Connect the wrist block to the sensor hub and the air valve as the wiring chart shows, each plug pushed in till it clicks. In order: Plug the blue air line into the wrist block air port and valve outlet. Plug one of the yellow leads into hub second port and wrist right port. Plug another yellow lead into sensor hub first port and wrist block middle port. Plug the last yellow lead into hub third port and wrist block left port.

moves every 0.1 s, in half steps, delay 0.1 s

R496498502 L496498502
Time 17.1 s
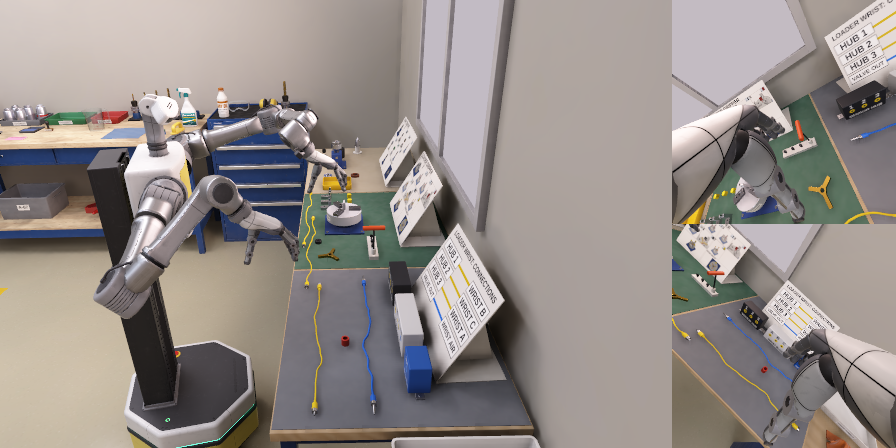C527 R453662530500600500598500521104t509490633i525612635m507613635r489613631e364666498 L488666653500600500402500479104t509510633i525388635m506387635r489387631e433622731

Li499500500m500502500
Li497500500m499521498r499511501
Li494500500m498547484r499545493
Li493500500m500558458r500563468
Lm501542454r501554444
Li497500500m502518467r502525450
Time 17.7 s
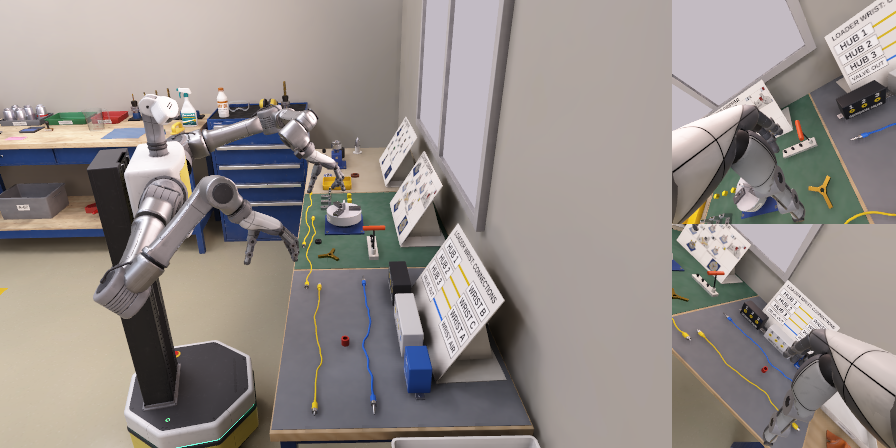C527 R452662530500600500598500521104t509490633i525612635m507613635r489613631e364666498 L488666653500600500402500479083t509510633i519388635m505435618r487432623e433622731

hold
Lm500501493r500500492
Lm500500495r500500497
Ri499500500m500498500
Ri497500500m499479498r500489501
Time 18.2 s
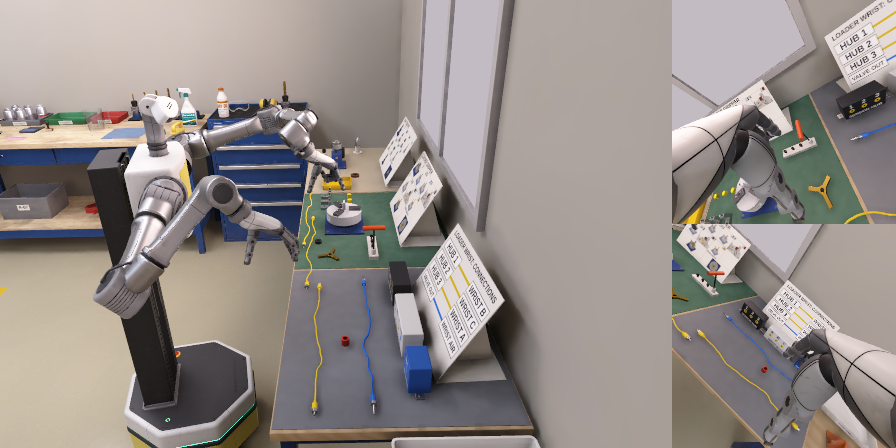C527 R452662530500600500598500521104t509490633i525612635m507613635r489613631e364666498 L488666653500600500402500479074t509510633i516388634m506453582r489457572e433622731

Ri494500500m498453484r499455493
Ri493500499m500442458r499437468
Rm501458454r500446443
Rm502482467r501475449
Rr501494476
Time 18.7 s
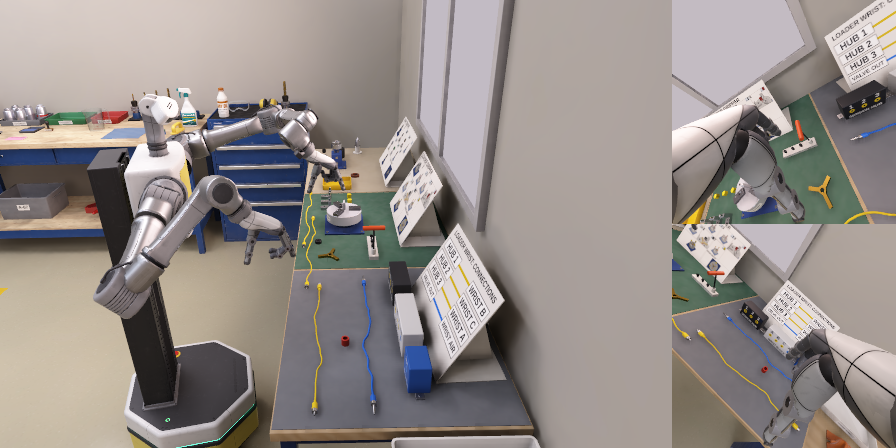C527 R452662530500600500598500521075t509490633i517612634m506551598r488548600e364666498 L488666653500600500402500479074t509510633i516388634m506453581r489457571e433622731

Rm500499493r501499493
Rm500500495r501501497
R499494502 L499496502
R499488502e503490500 L499490502e501494496
R497478503e500480500 L497478503e501482496
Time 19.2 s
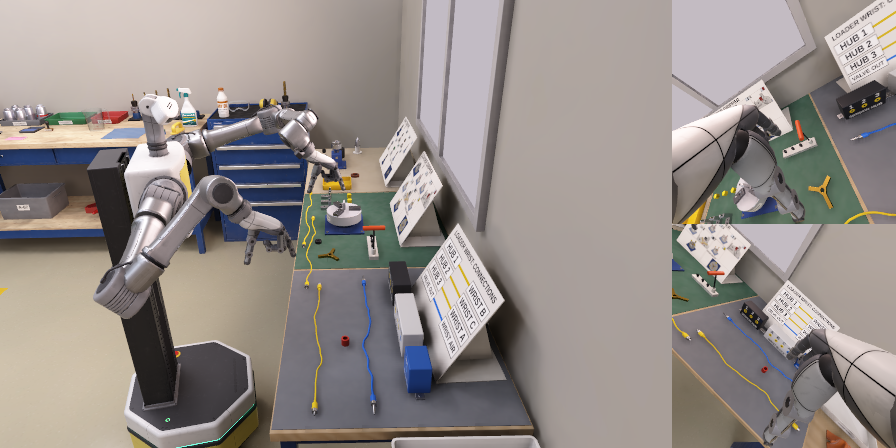C527 R453662530500600500598500521073t509490633i517612634m506547581r490543572e365666498 L488666653500600500402500479074t509510633i516388634m506453581r489457571e433622731

R496466502e500468500 L496466502e501470498
R496456502e500458500 L496456502e501460496
R496448502e503452500 L496448502e501454496
R497444503e506448500 L497444503e501452496
R497444503e504448498 L497446503e501452496
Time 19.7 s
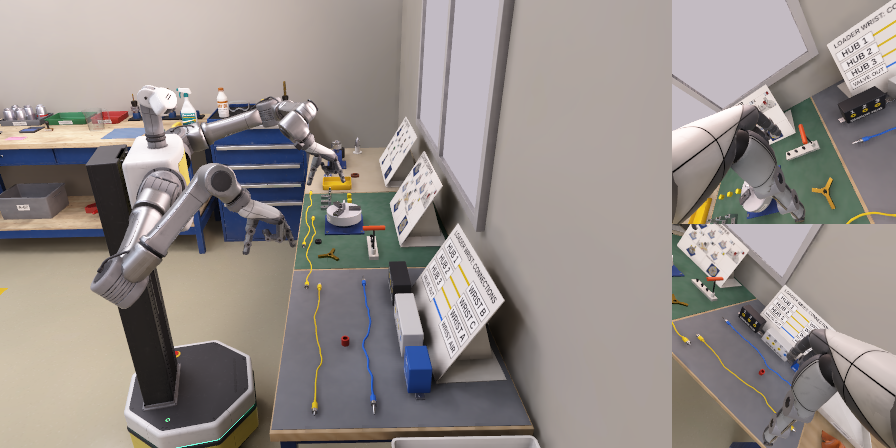C527 R453653530500600500598500521073t509490633i517612634m507547581r490544571e365657498 L488657653500600500402500479074t509510633i516388634m506453581r489457571e433613731

R496450502e501452498 L497452503e501456496
R496454502e501456498 L497454500e501458496
R497458500e502458501 L497456500e501460496
R499456502e500456500 L496456502e501460496
R497458503e500458500 L497458503e503462497
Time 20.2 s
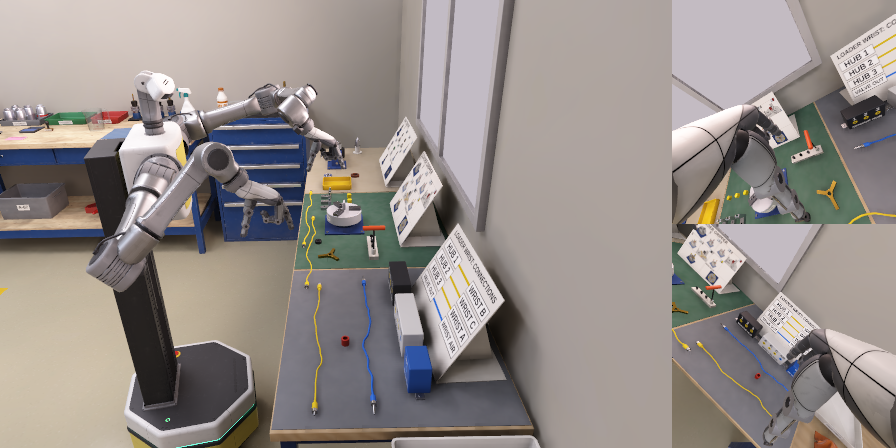C527 R453640530500600500598500521074t509490633i517612634m507547581r490544571e365645498 L489645653500600500402500479074t509510633i516388634m506453581r489457571e433601730

R497452503e503454500 L497454503e501458496
R496454502e503456500 L496456502e501458496
R496458502e500458500 L496458502e501462496
R496458502e500460500 L496458502e501462496
R496456502e503458500 L497456503e501462496
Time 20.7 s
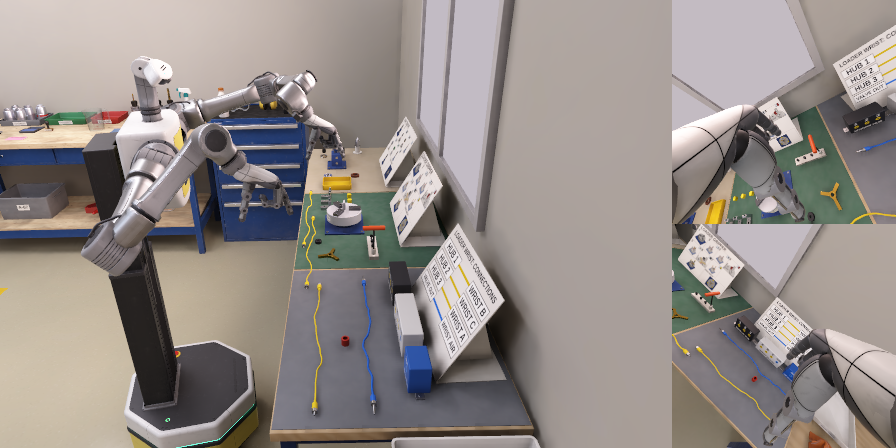C527 R453628530500600500598500521074t509490633i517612634m507547581r490544571e365632498 L488633653500600500402500479074t509510633i516388634m507453581r489457571e433588730

R497458503e503460500 L497460503e501464496
R497462503e502462501 L496464502e501466496
R497460503e500460500 L496462502e502464494
R496458502e500460500 L497458500e501462496
R496460502e500460500 L496460502e501464496
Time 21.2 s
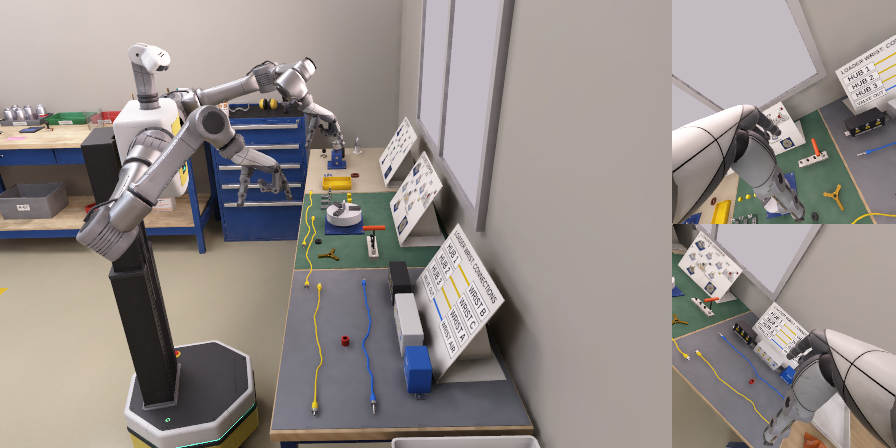C527 R453619530500600500598500521074t509490633i517612634m507547581r490544571e365624498 L489624653500600500402500479074t509510633i516388634m506453581r489457571e433580731

R496462502e502462501 L496462502e501464496
R496468502e499466502 L497468503e503468497
R497476503e497474500 L497478503e503476497
L497490503
hold
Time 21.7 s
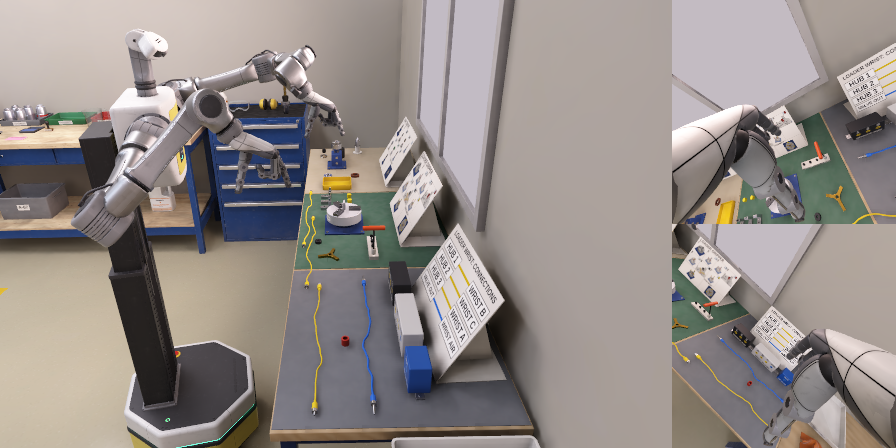C527 R453611530500600500598500521074t509490633i517612634m507547581r490544571e365615498 L489615653500600500402500479074t509510633i516388634m506453581r489457571e433571731

hold
hold
hold
hold
B501496498
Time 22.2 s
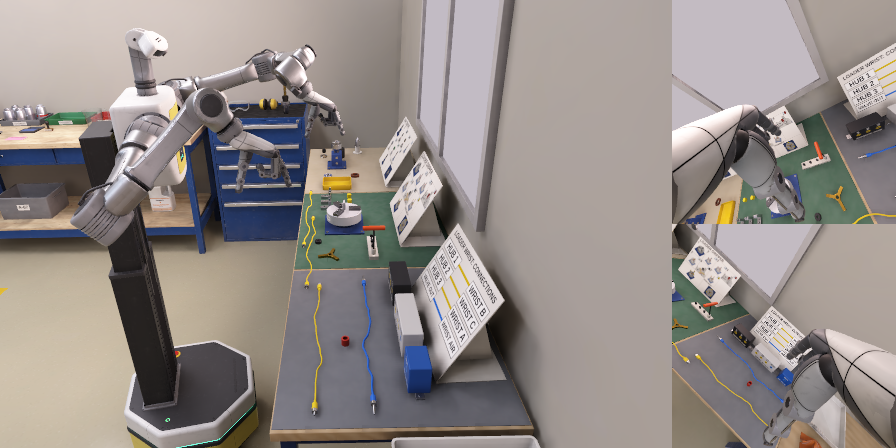C527 R453611530500600500598500521074t509490633i517612634m507547581r490544571e365615498 L489615653500600500402500479074t509510633i516388634m506453581r489457571e433571731

B503490495
B505482491
B507475488
B509468484
B511462481
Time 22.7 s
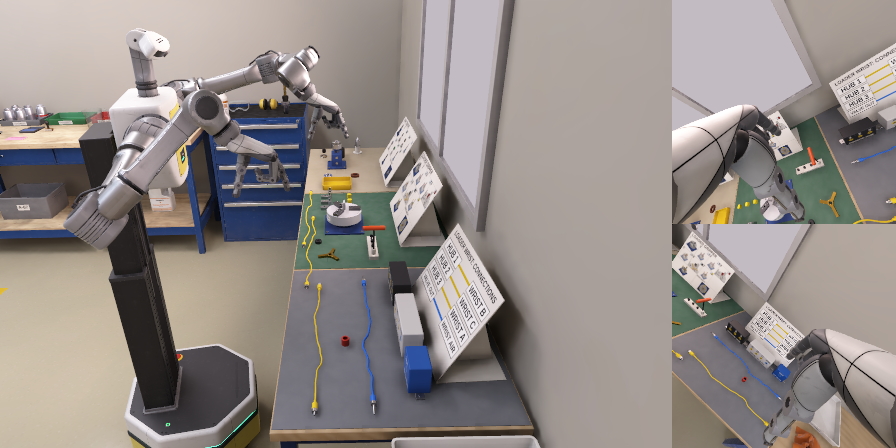C527 R453610519500600500598500518074t509490633i517612634m507547581r490544571e364615491 L493615642500600500402500482074t509510633i516388634m507453581r489457571e439571722

B512455478
B513450476
B514447474
B515444472
B516440471
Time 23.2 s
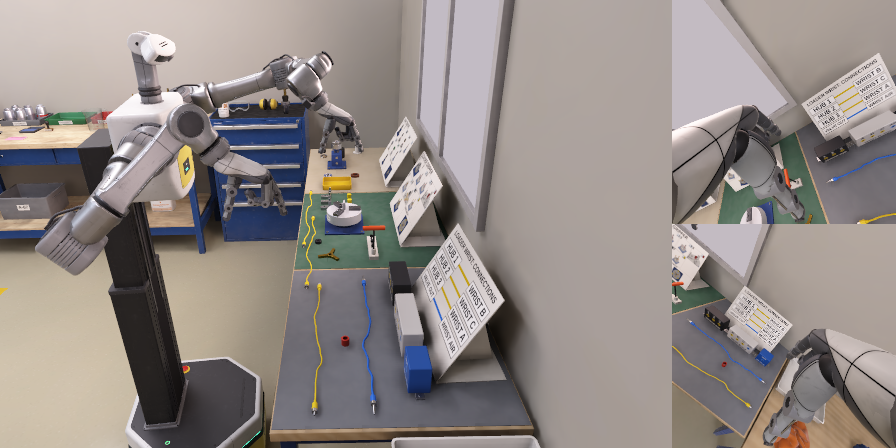C527 R453611486500600500600500510074t509490633i517612634m507547581r490544571e362615468 L503615605500600500400500490074t509510633i516388634m507453581r489457571e455571691

B516439470
B516439470
B515440470
B515441471
B515444472
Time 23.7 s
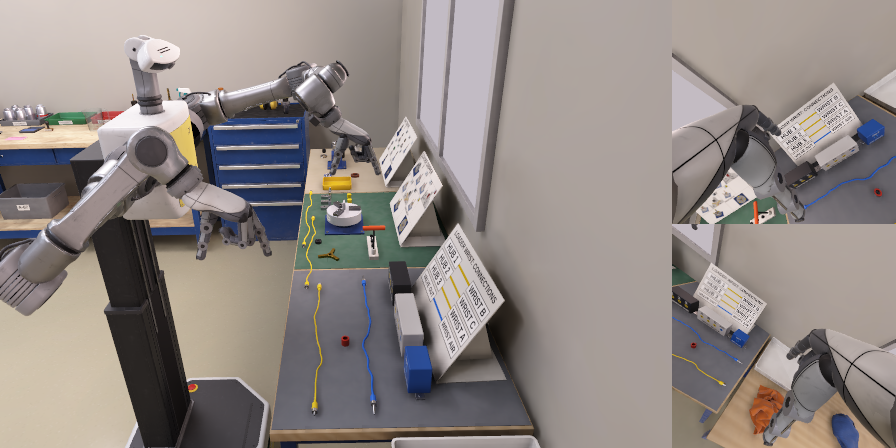C527 R449611444500600500600500499074t509490633i517612634m507547581r490544571e356615436 L511615557500600500400500501074t509510633i516388634m507453581r489457571e472571649

B514448474
B513452477
B512457479
B510463482
B508470485
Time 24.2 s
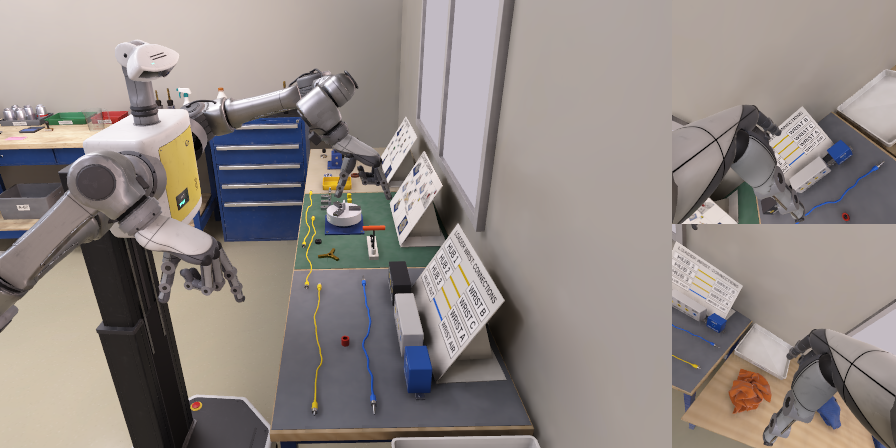C527 R442611411500600500600500490074t509490633i517612634m507547581r490544571e349615410 L514615518500600500400500510074t509510633i516388634m507453581r489457571e484571612

B507476488
B505484492
B502492496
hold
hold
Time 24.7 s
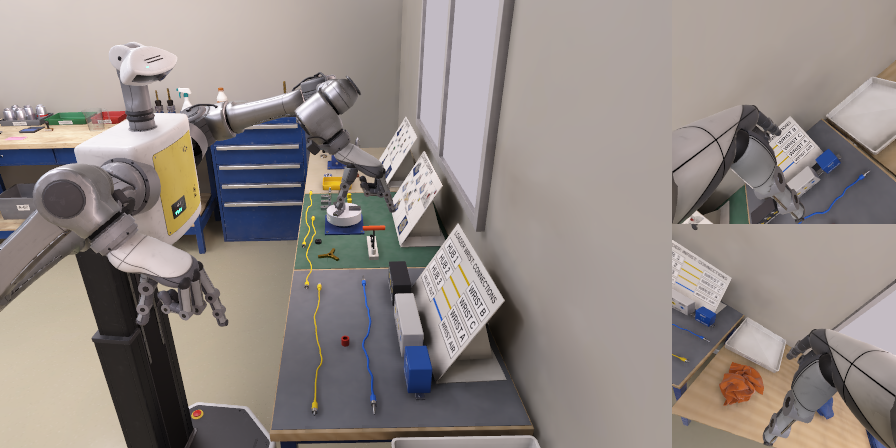C527 R439611399500600500599500487074t509490633i517612634m507547581r490544571e345615399 L514615504500600501401500513074t509510633i516388634m506453581r489457571e488571596

hold
hold
hold
hold
hold
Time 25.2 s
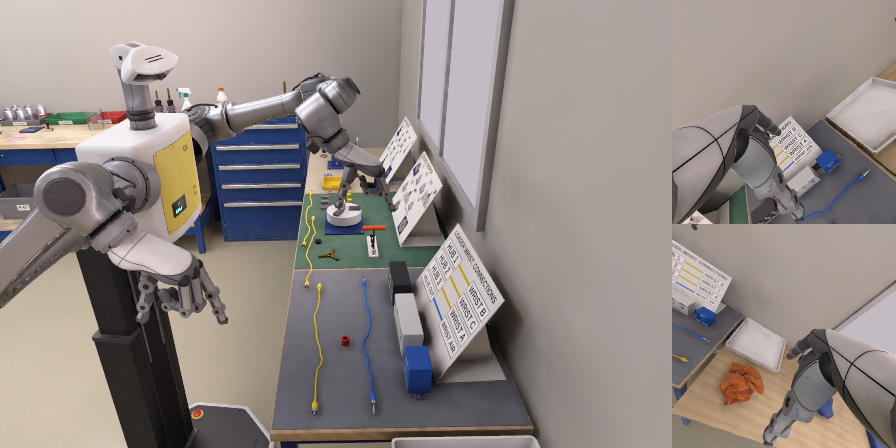C527 R439611400500600500599500487074t509490633i517612634m507547581r490544571e345615400 L514615504500600500401500513074t509510633i516388634m507453581r489457571e487571596

hold
hold
L498498506
hold
hold
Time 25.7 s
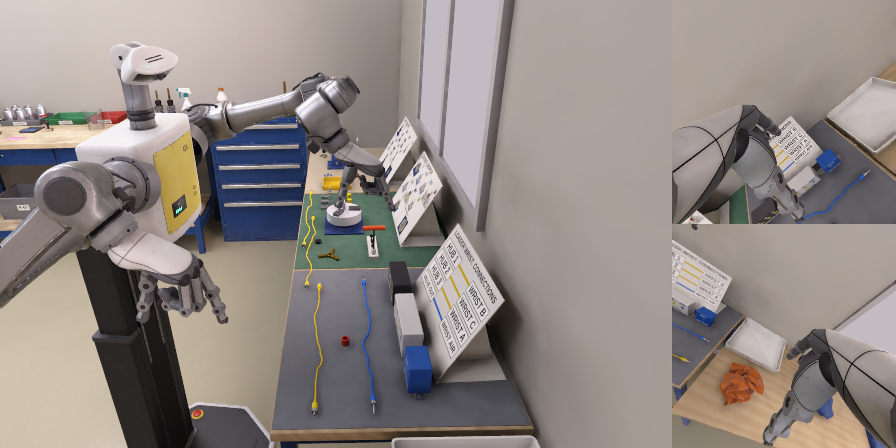C527 R439610400500600500599500487074t509490633i517612634m507547581r490544571e345615400 L514615505500600500401500513074t509510633i516388634m506453581r489457571e487571596

hold
hold
hold
hold
hold
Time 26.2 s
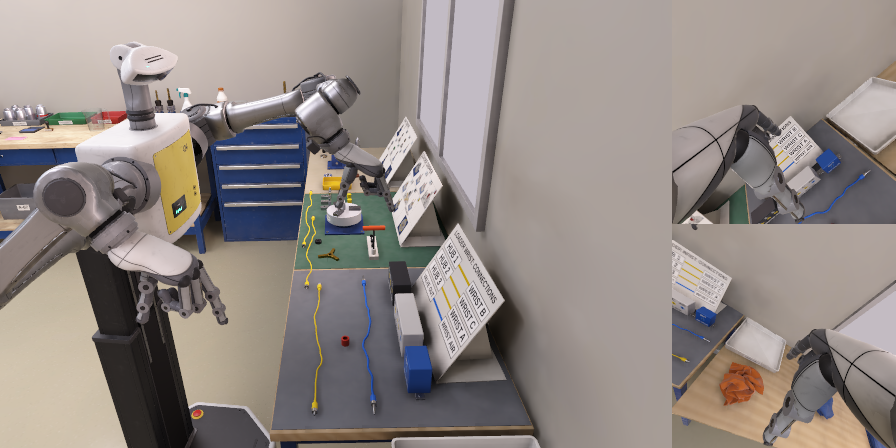C527 R439611400500600500599500487074t509490633i517612634m507547581r490544571e345615400 L514615505500600500401500513074t509510633i516388634m507453581r489457571e487571596

hold
hold
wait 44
L494502500496500502500
L488508492489498506500
L483516483482498511500e504518501
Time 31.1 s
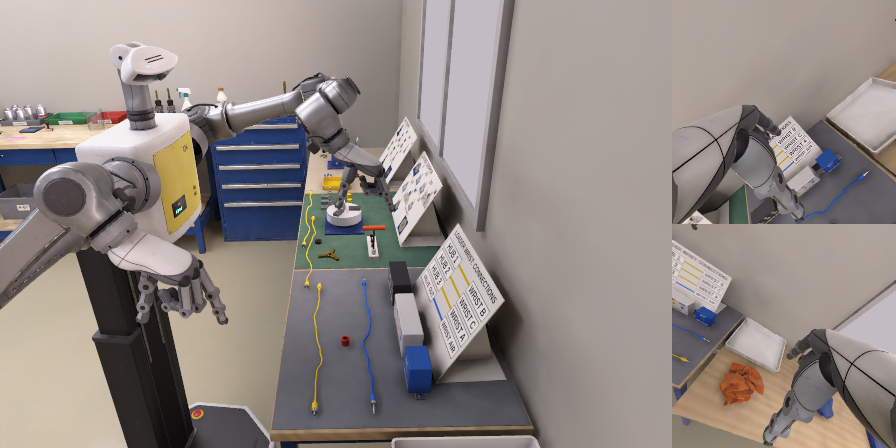C527 R439611400500600500599500487074t509490633i517612634m507547581r490544571e345615400 L514615504499600499401500513074t509510633i516388634m507453581r489457571e488571596

L476522473474496517500e505518507
L465526467463494524500e506526511
L455528458455490533500e508538518
L446524453447486542500e510548519
L440516450442482551500e510554525
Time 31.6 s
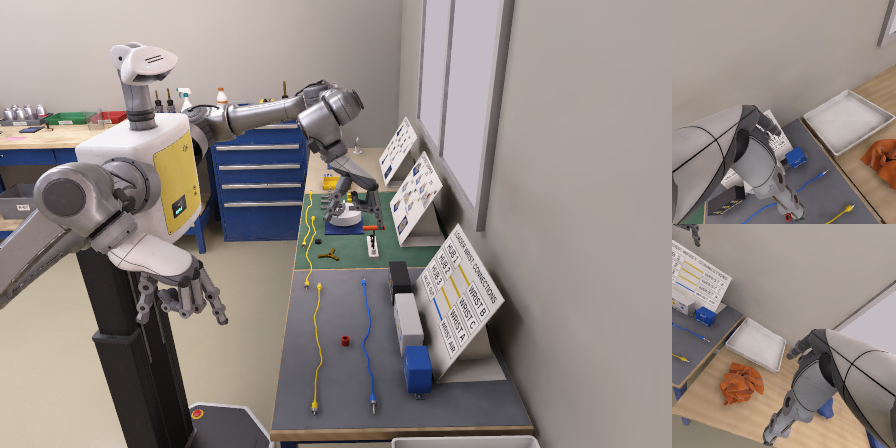C527 R439611400500600500599500487074t509490633i517612634m507547581r490544571e345615400 L506622495482595473402485510074t509510633i516388634m507453581r489457571e489577599

L436504449436476561500e509558526
L434490450431470573500e507564535
L440474456429464584500e504570538
L451458465430460595500e501578541
L472444478429456608500e498584541
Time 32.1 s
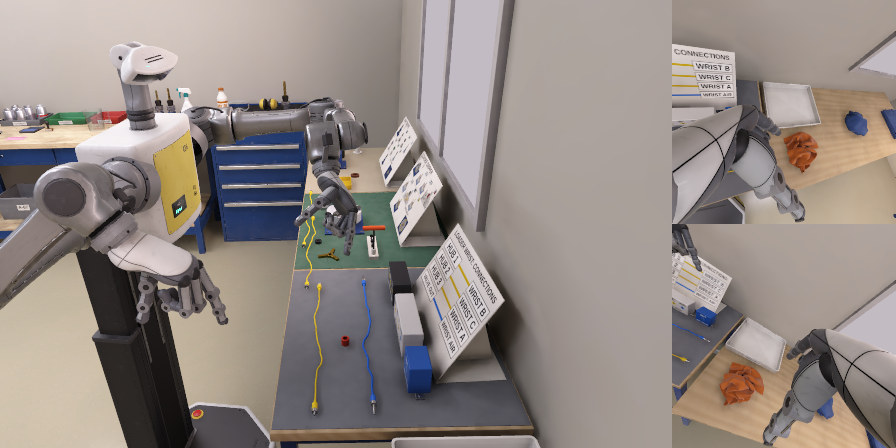C527 R439611400500600500599500487074t509490633i517612634m507547581r490544571e345615399 L489620479454545424423437510074t509510633i516388634m507453581r489457571e491591607

L497436495430452619500e493590544
L525438514432450629500e489592546
L555444535432448638500e483594546
L584464555433448643500e478598547
L605490574432448645500
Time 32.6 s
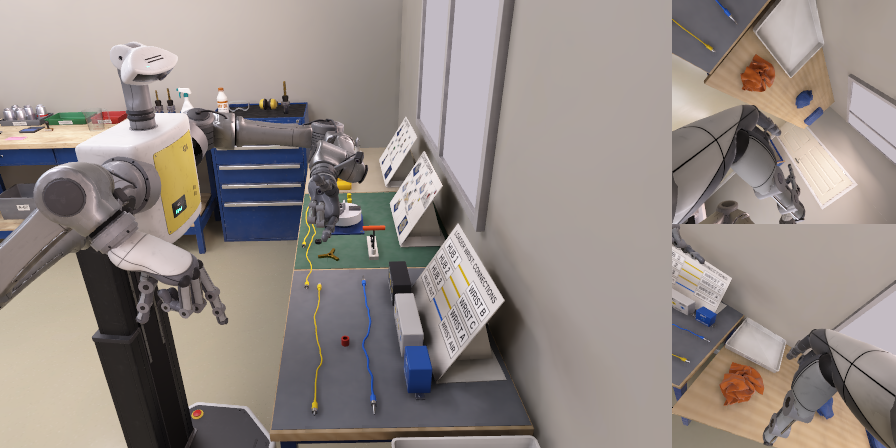C527 R439611400500600500599500487074t509490633i517612634m507547581r490544571e345615400 L493601478497458409505409542074t509510633i516388634m507453581r489457571e489610618

L622526594432446645500e466600545
L628560615430442641500e460596545
L625594631429440635500e456590547
L610628644430436628500e451588547
L588652652432430616500e449580543
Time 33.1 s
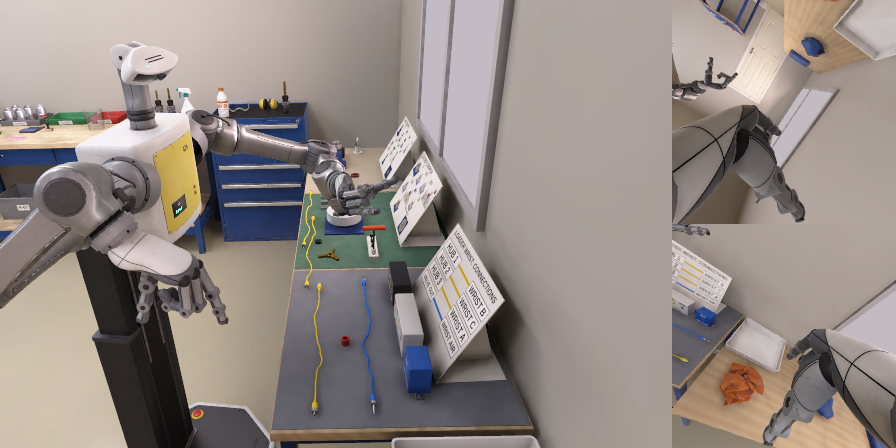C527 R439611400500600500599500487074t509490633i517612634m507547581r490544571e345615400 L528611504588476459541494591074t509510633i516388634m507453581r489457571e481631632

L563672659438424608500e449570540
L536682662444422597500e449562540
L509684662453418584500e449556537
L488676665468418570500e450548536
L471666669481418558500e451540534
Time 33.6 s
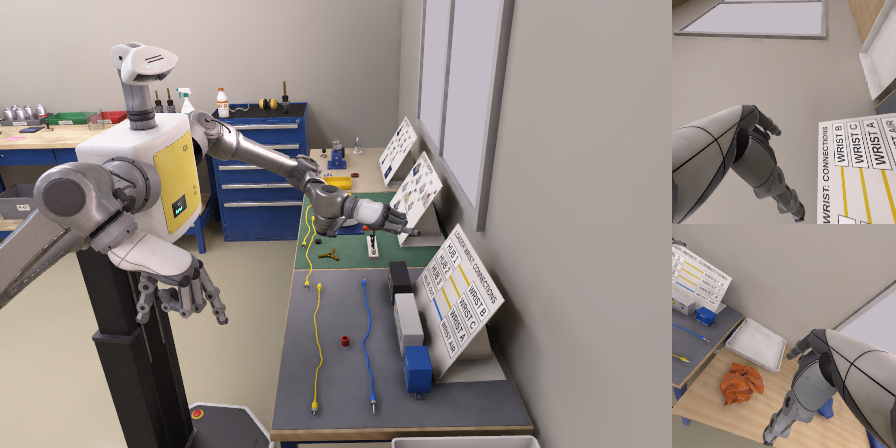C527 R439611400500600500599500487074t509490633i517612634m507547581r490544571e345615400 L543658546582556511458546578074t509510633i516388634m507453581r489457571e468648645

L456652669495422549500e454534531
L445632662506430542500e458528530
L439612651512438535500e461524527
L439592636517446529500e466518521
L441572616519454524500e471514517
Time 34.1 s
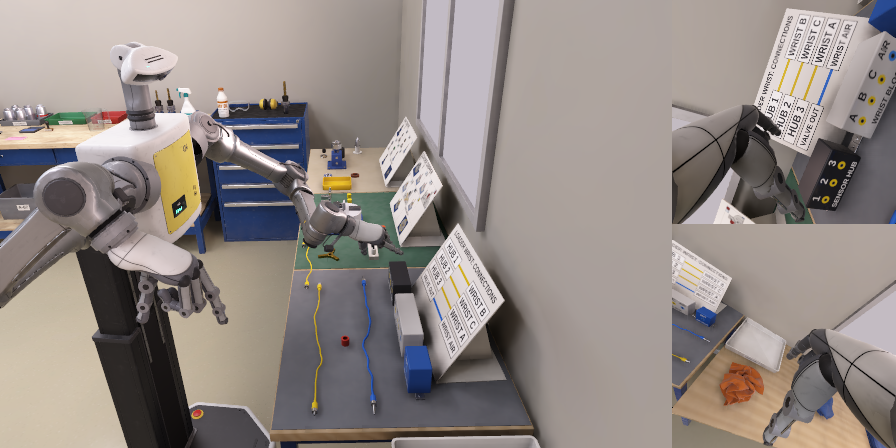C527 R439611400500600500599500487074t509490633i517612634m507547581r490544571e345615400 L531697589533583545407521530074t509510633i516388634m507453581r489457571e455656655

R497498503 L448552593517464520500e478512513
L458536569514474515500e484508510
L472522547511484509500
L483510525506490505500
L494502510
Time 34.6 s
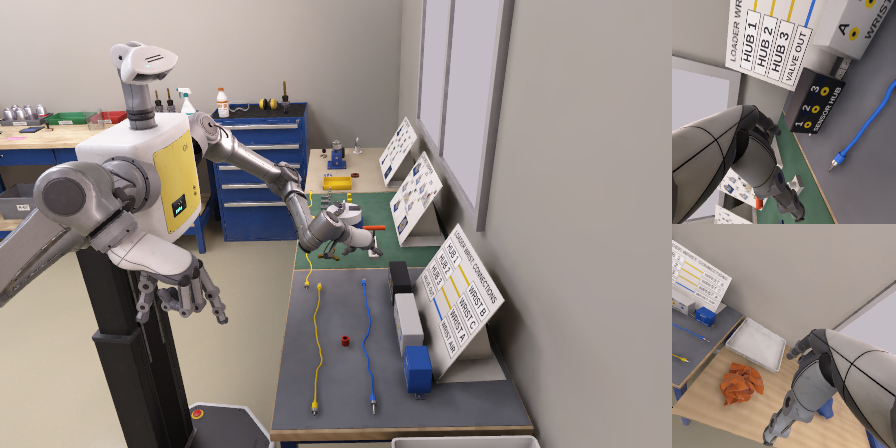C527 R439610400500600500599500487074t509490633i517612634m507547581r490544571e345615400 L518710611506579561400504504074t509510633i516388634m507453581r489457571e449659659

hold
hold
hold
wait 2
L496498505
hold
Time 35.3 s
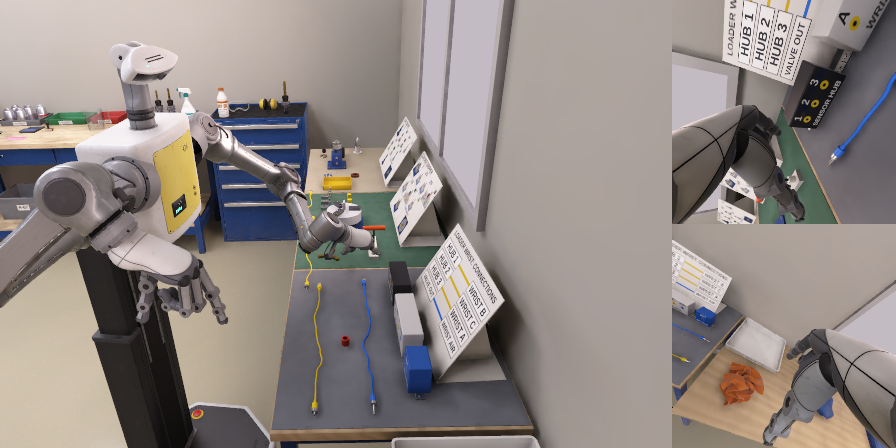C527 R439611400500600500599500487074t509490633i517612634m507547581r490544571e345615400 L517710612504579562400503502074t509510633i516388634m507453581r489457571e448659659

hold
hold
hold
R514512515497498500500t500503501i499497501 L500496503t500497501i500505502
R533530526493498499500t501506501i499490502 L502494501t501494501i500508501
R551550539490496499500t502509500i500487501 L504496501t501491501i500511501
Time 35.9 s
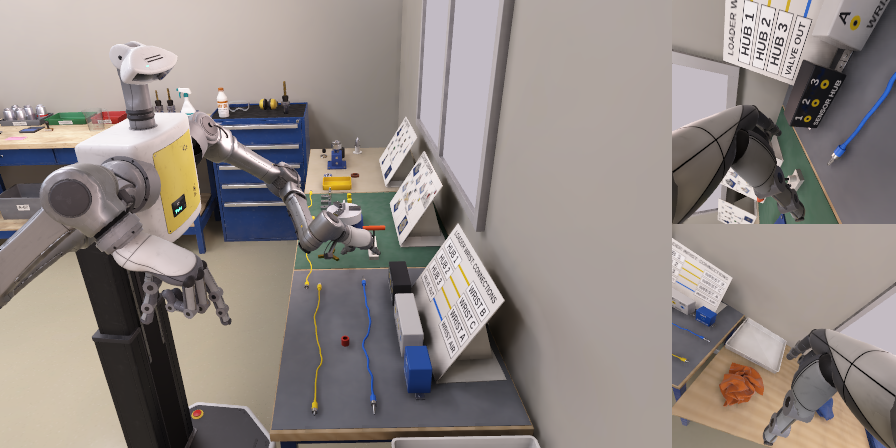C527 R441612401500600499599500488071t509491633i516611634m507547581r490544571e345615399 L517709612504579562400503502071t509509633i516390635m507453581r489457571e448659659

R564562548487496499500t502510500i500487500 L506502502t502490500i500508499
R572572555484496497500t501510500i500489498 L505508504t502491500
R573578562484494497500t502510498i500490494 L503512503t502491499i500505499
R574582565484494497500t502510494i500490491 L500512500t502491496i500507497
R572580563484494497500t502510491i500491490 L499514502t502490492i500510493
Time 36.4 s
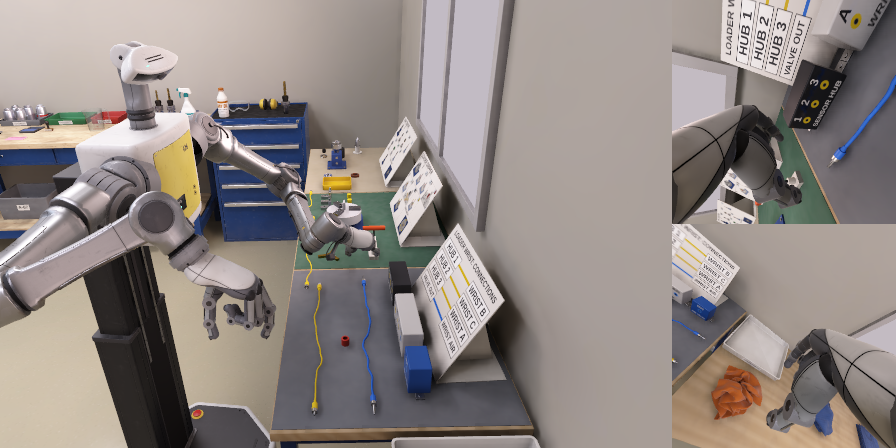C527 R459631414500599487600499492044t512508633i516589631m507547581r490544571e352609397 L519711612504579562400503502049t511493634i516404635m507453581r489457571e449659658

R560570556486494495500t502510490i500491494e560428489 L500514503t503490489i500510490
R548560548488494495500t502510494i501490498e561424495 L500512503t502490492i500510491
R541554541491496495500t502510497i501490500e563478494 L499510502498502499500t502490496i501510495
R548560542490496496500i500495500e582594495 L499512502t501492499i501510499e498502499
R559574554490494496500t501505500i501496500e601666503 L499518502i501505500e501502496
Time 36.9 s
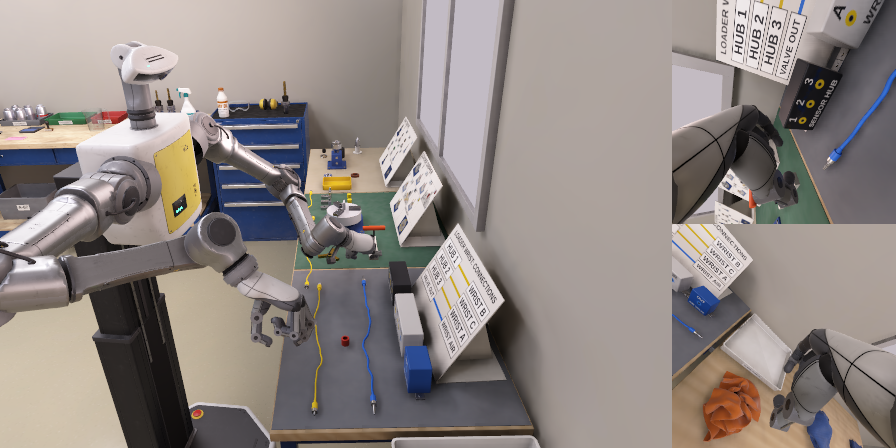C527 R474648425501597475600498496021t515523622i517574624m507547580r490544571e368593395 L519715612504579561400504502024t515477623i517421624m507453581r489457571e448660658

R567584564487494497500t500504500 L500520500i500505500
R568586568484494497500t501505500 L500522500t500498500i500504500
R564588570483494498500t500500499i500498499 L499522504t500496500
R563588571483494498500t500503499i500495498m500500499r500500499 L499520504t500500499i500501500
R560590568484494497500t500501500i499500500m500500499r499500500 L497518503t500495499i501506498m500500499r500500499
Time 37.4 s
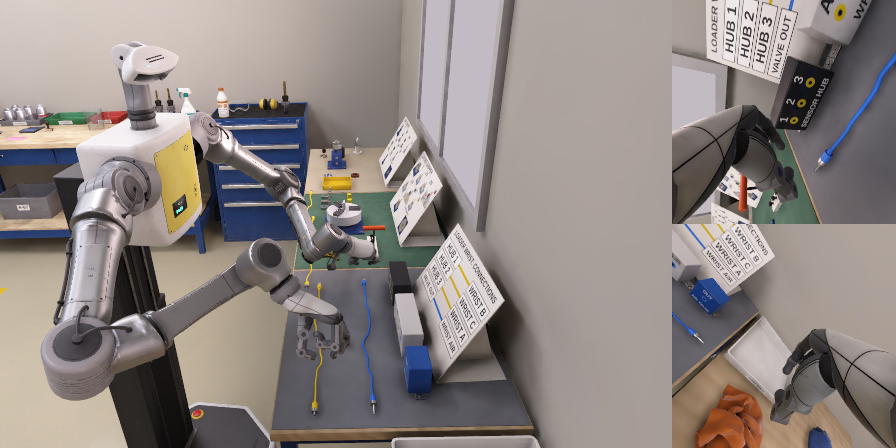C527 R491670440504593463600497501014t516528622i518571624m507547580r490544571e394630400 L520720612504579561400504502016t516472622i518428624m507453580r489457571e448662657

R558592567486494498500m500501500 L497518500t500498500i500501500m500499500r501500500
R557594566486494498500i500502501m500500501 L497518500t500496500i500504499m500500499
R557594566484494497500e563566571 L499516502t500500501i500498500m500500501
R553596567484494497500e559558573 L499514502i500499500
R550596568486494498500 L499512502t500501500r499500500
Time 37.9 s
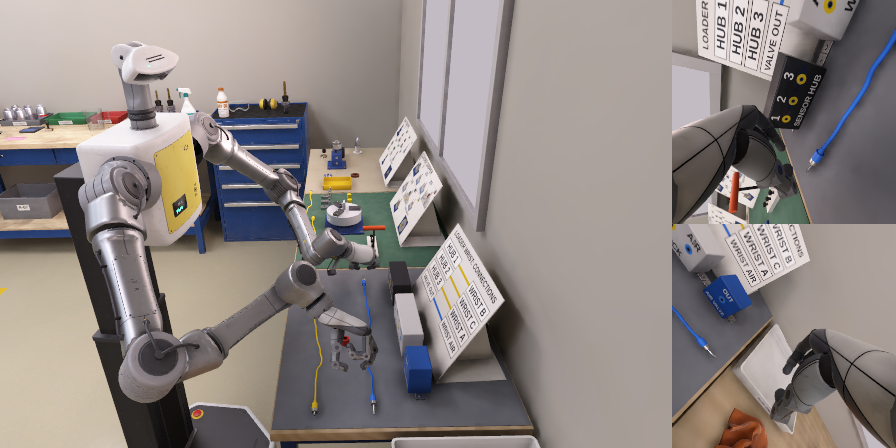C527 R507694457506587451600496507013t516530622i518571624m507547580r489544571e412652417 L520725612504579561400504502012t516469622i518430623m507453580r490457571e447663655

R544598565486494498500 L499512502
R540600564487494497500 L499510502
R529600560490496496500 L497508500
R518594556491496498500e526538571 L497508500
R504578544494496498500e516528554 L498506499
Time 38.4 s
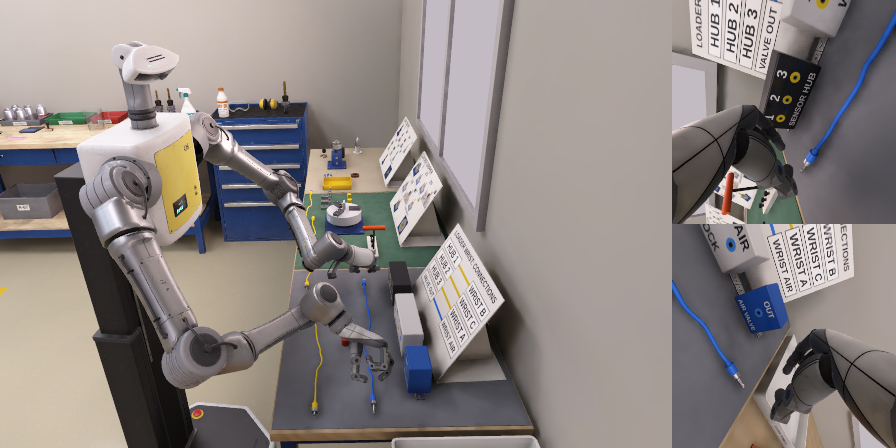C527 R518719473509580441599497511013t516530622i518571624m507547580r489544571e424666438 L520729613504579561400504502013t516470622i518429623m507453580r489457571e446665654

R495558530e505522537 L498504499
R490536515500498500500 L498502499
hold
hold
hold
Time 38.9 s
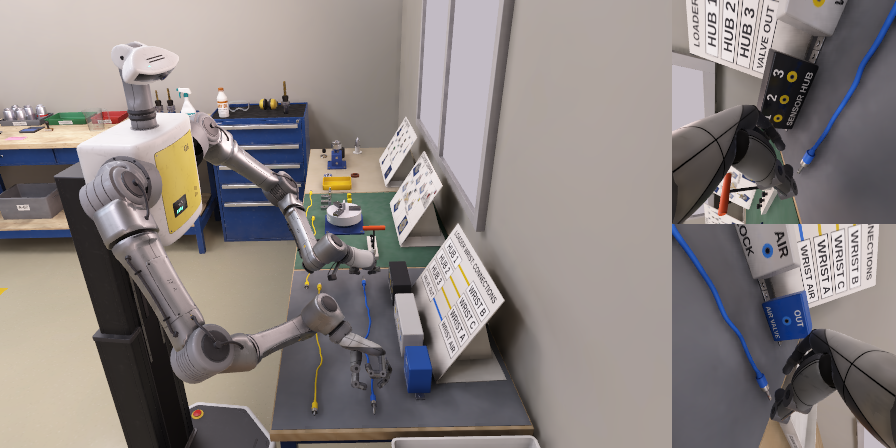C527 R518730479510579439599497513013t516530622i518571624m507547580r489544571e425671446 L520730612504579561400504502013t516470622i518429623m507453580r489457571e446665654

L497498500
hold
hold
L497496497
hold
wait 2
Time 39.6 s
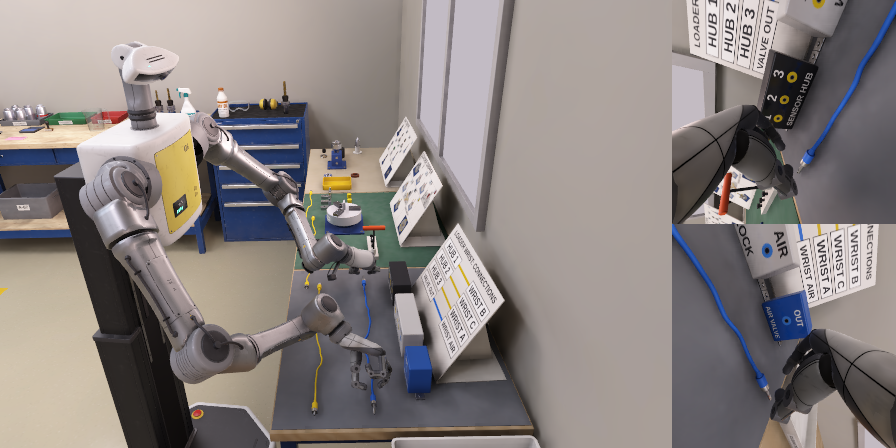C527 R518730479510579440599497513013t516530622i518571624m507547580r489544571e425671446 L520730612504579561400504502013t516470622i518429623m507453580r489457571e446665654

R496506499500506500500 L496512499
R496516499498512499500 L494526498500502500500
R497526500498514499500 L494534498
R499532502500512500500 L497534500e502506489
R499532502500508500500 L497530500
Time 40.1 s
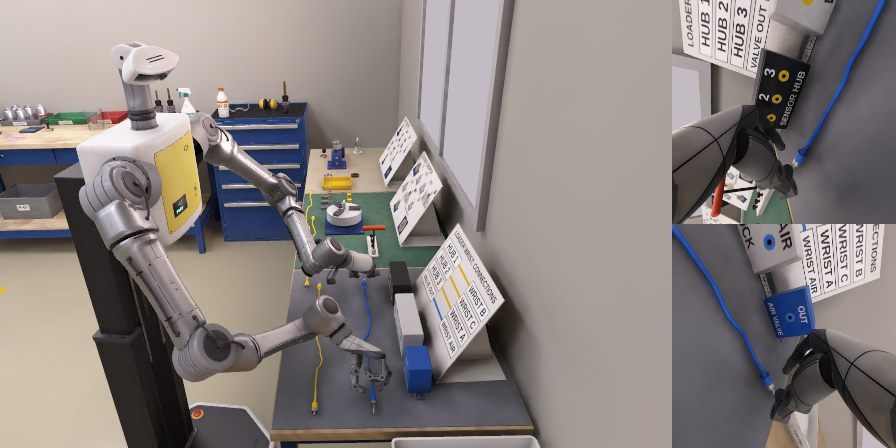C527 R517733479507579439600496506013t516530622i518571624m507547580r489544571e425673450 L519734612505579561400504503013t516470622i518429623m507453580r489457571e445667652

R497528500 L498522499
R496520499 L496516499
R496514499t500502500i500498500 L496510499t500498500i500501500
R497506500t501505500i500495500 L497506500t501495500i500505500
R500502500i500495500
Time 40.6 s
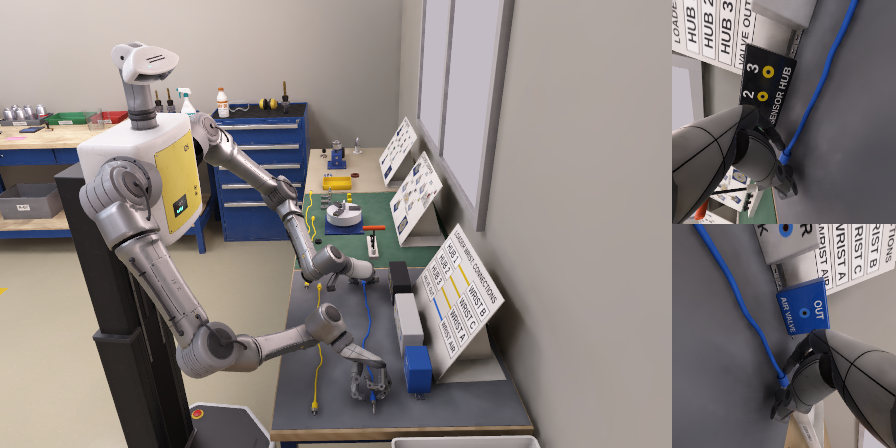C527 R517740479504579438600497503013t516530622i518571624m507547580r489544571e425675454 L519740612505579561400504503013t516470622i518429623m507453580r489457571e445669650

R500502500t501505500i501494500 Lt501495500i501505500
Rt501505500i501494500 L500502500t501495500i501505500
Rt501505500i501494499 Li501505500
Rt501505500i501493499 L498502499t501495500
Rt500501500i500498499 Lt500499500i500501500
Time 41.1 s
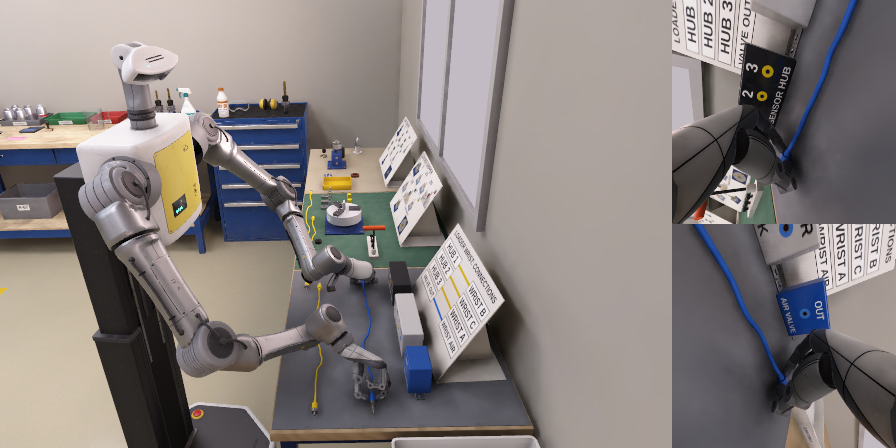C527 R518740479505579438600496503002t518538622i518566625m507547580r489544571e426675454 L519740612505579561400504503003t517464622i519435624m507453580r489457571e445669650

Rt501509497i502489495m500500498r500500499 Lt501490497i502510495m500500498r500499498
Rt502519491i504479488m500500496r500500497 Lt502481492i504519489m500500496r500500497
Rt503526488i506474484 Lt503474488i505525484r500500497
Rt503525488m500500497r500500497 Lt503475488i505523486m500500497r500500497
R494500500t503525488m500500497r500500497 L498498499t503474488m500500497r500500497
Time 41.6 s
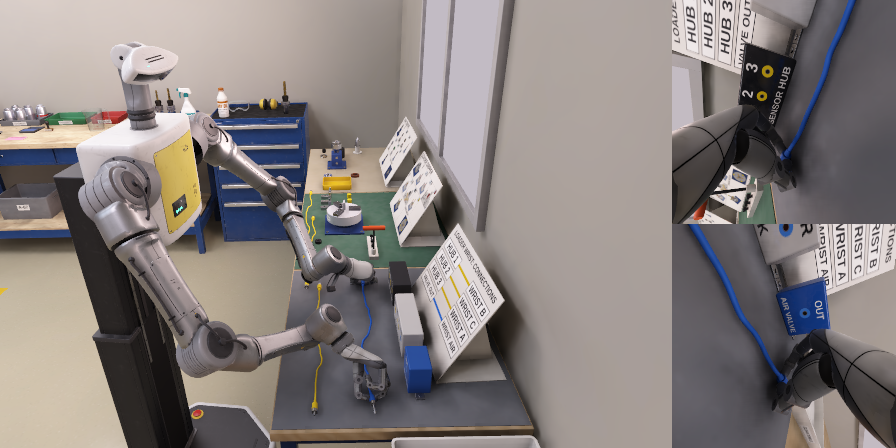C527 R518740479505579438600496503000t518539622i520564623m507547577r489544569e426675454 L519741612505579561400504503001t518462622i519437623m507453577r489457569e445669650

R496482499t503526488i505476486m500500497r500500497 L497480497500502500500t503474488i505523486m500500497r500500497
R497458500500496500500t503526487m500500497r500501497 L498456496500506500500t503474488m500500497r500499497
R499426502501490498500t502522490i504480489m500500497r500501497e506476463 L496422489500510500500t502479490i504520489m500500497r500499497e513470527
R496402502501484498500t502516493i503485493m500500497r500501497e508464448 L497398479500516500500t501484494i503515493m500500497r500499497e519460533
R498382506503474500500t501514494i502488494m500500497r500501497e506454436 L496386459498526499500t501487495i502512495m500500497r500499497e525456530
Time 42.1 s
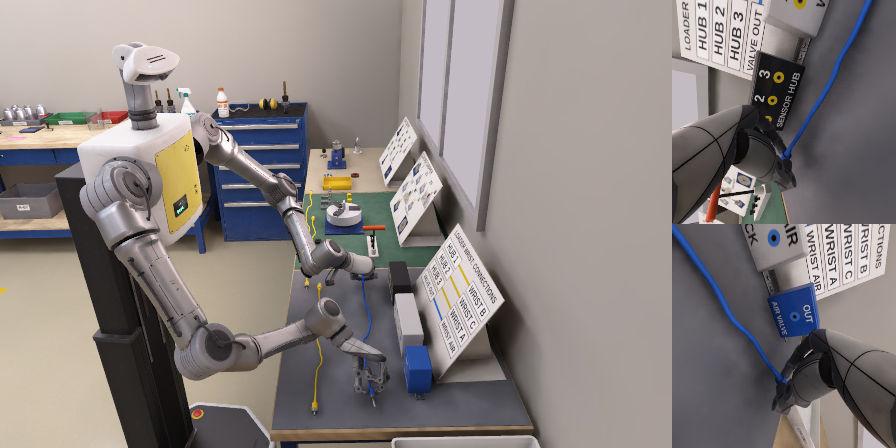C527 R518733479507579439600496506000t518539622i519563623m507547572r489545564e425673450 L519732611507579561400504507001t518462622i519437623m507453572r489456564e445666654

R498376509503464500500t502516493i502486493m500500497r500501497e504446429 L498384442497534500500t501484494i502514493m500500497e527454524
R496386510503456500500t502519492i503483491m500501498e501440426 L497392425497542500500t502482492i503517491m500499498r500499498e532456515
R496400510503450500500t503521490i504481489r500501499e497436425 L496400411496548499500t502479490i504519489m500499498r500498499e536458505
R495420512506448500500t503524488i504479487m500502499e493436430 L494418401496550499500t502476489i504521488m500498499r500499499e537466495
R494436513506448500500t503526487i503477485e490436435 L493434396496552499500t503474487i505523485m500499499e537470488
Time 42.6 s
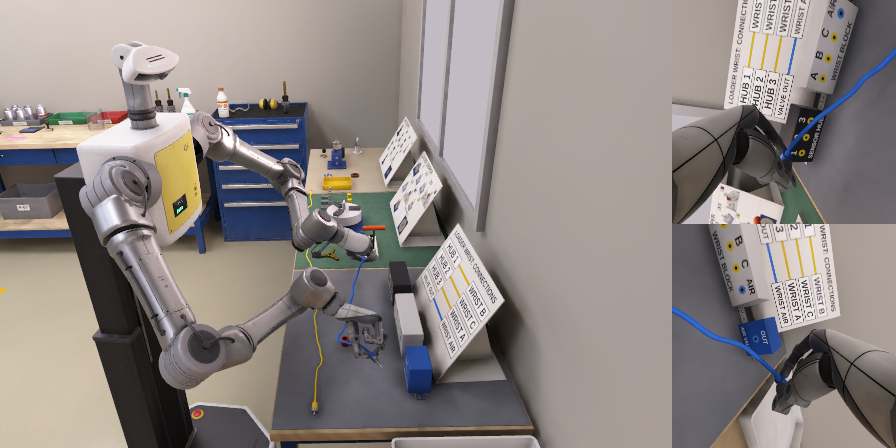C527 R518704482527580446592495538000t518539622i520563624m507548568r489546560e425659431 L519705595527580553408505539001t518462622i519437623m507452568r489454560e452654660

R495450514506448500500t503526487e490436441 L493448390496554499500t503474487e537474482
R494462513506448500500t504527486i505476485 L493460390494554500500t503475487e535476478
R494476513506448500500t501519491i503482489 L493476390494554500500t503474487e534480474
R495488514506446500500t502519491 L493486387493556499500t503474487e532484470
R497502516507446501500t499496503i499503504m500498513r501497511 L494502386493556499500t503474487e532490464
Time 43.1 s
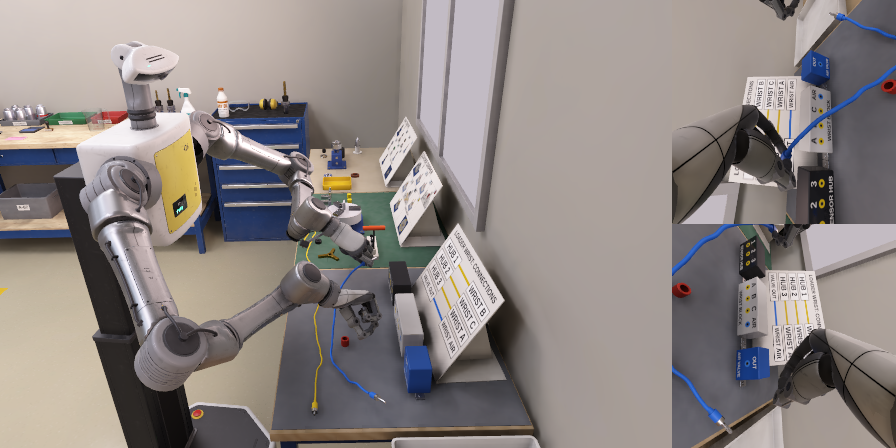C527 R518692486548581467565492575000t519546619i520556620m507549568r489547560e422643417 L519693566548581533435507576002t518462622i519437623m507451567r489453560e461648655

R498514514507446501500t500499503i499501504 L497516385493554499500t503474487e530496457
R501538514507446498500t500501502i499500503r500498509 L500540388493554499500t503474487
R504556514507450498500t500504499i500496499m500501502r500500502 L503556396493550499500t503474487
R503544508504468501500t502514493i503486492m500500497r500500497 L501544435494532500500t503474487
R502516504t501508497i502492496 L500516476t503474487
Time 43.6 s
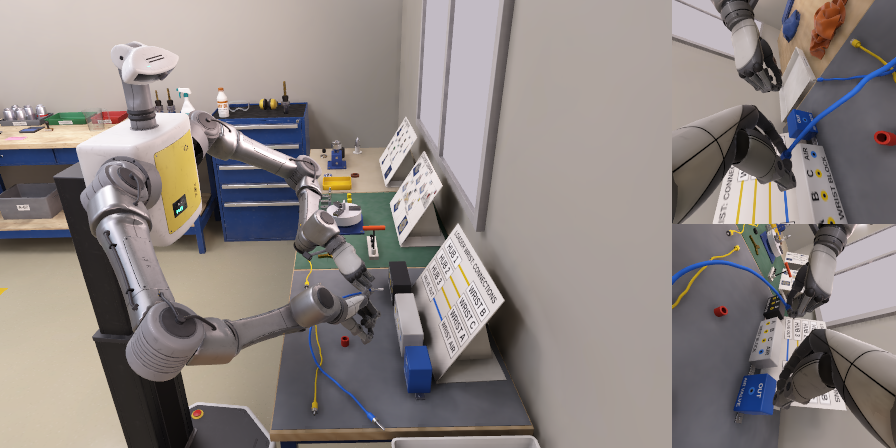C527 R518699491558581496524488596000t519545623i519558624m507547580r489543571e424632412 L519700536558582504477511597001t518462622i519437623m507451567r489453560e468648643

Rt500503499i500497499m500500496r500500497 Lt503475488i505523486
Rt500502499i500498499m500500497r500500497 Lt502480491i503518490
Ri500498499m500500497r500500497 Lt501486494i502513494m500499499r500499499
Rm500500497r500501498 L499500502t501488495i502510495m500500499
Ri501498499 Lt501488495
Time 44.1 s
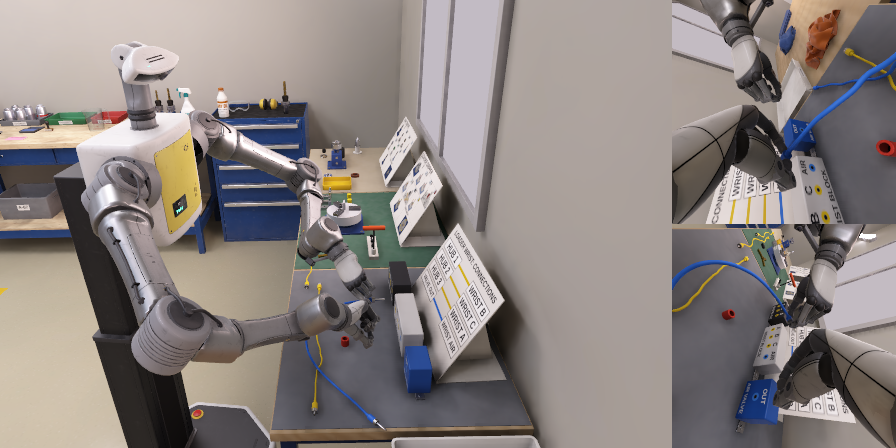C527 R518702492557582499519488597000t519544622i519557624m507547575r489544566e426630413 L519702532558582500482513598002t518462622i520437623m507451567r489453560e468649642

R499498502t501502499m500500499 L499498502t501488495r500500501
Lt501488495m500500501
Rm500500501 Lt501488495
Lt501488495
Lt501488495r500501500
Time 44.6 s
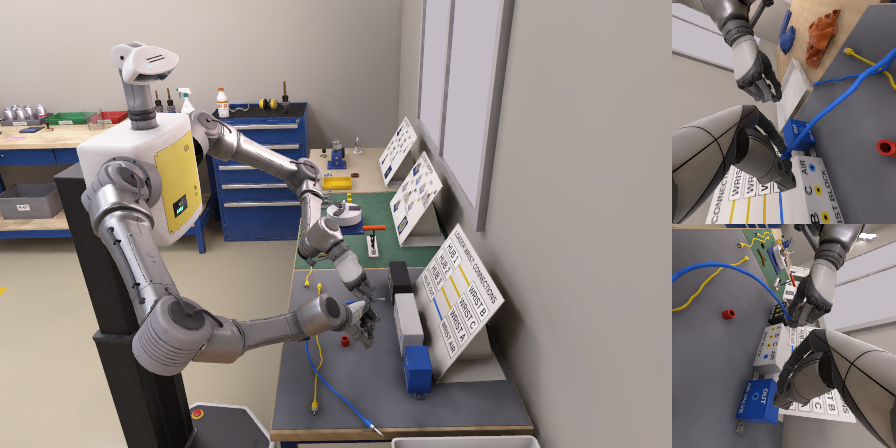C527 R519702492557582499519488597000t519544622i520557624m507547573r489544565e426630413 L519702532558582500482513598002t518462622i520437623m507451567r489453560e468649642

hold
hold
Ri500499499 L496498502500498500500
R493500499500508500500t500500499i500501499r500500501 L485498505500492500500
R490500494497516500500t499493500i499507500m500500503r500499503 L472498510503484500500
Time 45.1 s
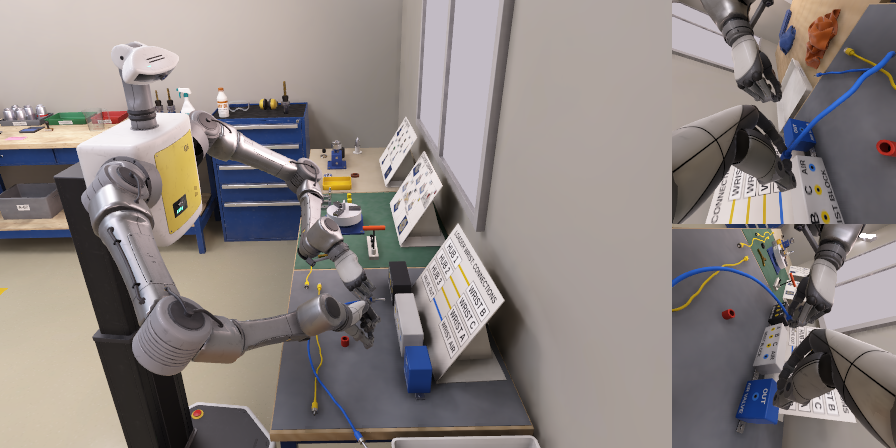C527 R519702492557582499519488597000t519544622i520557624m507547574r489544565e426630413 L519702532558582500482513597002t518462622i520437623m507451567r489454560e468649642

R482502487497526500500t498486500i498513500m499500506r500499505 L457498518503474500500t501486495i501511495
R480502483497532500500t498486501i498513501m499500506r500499505 L448498526503466500500t501486495
R477506480496538499500i498509500m500500502 L440498532503460500500t502484493i502514493
R477504480496540499500m500500501 L439500537504456501500t502481492i503516492e469546481
R479506479496542499500t500499500 L443502543506456500500t503479490i504519490
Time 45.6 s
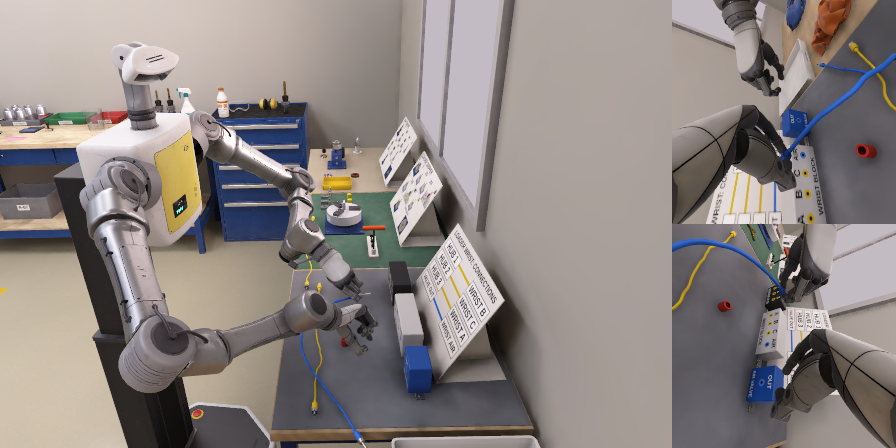C527 R515703487555582484541490590013t516530622i518571624m507547580r490543571e417642413 L508702538555582515459511591002t518462622i519437623m507451567r489454560e461659641

R480510477494542500500m500500501 L446502546507456501500t503476488i504521488
R479512479494542500500 L448504553507456501500t503474487i505523486
R477512480494542500500 L448504556506456500500t503474487
R477514480493542499500t500501500 L452506564506456500500t503474487
R480518480493542499500 L455508567506456502500t503474487e461530495
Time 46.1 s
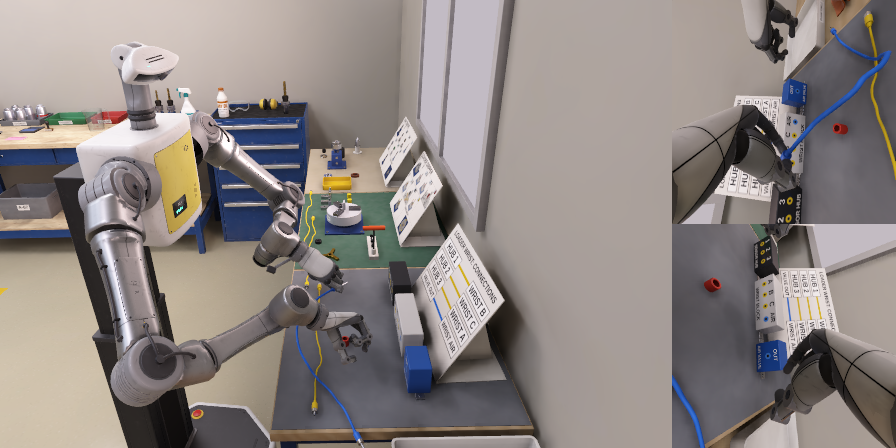C527 R510705480544582463571493570014t516529622i517573624m507547580r490543571e409656419 L494703551544582537428508569002t518462622i519437623m507451567r489454560e451670638

R480522480494542500500 L460510576507456501500t503474487e463526502
R482526479494540500500 L464510580507456501500t503474487e460524510
R480534477494540500500 L468512589506456500500t503474487e457522518
R482540479494540500500 L471512594506456500500t503474487e442524524
R482554481494538500500 L477514596507460501500t503474487e418536521
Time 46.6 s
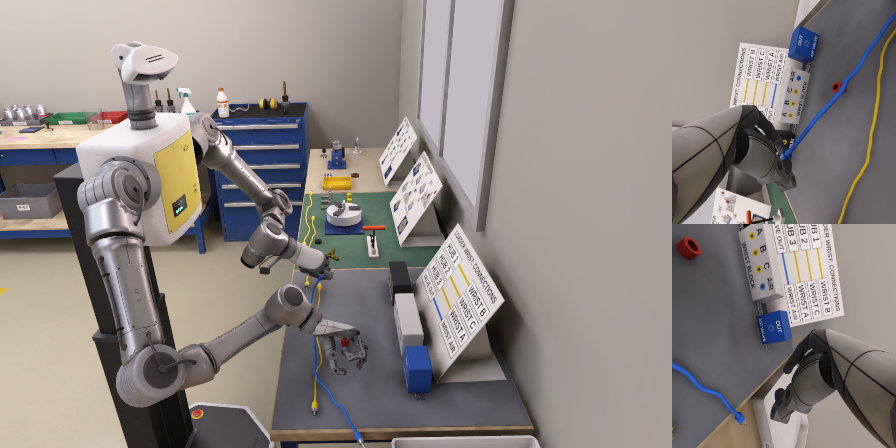C527 R504712473527581447592495540014t516530622i517573624m507547580r490543571e406667428 L484705571526581553407505537002t518462622i519437623m507451567r489454560e440677640

R485564484494532500500 L482514590506464502500t503474487e403540513
R489562491494520500500 L487512576504472501500t503474487e415534506
R493546496497510500500 L492508554504482498500t503474487e439522503
R497524500 L496504529504490498500t503474487e469512499
R499508502 Lt503476488i504521488
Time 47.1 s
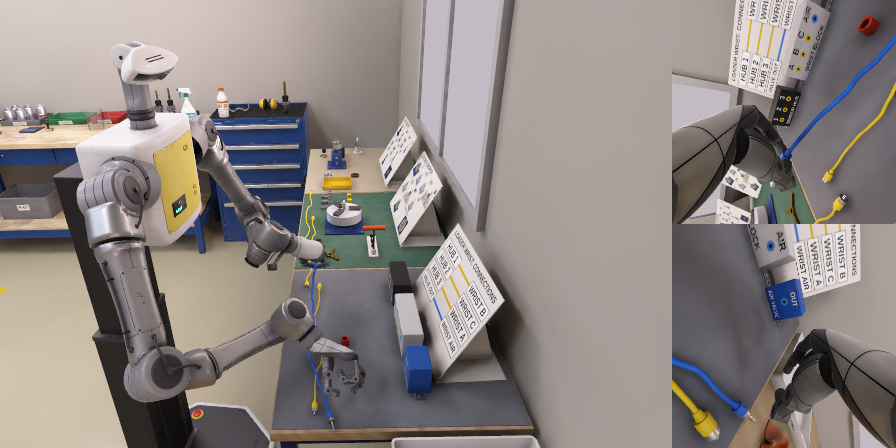C527 R501726469513579440598497517014t516530622i517573624m507547580r490543571e404676437 L479708592509580560401503510002t518462622i519437623m507451567r489454560e419685644

L499498502t503478490i504519490
Lt502484493i502514493m500500499r500499499
Lt502488495i502510496
Lt501488495
Lt501488495r500500501
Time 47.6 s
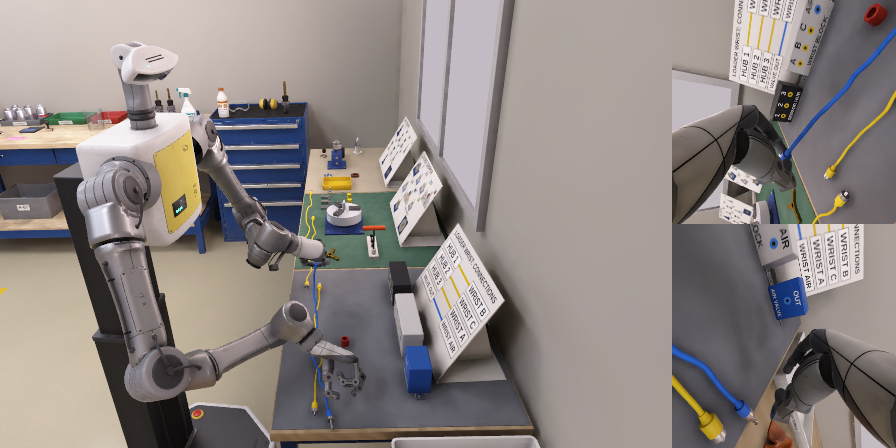C527 R501727469513579440598497517014t516530622i517573624m507547580r490543571e404676438 L479709593508579561400503509002t518462622i519437623m507451567r489453559e418685644

L499500502
hold
hold
hold
R490502499500494500500
R479508497500488500500
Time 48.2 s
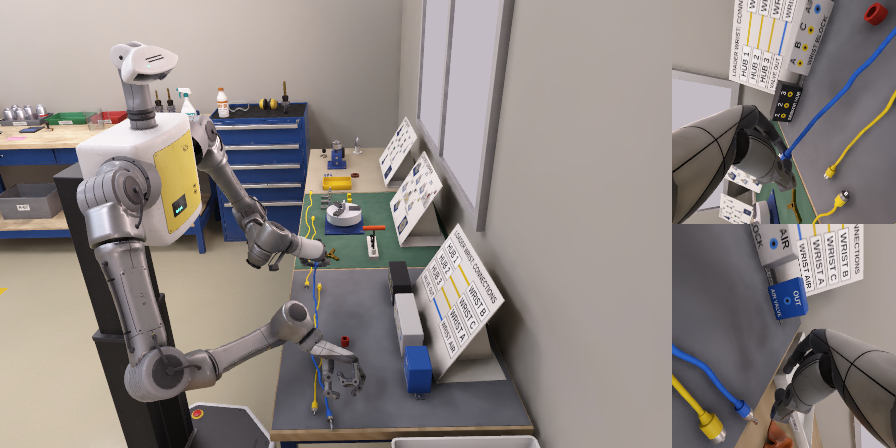C527 R501727470513579440598497518014t516530622i517573624m507547580r490543571e404676438 L479709593508579561400504509002t518462622i519437624m507451567r489453560e418685644

R471514493500484500500
R467518492500482500500e472484465
R467520492500478500500
R465522491500478500500
R470526492500482500500
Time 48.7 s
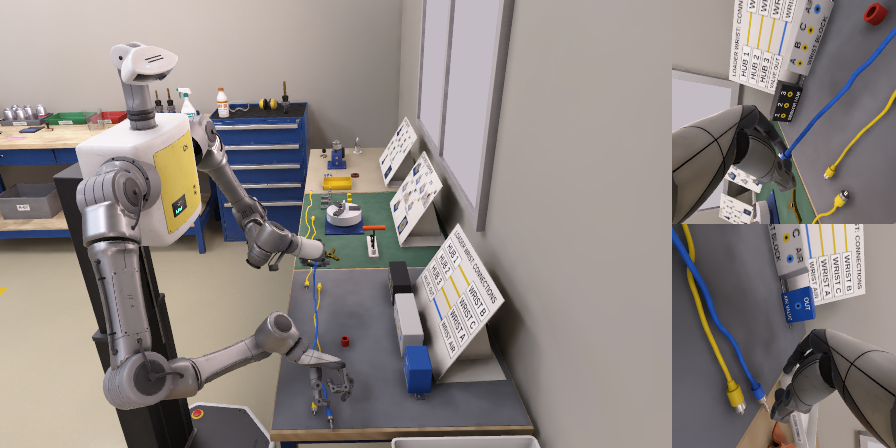C527 R494732468523579442594497533014t516530622i517573624m507547580r490543571e397673431 L479709593508579561400503509002t518462622i519437624m507451567r489453560e418685644

R476528495501486498500
R483528495501490498500
R490524499500494500500
R496518499
R497514500t500502500
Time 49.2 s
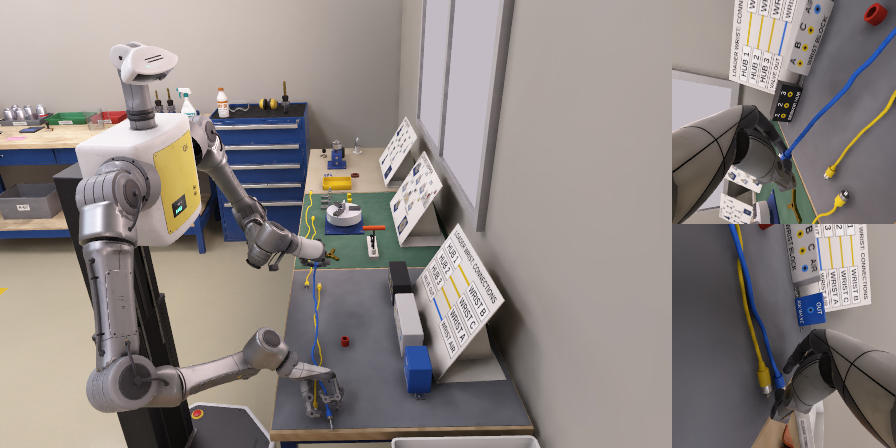C527 R490739467529578445591497542014t516530622i517573624m507547580r490543571e391672427 L479709593508579561400504509002t518462622i519437624m507451567r489453560e418685644

R499508502t501505500i501496500
hold
R499500502t501505500
Rt501505500i500496500
Rt501505500i500496500
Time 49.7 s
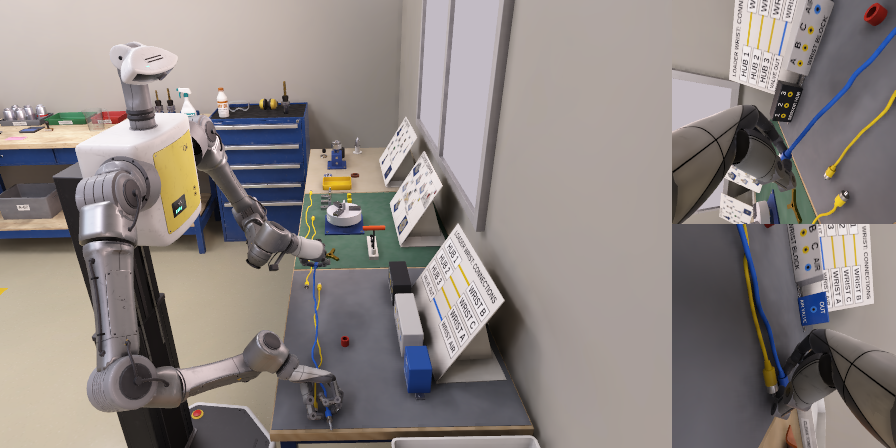C527 R489740467529578445591497542008t517534622i518569624m507547580r490543571e391672428 L479709593508579561400504509002t518462622i519437624m507451567r489453560e418685644

Rt501505500i500496500
Rt501505500i501495500
Rt501505499i501496498
Rt501514494i502486492m500500497r500501498
Rt502523489i504477486r500500497
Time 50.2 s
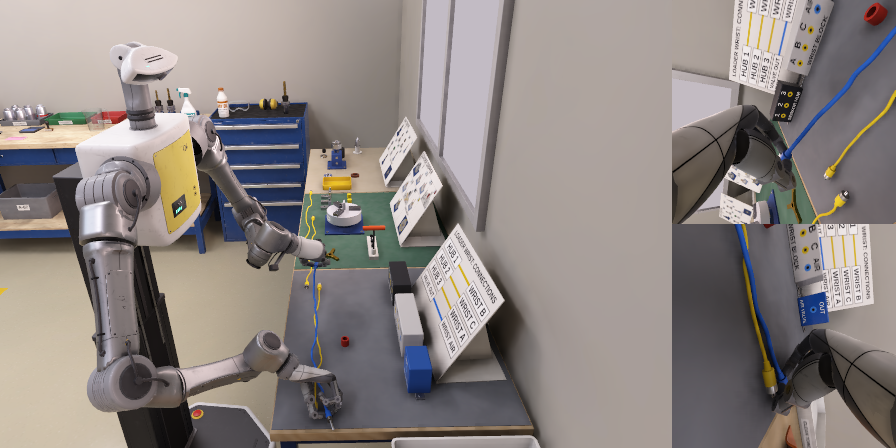C527 R490740467529579445590497542002t518538623i519566624m507547580r490543571e391672428 L479709593508579561400504509002t518462622i519437624m507451567r489453560e418685644

Rt503526487i505477486m500500496r500500497
Rt503526487i504478488m500500497r500500497
Rt503526487m500500497r500500497
Rt503526487m500500497r500500497
R499498502t503526487m500500497r500500497 L499498502
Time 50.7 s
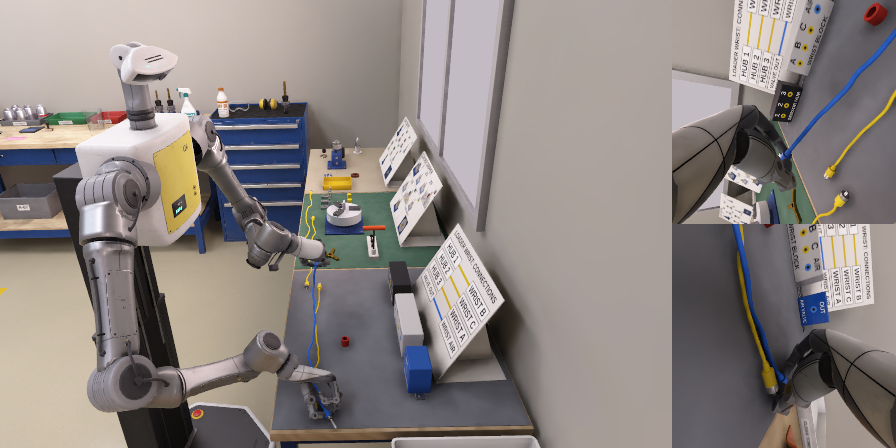C527 R490740467529579445590497542001t518538622i520563622m507547574r490544566e391672428 L479709593508579561400504509002t518462622i519437624m507451567r489453560e418685644

R499482502500498500500t503526487m500500497r500501497 L504486493500508500500e497502495
R500460503t503525488i503480489m500500497r500501497 L510470482497516500500e492506488
R502430504501494498500t502519492i501485493m500500497r500501497 L518458465496528499500e494510479
R505408507503490500500t502514494i501490496m500500497r500501497e518456458 L525454450496538499500t502485494i502513494m500500501e509506481
R514392512503482500500t502514494m500501497e529440451 L534456434497546497500t502482492i502515492e533492489
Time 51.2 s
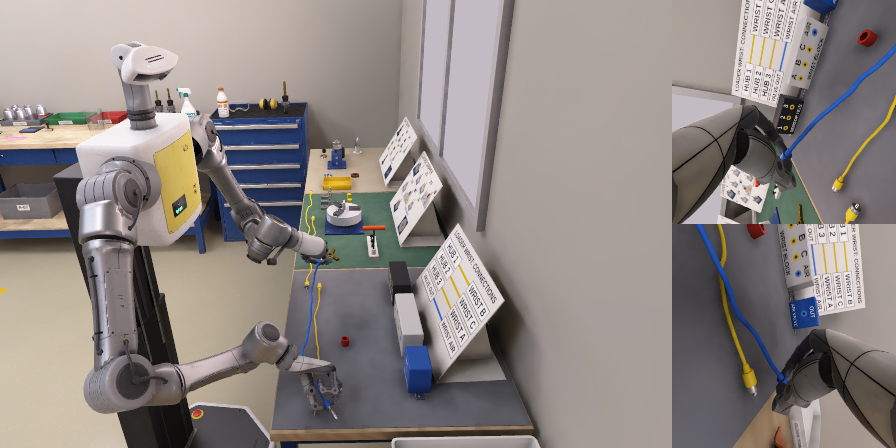C527 R490730467531579447589496545001t518538622i519563622m507547570r489545561e391669425 L483703588517580558403504523002t518462622i519437624m507451567r489453560e417687642

R521384518503474500500t502517493i502488495r499502499e536430449 L539460428496550499500t503480491i503518490e551480500
R529386525503466500500t503519491i503485493m500502499 L543466423494552498500t503478490i504520489e557476505
R533394532504458501500t503522490i503483491m500501500 L542474422494552498500t504475488i505522487e559474506
R535410536506452500500t503524488i504481489 L542480419493552499500t504474487i505523486e559470506
R536428537506450500500t504526487i504478488 L542484419493552499500t504474487e559468506
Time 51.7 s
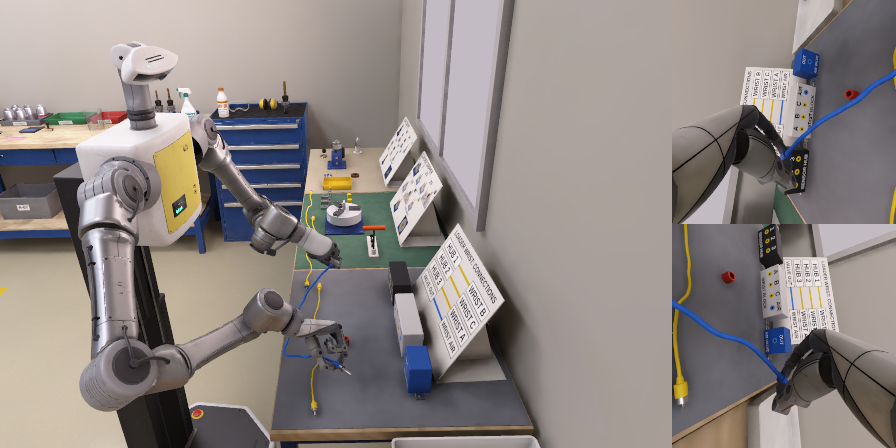C527 R497703474544580460572494569001t518539622i519564623m507549567r489547560e400651412 L494694567541581543422506563002t518462622i519437623m507451567r489453560e429683640

R539450537507450501500t504526486 L543492418493552499500t504474487e559466506
R541470538507450501500t504526486 L546502418493552499500t504474487
R542490540508450499500t504527486 L548512415493554499500t504474487
R544506538508450499500t504527486 L550524416493554499500t504474487
R548534539507450501500t504527486 L551542417492552501500t504474487
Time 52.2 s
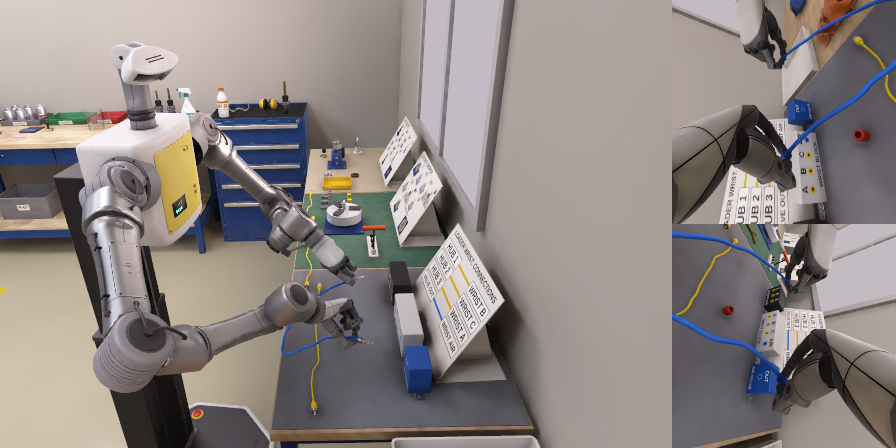C527 R508695485557581487536490593001t518539622i519563623m507549567r488547560e412633407 L507695544555581517458509591002t518462622i519437623m507451568r489453560e444674640

R551562539507454501500t504526486 L554562423492548501500t504474487
R549588535506464500500t504526486 L554584438493540499500t504474487
R543602527503474500500t504526486 L550598458493530499500t504474487
R535604520503486500500t504527486 L540604479494520500500t503474487
R531596516500494500500t504527486 L534602495497512500500t503474487
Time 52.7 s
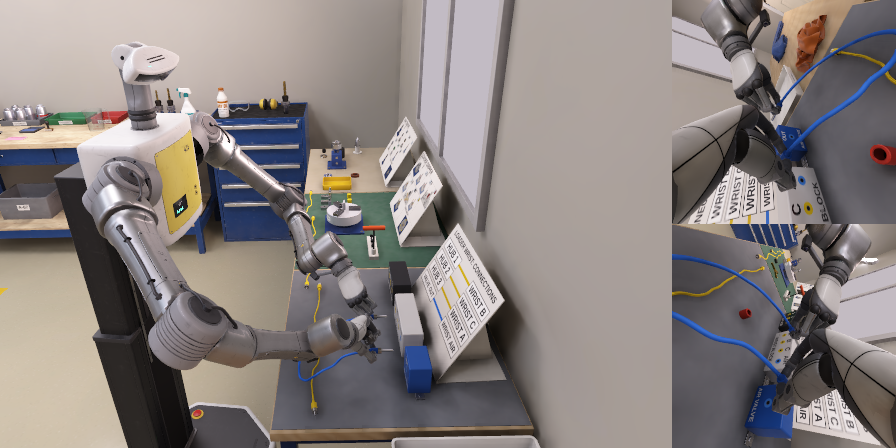C527 R521716494557581509504486599001t518539622i519563623m507549567r488547560e432631417 L521715526558581494492513599002t518462622i519437623m507451568r489453560e454669633

R522576511500498500500t504527486 L526584504t503474487
R516552509t504527486 L520560507t503474487
R509528505t504527486 L510532506t503474487
Rt504527486i505479488 Lt503475488i504521487
Rt503525487i504480489 L497500503t503478489i504519489
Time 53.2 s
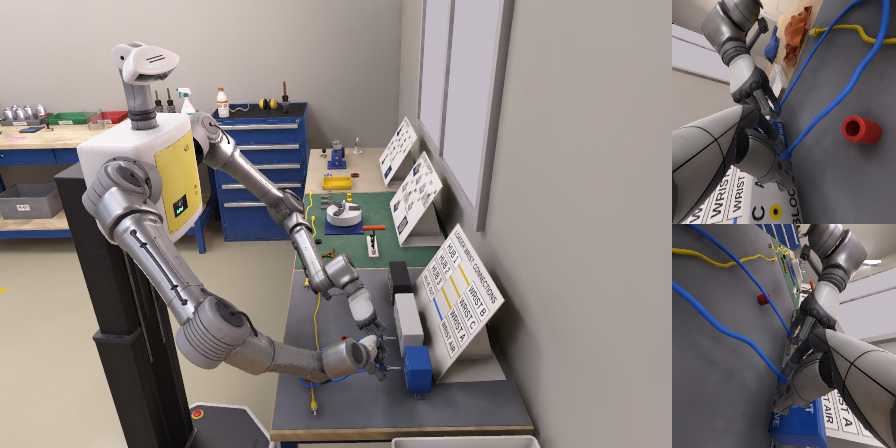C527 R527731496557581511502486599001t518539622i519563623m507549567r488547560e438641428 L527731526557582492495513599002t518462622i519437623m507451568r489453560e453672627

Rt503520490i503485493m500500499 Lt502483493i502514493m500500499r500500499
Rt502514493i502491496r500501499 Lt502488495i501510495
Rt502513494i501492497r500500499 Lt502488495
Rt502513494 Lt502488495
Rt502513495m500500501r500499501
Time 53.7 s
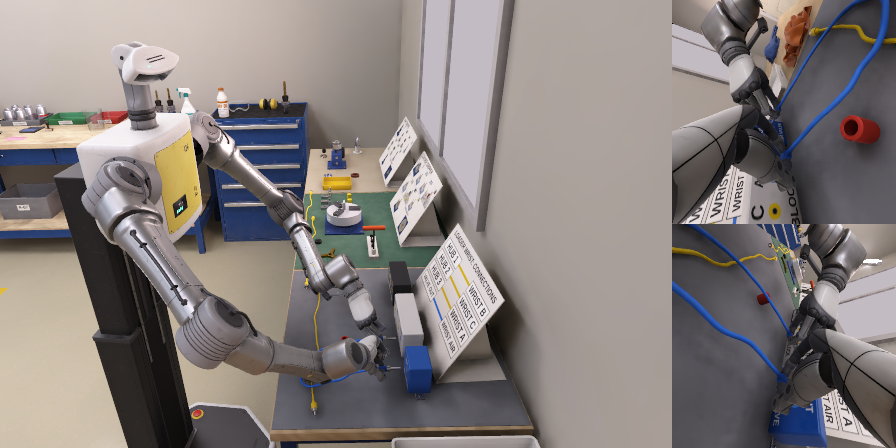C527 R526731496557581510503486599001t518539622i519564623m507549566r488547559e438641428 L527731526557582492495513599002t518462622i519437623m507451567r489453559e453672627

hold
R496498502
hold
hold
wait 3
R506498502499500502500 L506498502499500502500
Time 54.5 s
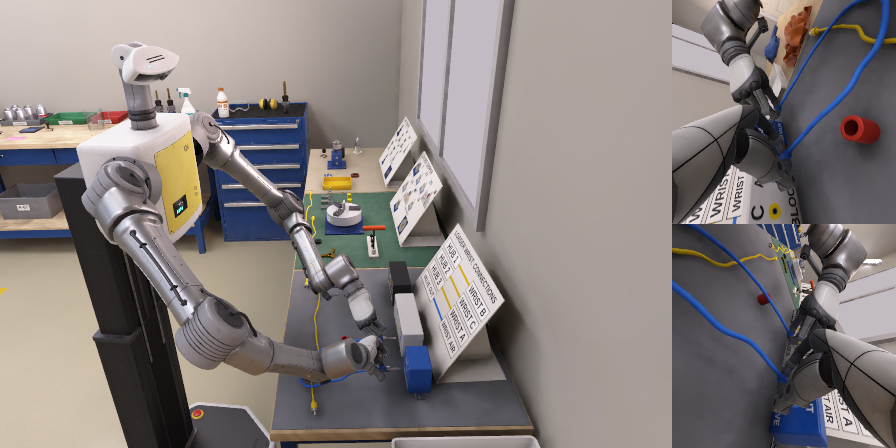C527 R526731496557581510503486599001t518539622i519564623m507549567r488546560e438641428 L527731526557582492495513599002t518462622i519437623m507451567r489453559e453672627

R514496502 L516496503
R517496502 L516496503499500502500
R513498503 L511498502
R510498501 L510498501
R507496501 L507498501
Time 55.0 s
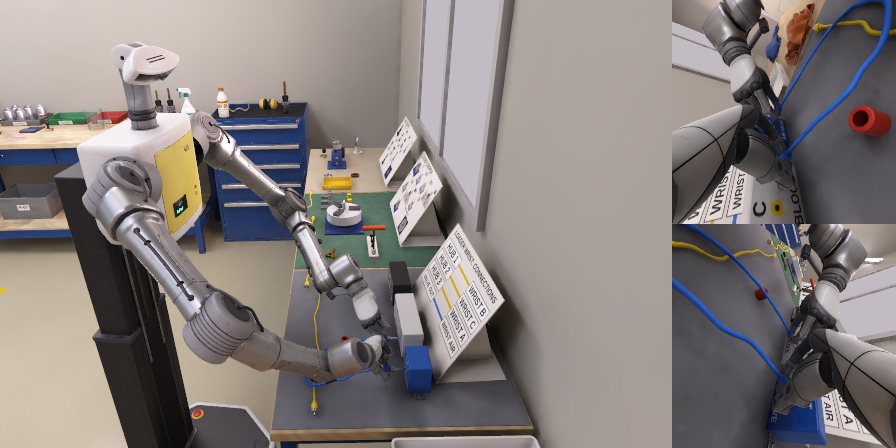C527 R530731496557582510503486599001t518539622i519564623m507549567r488546560e441640430 L530731526556582491495514599002t518462622i519437623m507451567r489453559e455670626

R504496501 L504498501
hold
hold
hold
R504498501 L506498502
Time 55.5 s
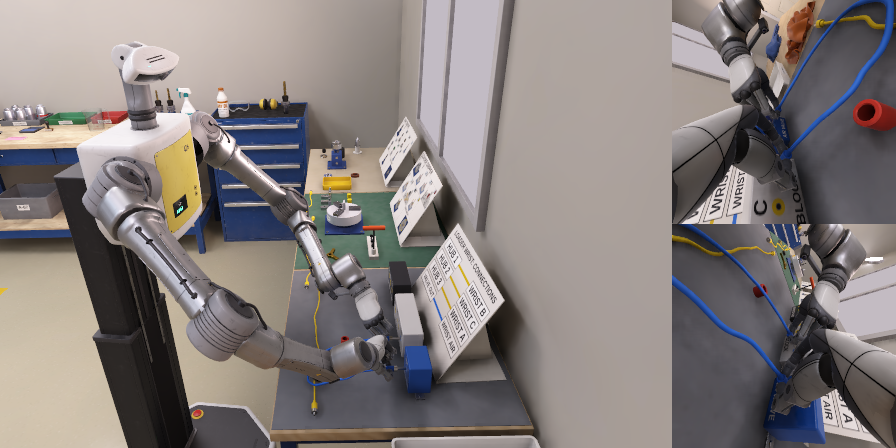C527 R531731496557582510503486599001t518539622i519564623m507549567r488546560e443640431 L531731526556582491495514599002t518462622i519437623m507451567r489453559e456670625

R513498501 L514498502
R517498502 L517498502
R517498502t502514493i501490496 L517496502t502485494i502513495m500500501r500501501
R517498502t503516492i502488495 L519498503t502482492i502515493
R517498502t503519491i503485493 L519498503t503480491i503517491
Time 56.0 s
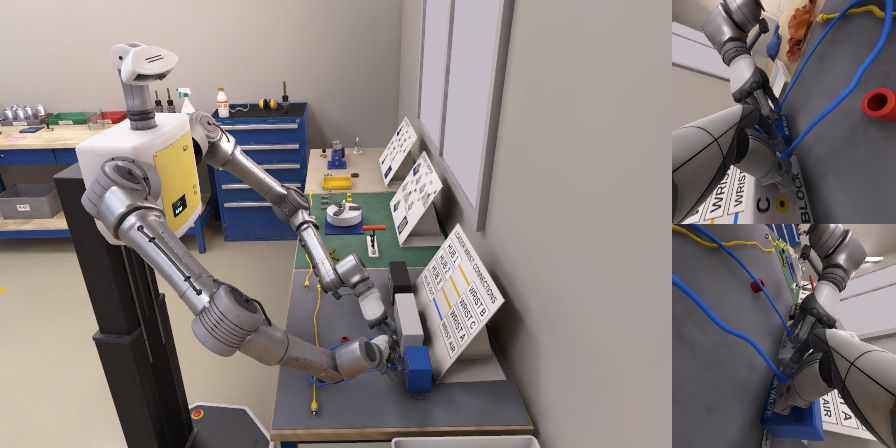C527 R534731495557582510503486599001t518539622i519564623m507549567r488546560e445639434 L534731526556582491495514599002t518462622i519437623m507451567r489453560e458668624

R516496503t503521490i503482492 L516498503t503478489i504520489
R516496503500500500500t503523489i503480490 L519498503t503475488i505522487
R516498503t504526487i505478488 Lt503474488i504523487
R516498503t504525487 L519498503t503475489i505524485
R516500503t504525487i503478487 L517498505t503475489
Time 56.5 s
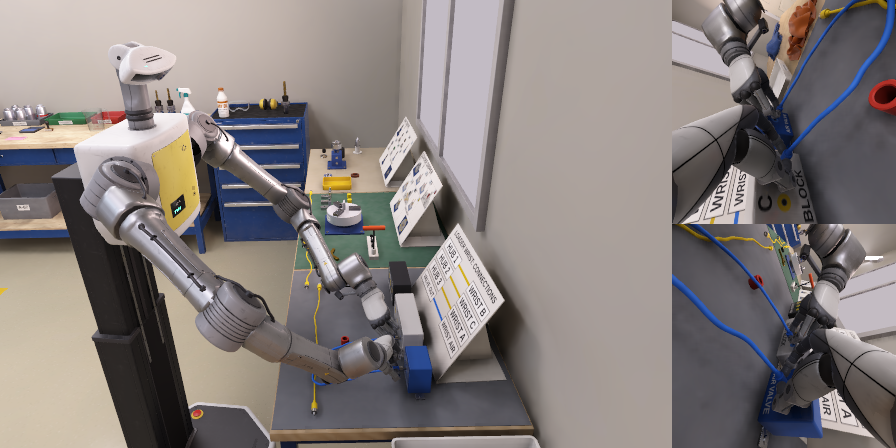C527 R536731495556582510503486599001t518540621i519564624m507549567r488546560e447639436 L536731526556582491495514599002t518462622i519437623m507451568r489454560e460667623

R514498502t504525487 L513498503t503475489
R511500502t504525488 L512498505t503474488
R511500502t504525488 L512498505t503474488
Rt504525488 Lt503474488
Rt504525488 Lt503475488
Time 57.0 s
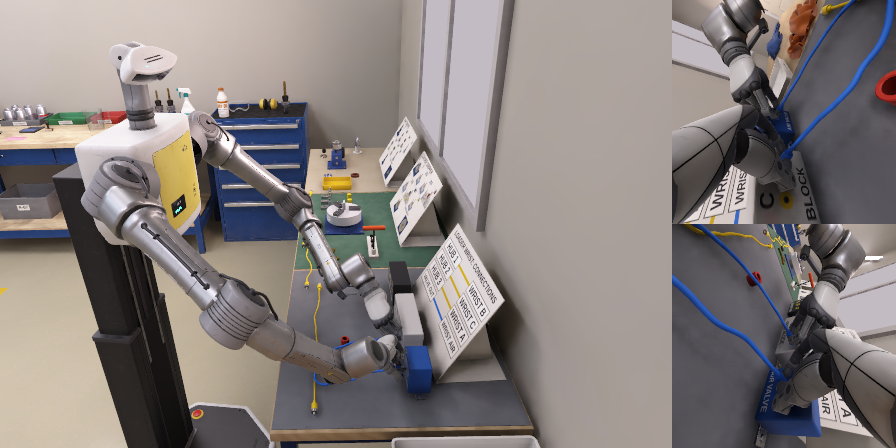C527 R538730495556582510502486599001t518540621i519564623m507549567r488546560e448638437 L538731526556582491495514599002t518462622i519437623m507451568r489454560e461666622

Rt504525488 Lt503475488
Rt504525488 Lt503475488
Rt504525488 L507498504t503475488
R503498503t504525488 L503498503t503475488
R497498503t502519491i503483491 L499498502t503474488
R497498503t501507498i501494498 L497498503t503474488
Rt500499500i500501500 L497498503t502474488
Lt502475488
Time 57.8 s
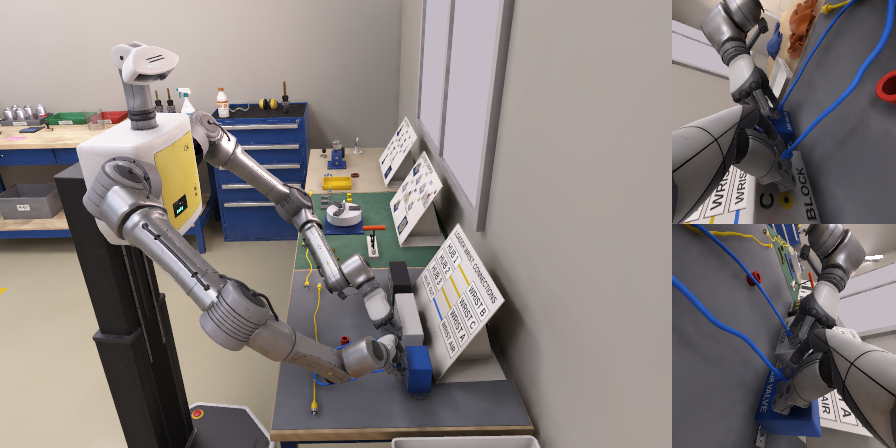C527 R538730495556582510503486599001t518540621i519564623m507549567r488546560e448638436 L538731526556582491495514599002t518462622i519437623m507451568r489454560e460666623

Rt500499500i500501500 Lt502475488
Rt500499500i500501500 Lt502479491i504520489r500499500
R496498502t500498500i500502500 Lt501485494i503515492m500500499r500499499
Rt500497500i500503500 Lt501489496i502511495
Rt500498500i500502500 Lt501489496
Rt500498500m500499505r500498505 Lt501489496
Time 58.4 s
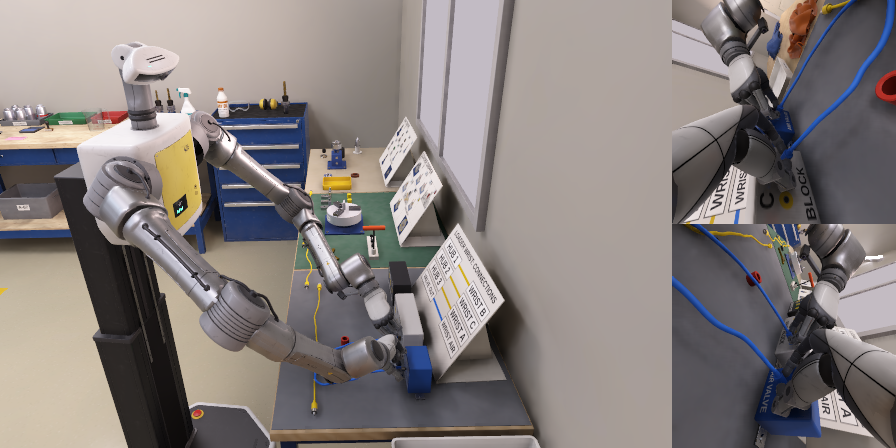C527 R538730495556582510503486599005t517537621i518567623m507549567r488546560e448638436 L538731526556582491495514599002t518462622i519437623m507451567r489453559e460667623

Rt500498501m500498508r500499506 Lt501489495m500500501r500500501
R493500502501498493500m500499509r501499506 Lt501489495
R490504502499496486500t500498501m500500507r501499506 Lt501489495
R487506502499498489500m500500505 Lt501487495i502512494
R490502502r500499504 Lt501488496
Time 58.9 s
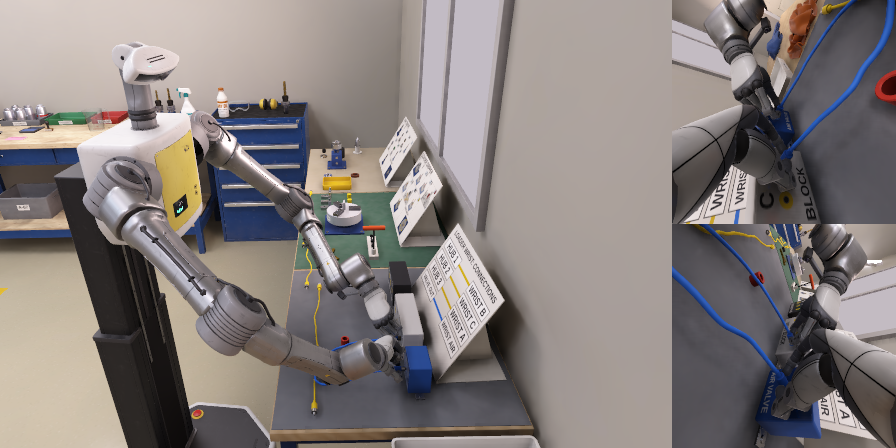C527 R537731495560579511501486599007t517534622i518568623m507547577r489545567e445641435 L538731526556582491495514599002t518462622i519437624m507451568r489453560e460667623

Lt500489496i502511495
Lt500488496
R497498503t500502500i499499500 Lt500488496
Rt501505500i500495500 Lt500488496
Lt500488495
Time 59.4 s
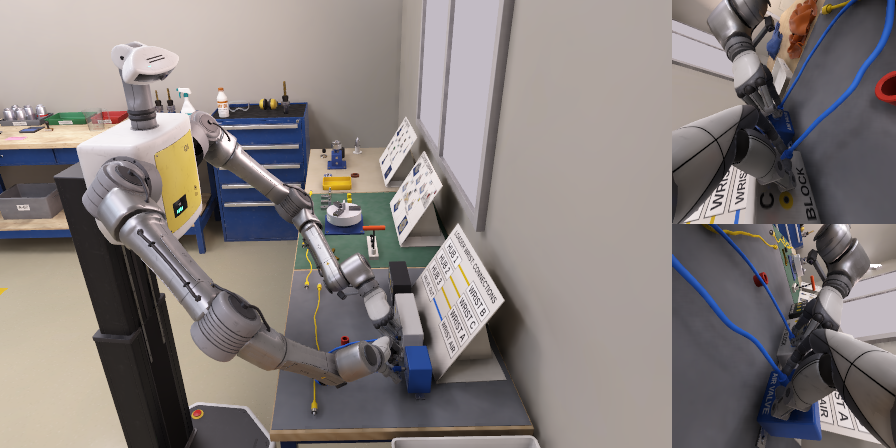C527 R536731496562578511500486599007t517534622i518568624m507547580r489544571e443643434 L538731526556582491495514599002t518462622i519437624m507451568r489453560e460667623

Rt501505500i501495500 Lt500489495i502511494
Rt500501500i500499500 Lt500489495
Rt501510496i502490495m500500499r500500498 Lt500489496
Rt502519492i504481489m500500497r500500497 Lt500488496
Rt503526487i505475484m500500496r500500497 Lt500488496i502511495
Rt502525488r500500497 Lt500488496
Rt503525488m500500497r500500497 Lt500487495i502512494
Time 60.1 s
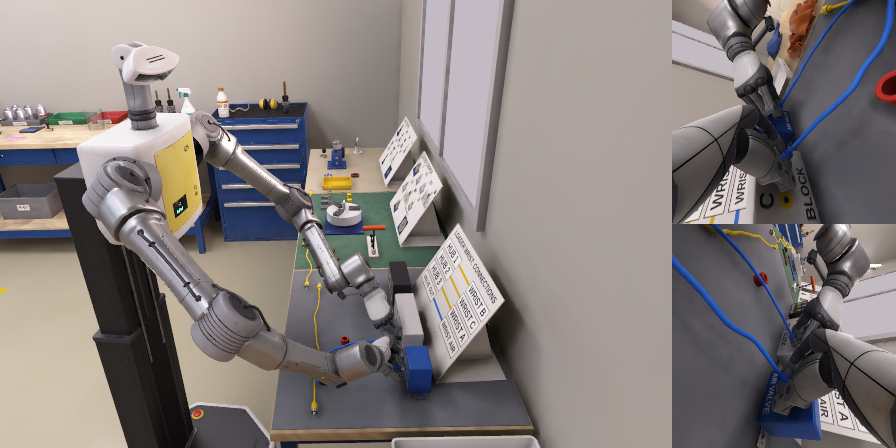C527 R536731495562578511500486599000t518539622i519564623m507547577r489544569e443643434 L538731526556582491495514599002t518462622i519437623m507451568r489453560e460667623

R499496502t503525488i505476485m500500497r500500497 Lt501484493i503515492
R503496503t503525488m500500497r500500497 Lt501485494i503514493
R506496502t503525488m500500497r500501497 Lt500488496i502511495
R509496502t503525488m500500497r500501497 Lt501489496
R511496502t503525488i505476486m500500497r500501497 Lt500489496
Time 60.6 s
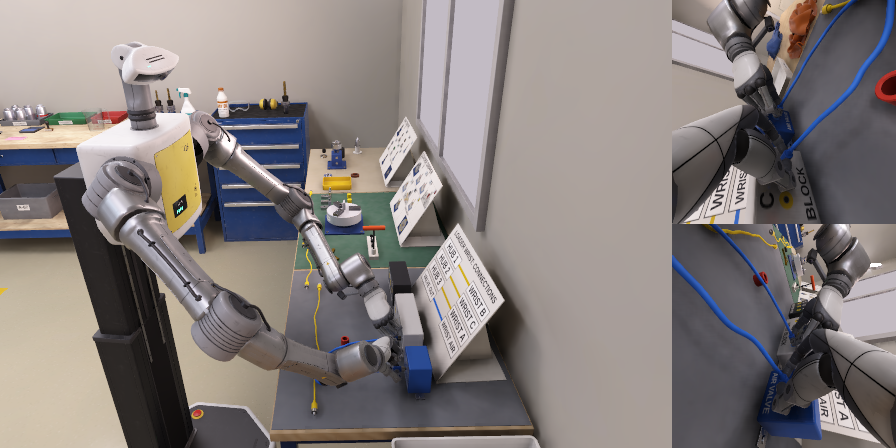C527 R536731495561578511500486599000t518539622i519564623m507547572r489544564e444643435 L538731526557582491495514599002t518462622i519437623m507451568r489453560e460667623

R511496502t503525488m500500497r500501498 Lt500488495
R513496501t503525488m500501498 Lt500488495
R514496502t503525488r500502499 Lt500488495
R514496502t503525489m500501499 Lt500488495
Rt503525489m500501499 Lt500488495
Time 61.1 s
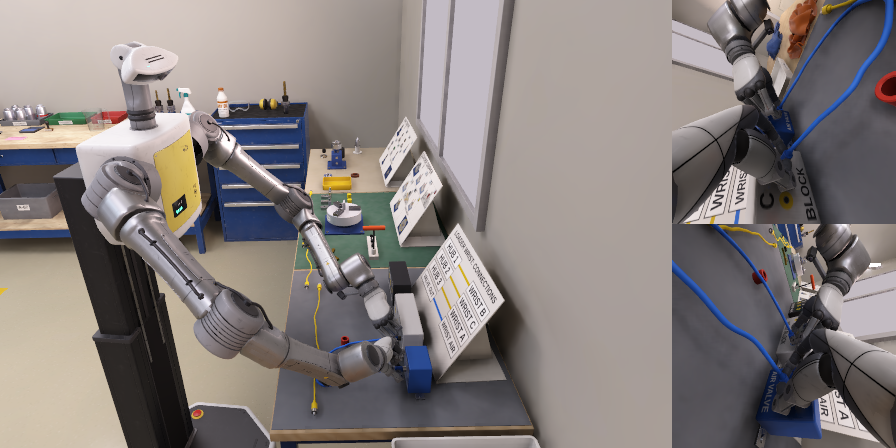C527 R538731496561578511500486599000t518539621i519564623m507548568r489546561e445643436 L538731526556582491495514599002t518462622i519437623m507451568r489453560e460666623

Rt503525489 Lt500488495
Rt503525489 Lt500488495
Rt503525489 Lt500488495
Rt502519492i503481490 Lt500491497i501508496
R503496503t501507498i501493497 Lt500497499i501503499
R497498503t500499500i499500500 Lt500501500i500499500
R496498502
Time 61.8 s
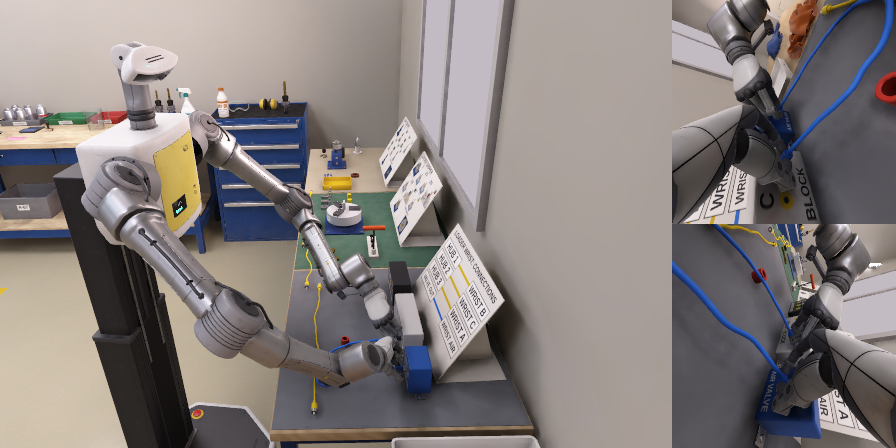C527 R538731496562578511501486599002t518538622i520564623m507549568r489547560e445643436 L538731526556582491495514599002t518462622i519437624m507451568r489453560e460666622

Ri499501500 Lt500501500i500499500
Rt500500499i500501500 Lt500501500i500499500
Rt500498500i500503500 Lt499503500i499497500
Rt499497500i500503500 Lt499505500i499495500m500501504r500502503
Lm500502507r500501505
R496498502t500498500m500499504r500498503 Lm500502508r500501506
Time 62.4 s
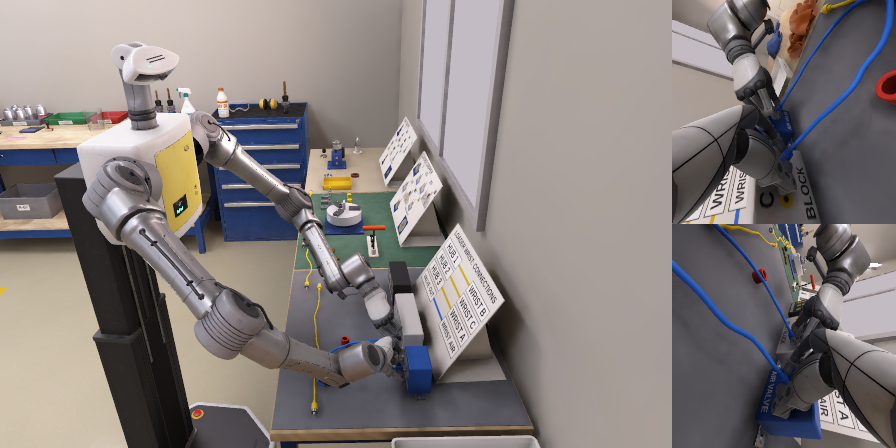C527 R538731496562578511500486599007t517535621i519568623m507549568r489547560e445643436 L538731526556582491495514599008t517466622i518432624m507451568r489453561e460667623

R493494502t500498500m500499506r500499505 L496494502m500501507r500501506
R480478498500504500500t499498501i499501501m500500506r500499506 L485478508500496500500m500500505r500501505
R466462494500510500500t499497501i499503500m500500507r500499506 L469462518502492501500t500501500i500499500m500500504r500502504
R441450491499524502500m500500506r500499505 L447450539502480501500
R427446486499538502500m500499505r500498504 L433448561503468500500t500501500r500501502
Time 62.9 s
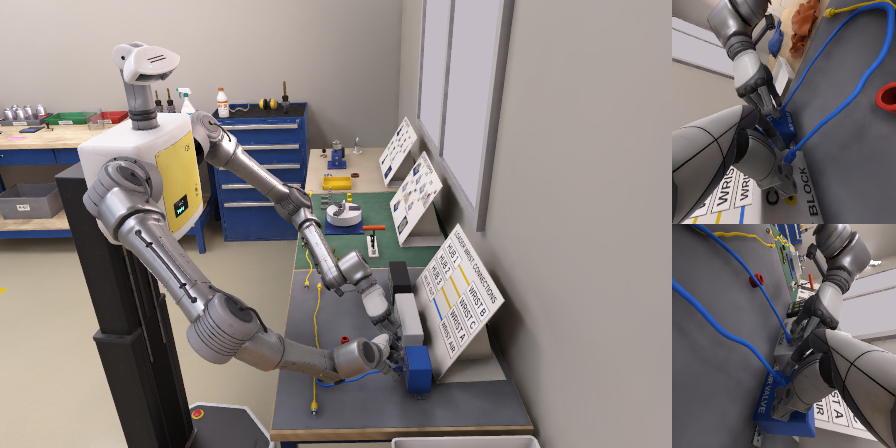C527 R535728495562578509504486599010t517532622i518570624m507548575r489545567e440642430 L535727527556582493492514599011t516469622i518429624m507453579r489456570e459667626

R421454481496546502500 L424456580506456500500e417550549
R423466478496550502500 L424464593506450500500
R433478479497552500500r500500501 L430476595506448500500
R438486480497554500500 L434486596506446500500
R441492480496554502500 L435492595507446501500
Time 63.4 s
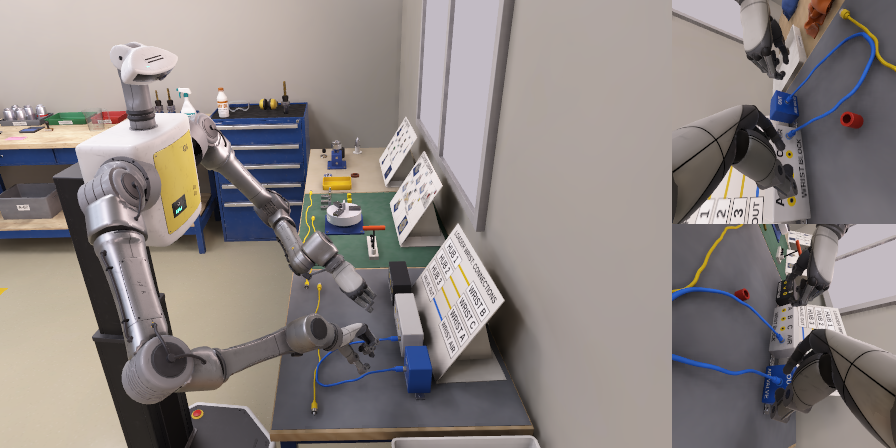C527 R516717489558580483542489590012t516531622i518572623m507547580r489543571e410660422 L517717548554583516457511590013t516470622i518429624m507453580r489457572e437679639

R439494481496554502500 L434496594507446501500
R441498483494554500500 L434500594507446501500
R441504483494556500500 L435504595507444501500e423524497
R444508482495556503500 L440510596507446501500
R446512482495554503500 L441516595508446499500
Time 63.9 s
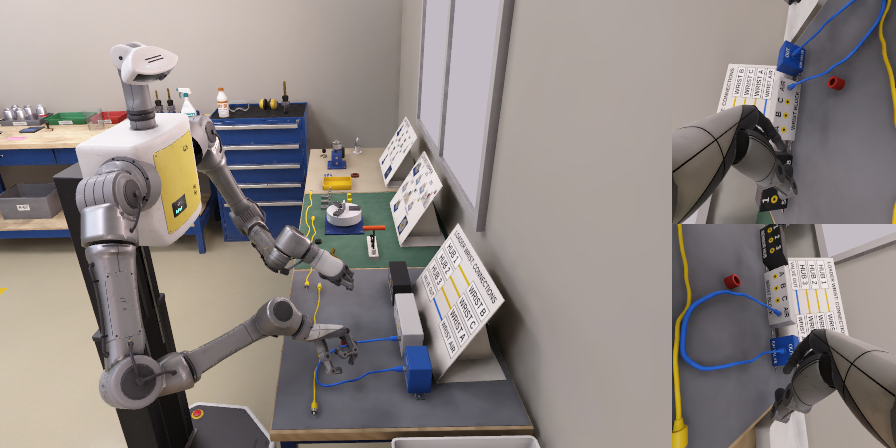C527 R500716482541580457579492561013t516531622i518572623m507547580r489543572e391677435 L500716574539582541421507560013t516470622i518429624m507453580r489457572e415688641

R446518482495554503500 L441520595507446501500
R446524482495552503500e473540567 L442526593509446502500
R451532483495550503500e480532562 L446534589509450502500
R457540486496546502500 L453544578507456501500
R468546491496534502500 L467548556506468500500e470502495
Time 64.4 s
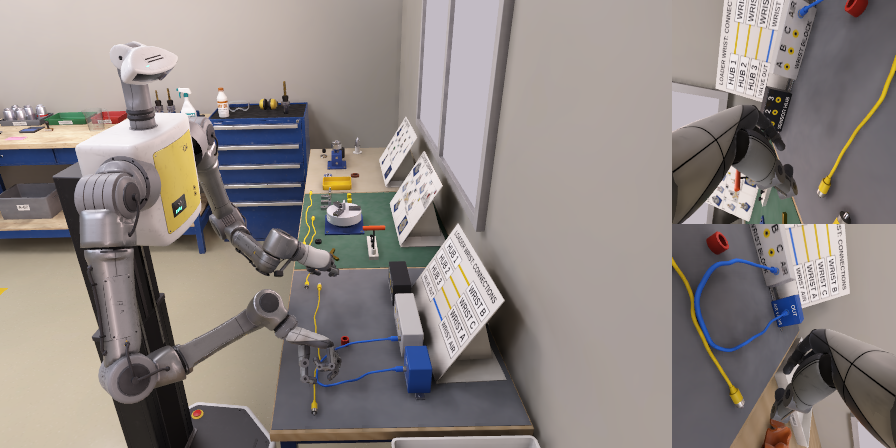C527 R485721475515580441598496518013t516531622i518572623m507547580r489543572e382688451 L485722599514580558402504519013t516470622i518429624m507453580r489457572e397691640

R481546497496520502500 L479544533504480501500e484502497
R492532501 L491526513
R496514502500502500500 L497510503
hold
hold
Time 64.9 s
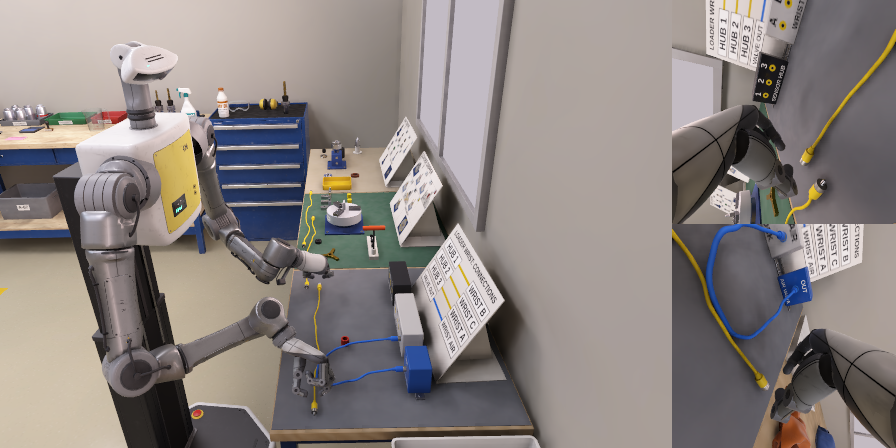C527 R480730473503579438600497501013t516531622i518572623m507547580r489543572e379691458 L480730608504579561400503503013t516470622i518429624m507453580r489457572e392691640

hold
hold
hold
L498498499
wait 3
R497510500 L500512500500498500500
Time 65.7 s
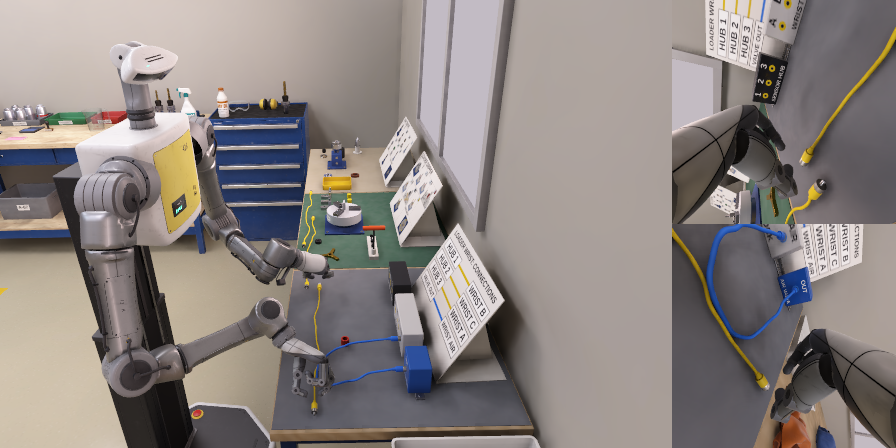C527 R480730473504579438600497502013t516531622i518572623m507547580r489543572e379691458 L480730607504579561400503503013t516470622i518429624m507453580r489457572e392691640

R497524500500498500500 L500526500
R497532500500496500500 L498532499500498497500
R498532499 L497532500
R498528499 L497528500
R497522500 L497524500
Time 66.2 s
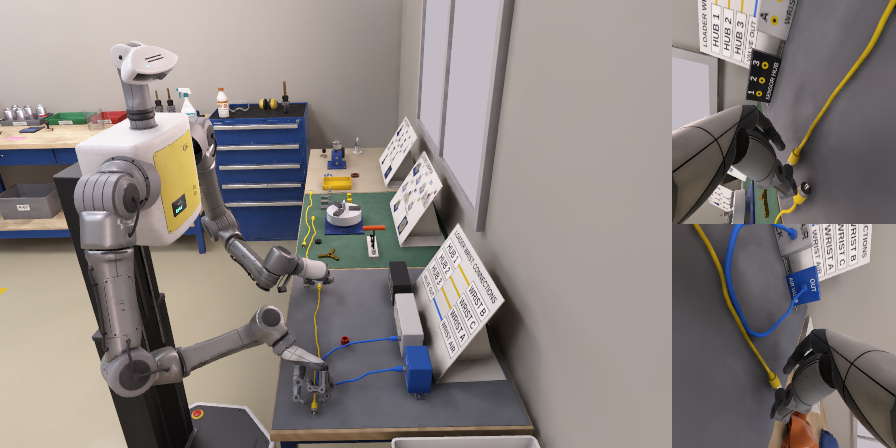C527 R480737473504579438600497503013t516531622i518572623m507547580r489543572e378691458 L480737607504579562400504501013t516470622i518429624m507453580r489457572e391692638

R499516502 L497516500
R499510502t500502500i500499500 L499510502t500498500i500502500
Rt501505500i501496500 L499506502t501495500i501505500
R497502500 L500504500i501505500
Rt501505500i501496500 Lt501495500i501506500
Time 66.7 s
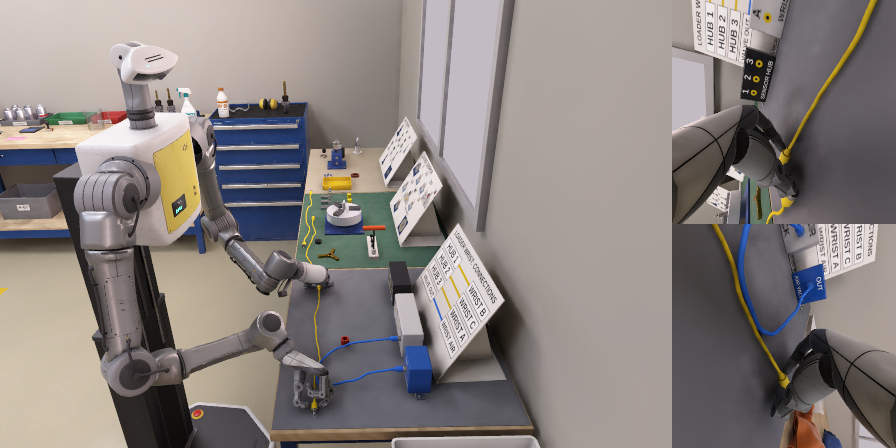C527 R480740473505579438600497503009t517533622i518570623m507547580r489543572e378691459 L480740607504579562400504502009t517467622i518431624m507453580r489457572e391692638

Rt501505500i500496500 L499502502500500500500t501495500i500505500
Ri500496500 Lt501495500i500506500
Rt501505500i500496500 Lt501495500i500503500
Rt500501500i499500500 Lt501491496i502510495m500499499r500500498
Rt501510497i502491496m500500499r500500498 Lt502481492i504519489m500500497r500500497
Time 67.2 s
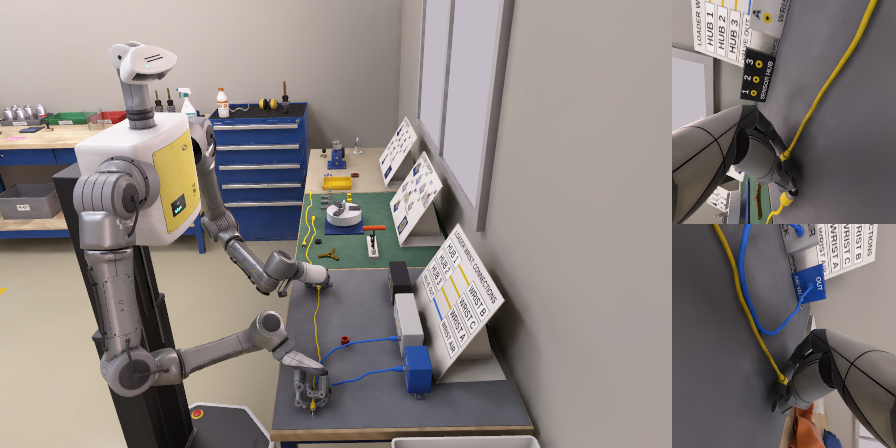C527 R480740473505579438600497503003t517537622i519565624m507547580r489543572e378691459 L480740607504579562400504501002t517463623i518436625m507454580r489457572e391692638

Rt502519492i504482490m500500497r500500497 Lt503474487i506526483m500500496
Rt503526487i505476485m500500496r500500497 Lt502474488i505524485r500500497
Rt502525488i503477486r500500497 Lt503474488m500500497r500500497
Rt503525489m500500497r500500497 Lt503474488m500500497r500500497
Rt503525488m500500497r500500497 Lt503474488m500500497r500499497
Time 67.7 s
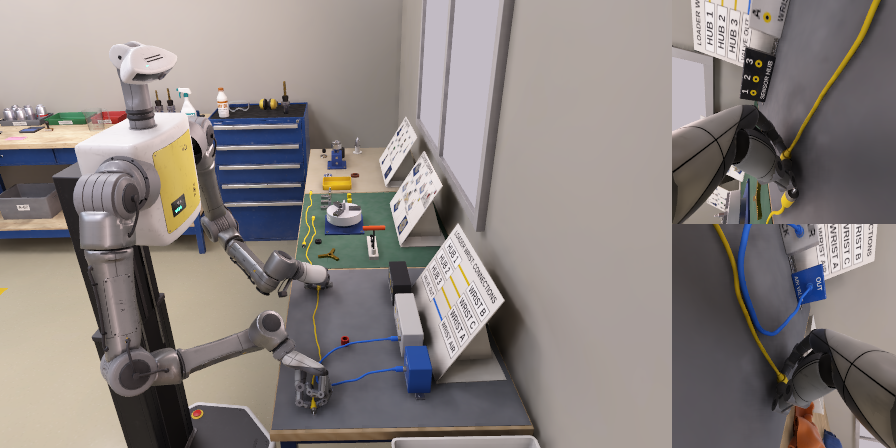C527 R480740473505579439600497503000t518539622i520564622m507547576r489544568e378691459 L480741607504579562400504501001t518462622i519437623m507453575r489456567e391692638

R500498500t503526488m500500497r500500497 L497498500t503474488m500500497r500499497
R497480500500498500500t503526488m500500497r500501497 L497480500500502500500t503474488m500500497r500499497
R496454502500494500500t503526488i504477487m500500497r500501497e500494482 L496456502500504500500t502476489i504522487m500500497r500499497e502496515
R498424509499488502500t503521490i503481490m500500497r500501497e505490476 L497424500500510500500t502482493i503517491m500500497r500499497e505490528
R503402518497482503500t502515493i502486493m500500497r500501497e517490475 L501402498498518499500t501487495i502513494m500500497r500499497e509488535
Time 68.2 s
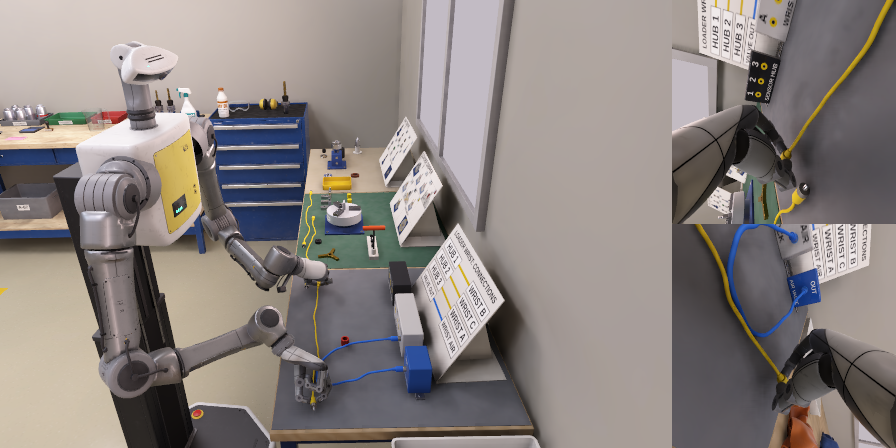C527 R480732474507579439600497508000t518539622i519564623m507547570r489545562e378690456 L480732607506579561400504505001t518462622i519437623m507453570r489455561e391691641

R514390533496472505500t502518492i503484492m500501498e534488474 L513386498498530499500t501484494i502515493m500499498r500499498e519480548
R524390545495464506500t503521490i504481490m500501498r500501499e551484473 L524386497497540500500t502481492i504517491r500499499e532474560
R535398560495456506500t503523489i504479488m500501499r500502499 L535396496496548499500t502479491i504520489m500498499r500499500e543462569
R541412568493450508500t503526487i505477486 L541414496496550499500t503476489i505522487m500499500e546456575
R546428575493448508500t503526487 L544432496497550497500t503474487i505524485e546448578
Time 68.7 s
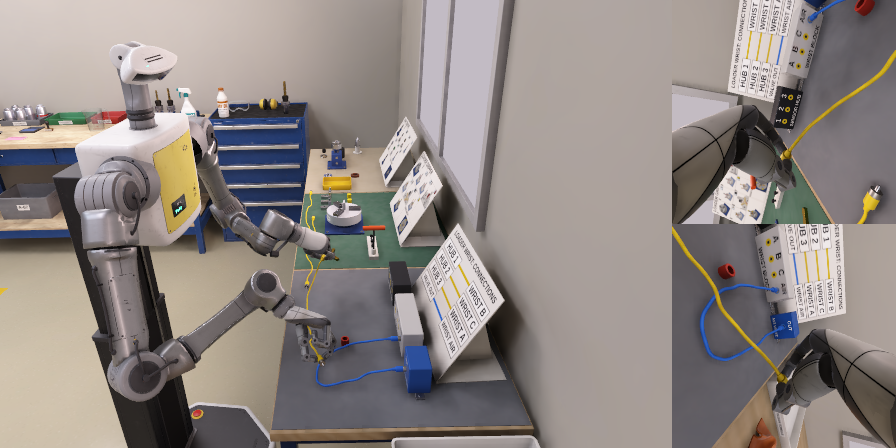C527 R487708485522577440593502536001t518539622i519564623m507548568r489547560e387687450 L486708606525580554407505536001t518462622i519437623m507452567r489453560e397685653

R546442578495448509500t503525487 L546444496497552497500t503474487
R549456580495448509500t503525487 L549458495494552498500t503474487
R551468582496448507500t503526487 L549468495493552499500t503474487
R552480583496448507500t503526487 L551480497494552498500t503474487
R554490584496448507500t503526487 L554488496494552498500t503474487
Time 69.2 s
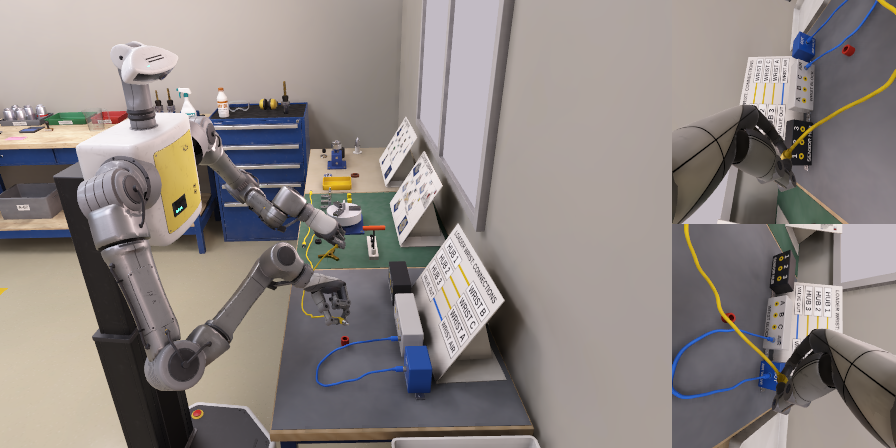C527 R500696506542576450567511574001t518539622i519564623m507548568r489547560e409680448 L500696603547581535432508573001t518462622i519437623m507451568r489453560e408670673

R555504586496448507500t503526487 L555502495493552499500t503474487
R557518587498448509500t503526487 L556516496493552499500t503474487
R559538584498448509500t503526487 L561536495493552499500t503474487
R562556581498452509500t503526487 L565556496494552498500t503474487
R560578566498458506500t503526487 L566580494496544499500t503474487
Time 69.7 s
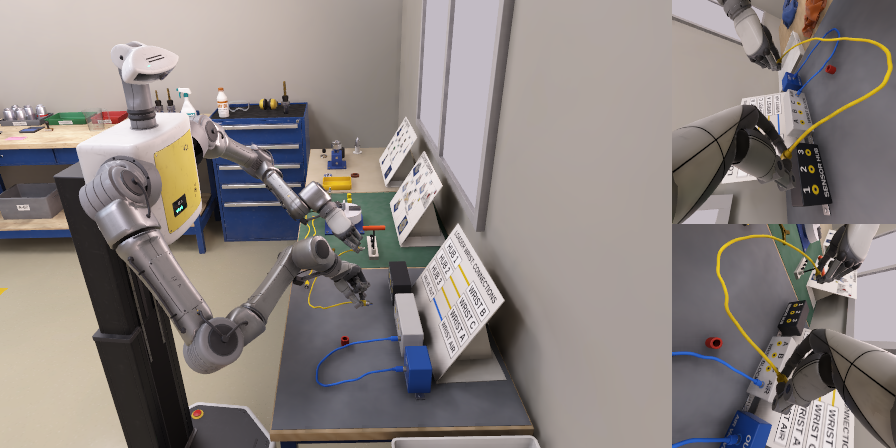C527 R516701529556577468527519594001t518539622i519564623m507548568r489547560e430670452 L515701600558581507472512595001t518462622i519437623m507451568r489453560e421650685

R556594549499468504500t503526487 L563598494494534500500t503474487
R547602528502478501500t503526487 L553602494496522499500t503474487
R540596512503488500500t503526487 L542596494498512499500t503474487
R528578498503494500500t503526487 L528578493t503474487
R520554496t503526487 L521552494t503474487
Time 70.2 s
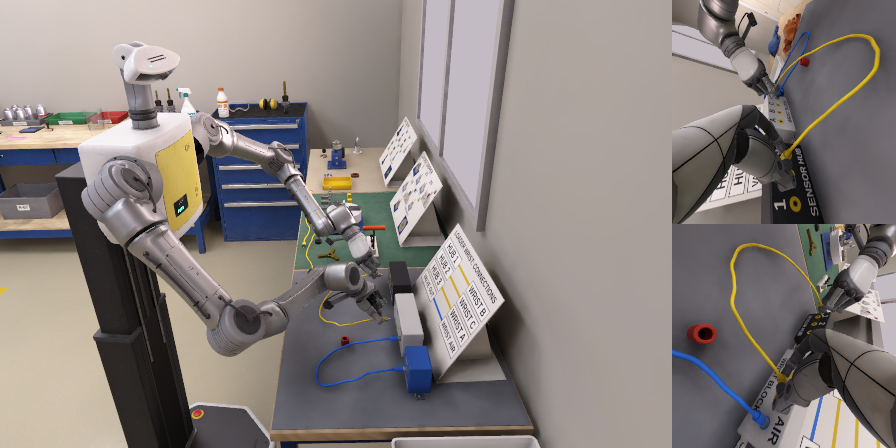C527 R530725539559578479506522597001t518539622i519564623m507548568r489547560e440667462 L530726598559580491495514599001t518462622i519437623m507451568r489453560e440645678

R508528497t503526487 L508526497t503474487
Rt503526487 L501508498500500500500t503474487
R497500497t503524488i504479488 Lt502479490i503519489
Rt502518492i503484492m500501499 Lt501484493i502514493m500499499r500499499
Rt502513494i502489495 Lt501488495i501511495r500500499
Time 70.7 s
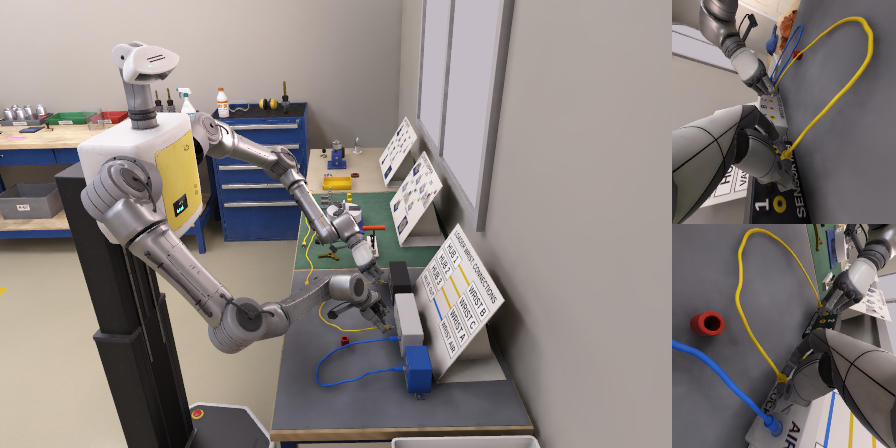C527 R532731538559578480505521598001t518539622i519564623m507548568r489547560e440668465 L532731598559580491495514599001t518462622i520437624m507451568r489453560e444648674

Rt501512495i501490496 Lt501488495
R500498497t501512495 L498498496t501488495m500501500r500501501
Rt501512495m500500501
hold
R497498497
hold
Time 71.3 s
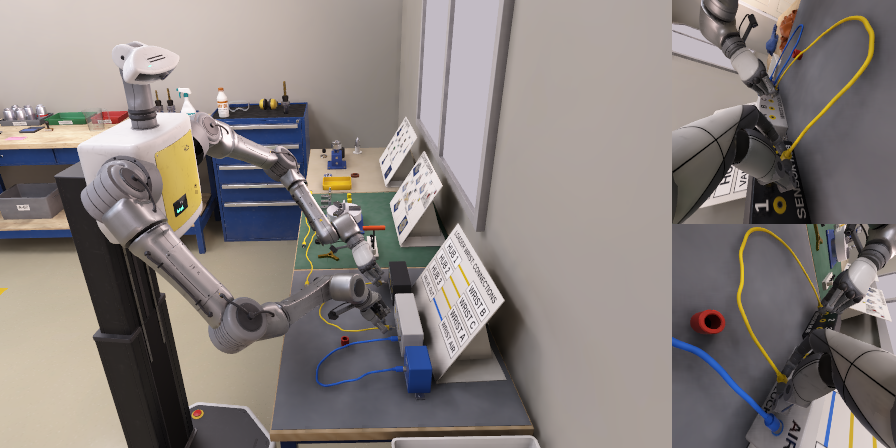C527 R532731538559578480505521598001t518539622i519564623m507549567r489547560e440668465 L532731598559581491495514599002t518462622i519437623m507451567r489454560e444648673

Lt501487495i502510495m500500501
R500498497 L501496498
R505498497 L508496499500500503500
R508496497501498498500 L513496501
R510496498 L513498501
R508498497 L508498497
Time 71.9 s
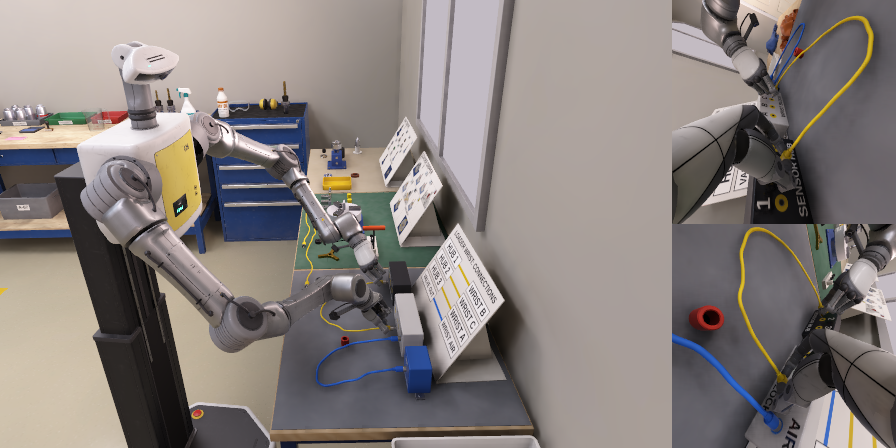C527 R533731538559578481505521598001t518539622i519564623m507549568r489547560e441667466 L534731598558581491495514599002t518462622i519437623m507451568r489454560e446646673

R506498500 L505498497
R506498500 L507496498
R507498498t501512495 L508496499
R507498498t501513495i502488495 L507498498t501485494i502513494
Rt502516493i503486493 Lt502482493i503516493
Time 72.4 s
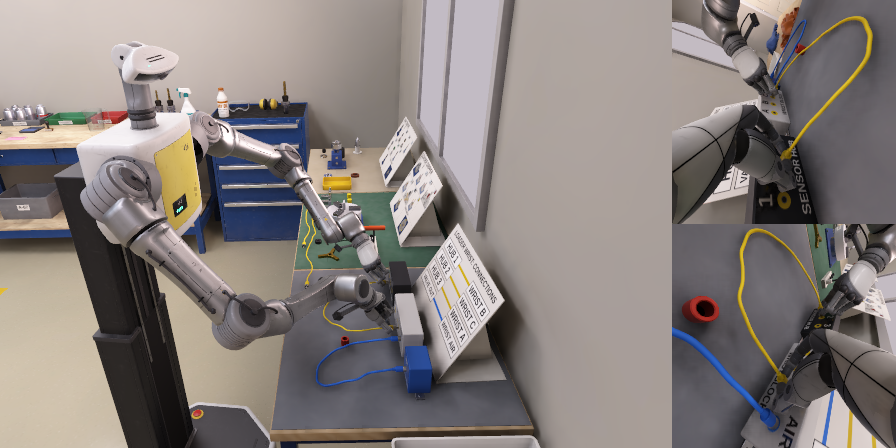C527 R535731538559578481505520598001t518539622i519564623m507549568r489547560e443666467 L536731598558581491495514599002t518462622i519437623m507451568r489454560e449645671

Rt502518492i503483492 L504498498t502480492i503518491
Rt502521490i504481490 Lt503477490i504520489
Rt502523489i504479488 Lt503475488i501522486
Rt503526487i505477486 Lt503474487i501523485
Rt503526487 Lt503473487i504523486
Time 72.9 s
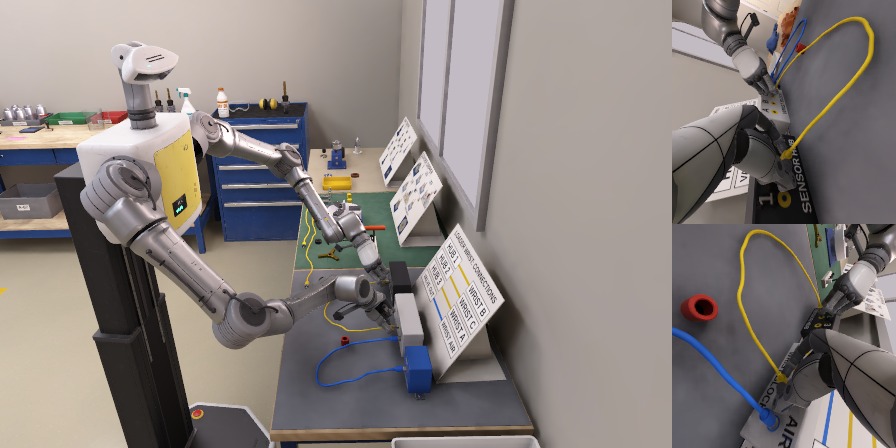C527 R536731538559578481505520598001t518539622i519564623m507549568r489547560e443666467 L536731598558581491495514599002t518462622i520438623m507451568r489454560e449645671

Rt503525487 Lt504473487
R504498498t503525487 L504498498t504473487
R505498497t503525487 L507498498t503473487
R507498498t503525487 L508496499t503473487
R510498498t503525487 L510496498t503473487
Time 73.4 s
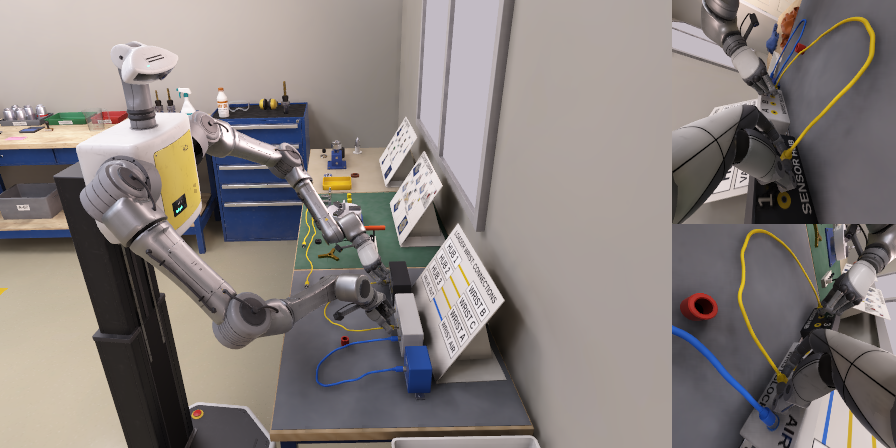C527 R536731538559578481504520598001t518539622i519564623m507549568r489547560e443666467 L536731598557581491495514599002t518462622i520438623m507451568r489454560e450645671

R510498498t503525488 L513498498t504473487
R513498498t503525488 L514498499t504473487
R513500498t503525488 L514498499t504473487
R515500498t503526488 L517498499t504473487
Rt503526488i504477487 Lt504473487
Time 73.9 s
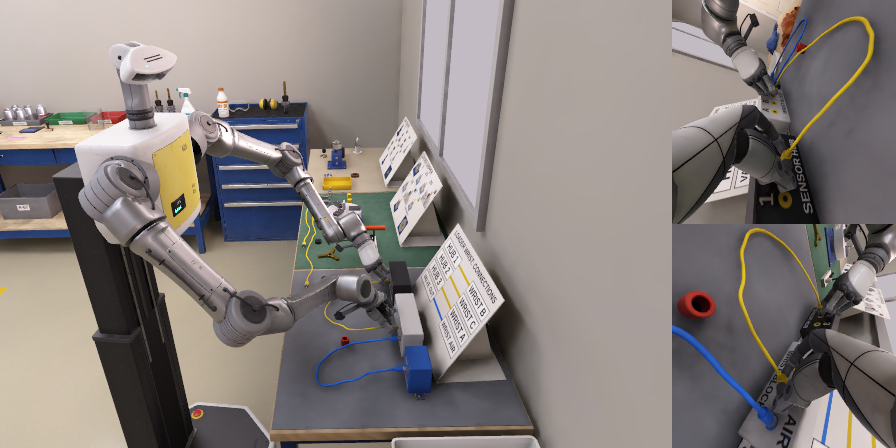C527 R537730538559578481505520598001t518539622i519564623m507549568r489547560e444666468 L537731598557581491495514599002t518462622i520438623m507451568r489454560e451644670

Rt503526488 Lt504473487
Rt503526487 Lt504473488
Rt503526488 Lt504473487
Rt503526488 Lt504473487
R504498498t502515494i502486494 L506496500t502485494i502513493
R501500498t500501500i500498500 L500496500t500499500i500502500
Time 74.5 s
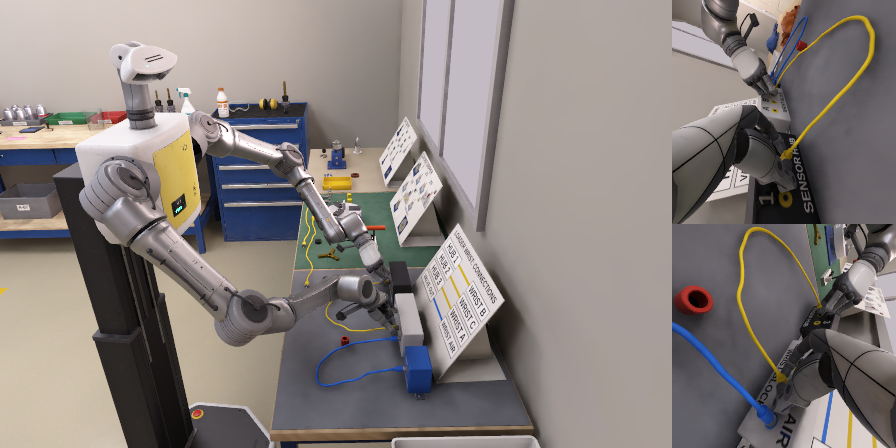C527 R538731538559578481505520598001t518539622i520564623m507549568r489547560e444665468 L538731598557581491495514599002t518462622i520438623m507451568r489454560e451644670

R498500499t500499500i499500500 L497498500t500501500i500499500
Ri500501500 L497498500
R497498497t500499500i500501500 L497498500t500501500i500499500
Ri500501500 Lt500501500i500499500
Rt499496500i499504500 Lt499505500i499496500
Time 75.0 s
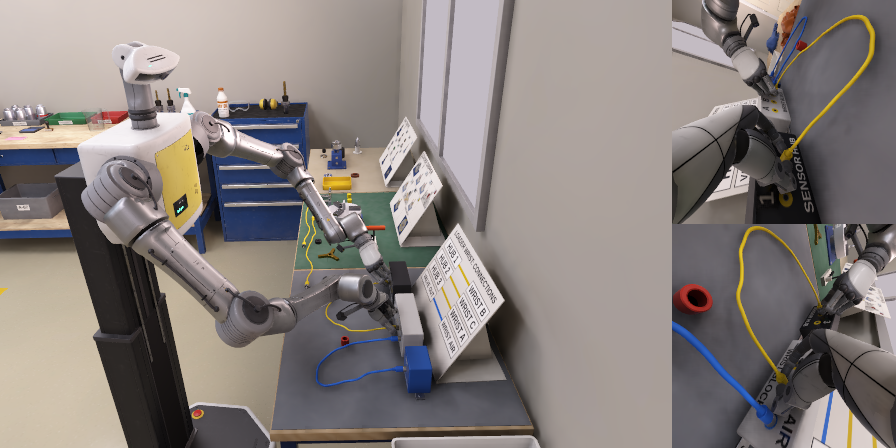C527 R538731538560578481505520598004t517537622i520566623m507549568r489547560e444666468 L538731598558581491495514599005t517464622i519435624m507451568r489454560e450645671

Ri500504499 Li499494499m500501505r500502505
Rm500500501r500500501 Lm500501506
Rt500498500i500501500m500499505r500498505 Lt500501500i499498500m500500506r500501506
R492490501i499500501m500498508r500497507 L491488498500498500500m500500507r500501506
R480470501500502500500m500498508r500497507 L480470501r500501506
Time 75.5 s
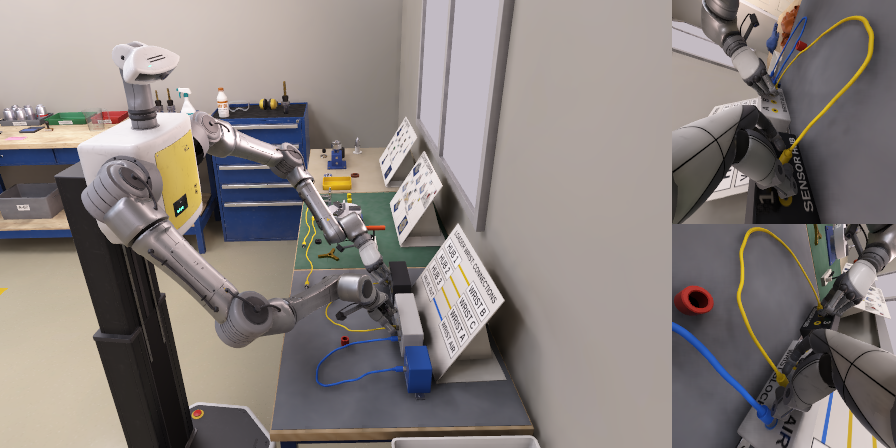C527 R538731538559578481505520598010t517533622i519570623m507548571r489546563e444666467 L538731598558581491495514599012t517469622i518430623m507452574r489455566e450644671

R462448504501508498500t500498500i499501500m500499507r500499506 L462448507500494500500t500501500i500499500m500501505
R442430500500516497500r500499505 L441430515503484500500
R426426491501528496500m500500503 L427426526503472500500
R418434481505540494500t500499500i500501500 L419434538503462500500
R419452471507548492500 L418450545504454501500
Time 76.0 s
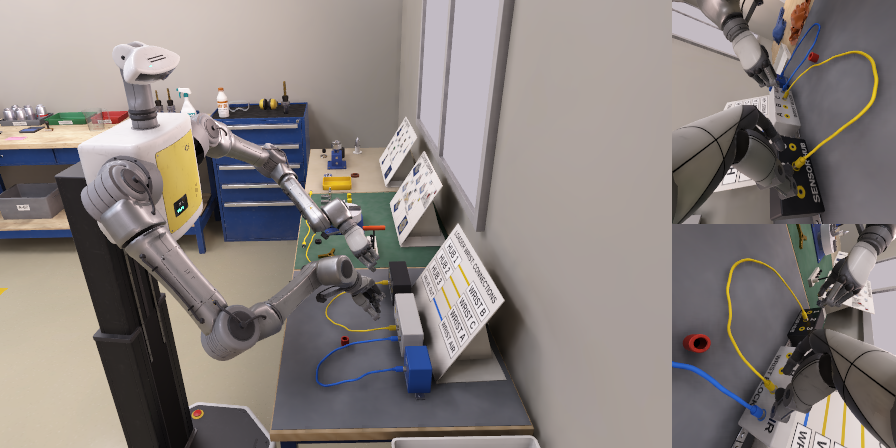C527 R524716537558577473519519596012t516531622i518571623m507547580r489543571e437670462 L525716603557582501480513597012t516469622i518429624m507453580r489456571e434647681

R426468467505552494500 L424464547506448500500
R431478463504552493500 L431476548506446500500
R434486463504552493500 L435484547506446500500
R437488463504552493500 L435488547506448500500
R438490464504552493500 L437492548507448501500
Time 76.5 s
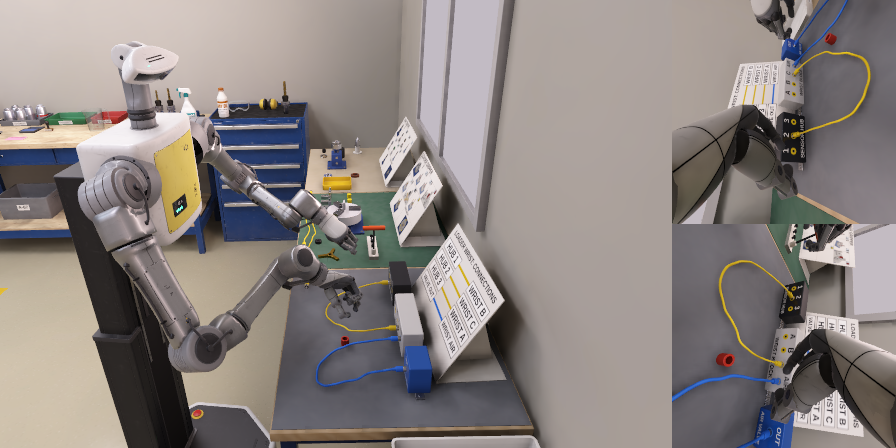C527 R506709528546577455560511579013t516530622i518571623m507547580r489543571e416684464 L506709617550582528440509579012t516470622i518429624m507453580r489456571e403663680

R437494463504552493500 L438494547507448501500
R437496463504552493500 L439494545507448501500
R438496462504552493500e451522532 L439496545507446501500
R441498461504552493500e468512515 L438498547507446501500
R444498461504550493500e471508515 L442500545507448501500
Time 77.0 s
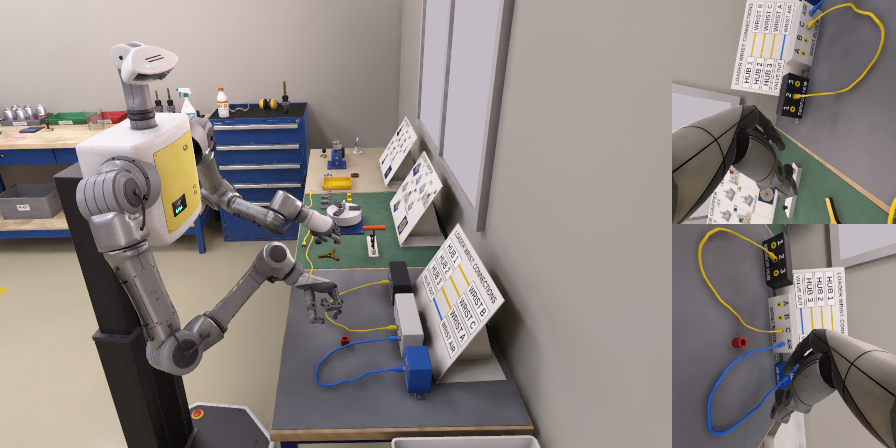C527 R489707518527577443589502545013t516530622i518571623m507547580r489543571e400692473 L490707631530581550411506545012t516470622i518429624m507453580r489456571e385674670

R445498462502548494500e465510525 L445500542506452502500
R450498466502544494500e465512531 L450500539506456502500
R460500476501536496500 L460500531506466502500
R472500483501524498500 L473500519504476501500e493512481
hold
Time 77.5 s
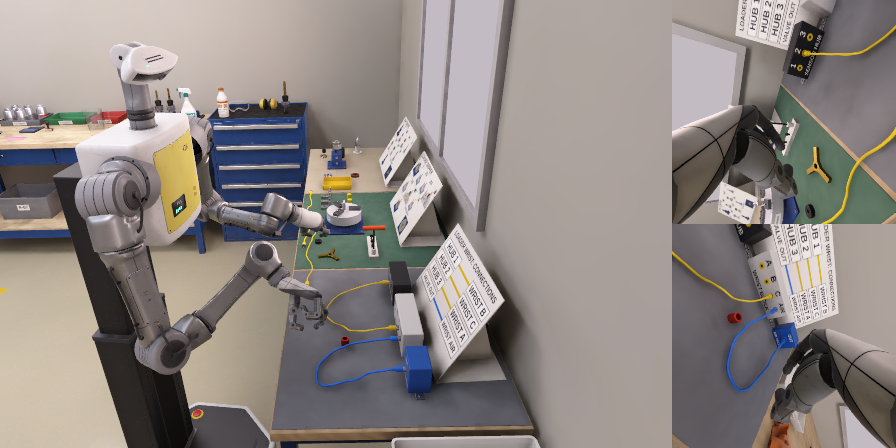C527 R477707509509579439599496509013t516530622i518571623m507547580r489543571e391694478 L477707642509579560401504510012t516470622i518429624m507453580r489456571e375681659

R495500496 L496500499
hold
hold
B500502500
B499507500
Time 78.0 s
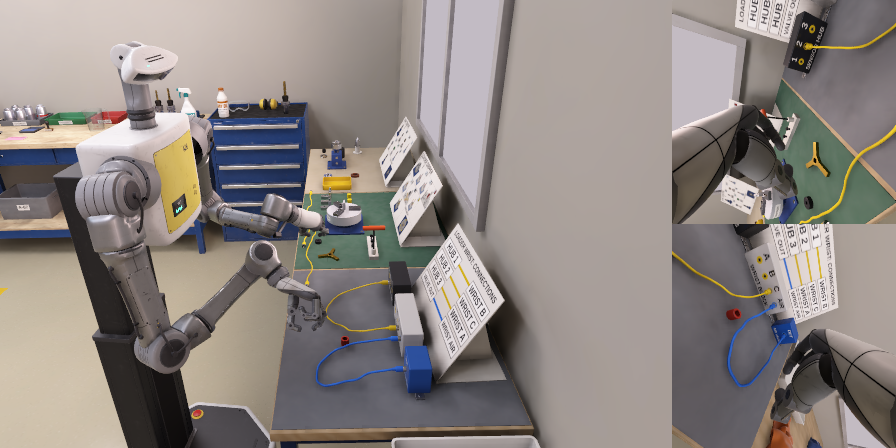C527 R476707509507579439600497507013t516530622i518571623m507547580r489543571e390695479 L476707643507579561400504507012t516470622i518429624m507453580r489456571e375681658

B499515500
B498525500
B498534499
B497541499
B496548499
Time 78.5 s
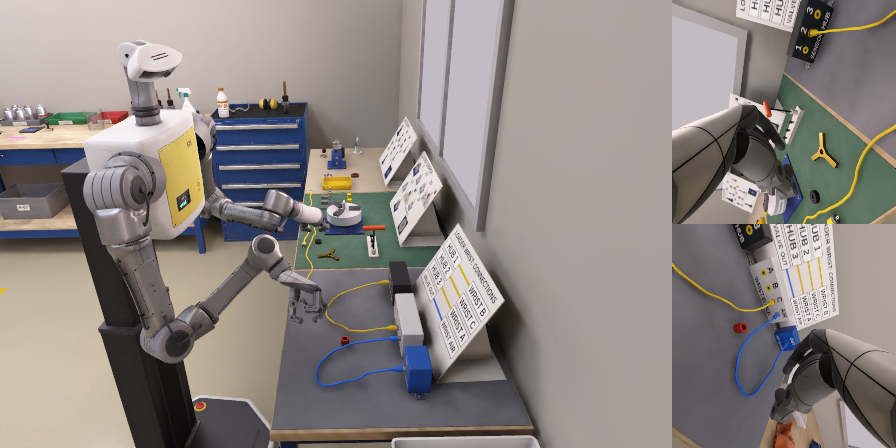C527 R476707520507579439600497507013t516530622i518571623m507547580r489543571e390695489 L477707653507579561400504507012t516470622i518429624m507453580r489456571e375681668

B495554500
B495559499
B495564499
B495567499
B495568499
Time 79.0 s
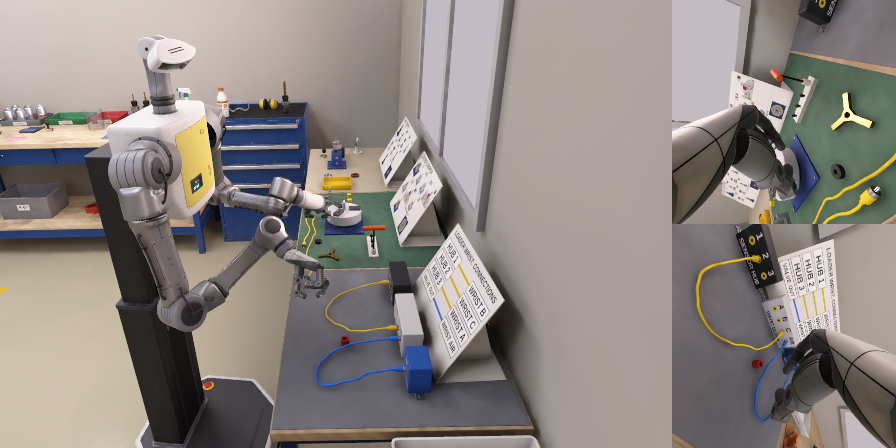C527 R477707550506579439600497506013t516530622i518571623m507547580r489543571e392695517 L478707684507579561400504507012t516470622i518429624m507453580r489456571e377681697

B495568499
B495568499
B495566500
B495562500
B495557499
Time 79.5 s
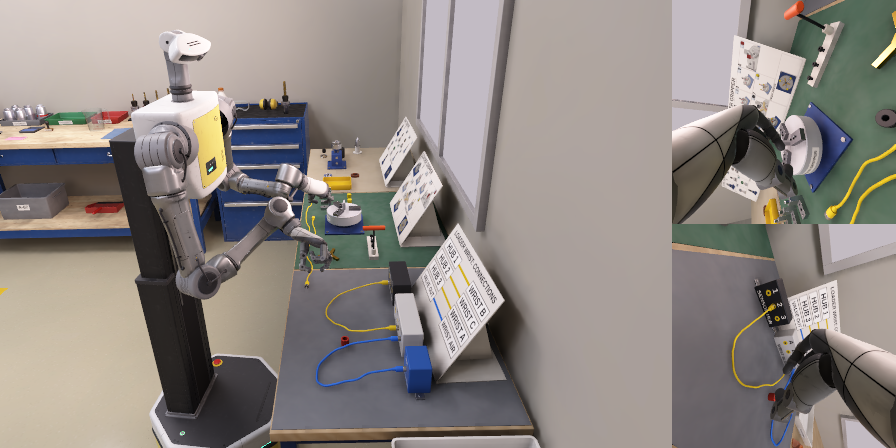C527 R480707585506579439600497506013t516530622i518571623m507547580r489543571e394695552 L481707719507579561400504507012t516470622i518429624m507453580r489456571e380681732

B496552499
B497546499
B497538500
B497529500
B498520500
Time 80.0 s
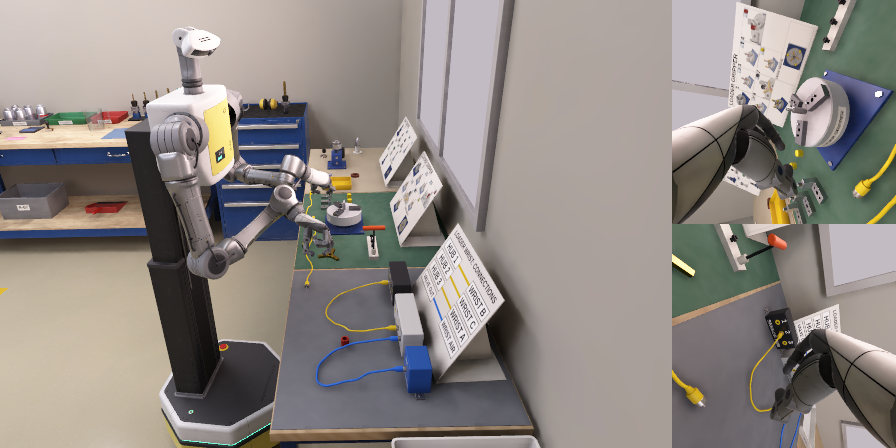C527 R481707609506579439600497506013t516530622i518571623m507547580r489543571e395695578 L483707743507579561400503507012t516470622i518429624m507453580r489456571e381681758

B499512499
hold
hold
hold
hold
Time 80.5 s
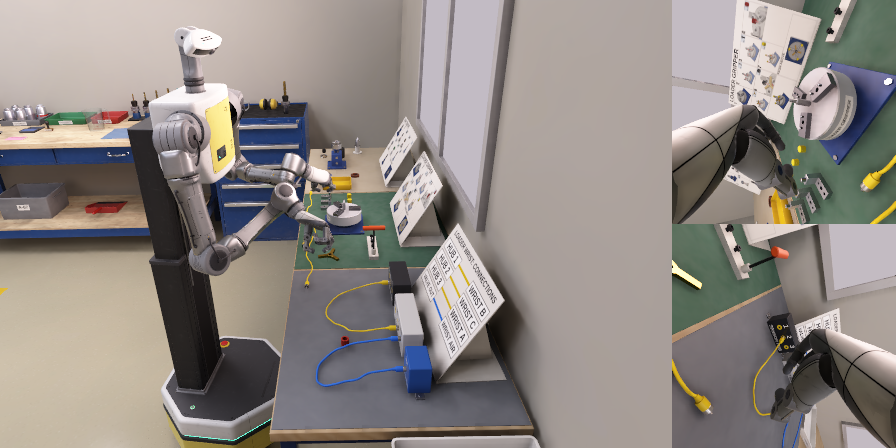C527 R481707612506579439600497506013t516530622i518571623m507547580r489543571e395695583 L483707746507579561400504508012t516470622i518429624m507453580r489456571e382682763

hold
hold
L498498499
hold
hold
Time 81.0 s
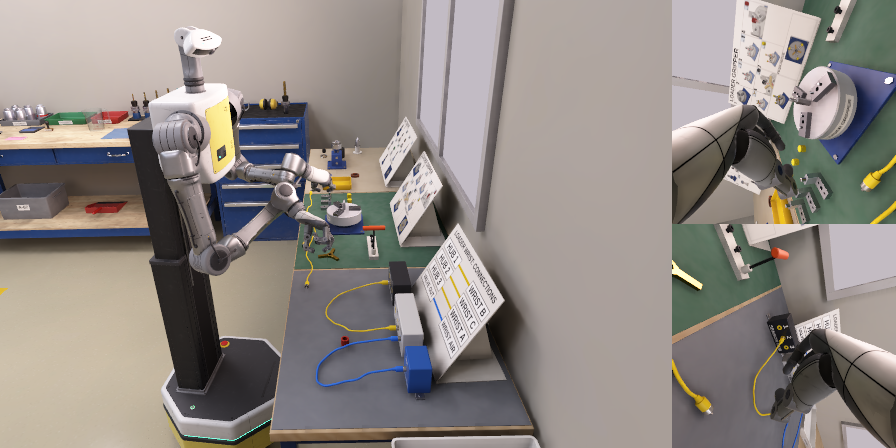C527 R481707613506579439600497506013t516530622i518571623m507547580r489543571e395695584 L483707747507579561400504508012t516470622i518429624m507453580r489456571e382681764

hold
R486512498500502500500 L484512497500498500500
R472528499500506500500 L469528496500496500500
R457548497500508500500 L453546496500492500500
R451560495501510498500 L447560496501490498500
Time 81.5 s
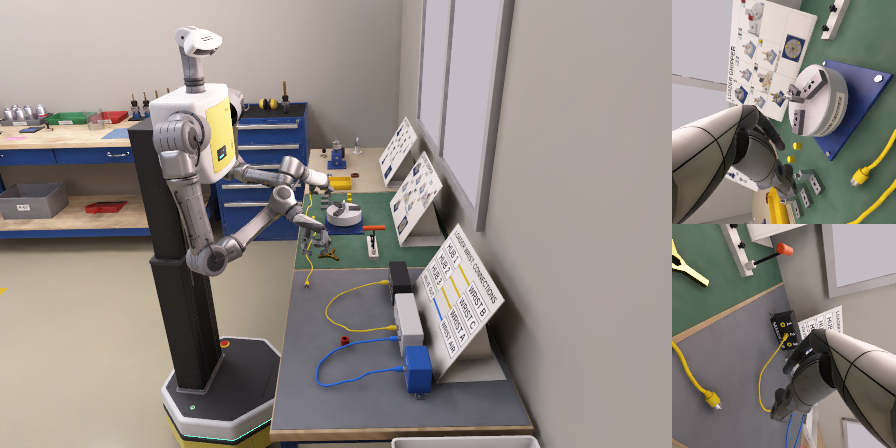C527 R478711613504579439600497503013t516530622i518571623m507547580r489543571e392695584 L479711746506579561400503506012t516470622i518429624m507453580r489456571e379681762

R457568494500508497500 L451570495501492498500
R466570497500506500500e467500492 L461570495500494500500e465498485
R480560498500504500500 L477560496
R490544499 L489544498
R496524499 L496522499
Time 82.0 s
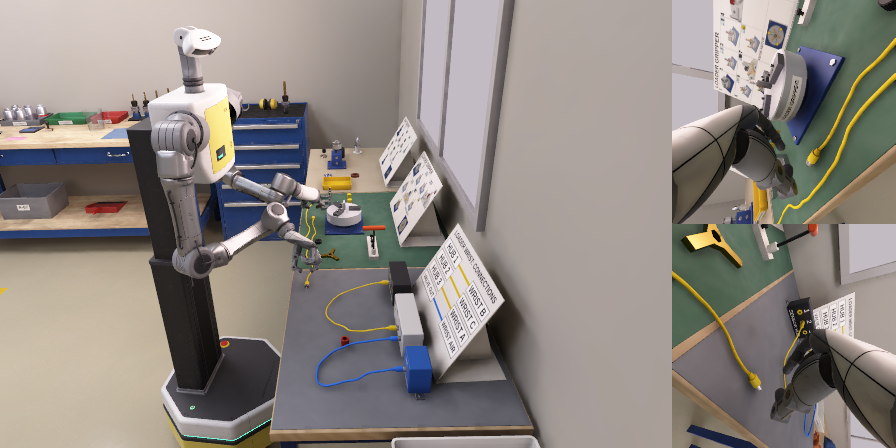C527 R469728612501579438600496497013t516530622i518571623m507547580r489543571e382696583 L469728745503579562400503500012t516470622i518429624m507453580r489456571e368681757

L496506499
hold
hold
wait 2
L500498500
hold
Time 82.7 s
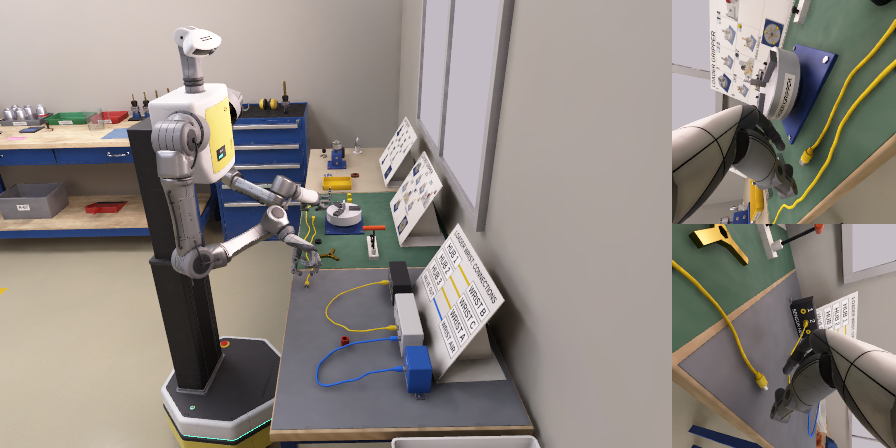C527 R469730612501579438600496497013t516530622i518571623m507547580r489543571e381696583 L469730745503579561400503500012t516470622i518429624m507453580r489456571e367681757

hold
hold
R497512500 L496510499501498498500
R497524500500498500500 L497524497
R496532499500496500500 L497532497500498500500
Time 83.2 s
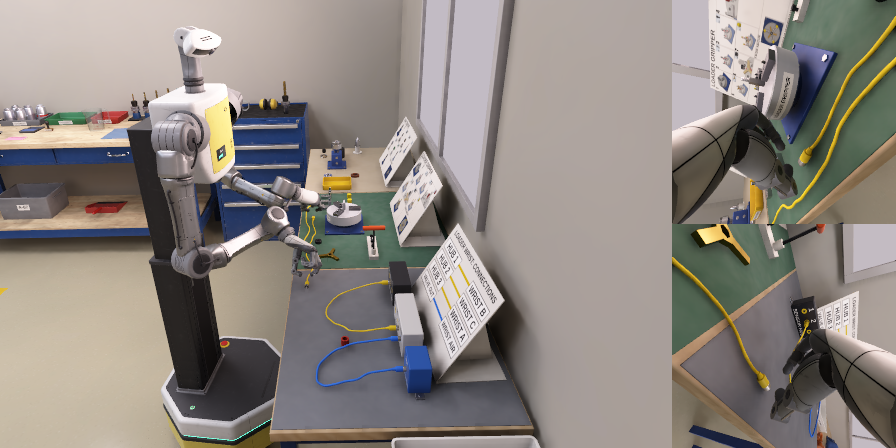C527 R469732612501579438600496497013t516530622i518571623m507547580r489543571e381696583 L469732746502579562400504499012t516470622i518429624m507453580r489456571e367682757

R497532497 L498530499500498500500
R498528499 L498526499
R498522499 L498522499
R497516500 L498516499
R497512500t500501500i500499500 L497512500t500499500i500502500
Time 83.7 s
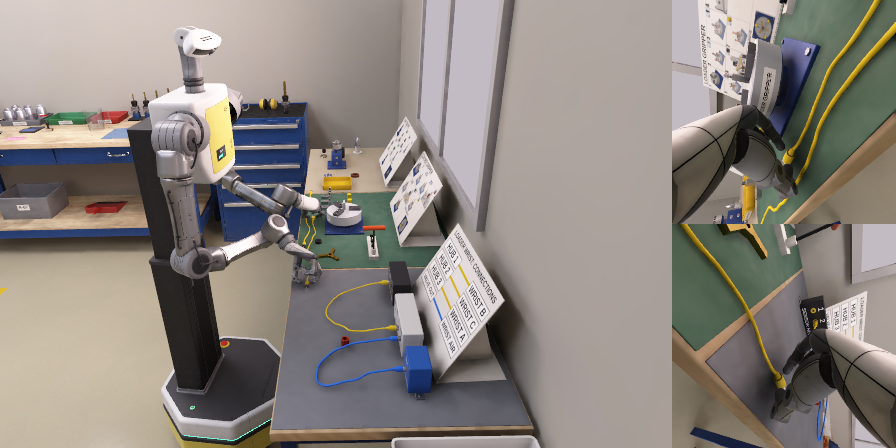C527 R469739612502579438600496499013t516530622i518571623m507547580r489543571e381696582 L469739746502579562400504498012t516470622i518429624m507453580r489456571e368683754

Rt501505500i500496500 Lt501496500i501505500
R498502499 L497502497
Rt501505500i500496500 Lt501496500i501505500
Rt501505500i501496500 Lt501496500i500505500
Ri501496500 Lt501496500i500505500
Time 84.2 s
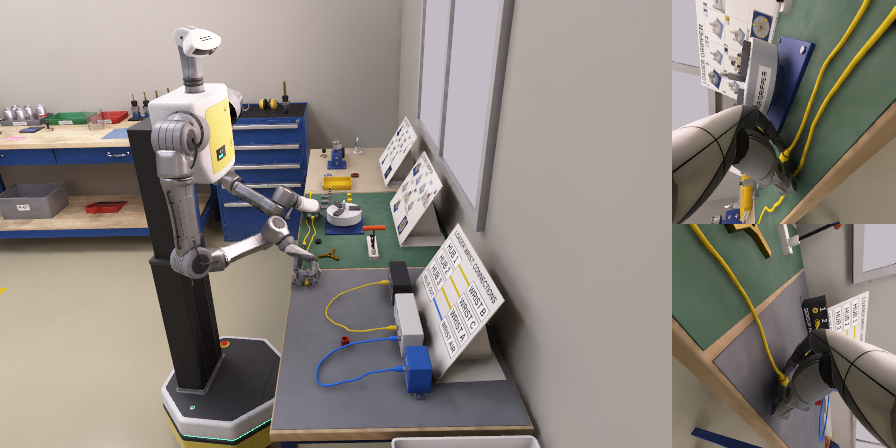C527 R469740612502579438600496499006t517535622i518567623m507547580r489543571e380696583 L469740745502579562400504498006t517465622i519434624m507453580r489456571e368683754

Rt501504500i501495500 Lt500496500i500505500
Rt500501500i499500500 Lt500496499i501505498
R497502497t501509497i502491496m500500499r500500499 Lt501486495i503514492m500500497r500500498
Rt502519492i504482490m500500496r500500497 Lt502477490i505522486r500500497
Rt503526488i505476485 Lt502477489m500500496
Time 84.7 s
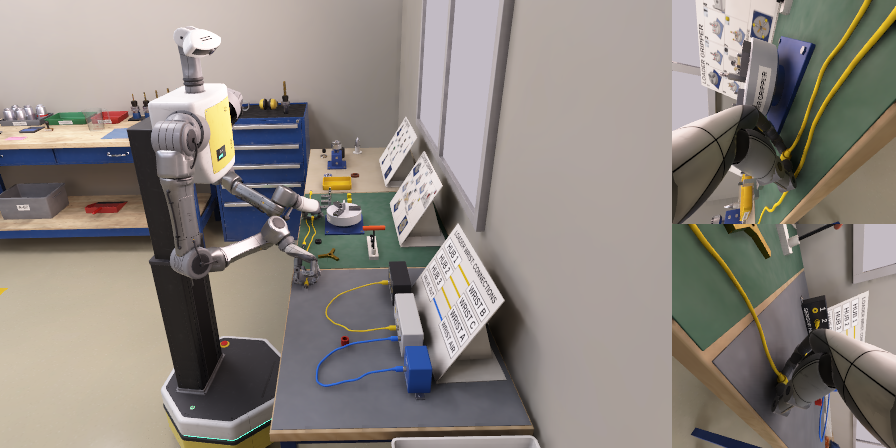C527 R469740612502579438600496499001t518538622i520564623m507547579r489543571e380696582 L469741745502579562400504498001t518463622i519437623m507453579r489456570e368683754

Rt502524489m500500496r500500497 Lt501483493i503516491m500500497r500500497
Rt503524489i497479488m500500497r500500497 Lt501489496i502511495m500500497r500500497
Rt503525489m500500497r500500497 Lt501488496m500500497r500500497
Rt503525488m500500497r500500497 Lt501489496i502510495m500500497r500499497
Rt503525488m500500497r500501497 Lt501489496m500500497r500499497
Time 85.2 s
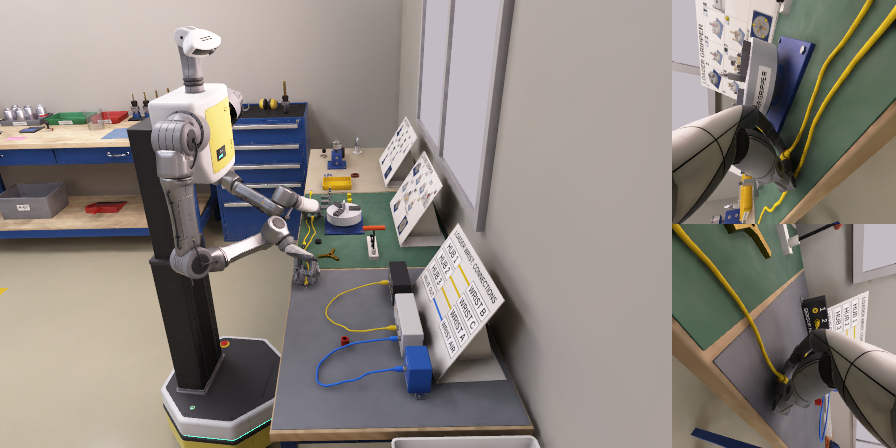C527 R469740612502579439600496499000t518538622i520563622m507547573r489543565e380696582 L469741745502579562400504498001t518463622i519437623m507453573r489456565e368683754

R498490499t503525488m500500497r500501497 L501484498t501489496m500500497r500499497e506498508
R500472497t503525488m500500497r500501497 L504462495t501489496m500500497r500499497
R500448494500498500500t503522490i503481490m500501497e506498490 L510432485500504500500t501489496m500499497
R500428494499496502500t502517493i502486493m500501497r500501498e509498487 L515410473500506500500t501489496r500499498
R502412489499492502500t502512495i501490496e512496484 L520398453498512499500t501487495i502512494r500499499
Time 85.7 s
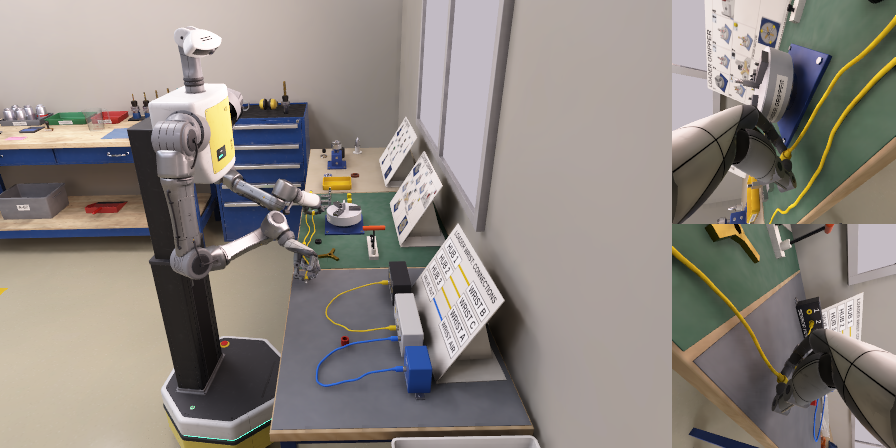C527 R469733612503579439600496500001t518538622i520563622m507548569r489545561e381696582 L471731744503579561400504500001t518463622i519437623m507453569r489455561e369683755

R507402483499488502500t502515494i502488495m500501499r500501499e516496479 L524398433498520499500t501485494i503514493m500499499
R514398469497480503500t503518493i503485493r499502499e522492460 L529408416498526499500t501482492i503517491
R520404456496472505500t503520491i503483491e527486442 L530424402498530499500t502479491i504519489
R526418446495464506500t503522490i503480489 L531440392497534497500t502478490i501521487
R532434440495460506500t503525488i502478487 L532450385495538496500t502476489i499522485
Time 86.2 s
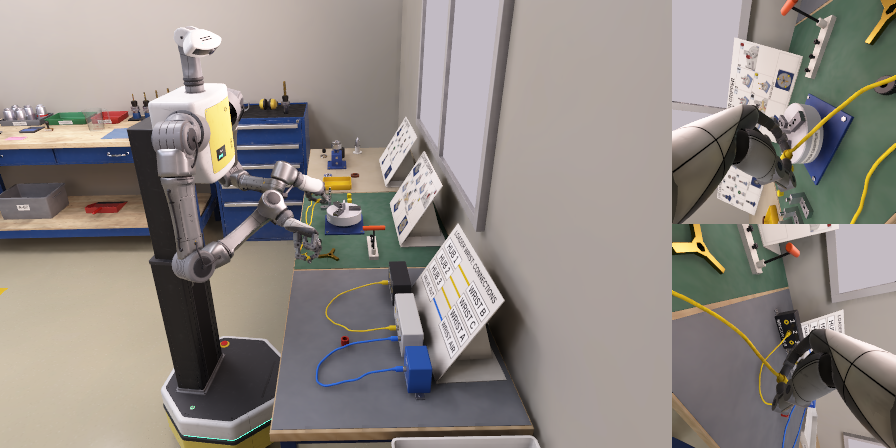C527 R473709605512578438598499518001t518539622i521563623m507549567r489547560e385694573 L479708724517580558402505521001t518462621i522438623m507451568r489454560e379686754

R534450437495458506500t504525487 L533462380494540498500t503475488i504522486e571518474
R534462437496458505500t503525487 L535472379494540498500t503475488e576516474
R535474435496458505500t504525487 L536480380494540498500t503475488
R537482437495456506500t504525488 L536486380494540498500t503475488
R540490436496456507500t504525488 L536492380494540498500t503475488
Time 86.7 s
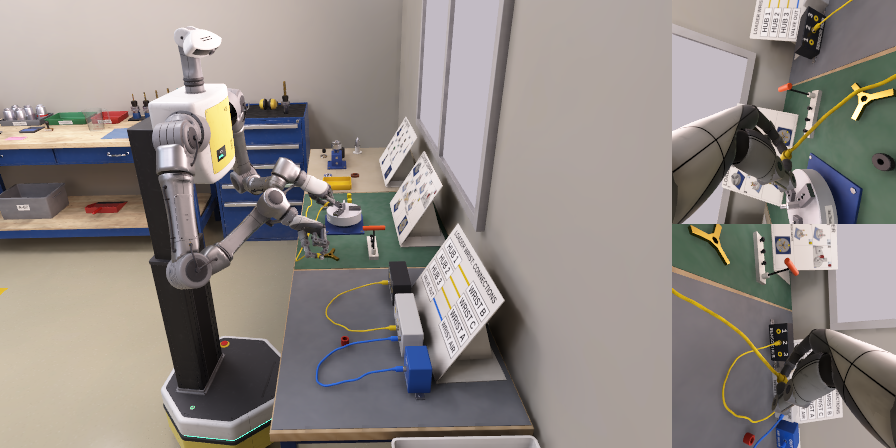C527 R483698589531576443584506554001t518539622i520563623m507549567r488547560e390683546 L489700692537581546416509553002t518462622i520438623m507451568r489454560e397691746

R541496435498456506500t504525488 L537496379494542498500t503475488
R544502435498458506500t504525488 L537500379494542498500t503475488e578498475
R545508436498458506500t504525488 L538506381491542498500t503475488
R550514434498456506500t504525488 L541510384491542498500t503475488
R552520434498456506500t504525488 L542514385491540498500t503475488
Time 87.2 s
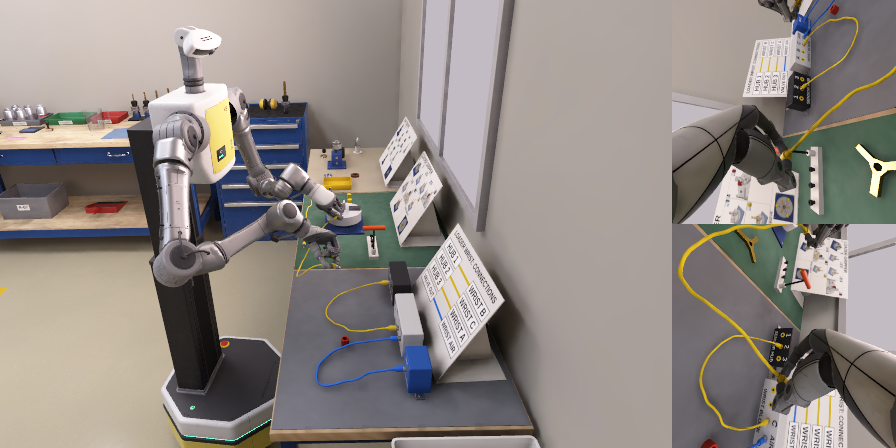C527 R497699571548576456553515583001t518539622i520563623m507549567r488547560e394655517 L500700657553581524443513581002t518462622i520438623m507451568r489454560e419691735

R558528434498458506500t504525487 L545520385494540498500t503475488
R562538435498458506500t504525487 L548526388494540498500t503475488
R567548436499460507500 L550532392491540498500t503475488
R568556440499462507500 L553540395491540498500t503475488
R569564452498470506500 L556550403493536499500t503475488
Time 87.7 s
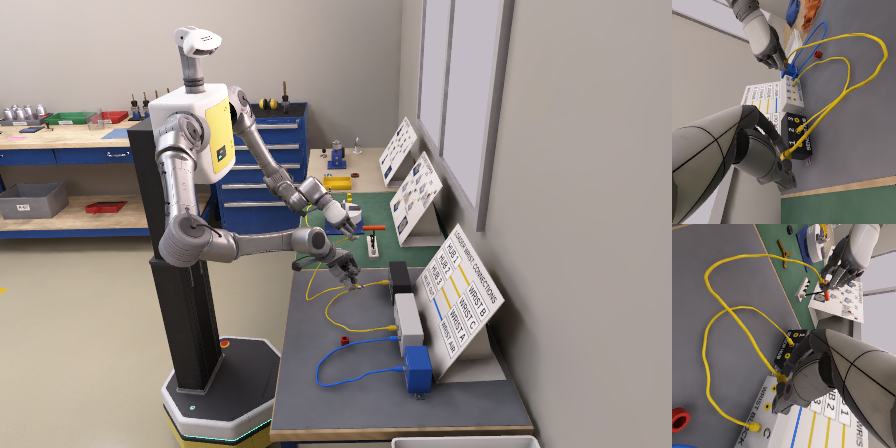C527 R512709557556578472522519596001t518539622i520563623m507549567r488547560e405637509 L512707629559581504471517594002t518462622i520438623m507451568r489454560e435688727

R568568462497478503500 L561562412493534499500t503475488
R561568476499484502500 L562574435493526499500t503475488
R552562487499490502500 L560580456496518499500t503475488
R537552498 L550570480496510499500t503475488
R526538504 L537554495497506500500t503475488
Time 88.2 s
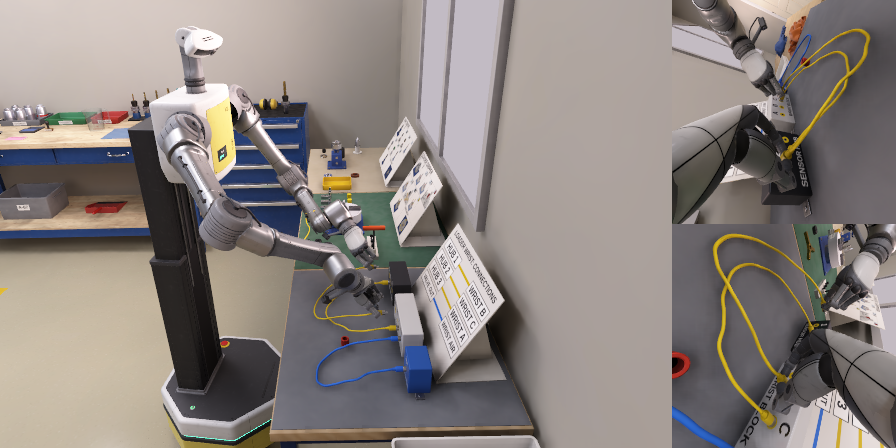C527 R529727549559578481505520598001t518539622i520563623m507549567r488547560e428629516 L528725609559580488493519598002t518462622i520438623m507451568r489454560e451680715

R513520503 L521534503t504475488
Lt504475488
R497498503t504522489i503481489 Lt504476488i504522487
Rt503517492i501486493m500500499 Lt503481492i503517491m500500499r500499499
Rt503511495i501491496 Lt502486494i501511494
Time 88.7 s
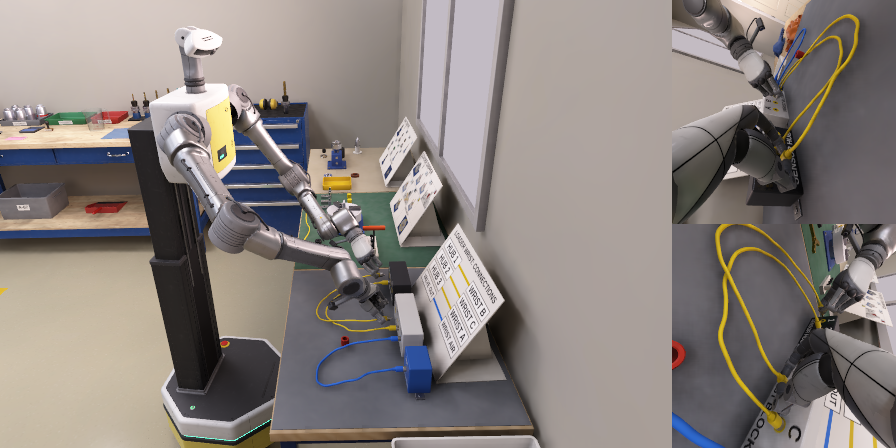C527 R532731549559579480505521598001t518539622i519563623m507549567r488547560e432634520 L532730609559580486495520598002t518462622i519438623m507451568r489454560e453679711

Lt502489496i502509496
R499496504m500500501
R499494507t503512495 L499500504r500500501
hold
hold
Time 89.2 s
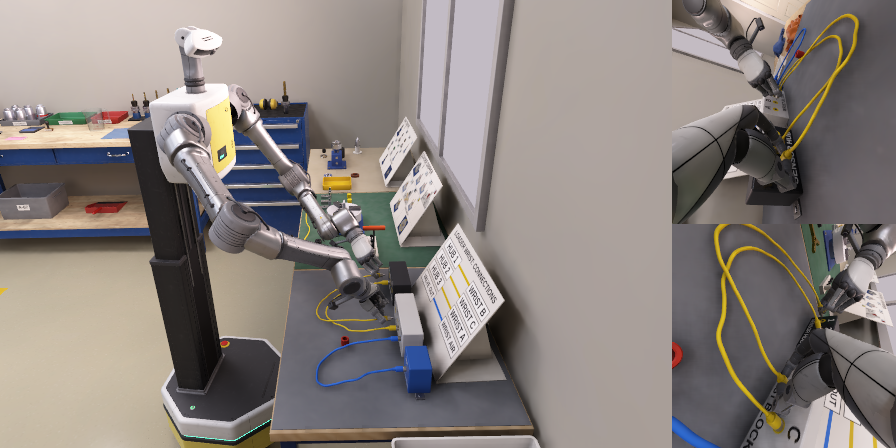C527 R532731549559579480505521598001t518538622i519564623m507549567r488547560e433634520 L532731609559580486495520598002t518462622i519437623m507451567r489453560e453679711

hold
R500496503499500502500 L506498502499498504500
R504496501500502503500 L514496502498498509500
R509496502 L516496503499498507500
R509498502 L513496503
R507496504 L509498502
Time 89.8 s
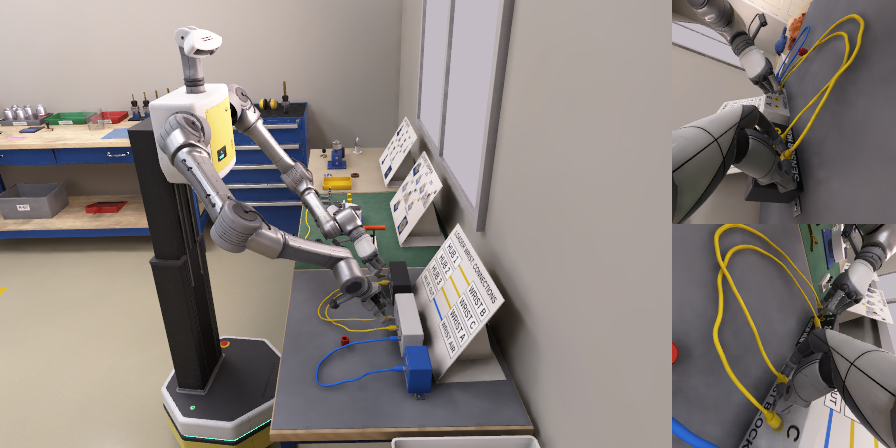C527 R533731549557579480506520598001t518538622i519564623m507549567r488547560e434634521 L534731609556582487493521598002t518462622i519437623m507451567r489453560e456677711

R506496502 L506496502
R506496502 L506498502
R507498504 L510498504t503486494i502512494m500500501
Lt503484493i502514493
Rt503514494i502488495 Lt503481492i502517491
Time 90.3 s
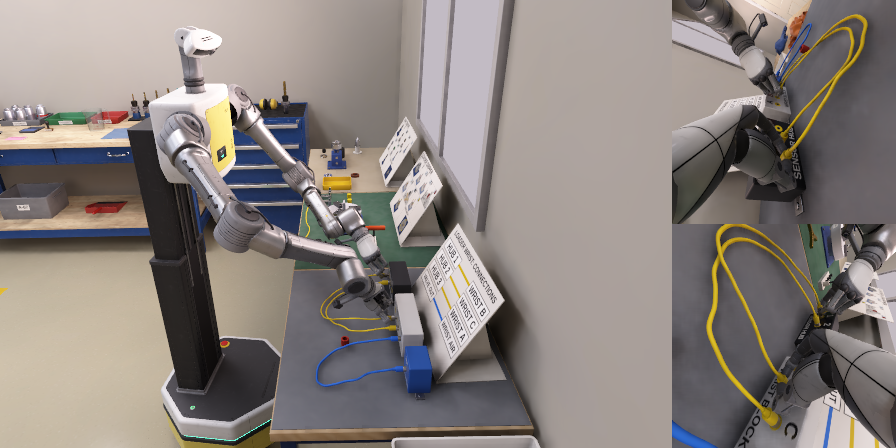C527 R535731549557579480506520598001t518539622i519564623m507549567r488547560e435635523 L536731609555582487493521598002t518462622i520437623m507451567r489453560e458675710

Rt503517493i502486494 Lt503479490i503519489
Rt503520491i503484492 Lt504476489i501521487
Rt504522489i504481490 Lt504475488i497521486
Rt504524488i504479488 Li502522487
Rt504525487i505478487 Lt505475488
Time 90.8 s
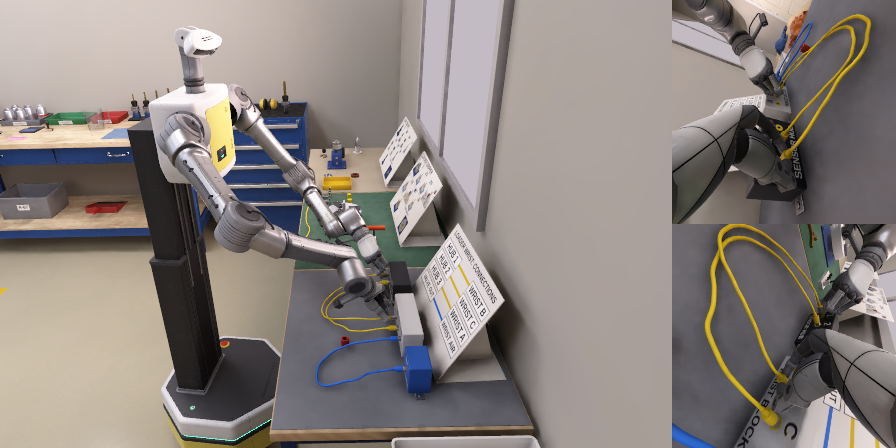C527 R536731549557579480506520598001t518539622i519564623m507549567r488547560e435636523 L536731609555582487493521598002t518462622i520438623m507451568r489453560e458675710

Rt504525487
Rt504525487
R503496503 L505498507500500500500
R504496501 L506498505
R506496502t504525487i505478488 L508498507
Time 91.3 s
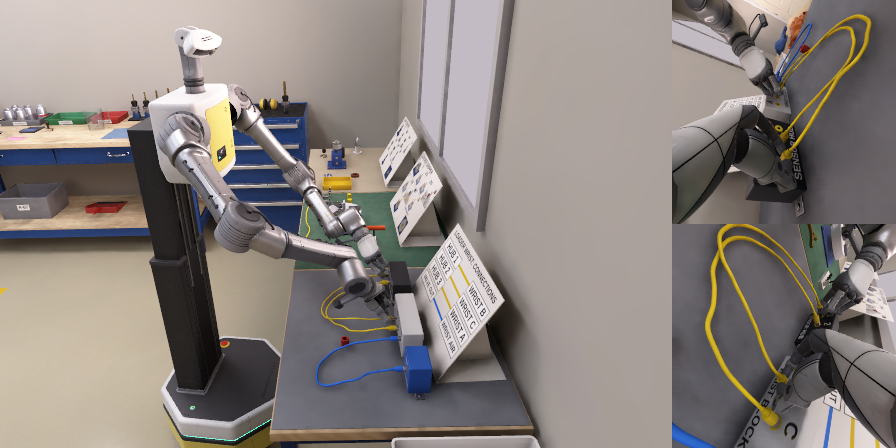C527 R536731549557580480506520598001t518539622i519564623m507549567r488547560e436636523 L536731609555582486493521598002t518463622i519438623m507451568r489453560e459675710

R509496502t504525487 L510498506
R511496502t504526487 L513498506
R511496502t504525487 L513500506
R513496503t504525488 L514500505
R514496502t504525488 L516500506
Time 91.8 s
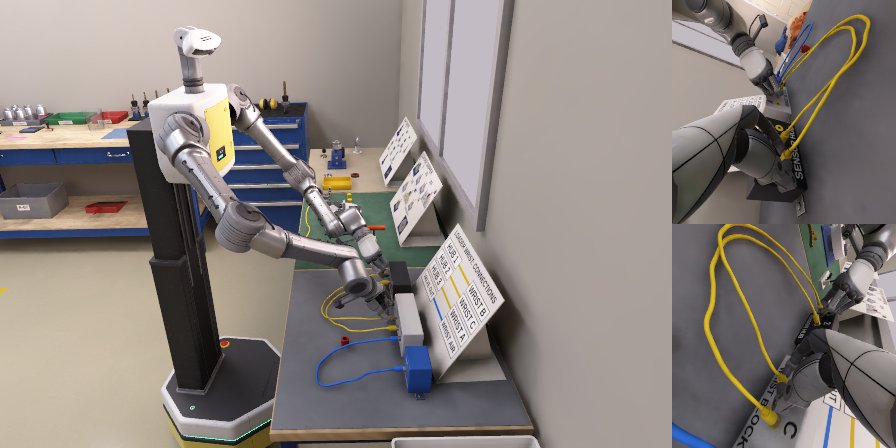C527 R536731549557580480506520598001t518539622i519564623m507549567r488547560e436636524 L537731609555582486493521598002t518463622i519438623m507451568r489453560e459674709

R514496502498500499500t504525488 L516500506
Rt504525488
Rt504525488
Rt504526488 L509498505
Rt504526488
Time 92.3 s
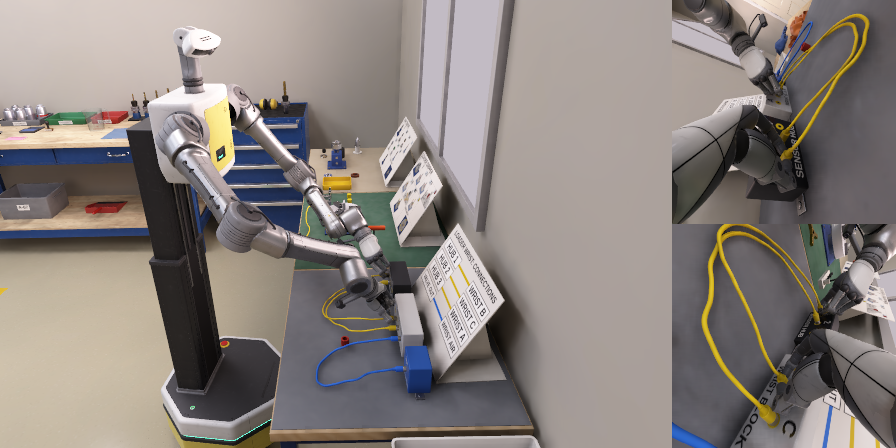C527 R537731549557579480506521598001t518539622i519564623m507549567r488547560e437636525 L538731609555582486493521598002t518463622i519438623m507451568r489453560e460674709

Rt504526488
R505496504t502515494i502487494 L506498505t502485494i502513494
R499498504t500501499i500498499 L502498504t500499500i500501500
R496498505t500499500i500499500 L499498504t500501500i500499500
R495498503i500501500
Rt500500499 L499498504t500501500i500499500
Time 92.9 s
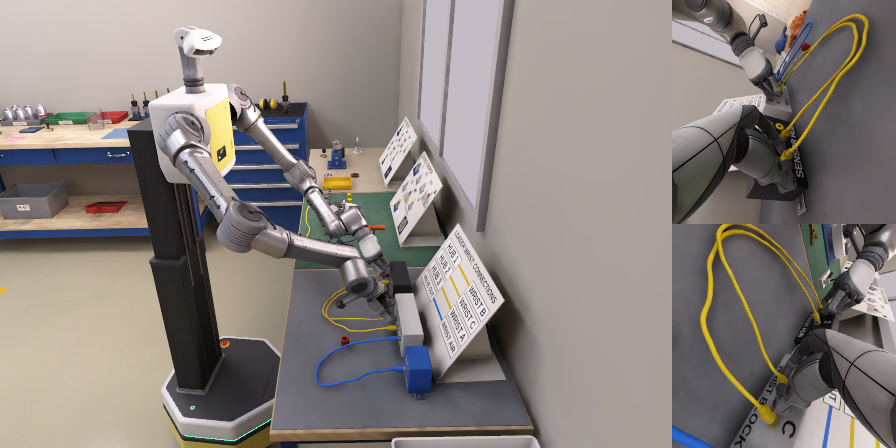C527 R537731549557579480506521598003t517537622i519564623m507549567r488547560e437636524 L538731609555582486493521598003t517464622i519437624m507451568r489453560e460674709

Rt500500499i500501500 Lt500501500
Rt499496500i499504500 Lt499505500i499496500
Ri499505500 Lt499504500
Rm500500501r500500501 Lt500502500
Ri500501500m500499506r500498505 Li500498500m500501505r500502504
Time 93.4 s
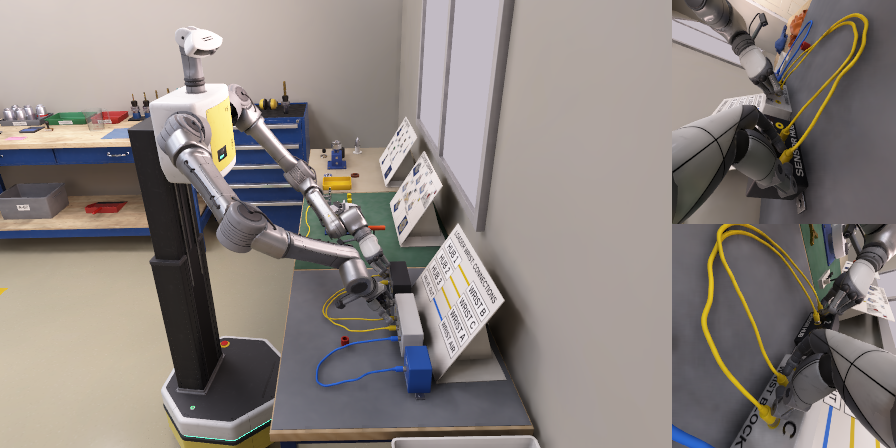C527 R537731549557579480506521598009t517533622i518569623m507549567r488547560e436636524 L538731609555582487493521598010t517468622i518432624m507451568r489453560e459674709

R493490505t500499500r501497507 L492488503m500501506r500501505
R485476508m500500506r501497507 L479470508500498500500t500501500m499500506r500501506
R472460510500504500500t500498500i500502500m499500506r500499506e490462475 L460450518500494500500t500502500i500498500m499500507r500501506
R459448517500508500500m499500506r500499504e478454465 L438436534502490501500
R444442525501510498500t500498500m500499505r500500503e453472459 L425432549503482500500m500500502r500502504
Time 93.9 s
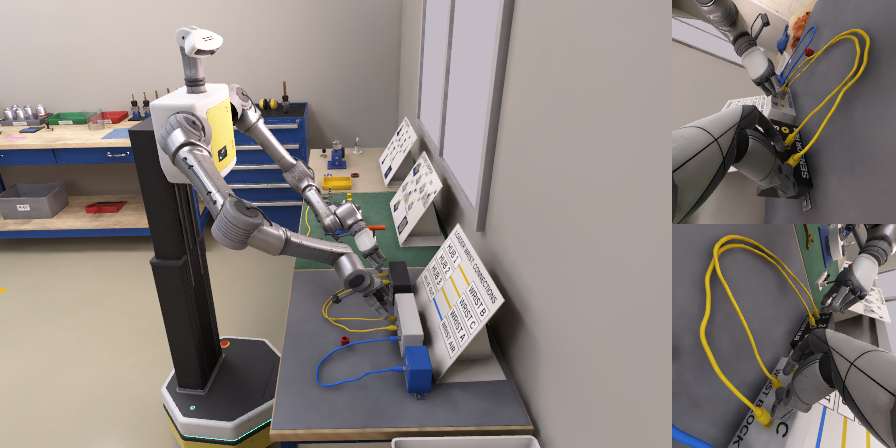C527 R534726550557579478508521597011t517532622i518570623m507548576r489544569e434632520 L533724612555582488490520597012t517469622i518430624m506453577r489455568e457676714

R428446533503516497500m500500502 L419440565503476500500m500500502
R420450539504522495500m500500501 L417450573504472501500
R418454542502528494500 L418460585506468502500
R419458546504532493500 L421466593507464501500m500500501e417532537
R421466551504536493500 L427474601507462501500m500500501
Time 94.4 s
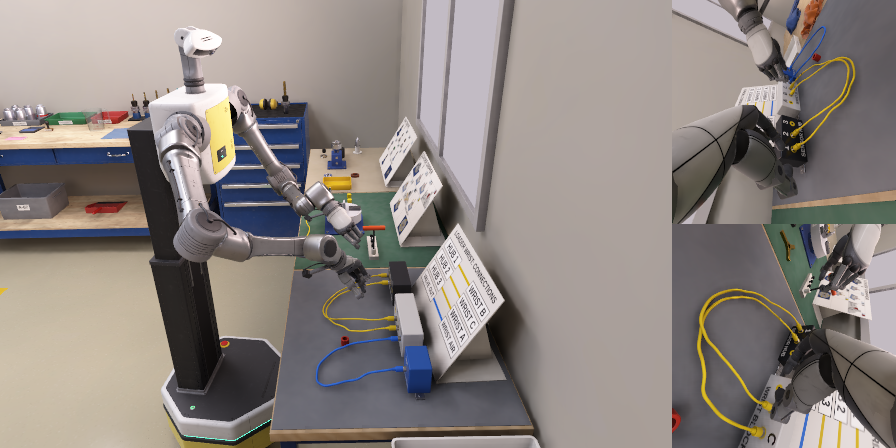C527 R515712559554579470526519595013t516530622i518572623m507547580r489544571e414634511 L512710630555583503468518593013t516470622i518429624m506453579r489457571e439686727

R424472553504540493500 L432480605507462501500
R430478553504542493500 L438484608507460501500
R435484552504542493500 L442488611507460501500
R443488553501542493500 L445492614509460502500
R450492554501542493500 L451494617509460502500
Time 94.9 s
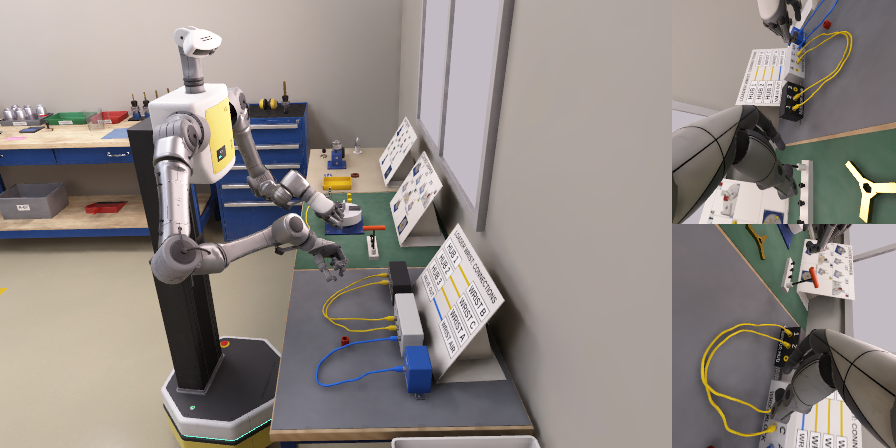C527 R496706572545578456558512581013t516530622i518572623m507547580r489544571e394655517 L495706659550583525439513578013t516470622i518429624m507453580r489457571e416692736

R454496555502542494500 L457498619509458502500e430500529
R458500557502542494500 L461500620509458502500
R463500558502542494500 L466502624509460502500
R467502559502542494500 L468504624507460501500
R470506559502542494500 L473506625507460501500e445486532
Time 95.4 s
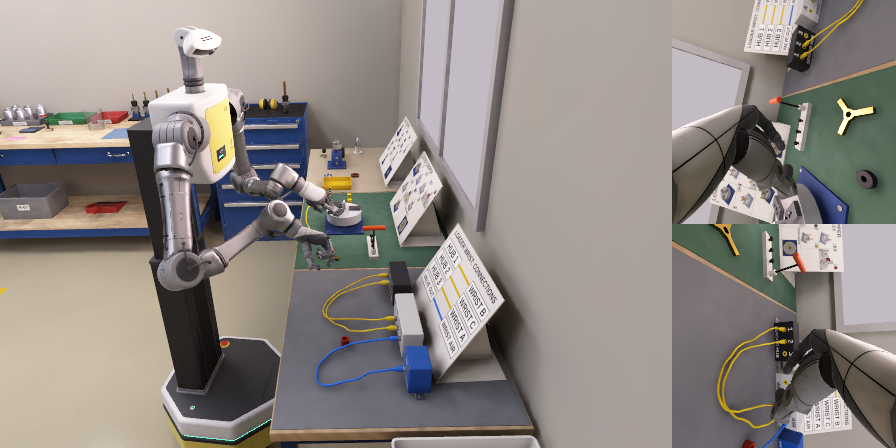C527 R485705585532577445584505555013t516530622i518572623m507547580r489544571e387677538 L485705690535582544415508552013t516470622i518429624m507453580r489457571e397691745

R475508558501542496500 L477506626509460502500e455484533
R480510559501542496500 L483508626509462502500e460484531
R484510558503540497500 L484508624507462501500e462484528
R486510552503536497500 L488508620507464501500e469484526
R490510545503530497500 L491508607507466501500e479486521
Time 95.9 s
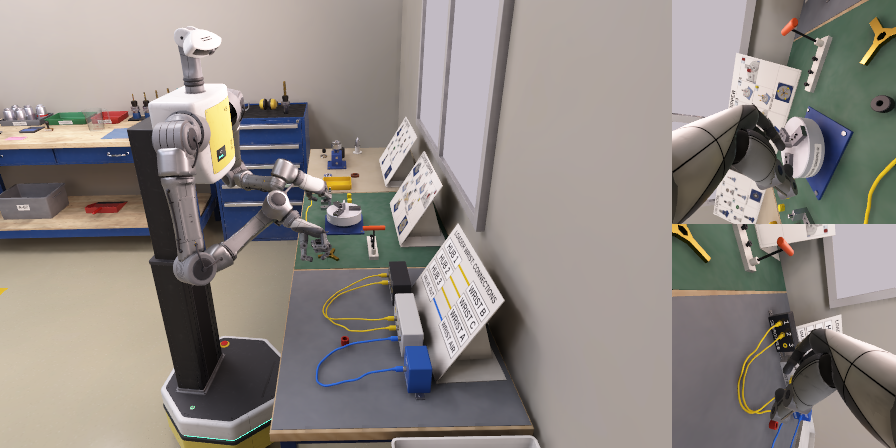C527 R480707600514578440598499521013t516530622i518572623m507547580r489544571e388691565 L480707723517581557402505521013t516470622i518429624m507453580r489457571e384687754

R494508534501524496500 L494508585506474502500
R496506523501518498500 L494506559504482501500
R498502511 L496502529
R497500503
hold
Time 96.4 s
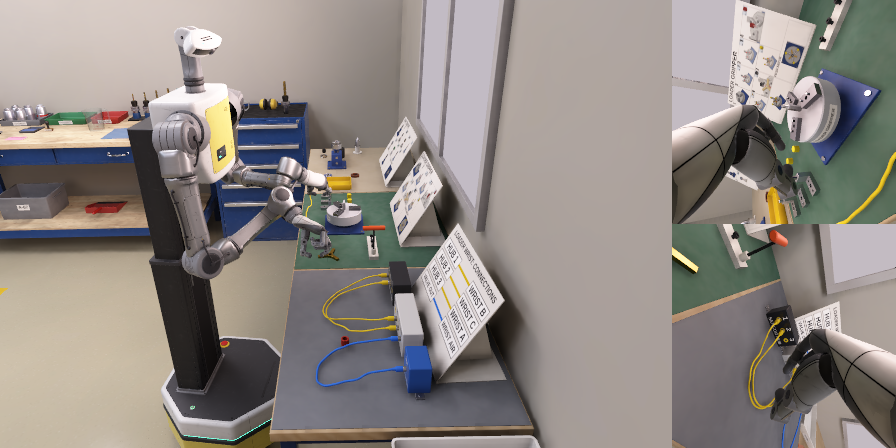C527 R479708606506579439600497505013t516530622i518572623m507547580r489544571e390695579 L478709740506579561400504505013t516470622i518429624m507453580r489457571e380684758

hold
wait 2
R498500496 L497498497
R497500495
hold
hold
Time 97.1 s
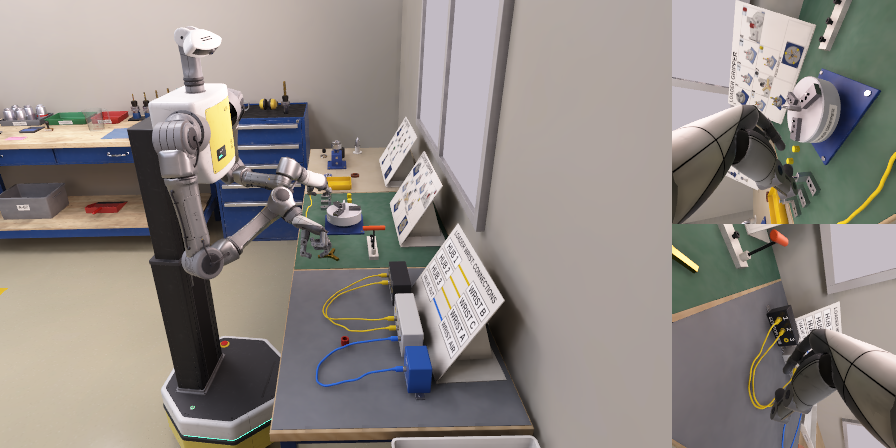C527 R479709606506579439600497505013t516530622i518572623m507547580r489544571e390695579 L478709740506579561400504505013t516470622i518429624m507453580r489457571e380684758

hold
L498498499 B500502500
B499508500
B497518500
B495529499
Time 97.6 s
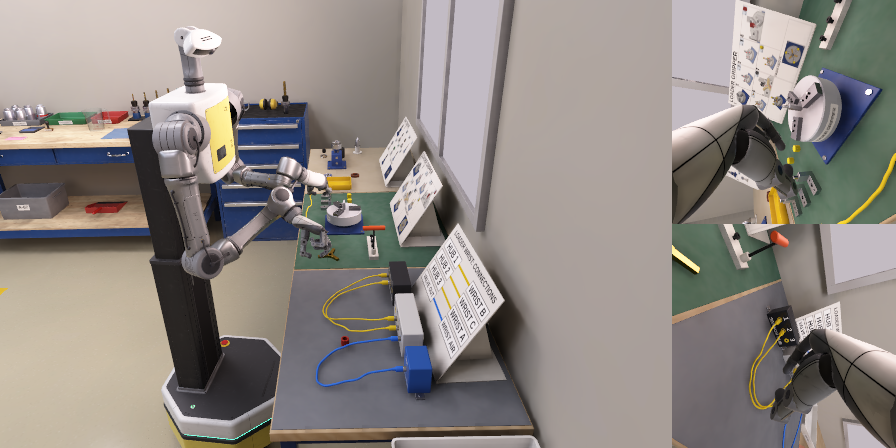C527 R479709607506579439600497505013t516530622i518572623m507547580r489544571e390695580 L478708741506579562400504505013t516470622i518429624m507453580r489457571e380684759

B493540499
B491548499
B490556499
B489561499
B489565499
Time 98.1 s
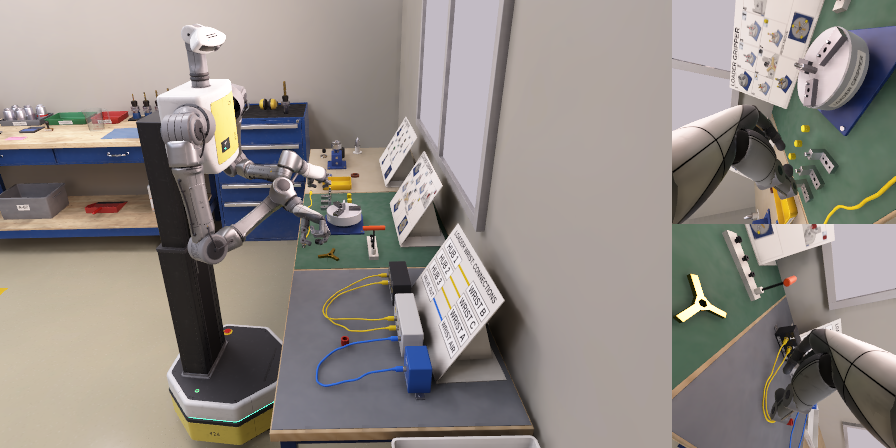C527 R477709631506579439600497505013t516530622i518572623m507547580r489544571e389695602 L478708765506579561400504505013t516470622i518429624m507453580r489457571e379684781

B489567499
B489567499
B489564499
B489560499
B490554499
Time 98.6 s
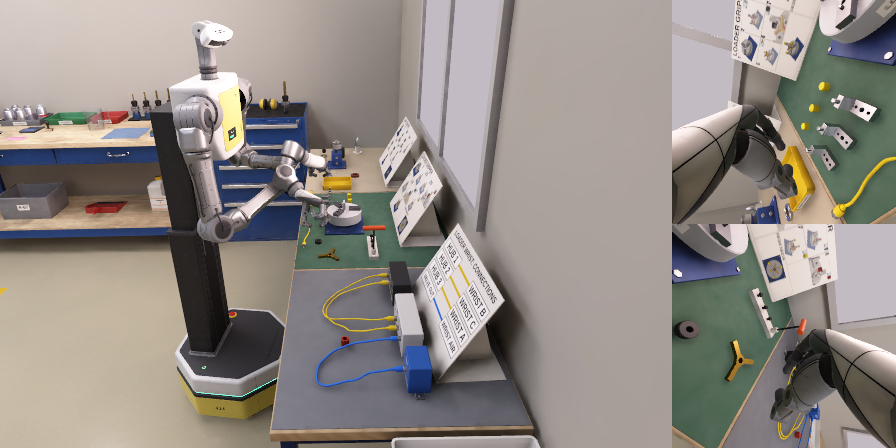C527 R476709666505579439600497505013t516530622i518572623m507547580r489544571e388695636 L477709800506579561400504506013t516470622i518429624m507453580r489457571e379684815

B492547499
B494537500
B496527500
B497516500
hold
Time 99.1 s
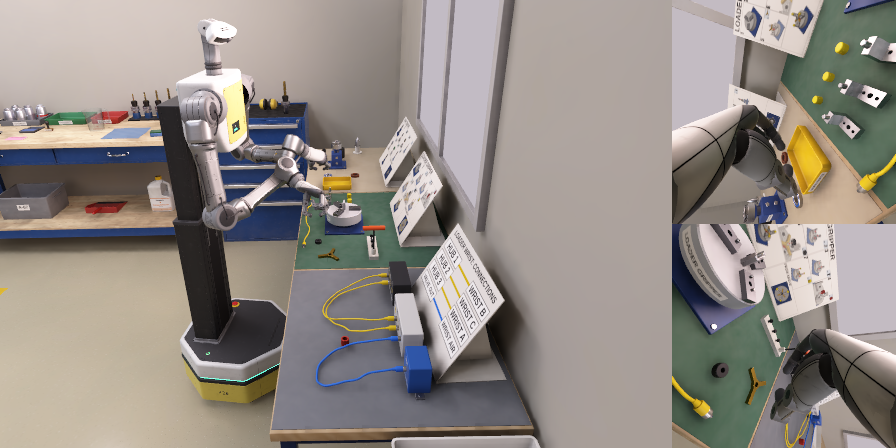C527 R476709686505579439600497504013t516530622i518572623m507547580r489544571e387695659 L477709820507579561400504506013t516470622i518429624m507453580r489457571e379684837

hold
hold
hold
hold
hold
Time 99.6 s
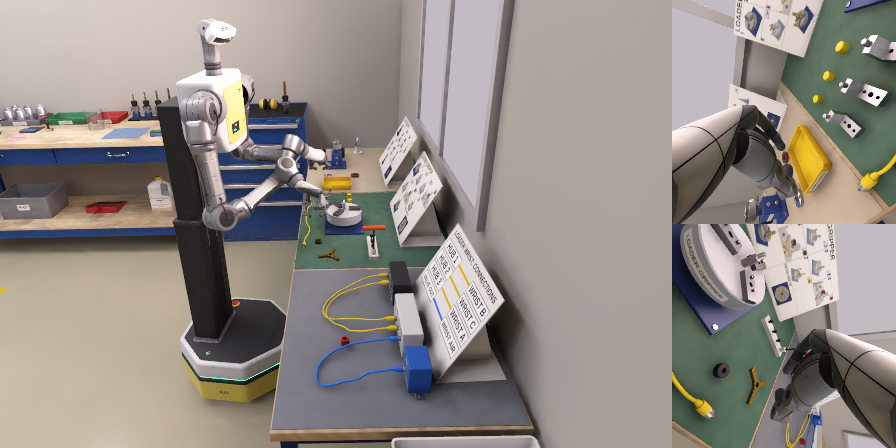C527 R476709686505579439600497504013t516530622i518572623m507547580r489544571e387695660 L477709820507579561400504506013t516470622i518429624m507453580r489457571e378684839

hold
hold
R486512495500504500500 L484510494
R470526495500510500500 L470526495500498500500
R454544494500516500500 L454544494500496500500
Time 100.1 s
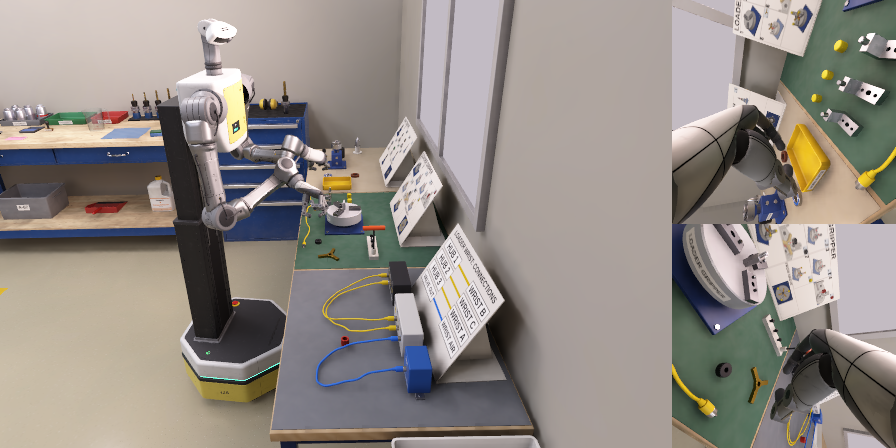C527 R474710686504579439600497502013t516530622i518572623m507547580r489544571e386695660 L475710820506579561400504506013t516470622i518429624m507453580r489457571e377684839

R449556495498518499500 L447554494500494500500
R453566493498516499500 L451564492
R464566492500512500500e466500499 L463566494500496500500e467494492
R480556496500508500500 L477556496
R491542498 L489542498
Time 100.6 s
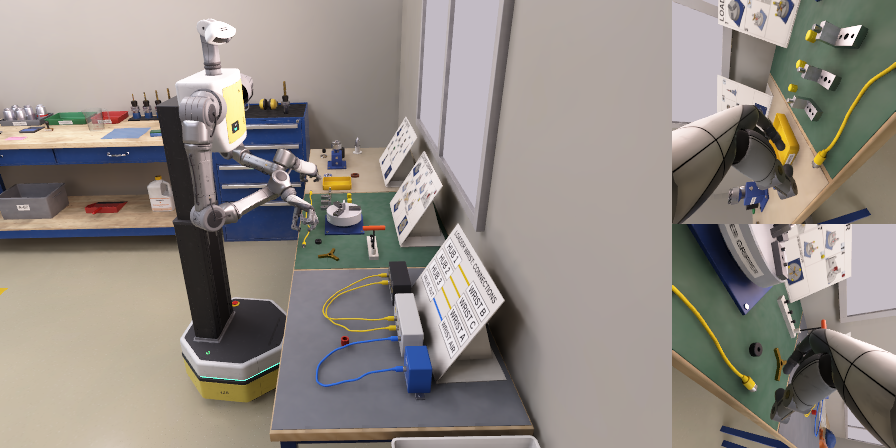C527 R463726685496579438599497489013t516530622i518572623m507547580r489544571e375695663 L464726818504579562400504501013t516470622i518429624m507453580r489457571e365683836

R496522499 L496522499
R496508499
hold
hold
R497510500 L498512499
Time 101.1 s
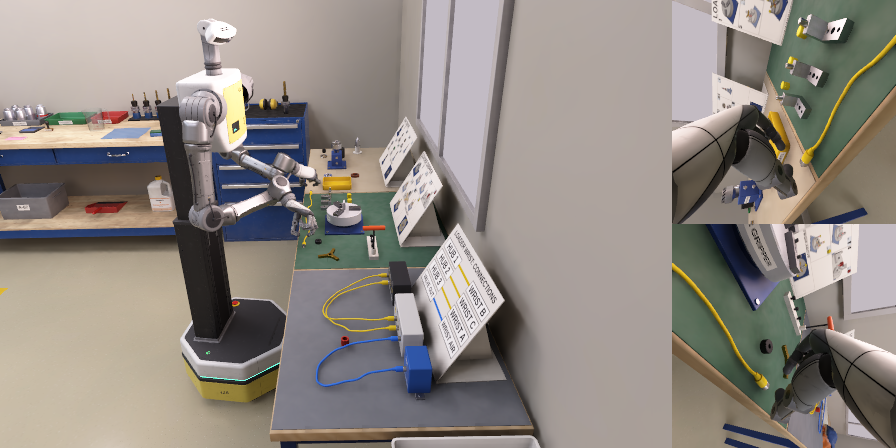C527 R463730685496579438599496488013t516530622i518572623m507547580r489544571e374695663 L463730818504579561400504501013t516470622i518429624m507453580r489457571e364682835

R499524502501502498500 L498526499
R499532502 L498534499
R498532499 L497532500
R497528497 L497528500500500500500
R498524499 L497522500
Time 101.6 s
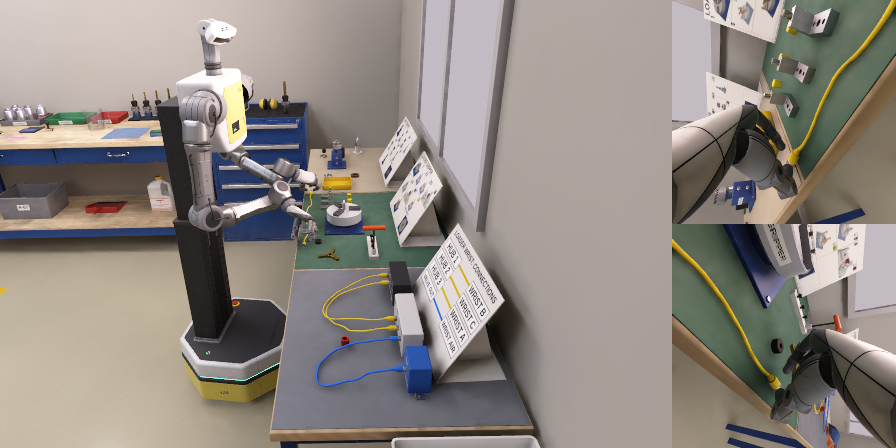C527 R463737685495579439599496487013t516530622i518572623m507547580r489544571e373696663 L463737819503579562400503501013t516470622i518429624m507453580r489457571e364683834

R497518500 L498516499
R497510500t500501500i500499500 L498510499t500499500i500502500
R497506500t501504500i500496500 L498506499t501496500i500505500
hold
R498500499t501504500i500496500 L498500499t501496500i501505500
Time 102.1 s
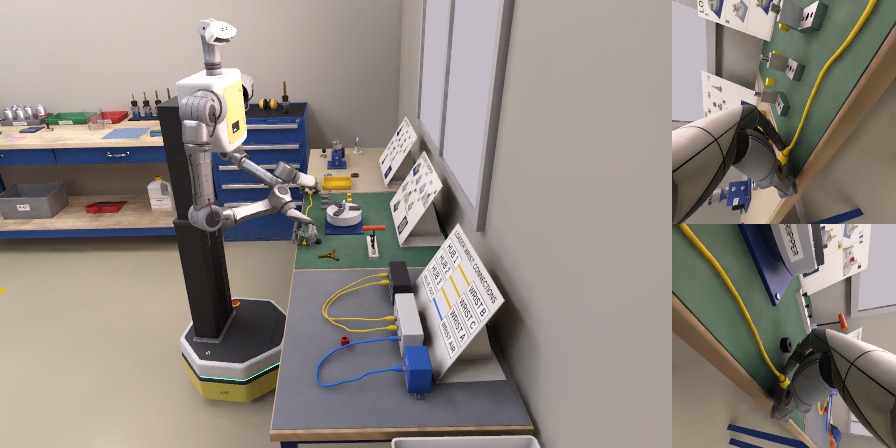C527 R462740685495579439599496487011t517531622i518570623m507547580r489544571e373696663 L463741818503579562400503501009t517468622i518431624m507453580r489457571e365684834

Rt501504500i501496500 Lt501496501i501505500
Rt501504500i501496500 Lt501496501i501506500
Rt500504500i500495500 Lt501496500
R498502499t501504500i500495500 Lt500499499
Rt500501500i500495500 Lt501490496i502510495m500500499r500500499
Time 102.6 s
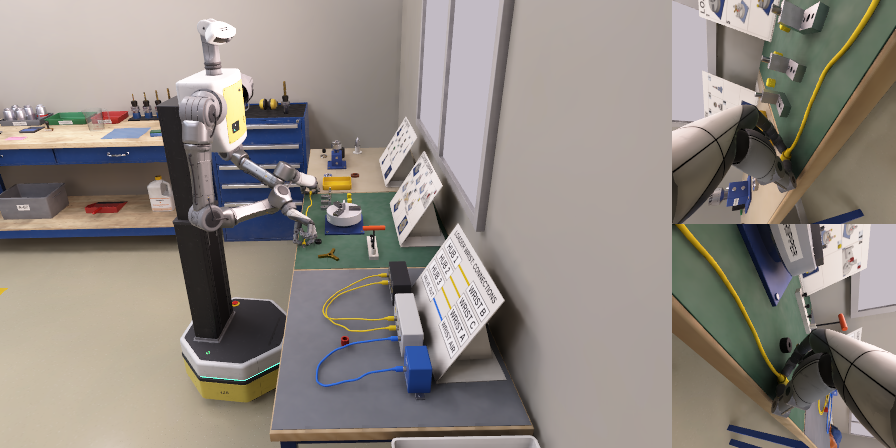C527 R463740685496579439599496488004t517536622i518565624m507547580r489544571e373695663 L464740818504579562400504501003t517463623i519435625m507453580r489457571e365684834

Rt501508497i502492496m500500499r500500499 Lt502480492i504520489m500500496r500500497
Rt502518493i504482490m500500497r500500497 Lt503473488i505526483
Rt503525488i506476484m500500496 Lt503474488m500500497r500500497
Rt502524490i503477486r500500497 Lt503474488i505524485m500500497r500500497
Rt502523490i501476486m500500497r500500497 Lt503474488m500500497r500500497
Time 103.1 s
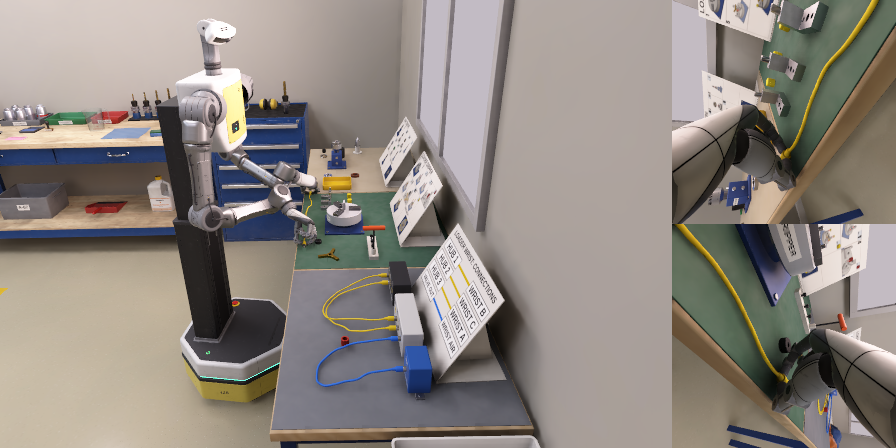C527 R463740685496579439599496487001t518539621i519564623m507547576r489544568e373696663 L463740818503579562400504501000t518461622i519436623m507453575r489457567e365684834

Rt502524489m500500497r500500497 Lt503474488m500500497r500499497
R498500499t502524489m500500497r500500497 L498500499t503474488m500500497r500499497
R498488499t503524489m500500497r500501497 L498484499t503474487m500500497r500499497e503496508
R498470499502498501500t503524489m500500497r500501497e504498493 L498462496t503474487m500500497r500499497
R500444497499496502500t502521491i503480488m500500497r500501497e506498487 L499432489502504501500t502478490i504521488m500500497
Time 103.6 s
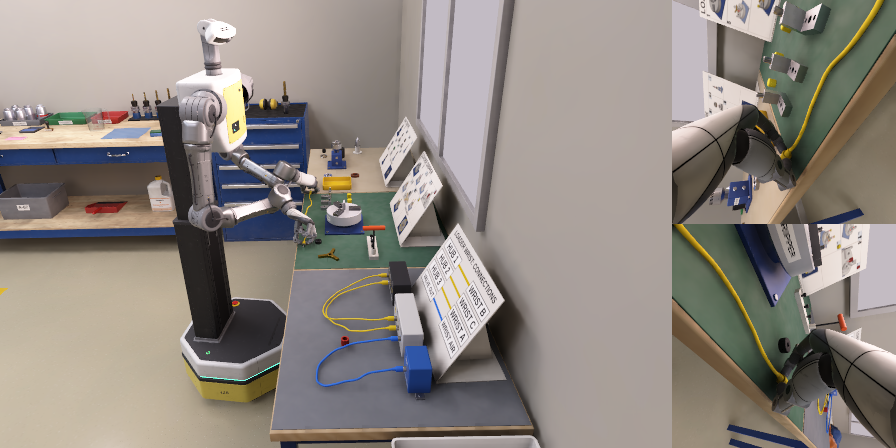C527 R463739685495579439599496488000t518539622i520563623m507547572r489544563e373696663 L463738818503579562400503501000t518461622i519436624m507453571r489455562e365683834

R501424493499492502500t502516494i502485492m500500497r500501497 L503410476502510501500t502483493i503516492m500500497r500499498
R505406488499484502500t501512495i501489494m500500497 L507398456503518503500t501487495i502513494m500499498r500499498
R510398480497476503500t502515495i502486493m500501498r500501499 L511400435505524504500t501484493i502515492r500498499e532512496
R515402473496468505500t502517493i502483491r500501499 L516410415505530504500t502482492i501518490r500499500e549520490
R521416467495460506500t502520491i503481489m500501500r500501500 L519422402503536505500t503479490i504520488m500499500e561526479
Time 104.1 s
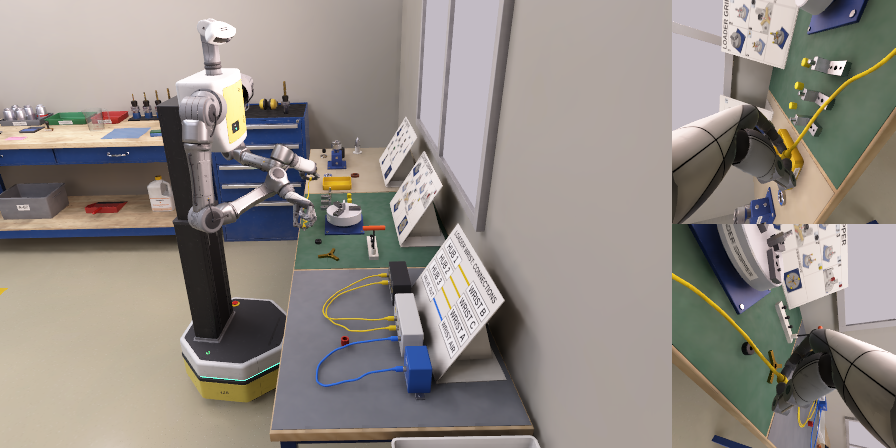C527 R465717682503578438600498502001t518539622i519563623m507548567r489546560e374694657 L466715808511578562401501516001t518461622i519436623m507452567r489453560e368684835

R523434464495456506500t503522490i504479487 L523438392505540507500t503476489i505522487e570530468
R525446463495456506500t503525488i504477485 L525448386505542507500t503474487i505524485e581530459
R526458461496456507500t503524489i503476485 L528458383505542507500t503474487e586528453
R526466461498456506500t503524489 L529468382505542507500t503474487e589524447
R529474461496456505500t503524488 L532476379505542507500t503474487e590520443
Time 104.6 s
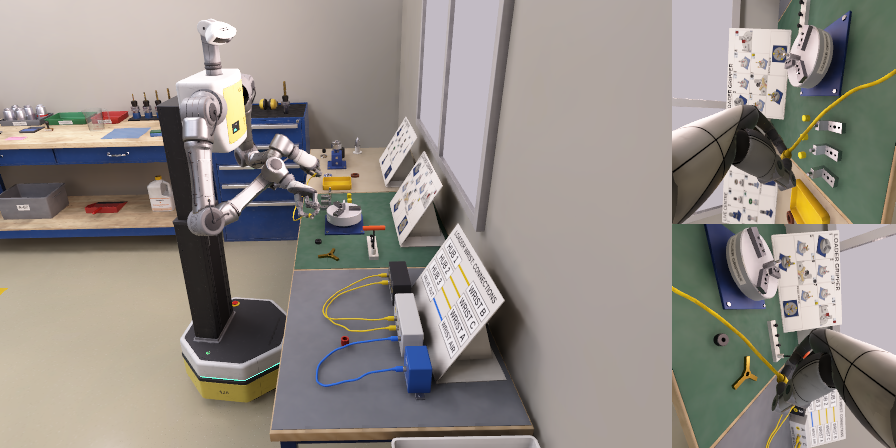C527 R472702673523576440591505541001t518539622i519563623m507548568r489547560e380688637 L473701779529576558413495550001t518461622i519437624m507451567r489453560e386691827

R530478460496456505500t503525488i505477485 L535480379503542505500t503474487e590514440
R531484461498456506500t503525488 L536484380502542507500t503474487e587508440
R536486459498456506500t503525488 L536488380502540507500t503474487e587502440
R538490459498454506500t503525488 L538492381502540507500t503474487e585498439
R540494458498454506500t503525488 L539494383502540507500t503474487e594490447
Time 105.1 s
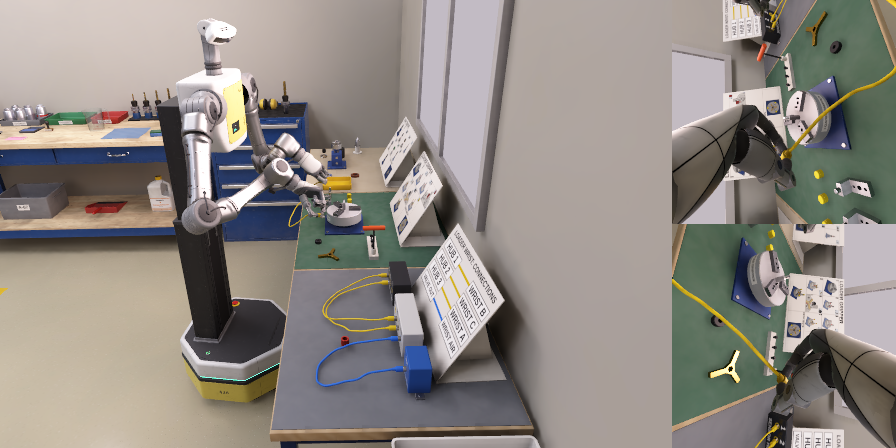C527 R482697663542575449568511573001t518539622i519563623m507548568r489547560e385671612 L483697748544576548437487577001t518461622i519436624m507451567r489453560e409694811

R543496458498456506500t503525488 L540496381502540507500t503474487e611476459
R545498457498456509500t503525488 L542498382502538504500t503474487e617466464
R548500454498456509500t503525488 L545502385500538506500t503474487e624454468
R551500454498456506500t503525488 L545502388502536507500t503474487e627442468
R551502454498458506500t503525488 L547502392502534507500t503474487e606442458
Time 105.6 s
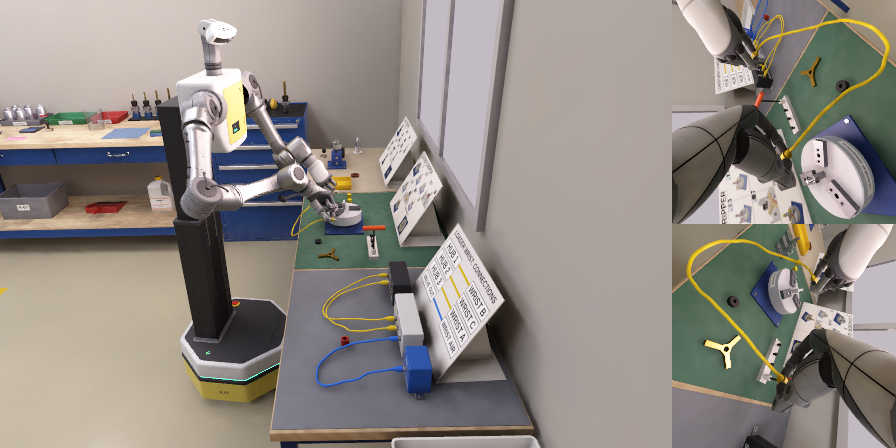C527 R494697653554577466533518593001t518539622i519563623m507548568r489547560e393645593 L494697716554576535467481593001t518461622i519436624m507451567r489453560e436687799

R548502457498460506500t503525488 L544502398500532506500t503474487
R542502465500468506500t503525488 L535504414498528506500t503474487
R534500471499476504500t503525488 L527500433497520503500t503474487
R519498485500486503500t503525488 L516500464497512503500t503474487
Rt503525488 L505498488t503474487
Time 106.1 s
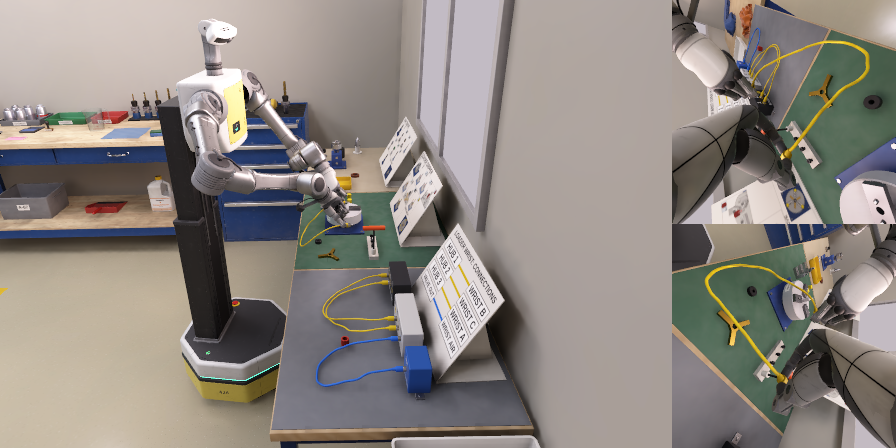C527 R506698644559578481503521598001t518539622i519563623m507548568r489547560e406623587 L504698693558578524489478597001t518461622i519436624m507451567r489453560e455676787

Rt502521490i504480488 L499498502497502500500t503475487i504523486
Rt502516494i503485492m500501499r500501499 Lt502480491i503519490m500500499r500500499
Rt501511496i502490495 Lt502486494i502513494
R499500502t501511496 Lt501488495i501511495
R500500503t501511496r500499500 L500500503t501488495
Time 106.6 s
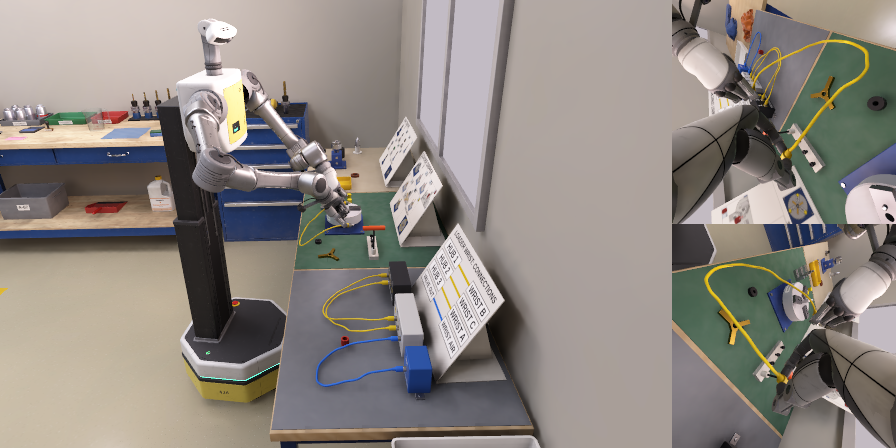C527 R506698644559579482502520598002t518539622i519564623m507549567r489548559e407621587 L504698692558578522491479597001t518461622i520436624m507451567r489453559e456675786

L500500506t501488495m500500501r500500501
R499498504
hold
hold
R497498503
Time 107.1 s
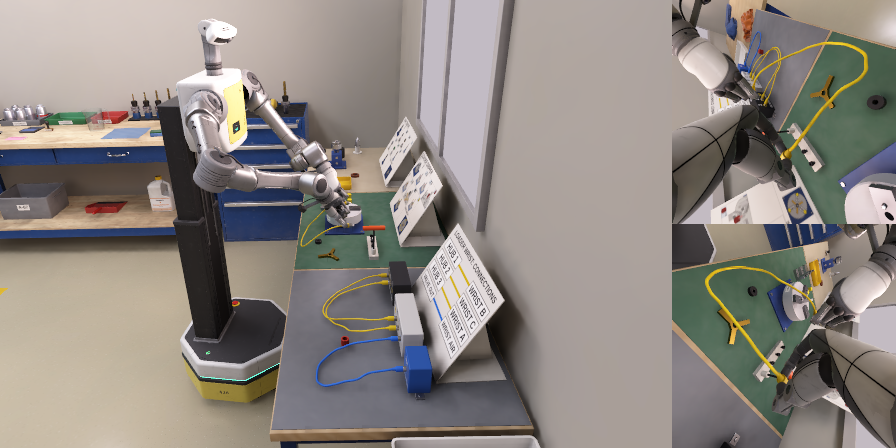C527 R506698644559579482502520598002t518539622i519564623m507549567r489547559e407621587 L504698693558579522491479597002t518461622i519436624m507451567r489453560e456676787

B500499500
B501494500
B502486499
B504477498
B506468498
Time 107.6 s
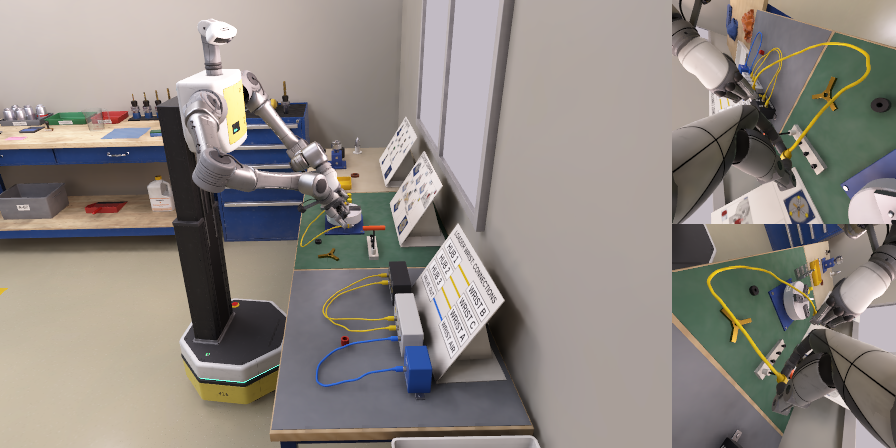C527 R506698641559579482503521598002t518539622i519564623m507549567r489547559e407621584 L504698690558579522491480597002t518461622i519436624m507451567r489453560e456676784

B507460497
B508453497
Lt501487495 B509447496
B510442496
B510439496
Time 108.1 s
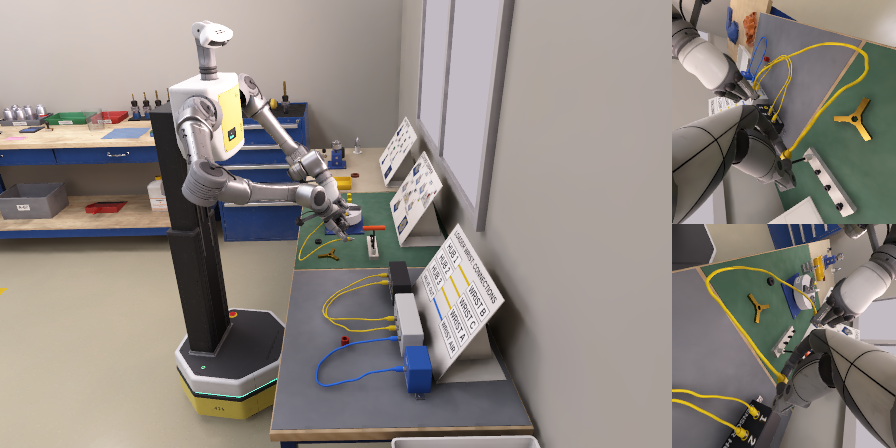C527 R505698615559579481504520598002t518539622i519564623m507549567r489547559e406621562 L504698663558579521492479598002t518461622i519436624m507451567r489453560e457675761

B510437496
Lt501487495 B510437496
Lt501487495 B511438496
Lt501487495 B511440496
Lt501487495 B509445496
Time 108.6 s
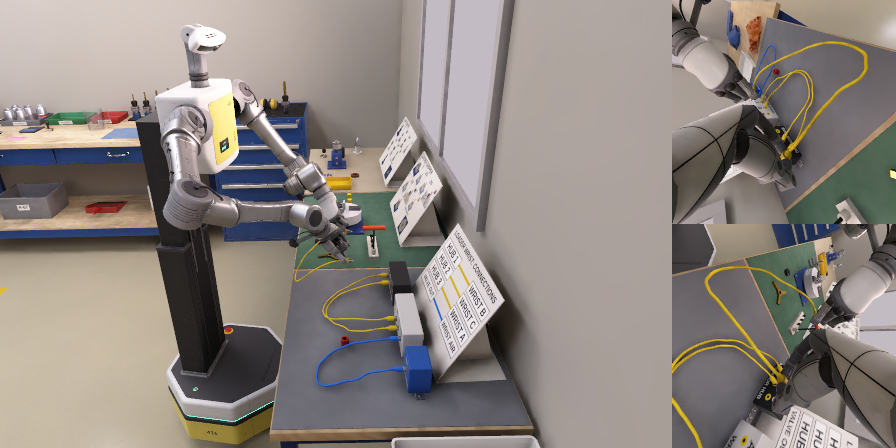C527 R504698579559579481505520598002t518539622i519564623m507549567r489547559e404621529 L504698628558578521494479598002t518461622i519436624m507451567r489453560e457676727

Lt501487495 B508450496
Lt501487494 B508455497
Lt501487494 B507462497
Lt501487495 B505471498
Lt501487495 B503480498
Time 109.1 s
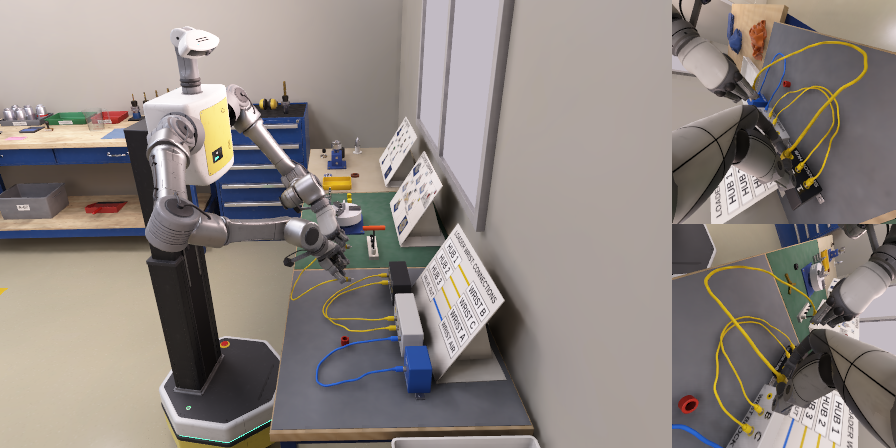C527 R503699554558579480506520598002t518539622i519564623m507549567r489547559e402621503 L503698603559578520495479598002t518461622i519436624m507451567r489453560e458676701

Lt501487495 B502488499
Lt501487495
Lt501487495
Lt501487494
Lt501487494
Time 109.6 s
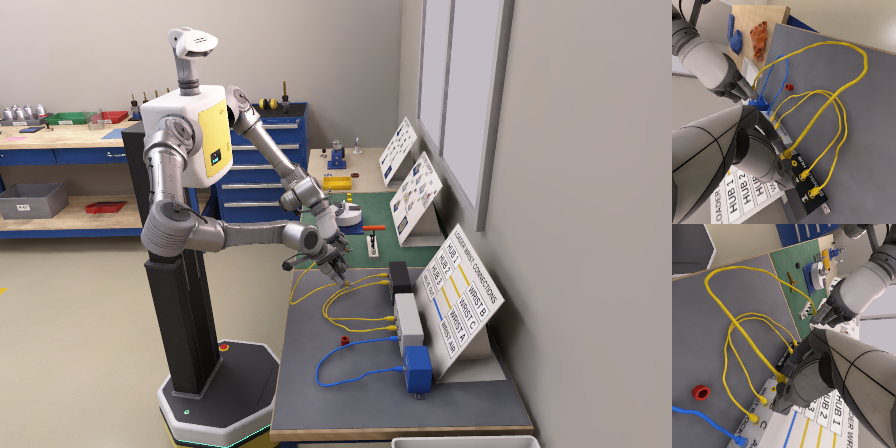C527 R502698550558579480507520598002t518539622i519564623m507549567r489547559e401621497 L503698599559579520495479598002t518461622i519436624m507451567r489453560e458676695

Lt501487494
Lt501487495
Lt501487495
Lt501487495
Lt501487495
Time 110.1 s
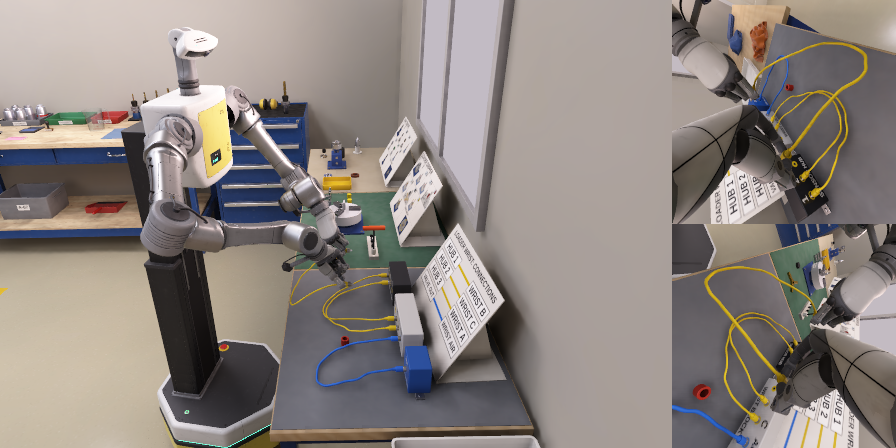C527 R502699549558579480507520598002t518539622i519564623m507549567r489547559e401621497 L503698598559579520495479598002t518461622i519436624m507451567r489453560e458676694

Lt501487495
Lt501487494
R504504501 L504506498t501487494
R516514500 L518518495t501487494
R532526496 L536538486t501487495
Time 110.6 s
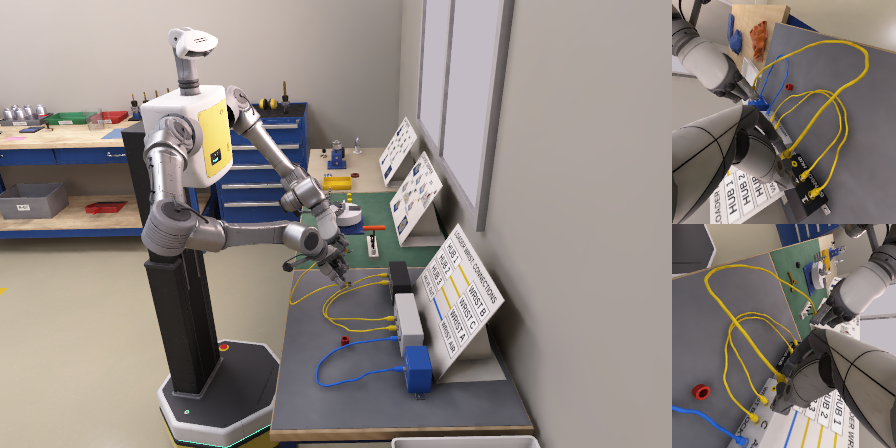C527 R503699550558579480506520598002t518539622i519564623m507549567r489547559e402622497 L503699598559579520495479598002t518461622i519436624m507451567r489453560e458675694

R549536490 L555556477t501486494i502512494
R563546489t502512495i501488494m500499501r500500501 L569568470t501483493i503515493
R570558490498500499500t502515494i502485492 L576578468t501481491i503517491
R568562496t503517493i503483491 L576582471t502478490i504520490
R560560505t503520491i504481489 L569578476t502476488i504522488
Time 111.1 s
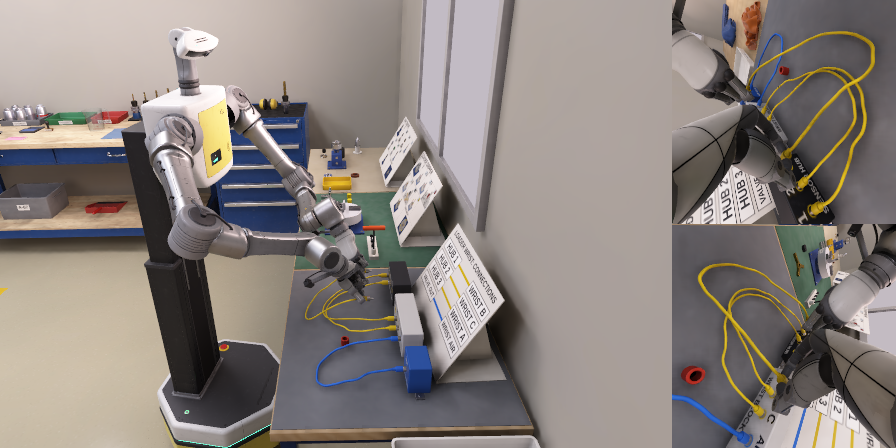C527 R518712547558579480506520598001t518539622i519564623m507548568r489547560e413628503 L520717591558579521495478597001t518461622i519436624m507451568r489453560e460673687

R546550508t504522490i505479488 L557564484t503473487i505524486
R532538509t504525488i505477485 L540550490t503473486
R516522509t504525488 L525530496t503474487i504524485
R505508507t504525488 Lt502474486
Rt503522489i504478487 Lt503474486
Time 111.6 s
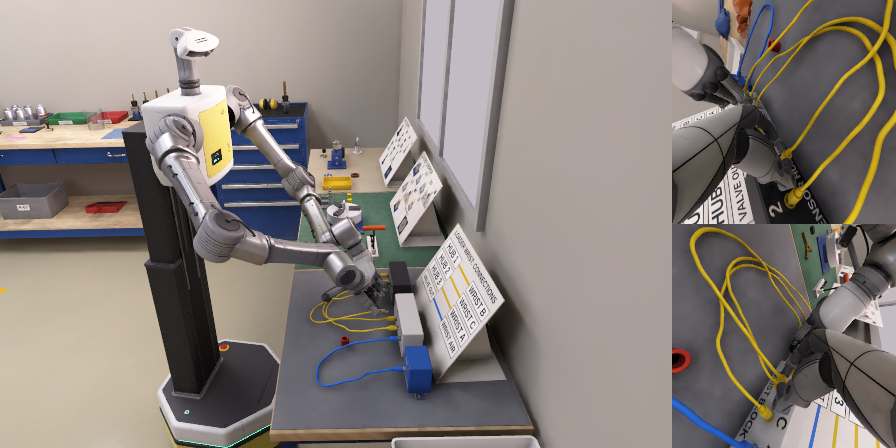C527 R528723548558579480506520598001t518539622i519564623m507548568r489547560e424635512 L532731587558579521495479598001t518461622i519437624m507451568r489453560e461668675

Rt503517493i503483491m500501499r500501499 Lt502478490i504519489
Rt502511496i501488495 L499498502t501483493i502514493m500500499r500499499
Rt502510496i501489495 Lt501487495i502511495r500500499
Lt501487494
Rr500499500 Lt501487494
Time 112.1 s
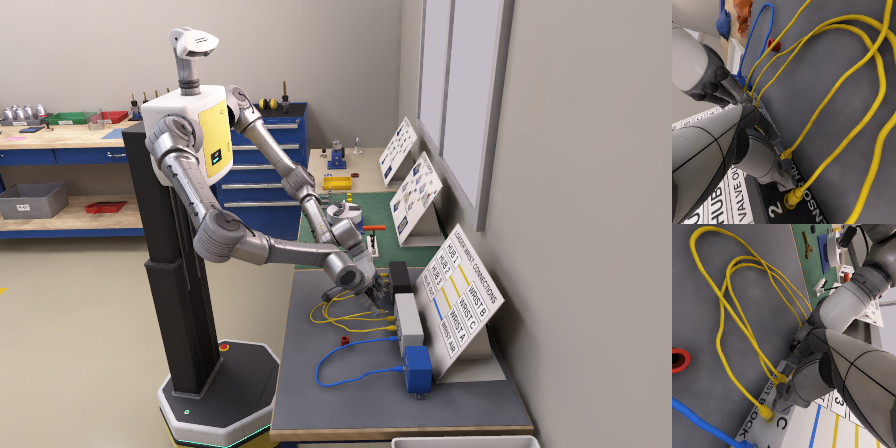C527 R528723548559578479506521598002t518539622i519564624m507549567r489547559e425636512 L532731587559579520495479598002t518461622i519437624m507451567r489453559e461668675

Lt501487494m500500501r500500501
R496494505 L496496502t501487495
Lt501487495
L496496502t501487495
Lt501487494
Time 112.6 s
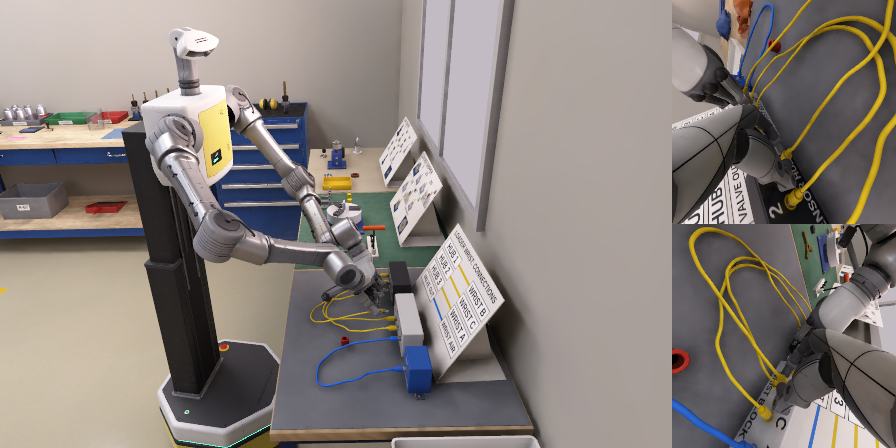C527 R528723548559578479506521598002t518538622i519564624m507549567r489547559e425636512 L532731586559579520495479598002t518462622i519437624m507451568r489453560e461668675

Lt501487494
R497496503 L500498503t501487495
L507498504499498502500t501487495
L513496503500498503500t501487495e518480489
L513496503t501487495e522476490
L513498503t501485494i503512494e518478492
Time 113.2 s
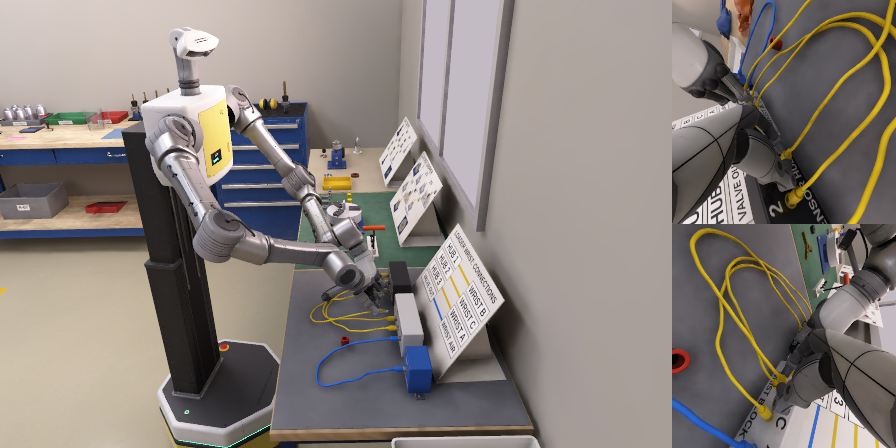C527 R528723548559578479507521598002t518538622i519564624m507549567r489547559e425636512 L533731586558579520494479598002t518462622i519437624m507451568r489453560e462667675

L509498502t501487494i502511495e511484491
L507496504t501487494
L509498502t501484494i502513494
L510498504t501482492i503516492
L509498502t502479491i503518490
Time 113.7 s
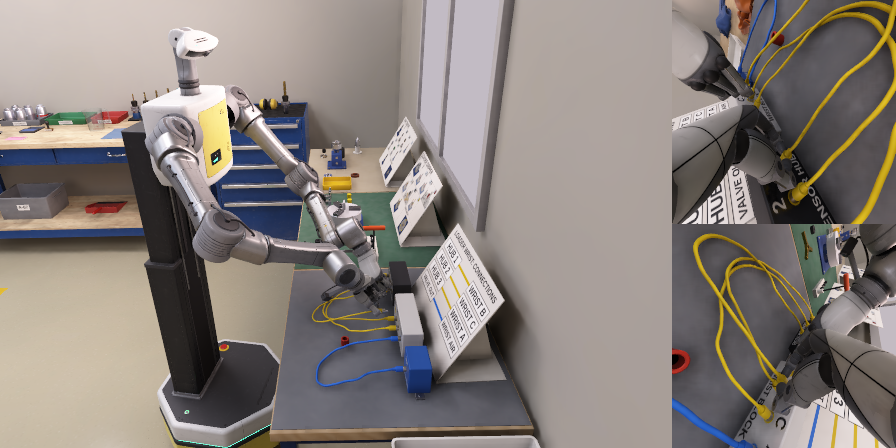C527 R528723548559578479507521598002t518538622i519564624m507549567r489547559e424636512 L536731586557579521494479598002t518462622i519437624m507451568r489453560e465664674

Lt502476489i502520488
Lt502474488i502522487
Lt503473487i504523486
Lt503473487i503523486
L507498504t503473487
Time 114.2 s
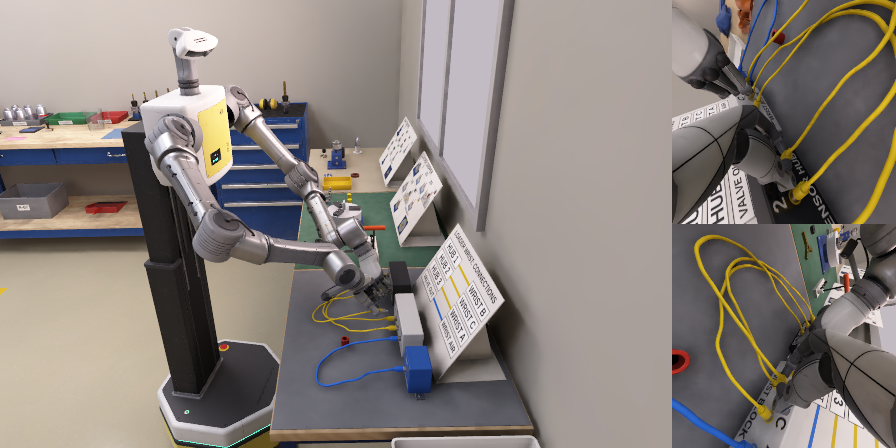C527 R528723548559578479507521598002t518538622i519564624m507549567r489547559e425636512 L536731586557579521494479598002t518462622i520437624m507451568r489453560e465664673

L509498505t503473487
L510498504t503472487
L513498503t503473487
L513498503t503473487
L513500503t503473487
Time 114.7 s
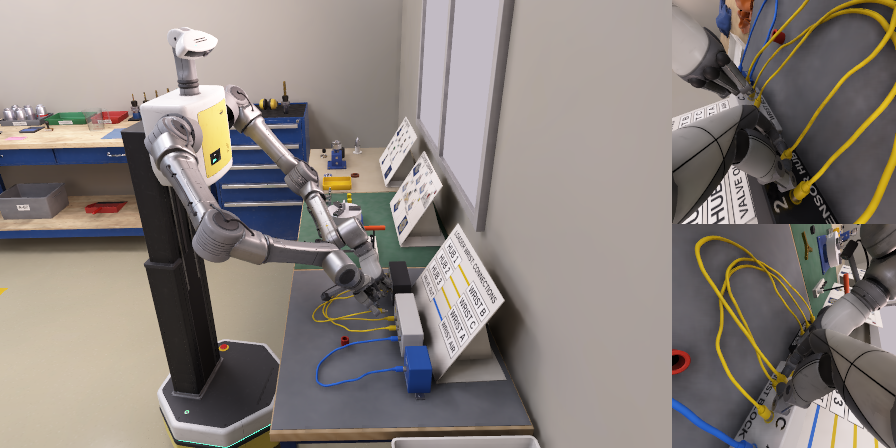C527 R528723548559578479507521598002t518538622i519564624m507549567r489547559e425636512 L537730586557579520494479598002t518462622i520437623m507451568r489453560e465663673

L513500503t503473487
L510498504t503473487
L510498504t503472487
Lt503473488i504524484
Lt503473488
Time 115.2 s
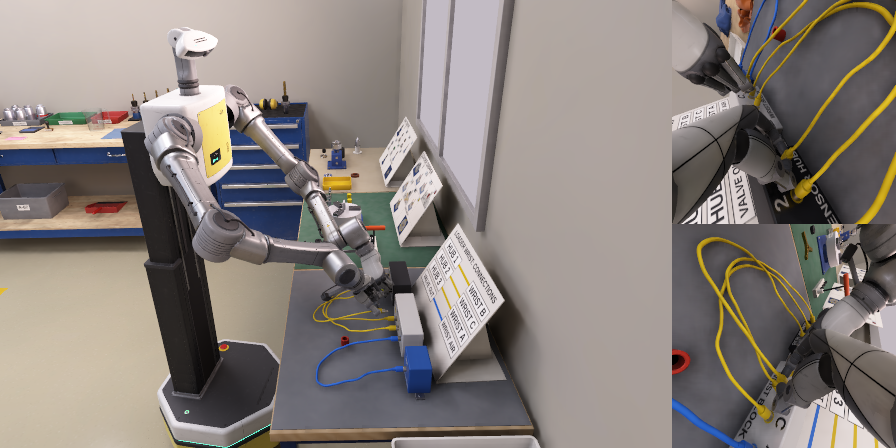C527 R528723548559578479507521598002t518538622i519564624m507549567r489547559e425636512 L538731586557579520494479598002t518462622i520438623m507451568r489453560e465663672

Lt503473488
Lt502479492i503518489
L503498505t501493498i501507497
L498496506t500501500i501500500
Li501499500
Li500499500
Lt500501500i500499500
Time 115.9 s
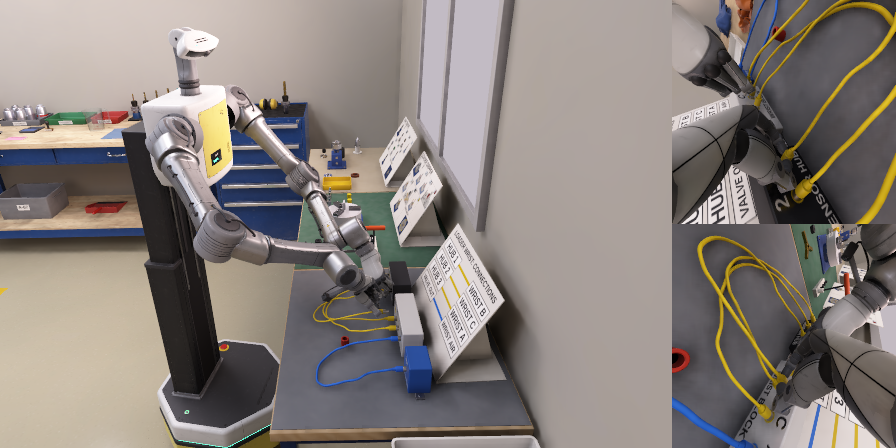C527 R528723548558578480506521598002t518538622i519564624m507549567r489547559e425636512 L538731586558579520494479598003t517463622i520436624m507451568r489453560e465663673

Lt499503500i499497500
Lt499505500i499494500m500501504r500502503
Lt499504500i498494499m500502507r500503507
Li499497500m500502508r501504505
R499498504 L496494502m500501507r500501507
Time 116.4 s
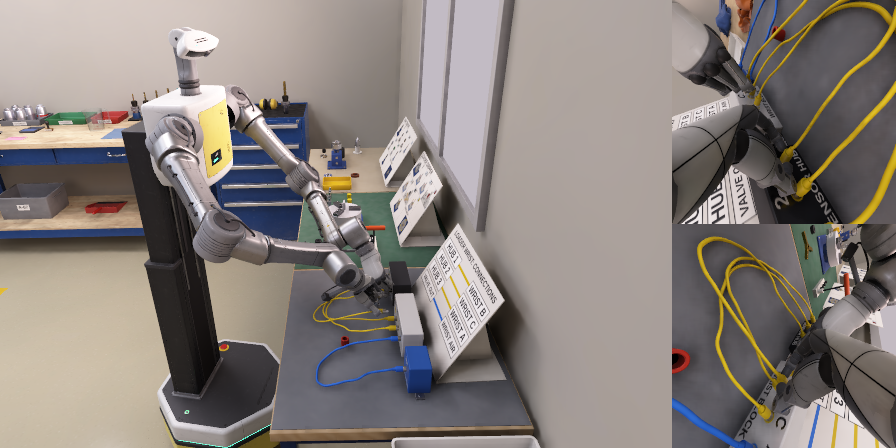C527 R528723548559578479506521598002t518538622i519564624m507549567r489547559e425636512 L538730587557579520494479598010t517467622i519430623m507452571r489455563e465663673

R498502514 L487478499m500500505r500500507
R499508526 L474456499t500502500i500499500m500500504r500500507
R501514538 L458432506r500500502
R504516544 L446418519
R504520544 L443426543
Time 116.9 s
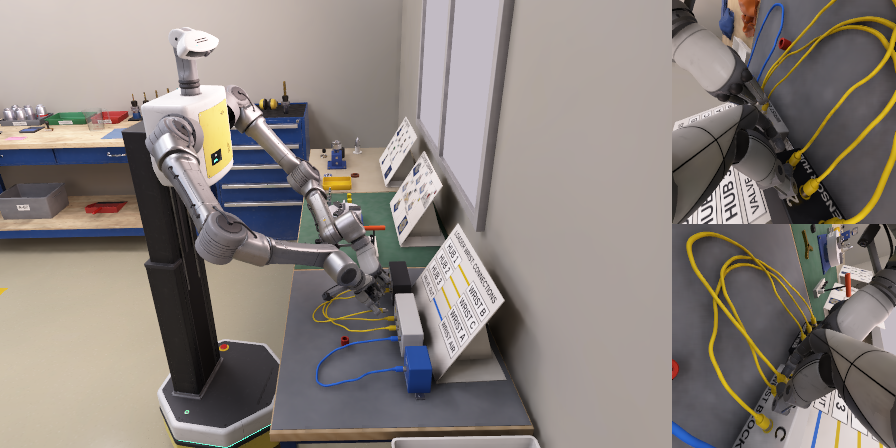C527 R529725552559578480506521598002t518538622i519564624m507549567r489547559e426638514 L533723587558579520494479598012t516469622i518429624m507454580r489457573e466664678

R507520541 L447448563
R510518530 L462472565
R511512518498500499500 L478490552
R505506510 L489498530
hold
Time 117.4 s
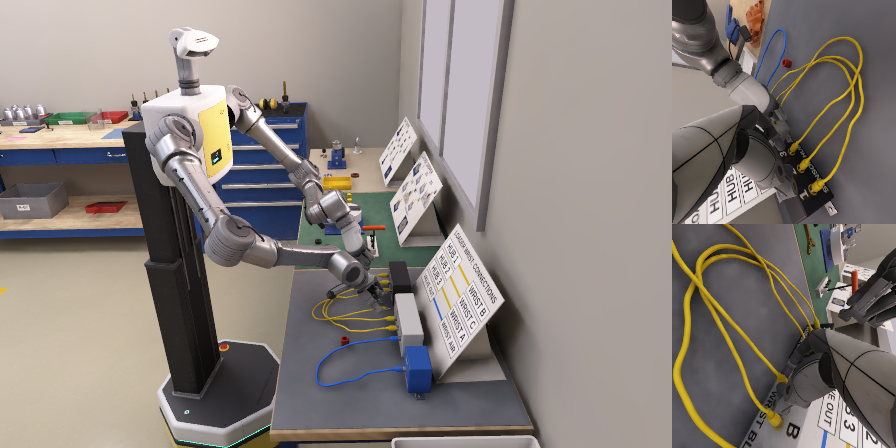C527 R532730560559578479506521598002t518538622i519564624m507549567r489547559e429644519 L523711600558579520495480598013t516470622i518428624m507453580r489457572e466669696

hold
hold
R506498502
R513498503500500503500
R514498505
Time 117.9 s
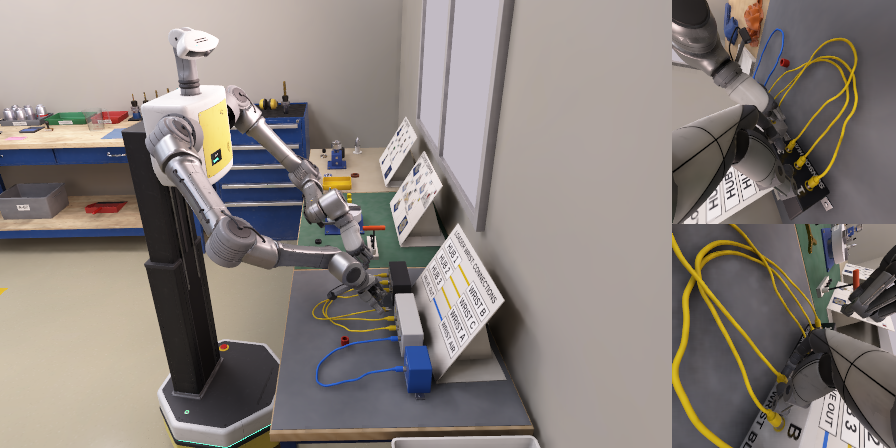C527 R532731560559578479506521598002t518538622i519564624m507549567r489547559e430644520 L522711601557579520494479598013t516470622i518428624m507453580r489457572e466669697

R511496502t501511496i502489494m500499501r500500501
R509496502t501511496
R507496501t501511496
R506496502500502500500t501512496i502488494
R509496502t501514495i503485493
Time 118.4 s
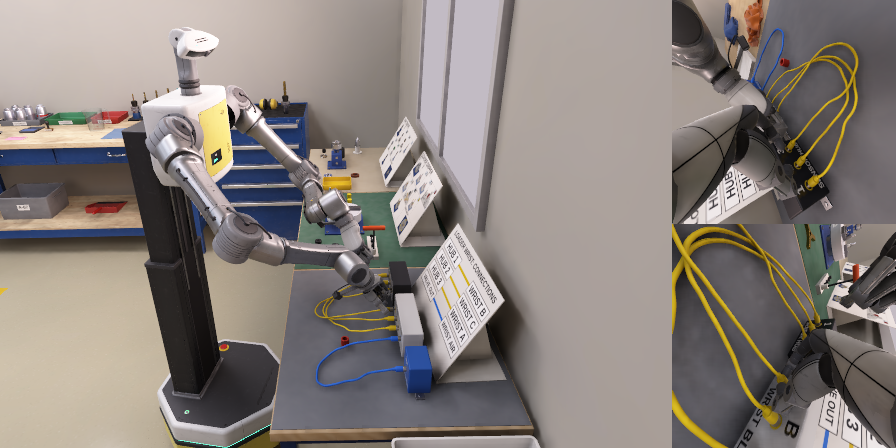C527 R535731560558579479506521598001t518539622i519564623m507548568r489547560e433643522 L522711601557579520494479598013t516470622i518428624m507453580r489457572e466669697

Rt501517493i503483491
R506496502t502520492i504481489
Rt502522490i504478487
Rt502524489i505476486
Rt503524489
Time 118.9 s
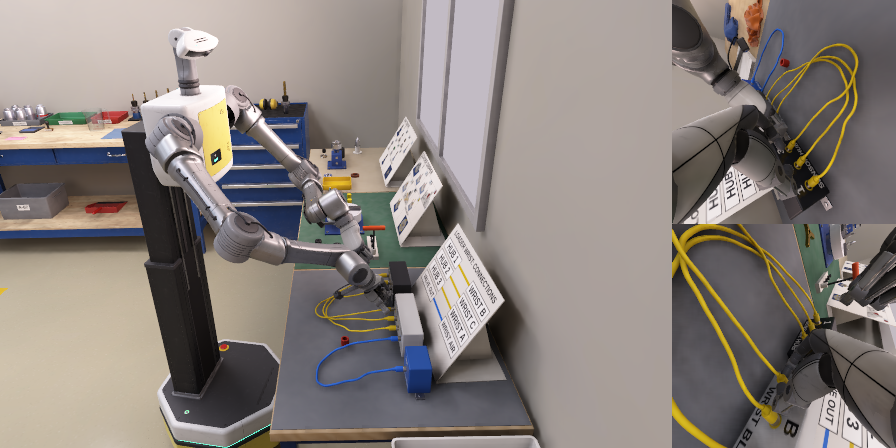C527 R536731560557579479507521598001t518539622i519564623m507548568r489547560e434643523 L522711601557579520494479598013t516470622i518428624m507453580r489457572e466669697

R505498504t503524489
R507498504t503524489i504476485
R509496502t502525489
R511496502t502525489
R513496503t502525489
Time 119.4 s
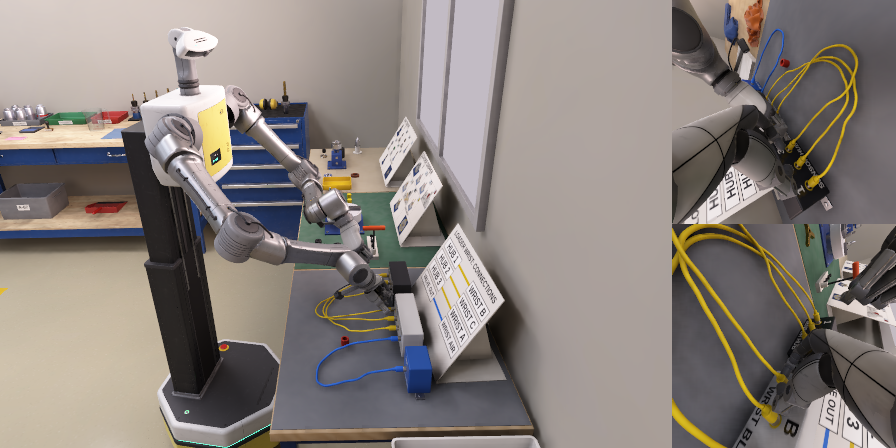C527 R536731560557579479507521598001t518538621i520563623m507548568r489547560e434643523 L522711601558579520494479598013t516470622i518428624m507453580r489457572e466669697

R514496502t503525489
R514494502t503525489i504477486
R516494503t503525489
Rt503525489
Rt503525489
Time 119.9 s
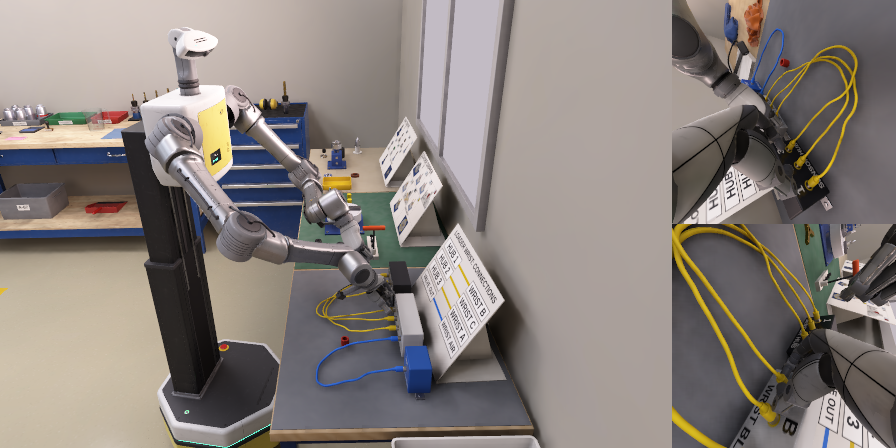C527 R538731560557579479507521598001t518538621i520563623m507548568r489547560e436643524 L522711601557579520494479598013t516470622i518428624m507453580r489457572e466669697

Rt503525489
Rt503525489
Rt502519492i503482490
R503496503t501507498i501493497
R497496503t500499500i501500500
R496498502i501501500
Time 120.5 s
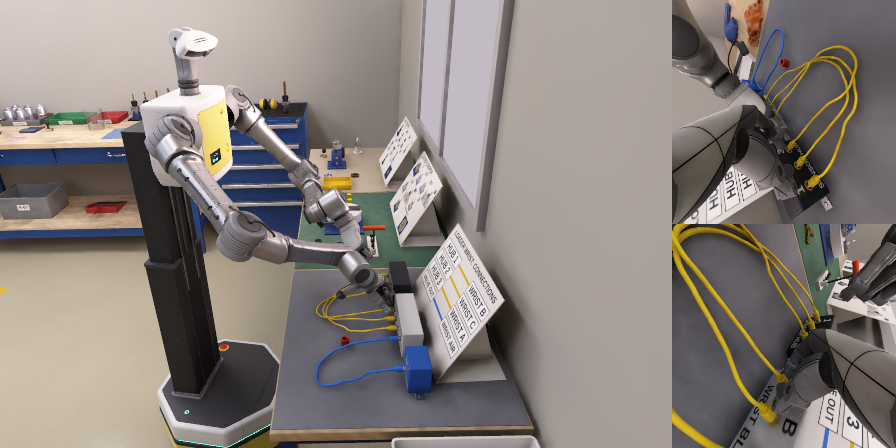C527 R538731560557579479507521598002t518538621i519563623m507548568r489547560e435643524 L522711601557579520494479598013t516470622i518428624m507453580r489457572e466669697

R497498500t500499500
Rt500499500i500501500
Rt499497500i499503500
Rt499496500i499504500
Rt500498500
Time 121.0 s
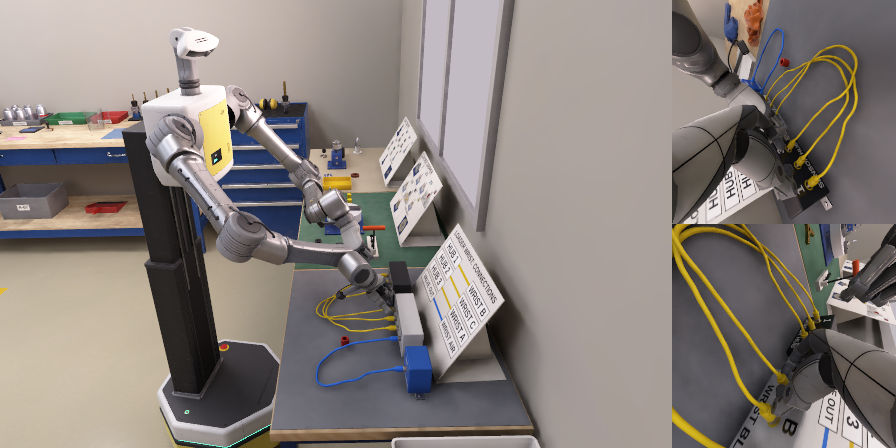C527 R538731560557579479507521598008t517534621i519567623m507548568r489547560e435643524 L522711601557579520494479598013t516470622i518428624m507453580r489457572e466669697

Rt500499500m500499504r500499503
R496494505t500499500m500499506r500499506
R486476507m500500506r500499506
R475456504t499497500i499502500m500500507r500499506
R460434497500498500500t499495500i499505500m500500506r500498505
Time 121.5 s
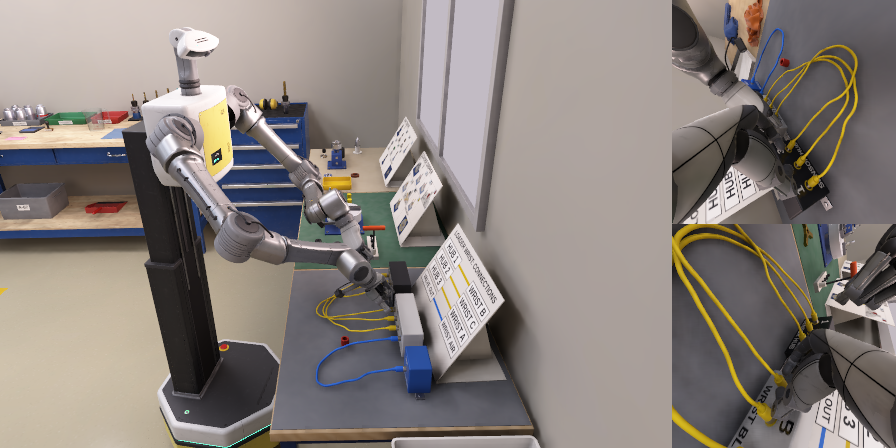C527 R536728560557579479507521598010t517532622i519569623m507548574r489545566e434643522 L522711601557579520494479598013t516470622i518428624m507453580r489457572e466669697

R447422488500496500500m500499505
R438418467500496500500m500500502r500499502
R436422446500494500500m500500501r500500501
R442436433502492501500e457422446
R449452431502492501500m500500501
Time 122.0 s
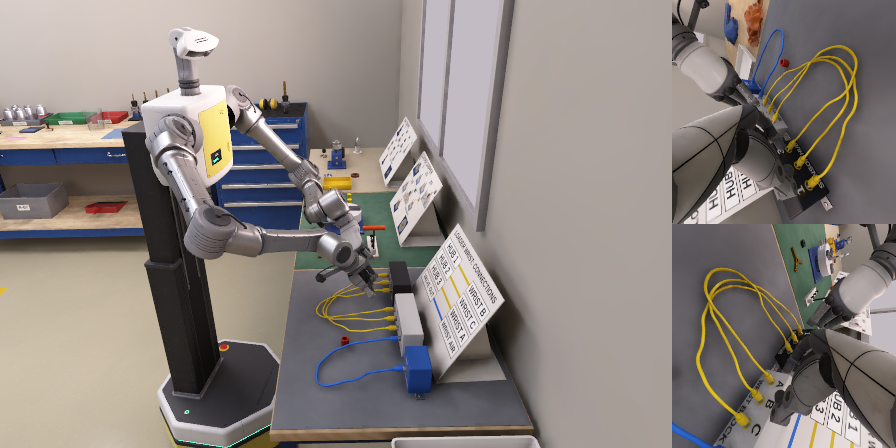C527 R522709552559579481503521598017t516528622i518574623m507547580r489543571e421631507 L522711601557579520494479598013t516470622i518428624m507453580r489457572e466669697

R462470440
R474482456499496502500
R486490477
hold
R497498503
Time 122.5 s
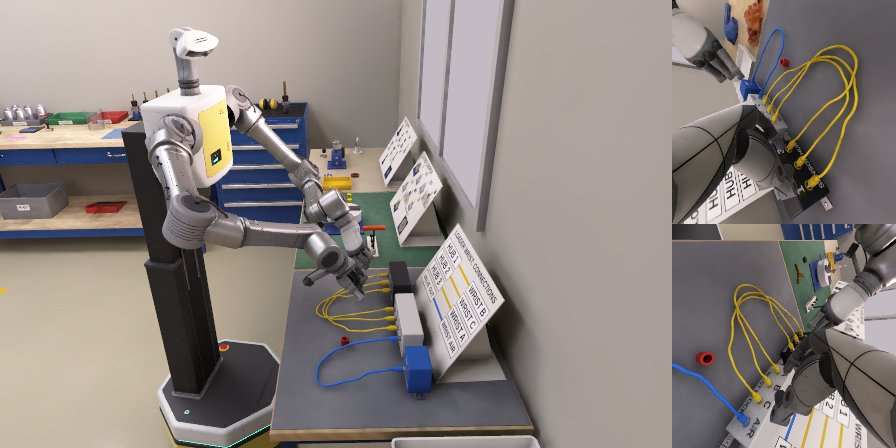C527 R515703540559579483500521598017t516528622i518574623m507547580r489544571e412619500 L522711601557579520494479598013t516470622i518428624m507453580r489457572e466669697

hold
hold
hold
hold
hold
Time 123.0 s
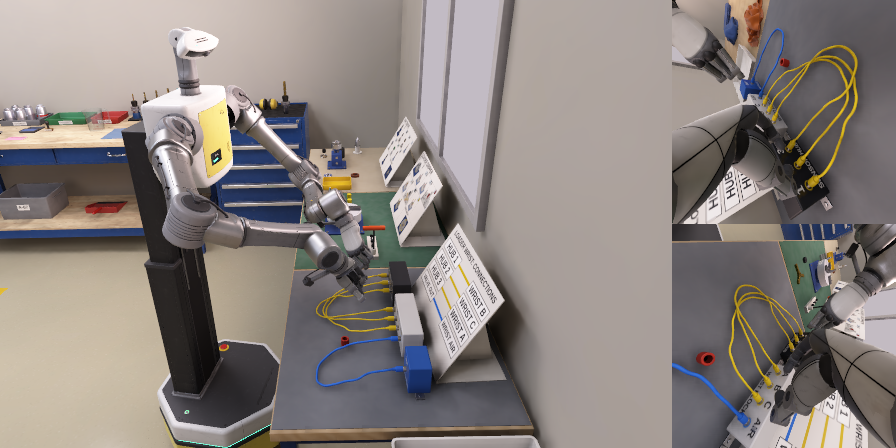C527 R515703540559579483500521598017t516528622i518574623m507547580r489544571e412619500 L522711601557579520494479598013t516470622i518428624m507453580r489457572e466669697

hold
hold
hold
hold
hold
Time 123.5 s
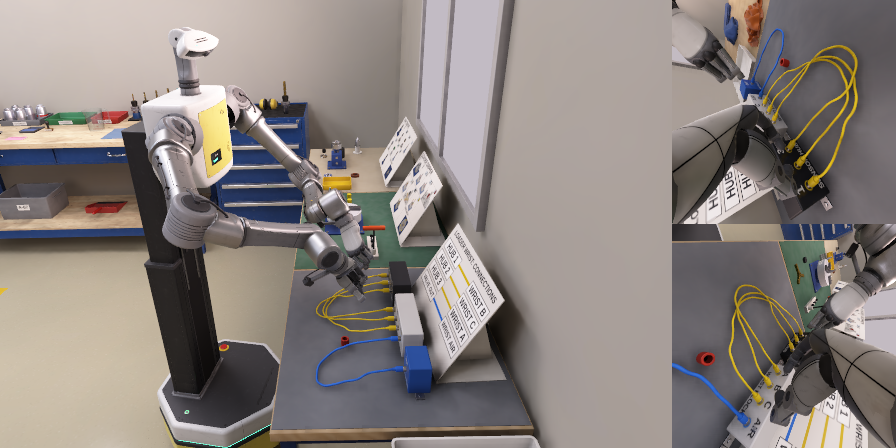C527 R515703540559579483500521598017t516528622i518574623m507547580r489544571e412619500 L522711601557579520494479598013t516470622i518428624m507453580r489457572e466669697

done
